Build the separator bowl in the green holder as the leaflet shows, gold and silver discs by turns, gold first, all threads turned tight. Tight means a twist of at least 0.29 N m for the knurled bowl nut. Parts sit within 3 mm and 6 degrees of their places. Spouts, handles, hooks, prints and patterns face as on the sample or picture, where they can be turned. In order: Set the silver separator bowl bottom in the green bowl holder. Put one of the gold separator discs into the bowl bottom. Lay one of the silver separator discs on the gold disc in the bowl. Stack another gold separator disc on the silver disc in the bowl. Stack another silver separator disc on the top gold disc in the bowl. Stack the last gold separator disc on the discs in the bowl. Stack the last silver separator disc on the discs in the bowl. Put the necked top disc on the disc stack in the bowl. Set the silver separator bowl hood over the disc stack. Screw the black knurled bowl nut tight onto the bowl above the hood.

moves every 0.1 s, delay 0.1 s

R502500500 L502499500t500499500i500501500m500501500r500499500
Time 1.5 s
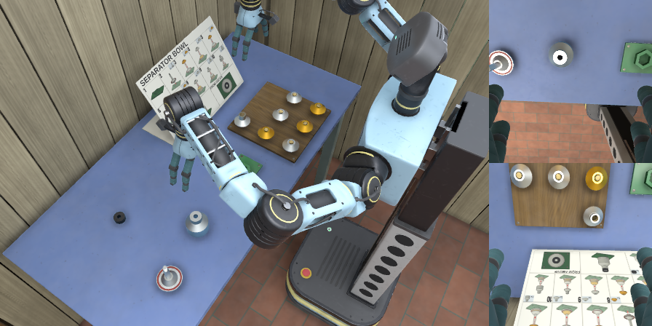C555 R504718513500600500447500415112t519434631i519566631m481566631r481434631e580677512 L466723401500600500553500585112t519566631i519434631m481434631r481566631e512685342

L499506493t500488500i500512500m500512500r500488500
L495517481e499518488
L490529469t500489500i500511500m500511500r500489500
L487538459t500489500i500511500m500511500r500489500
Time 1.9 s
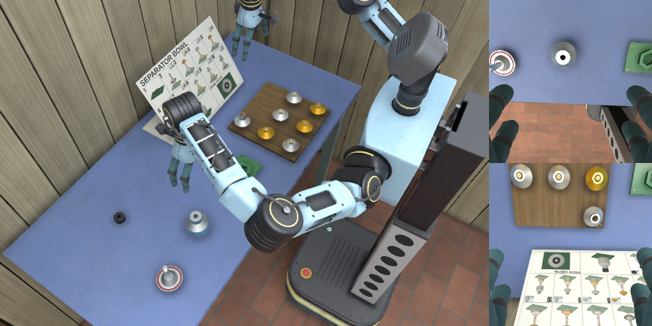C555 R504718513500600500447500415112t519434631i519566631m481566631r481434631e580677512 L464728397500600500553500585093t519554631i519445631m481445631r481555631e512689339

L486542455t500489500i500511500m500511500r500489500
L485545453t500489500i500511500m500511500r500489500
L485545452t500489500i500511500m500511500r500489500
L485545452t500489500i500511500m500511500r500489500e510534481
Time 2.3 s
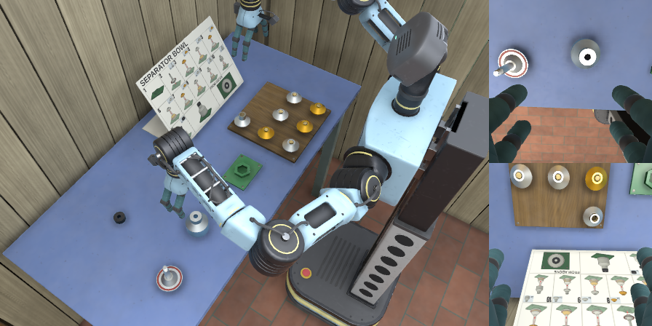C555 R504718513500600500447500415112t519434631i519566631m481566631r481434631e580677512 L459740384501600501553499585070t519542631i519456631m481456631r481544631e514697332

L485545451t500490500i500511500m500511500r500489500
L485545451t500495500i500505500m500505500r500495500
L485545451499500501500t500497500i500505500m500505500r500495500
L485545451t500496499i500505499m500505499r500495499
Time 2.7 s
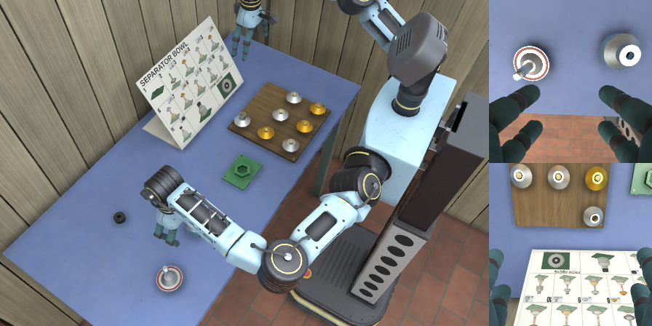C555 R504718513500600500447500415112t519434631i519566631m481566631r481434631e580678512 L454754368501600501553499585050t519532631i519466632m481466632r481534632e517708327

L486542454t500490498i500514497m500514497r500486497
L487538458t500496499i500505499m500505499r500495499
L491528469t500503500i500498500m500498500r500501500
L495516482i500495501m500495501r500505501
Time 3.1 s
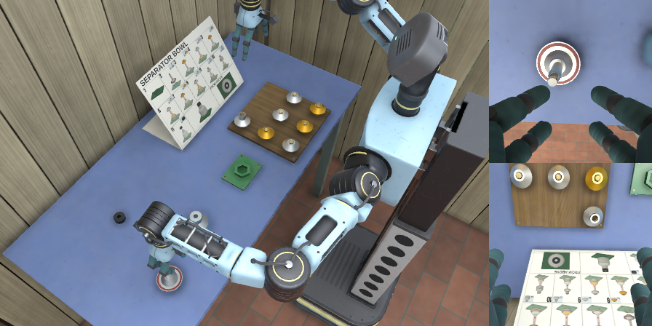C555 R504718513500600500447500415112t519434631i519566631m481566631r481434631e580678512 L448769353501600500553499585037t519527630i519473630m481473630r481526630e519713324

Lt500504501
hold
hold
hold
hold
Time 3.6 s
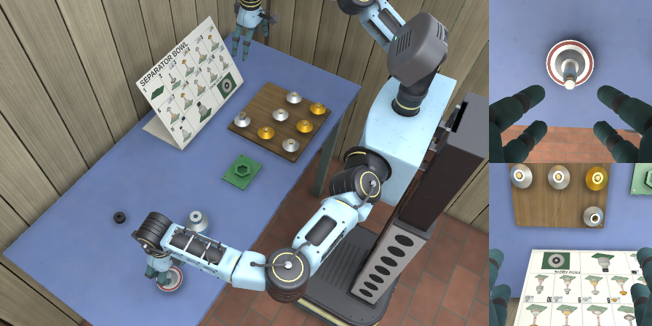C555 R504718513500600500447500415112t519434631i519566631m481566631r481434631e580678512 L447771351500600500553500585044t519531631i519470631m481470631r481530631e519713324

hold
hold
L503498501
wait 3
L502501500t500499500i500501500m500501500r500499500
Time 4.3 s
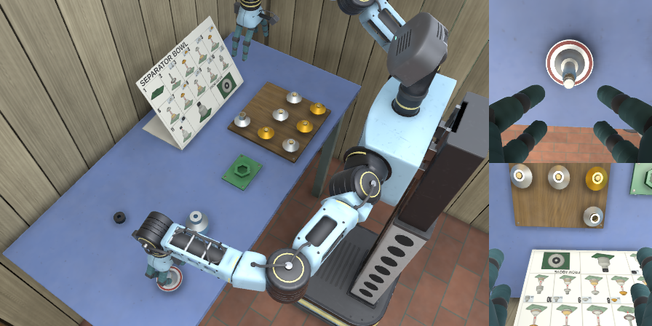C555 R504718513500600500447500415112t519434631i519566631m481566631r481434631e580678512 L448771351500600500553500585044t519531631i519470631m481470631r481530631e520713324

L501515500t500495500i500505500m500505500r500495500
L500531500t500495500
L500542500t500497499
L501545500t500490497i500515496m500515496r500485496
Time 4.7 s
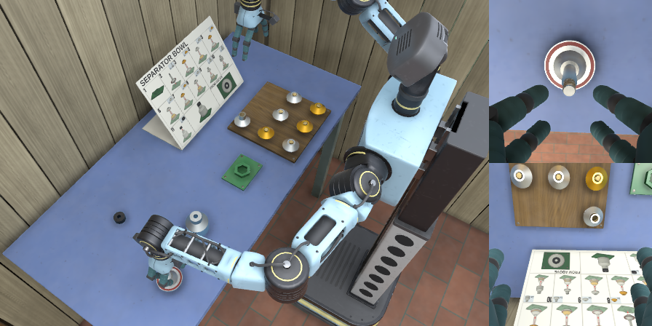C555 R504718513500600500447500415112t519434631i519566631m481566631r481434631e580678512 L447778351500600500553500585036t519526631i519474631m481474631r481526631e519713325

L501539500t500496499i500505499m500505499r500495499
L502530500t500501501i500498501m500498501r500502501
L502519500
hold
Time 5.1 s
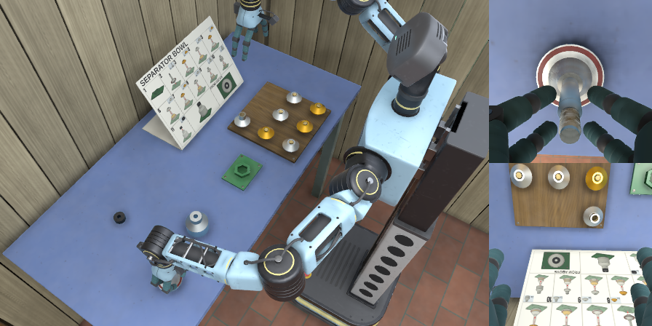C555 R504718513500600500447500415112t519434631i519566631m481566631r481434631e580678512 L447789351500600500553500585031t519524631i519477631m481477631r481523631e517714326

hold
Li500499500m500499500r500501500
hold
hold
Lt500488500i500512500m500512500r500488500
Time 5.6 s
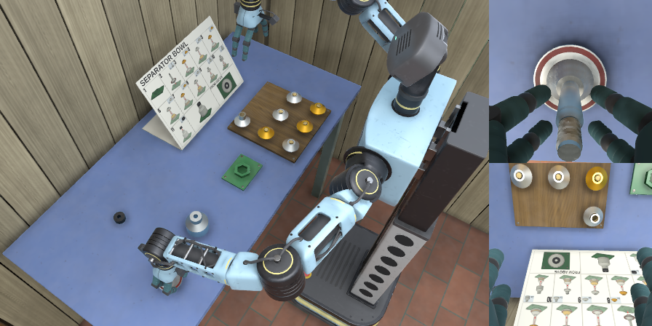C555 R504718513500600500447500415112t519434631i519566631m481566631r481434631e580678512 L447791351500600500553500585034t519525631i519475631m481475631r481525631e517714326

hold
Lt500488500i500512500m500512500r500487500
Lt500495499i500507498m500507498r500493498
Lt500491496i500515494m500514494r500486494
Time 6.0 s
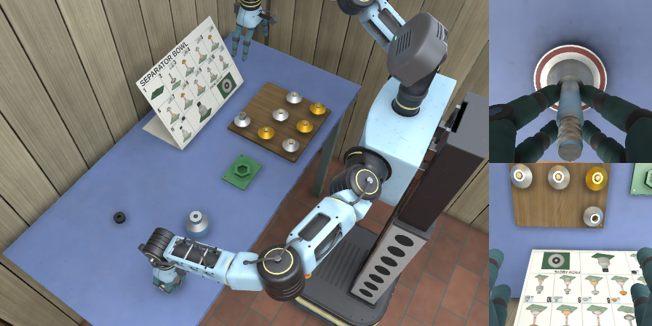C555 R504718513500600500447500415112t519434631i519566631m481566631r481434631e580678512 L447791351500600500553500585013t519514632i519485632m481488631r481512631e517714326

Lt500485493i500524488m500521489r500480489
Lt500485492i500525487m500519489r500481489
Lt500483492i500526486m500517490r500483490
Lm500517491r500483491
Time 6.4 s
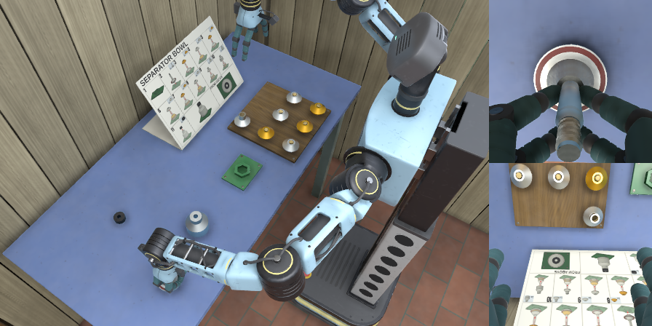C555 R504718513500600500447500415112t519434631i519566631m481566631r481434631e580678512 L447791351500600500553500585010t519512630i519486631m481495628r481505628e517714326

hold
Lt500484493
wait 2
L502487501500504500500
L503474504500508500500
L508460514500512500500
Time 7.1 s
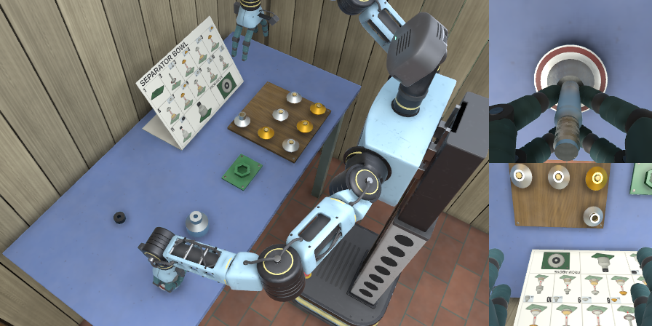C555 R504718513500600500447500415112t519434631i519566631m481566631r481434631e580678512 L447788351500600500556500583010t519512630i519486631m481495628r481505628e518714325

L515451525500513500500
L522451538500514500500
L527456548500514500500
L531466556500514500500
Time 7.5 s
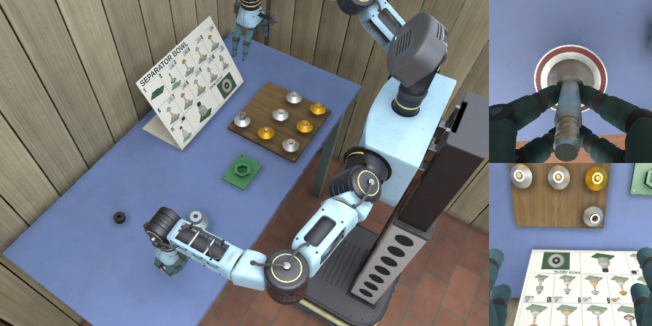C555 R504718513500600500447500415112t519434631i519566631m481566631r481434631e580678512 L453774361500600500567500574010t519512630i519486631m481495628r481505628e520714324

L533474560500514500500
L535481563500514499500
L536486564501514499500
L537490565501514499500
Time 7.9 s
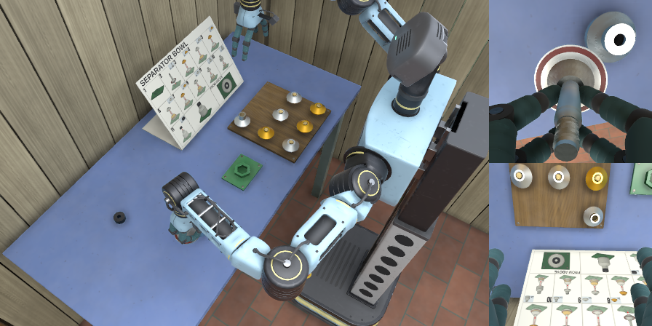C555 R504718513500600500447500415112t519434631i519566631m481566631r481434631e580678512 L463767380500600499578501563010t519512630i519486631m481495628r481505628e517711326

L537493566501514500500
L538497566501514500500
L538500566501514499500e475482532
L537502566501514499500e474480537
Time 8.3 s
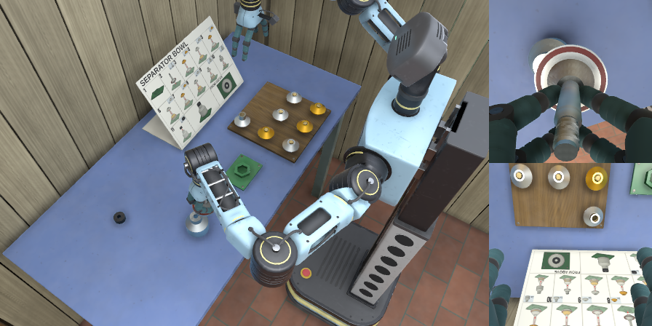C555 R504718513500600500447500415112t519434631i519566631m481566631r481434631e580678512 L474765401499600500587501550010t519512630i519486631m481495628r481505628e511707333

L537504565500514499500
L537507565501514500500
L537510565501514500500
L537514565501514499500e477491556
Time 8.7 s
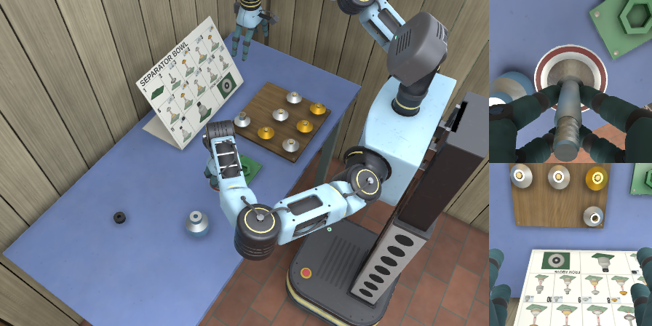C555 R504718513500600500447500415112t519434631i519566631m481566631r481434631e580678512 L485768421499600499593501536010t519512630i519486631m481495628r481505628e503702347

L536518563501514499500e480493559
L532523555501513499500e484499555
L526527544501513500500e488505546
R502499500 L518521528e493505531
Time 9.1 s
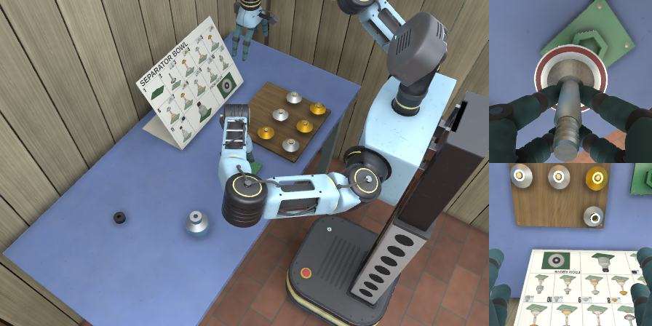C555 R504719513500600500447500415112t519434631i519566631m481566631r481434631e580678512 L494773437500600499597500524010t519512630i519486631m481495628r481505628e498700361

L510512515502506500500
L506505506
L503501502501501500500
hold
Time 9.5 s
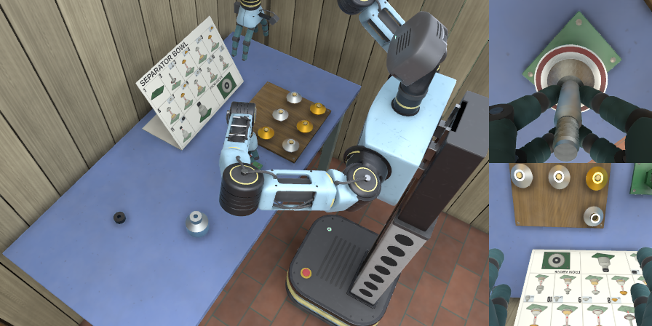C555 R504718513500600500447500415112t519434631i519566631m481566631r481434631e580677512 L498777442500600500598500517010t519512630i519486631m481495628r481505628e497701369

hold
L501508500
L500516499
L500521499
L501520499
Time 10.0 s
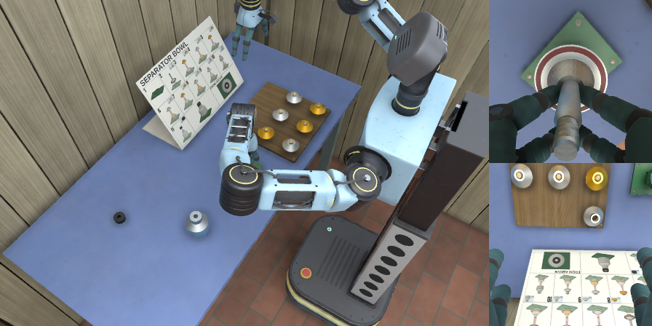C555 R504718513500600500447500415112t519434631i519566631m481566631r481434631e580677512 L497781442500600500598500517010t519512630i519486631m481495628r481505628e496703369

L501517500
L501513500
L501508500
hold
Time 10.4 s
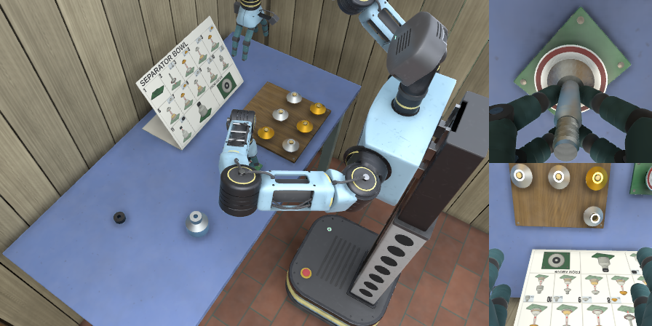C555 R504718513500600500447500415112t519434631i519566631m481566631r481434631e580677512 L497786442500600500598500517010t519512630i519486631m481495628r481505628e496705370

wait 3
Li500527486
hold
L501499499
hold
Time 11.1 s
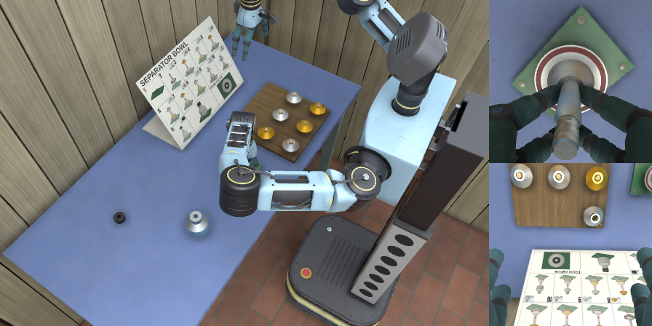C555 R504718513500600500447500415112t519434631i519566631m481566631r481434631e580677512 L497787442500600500598500517010t519512630i519486631m481495628r481505628e496705370

hold
L501501499
L501503499
L501504500
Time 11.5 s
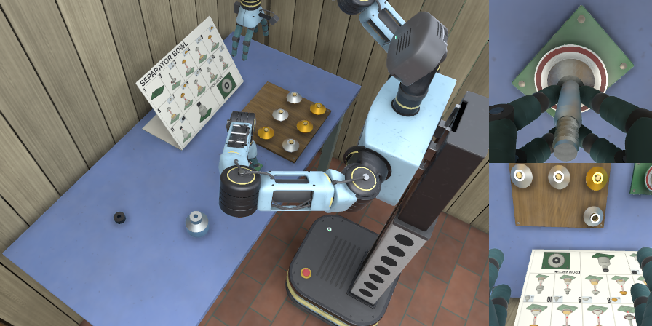C555 R504718513500600500447500415112t519434631i519566631m481566631r481434631e580677512 L497787442500600500598500517010t519512630i519486631m481495628r481505628e496706370

L501504500
hold
L501501500
hold
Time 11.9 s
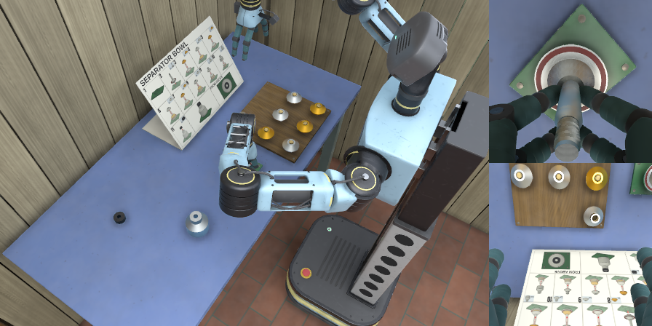C555 R504718513500600500447500415112t519434631i519566631m481566631r481434631e580677512 L497789442500600500598500517010t519512630i519487631m481495628r481505628e496706371

hold
Lt500492497i500514494m500509496r500491496
Lt500499500i500499500m500501500r500501500
Lt500502500i500498500m500498500r500502500
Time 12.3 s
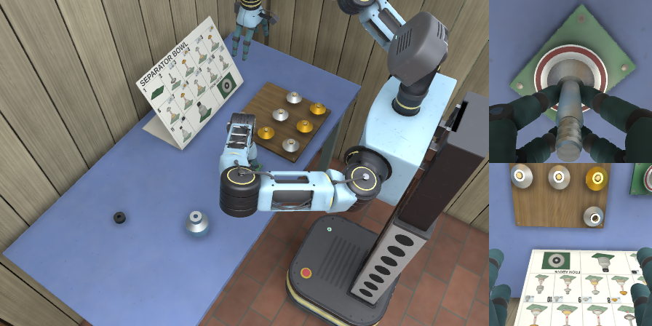C555 R504718513500600500447500415112t519434631i519566631m481566631r481434631e580678512 L497789442500600500599500517011t518514631i519486631m481494629r481506628e496706371

Lt500504500i500496500m500496500r500504500
Lt500510500i500490500m500487501r500512501
Lt500525499i500478499m500474502r500525502
Lt500529500i500472500m500466502r500534502
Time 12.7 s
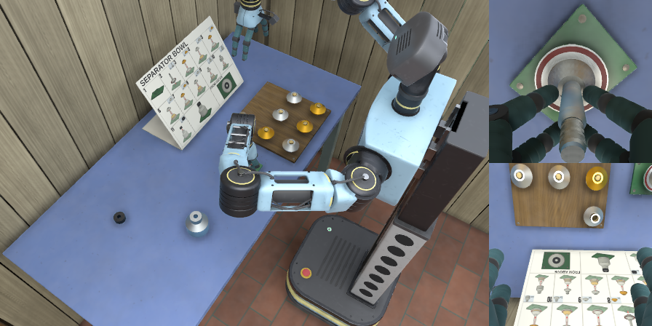C555 R504718513500600500447500415112t519434631i519566631m481566631r481434631e580678512 L497789442500600500598500517025t518521631i519480631m481487629r481514629e496706371

Lt500521500m500472501r500528501
hold
Lr500508500
hold
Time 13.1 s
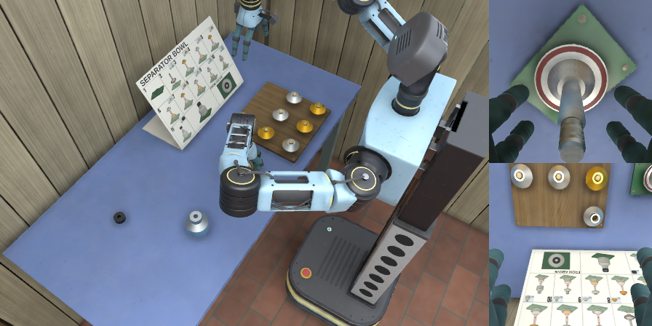C555 R504718513500600500447500415112t519434631i519566631m481566631r481434631e580677512 L497789442500600500598500517075t518546631i519455631m481455631r481545631e496706371

Lm500498500
L501495500r500501500
L501486499
L501472499e502488496
L501458499e504481494
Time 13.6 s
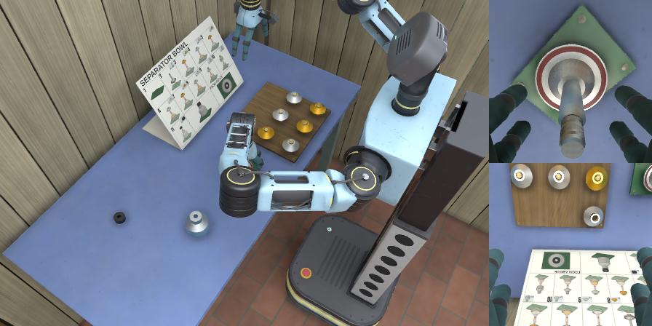C555 R504718513500600500447500415112t519434631i519566631m481566631r481434631e580677512 L497787442500600500598500517076t518546631i519454631m481454631r481546631e496705370

L502451493
L502453480
L502464464
L502478450
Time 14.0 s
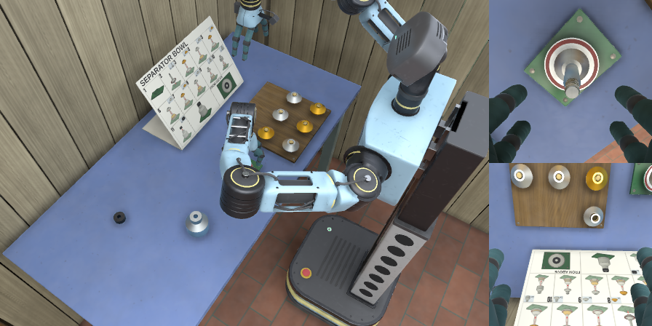C555 R504718513500600500447500415112t519434631i519566631m481566631r481434631e580678512 L497773439500600501598500517076t518546631i519454631m481454631r481546631e498699362

L502490444
L502498445
L503501457
L502502474
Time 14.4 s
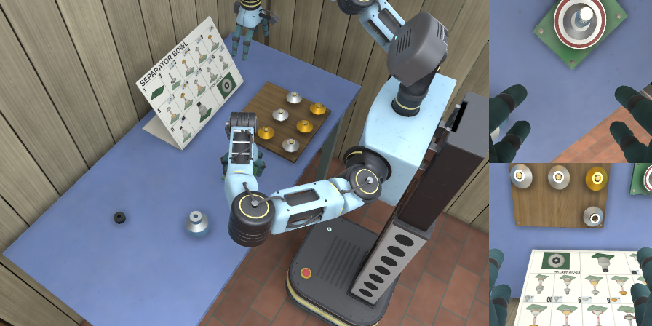C555 R504718513500600500447500415112t519434631i519566631m481566631r481434631e580678512 L497769422500600501598500517076t518546631i519454631m481454631r481546631e504703345

L502501488
hold
hold
hold
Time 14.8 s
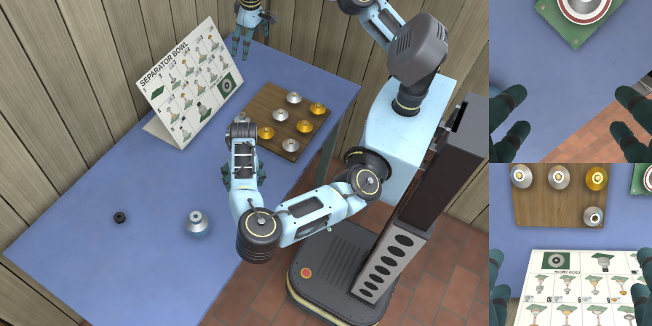C555 R504718513500600500447500415112t519434631i519566631m481566631r481434631e580678512 L497769418500600500598500517076t518546631i519454631m481454631r481546631e505704342

hold
B500503498
B499510493
B498520487
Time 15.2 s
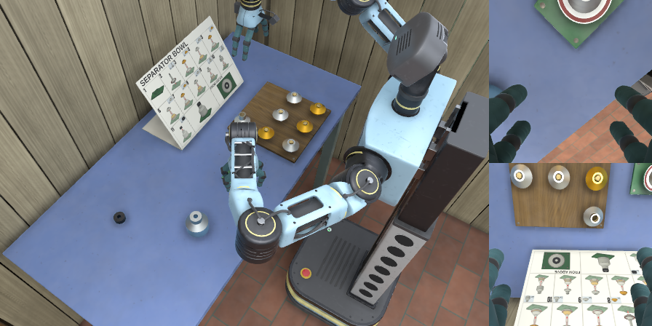C555 R505718513500600500446500416112t519434631i519566631m481566631r481434631e580678511 L497769418500600500599500516076t518546631i519454631m481454631r481546631e504704341

L500500497 B498531480
B498541473
B497549468
B497554465
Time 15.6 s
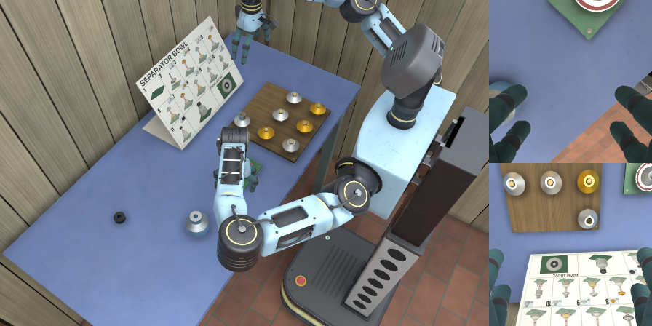C555 R504718507500600500441500419112t519434631i519566631m481566631r481434631e579678502 L490769412500600500599500510076t518546631i519454631m481454631r481546631e495704337

B497558463
B497560461
B497559461
B498556463
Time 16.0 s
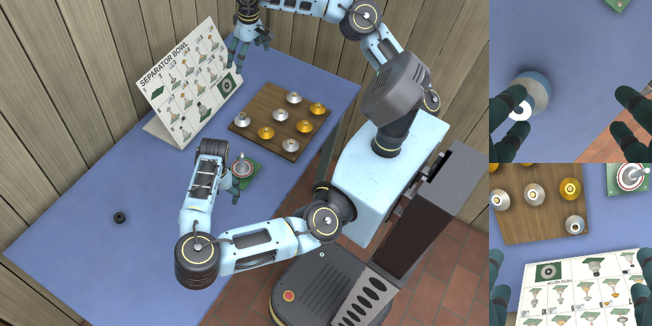C555 R502718495500600500431500428112t519434631i519566631m481566631r481434631e575678478 L475769402500600500600500497076t518546631i519454631m481454631r481546631e468704327

B498552466
B497546470
B497537475
B498528482
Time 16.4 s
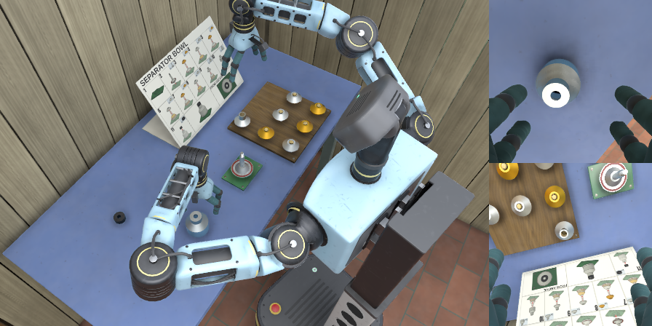C555 R499718487500600500425500434112t519434631i519566631m481566631r481434631e571678464 L464769397500600500599500488076t518546631i519454631m481454631r481546631e450704323

B499517489
B500507495
hold
hold
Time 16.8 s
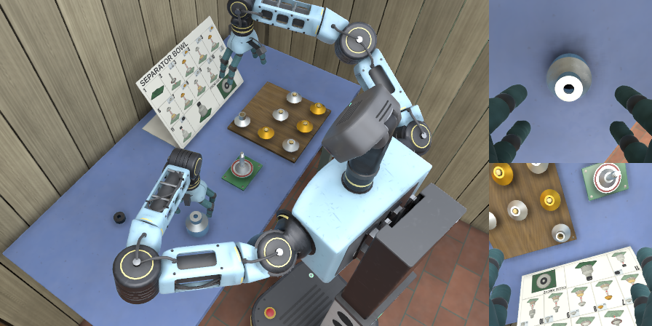C555 R498718485500600500423500436112t519434631i519566631m481566631r481434631e570678461 L462769396500600500599500486076t518546631i519454631m481454631r481546631e446704323

hold
hold
hold
hold
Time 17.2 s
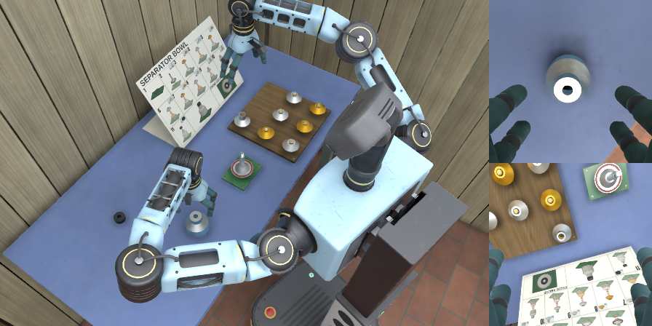C555 R499718485500600500423500436112t519434631i519566631m481566631r481434631e570678461 L462769397500600500599500486076t518546631i519454631m481454631r481546631e446704322

hold
hold
R508517499500495500500t500512500i500488500m500488500r500512500
R514536499500490500500
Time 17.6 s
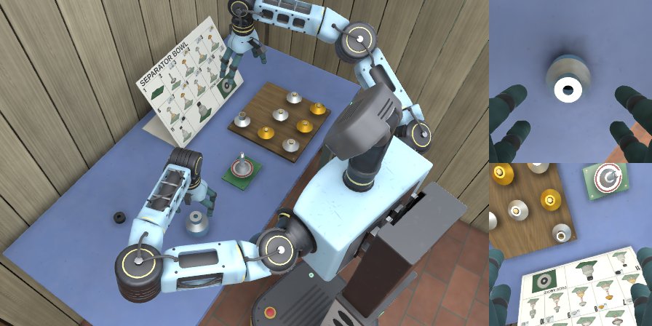C555 R499719485500600500423500436112t519435631i519565631m481565631r481435631e570678461 L462769397500600500599500486076t518546631i519454631m481454631r481546631e446704322

R521554499500485500500t500511500i500489500m500489500r500511500
R524564499500484501500t500510499i500490499m500490499r500510499
R526569499500483501500t500511500i500490500m500490500r500510500
R526570498499483500500t500511500i500489500m500489500r500511500
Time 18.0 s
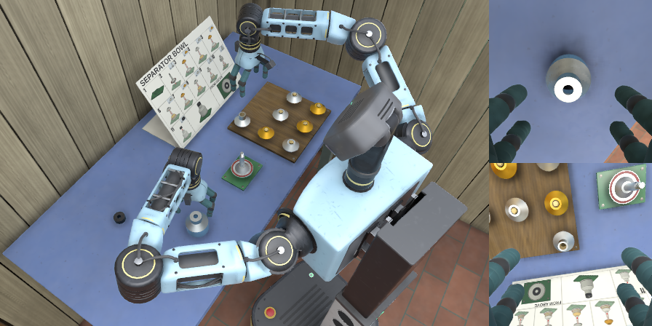C555 R504735485500600501434500425084t519451631i519551631m481551631r481449631e578680467 L462769397500600500599500486076t518546631i519454631m481454631r481546631e446704322

R526570497499483500500t500512500i500489500m500489500r500511500
R526571497499483500500t500504500i500489500m500489500r500511500
R526571498500483500500t500505500i500496500m500496500r500504500e515524515
R526570498500483500500t500503500i500496500m500496500r500504500e513524513
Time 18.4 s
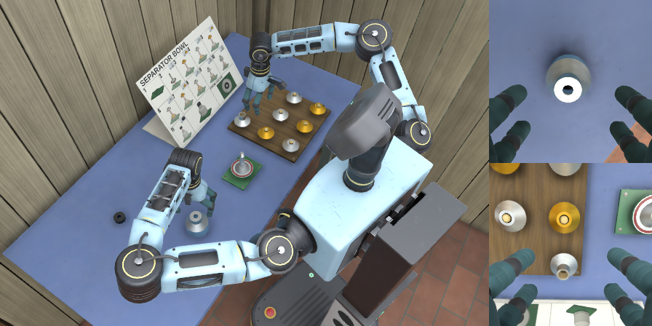C555 R512758485500600500449500414061t519461631i519538631m481538631r481462631e586687473 L462769397500600500599500486076t518546631i519454631m481454631r481546631e446704322

R524564498500483500500t500504499i500496499m500496499r500504499e509521510
R521556498500484500500t500510498i500484497m500484497r500516497e508524510
R515538498500488500500t500504499i500495499m500495499r500505499e505519507
R509521499t500498500i500502500m500502500r500498500e505514505
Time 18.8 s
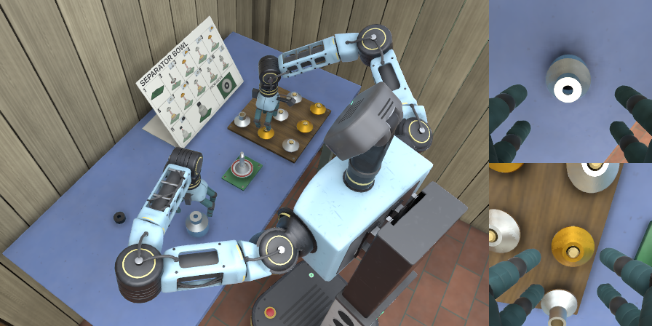C555 R519780484500600500467500406042t519470630i519528630m481528630r481472630e590696478 L462769397500600500599500486076t518546631i519454631m481454631r481546631e446704322

Rt500495501e501506502
Ri500505501m500505501r500495501
hold
hold
hold
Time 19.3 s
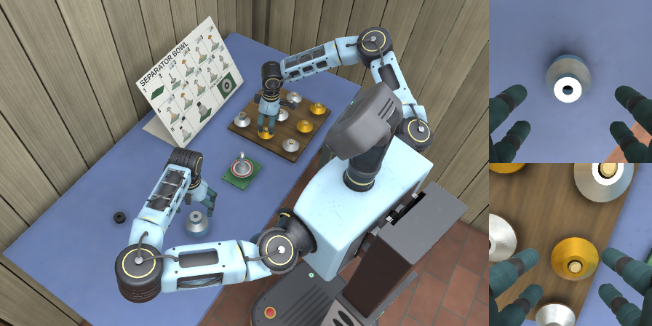C555 R520782484500600500469500405054t519465631i519535631m481535631r481465631e591697478 L462769397500600500599500486076t518546631i519454631m481454631r481546631e446704322

hold
hold
R501499499
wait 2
R498513498
R495526497
R495532497
R497530498500500501500
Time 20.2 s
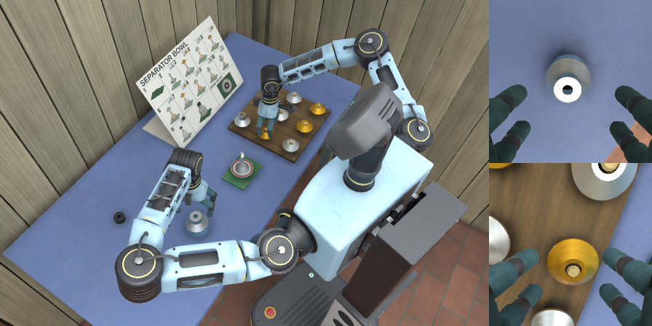C555 R519788484500600500469500405054t519465631i519535631m481535631r481465631e588700478 L462769397500600500599500486076t518546631i519454631m481454631r481546631e446704322

R499520498
hold
R501503499
hold
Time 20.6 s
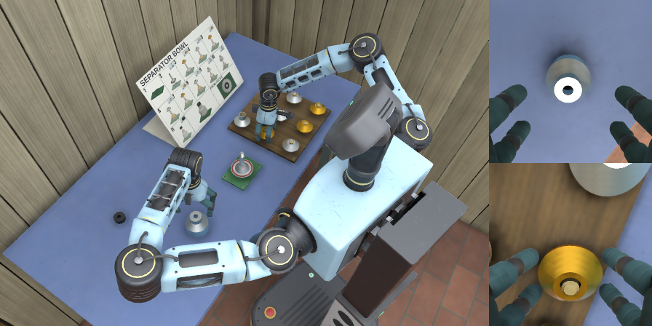C555 R518793483500600500469500405054t519465631i519535631m481535631r481465631e587702478 L462769397500600500599500486076t518546631i519454631m481454631r481546631e446704322

hold
R501500500t500505500i500495500m500495500r500505500
R500501500
Rt500505500i500495500m500495500r500505500
Ri500495499m500495499r500505499
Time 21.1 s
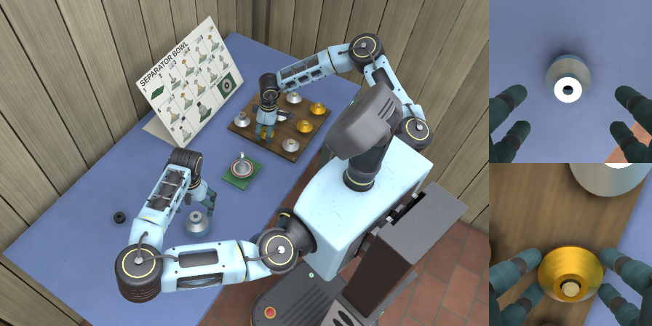C555 R518793484499600500469500405048t519468631i519532631m481532631r481468631e587703479 L462769397500600500599500486076t518546631i519454631m481454631r481546631e446704322

Rt500503500i500494499m500494499r500506499
hold
hold
R501488499500498500500
R501476498500495499500
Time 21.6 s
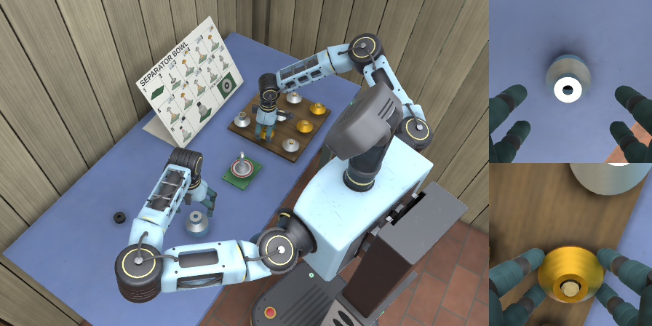C555 R518793483499600500469500405044t519470631i519530631m481530631r481469631e586703478 L462769397500600500599500486076t518546631i519454631m481454631r481546631e446704322

R497459492500493499500
R492448484500492500500
R485446472500491500500
R479449461500492500500
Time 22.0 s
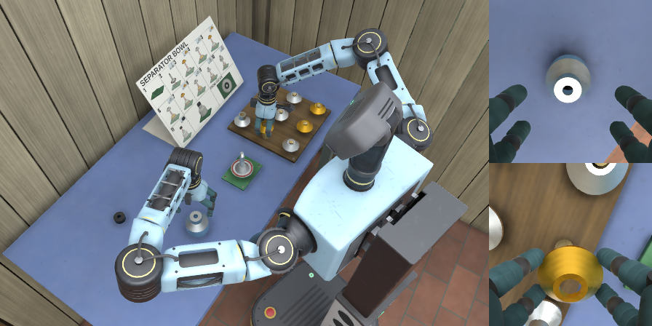C555 R516778479500600500477500403044t519470631i519530631m481530631r481469631e588696477 L462769397500600500599500486076t518546631i519454631m481454631r481546631e446704322

R473458451500491500500
R470467444500492500500e468482482
R468479439500491500500
R468491439499492500500
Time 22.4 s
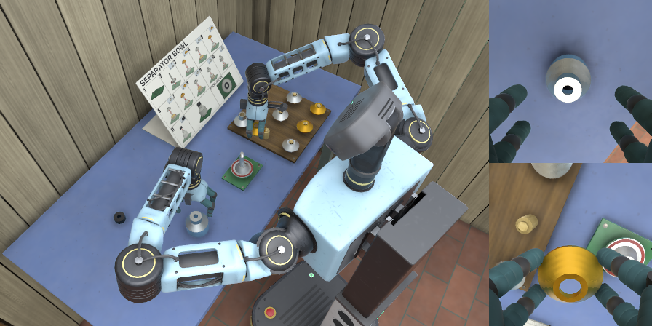C555 R506767463500600501487501401044t519470631i519530631m481530631r481469631e579690472 L462769397500600500599500486076t518546631i519454631m481454631r481546631e446704322

R472506447499492500500
R479518459499492500500
R487518474
hold
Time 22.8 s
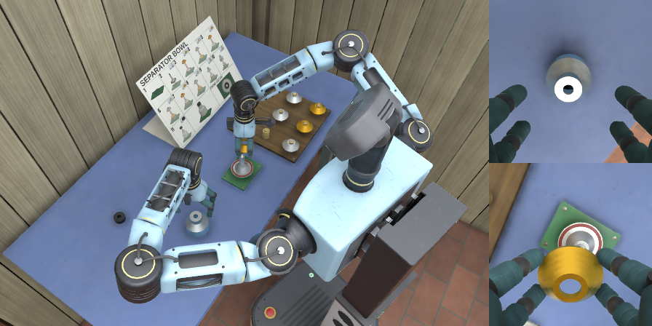C555 R498770449501600500495500400044t519470631i519530631m481530631r481469631e568691467 L462769397500600500599500486076t518546631i519454631m481454631r481546631e446704322

R499505495
hold
hold
hold
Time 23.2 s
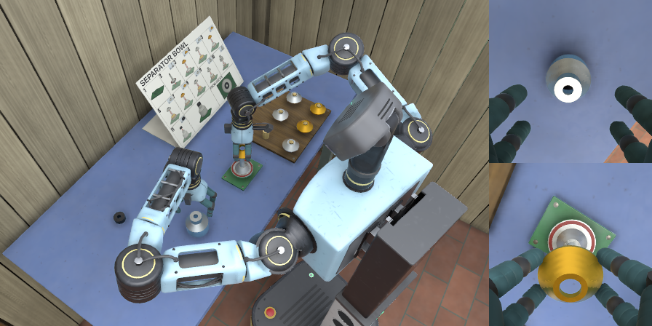C555 R497772448500600500496500400044t519470631i519530631m481530631r481469631e567692467 L462769397500600500599500486076t518546631i519454631m481454631r481546631e446704322

R501510499
R501520498
R501530498
R501534499
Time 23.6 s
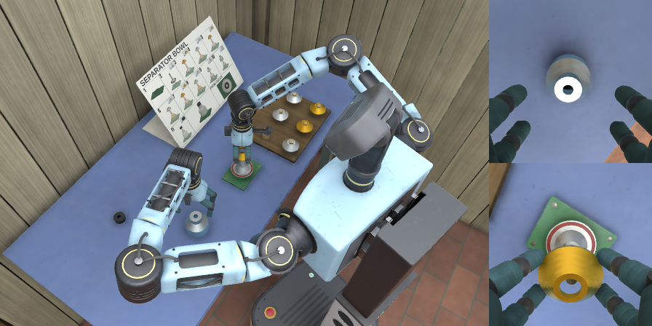C555 R497777447500600500496500400044t519470631i519530631m481530631r481469631e566694467 L462769397500600500599500486076t518546631i519454631m481454631r481546631e446704322

R501536500
R502536500
R502533500
R502528499
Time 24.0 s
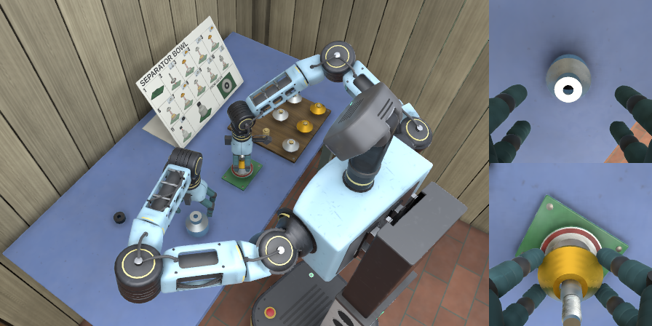C555 R497788447501600500496500400044t519470631i519530631m481530631r481469631e563700467 L462769397500600500599500486076t518546631i519454631m481454631r481546631e446704322

R501518499
hold
hold
R502501500
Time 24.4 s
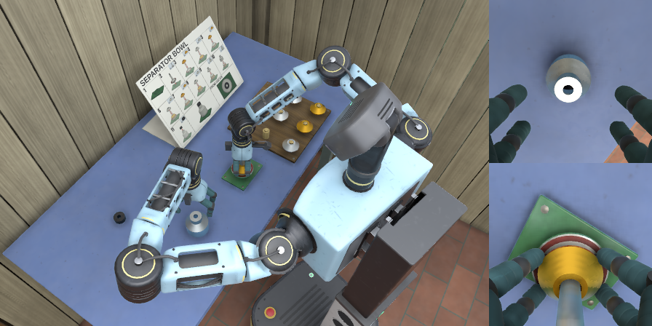C555 R497792447500600500496500400044t519470631i519530631m481530631r481469631e562702467 L462769397500600500599500486076t518546631i519454631m481454631r481546631e446704322

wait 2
Rt500501500i500498500m500498500r500503500
R502502500t500499500i500499500m500499500r500499500
R501501500t500498500i500502500m500502500r500498500
R502498500500499500500t500495500i500504500m500505500r500496500
R502491501500497500500i500504500r500496500
R506483503500495500500m500503500r500497500
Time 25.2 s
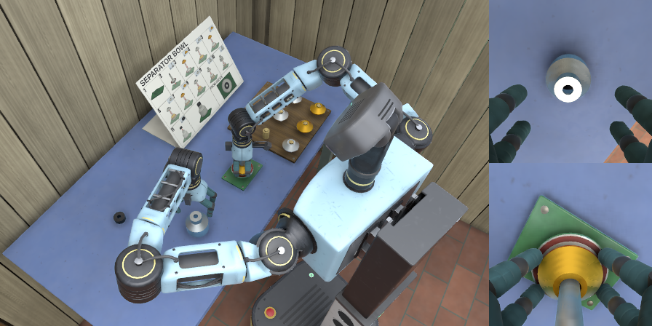C555 R497792447500600500497500400051t519466631i519533631m481534631r481466631e562702467 L462769397500600500599500486076t518546631i519454631m481454631r481546631e446704322

R519478510500494501500i500502500r500499500
R534478518500493501500m500501500
R548483525500493500500
R555488530500493500500e552484521
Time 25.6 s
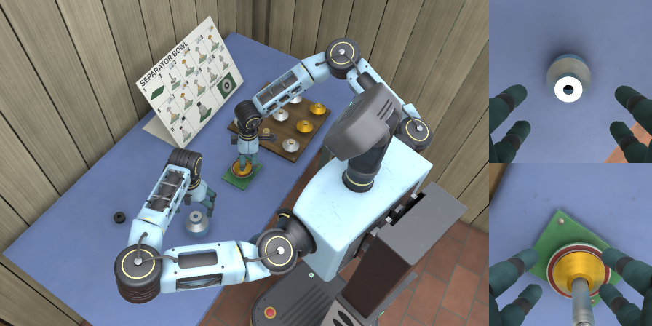C555 R505786452499600500504500400053t519465631i519535631m481535631r481465631e572697472 L462769397500600500599500486076t518546631i519454631m481454631r481546631e446704322

R559493532500493499500
R560497532500493499500
R561501531500493499500e562503516
R559505530500493499500e564517515
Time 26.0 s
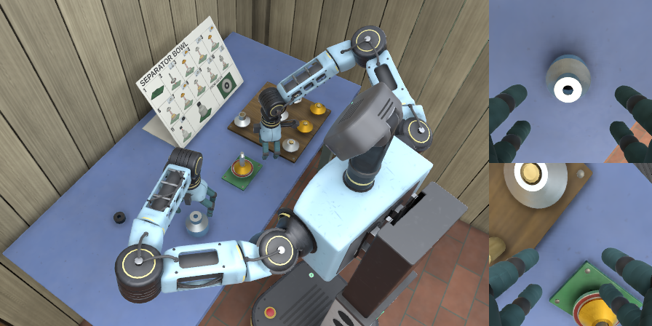C555 R523784462499600500512500401054t519465631i519535631m481535631r481465631e591694477 L462769397500600500599500486076t518546631i519454631m481454631r481546631e446704322

R553512527500493499500e558526512
R543519522500492499500e545526508
R528523515500492499500e527525505
R515523507500493499500e514523504
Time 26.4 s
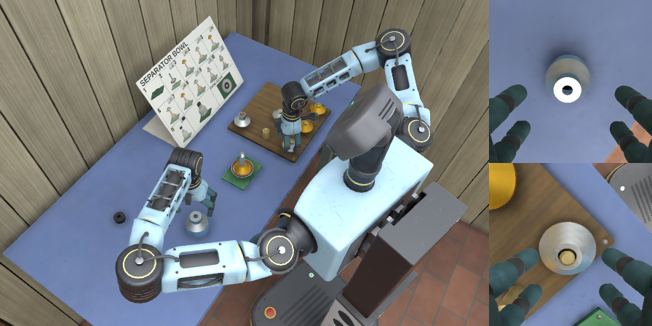C555 R538789469499600500520500402054t519465631i519535631m481535631r481465631e607702480 L462769397500600500599500486076t518546631i519454631m481454631r481546631e446704322

R506517502
hold
R501503500501499500500
hold
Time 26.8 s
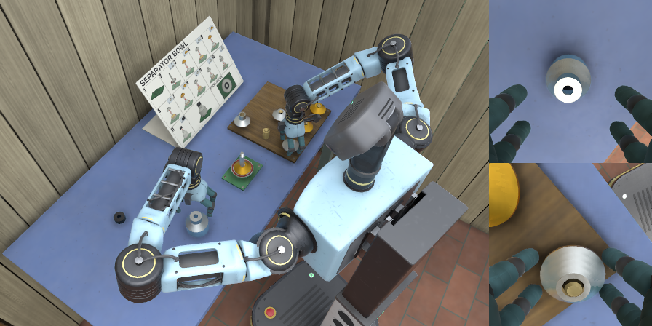C555 R539793470500600500524500403054t519465631i519535631m481535631r481465631e608706481 L462769397500600500599500486076t518546631i519454631m481454631r481546631e446704322

hold
R501500499
Rt500505500i500495500m500495500r500505500
R501500498
R502499497t500505500i500495500m500495500r500505500
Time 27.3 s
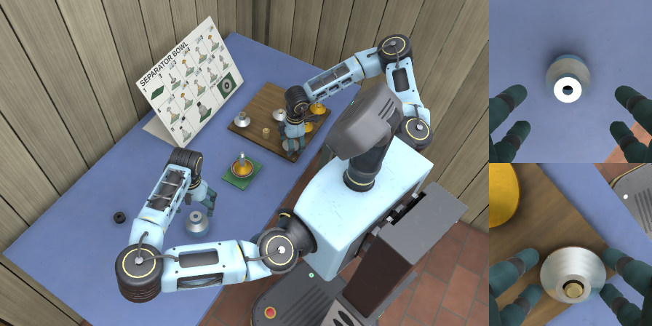C555 R539793470500600500524500403050t519467631i519533631m481533631r481467631e608706481 L462769397500600500599500486076t518546631i519454631m481454631r481546631e446704322

Ri500496500m500496500r500504500
Rt500504499i500494499m500494499r500506499
hold
hold
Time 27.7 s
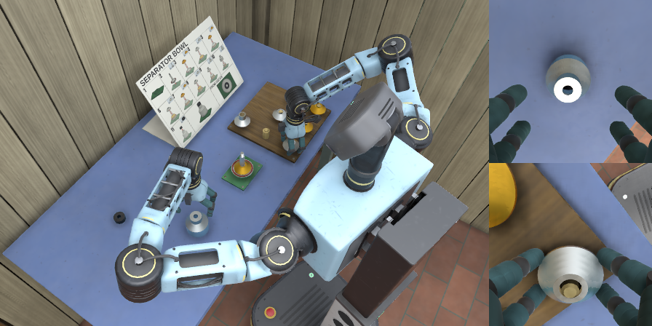C555 R539793469500600500524500403044t519470631i519530631m481531631r481470631e608706481 L462769397500600500599500486076t518546631i519454631m481454631r481546631e446704322

R500488499
R499475498
R491459494
R480449489
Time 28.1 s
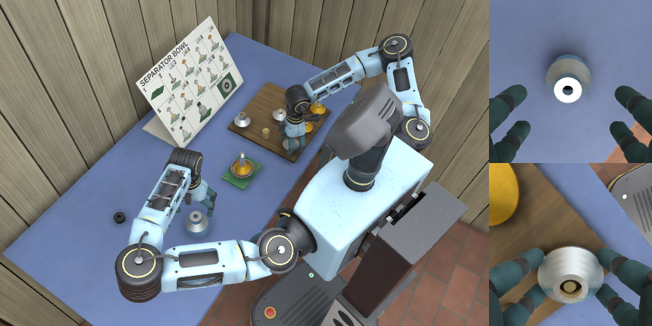C555 R539790469500600500524500403043t519470631i519530631m481531631r481470631e609705481 L462769397500600500599500486076t518546631i519454631m481454631r481546631e446704322

R466449480
R454455474e455478494
R444465469e444481491
R439474465e436485486
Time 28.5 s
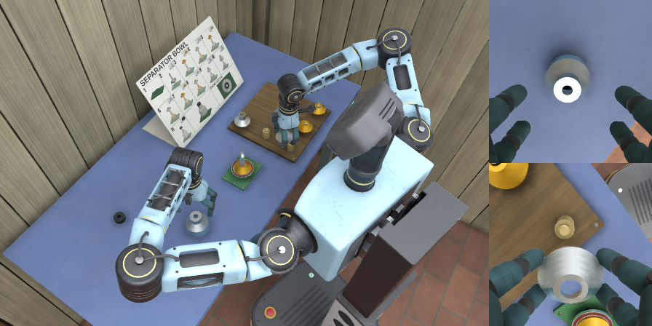C555 R530775465500600501524501403043t519470631i519530631m481530631r481470631e602699480 L462769397500600500599500486076t518546631i519454631m481454631r481546631e446704323

R436483463
R436492463
R443502466
R452510471
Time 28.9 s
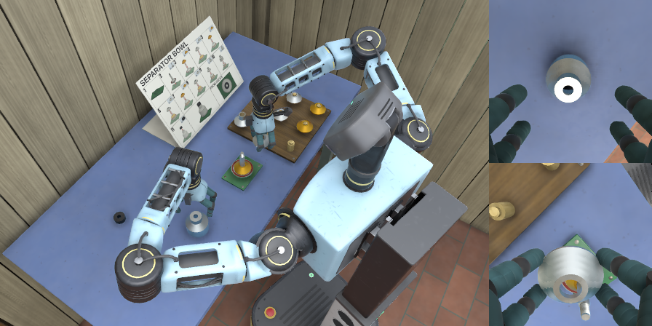C555 R510768454501600501524500403043t519470631i519530631m481530631r481470631e581695475 L462769397500600500599500486076t518546631i519454631m481454631r481546631e446704323

R469511481
R484507490
hold
hold
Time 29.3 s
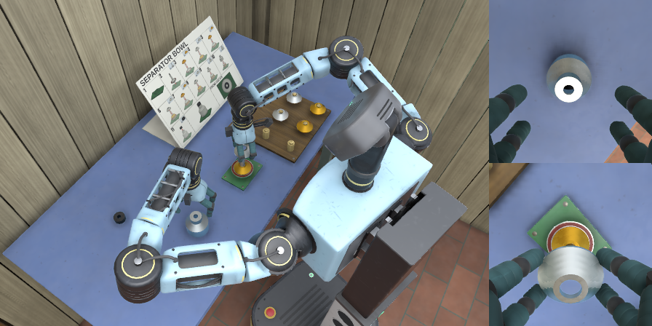C555 R497771447501600500524500403043t519470631i519530631m481530631r481470631e568698469 L462769397500600500599500486076t518546631i519454631m481454631r481546631e446704322

hold
hold
R501511501499500501500
R501521501
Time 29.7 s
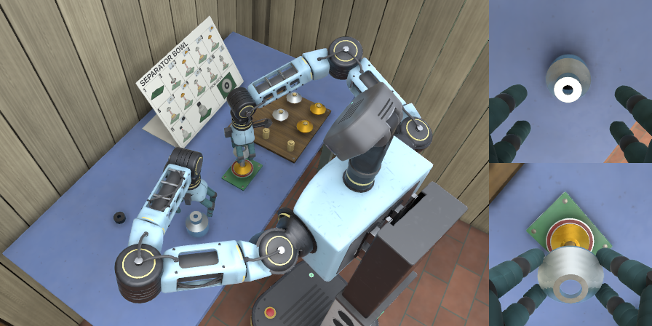C555 R497771447500600500524500403043t519470631i519530631m481530631r481470631e568698470 L462769397500600500599500486076t518546631i519454631m481454631r481546631e446704322

R501530501
R501534501
R501537500
R502537500
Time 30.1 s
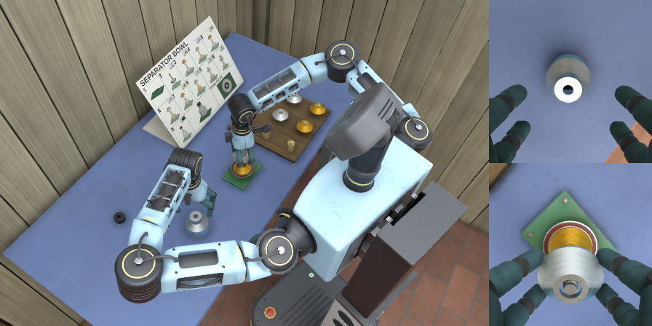C555 R497781447500600499524499403043t519470631i519530631m481530631r481470631e566703470 L462769397500600500599500486076t518546631i519454631m481454631r481546631e446704322

R502533500
R502527499
R502518500
hold
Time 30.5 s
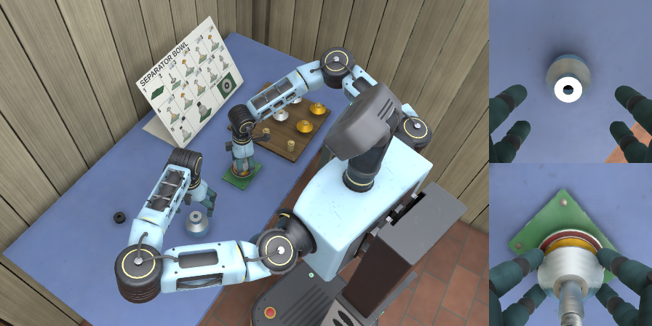C555 R497791447500600499524499403043t519470631i519530631m481530631r481470631e565708470 L462769397500600500599500486076t518546631i519454631m481454631r481546631e446704322

hold
hold
R501501500t500502500i500497500m500496500r500503500
R501502500t500501500i500499500m500499500r500501500
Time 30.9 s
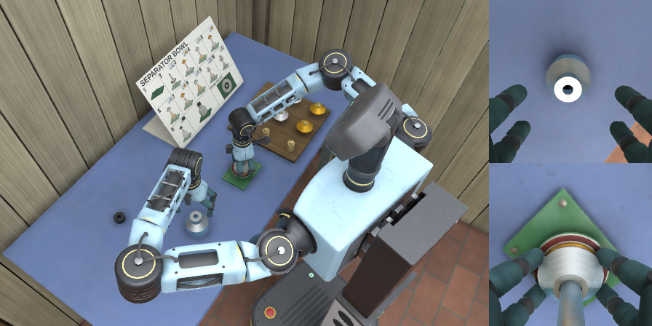C555 R497793447499600500524500403044t519470631i519530631m481531631r481470631e565708470 L462769397500600500599500486076t518546631i519454631m481454631r481546631e446704322

R501501500t500499500i500501500m500501500r500499500
R502498500t500497500i500503500m500503500r500497500
R504490502t500495500i500504500m500504500r500496500
R509481506i500504500r500496500
R523478517
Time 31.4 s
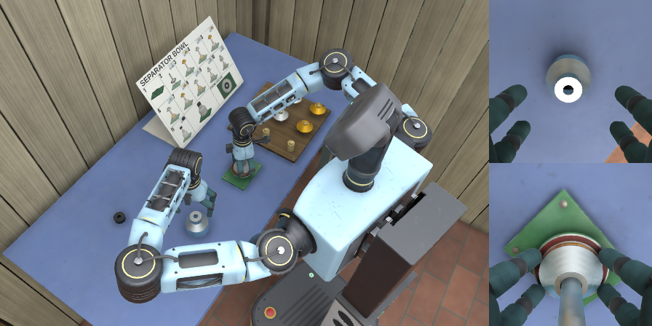C555 R497791448499600500524500403050t519467631i519533631m481534631r481467631e565708470 L462769397500600500599500486076t518546631i519454631m481454631r481546631e446704322

R539480529
R552485539e553485523
R558490545e558487521
R561494546e563491518
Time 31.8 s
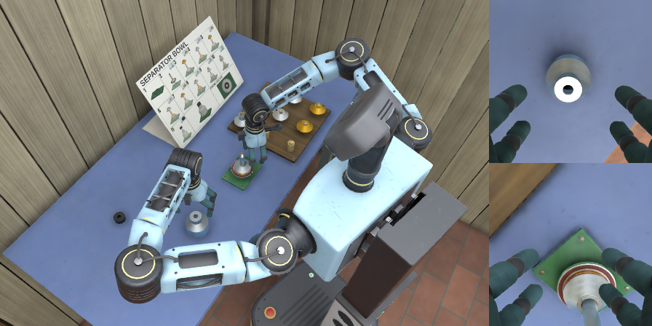C555 R509785457499600500524500403053t519465631i519535631m481535631r481465631e576704475 L462769397500600500599500486076t518546631i519454631m481454631r481546631e446704322

R562496547
R562499547
R562500547
R562503547
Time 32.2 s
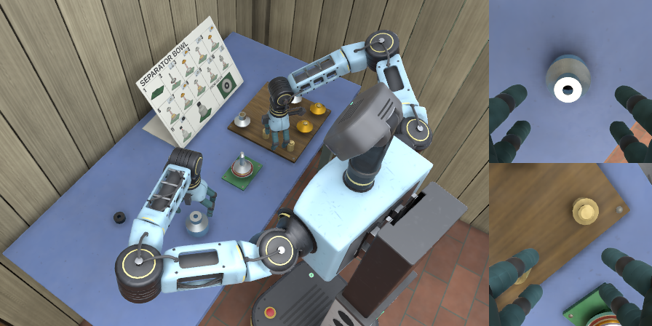C555 R530784473498600499524500403053t519465631i519535631m481535631r481465631e602702480 L462769397500600500599500486076t518546631i519454631m481454631r481546631e446704322

R562505546
R558511543
R550517537
R535522526
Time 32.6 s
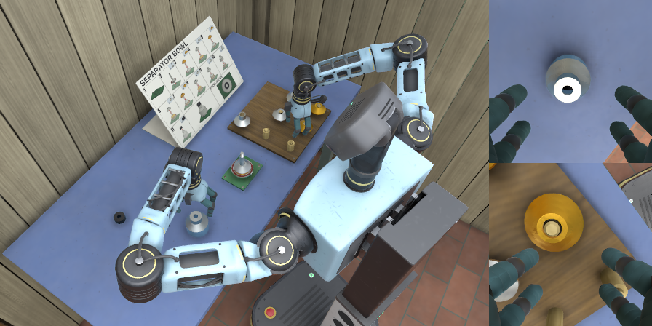C555 R547786486498600499524499403053t519465631i519535631m481535631r481465631e617705479 L462769397500600500599500486076t518546631i519454631m481454631r481546631e446704322

R520524514
R509518505
R503510501501500499500
hold
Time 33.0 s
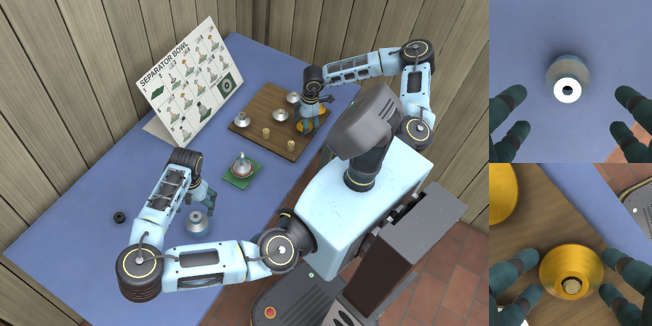C555 R553793491499600499524499403053t519465631i519535631m481535631r481465631e623708478 L462769397500600500599500486076t518546631i519454631m481454631r481546631e446704322

hold
hold
R501499499t500505500i500495500m500495500r500505500
R501498498
Rt500505500m500495500r500505500
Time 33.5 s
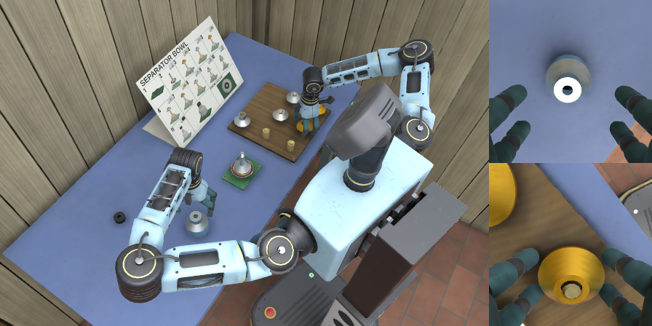C555 R553794490500600500524500403052t519466631i519534631m481534631r481466631e623708478 L462769397500600500599500486076t518546631i519454631m481454631r481546631e446704322

Rt500503500i500495500m500495500r500505500
Rt500503500i500494499m500494499r500506499
Rr500505499
hold
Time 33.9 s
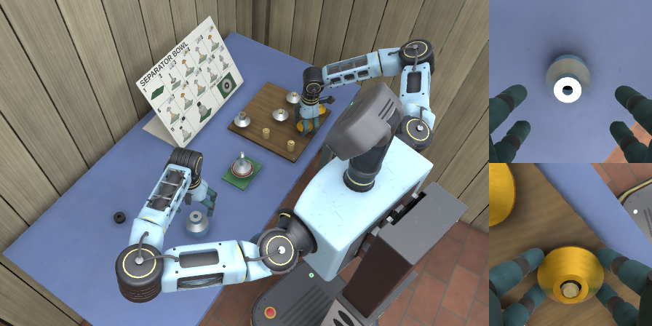C555 R553793490500600500524500403044t519470631i519530631m481530631r481470631e623708478 L462769397500600500599500486076t518546631i519454631m481454631r481546631e446704322

hold
R500488499i500496499m500496499
R498475498
R490460491
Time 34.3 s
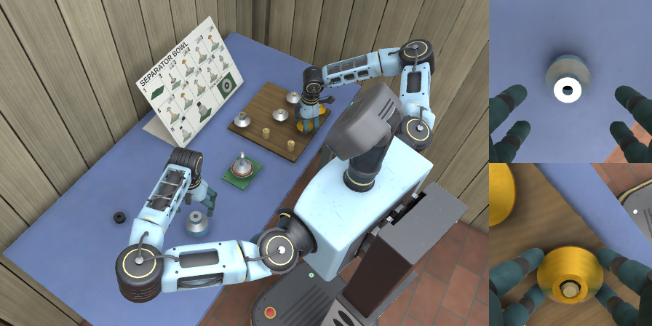C555 R553792490500600500524500403044t519470631i519530631m481530631r481470631e624708478 L462769397500600500599500486076t518546631i519454631m481454631r481546631e446704322

R480451483
R468452472
R458456465
R450464459
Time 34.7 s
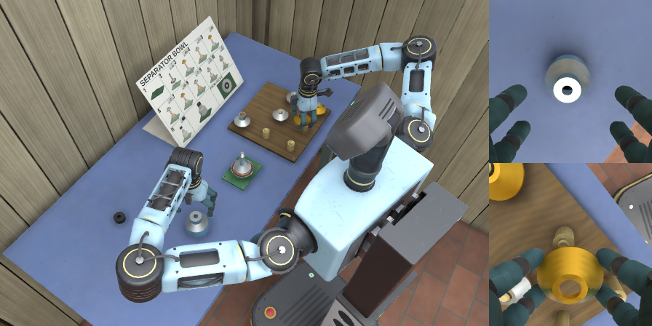C555 R548779486500600500524500403044t519470631i519530630m481530631r481470631e622704478 L462769397500600500599500486076t518546631i519454631m481454631r481546631e446704322

R446471456
R444477454500500500500
R443482453
R442487452
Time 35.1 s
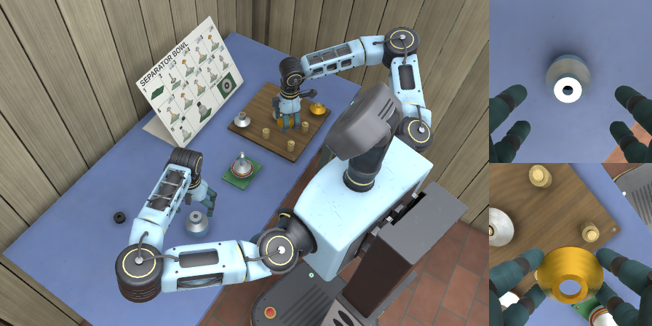C555 R529768472501600500524500403044t519470631i519530630m481530631r481470631e601697479 L462769397500600500599500486076t518546631i519454631m481454631r481546631e446704323

R442491452e434491486
R442497451
R443503453
R450513459
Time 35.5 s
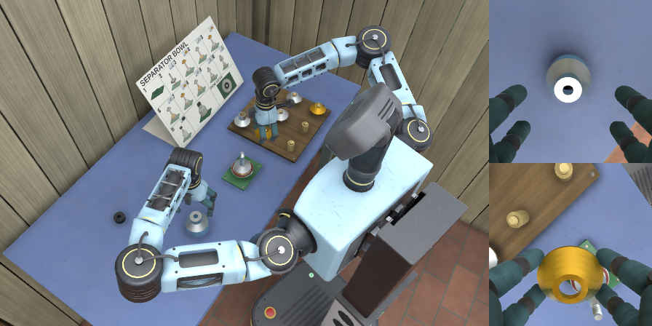C555 R510766457501600500524500403044t519470631i519530630m481530631r481470631e580695475 L462769397500600500599500486076t518546631i519454631m481454631r481546631e446704323

R460520467
R475519479
R488512489
hold
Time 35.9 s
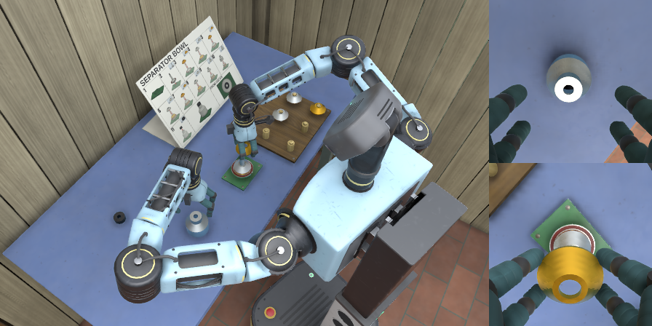C555 R497771447501600500524500403043t519470631i519530630m481530631r481470631e568698470 L462769397500600500599500486076t518546631i519454631m481454631r481546631e446704322

hold
hold
hold
R501509501
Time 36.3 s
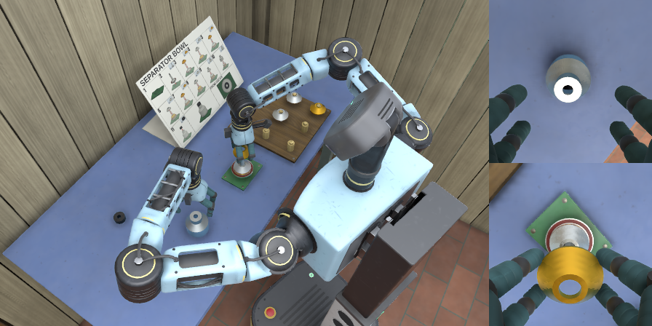C555 R497772447500600500524500403043t519470631i519530630m481530631r481470631e568699470 L462769397500600500599500486076t518546631i519454631m481454631r481546631e446704322

R502519502
R502528502
R502533501
R501535500500500501500
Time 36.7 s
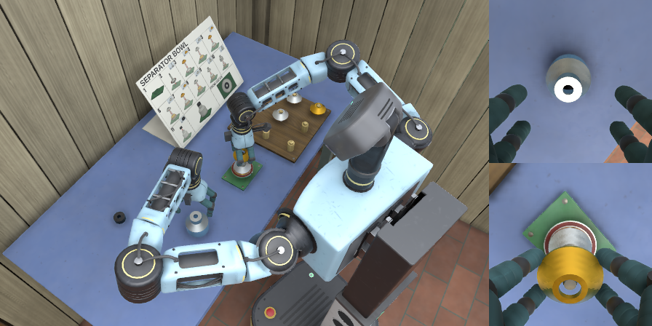C555 R497778447500600500524500403043t519470631i519530630m481530631r481470631e567701470 L462769397500600500599500486076t518546631i519454631m481454631r481546631e446704322

R501535499
R501531499
R502526500
R502517500
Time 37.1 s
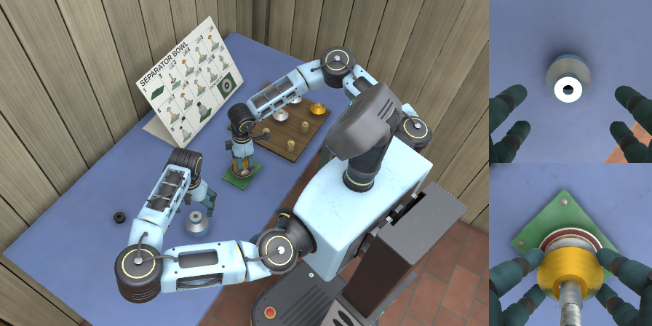C555 R497790447500600500524500403043t519470631i519530630m481530631r481470631e565707470 L462769397500600500599500486076t518546631i519454631m481454631r481546631e446704322

hold
hold
hold
hold
R501501500t500501500i500498500m500498500r500502500
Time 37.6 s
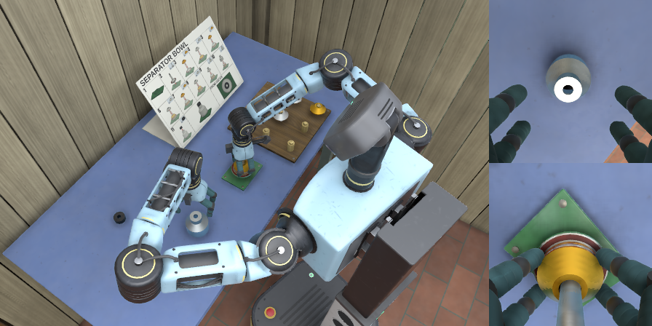C555 R497792447500600500524500403043t519470631i519529630m481530631r481470631e565709470 L462769397500600500599500486076t518546631i519454631m481454631r481546631e446704322

Rt500501500i500501500m500501500r500501500
R501500500t500498500i500502500m500502500r500498500
R501497500t500495500i500504500m500504500r500496500
R501487500r500496500
R502475500i500503500
R504458503m500502500r500498500
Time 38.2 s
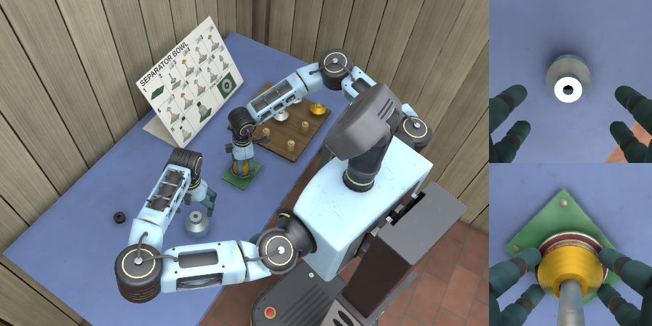C555 R497790447499600500524500403051t519466631i519533630m481533631r481466631e565707470 L462769397500600500599500486076t518546631i519454631m481454631r481546631e446704322

R506445508
R512439517
R518440527e527471508
R526451540
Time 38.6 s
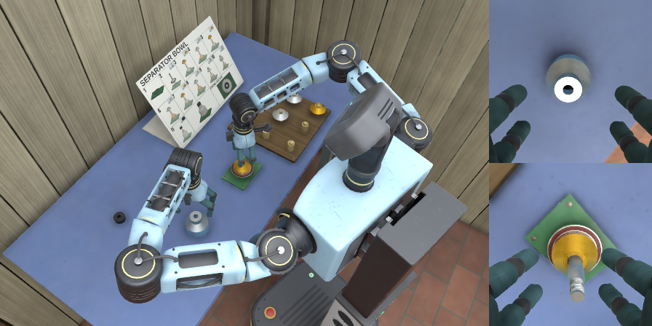C555 R499774451499600500524500403053t519465631i519534630m481535631r481465631e572699472 L462769397500600500599500486076t518546631i519454631m481454631r481546631e446704322

R532463550
R536480557
R538495561
R539509562
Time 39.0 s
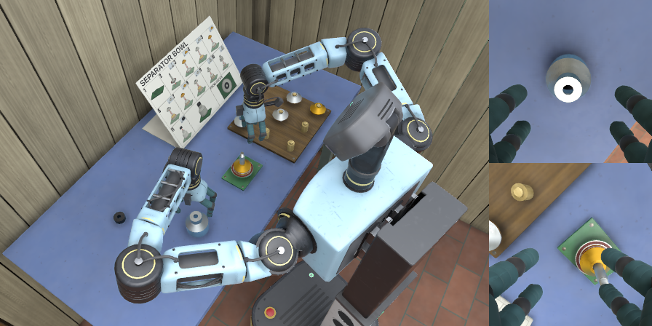C555 R507763464499600500524500403053t519465631i519534630m481535631r481465631e582695475 L462769397500600500599500486076t518546631i519454631m481454631r481546631e446704322

R538518561
R537526559
R536532557
R535538554
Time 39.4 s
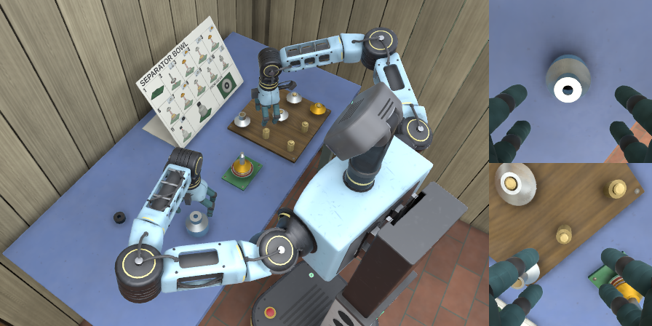C555 R520768485499600499524500403053t519465631i519534630m481535631r481465631e597701480 L462769397500600500599500486076t518546631i519454631m481454631r481546631e446704322

R533542551
R528546543
R522548533e503518502
R514543521e498515501
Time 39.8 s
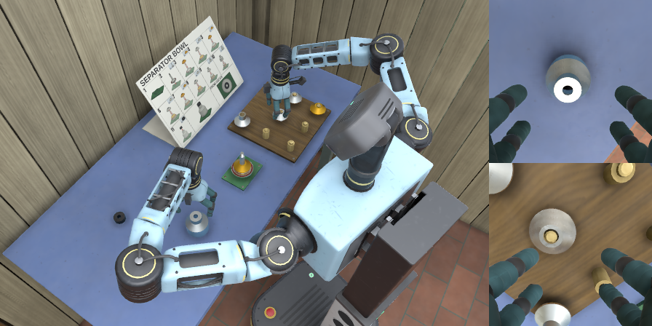C555 R530782501499600499524499403053t519465631i519534630m481535631r481465631e602708481 L462769397500600500599500486076t518546631i519454631m481454631r481546631e446704322

R507535510
R503521504
R502511500
hold
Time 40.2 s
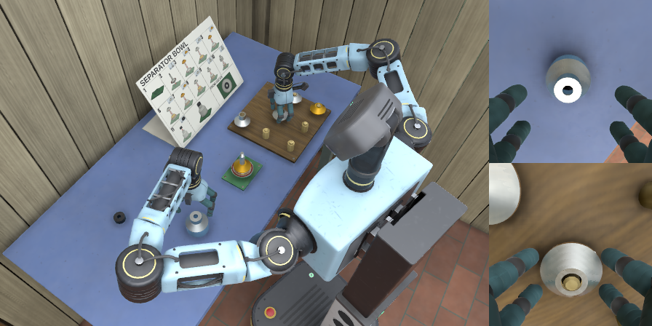C555 R532793505500600500524500403053t519465631i519534630m481535631r481465631e601711481 L462769397500600500599500486076t518546631i519454631m481454631r481546631e446704322

hold
R500500499
hold
Rt500505500i500495500m500495500r500505500
hold
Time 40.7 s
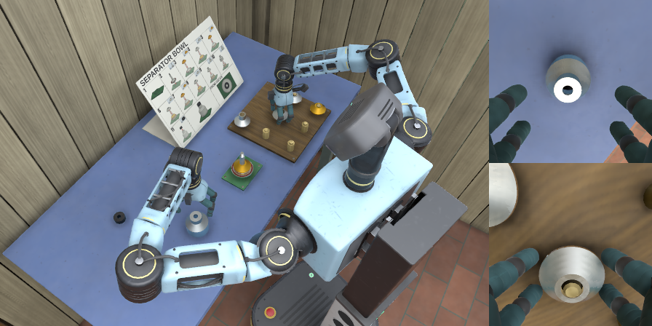C555 R532793505499600500524500403052t519466631i519534630m481534631r481466631e601711481 L462769397500600500599500486076t518546631i519454631m481454631r481546631e446704322

R500499498t500505500r500505500
Rt500503500i500495500m500495500r500505500
Rt500503499i500494499m500494499r500506499
hold
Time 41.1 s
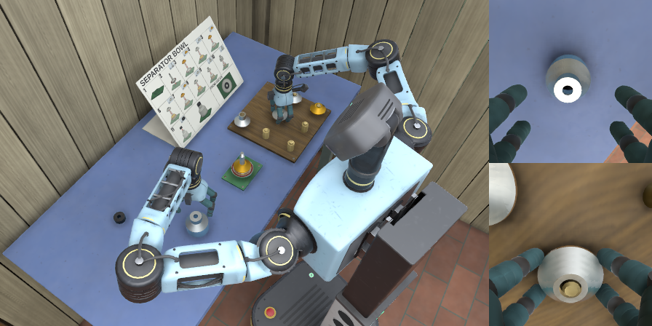C555 R532793505499600500524500403044t519470631i519530631m481530631r481470631e600711481 L462769397500600500599500486076t518546631i519454631m481454631r481546631e446704322

hold
R501488499i500496500
R500476497500500499500
R495462489
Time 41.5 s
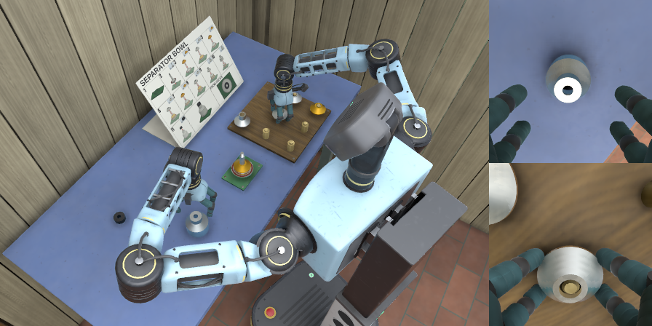C555 R532790504500600500524500403044t519470631i519530631m481530631r481470631e601710481 L462769397500600500599500486076t518546631i519454631m481454631r481546631e446704322

R489453479
R481452466
R474455456
R470463448
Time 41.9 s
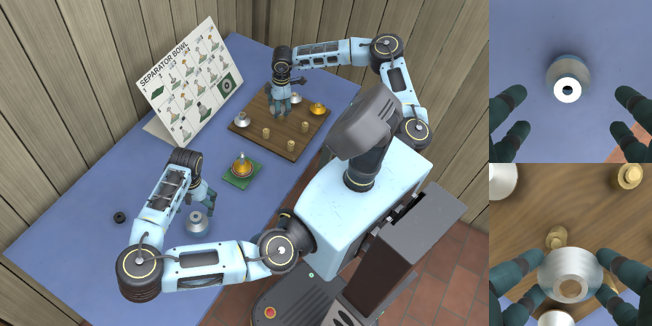C555 R528778498500600500524500403044t519470631i519530631m481530631r481470631e601705481 L462769397500600500599500486076t518546631i519454631m481454631r481546631e446704322

R467470443
R466477440
R465481438e463486490
R465486437e460488488
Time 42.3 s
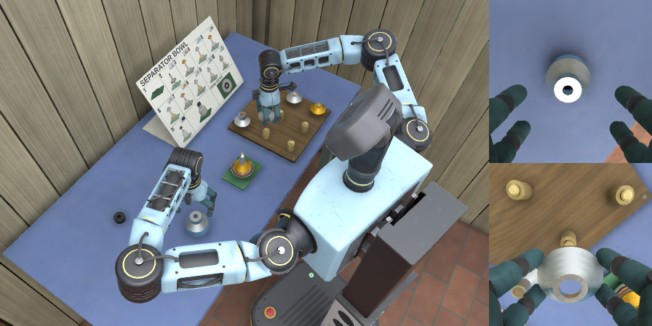C555 R515768478501600500524500403044t519470631i519530631m481530631r481470631e591699478 L462769397500600500599500486076t518546631i519454631m481454631r481546631e446704322

R464490437e457490485
R464497436
R465503438
R470513446
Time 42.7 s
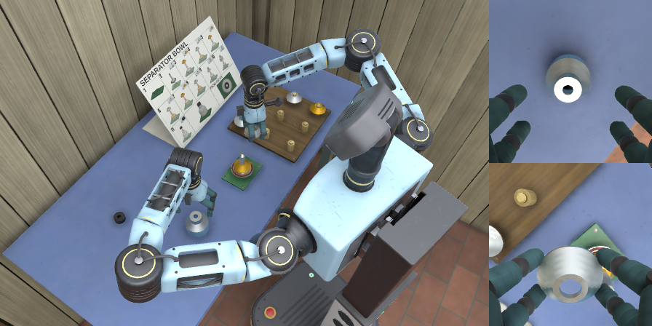C555 R503766458501600501524500403044t519470631i519530631m481530631r481470631e576696473 L462769397500600500599500486076t518546631i519454631m481454631r481546631e446704322

R477520457
R486518473
hold
hold
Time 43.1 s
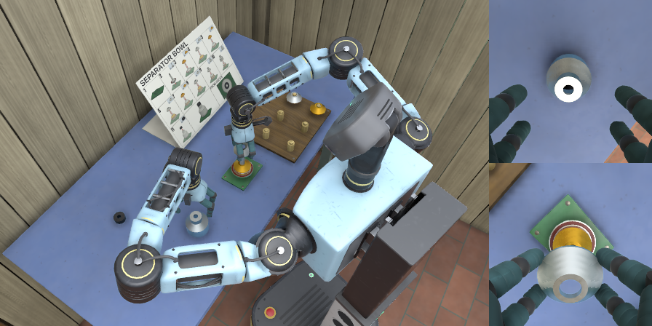C555 R497771448501600500524500403044t519470631i519530631m481530631r481470631e568698470 L462769397500600500599500486076t518546631i519454631m481454631r481546631e446704322

hold
hold
hold
R502509501500500501500
R502518501
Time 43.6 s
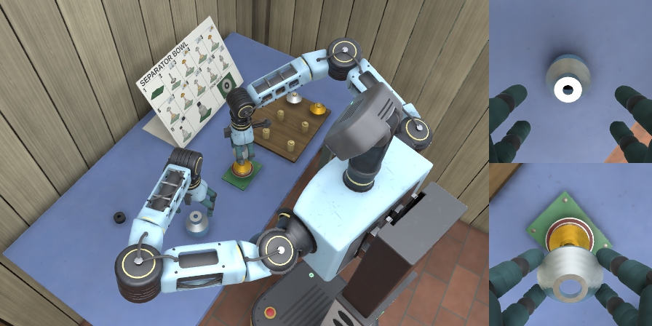C555 R496772447500600500524500403044t519470631i519530631m481530631r481470631e567699470 L462769397500600500599500486076t518546631i519454631m481454631r481546631e446704322

R503527501
R502531500
R502532500
R502532500
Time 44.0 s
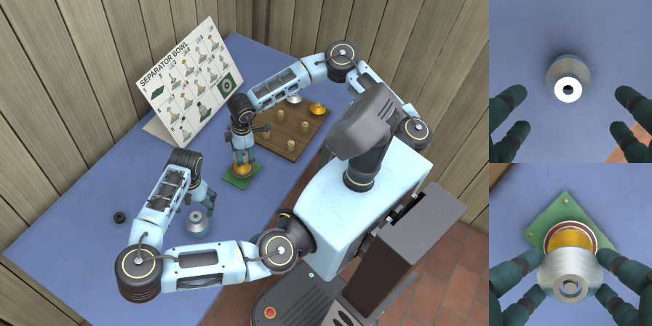C555 R497780447500600500524500403044t519470631i519530631m481530631r481470631e566703470 L462769397500600500599500486076t518546631i519454631m481454631r481546631e446704322

R501528500
R502524500
R501516500
hold
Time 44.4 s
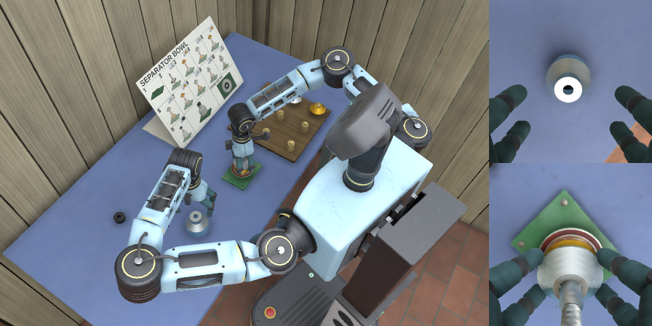C555 R497789447500600500524500403044t519470631i519530631m481530631r481470631e565708470 L462769397500600500599500486076t518546631i519454631m481454631r481546631e446704322

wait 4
R502500500t500502500i500496499m500496499r500504499
Rt500501500i500498500m500498500r500502500
R502499500t500499500i500501500m500501500r500499500
R501496500t500497500i500503500m500503500r500497500
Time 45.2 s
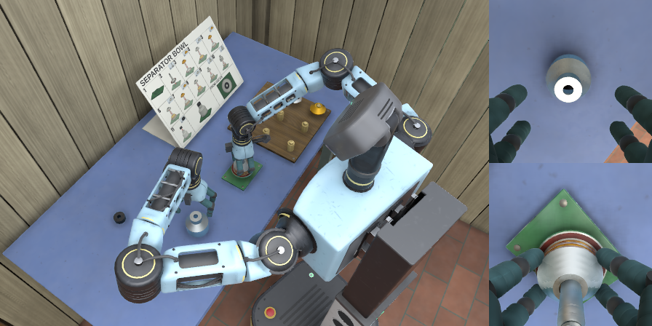C555 R497791447500600500524500403044t519470631i519530631m481530631r481470631e565708470 L462769397500600500599500486076t518546631i519454631m481454631r481546631e446704322

R502488500t500496500i500504500m500504500r500496500
R504478502
R513468511i500503500
R525464521m500502500
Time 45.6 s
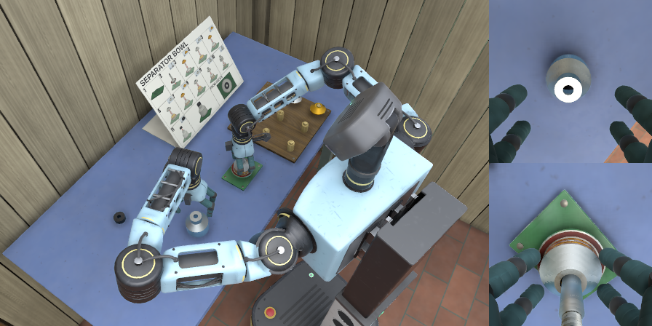C555 R497787448500600500524500403051t519466631i519533631m481534631r481466631e567705471 L462769397500600500599500486076t518546631i519454631m481454631r481546631e446704322

R537468534r500499500
R546476542t500499500e552484520
R551485546
R554492548
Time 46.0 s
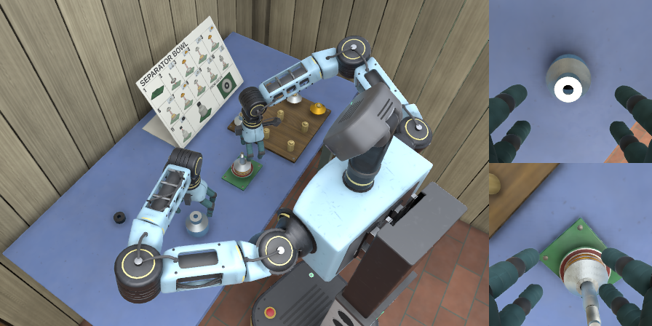C555 R508777458499600500524500403053t519465631i519535631m481535631r481465631e582700477 L462769397500600500599500486076t518546631i519454631m481454631r481546631e446704322

R555497549
R555501549
R555504549
R555506549
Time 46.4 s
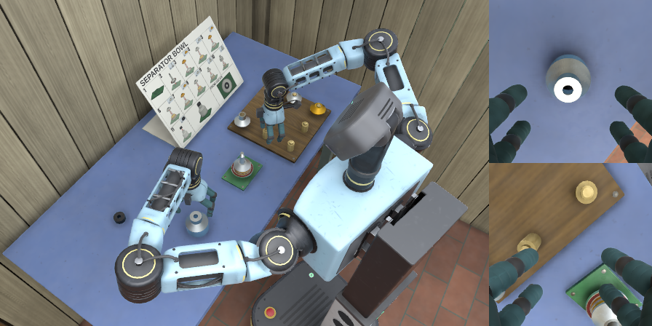C555 R525776473499600500524500403053t519465631i519535631m481535631r481465631e602701480 L462769397500600500599500486076t518546631i519454631m481454631r481546631e446704322

R555508549e549509499
R554510549e547509496
R554512548e543510494
R554513548e538512493
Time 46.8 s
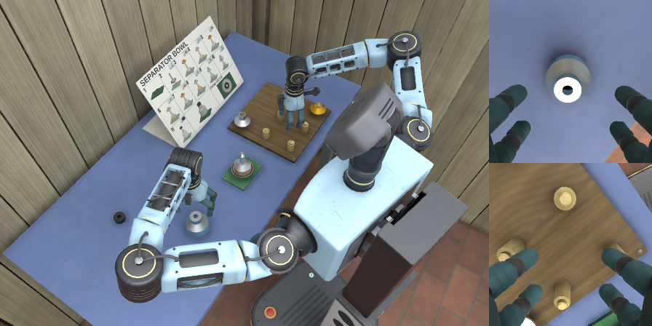C555 R542779489499600499524500403053t519465631i519535631m481535631r481465631e618704479 L462769397500600500599500486076t518546631i519454631m481454631r481546631e446704322

R553514548e534511492
R552517547
R547521542
R540525536
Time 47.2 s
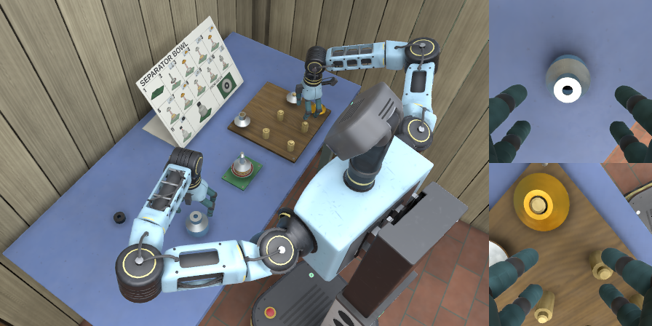C555 R559783504499600499524500403053t519465631i519535631m481535631r481465631e629707476 L462769397500600500599500486076t518546631i519454631m481454631r481546631e446704322

R527526524
R515525513e502511500
R506518504e499509501
Re499507501
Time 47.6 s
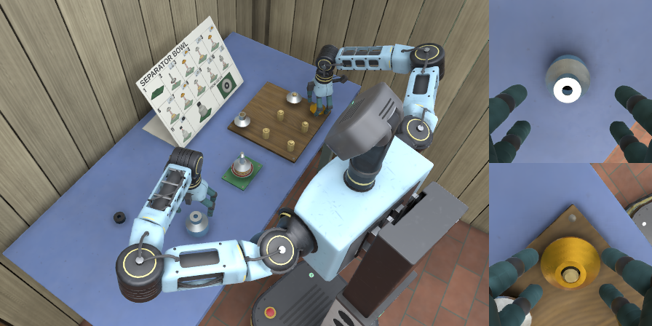C555 R567792512500600499524500403054t519465631i519535631m481535631r481465631e630711476 L462769397500600500599500486076t518546631i519454631m481454631r481546631e446704322

hold
hold
hold
hold
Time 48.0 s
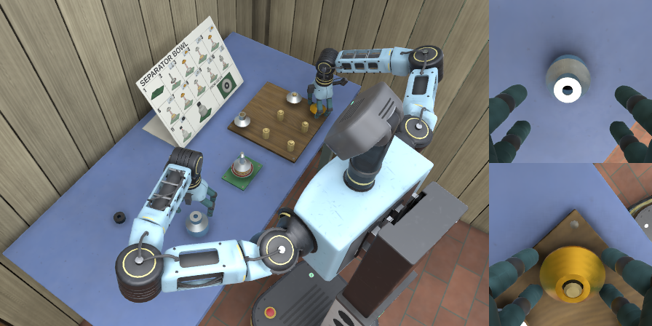C555 R568793512500600500524500403054t519465631i519535631m481535631r481465631e630712476 L462769397500600500599500486076t518546631i519454631m481454631r481546631e446704322

R501499498t500505500i500495500m500495500r500505500
R501499497
Rt500505500r500505500
Ri500496500m500496500r500504500
Rt500503500i500494499m500494499r500506499
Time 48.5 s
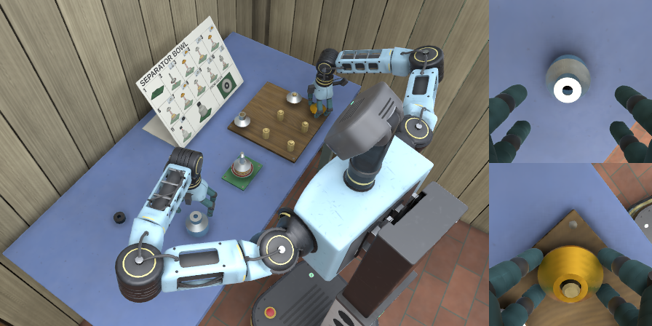C555 R568793511500600500524500403045t519470631i519531631m481531631r481469631e631712476 L462769397500600500599500486076t518546631i519454631m481454631r481546631e446704322

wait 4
R500499499
hold
hold
R500488498
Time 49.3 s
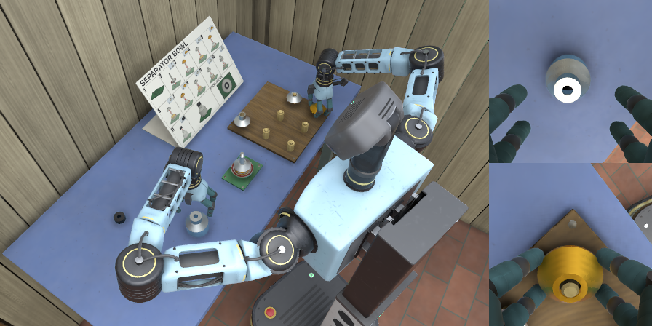C555 R568793511500600500524500403044t519470631i519530631m481530631r481470631e631712476 L462769397500600500599500486076t518546631i519454631m481454631r481546631e446704322

R498476496
R489462488
R479454479
R467455468
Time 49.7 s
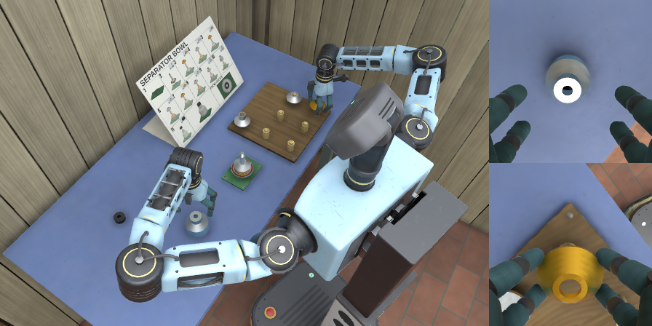C555 R565784508499600500524500403044t519470631i519530631m481530631r481470631e632710475 L462769397500600500599500486076t518546631i519454631m481454631r481546631e446704322

R459460460e477483507
R453468455
R450473452
R449478450
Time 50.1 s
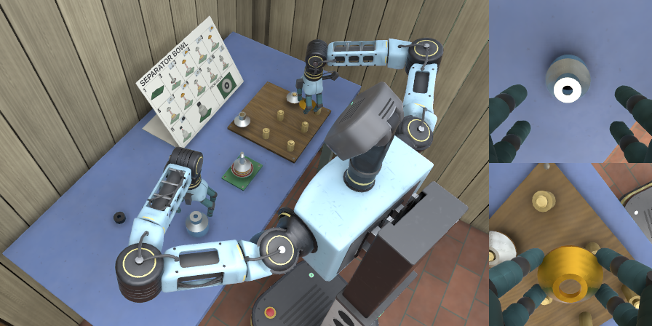C555 R550772496500600501524501403044t519470631i519530631m481530631r481470631e624705477 L462769397500600500599500486076t518546631i519454631m481454631r481546631e446704323

R448482448
R447486448e448485505
R447489447e444485502
R446491447
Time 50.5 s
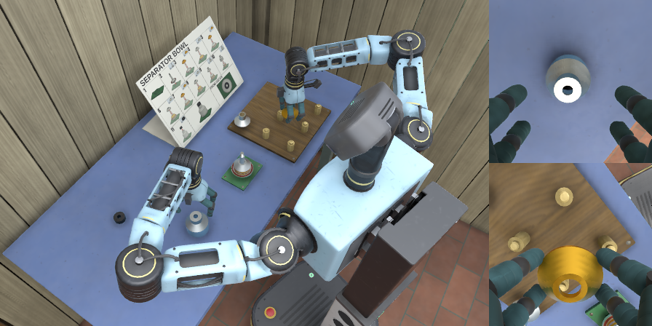C555 R533767480500600501524500403044t519470631i519530631m481530631r481470631e609700480 L462769397500600500599500486076t518546631i519454631m481454631r481546631e446704323

R446493447
R446495447
R446498447
R446502447
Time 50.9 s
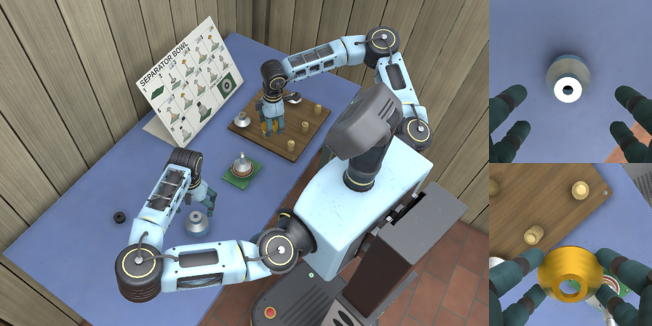C555 R516765464501600500524500403044t519470631i519530631m481530631r481470631e590697478 L462769397500600500599500486076t518546631i519454631m481454631r481546631e446704323

R447506449
R454514455
R463519463500500501500
R476517476
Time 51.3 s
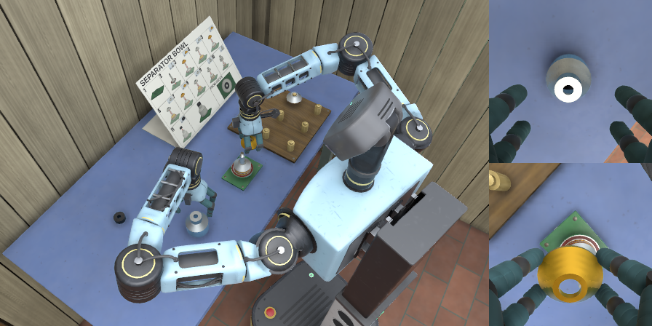C555 R501768451501600500524500403044t519470631i519530631m481530631r481470631e575698473 L462769397500600500599500486076t518546631i519454631m481454631r481546631e446704322

hold
hold
hold
hold
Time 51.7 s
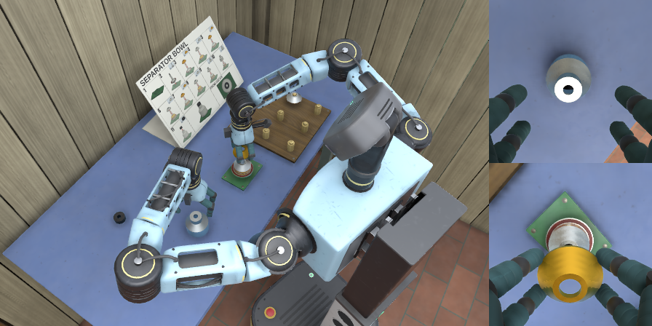C555 R497771447500600500524500403044t519470631i519530631m481530631r481470631e568700470 L462769397500600500599500486076t518546631i519454631m481454631r481546631e446704322

R501500499
R501501500
R502509501
R503517502
R503525501e497509500
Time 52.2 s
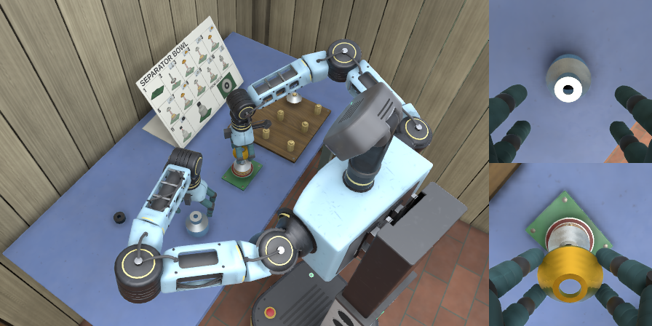C555 R497774447500600500524500403044t519470631i519530631m481530631r481470631e568701470 L462769397500600500599500486076t518546631i519454631m481454631r481546631e446704322

R502529500
R501530500
R501530500
R502527500
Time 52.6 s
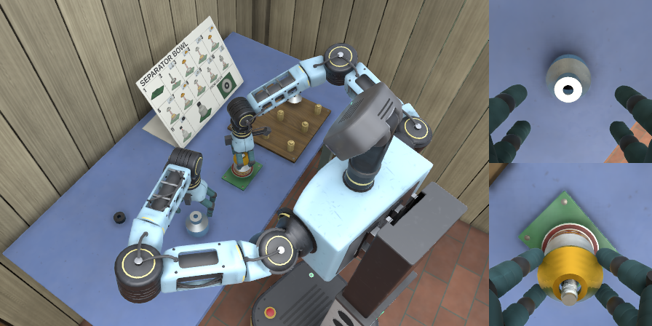C555 R497782447500600500524500403044t519470631i519530631m481530631r481470631e566704470 L462769397500600500599500486076t518546631i519454631m481454631r481546631e446704322

R502522500
R502515499
hold
hold
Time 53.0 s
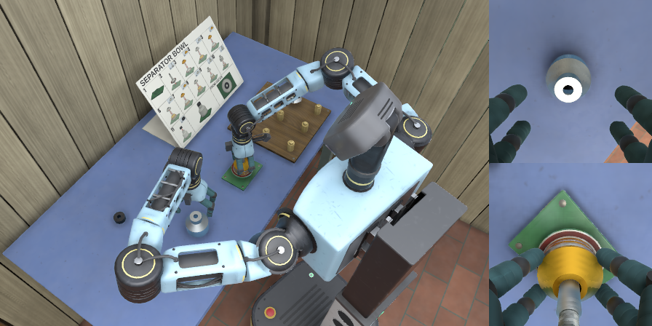C555 R497789447500600500524500403043t519470631i519530631m481530631r481470631e565708470 L462769397500600500599500486076t518546631i519454631m481454631r481546631e446704322

hold
hold
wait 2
R502500501499500500500
hold
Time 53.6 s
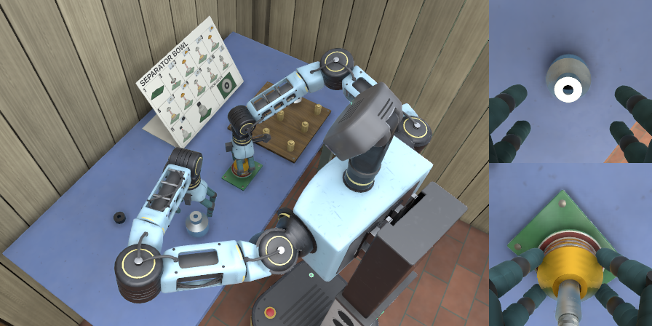C555 R497789447500600500524500403043t519470631i519529631m481530631r481470631e565708470 L462769397500600500599500486076t518546631i519454631m481454631r481546631e446704322

hold
hold
R501501500i500497500m500497500r500504500
Rt500501500i500499500m500499500r500501500
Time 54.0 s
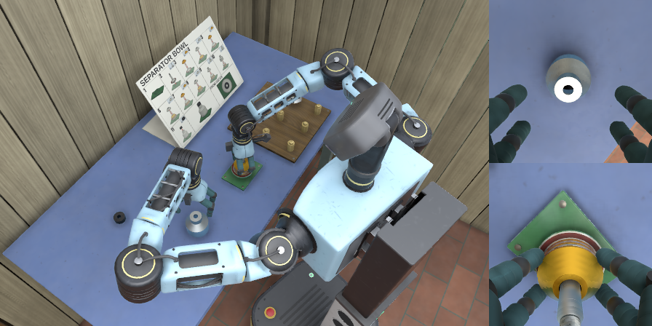C555 R497789447500600500524500403043t519470631i519530631m481530631r481470631e565708470 L462769397500600500599500486076t518546631i519454631m481454631r481546631e446704322

R501500500t500499500i500501500m500501500r500499500
R502497500t500496500i500503500m500503500r500497500
R502488500t500495500i500504500m500504500r500496500
R502476501
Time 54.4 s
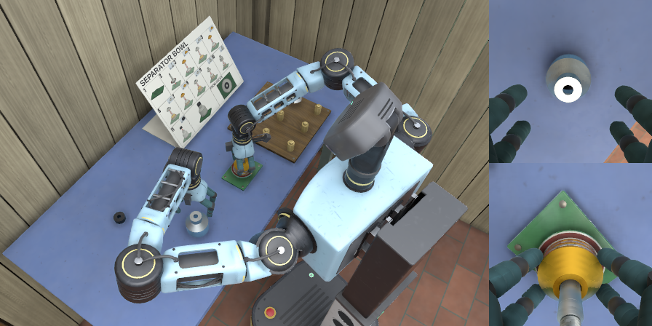C555 R497789447500600500524500403049t519467631i519532631m481533631r481467631e566708470 L462769397500600500599500486076t518546631i519454631m481454631r481546631e446704322

R504459504i500503500
R507447510
R514441520r500499500
R521444531
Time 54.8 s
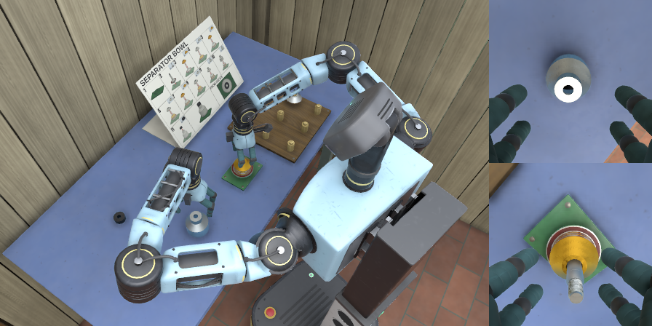C555 R499774450500600500524500403053t519465631i519535631m481534631r481466631e570701472 L462769397500600500599500486076t518546631i519454631m481454631r481546631e446704322

R528454543
R533465551
R537478557
R539489560e543498512
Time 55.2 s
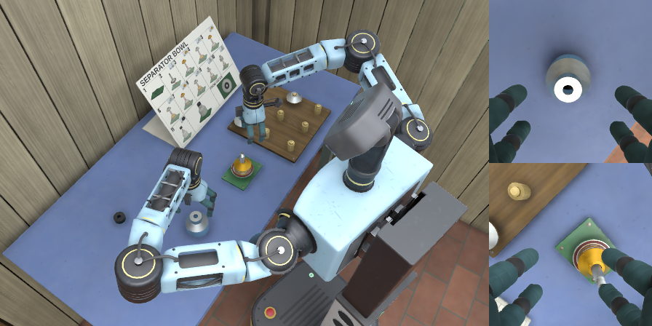C555 R508762465499600499524499403054t519465631i519535631m481534631r481465631e583697476 L462769397500600500599500486076t518546631i519454631m481454631r481546631e446704322

R540499562
R540507562
R539512562
R539517561
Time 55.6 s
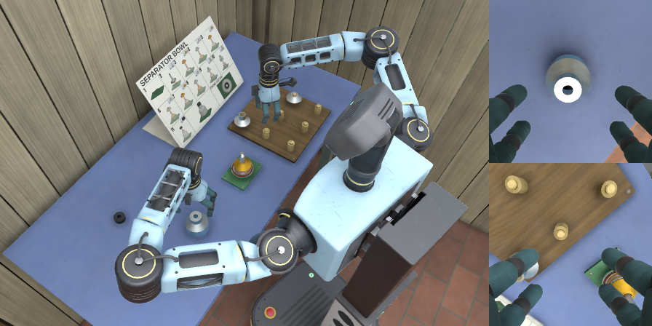C555 R520763484500600499524499403054t519465631i519535631m481534631r481465631e597698479 L462769397500600500599500486076t518546631i519454631m481454631r481546631e446704322

R538521560
R538524559
R537527558
R537531556
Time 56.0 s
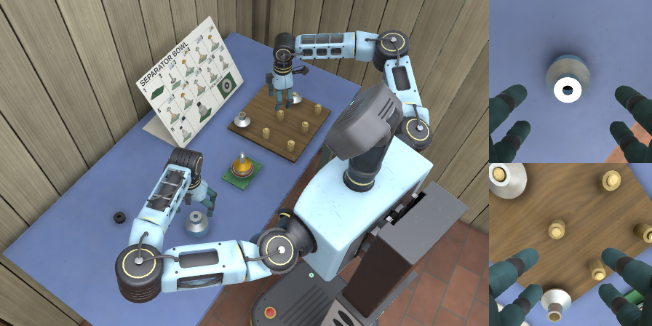C555 R531769501500600499524499403054t519465631i519535631m481534631r481465631e603702480 L462769397500600500599500486076t518546631i519454631m481454631r481546631e446704322

R536534555
R534538552
R529542545
R523544536e493519501
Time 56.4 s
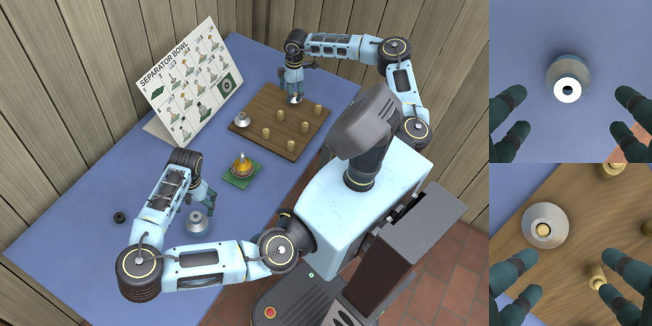C555 R543781520500600499524499403054t519465631i519535631m481534631r481465631e607710481 L462769397500600500599500486076t518546631i519454631m481454631r481546631e446704322

R515540522e490515501
R508533511
R503521503
hold
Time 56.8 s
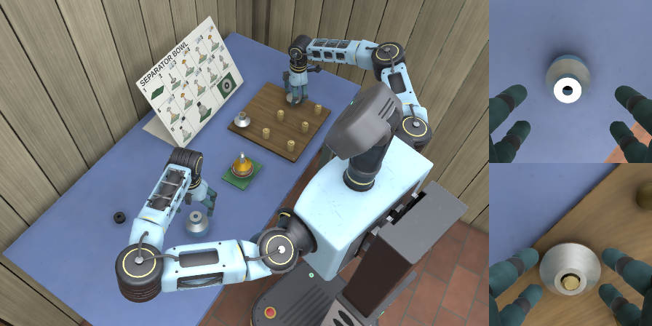C555 R547792526500600499524499403054t519465631i519535631m481534631r481465631e605713481 L462769397500600500599500486076t518546631i519454631m481454631r481546631e446704322

hold
hold
hold
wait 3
R500499499
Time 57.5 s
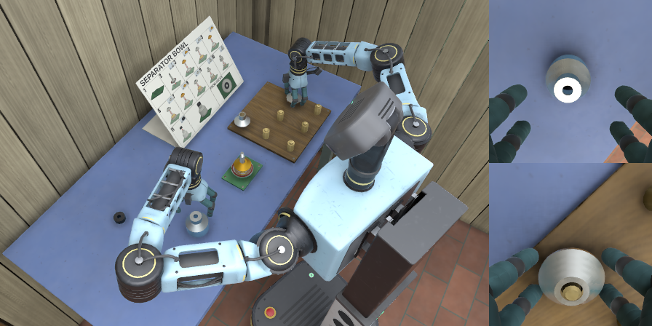C555 R547794526500600500524500403054t519465631i519535631m481534631r481465631e605714481 L462769397500600500599500486076t518546631i519454631m481454631r481546631e446704322

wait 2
R500498498t500505500i500495500m500495500r500505500
R499497498
Rt500505500i500495500r500505500
R500498498i500495500m500495500r500505500
Rt500503499i500494499m500494499r500506499
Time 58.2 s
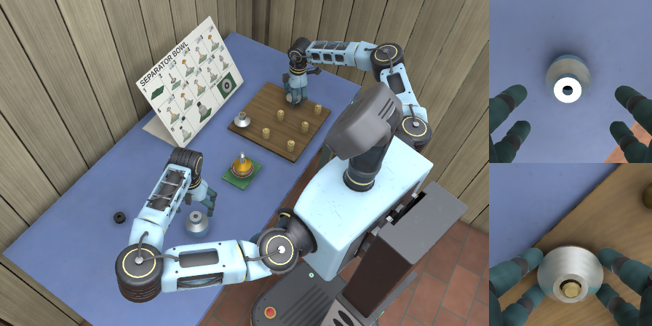C555 R546793525500600500524500403045t519469631i519531631m481531631r481469631e605714481 L462769397500600500599500486076t518546631i519454631m481454631r481546631e446704322

Ri500495499
hold
hold
R500488499
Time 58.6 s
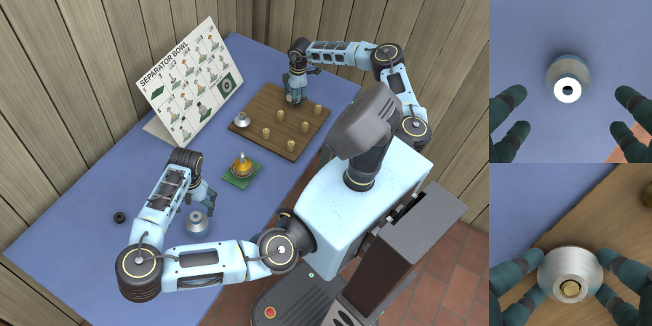C555 R546793525500600500524500403044t519470630i519530631m481530631r481470631e605714481 L462769397500600500599500486076t518546631i519454631m481454631r481546631e446704322

R499476497501500500500
R494463487
R487455475
R478455462
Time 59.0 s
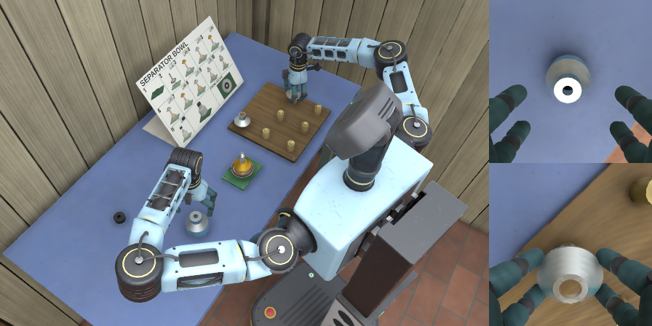C555 R545786524500600500524500403044t519470630i519530631m481530631r481470631e606712481 L462769397500600500599500486076t518546631i519454631m481454631r481546631e446704322

R472460452
R468467445
R466473441
R464478439
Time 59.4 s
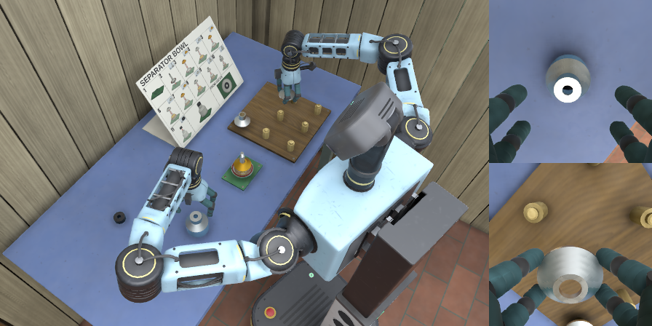C555 R536773509500600501524501403044t519470630i519530631m481530631r481470631e607706481 L462769397500600500599500486076t518546631i519454631m481454631r481546631e446704322

R464481438e476486497
R463485437e471486496
R463487436
R463490436
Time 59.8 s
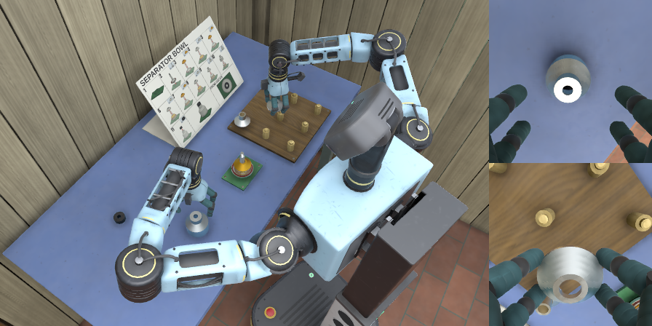C555 R524768490500600501524501403044t519470630i519530631m481530631r481470631e600701480 L462769397500600500599500486076t518546631i519454631m481454631r481546631e446704322

R463492436
R463495436
R463498436
R463502436
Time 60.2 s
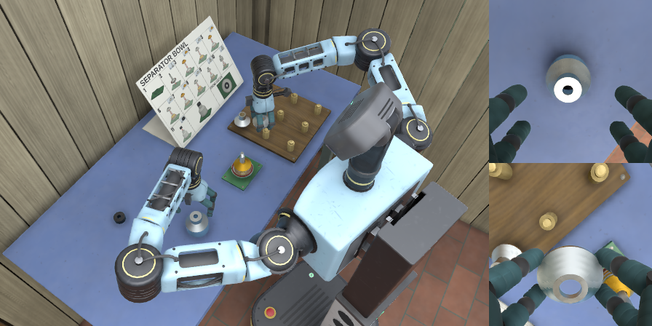C555 R510765468501600501524501403044t519470630i519530631m481530631r481470631e585698477 L462769397500600500599500486076t518546631i519454631m481454631r481546631e446704322

R464506438
R469513446
R476519456e465506483
R485516472
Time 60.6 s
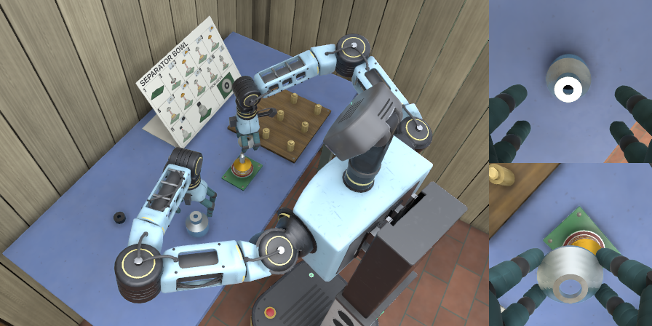C555 R499769450501600501524501403044t519470630i519530631m481530631r481470631e571699471 L462769397500600500599500486076t518546631i519454631m481454631r481546631e446704322

R493510486
hold
R501501498
hold
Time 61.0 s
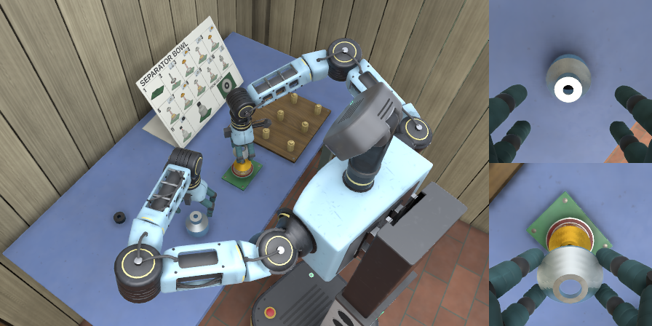C555 R497771447500600500524500403044t519470630i519530631m481530631r481470631e568700470 L462769397500600500599500486076t518546631i519454631m481454631r481546631e446704322

R501500499500500501500
hold
hold
R502511502
R503522503499500500500
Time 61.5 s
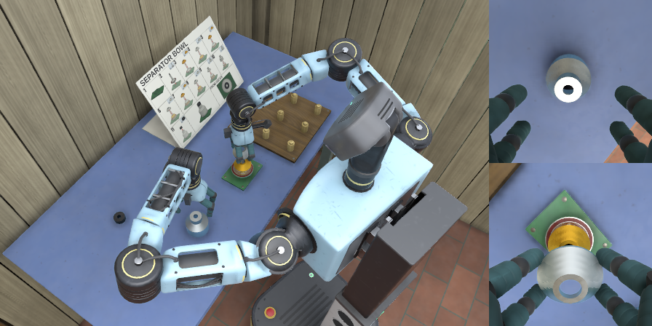C555 R496772447500600500524501403044t519470630i519530631m481530631r481470631e568700470 L462769397500600500599500486076t518546631i519454631m481454631r481546631e446704322

R502533503
R502537501
R502535500
R502530500
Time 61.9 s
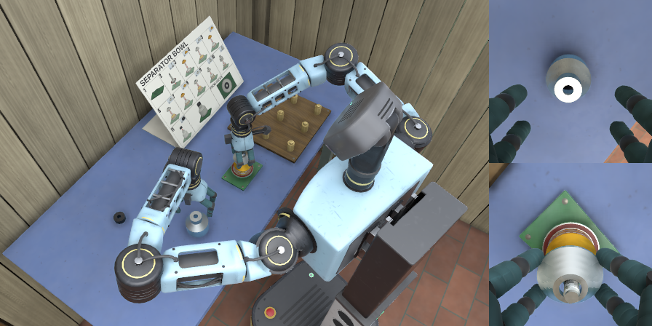C555 R497783447500600499524499403044t519470630i519530631m481530631r481470631e566705470 L462769397500600500599500486076t518546631i519454631m481454631r481546631e446704322

R502520500
hold
hold
hold
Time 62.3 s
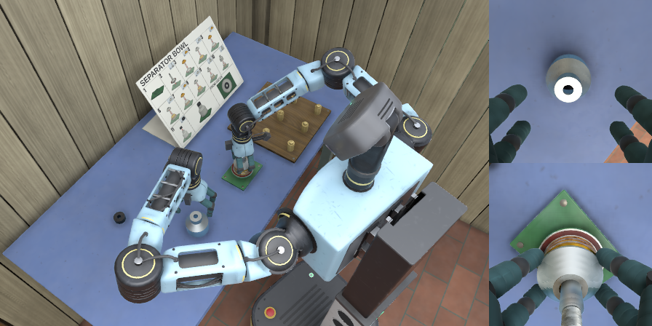C555 R497788447500600499524500403044t519470630i519530631m481530631r481470631e566708470 L462769397500600500599500486076t518546631i519454631m481454631r481546631e446704322

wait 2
R501500500
Rt500501500i500498500m500498500r500502500
R501501500t500499500i500501500m500501500r500499500
R501500500t500498500i500502500m500502500r500498500
R501499500t500496500i500504500m500504500r500496500
R502492500
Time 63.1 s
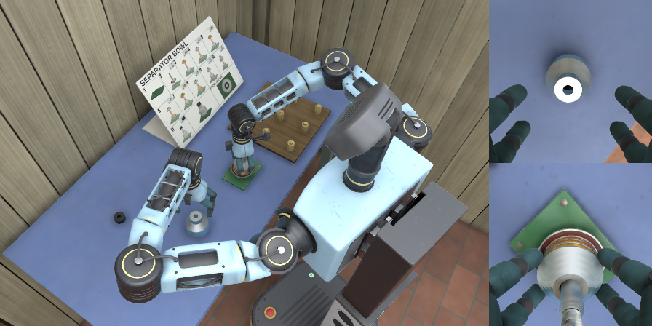C555 R497789447500600500524500403047t519468630i519531631m481531631r481468631e566708470 L462769397500600500599500486076t518546631i519454631m481454631r481546631e446704322

R502482500t500498500
R502468504i500502500m500502500r500498500
R501453510
R501448523t500499500
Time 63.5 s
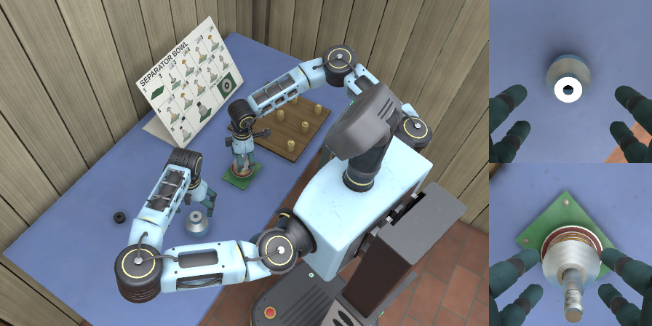C555 R497782448500600500524500403052t519466630i519534631m481534631r481466631e567706471 L462769397500600500599500486076t518546631i519454631m481454631r481546631e446704322

R501453540
R501467555
R501485565
R501502569
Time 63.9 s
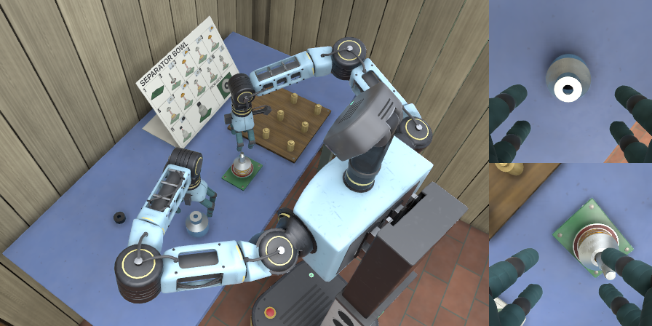C555 R497769461500600499524499403053t519465630i519534631m481535631r481465631e571701472 L462769397500600500599500486076t518546631i519454631m481454631r481546631e446704322

R501515570
R501526568
R501535565
R501542556
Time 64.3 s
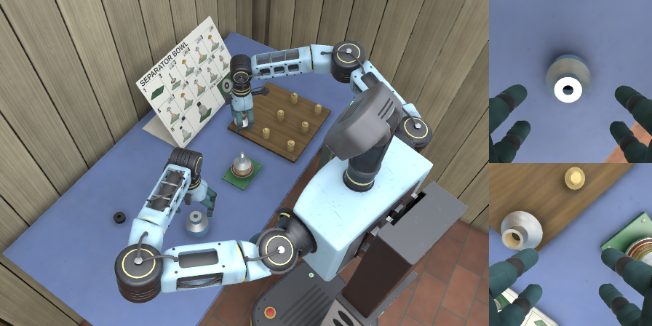C555 R497775485500600498524498403053t519465630i519534631m481535631r481465631e572707474 L462769397500600500599500486076t518546631i519454631m481454631r481546631e446704322

R502547545
R502546531
R502541517
R501530507
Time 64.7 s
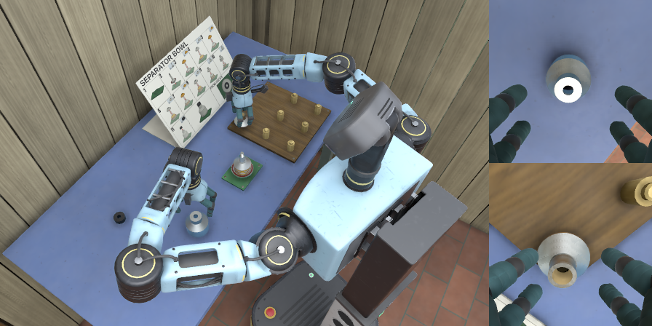C555 R497789497500600499524499403053t519465630i519534631m481535631r481465631e567716472 L462769397500600500599500486076t518546631i519454631m481454631r481546631e446704322

R501518502
hold
hold
hold
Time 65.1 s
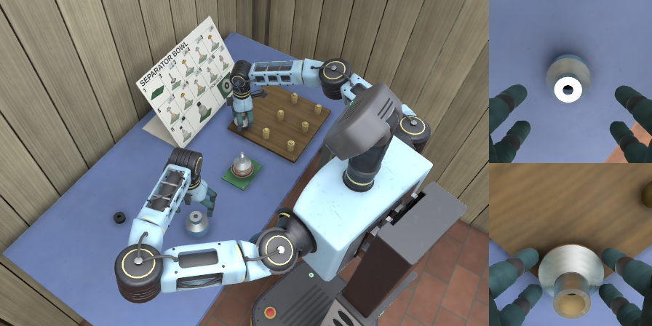C555 R497793498500600499524499403053t519465630i519534631m481535631r481465631e566719471 L462769397500600500599500486076t518546631i519454631m481454631r481546631e446704322

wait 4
R502499500
hold
hold
hold
R502499498t500505500i500495500m500495500r500505500
hold
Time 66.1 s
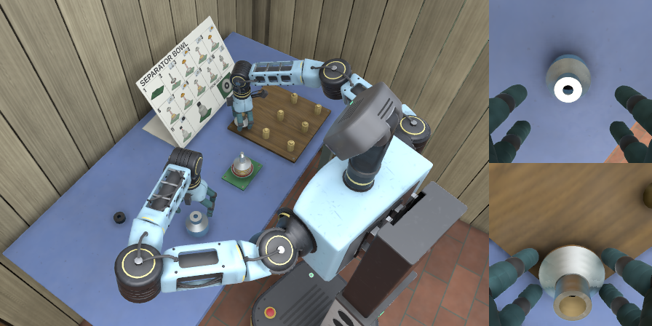C555 R497793498500600500524500403052t519466630i519534631m481534631r481466631e567719471 L462769397500600500599500486076t518546631i519454631m481454631r481546631e446704322

Rm500495500r500505500
R502499499t500503500i500495499m500495499r500505499
R502499499t500504500i500493499m500493499r500507499
Rm500494499r500506499
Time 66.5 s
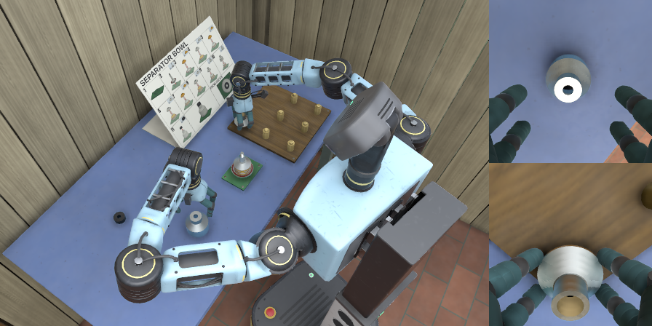C555 R497793498500600500524500403044t519470631i519530631m481530631r481470631e567718471 L462769397500600500599500486076t518546631i519454631m481454631r481546631e446704322

hold
hold
R502488498
R502477494
R502466479
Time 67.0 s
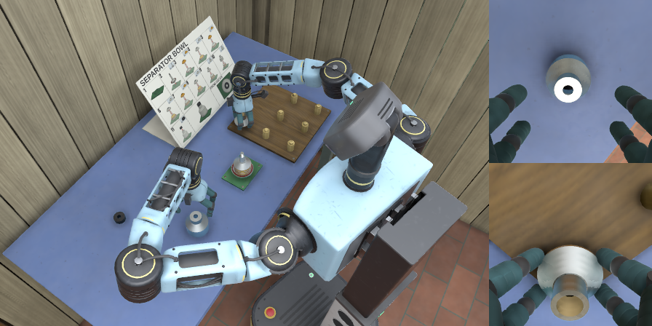C555 R497792497500600500524500403044t519470631i519530631m481530631r481470631e568717472 L462769397500600500599500486076t518546631i519454631m481454631r481546631e446704322

R502460462
R502460446e513469505
R502461437e509470502
R503465432e503471498
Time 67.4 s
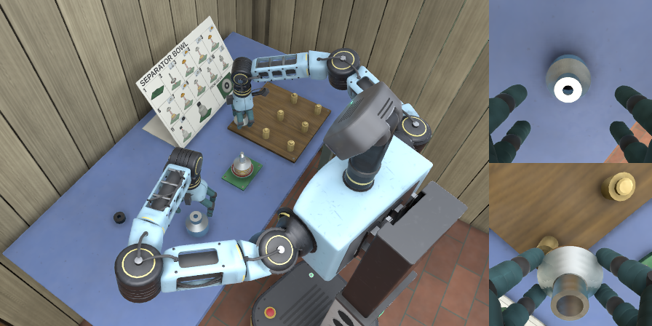C555 R497780486499600500524500403044t519470631i519530631m481530631r481470631e572708474 L462769397500600500599500486076t518546631i519454631m481454631r481546631e446704322

R503469430e500476496
R503474428
R503480428
R503493436
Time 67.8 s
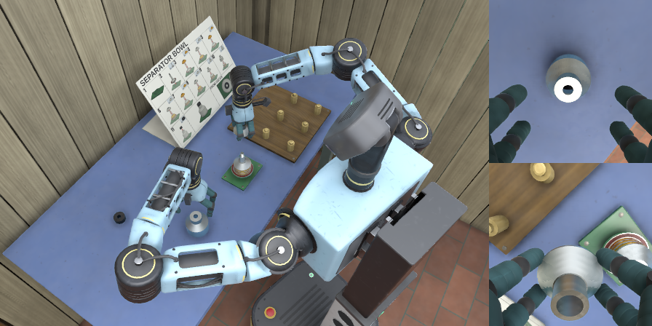C555 R497770464499600501524501403043t519470631i519530631m481530631r481470631e572700472 L462769397500600500599500486076t518546631i519454631m481454631r481546631e446704322

R503505447
R502509465
R502507481
R502503492500500500500
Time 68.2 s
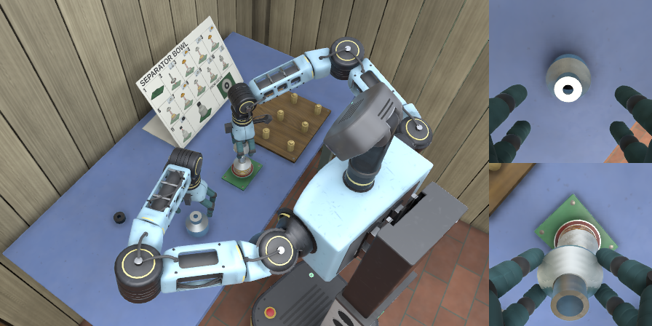C555 R497771448500600500524500403043t519470631i519530631m481530631r481470631e569700470 L462769397500600500599500486076t518546631i519454631m481454631r481546631e446704322

R502501497
hold
hold
R500510500
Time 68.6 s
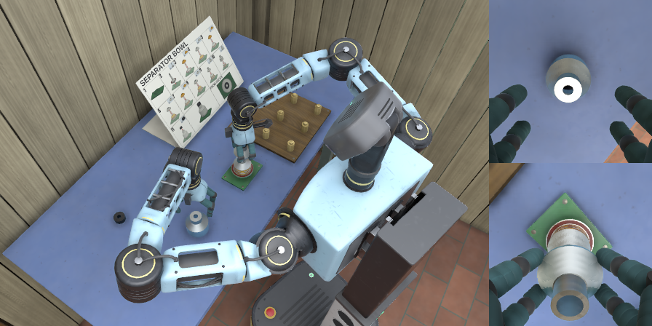C555 R497771447500600500524500403043t519470631i519530631m481530631r481470631e568700470 L462769397500600500599500486076t518546631i519454631m481454631r481546631e446704322

R499521500499500500500
R500531500
R501534500
R501533501
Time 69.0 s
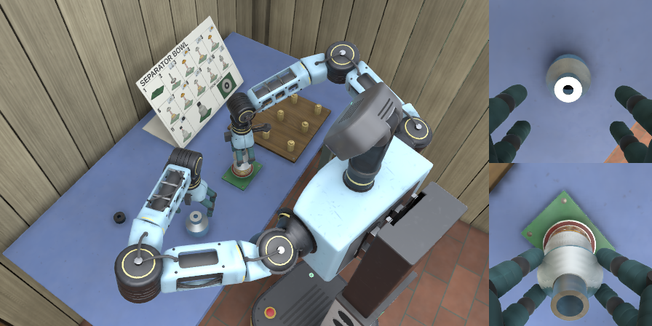C555 R497780447500600500524499403043t519470631i519530631m481530631r481470631e567704470 L462769397500600500599500486076t518546631i519454631m481454631r481546631e446704322

R502528500
R502519500
hold
hold
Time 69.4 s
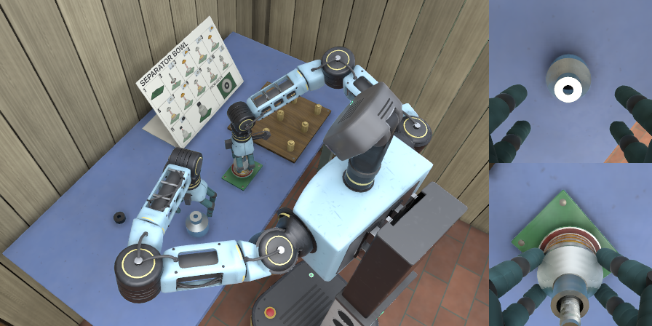C555 R497787447500600499524499403043t519470631i519530631m481530631r481470631e566707470 L462769397500600500599500486076t518546631i519454631m481454631r481546631e446704322

hold
hold
R501500500i500496500m500497500r500504500
Rt500501500i500499500m500499500r500501500
R501499500t500499500i500501500m500501500r500499500
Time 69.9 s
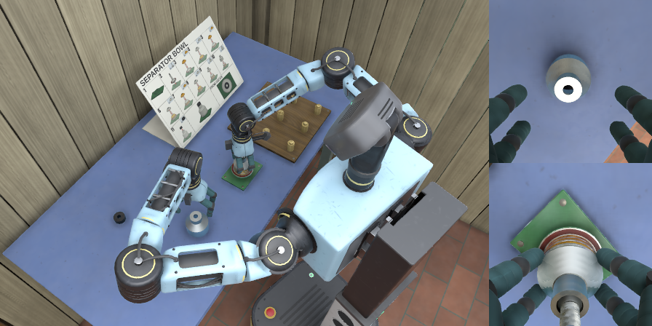C555 R497787447500600500524500403044t519470631i519530631m481530631r481470631e566708470 L462769397500600500599500486076t518546631i519454631m481454631r481546631e446704322

R501497500t500496500i500503500m500503500r500497500 L501500500
R501488500t500496500i500504500m500504500r500496500 L501508499
R502477501 L501517499
R504461505t500498500 L501523499
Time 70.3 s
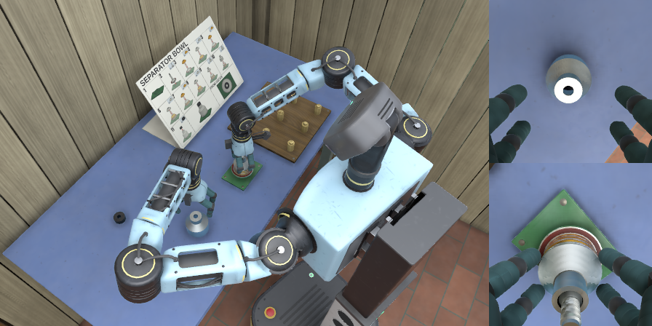C555 R496784447500600500524500403051t519466631i519533631m481533631r481466631e566706470 L462772396500600500599500486076t518546631i519454631m481454631r481546631e446704323

R507449511i500502500m500502500 L501523499
R512443523r500499500 L501517499
R518444533
R523451543
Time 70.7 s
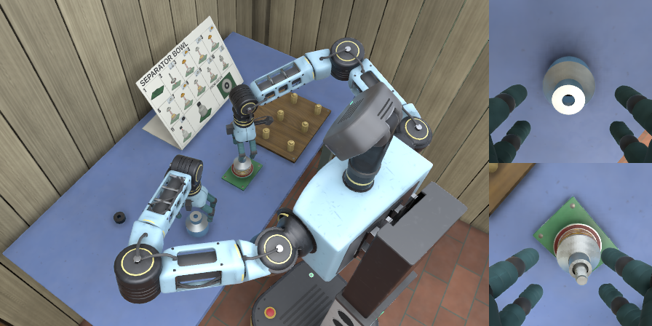C555 R499770452500600500524500403053t519465631i519535631m481535631r481466631e570701472 L462777396500600500599500486076t518546631i519454631m481454631r481546631e445706323

R526458550
R528465556
R530472559e534492509
R531478561
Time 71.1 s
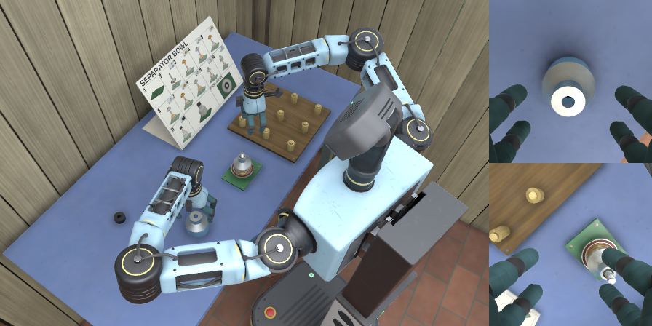C555 R508756470499600499524499403054t519465631i519535631m481535631r481465631e584695476 L462778396500600500599500486076t518546631i519454631m481454631r481546631e445706323

R532483563
R532487564
R532490564
R530493559
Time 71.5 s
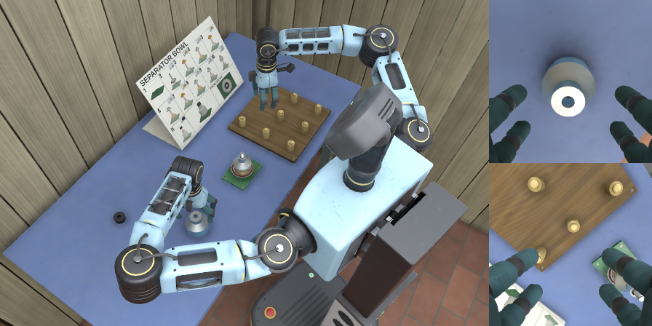C555 R518751490500600499524499403054t519465631i519535631m481535631r481465631e594695478 L462778396500600500599500486076t518546631i519454631m481454631r481546631e445706323

R526496551
R518498534
R511500518
hold
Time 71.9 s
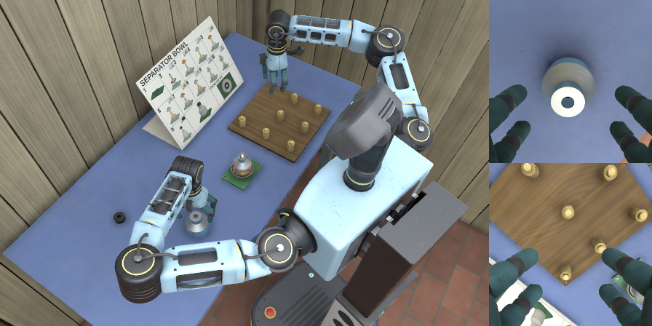C555 R524750503500600499524499403054t519465631i519535631m481535631r481465631e597697479 L462778396500600500599500486076t518546631i519454631m481454631r481546631e445706323

hold
hold
hold
L500514499
L499528499
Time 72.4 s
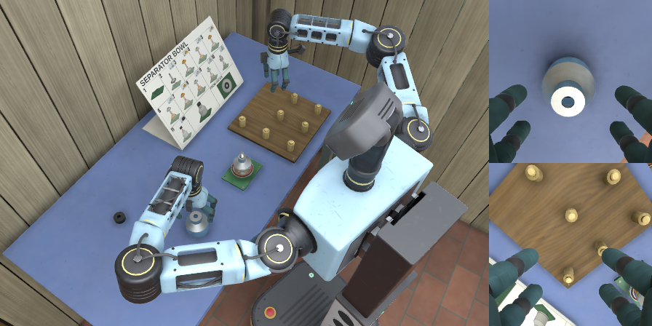C555 R525750503500600499524499403054t519465631i519535631m481535631r481465631e598697479 L462778396500600500599500486076t518546631i519454631m481454631r481546631e445707323

L499538499
L499540498
L500535498500500500500
L501527499e498505510
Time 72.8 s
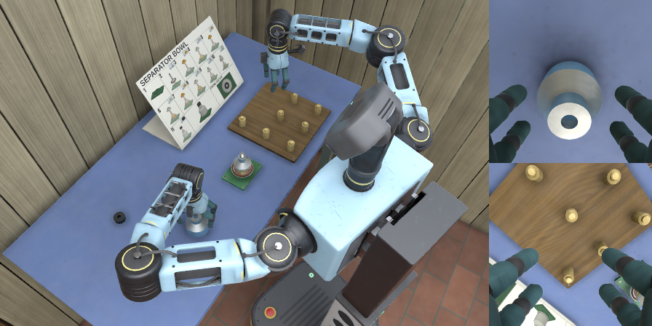C555 R525750503500600500524500403054t519465631i519535631m481535631r481465631e598697479 L461789396500600500599500486076t518546631i519454631m481454631r481546631e445710326

R501499499 L501517499
hold
hold
hold
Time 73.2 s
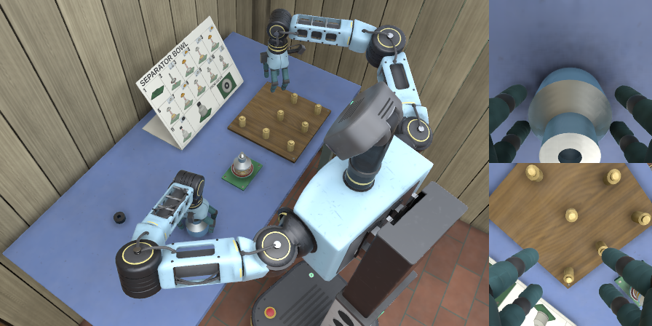C555 R525750503500600500524500403054t519465631i519535631m481535631r481465631e598697479 L461795396500600500599500486076t518546631i519454631m481454631r481546631e444711328

hold
Lt500494500i500506500m500506500r500494500
Lt500488500i500512500m500512500r500488500
Lt500488500m500512500r500488500
Lt500489500i500512500m500512500r500488500
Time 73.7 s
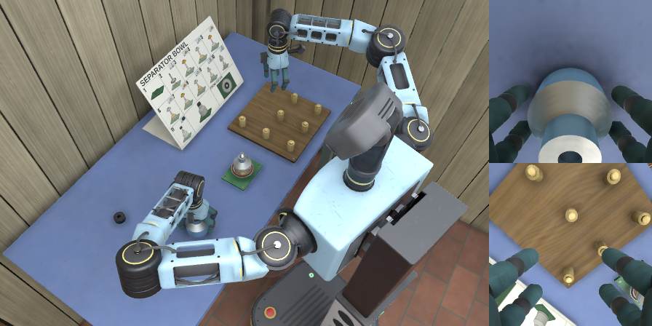C555 R525750503500600500524500403054t519465631i519535631m481535631r481465631e598697479 L461795396500600500599500486061t518538631i519461631m481461631r481539631e444711327

Lt500494499i500511499m500510499r500490499
Lt500484497i500527494m500526494r500474494
Lt500474493i500541486m500540487r500460487
Lt500474492i500541485m500541485r500460485
Lm500540486r500460486
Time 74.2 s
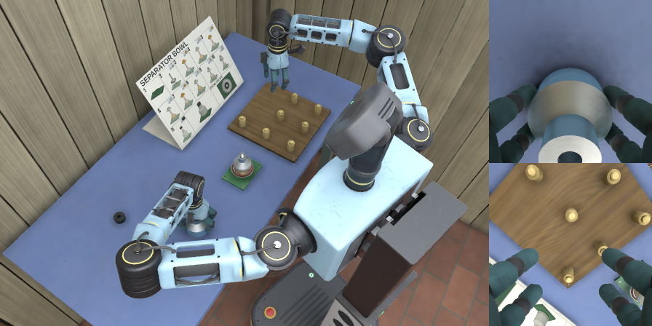C555 R525750503500600499524500403054t519465631i519535631m481535631r481465631e598697479 L461795396500600500599500486054t519534631i519464631m481465631r481535631e444711328

Lt499475493
Lr500461486
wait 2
L504489503500502500500
L508479509500504500500
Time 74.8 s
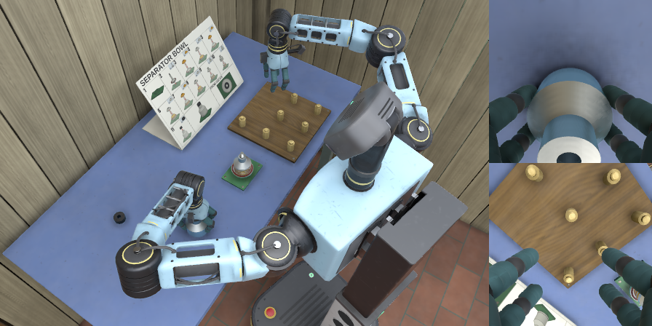C555 R525750503500600500524500403054t519465631i519535631m481535631r481465631e598697479 L461795396500600500599500485054t519534630i519464631m481464631r481535631e444711328

L516468522500506500500
L524461534500507500500
L531458545500508500500
L535458550500508500500e504477555
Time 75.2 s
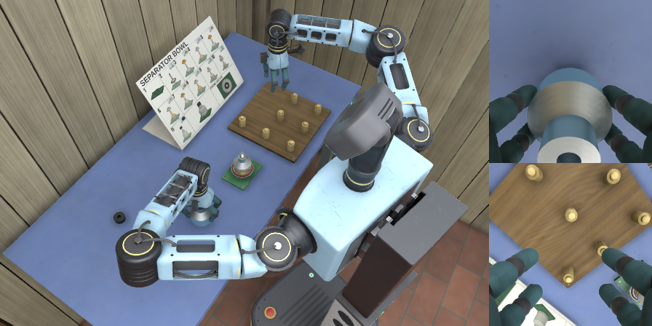C555 R525750503500600500524500403054t519465631i519535631m481535631r481465631e598697479 L467784405500600500598500478054t519534630i519464631m481465631r481535631e444706336

L537460552500507500500
L538461553500507500500
L539463554500507500500
L540465556501507500500
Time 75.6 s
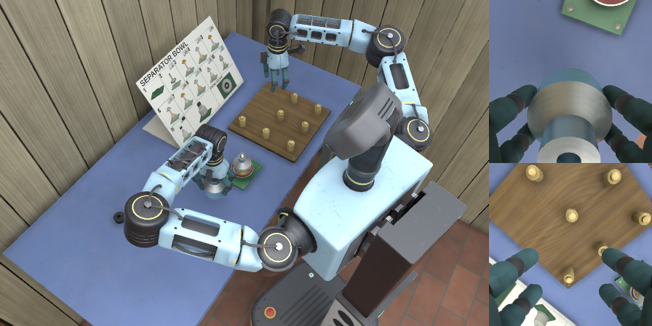C555 R525750503500600500524500403054t519465631i519535631m481535631r481465631e598697479 L479772422500600499596500471053t519534630i519464631m481465631r481535631e448700355

L540468557501507500500e527487559
L540473556501507500500e531489557
L536485551501507500500
L530497542501507500500
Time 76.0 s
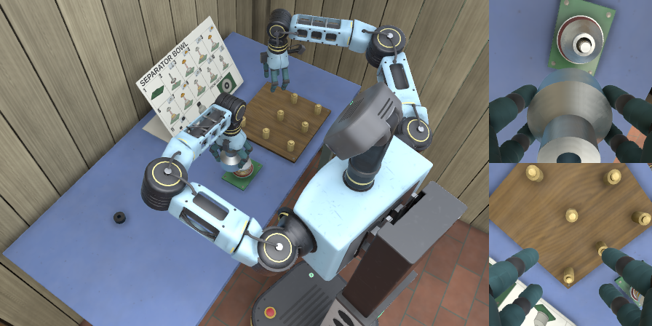C555 R525750504500600500524500403054t519465631i519535631m481535631r481465631e598697479 L492763440499600499593500463053t519534630i519464631m481465631r481535631e457696373

L520503527
L510504514
hold
L500500500501501500500
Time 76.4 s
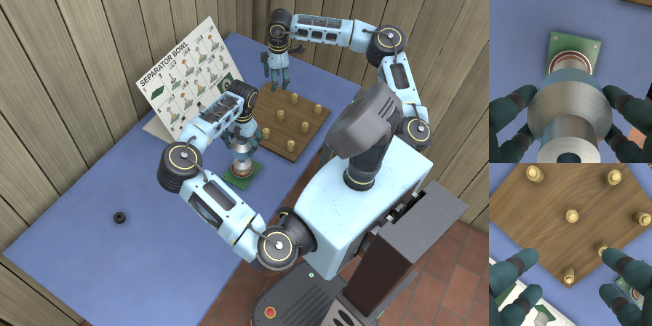C555 R525750504500600499524499403054t519465631i519535631m481535631r481465631e598697479 L497764447499600499591500460053t519534630i519464631m481465631r481535631e462698380

hold
hold
L500512499501500499500
L500524498
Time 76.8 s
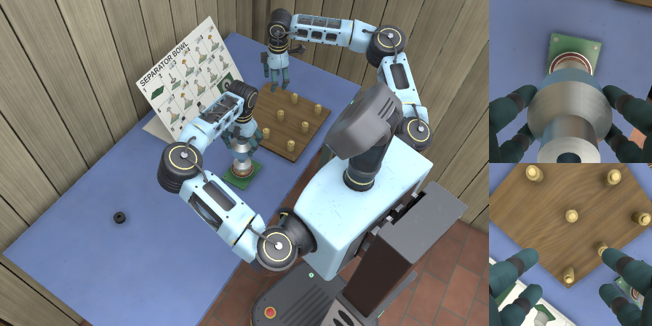C555 R525750504500600499524499403054t519465631i519535631m481535631r481465631e598697479 L497765448500600500591500459053t519534630i519464631m481465631r481535631e462698381

L500535498
L500539498
L500539498e501517506
L500536498e502515506
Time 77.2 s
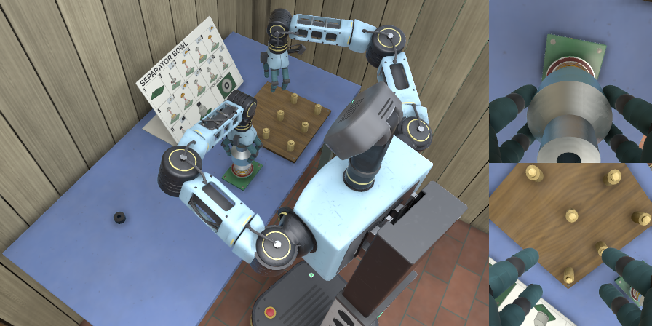C555 R525750504500600499524499403054t519465631i519535631m481535631r481465631e598697479 L497775448500600500591500459053t519534630i519464631m481465631r481535631e461702381

L501530498
L500522499
L500513499
hold
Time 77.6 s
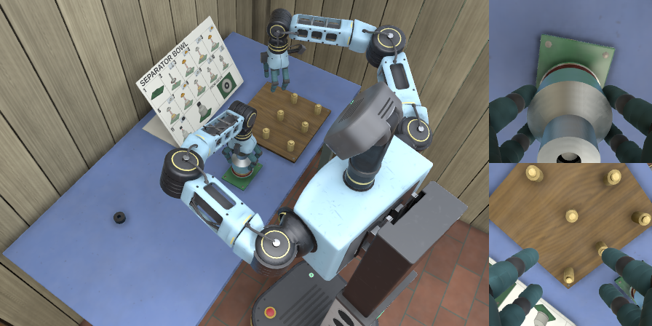C555 R525750504500600499524499403054t519465631i519535631m481535631r481465631e598697479 L497785447500600500591500459053t519534630i519464631m481465631r481535631e462707383

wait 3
Lt499476494i501541485m501540485r501461486
hold
L500499498i501541485m501540485r501461486
L499499498i501541485m501540485r501461486
Li501541485m501540485r501461486
Li501541485m501540485r501461486
Li501541485m501540485r501461486
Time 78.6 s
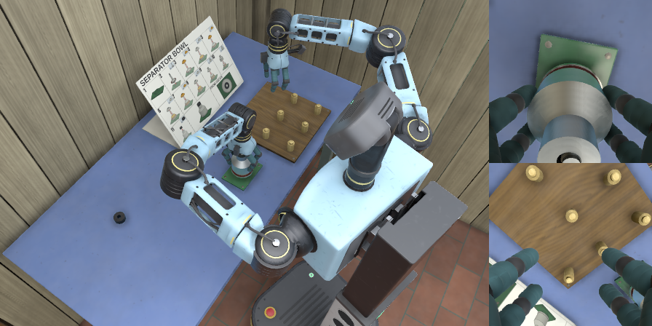C555 R525750504500600499524499403054t519465631i519535631m481535631r481465631e598697479 L497786447500600500591500459054t519534630i519464631m481465631r481535631e462708383

Li501541485m501540485r501461486
Li501541485m501540485r501461486
Li501541485m501540485r501461486
L500500498i501541485m501540485r501461486
L500503498i501541485m501540485r501461486
L500506498i502541485m502540485r502461486
L500507499i502541485m502540485r502461486
L501505499i502541485m502540485r502461486
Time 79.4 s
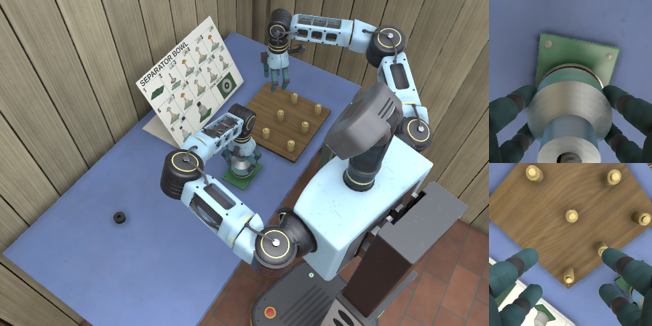C555 R525750504500600499524499403054t519465631i519535631m481535631r481465631e598697479 L496788447500600500591500459054t519534630i519464631m481465631r481535631e462708383

Li502541485m502540485r502461486
Li502541485m502540485r502461486
Li502541485m502540485r502461486
Li502541485m502540485r502461486
Li502541485m502540485r502461486
Li502541485m502540485r502461486
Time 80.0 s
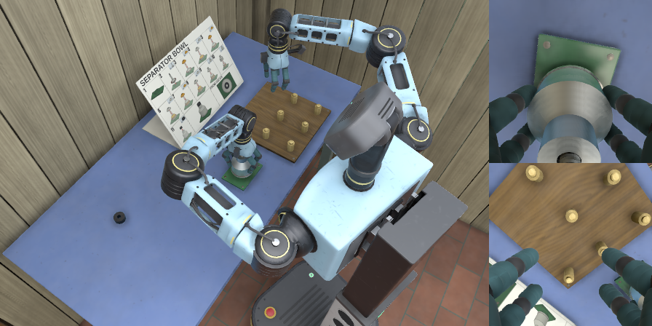C555 R525750504500600499524499403054t519465631i519535631m481535631r481465631e598697479 L497788447500600500591500459054t519534630i519464631m481465631r481535631e462709383

L500500499t499488498i501522495m501522495r501479495
Lt500499500i500499500m500499500r500499500
Lt500502500i500498500m500498500r500502500
Lt500504500i500496500m500496500r500504500
Lt500507500i500495500m500495500r500506500
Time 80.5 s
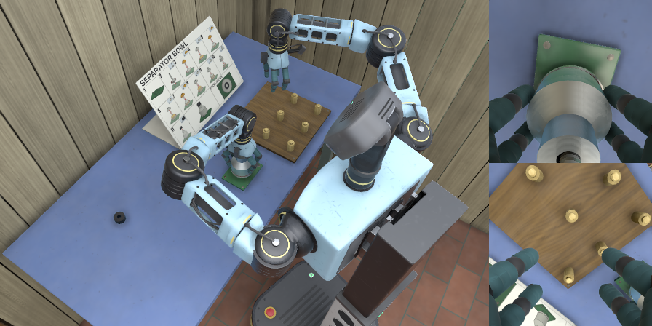C555 R525750504500600499524499403054t519465631i519535631m481535631r481465631e598697479 L497789447500600500591500459060t519537630i519461631m481461631r481538631e462709383

Lt500507500i500495500m500495500r500506500
L500499498t500504500i500498500m500497500r500504500
Lt500501501m500499500r500501500
L500493498500497500500
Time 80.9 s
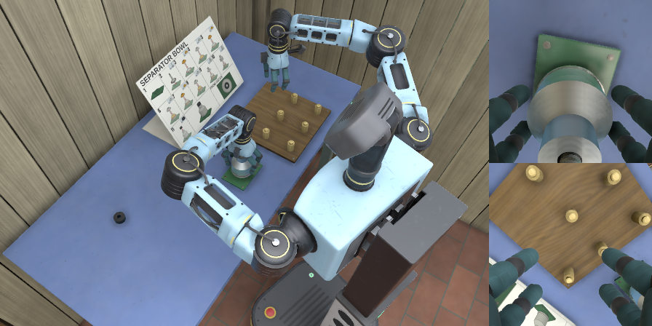C555 R525750504500600499524499403054t519465631i519535631m481535631r481465631e598697479 L497789447500600500591500459069t519543631i519457631m481458631r481542631e462709383

L500483499500491500500
L497468498500485500500
L493453495500481500500e496476490
L484444491500479500500e492472483
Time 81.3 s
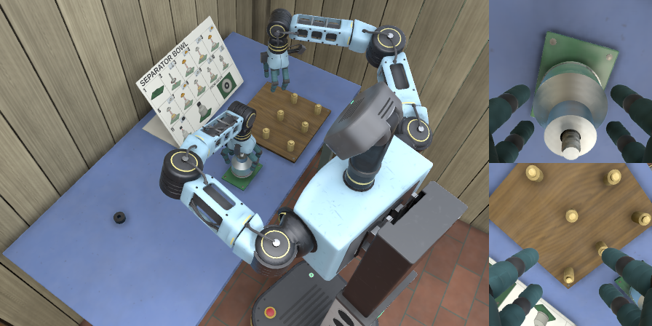C555 R525750504500600499524499403054t519465631i519535631m481535631r481465631e598697479 L496780447500600500596500471069t519542631i519457631m481458631r481542631e461705381

L473444485500479500500e487473474
L459452479500479500500e483478467
L448464474500479500500e480485461
L440478471499479500500e479493457
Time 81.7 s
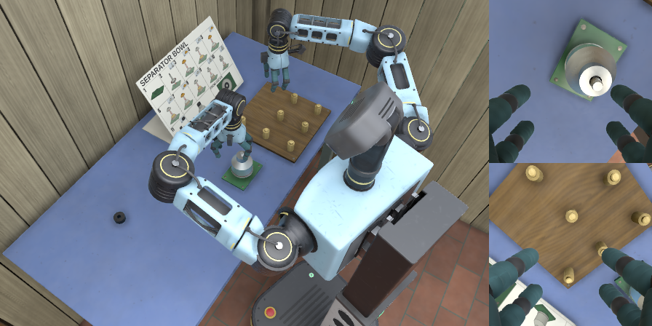C555 R525750504500600499524499403054t519465631i519535631m481535631r481465631e598697479 L485765442500600501600500494069t519542631i519457631m481458631r481542631e455697372

L436490469499479500500e481498458
L434499469499479500500
L434506468499479500500
L435512468499479500500
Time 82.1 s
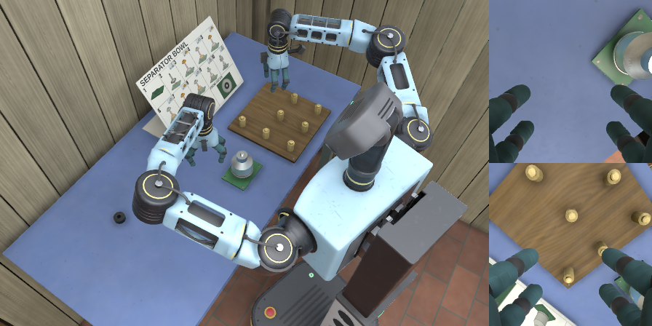C555 R525750503500600499524499403054t519465631i519535631m481535631r481465631e598697479 L464763433501600501598499517069t519542631i519457631m481458631r481542631e449697358

L436516468500479500500
L436519469500479501500e492510472
L436521469500479501500
L438523470499479501500
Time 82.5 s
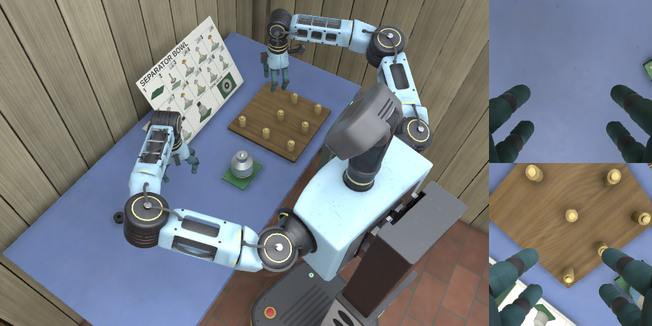C555 R525750503500600499524500403054t519465631i519535631m481535631r481465631e598697479 L443768424501600501592499540069t519542631i519457631m481458631r481542631e446701348

L439525470499479501500
L439526470500479501500
L439528470500479501500
L439529471500479501500e498515499
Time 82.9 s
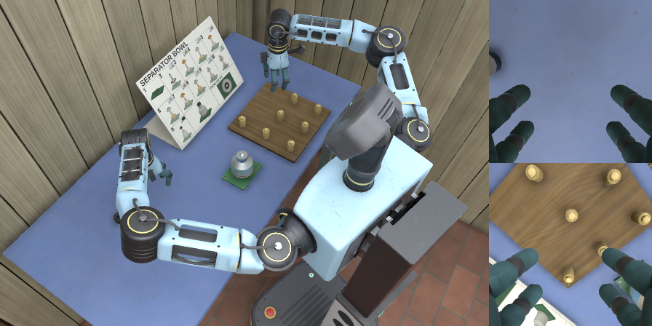C555 R525750503500600500524500403054t519465631i519535631m481535631r481465631e598697479 L423777415501600500580499560069t519542631i519457631m481458631r481542631e444706343

L440530471500479501500e499514504
L444529473500479501500
L449527476500479501500
L461521481500483501500
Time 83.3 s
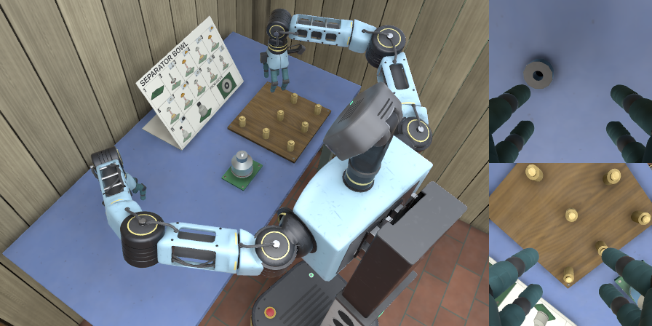C555 R525750503500600500524500403054t519465631i519535631m481535631r481465631e598697479 L405786407502600500564499577069t519542631i519457631m481458631r481542631e444711344

L477513488500489501500
hold
hold
L500499500500499501500
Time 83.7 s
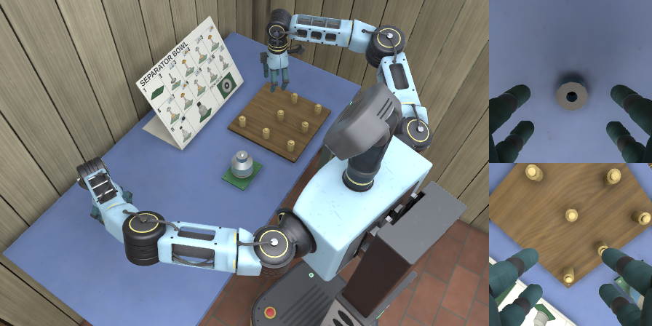C555 R525750503500600500524500403054t519465631i519535631m481535631r481465631e598697479 L398790404501600500556499583069t519542631i519457631m481458631r481542631e444713346

L501499500
hold
hold
L502510500500500501500t499489500i500512500m500512500r500488500
L503521501
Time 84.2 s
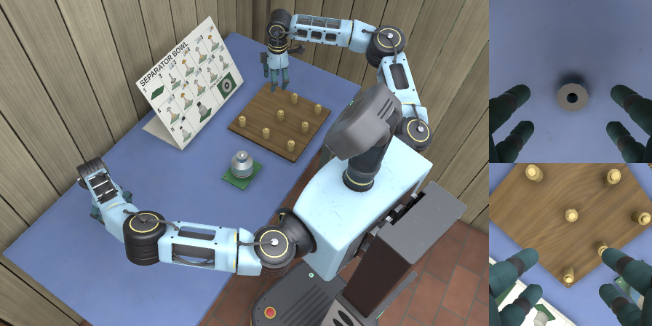C555 R525750503500600500524500403054t519465631i519535631m481535631r481465631e598697479 L398790404500600500556499583065t519540632i519459631m481459631r481540631e444714346

L503527501t500489500i500512500m500512500r500488500
L503525500t500495500i500504500m500504500r500496500
L502516500t500493498i500510498m500510498r500490498
Lt500495500i500505500m500505500r500495500
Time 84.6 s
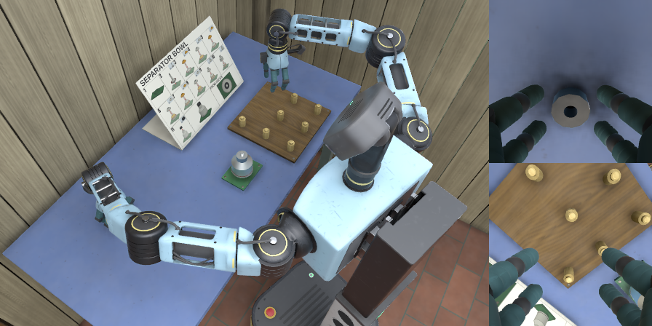C555 R525750503500600500524500403054t519465631i519535631m481535631r481465631e598697479 L399798405500600500556500583042t519529631i519471631m481471631r481529631e444717348

Lt500496500i500505500m500505500r500495500
Lt500494499i500508499m500508499r500492499
Lt500486495i500521493m500521493r500479493
Lt500500501i500499500m500499500r500501500
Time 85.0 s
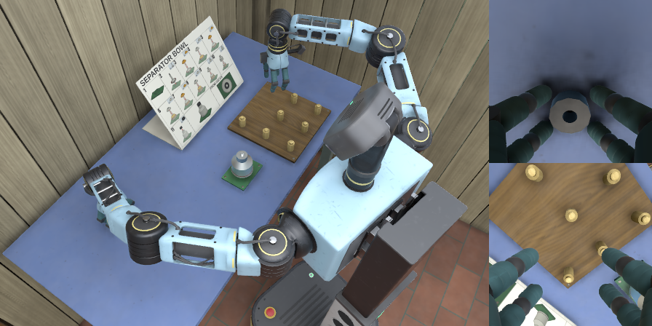C555 R525750503500600500524500403054t519465631i519535631m481535631r481465631e598697479 L399799405500600500556500583022t519520629i519482629m481482629r481518629e444718348

Lt500505502i500494502m500494502
Lt500508503i500489503m500489503r500510503
L502499500t500503500i500495501m500495501r500505501
hold
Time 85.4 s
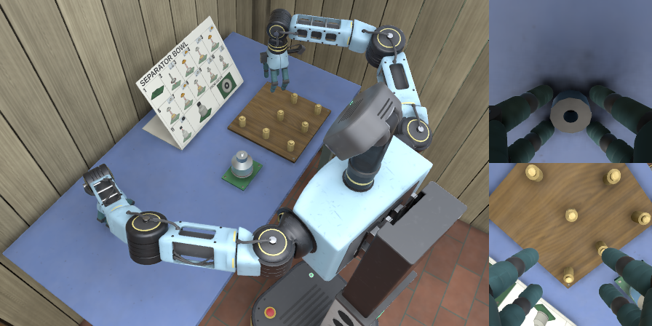C555 R525750503500600500524500403054t519465631i519535631m481535631r481465631e598697479 L399799405500600500556500583033t518525631i519475631m481476631r481525631e444718348

L502499500
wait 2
Lt500496500i500505500m500504500r500496500
hold
Lt500496500m500504500r500496500
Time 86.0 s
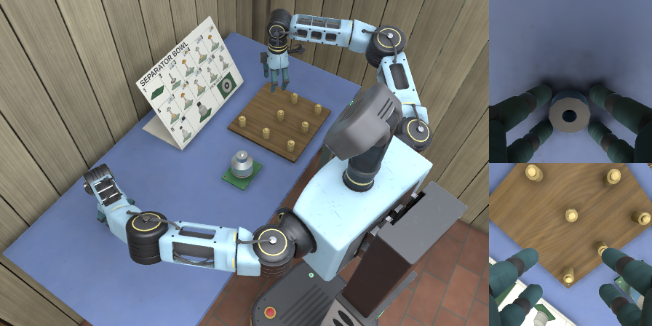C555 R525750503500600500524500403054t519465631i519535631m481535631r481465631e598697479 L399799405500600500556500583028t519522631i519478631m481478631r481523631e444718348

Lt500496500i500505500m500504500r500496500
Lt500496500i500504500m500504500r500496500
Lt500496500i500504500m500504500r500496500
Lt500496500i500504500m500504500r500496500
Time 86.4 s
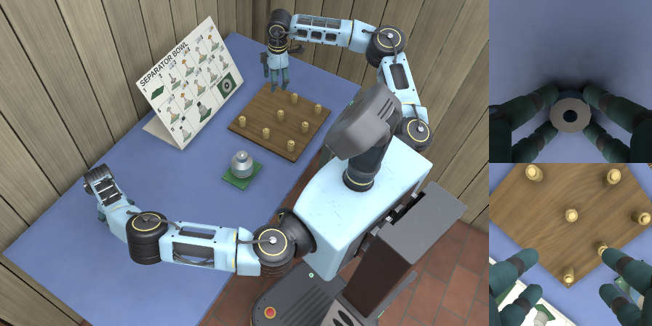C555 R525750503500600500524500403054t519465631i519535631m481535631r481465631e598697479 L399799405500600500556500583019t519517631i519483631m481482631r481518631e444718348

Lt500496500i500505500m500504500r500496500
Lt500501500i500499500m500504500r500496500
Lt500497499i500505498m500504499r500496499
Lt500489495i500518492m500516493r500484493
Lt500484493i500524489m500522489r500478489
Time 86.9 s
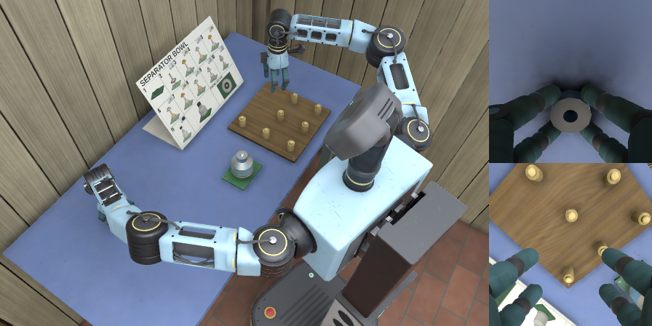C555 R525750503500600500524500403054t519465631i519535631m481535631r481465631e598697479 L399799405500600500556500583016t519516631i519484631m481484631r481516631e444718348

Lt500486494i500521490r500479490
Lm500519491
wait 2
L505489501500503500500
L511480503499506500500
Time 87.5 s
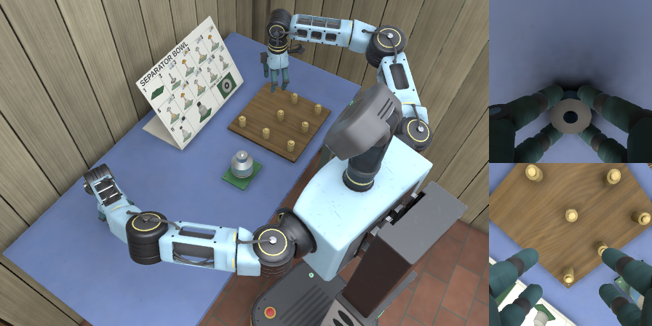C555 R525750503500600500524500403054t519465631i519535631m481535631r481465631e598697479 L399799405500600500556500583011t519513630i519486630m481487630r481514630e444717348

L525472510499508500500
L539469516500509500500e499480492
L550469521500509500500i500522489m500520490r500479490e500479493
L557470524500509500500t500485494i500525487m500523488r500476488e501479497
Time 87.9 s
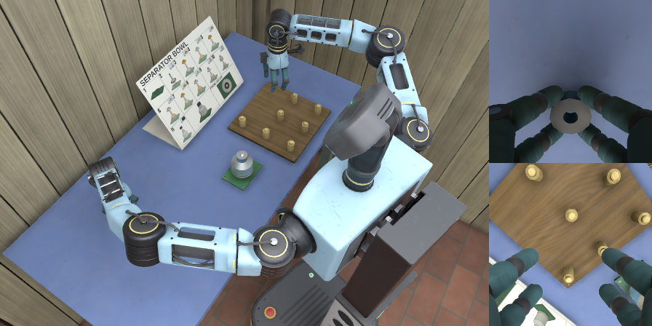C555 R525750503500600499524499403054t519465631i519535631m481535631r481465631e598697479 L407791408500600500563500578011t519513630i519486630m481487630r481514630e444712344

L561473526500509500500t500483492i500527485m500526486r500473485
L562475527500509500500t499482492i500529484m500527485r500472485
L563478527500509499500t499483492
L564479527500509499500
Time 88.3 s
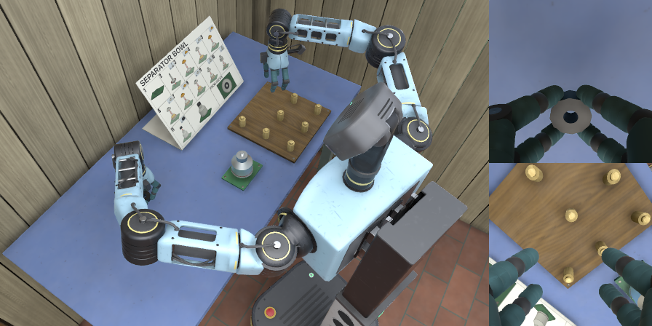C555 R525750503500600499524499403054t519465631i519535631m481535631r481465631e598697479 L425783416499600500570501571010t519513629i519486630m481488630r481514630e444706345

L565480528500510499500e505486522
L565481528500510499500
L565482528499509499500
L565483527500509499500
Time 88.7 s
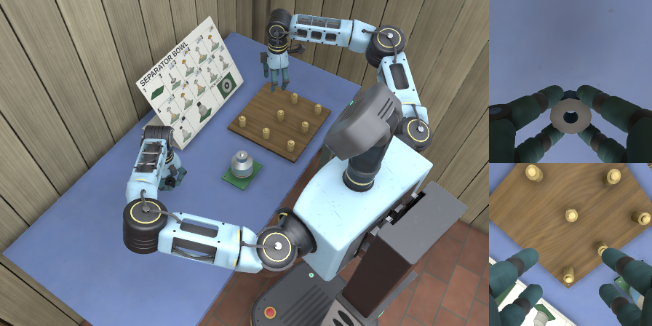C555 R525750503500600500524500403054t519465631i519535631m481535631r481465631e598697479 L446776425499600500577501563010t519513629i519486630m481488630r481514630e446702352

L564484528500509499500
L564484528500509499500t499486494i500526487m501523488r500475487e514491537
L565485527500509500500t499484493i501527485m501525487r501474486e517490539
L565486527500509500500t499486494i501525487m501522489r501476488e520491541
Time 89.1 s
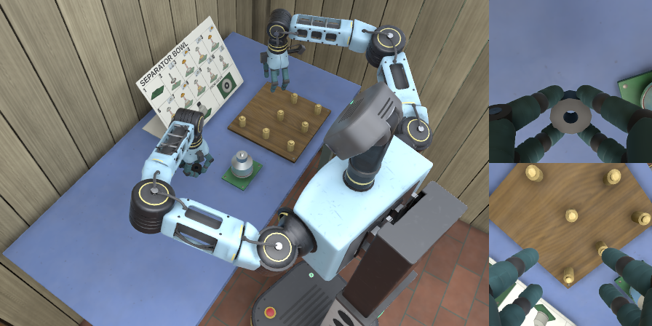C555 R525750503500600500524500403054t519465631i519535631m481535631r481465631e598697479 L466771434499600500583501555010t519513630i519486630m481487630r481514630e450699363

L565488527500509500500t499488495i501523489m501520490r501478489e523493542
L564490527500509499500i501522489m501519491r501479490e525496542
L558495525501510499500t499486494i501525487m501522489r501476488e525500539
L550500521501509499500t499484492i501528484m501525486r501473485e523502533
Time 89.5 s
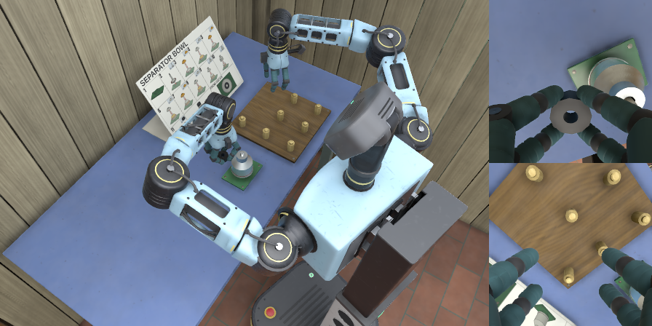C555 R525750504500600500524500403054t519465631i519535631m481535631r481465631e598697479 L487768443499600499588501547010t519513630i519486630m481487630r481514630e458697376

L533503513t499483492i501529484m501526485r501472484
L518502506m501526485r501472484
Lt499486494i501526486m501523488r501475487
Lt499489496i501521490m501518492r501481491
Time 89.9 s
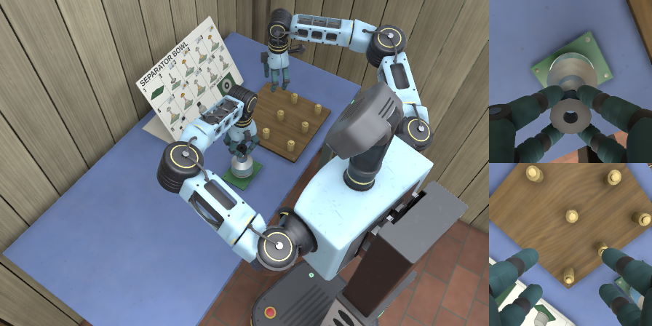C555 R525750504500600499524499403054t519465631i519535631m481535631r481465631e598697479 L497768447499600500591501541010t519513630i519486630m481487630r481514630e462697381

Li501521490m501518492r501480491
L500499499500501500500i501521490m501518491r501480490
Li501521490m501518491r501480490
hold
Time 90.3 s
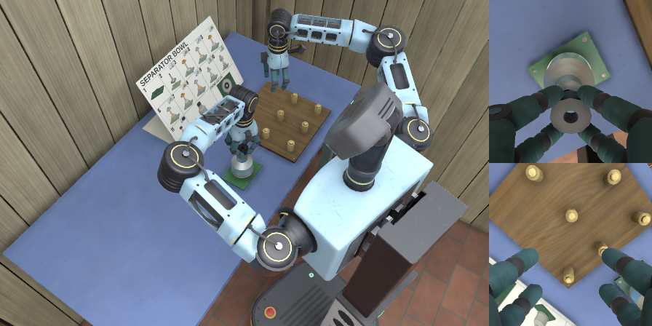C555 R525750504500600499524499403054t519465631i519535631m481535631r481465631e598697479 L497768447500600500591500541011t519513630i519486630m481487630r481514630e462698381

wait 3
L499500498
hold
L499500498
hold
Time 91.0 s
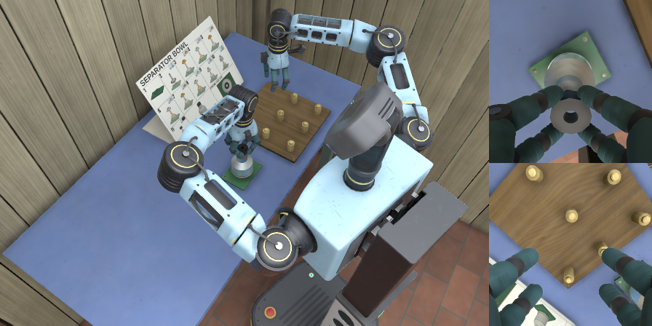C555 R525750504500600499524499403054t519465631i519535631m481535631r481465631e598697479 L497769447500600500592501540011t519513630i519486630m481487630r481514630e462698381

Li501520490m501518491r501480490
Li501520490m501518491r501480490
Li501521490m501518491r501480490
Li501521490m501518491r501480490
L499502498i501520490m501518491r501480490
L499507498i501520490m501518491r501480490
L498511498i501520490m501518491r501480490
L499511499i501521490m501518491r501480490
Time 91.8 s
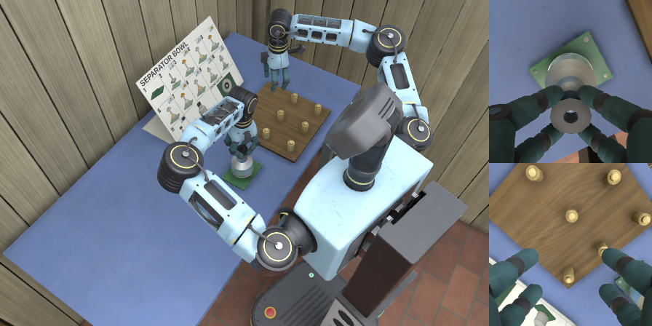C555 R525750504500600499524499403054t519465631i519535631m481535631r481465631e598697479 L497770447500600500592501540011t519513630i519486630m481487630r481514630e462698381

L499508499i501520490m501518491r501480490
L500505499i501520490m501518491r501480490
Li501520490m501518491r501480490
Lt499487494i501523488m501521489r501477488
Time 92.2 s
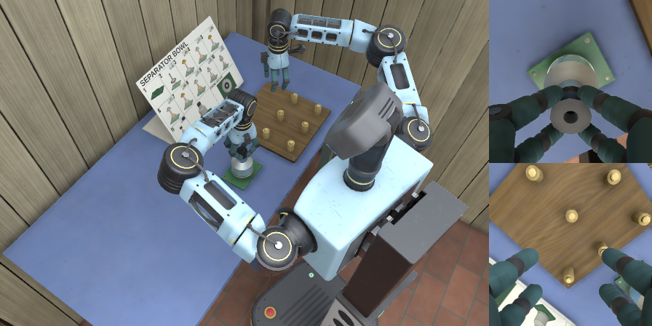C555 R525750503500600499524500403054t519465631i519535631m481535631r481465631e598697479 L497772447500600500592501540011t519513630i519486630m481487630r481514630e462699381

Lt499485493i501526486m501524487r501474486
Lt499483492i501529484m501527485r501472484
Li501529484m501526485r501472484
L500502498501512499500i501529484m501526485r501472484
L500502498500533499500i501528484m501526485r501472484
L500502499500554500500i501528484m501526485r501472484e498506499
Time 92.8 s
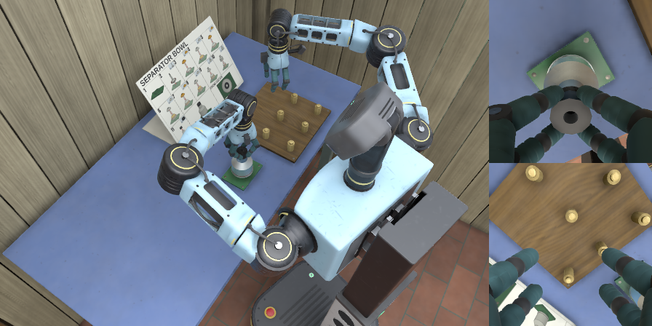C555 R525750503500600499524499403054t519465631i519535631m481535631r481465631e598697479 L497772447500600500596500529010t519513630i519487630m481488629r481514630e461700381

L500502499500567500500i501528484m501526485r501472484
L500502499500572500500i501528484m502526486r501472484
L500502499500574500500i502528484m502526486r502472484e498508500
L499502499500575500500i502528484m502526485r502472484
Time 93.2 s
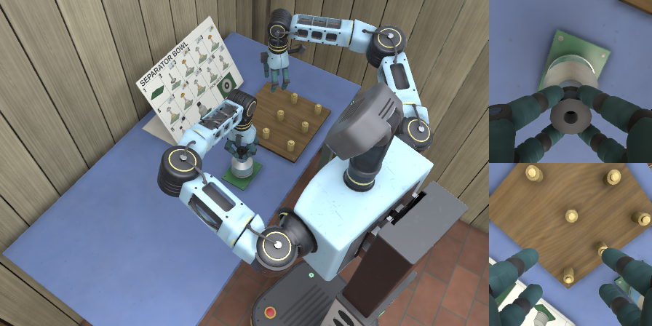C555 R525750503500600499524500403054t519465631i519535631m481535631r481465631e598697479 L497772447500600500590500457010t519513630i519487630m481488629r481514630e461702381

L500502499500575500500i502528484m502526486r502472484
L500502499500575500500i502528484m502526486r502472484e500507502
L500502499500575500500i502528484m502525486r502472484
L500502499500575500500i502528484m502525486r502472484
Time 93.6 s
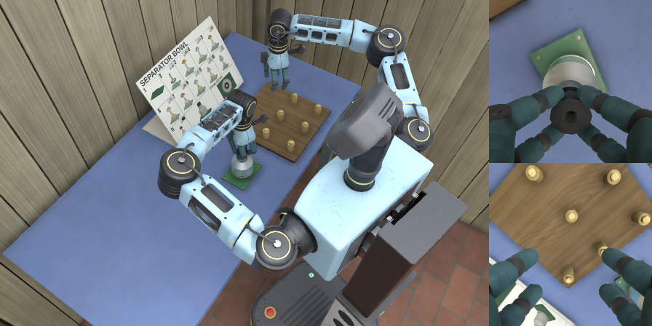C555 R525750503500600499524499403054t519465631i519535631m481535631r481465631e598697479 L497772447500600500531500405010t519513630i519487630m481488629r481514630e460704381

L500502499500575500500i502528484m502525486r502472484e499506500
L500502499500575500500i502528484m502525486r502472484
L500502498500575501500i502528484m502525486r502472484
L500502498500575501500i502528484m502525486r502472484e500505501
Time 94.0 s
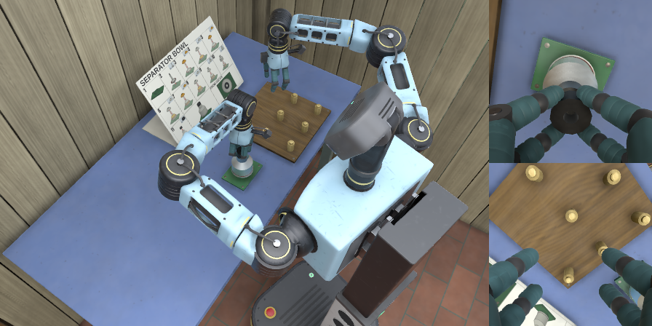C555 R525750503500600499524500403054t519465631i519535631m481535631r481465631e598697479 L497772447500600500452501412010t519513630i519487630m481488629r481514630e460706381

L500502498500575501500i502528484m502525486r502472484
L500502499500575500500i502528484m502525486r502472484
L500502499500575500500i502528484m502525486r502472484e500505501
L500502498500575500500i502528484m502525486r502472484
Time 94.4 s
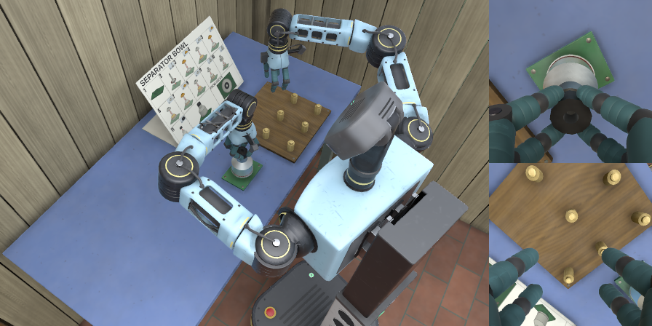C555 R525750504500600499524499403054t519465631i519535631m481535631r481465631e598697479 L497772447500600500406500465010t519513630i519487630m481488629r481514630e460707381

L500502498500575501500i502528484m502525486r502472484
L500502498500575501500i502528484m502525486r502472484e501504502
L500502498500575501500i502528484m502525486r502472484
L500501498500575500500i502528484m502525486r502472484
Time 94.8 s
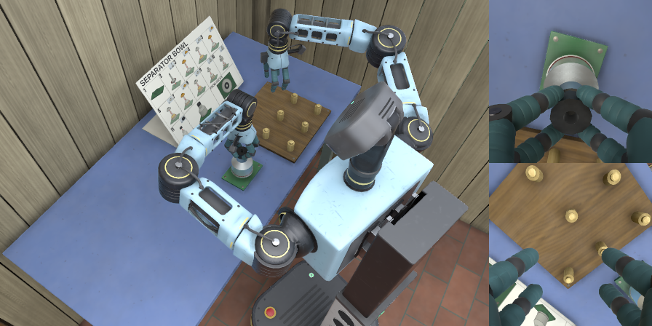C555 R525750504500600499524499403054t519465631i519535631m481535631r481465631e598697479 L497772447500600500415500553010t519513630i519487630m481488629r481514630e459708381

L500502498500575500500i502528484m502525486r502472484e500505501
L500502498500575500500i502528484m502525486r502472484
L500502498500575500500i502529484m502525486r502472484
L500501498500563500500i502529484m502525486r502472484e500501500
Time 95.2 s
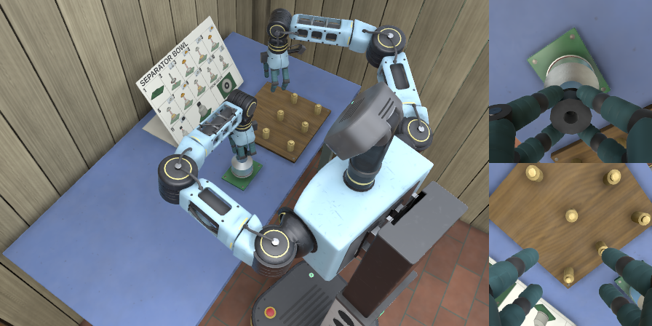C555 R525750503500600499524500403054t519465631i519535631m481535631r481465631e598697479 L497772447500600500480500598010t519513630i519487630m481488629r481514630e459710381

L500501499500542500500i502529484m502525486r502472484
Li502528484m502525486r502472484
Li502529484m502525486r502472484
Li502529484m502525486r502472484
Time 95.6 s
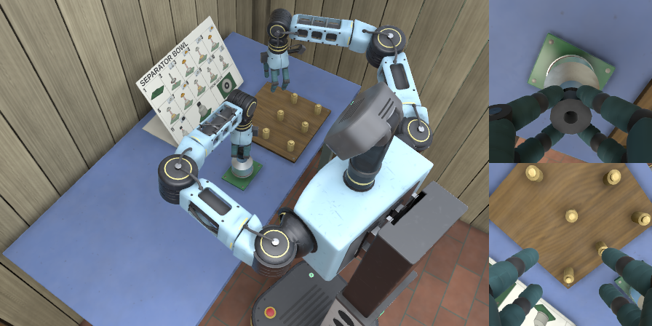C555 R525750503500600499524499403054t519465631i519535631m481535631r481465631e598697479 L497772447500600500516500599010t519513630i519487630m481488629r481514630e459709381

Li502529484m502525486r502472484
Li502529484m502525486r502472484
Lt499492497i501515493m501513494r501485493
Lt500499500i500500499m500501500r500501500
Lt500502500i500498500m500498500r500502500
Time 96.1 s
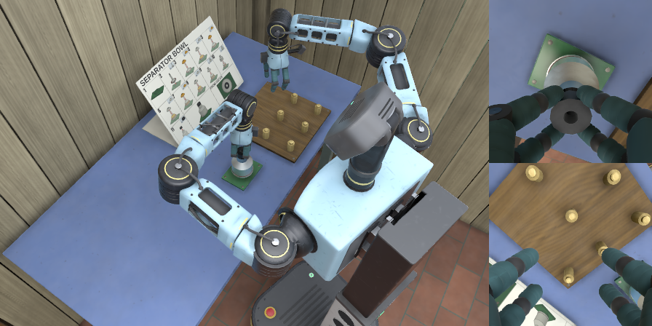C555 R525750503500600499524500403054t519465631i519535631m481535631r481465631e598697479 L497772447500600500516500599011t519513630i519486630m481487630r481514630e459709381

Lt500504500i500496500m500496500r500504500
Lt500508500i500492500m500492500r500508500
Lt499510501i500491501m500490501r500509501
Lt499509501m500490501
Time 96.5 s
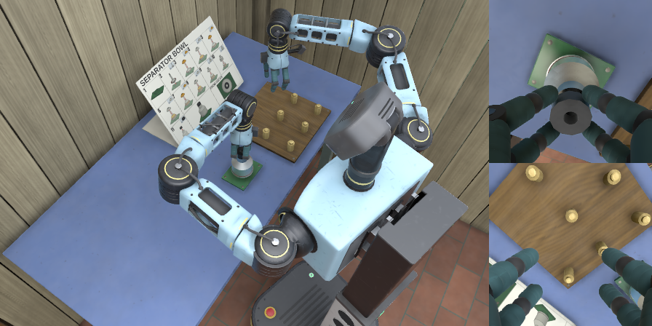C555 R525750504500600499524499403054t519465631i519535631m481535631r481465631e598697479 L497773447500600500517500599026t519521630i519479630m481480630r481522630e459709381

Lt499504501i500497501m500495501r500503501
L500498498m500499500
L500497499t500499500
L500496499500487500500
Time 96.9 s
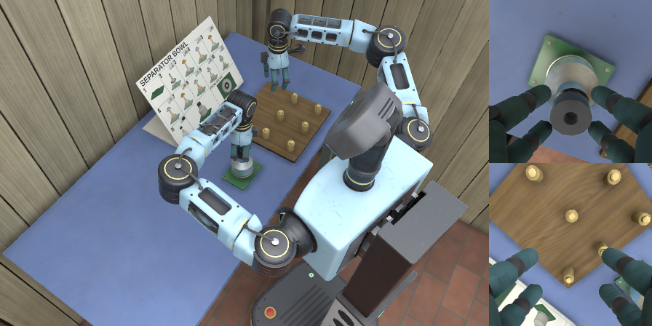C555 R525750504500600499524499403054t519465631i519535631m481535631r481465631e598697479 L497773447500600500517500599034t518525631i519475631m481475631r481525631e459709381

L500497499500465500500
L500498499500445500500
L500499498500433500500e501497501
L500500498500427500500
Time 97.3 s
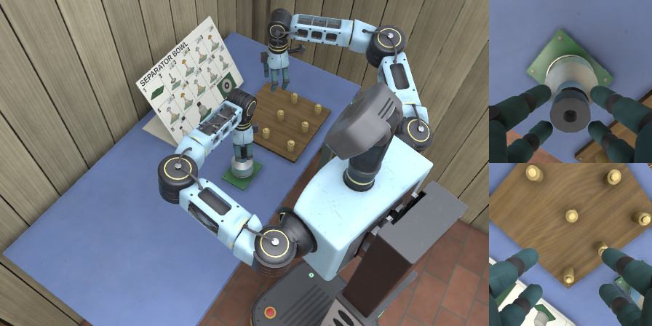C555 R525750504500600499524499403054t519465631i519535631m481535631r481465631e598697479 L497772447500600500469500595033t518524631i519475631m481476631r481525631e459709380

L500500498500425500500
L500500499500424500500e501498501
L500499499500424500500
L500499499500424500500e502495502
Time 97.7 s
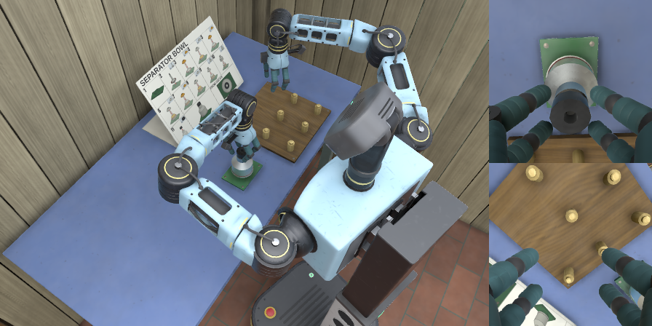C555 R525750504500600499524499403054t519465631i519535631m481535631r481465631e598697479 L496772447500600500409500542033t518524631i519475631m481476631r481525631e459708380

L500499499500424500500
L500499499500424500500
L500500499500424500500e501496500
L500500499500424500500
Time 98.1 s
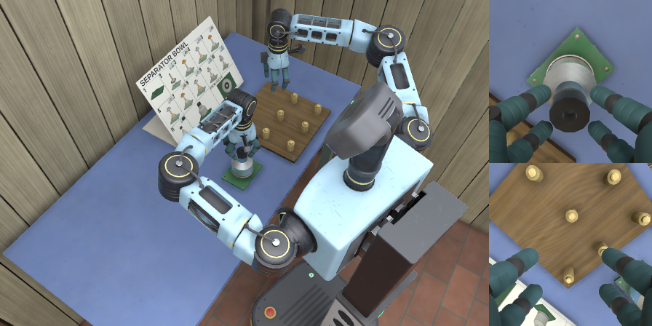C555 R525750504500600499524499403054t519465631i519535631m481535631r481465631e598697479 L496772447500600500404500471033t518524631i519475631m481476631r481525631e460707381

L500500498500424500500
L500499498500424500500e501495500
L500499498501424500500
L500499499501424500500
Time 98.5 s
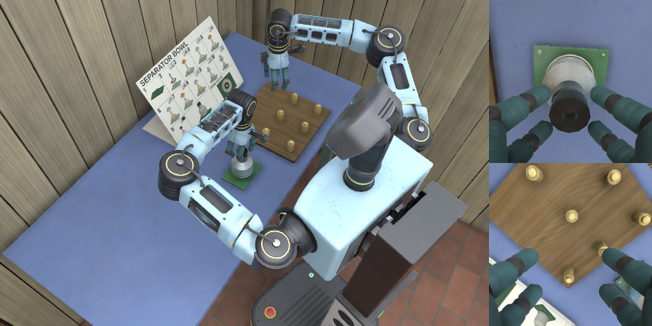C555 R525750504500600499524499403054t519465631i519535631m481535631r481465631e598697479 L496772447500600500467500406033t518524631i519475631m481476631r481525631e460705381

L501500499501424500500e502494501
L500500499500424500500
L500499499500425500500
L500499499500425500500e502493500
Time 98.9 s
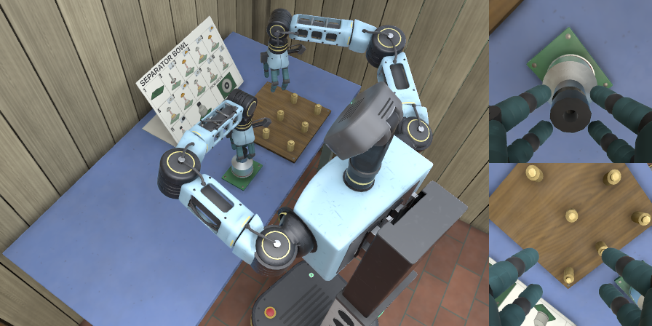C555 R525750504500600499524499403054t519465631i519535631m481535631r481465631e598697479 L496772447500600500547500412033t518524631i519475631m481476631r481525631e461703381

L500499498501424500500
L500500498501424500500
L500499498500424500500e502493500
L500499499500424500500
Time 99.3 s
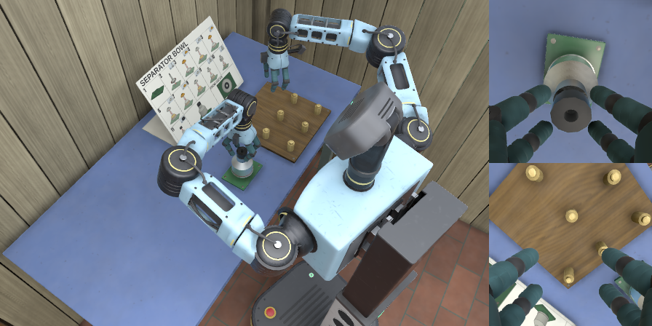C555 R525750504500600499524499403054t519465631i519535631m481535631r481465631e598697479 L496772447500600500597500475033t518524631i519475631m481476631r481525631e461701381

L500499499500424500500e504491502
L501500499500437500500
L500499499501459500500
hold
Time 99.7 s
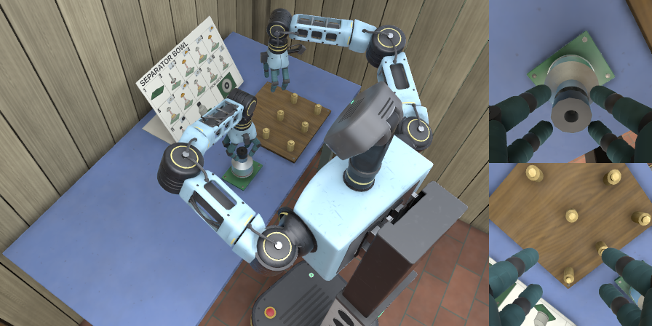C555 R525750504500600499524499403054t519465631i519535631m481535631r481465631e598697479 L497772447500600500590500544033t518524631i519475631m481476631r481525631e462699381

L500499498500492500500
L500500498500497500500
hold
hold
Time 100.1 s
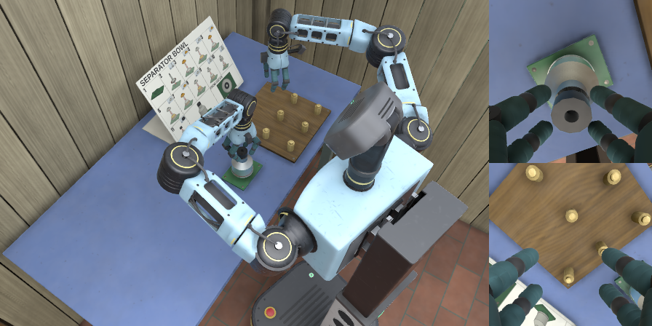C555 R525750504500600499524499403054t519465631i519535631m481535631r481465631e598697479 L496772447500600500586500551033t518524631i519475631m481476631r481525631e462699381

hold
Lt500495500i500506500m500509501r500495500
hold
Lt500495500i500506500m500504500r500495500
Lt500495500i500506500m500504500r500495500
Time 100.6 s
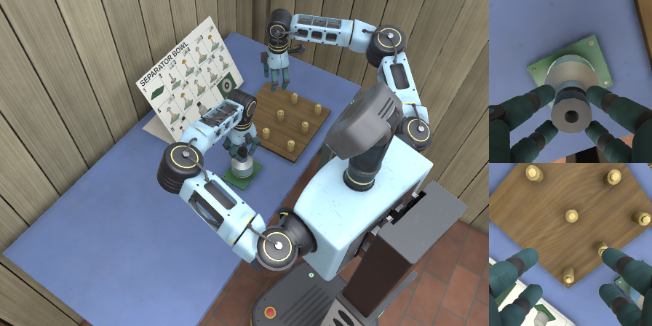C555 R525750504500600499524499403054t519465631i519535631m481535631r481465631e598697479 L496772447500600500586500551023t518520631i519481631m481482631r481520631e462699381

Lt500495500r500495500
Lt500497499i500506498m500507498r500494498
Lt500493497i500513495m500515495r500487495
Lt500488495i500520491m500522490r500480491
L501499499500513500500t500491496i500515493m500517492r500485493
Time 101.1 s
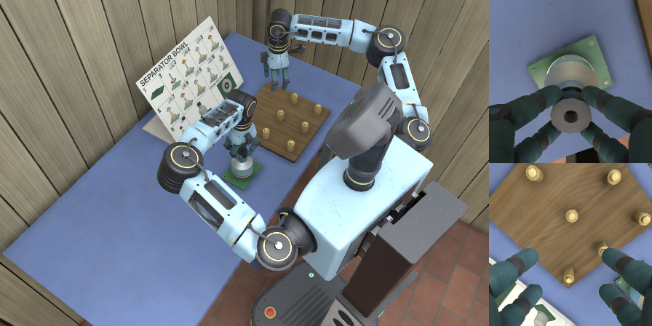C555 R525750504500600499524499403054t519465631i519535631m481535631r481465631e598697479 L496772447500600500586500551013t518516630i519486630m481486631r481516630e462699381

L501499499500535500500t500493497i500510495m500513494r500488495
L501499499500555500500i500509496m500512495e499506501
L500500499500567500500t500492497i500512495m500514494r500486495
L500500499500573500500t500491496i500515493m500517492r500484493
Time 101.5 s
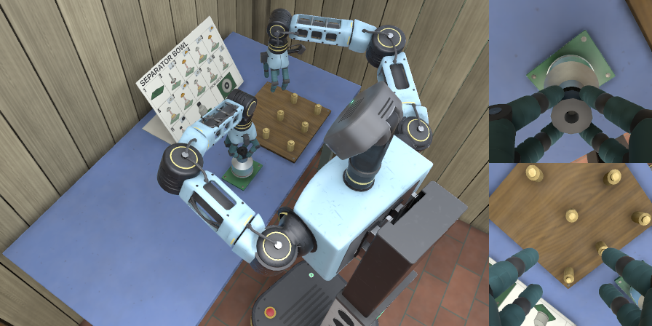C555 R525750504500600499524499403054t519465631i519535631m481535631r481465631e598697479 L497772447500600500599500515012t519515630i519487630m481487630r481515630e461700381

L500500499500575500500t500489496i500517492m500519491r500482492e498508500
L500500498500576500500i500518491m500520490r500481491
L500499499500576500500t499489496i500518492
L500499498500576500500e499505500
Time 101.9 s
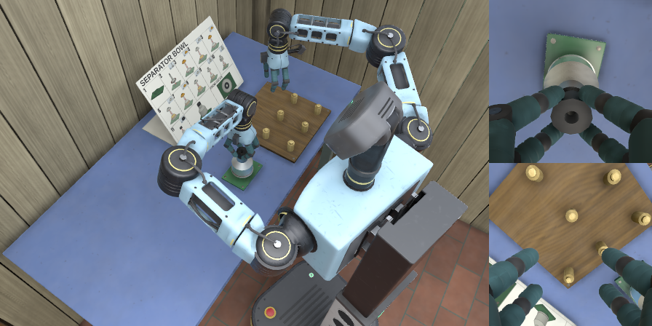C555 R525750504500600499524499403054t519465631i519535631m481535631r481465631e598697479 L496772447500600500579500438011t519514629i519487630m481487630r481515630e461703381

L500499498500576500500
L500499498500576500500
L500499498500576500500
L500499499500576500500e499506500
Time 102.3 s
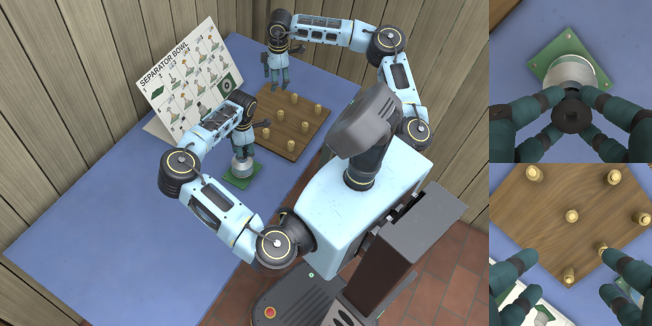C555 R525750504500600499524499403054t519465631i519535631m481535631r481465631e598697479 L497772447500600500507500400011t519515629i519487630m481487630r481515630e460705381

L500499499500576500500
L500499499500576500500
L500499498500576500500e500504501
L500499498500576500500
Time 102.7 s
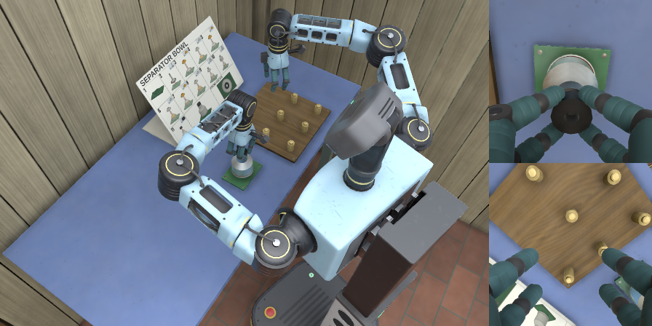C555 R525750504500600499524499403054t519465631i519535631m481535631r481465631e598697479 L497773447500600500431500427011t519515630i519487630m481487630r481515630e460707381

L500499498500576500500
L500499499500576500500e501503502
L500499499500576501500
L500499499500576501500
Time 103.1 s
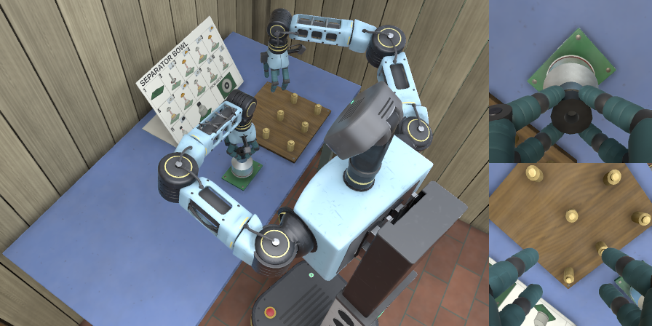C555 R525750504500600499524499403054t519465631i519535631m481535631r481465631e598697479 L497773447501600500400501502011t519515630i519487630m481487630r481515630e459708381

L500499499500576501500
L500499499500576500500e500502500
L500499498500576500500
L500499498500576500500
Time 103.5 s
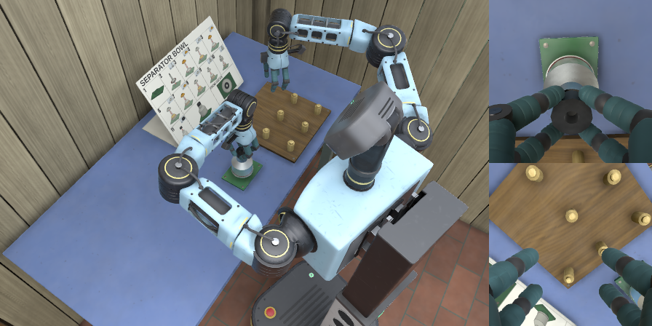C555 R525750504500600499524499403054t519465631i519535631m481535631r481465631e598697479 L497773447500600500434500575011t519515630i519487630m481487630r481515630e459709381

L500499498500576500500
L500499499501564500500e500501500
L500499499501542500500
Li501517493m501520490r501481492
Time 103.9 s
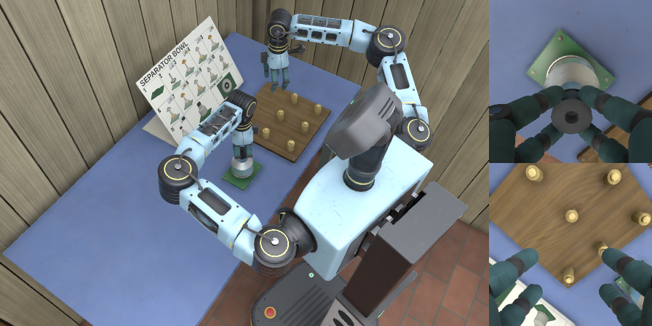C555 R525750504500600499524499403054t519465631i519535631m481535631r481465631e598697479 L497773447500600500498500600011t519515630i519487630m481487630r481515630e459710381

hold
hold
hold
hold
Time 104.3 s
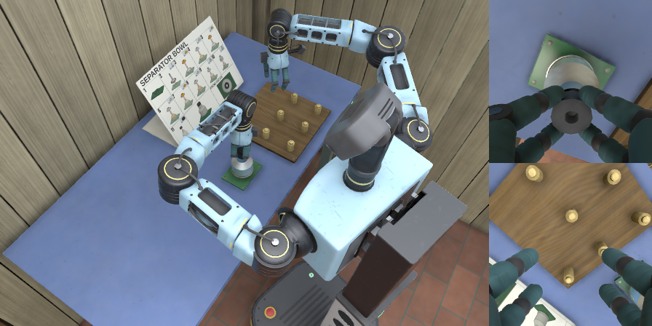C555 R525750504500600499524499403054t519465631i519535631m481535631r481465631e598697479 L497773447500600500517500599011t519515630i519487630m481487630r481515630e459709380

Lt500495498i501509496m501511495r501490496
L500498499500496500500t500499500i500499500m500499500r500500499
L500498499500477500500t500502500i500498500m500498500r500502500
L500498499500455500500t500504500i500496500m500496500r500504500
L500499499500438500500t500508500i500492500m500492500r500507500
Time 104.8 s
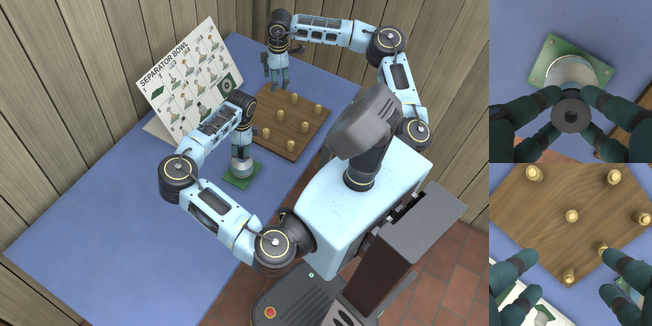C555 R525750504500600499524499403054t519465631i519535631m481535631r481465631e598697479 L497772447500600500497500600017t519517630i519484630m481484631r481517630e459709380

L500499498500429500500t499508501i500490500m500491500r500509501e501496501
L500499498500426500500t499505501i500490501m500492500r500506501
L500499498500425500500i500496501m500497501r500503501
L501499499500424500500m500499500
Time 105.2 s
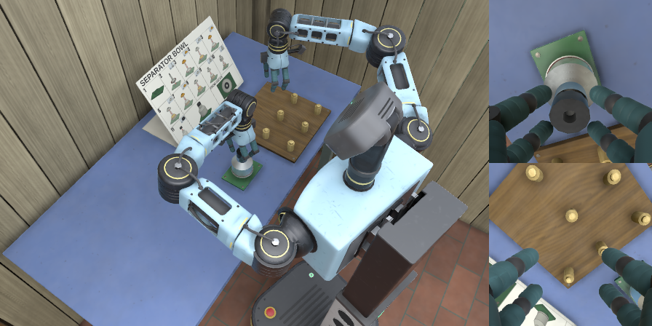C555 R525750504500600499524499403054t519465631i519535631m481535631r481465631e598697479 L496772447500600500427500568034t518524631i519475631m481475631r481525631e459708380

L500500499500424500500i500501500m500501500e502496502
L500500499500424500500
L500500499500424500500
L500499499500424500500e501495500
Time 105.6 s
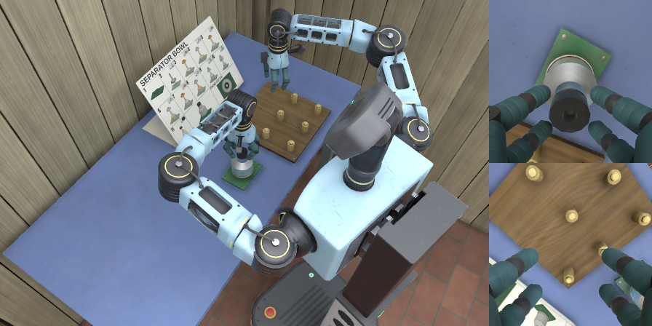C555 R525750504500600499524499403054t519465631i519535631m481535631r481465631e598697479 L496772447500600500400500492033t518524631i519475631m481475631r481525631e460707381

L500499499500424500500
L500499499500424500500
L501500498500424500500e501496500
L500500498501424500500
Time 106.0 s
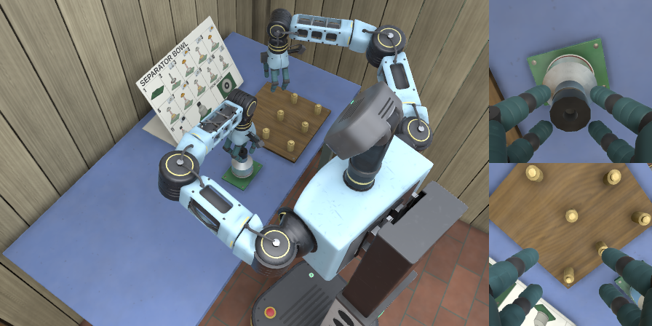C555 R525750504500600499524499403054t519465631i519535631m481535631r481465631e598697479 L496772447500600500439500421033t518524631i519475631m481475631r481525631e460706381

L500499498501424500500
L500499499501424500500e501495500
L500499499500424499500
L500499499500424499500e502493501
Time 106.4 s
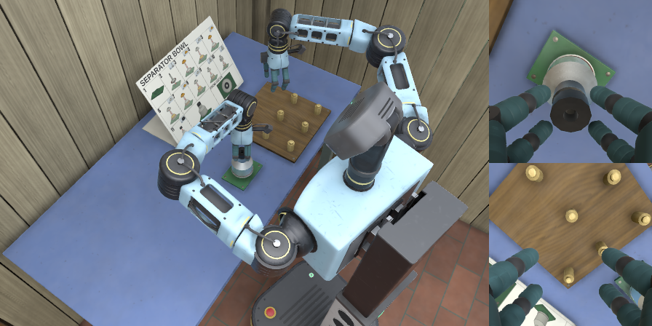C555 R525750504500600499524499403054t519465631i519535631m481535631r481465631e598697479 L497772447500600500518500402033t518524631i519475631m481475631r481525631e460704381

L500499498500424500500
L500499499500424500500
L500500498500424500500e502493500
L500500498500424500500
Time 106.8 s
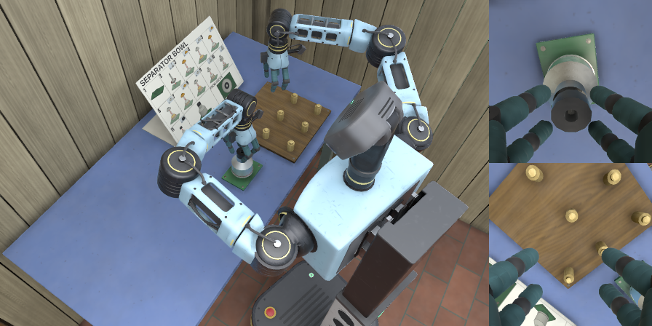C555 R525750504500600499524499403054t519465631i519535631m481535631r481465631e598697479 L496772447500600500585500447033t518524631i519475631m481475631r481525631e461702381

L500500498500424500500
L500499499500425500500e503492501
L500499499500428500500
L500499499500447500500
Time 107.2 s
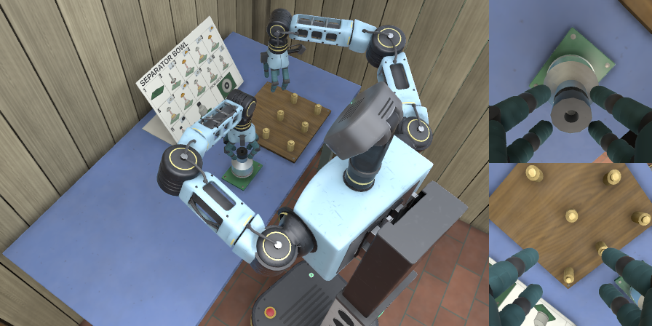C555 R525750504500600499524499403054t519465631i519535631m481535631r481465631e598697479 L496772447501600500599500516033t518524631i519475631m481475631r481525631e461701381

hold
hold
hold
hold
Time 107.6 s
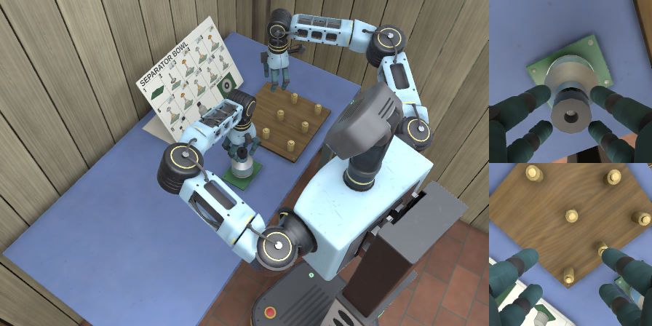C555 R525750504500600499524499403054t519465631i519535631m481535631r481465631e598697479 L496772447501600500586500550033t518524631i519475631m481475631r481525631e462699381

hold
Lt500495500i500505500m500505500r500494500
hold
Li500505500m500505500r500494500
Lt500496500i500505500m500505500r500494500
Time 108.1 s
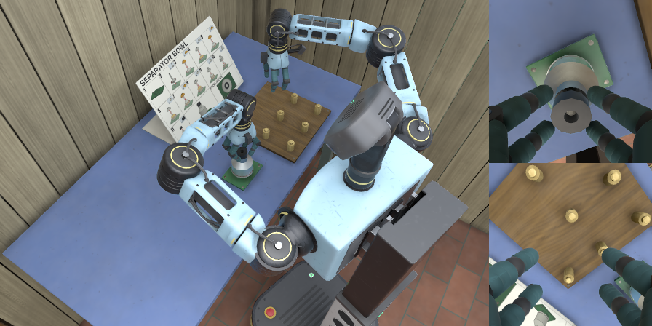C555 R525750504500600499524499403054t519465631i519535631m481535631r481465631e598697479 L496772447501600500586500550025t518520631i519479631m481479631r481520631e462699381

Lt500496500i500505500m500505500
Lt500499500i500502500m500501500r500498499
Lt500497499i500506498m500506498r500493497
Lt500493497i500512495m500512495r500486494
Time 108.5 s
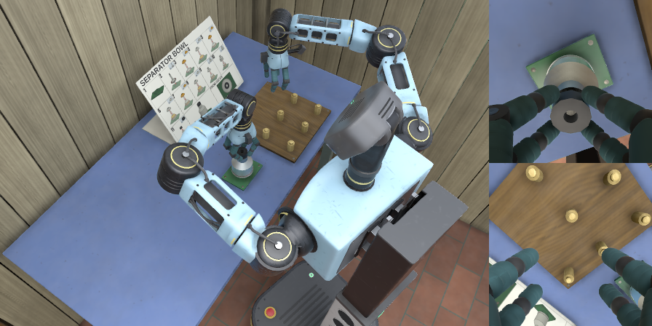C555 R525750504500600499524499403054t519465631i519535631m481535631r481465631e598697479 L496772447501600500586500550017t518517631i519484631m481483631r481517631e462699381

L500500498500503501500t500495498i500508496m500509496r500490496
L500499498501523501500t500495498i500508497m500510496r500489496
L501499499501545500500t500494498i500510496m500511496r500487495
L500500499500562500500i500511495m500512495r500486494e498508500
L500500499500571500500t500492497i500513494m500514494r500484493
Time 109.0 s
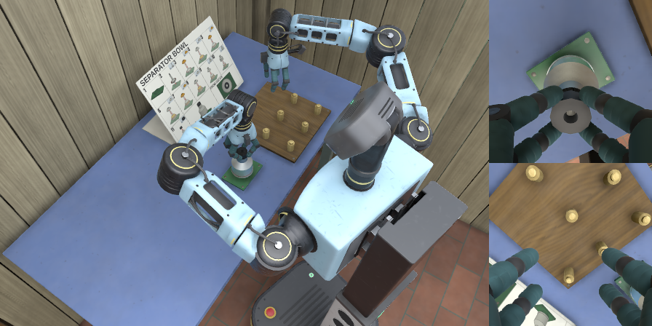C555 R525750504500600499524499403054t519465631i519535631m481535631r481465631e598697479 L497773447500600500595500532013t518515630i519486630m481485630r481515630e461700381

L500500499500574500500t500491496i500515493m500516493r500482492e499505500
L500500498500575500500t500490496i500517493m500518492r500480491
L500500498500576500500
L500499498500576500500r500480491
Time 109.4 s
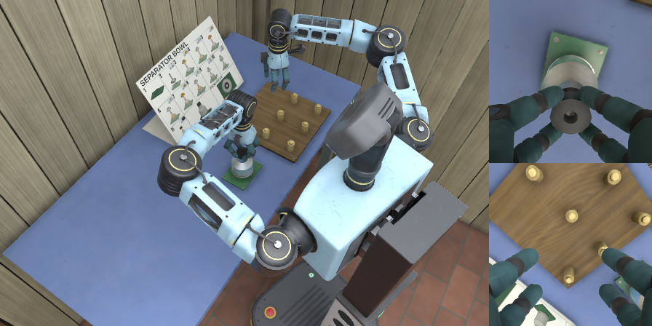C555 R525750504500600499524499403054t519465631i519535631m481535631r481465631e598697479 L497773447500600500585500447011t519514629i519487629m481486630r481515630e461703381

L500499499500576500500i500517492e498507499
L500500499500576500500
L500500499500576500500e499503499
L500500499500576500500
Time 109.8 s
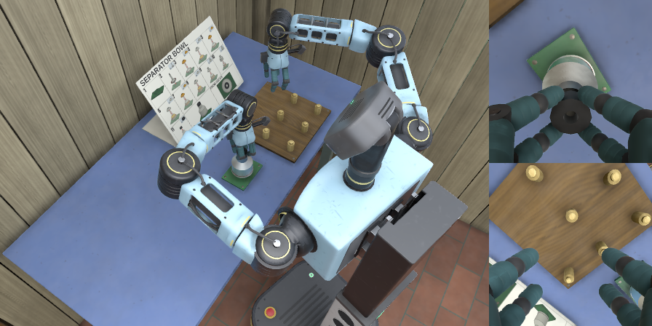C555 R525750504500600499524499403054t519465631i519535631m481535631r481465631e598697479 L497773447500600500518500402011t519514629i519487629m481486630r481514630e460705381

L500500498500576500500
L500499499500576500500
L499499499500576500500e500505501
L500500499500576500500
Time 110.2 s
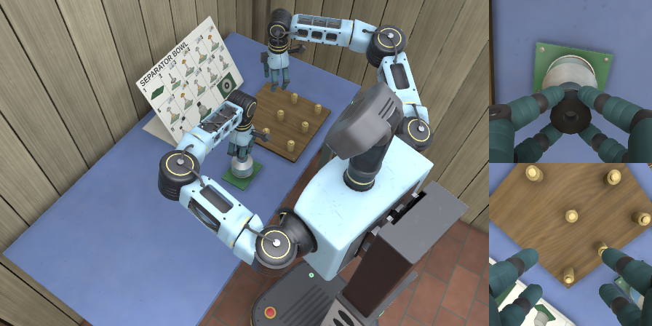C555 R525750504500600499524499403054t519465631i519535631m481535631r481465631e598697479 L497773447500600500439500421011t519514629i519487629m481486630r481514630e460707381

L500500499500576500500
L500500498500576500500e500504501
L500499499500575500500
L500499499500575500500
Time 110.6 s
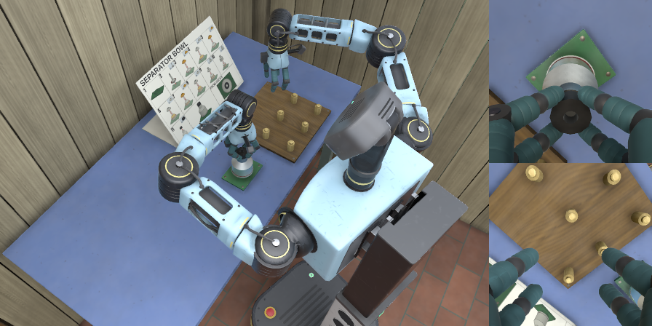C555 R525750503500600499524499403054t519465631i519535631m481535631r481465631e598697479 L497773447500600500402500481011t519514629i519487629m481486630r481514630e460708381

L500499499500576500500e500503500
L500500499501576500500
L500500498501576500500
L500500498501576500500e500504501
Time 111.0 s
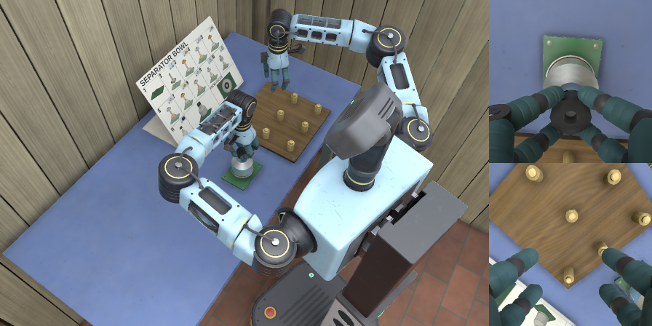C555 R525750504500600499524499403054t519465631i519535631m481535631r481465631e598697479 L497773447500600500426500567011t519514629i519487629m481486630r481514630e459709380

L500499499500576501500
L500499499500572501500
L500499499500553500500
hold
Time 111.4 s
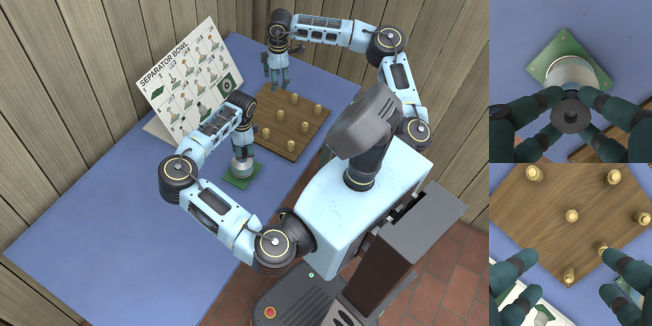C555 R525750504500600499524499403054t519465631i519535631m481535631r481465631e598697479 L497773447500600500497500600011t519514629i519487629m481486630r481514630e459710381

L500499499500513500500
Lt499496499i501510496m501511496r501486495
Li501510496m501511496r501486494
Li501510496r501486494
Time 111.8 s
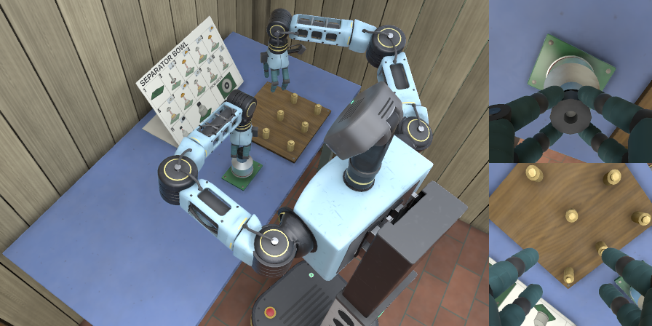C555 R525750504500600499524499403054t519465631i519535631m481535631r481465631e598697479 L496773447500600500515500599012t519514630i519487630m481486630r481515630e459711381

Lt500496499i501508497m501509497r501489496
Lt500499499i500503499m500503499r500496499
L500498499501496500500t500501500i500499500m500499500r500501500e501496501
L500498499501477500500t500503500i500497500m500497500r500503500e501496501
L500499498500455500500t500505500i500495500m500496500r500505500
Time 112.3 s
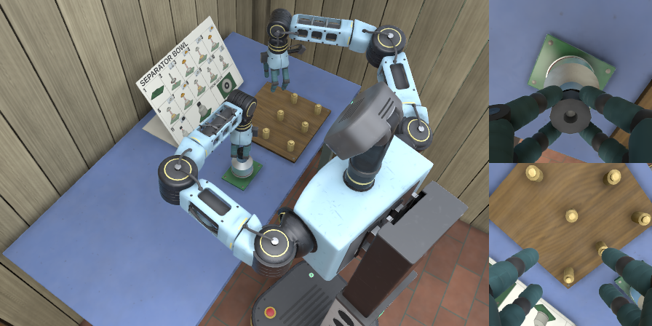C555 R525750504500600499524499403054t519465631i519535631m481535631r481465631e598697479 L497773447500600500513500599015t518516630i519485630m481484630r481516631e459710381

L500499498500438500500t500508500i500492500m500493500r500508500
L500499498500429500500t500507501i500491501m500493500r500508500e501497501
L500499499500426500500t500504501i500495501r500505501
L500500499500425500500m500498501
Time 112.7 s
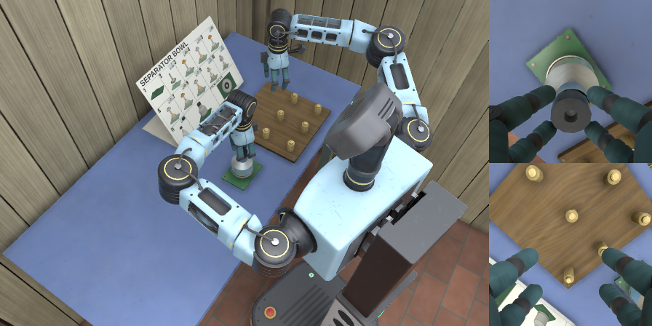C555 R525750504500600499524499403054t519465631i519535631m481535631r481465631e598697479 L496773447500600500450500587030t519524630i519477630m481477630r481524631e459709381

L500500499500425500500e502496502
L500500499500424500500
L501499499500424500500
L501499498500424500500e501497501
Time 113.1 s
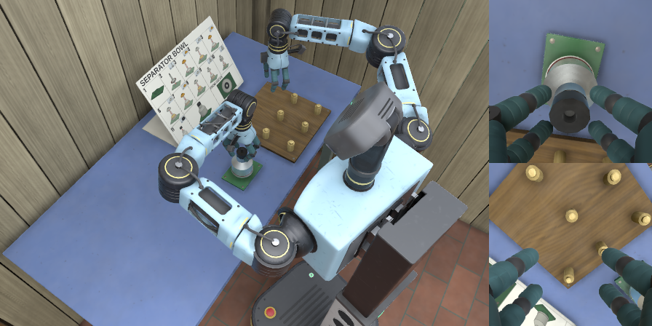C555 R525750504500600499524499403054t519465631i519535631m481535631r481465631e598697479 L496773447500600500402500522032t518524631i519476631m481476631r481525631e460708381

L500499498500424500500
L500499498501424500500e501493500
L500500499501424500500
L500500499500424500500
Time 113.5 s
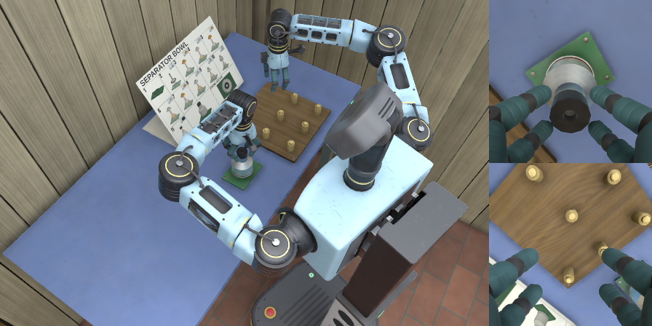C555 R525750504500600499524499403054t519465631i519535631m481535631r481465631e598697479 L497773447500600500413500451032t519524631i519476631m481476631r481525631e460707381

L500500499500424499500e501495500
L500499499500425499500
L500499499500425500500
L500499498500424500500
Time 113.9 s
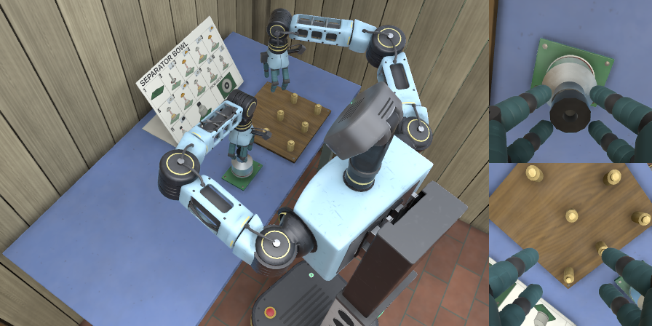C555 R525750504500600499524499403054t519465631i519535631m481535631r481465631e598697479 L497773447500600500487500401032t518524631i519476631m481476631r481525631e460705381

L500499498500424500500e502494501
L500499498501424500500
L500499499501424500500
L500500499500424500500e502493500
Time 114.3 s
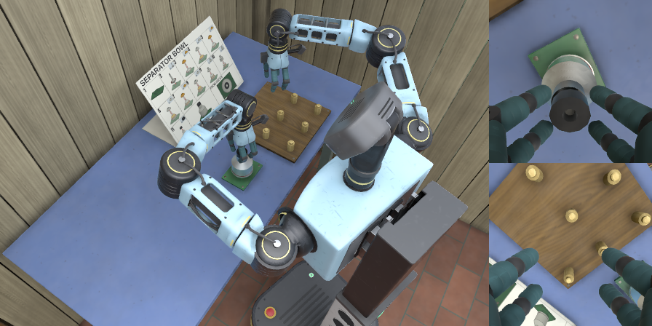C555 R525750504500600499524499403054t519465631i519535631m481535631r481465631e598697479 L497773447500600500565500424032t518524631i519476631m481476631r481525631e461703381

L500500498500424500500
L500499499500424500500
L500499499500425500500e503492501
L500500498500428500500
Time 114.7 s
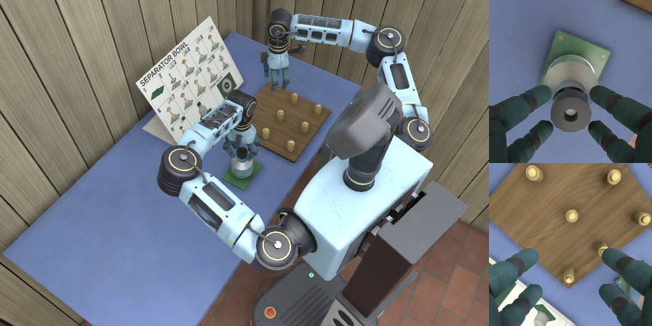C555 R525750504500600499524499403054t519465631i519535631m481535631r481465631e598697479 L496773447500600500600500496032t518524631i519476631m481476631r481525631e461701381

L500499498500447500500
hold
hold
L501500499
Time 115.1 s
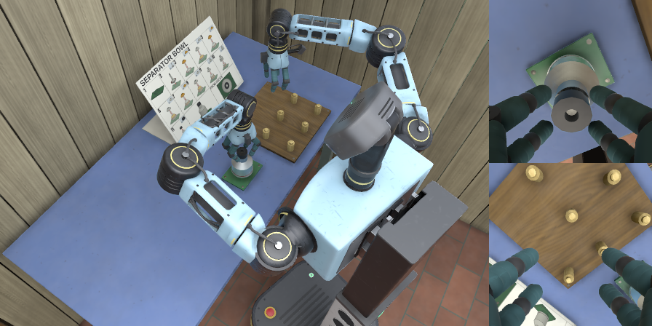C555 R525750504500600499524499403054t519465631i519535631m481535631r481465631e598697479 L496773447500600500587500549032t518524631i519476631m481476631r481525631e462699381

hold
hold
Lt500496500i500505500m500506500r500494500
hold
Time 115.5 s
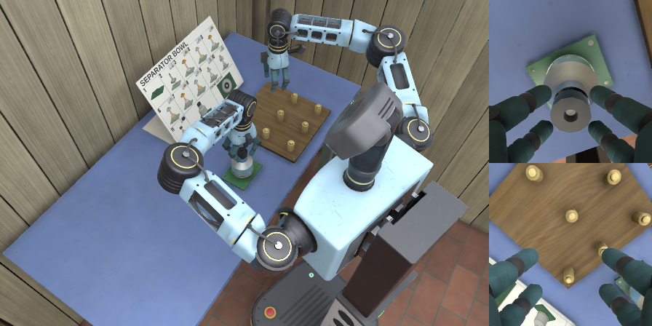C555 R525750504500600499524499403054t519465631i519535631m481535631r481465631e598697479 L497773447500600500586500551031t518523631i519477631m481477631r481524631e462699381

Lt500496500i500505500r500494499
Lt500496500i500505500m500506499r500494499
Lt500496500i500505500m500504500r500495500
Lt500496500
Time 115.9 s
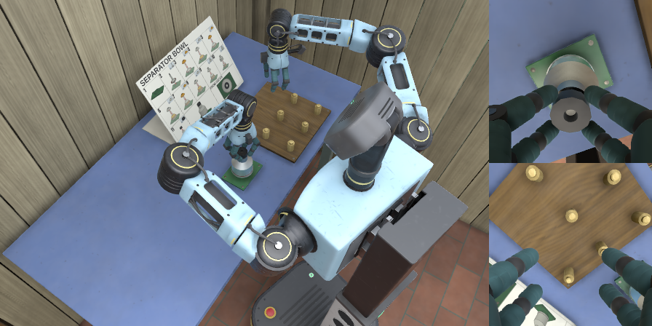C555 R525750504500600499524499403054t519465631i519535631m481535631r481465631e598697479 L497773447500600500586500551019t518518631i519483631m481483631r481517631e462699381

Lt500498499i500505498m500505498r500496498
Lt500493497i500512495m500513495r500488495
L500499499500503500500t500488495i500520491m500521490r500480491
L500499499500523500500t500488495r500480491
L500499499500545500500m500519491
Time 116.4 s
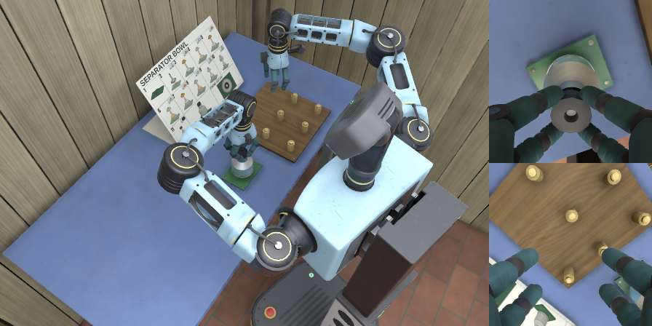C555 R525750504500600499524499403054t519465631i519535631m481535631r481465631e598697479 L497773447500600500589500545012t519515630i519486630m481487630r481514630e462700381

L500500498501563500500e498506500
L500500499501571500500i500518491
L500500499501574500500
L500500499500575500500
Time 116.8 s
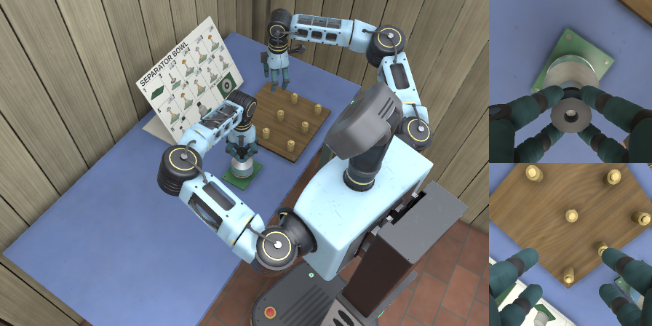C555 R525750503500600499524500403054t519465631i519535631m481535631r481465631e598697479 L497773447500600500597500475012t519515629i519486630m481487630r481514630e461702381

L500500499500576500500e498507499
L500500499500576500500
L500500499500576500500
L500500499500576500500e499506500
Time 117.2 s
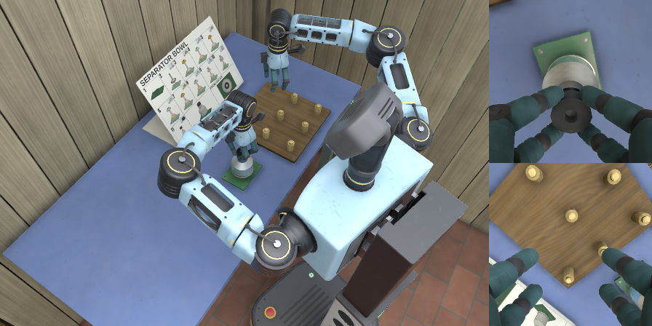C555 R525750504500600499524499403054t519465631i519535631m481535631r481465631e598697479 L496773447500600500547500412012t519515629i519487630m481487630r481514630e460704381

L500499499500576500500
L500499498500576500500
L500500498500576500500e499506500
L500500498500576500500
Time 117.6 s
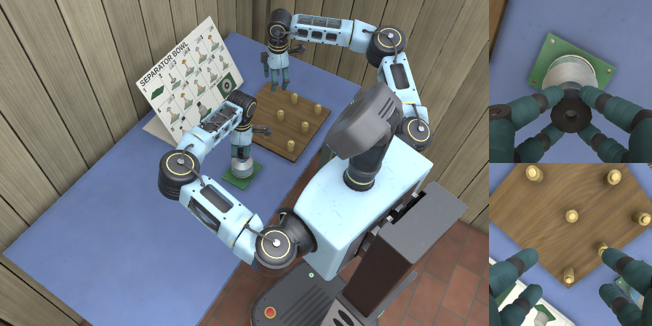C555 R525750504500600499524499403054t519465631i519535631m481535631r481465631e598697479 L496773447500600500467500406012t519515629i519487630m481487630r481514630e460706381

L500500498500576500500e500504501
L500500498500576500500
L500500499500576500500
L500500499500576500500e501504502
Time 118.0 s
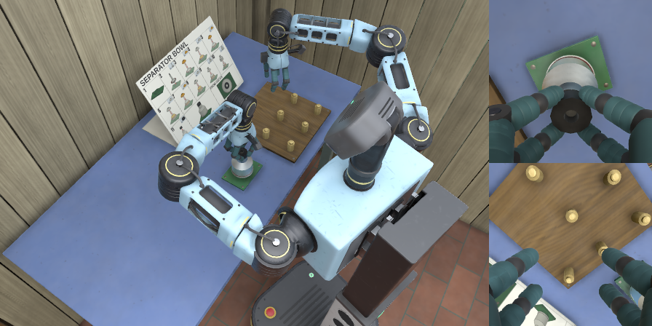C555 R525750504500600499524499403054t519465631i519535631m481535631r481465631e598697479 L497773447500600500408500461012t519515629i519487630m481487630r481514630e460707381

L500499499500576500500
L500499498500576500500
L500500498500576500500e500502500
L500500498500576500500
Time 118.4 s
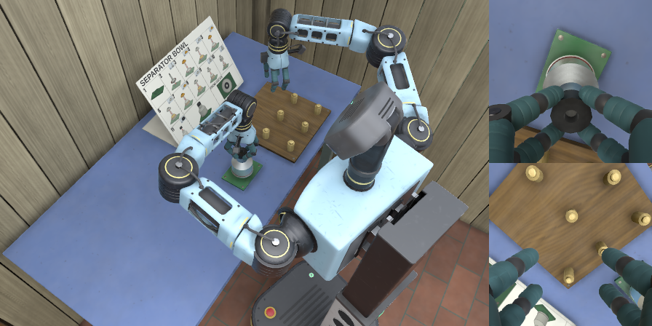C555 R525750504500600499524499403054t519465631i519535631m481535631r481465631e598697479 L497773447500600500409500542012t519515629i519487630m481487630r481514630e459709381

L500500499500576500500
L500499499500576500500
L500499499501576500500e499503499
L499499499501572500500
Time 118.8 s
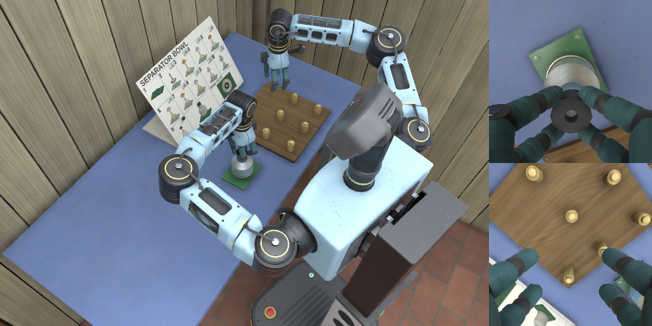C555 R525750504500600499524499403054t519465631i519535631m481535631r481465631e598697479 L497773447500600500470500595012t519515629i519487630m481487630r481514630e459710381

L499499499501553500500
L500499499500531501500
hold
hold
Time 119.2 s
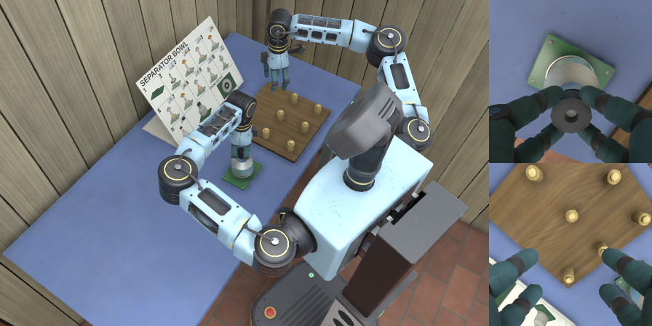C555 R525750504500600499524499403054t519465631i519535631m481535631r481465631e598697479 L497773447500600500515500599012t519515629i519487630m481487630r481514630e459710381

hold
hold
Lt499492497i501513494m501514494r501485493
L500498498500496500500t500497499i500505498m500505498r500495498
L500498498500477500500t500501500i500499500m500499500r500501500
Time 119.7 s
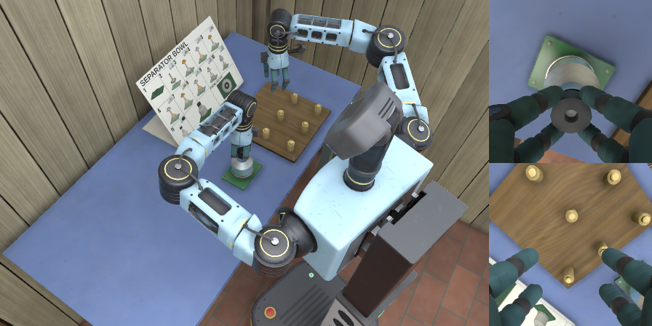C555 R525750504500600499524499403054t519465631i519535631m481535631r481465631e598697479 L497773447500600500516500599013t519515630i519486630m481487630r481514630e459710381

L500498498501455500500t500503500i500497500m500497500r500503500e501496501
L500499499501438500500t500505500i500496500m500496500r500505500
L500499499500429500500t500508500i500492500m500491500r500509500
L500499499500426500500t500506501i500490501m500490500r500510501e501498501
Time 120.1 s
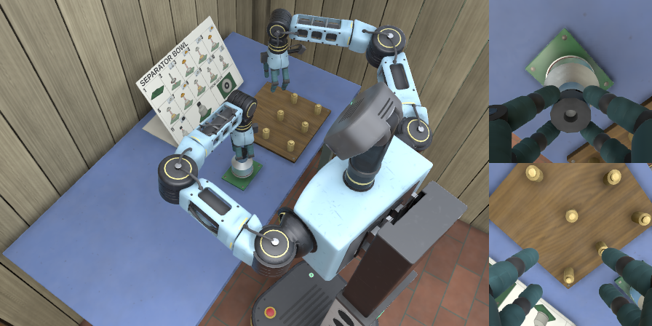C555 R525750504500600499524499403054t519465631i519535631m481535631r481465631e598697479 L497773447500600500460500592023t519521630i519481630m481481631r481519630e459709381

L500499499500424500500i500493501m500493500r500507501
L500499499500424500500i500497501m500498501r500502501e502495502
L500500499500424500500
L500500498500424500500m500501500r500499500
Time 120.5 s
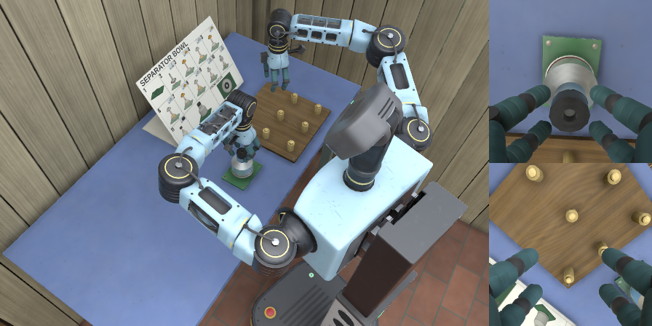C555 R525750504500600499524499403054t519465631i519535631m481535631r481465631e598697479 L496773447500600500409500542033t519524631i519475631m481475631r481525631e459709381

L500500498500424500500e500496499
L500499498500424500500
L500499499500424500500
L500499499501424500500e501494500
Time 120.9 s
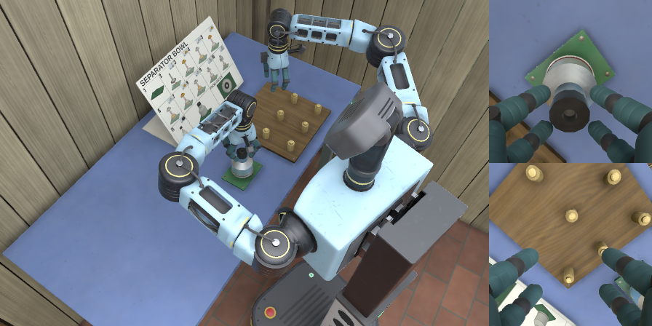C555 R525750504500600499524499403054t519465631i519535631m481535631r481465631e598697479 L496773447500600500412500452033t519524631i519475631m481476631r481525631e460707381

L500500499501424500500
L500500499500424500500
L501499498500424500500e502497502
L500499498500424500500
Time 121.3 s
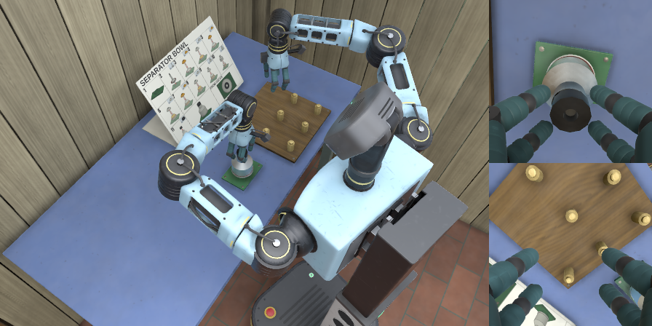C555 R525750504500600499524499403054t519465631i519535631m481535631r481465631e598697479 L497773447500600500477500403033t519524631i519475631m481476631r481525631e460706381

L500499499501424500500e501494500
L500500499501424500500
L500499499501425500500e502494501
L500499498500425500500
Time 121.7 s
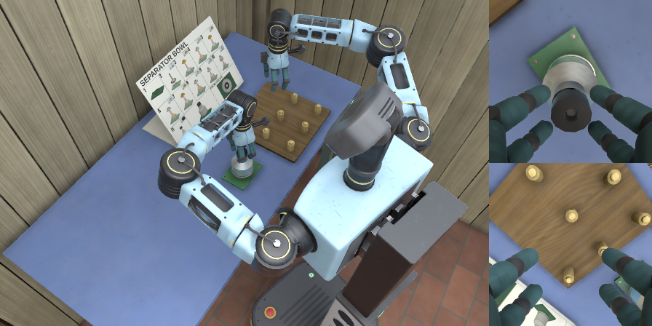C555 R525750504500600499524499403054t519465631i519535631m481535631r481465631e598697479 L497773447500600500556500417033t519524631i519475631m481476631r481525631e460704381

L500499498500424500500e502493500
L500500498500424500500
L500500499501424500500e503492501
L500499499501424500500
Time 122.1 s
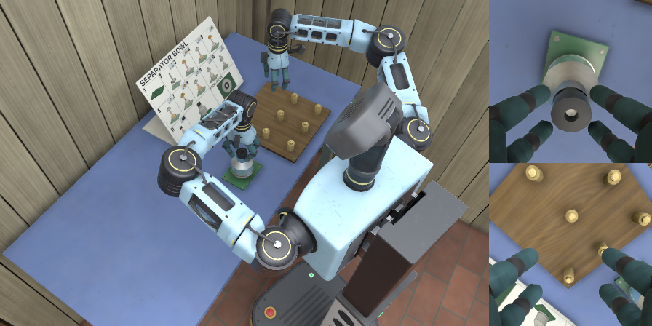C555 R525750504500600499524499403054t519465631i519535631m481535631r481465631e598697479 L496773447500600500599500486033t519524631i519475631m481476631r481525631e461702381

L500499499500428500500
L501499499500447500500
hold
hold
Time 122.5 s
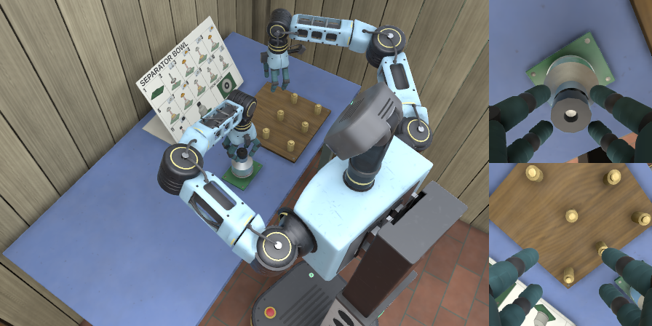C555 R525750504500600499524499403054t519465631i519535631m481535631r481465631e598697479 L497773447500600500588500547033t519524631i519475631m481476631r481525631e462700381

hold
hold
hold
Lt500495500i500505500m500504500r500495500
Lt500491500
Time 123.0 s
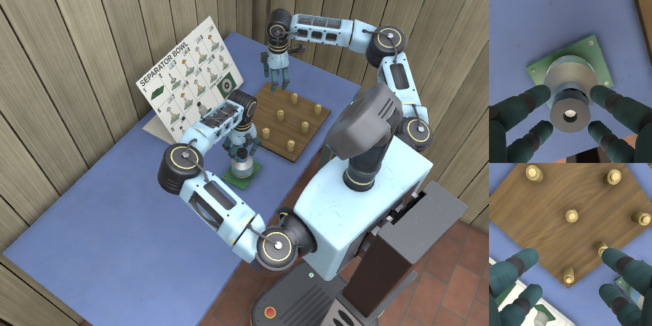C555 R525750504500600499524499403054t519465631i519535631m481535631r481465631e598697479 L497773447500600500586500551033t519524631i519475631m481476631r481525631e462700381

Lt500496500i500505500m500504500r500495500
Lt500496500i500505500m500504500r500495500
Lt500497500i500505500m500504500r500495500
Li500505500m500504500r500496500
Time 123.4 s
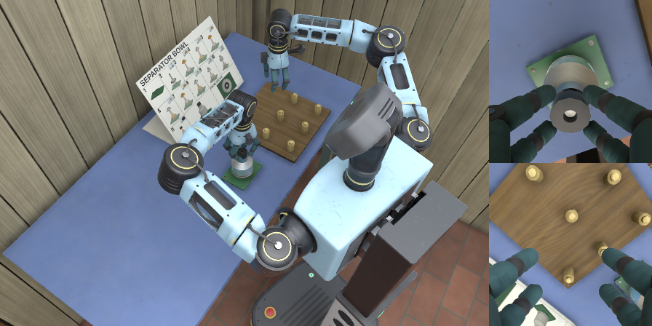C555 R525750504500600499524499403054t519465631i519535631m481535631r481465631e598697479 L497773447500600500586500550020t519517631i519481631m481481631r481518631e462700381

Lt500499500i500503499m500501500r500497499
Lt500496499i500508497m500507498r500491497
Lt500492497i500513494m500513495r500486494
Li500513495m500513495
L500499498500503500500m500511496
L500499498500523500500t499495498i500511496m500510497e500500500
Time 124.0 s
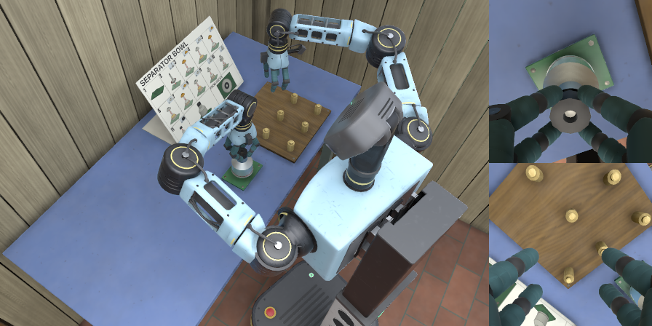C555 R525750504500600499524499403054t519465631i519535631m481535631r481465631e598697479 L497773447500600500586500550011t519513630i519486630m481485630r481515630e462700381

L500499498500545500500
L500500499501563500500
L500500499500571500500t500494497i500512495m500511495r500487495e498507500
L500500498500574500500t500493497i500513495m500512495r500486494
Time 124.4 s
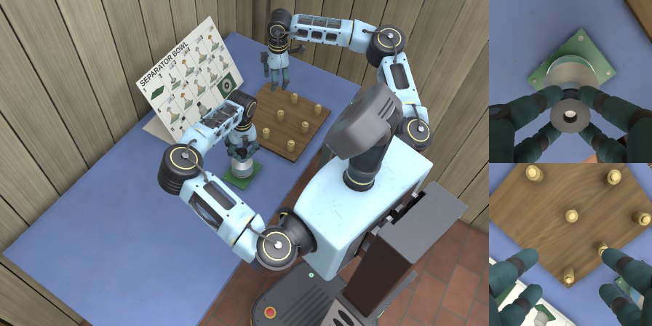C555 R525750504500600499524499403054t519465631i519535631m481535631r481465631e598697479 L497773447500600500600500505011t519513630i519486630m481485630r481515630e461701381

L500500498500575500500
L500500498500576500500t500492497i500514494m500513494r500484493e498506499
L500500499500576500500i500515494m500514494
L499500499500576500500
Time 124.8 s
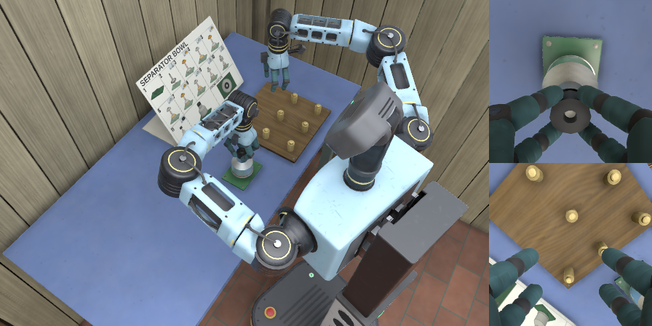C555 R525750504500600499524499403054t519465631i519535631m481535631r481465631e598697479 L497773447500600500572500431011t519513630i519486630m481485630r481515630e461703381

L499500499500576500500e499506500
L499500499500576500500
L500500499500576500500
L500500499500576500500e500505501
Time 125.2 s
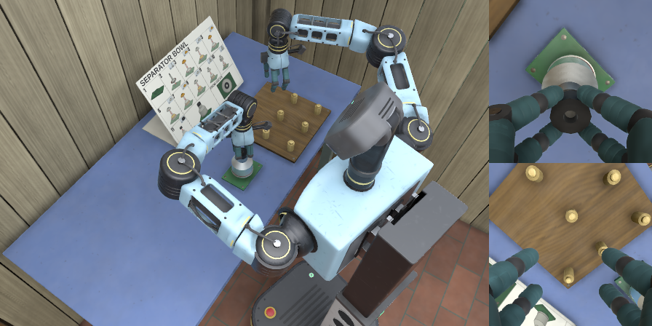C555 R525750504500600499524499403054t519465631i519535631m481535631r481465631e598697479 L497773447500600500497500400011t519513630i519486630m481486630r481515630e460705381

L500500499500576500500
L500500499500576500500
L500500499500576500500
L500500499500576500500e500505501
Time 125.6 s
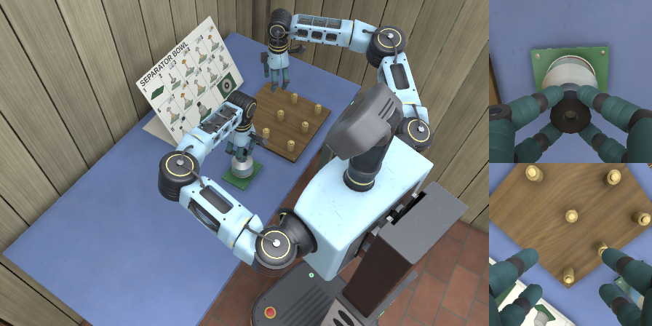C555 R525750503500600499524499403054t519465631i519535631m481535631r481465631e598697479 L497773447500600500424500435011t519513630i519486630m481485630r481515630e460707381

L500500499500576501500
L500500499500576501500
L500500499500576500500e500503500
L500500499500576500500
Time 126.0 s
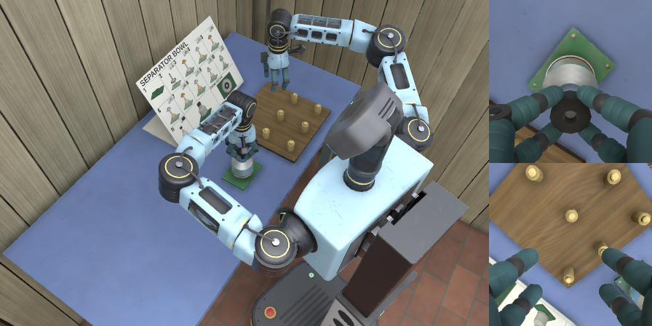C555 R525750503500600499524500403054t519465631i519535631m481535631r481465631e598697479 L497773447500600500401500512010t519513630i519486630m481485630r481515630e460709381

L500500499500576500500
L500500498500576500500e500501500
L500500499500576500500
L500500499501576500500
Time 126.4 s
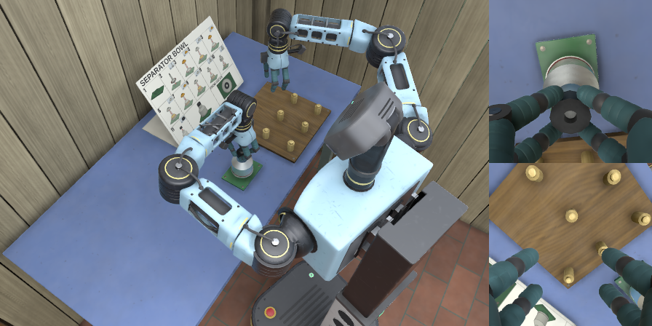C555 R525750504500600499524499403054t519465631i519535631m481535631r481465631e598697479 L496774447500600500442500582010t519513630i519486630m481485630r481515630e459709381

L500500499501572500500
L500500499501553500500t499493497i500514494m500513495
L500500499500531500500
hold
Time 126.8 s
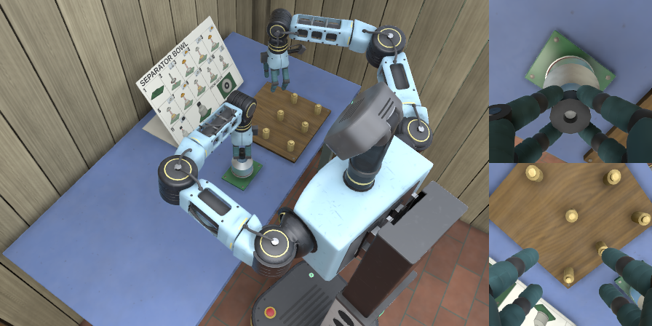C555 R525750503500600499524499403054t519465631i519535631m481535631r481465631e598697479 L496774447500600500509500600011t519513630i519486630m481485630r481515630e459711381

hold
hold
hold
L500499499t500494498i500512495m500511496r500487495
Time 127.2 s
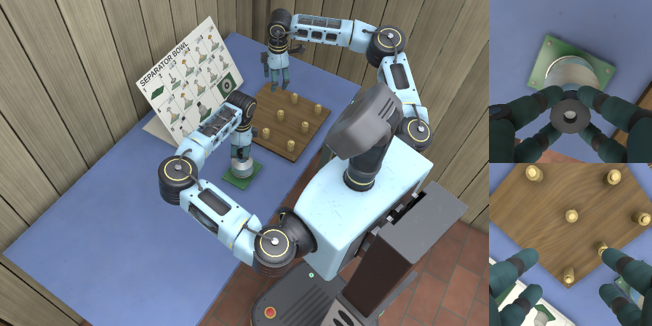C555 R525750504500600499524499403054t519465631i519535631m481535631r481465631e598697479 L496774447500600500516500599011t519513630i519486630m481485630r481515630e459711381

L500498499501497500500t500498500i500504499m500504499r500496499
L500498499501479500500t500501500i500499500m500499500r500501500e501495501
L500498498500459500500t500503500i500497500m500497500r500503500
L500499498500443500500t500505500i500495500m500495500r500505500
L501499499500436500500t500509500i500491500m500492500r500508500
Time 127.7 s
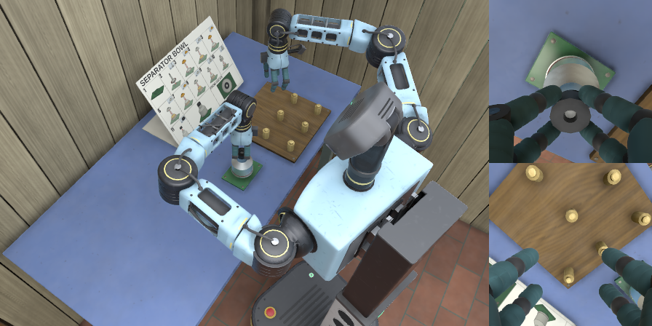C555 R525750504500600499524499403054t519465631i519535631m481535631r481465631e598697479 L496773447500600500499500600014t519515630i519484630m481483630r481517631e459710380

L500499499500433500500t500508500i500491500m500492500r500509500e501497501
L500499499500432500500t500505500i500495500m500496500r500505500
L500499499500432500500t500502501
L500500499500431500500e501498501
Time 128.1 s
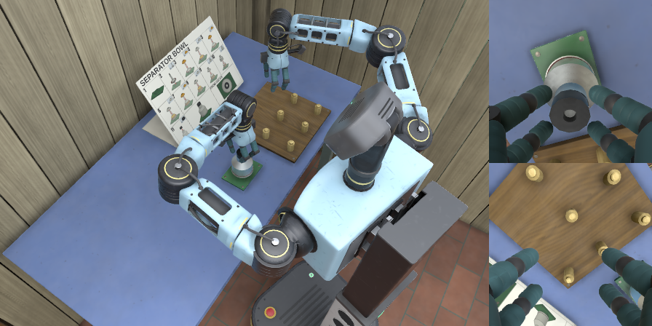C555 R525750504500600499524499403054t519465631i519535631m481535631r481465631e598697479 L496773447500600500433500575032t519524630i519476630m481475631r481525631e459709380

L500500498500431500500i500500501
L500500498500431500500e502495502
L500500498500432500500
L501499499500432500500
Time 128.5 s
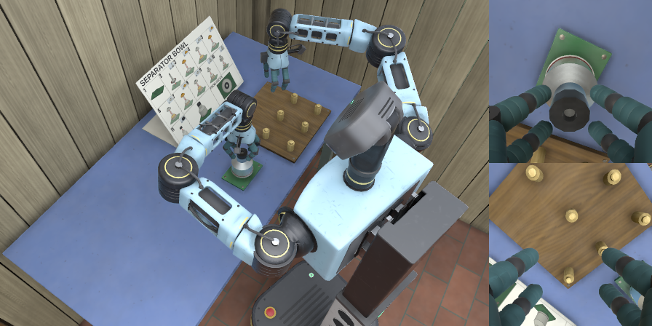C555 R525750504500600499524499403054t519465631i519535631m481535631r481465631e598697479 L496773447500600500400500499033t519524631i519476631m481475631r481525631e460708381

L501499499500432500500m500500501e501496500
L500499499500431500500
L500499499500431500500
L500500499500431500500e501496500
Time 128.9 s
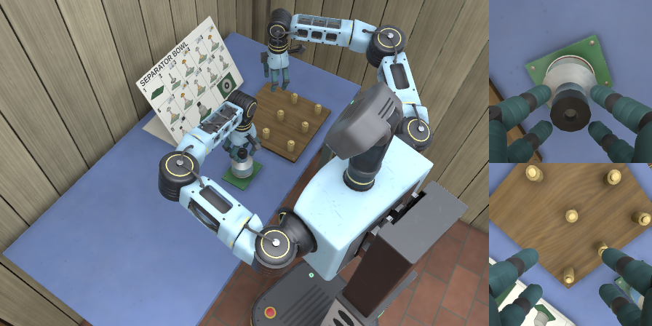C555 R525750504500600499524499403054t519465631i519535631m481535631r481465631e598697479 L497773447500600500427500431033t519524631i519476631m481475631r481525631e460706381

L500500498501431500500
L500499498501432500500
L500499498501432500500e501495500
L500499499500435499500
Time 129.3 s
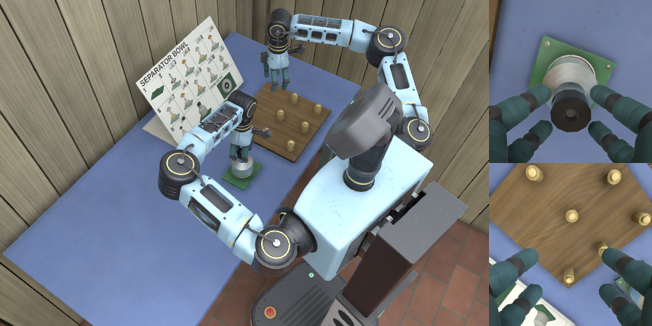C555 R525750504500600499524499403054t519465631i519535631m481535631r481465631e598697479 L497773447500600500485500401033t519524631i519476631m481475631r481525631e460705381

L500500499500452499500
L500499499500472500500
hold
hold
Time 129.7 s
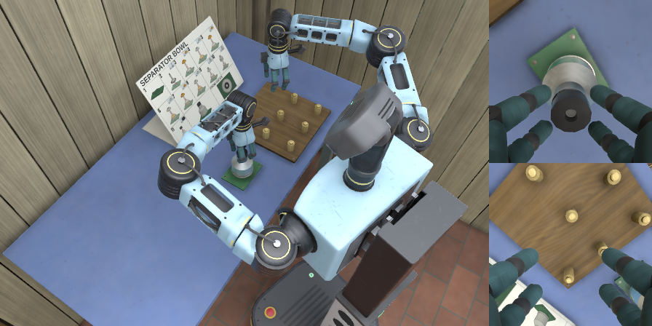C555 R525750504500600499524499403054t519465631i519535631m481535631r481465631e598697479 L497773447500600500543500409033t519524631i519476631m481475631r481525631e460704381

hold
hold
Lt500494500i500506500m500506500r500495501
Lt500490500r500489501
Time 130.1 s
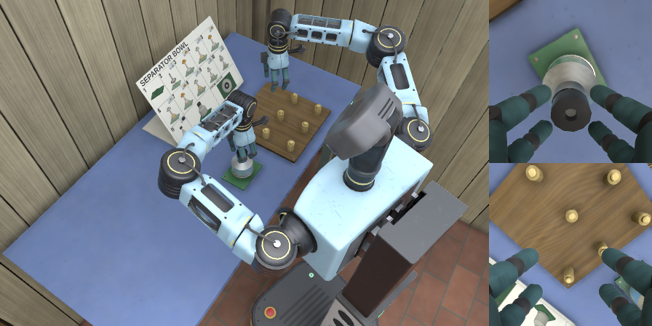C555 R525750504500600499524499403054t519465631i519535631m481535631r481465631e598697479 L497773447500600500544500410030t519523631i519477631m481476631r481524631e460704381

Lt500495500i500506500m500506500r500490500
Lt500495500i500506500m500506500r500494500
Lt499499499i500502499m500502499r500498499
Lt499492497i500511496m500511496r500488495
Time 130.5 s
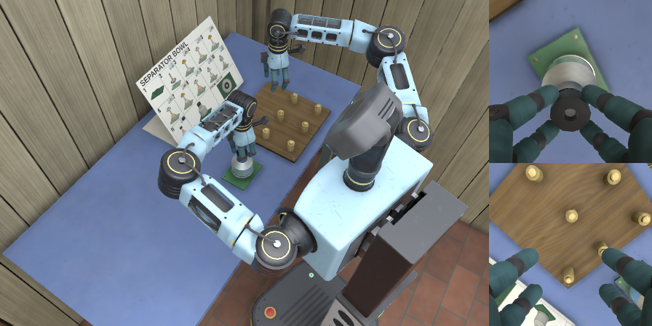C555 R525750503500600499524499403054t519465631i519535631m481535631r481465631e598697479 L497773447500600500544500410018t519516631i519483632m481483631r481517632e460704381

Lt500487495i500519492m500518492r500480491
Lt500486494i500521490m500520491r500478490
L500499499500504500500t500488495r500480491
L500499498500521500500t500490496i500519492m500516493r500483492
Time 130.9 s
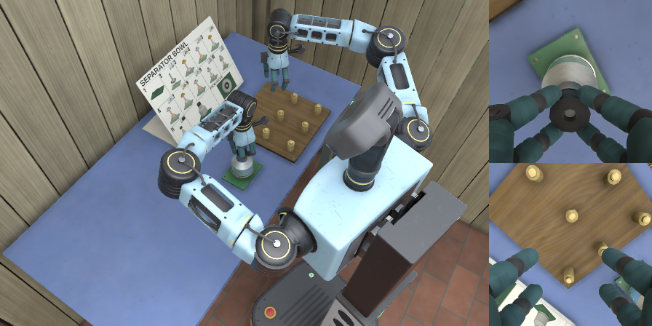C555 R525750504500600499524499403054t519465631i519535631m481535631r481465631e598697479 L496773447500600500544500410012t519513630i519485630m481486630r481513630e460704381

L500499499500541500500t500491496i500517492m500514493e499502499
L500500499500557500500t499491497i500517493m500513494r500484493
L501500499500564500500t499490496i500519491m500515493r500482491
L500500499500567500500t499488495i500521490m500517492r500480490e500505501
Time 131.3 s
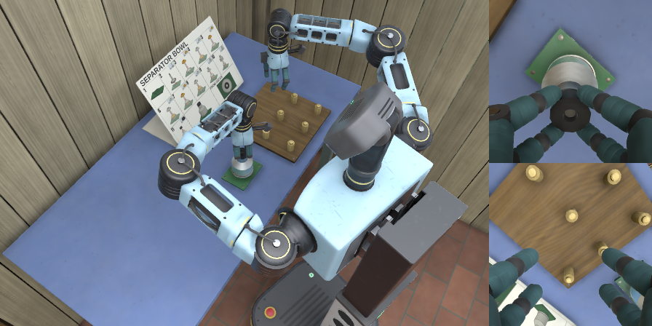C555 R525750504500600499524500403054t519465631i519535631m481535631r481465631e598697479 L497773447500600500493500400012t519513630i519485630m481487630r481513630e460705381

L500500499500568500500t499487494i500523488m500519490r500478488
L500500499500569500500i500523489m500519491r500478489
L500500499500569500500i500522489e500504501
L500500498500569500500i500523489r500478489
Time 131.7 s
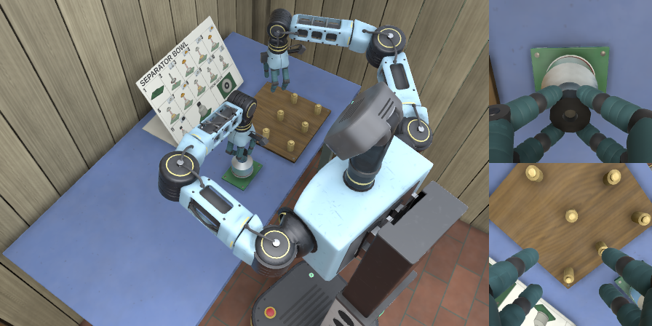C555 R525750504500600499524499403054t519465631i519535631m481535631r481465631e598697479 L496774447500600500434500425011t519513629i519485630m481487629r481513630e460707381

L500500498500569500500i500523488m500520490r500477488
L500500498500569500500e501503502
L500500499500569500500
L500500499500569500500
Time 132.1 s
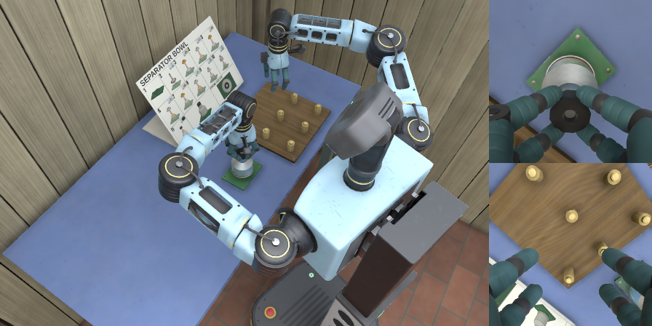C555 R525750504500600499524499403054t519465631i519535631m481535631r481465631e598697479 L497774447500600500400500491011t519513629i519485630m481487629r481513630e459708381

L500500499500569500500t499487494i500524488
L500500498500569500500e501503502
L500500498500569500500
L500500498501569500500
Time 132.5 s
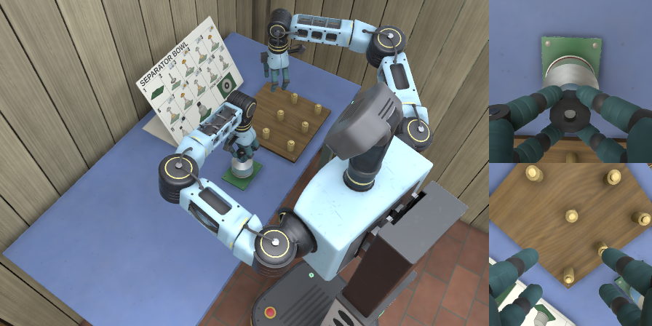C555 R525750504500600499524499403054t519465631i519535631m481535631r481465631e598697479 L497774447500600500427500569011t519512629i519485630m481487629r481513630e459709381

L500500498501569500500e499502499
L500500499501569500500
L500500499500566501500
L500499499500549501500
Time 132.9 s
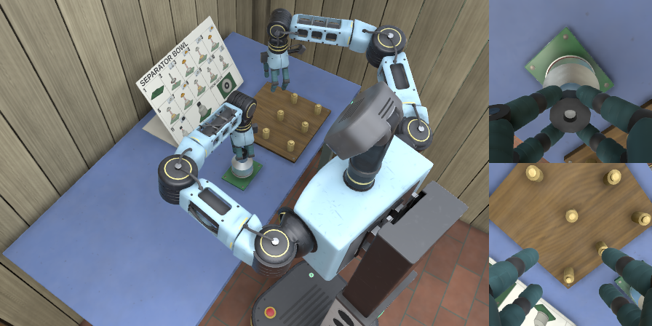C555 R525750504500600499524500403054t519465631i519535631m481535631r481465631e598697479 L497774447500600500494500600011t519512629i519485630m481487629r481513630e459710381

hold
hold
Lt499492497i500517492m500513494r500484492
Li500517493r500484493
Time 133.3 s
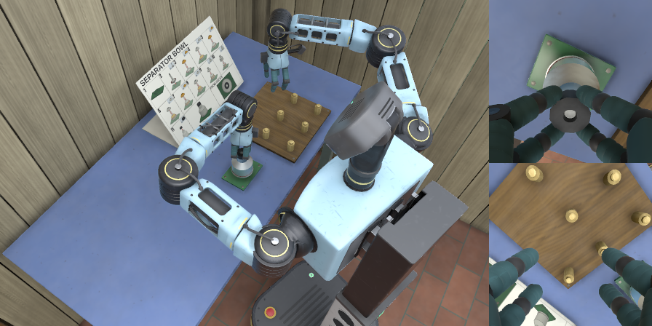C555 R525750504500600499524499403054t519465631i519535631m481535631r481465631e598697479 L497774447500600500518500598011t519513629i519485630m481487629r481513630e459710381

hold
Lt500494498i500513495m500510496r500487495
Lt500498499i500505498m500504498r500496498
L499499498500497500500t500501500i500499500m500499500r500501500
L499499498500478500500t500503500i500497500m500497500r500503500e501497501
L500499498500456500500t500505500i500496500m500495500r500504500
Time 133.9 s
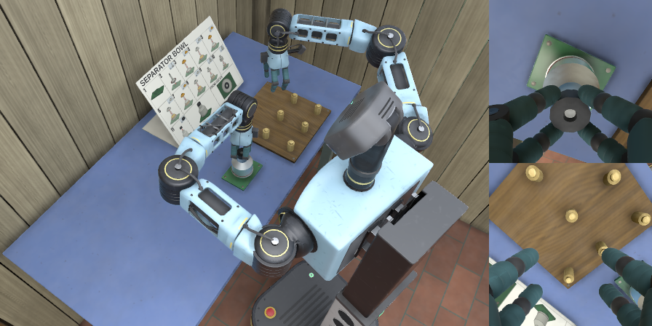C555 R525750504500600499524499403054t519465631i519535631m481535631r481465631e598697479 L497774447500600500516500599015t519515630i519483631m481485630r481515630e459710381

L500499499500440500500t499509500i500492500m500491500r500509500
L500499499501432500500t499509501i500492500m500490501r500510500e501496501
L500499499501429500500t499505501i500496500m500494501r500507500
L500499499500427500500r500503501
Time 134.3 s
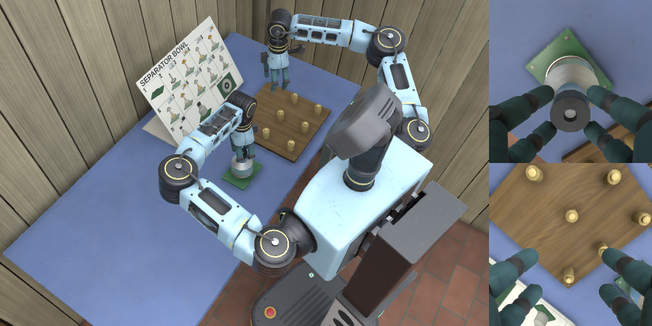C555 R525750504500600499524499403054t519465631i519535631m481535631r481465631e598697479 L496774447500600500455500589032t519524631i519476631m481477630r481524631e459709381

L500499499500427500500
L500500499500427500500r500499500e502497502
L501500499500427500500r500499500
L501500498500427500500
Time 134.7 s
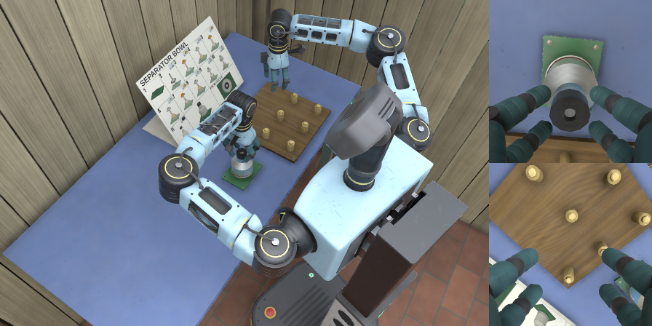C555 R525750504500600499524499403054t519465631i519535631m481535631r481465631e598697479 L496774447500600500405500530033t518524631i519475631m481475631r481525631e460708381

L500499498500427500500e500496499
L500499498501430500500
L500499499501449500500
L500499499500470500500
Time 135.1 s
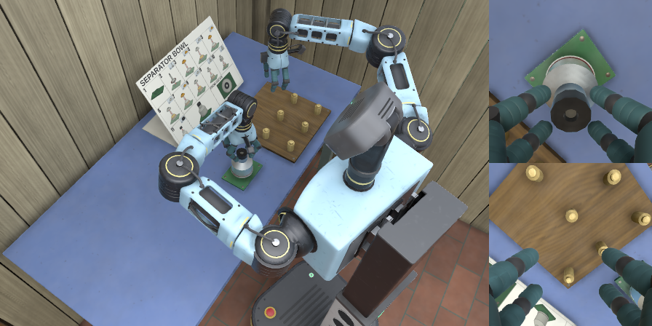C555 R525750504500600499524499403054t519465631i519535631m481535631r481465631e598697479 L497773447500600500411500454033t518524631i519475631m481475631r481524631e460707381

hold
hold
hold
hold
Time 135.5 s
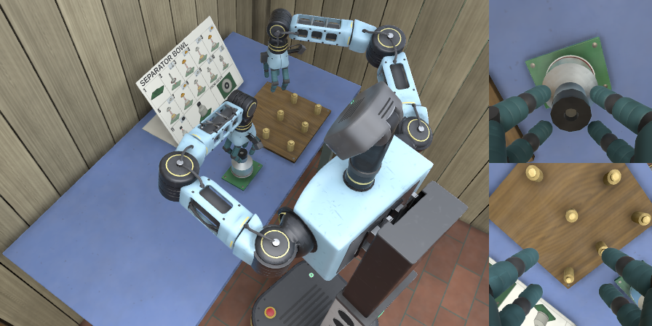C555 R525750504500600499524499403054t519465631i519535631m481535631r481465631e598697479 L497773447500600500421500439033t518524631i519475631m481475631r481524631e460707381

Lt500494500i500505500m500505500r500494500
Lt500497500i500502500m500502500r500497500
Lt500491497i500514496m500514496r500485495
Lt500495500i500504500m500504500r500495500
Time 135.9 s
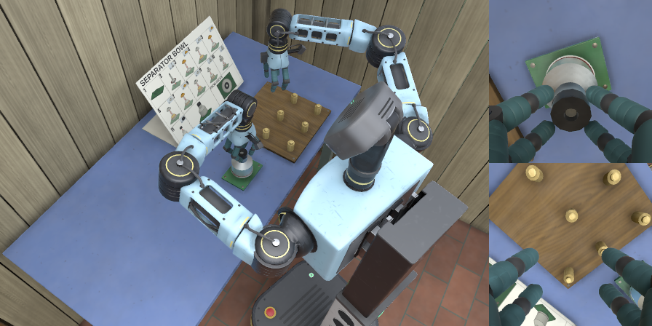C555 R525750504500600499524499403054t519465631i519535631m481535631r481465631e598697479 L497773447500600500421500439026t518521631i519478631m481478631r481521631e460707381

Li500503501m500503501r500497501
Lt500501501i500500501m500500501r500500501
Lt500492497i500515495m500514495r500486494
Lt500486493i500523489m500522489r500478488
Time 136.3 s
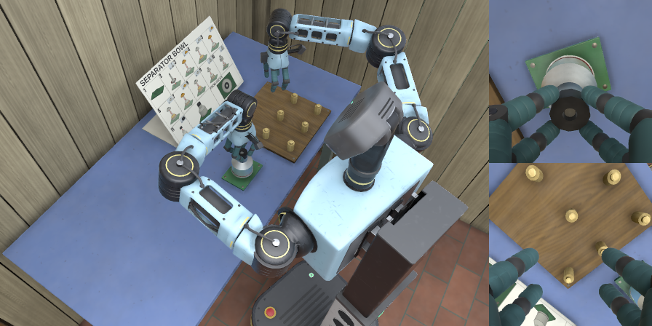C555 R525750503500600499524500403054t519465631i519535631m481535631r481465631e598697479 L496773447500600500421500439018t518517631i519483630m481483630r481516631e460707381

L500500499501504500500t500487494i500520490m500520490r500480490
L500500498501520500500i500518491m500518491
L500500498500540500500e500501500
L500500498500555500500t500490496
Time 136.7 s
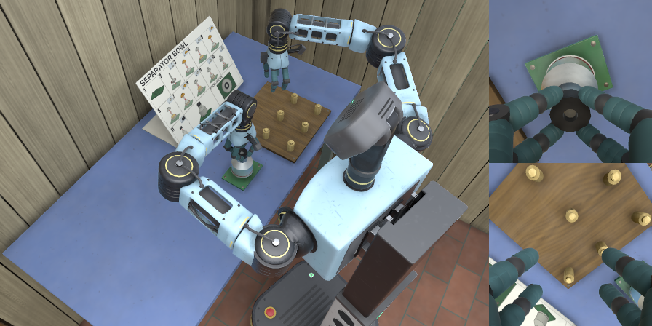C555 R525750504500600499524499403054t519465631i519535631m481535631r481465631e598697479 L497774447500600500411500454012t519514629i519486629m481486629r481513629e460707381

L500500499500562500500t500489495i500520490m500520491r500480490
L500501499500564500500t500486494i500523488m500523489r500477488e501503502
L500500499500566500500t499484493i500526486m500525487r500474486
L500500498500566500500t499484492i500528484m500526485r500473484
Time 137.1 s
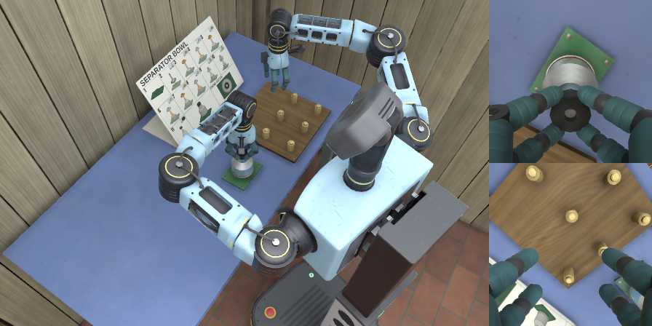C555 R525750504500600499524499403054t519465631i519535631m481535631r481465631e598697479 L497774447500600500402500521011t519513629i519486629m481487629r481513629e460708381

L500500498500567500500
L500500498500567500500e500502500
L500500498500564500500
L499500499501547500500m500522488
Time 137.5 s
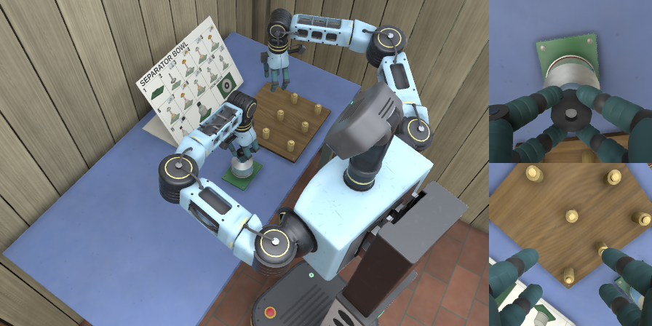C555 R525750504500600499524499403054t519465631i519535631m481535631r481465631e598697479 L497774447500600500440500580010t521512628i519486629m481492628r481512629e459709381

Lt497487494i500529483m500519489r500473484
L498499499501513500500t497487494i500528485m500520488r500474485
hold
hold
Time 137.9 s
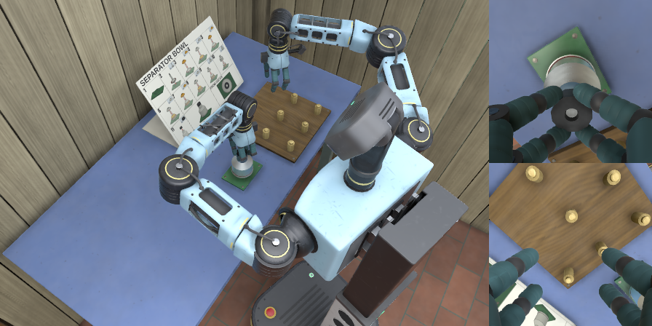C555 R525750504500600499524499403054t519465631i519535631m481535631r481465631e598697479 L497774447500600500459500591008t522510628i519486629m481493627r481512629e459710381

hold
L498499499500488500500t496490495i500526486m500517489r500476487
L498499499500475500500t496491495i500525487m500516490r500477488
L499500499500476500500
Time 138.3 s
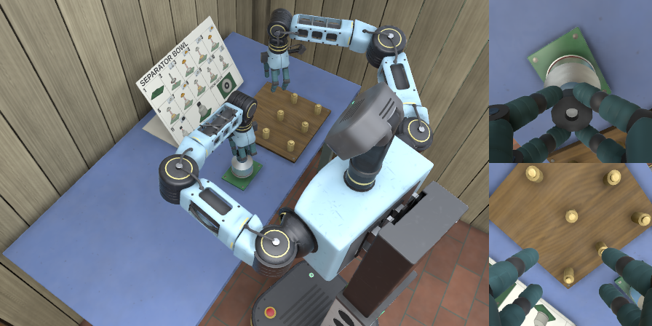C555 R525750504500600499524499403054t519465631i519535631m481535631r481465631e598697479 L497774447500600500449501586009t522511628i519486629m481492627r481511628e459710381

L499500499501484500500
L500500499t497486493i500526485m500520488r500477486
hold
Lt498487494i500523488m500517490r500479489
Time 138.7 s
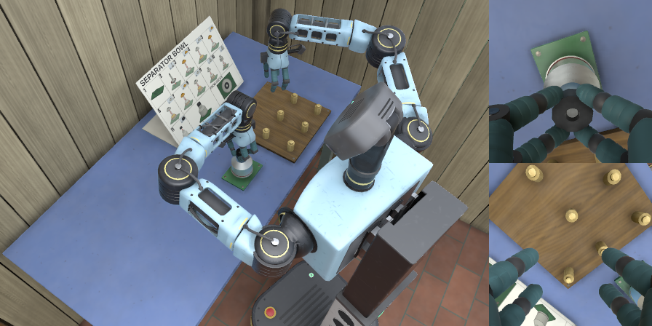C555 R525750504500600499524499403054t519465631i519535631m481535631r481465631e598697479 L497774447500600500438500579010t521512628i519486629m481492628r481511628e459710381

L500500499500500500500t498488495i500522489m500516491r500480490
Lt499491496i500517492m500513493r500485492
Lt499497499i500506498m500504498r500495498
Lt500501500i500499500m500499500r500501500
Lt499503500i500497500m500497500r500503500
Lt499505500i500496500m500495500r500505500
Lt498520502i500481501m500477503r500521502
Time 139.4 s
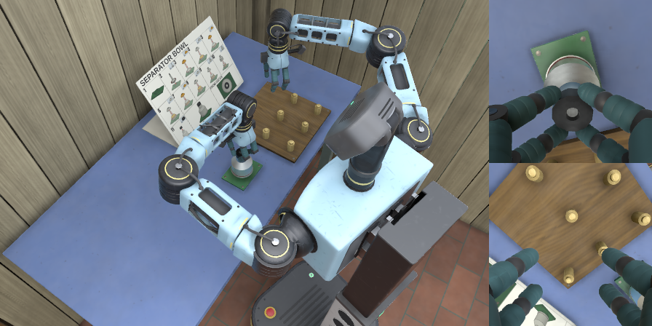C555 R525750504500600499524499403054t519465631i519535631m481535631r481465631e598697479 L497774447500600500438500579015t522514628i519483629m481490628r481513629e459710381

Lt498530501i500474501m500465502r500532501
Lt497532500i500480501m500473502r500534500
Lt498515500i500490500m500486500r500518500
Lt499500501m500497501r500503501
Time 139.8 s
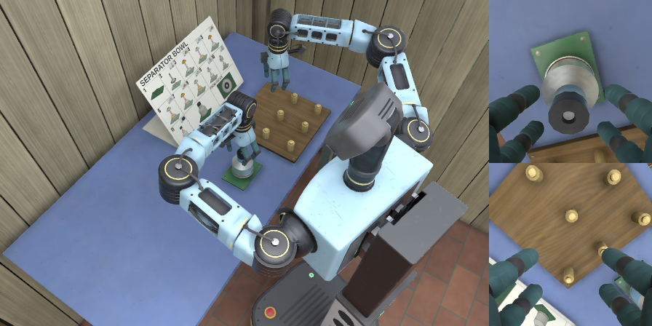C555 R525750504500600499524499403054t519465631i519535631m481535631r481465631e598697479 L496774447500600500438500579068t519546630i519461631m481461631r481543630e459710381

Lt500493501r500496501
Lr500495501
hold
hold
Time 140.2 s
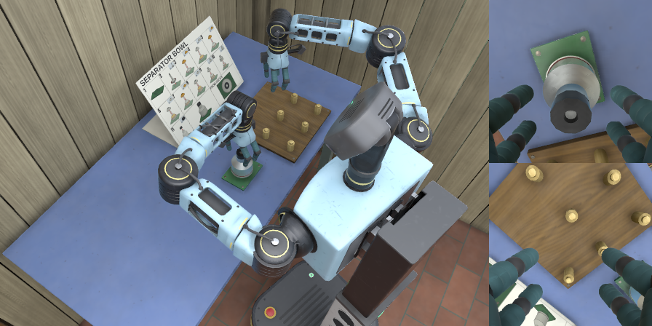C555 R525750504500600499524499403054t519465631i519535631m481535631r481465631e598697479 L497774447500600500438500579064t519541631i519460631m481460631r481541631e459710381

hold
L500485498
L500470498e501485499
L500455499e502479499
L500448498e503474498
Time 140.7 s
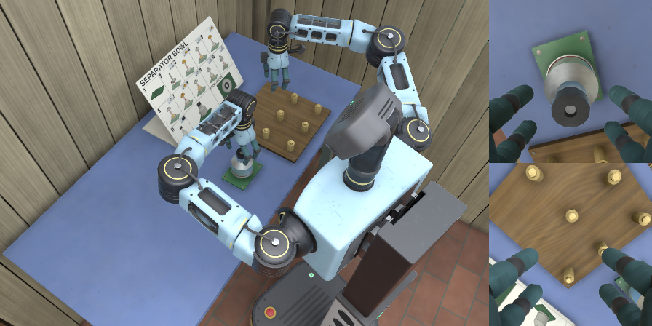C555 R525750504500600499524499403054t519465631i519535631m481535631r481465631e598697479 L496770447500600500438500579064t519540631i519460631m481460631r481540631e459708380

L501445498e504476499
L501449498e505477499
L500463499e504486500
L500479499
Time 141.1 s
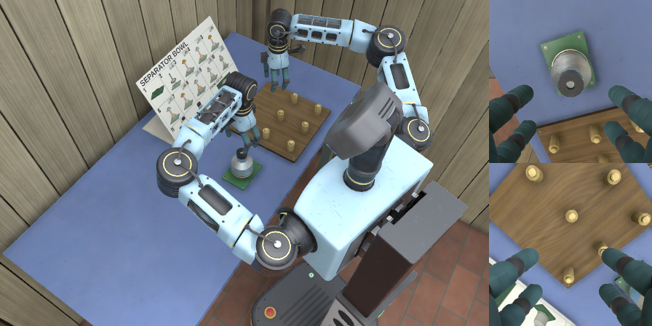C555 R525750504500600499524499403054t519465631i519535631m481535631r481465631e598697479 L497754447500600500438500579064t519540631i519460631m481460631r481540631e460700379

hold
hold
hold
hold
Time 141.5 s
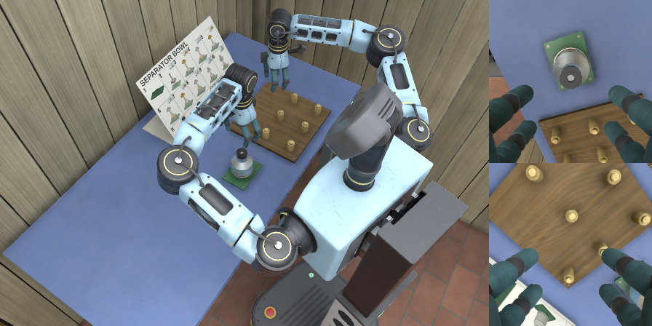C555 R525750504500600499524499403054t519465631i519535631m481535631r481465631e598697479 L497749447500600500438500579064t519540631i519460631m481460631r481540631e461698379

hold
hold
hold
hold
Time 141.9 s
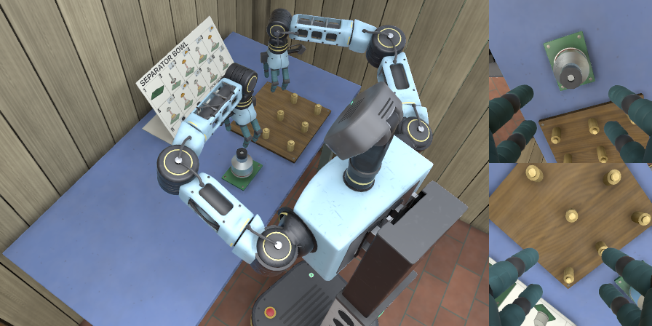C555 R525750504500600499524499403054t519465631i519535631m481535631r481465631e598697479 L497749447500600500438500579064t519540631i519460631m481460631r481540631e461698379

hold
hold
hold
hold
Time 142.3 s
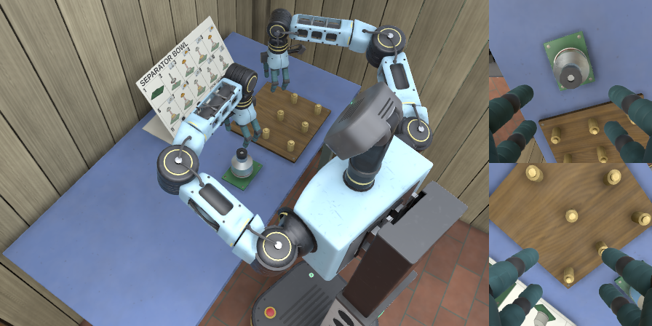C555 R525750504500600499524499403054t519465631i519535631m481535631r481465631e598697479 L497749447500600500438500579064t519540631i519460631m481460631r481540631e461698379

done
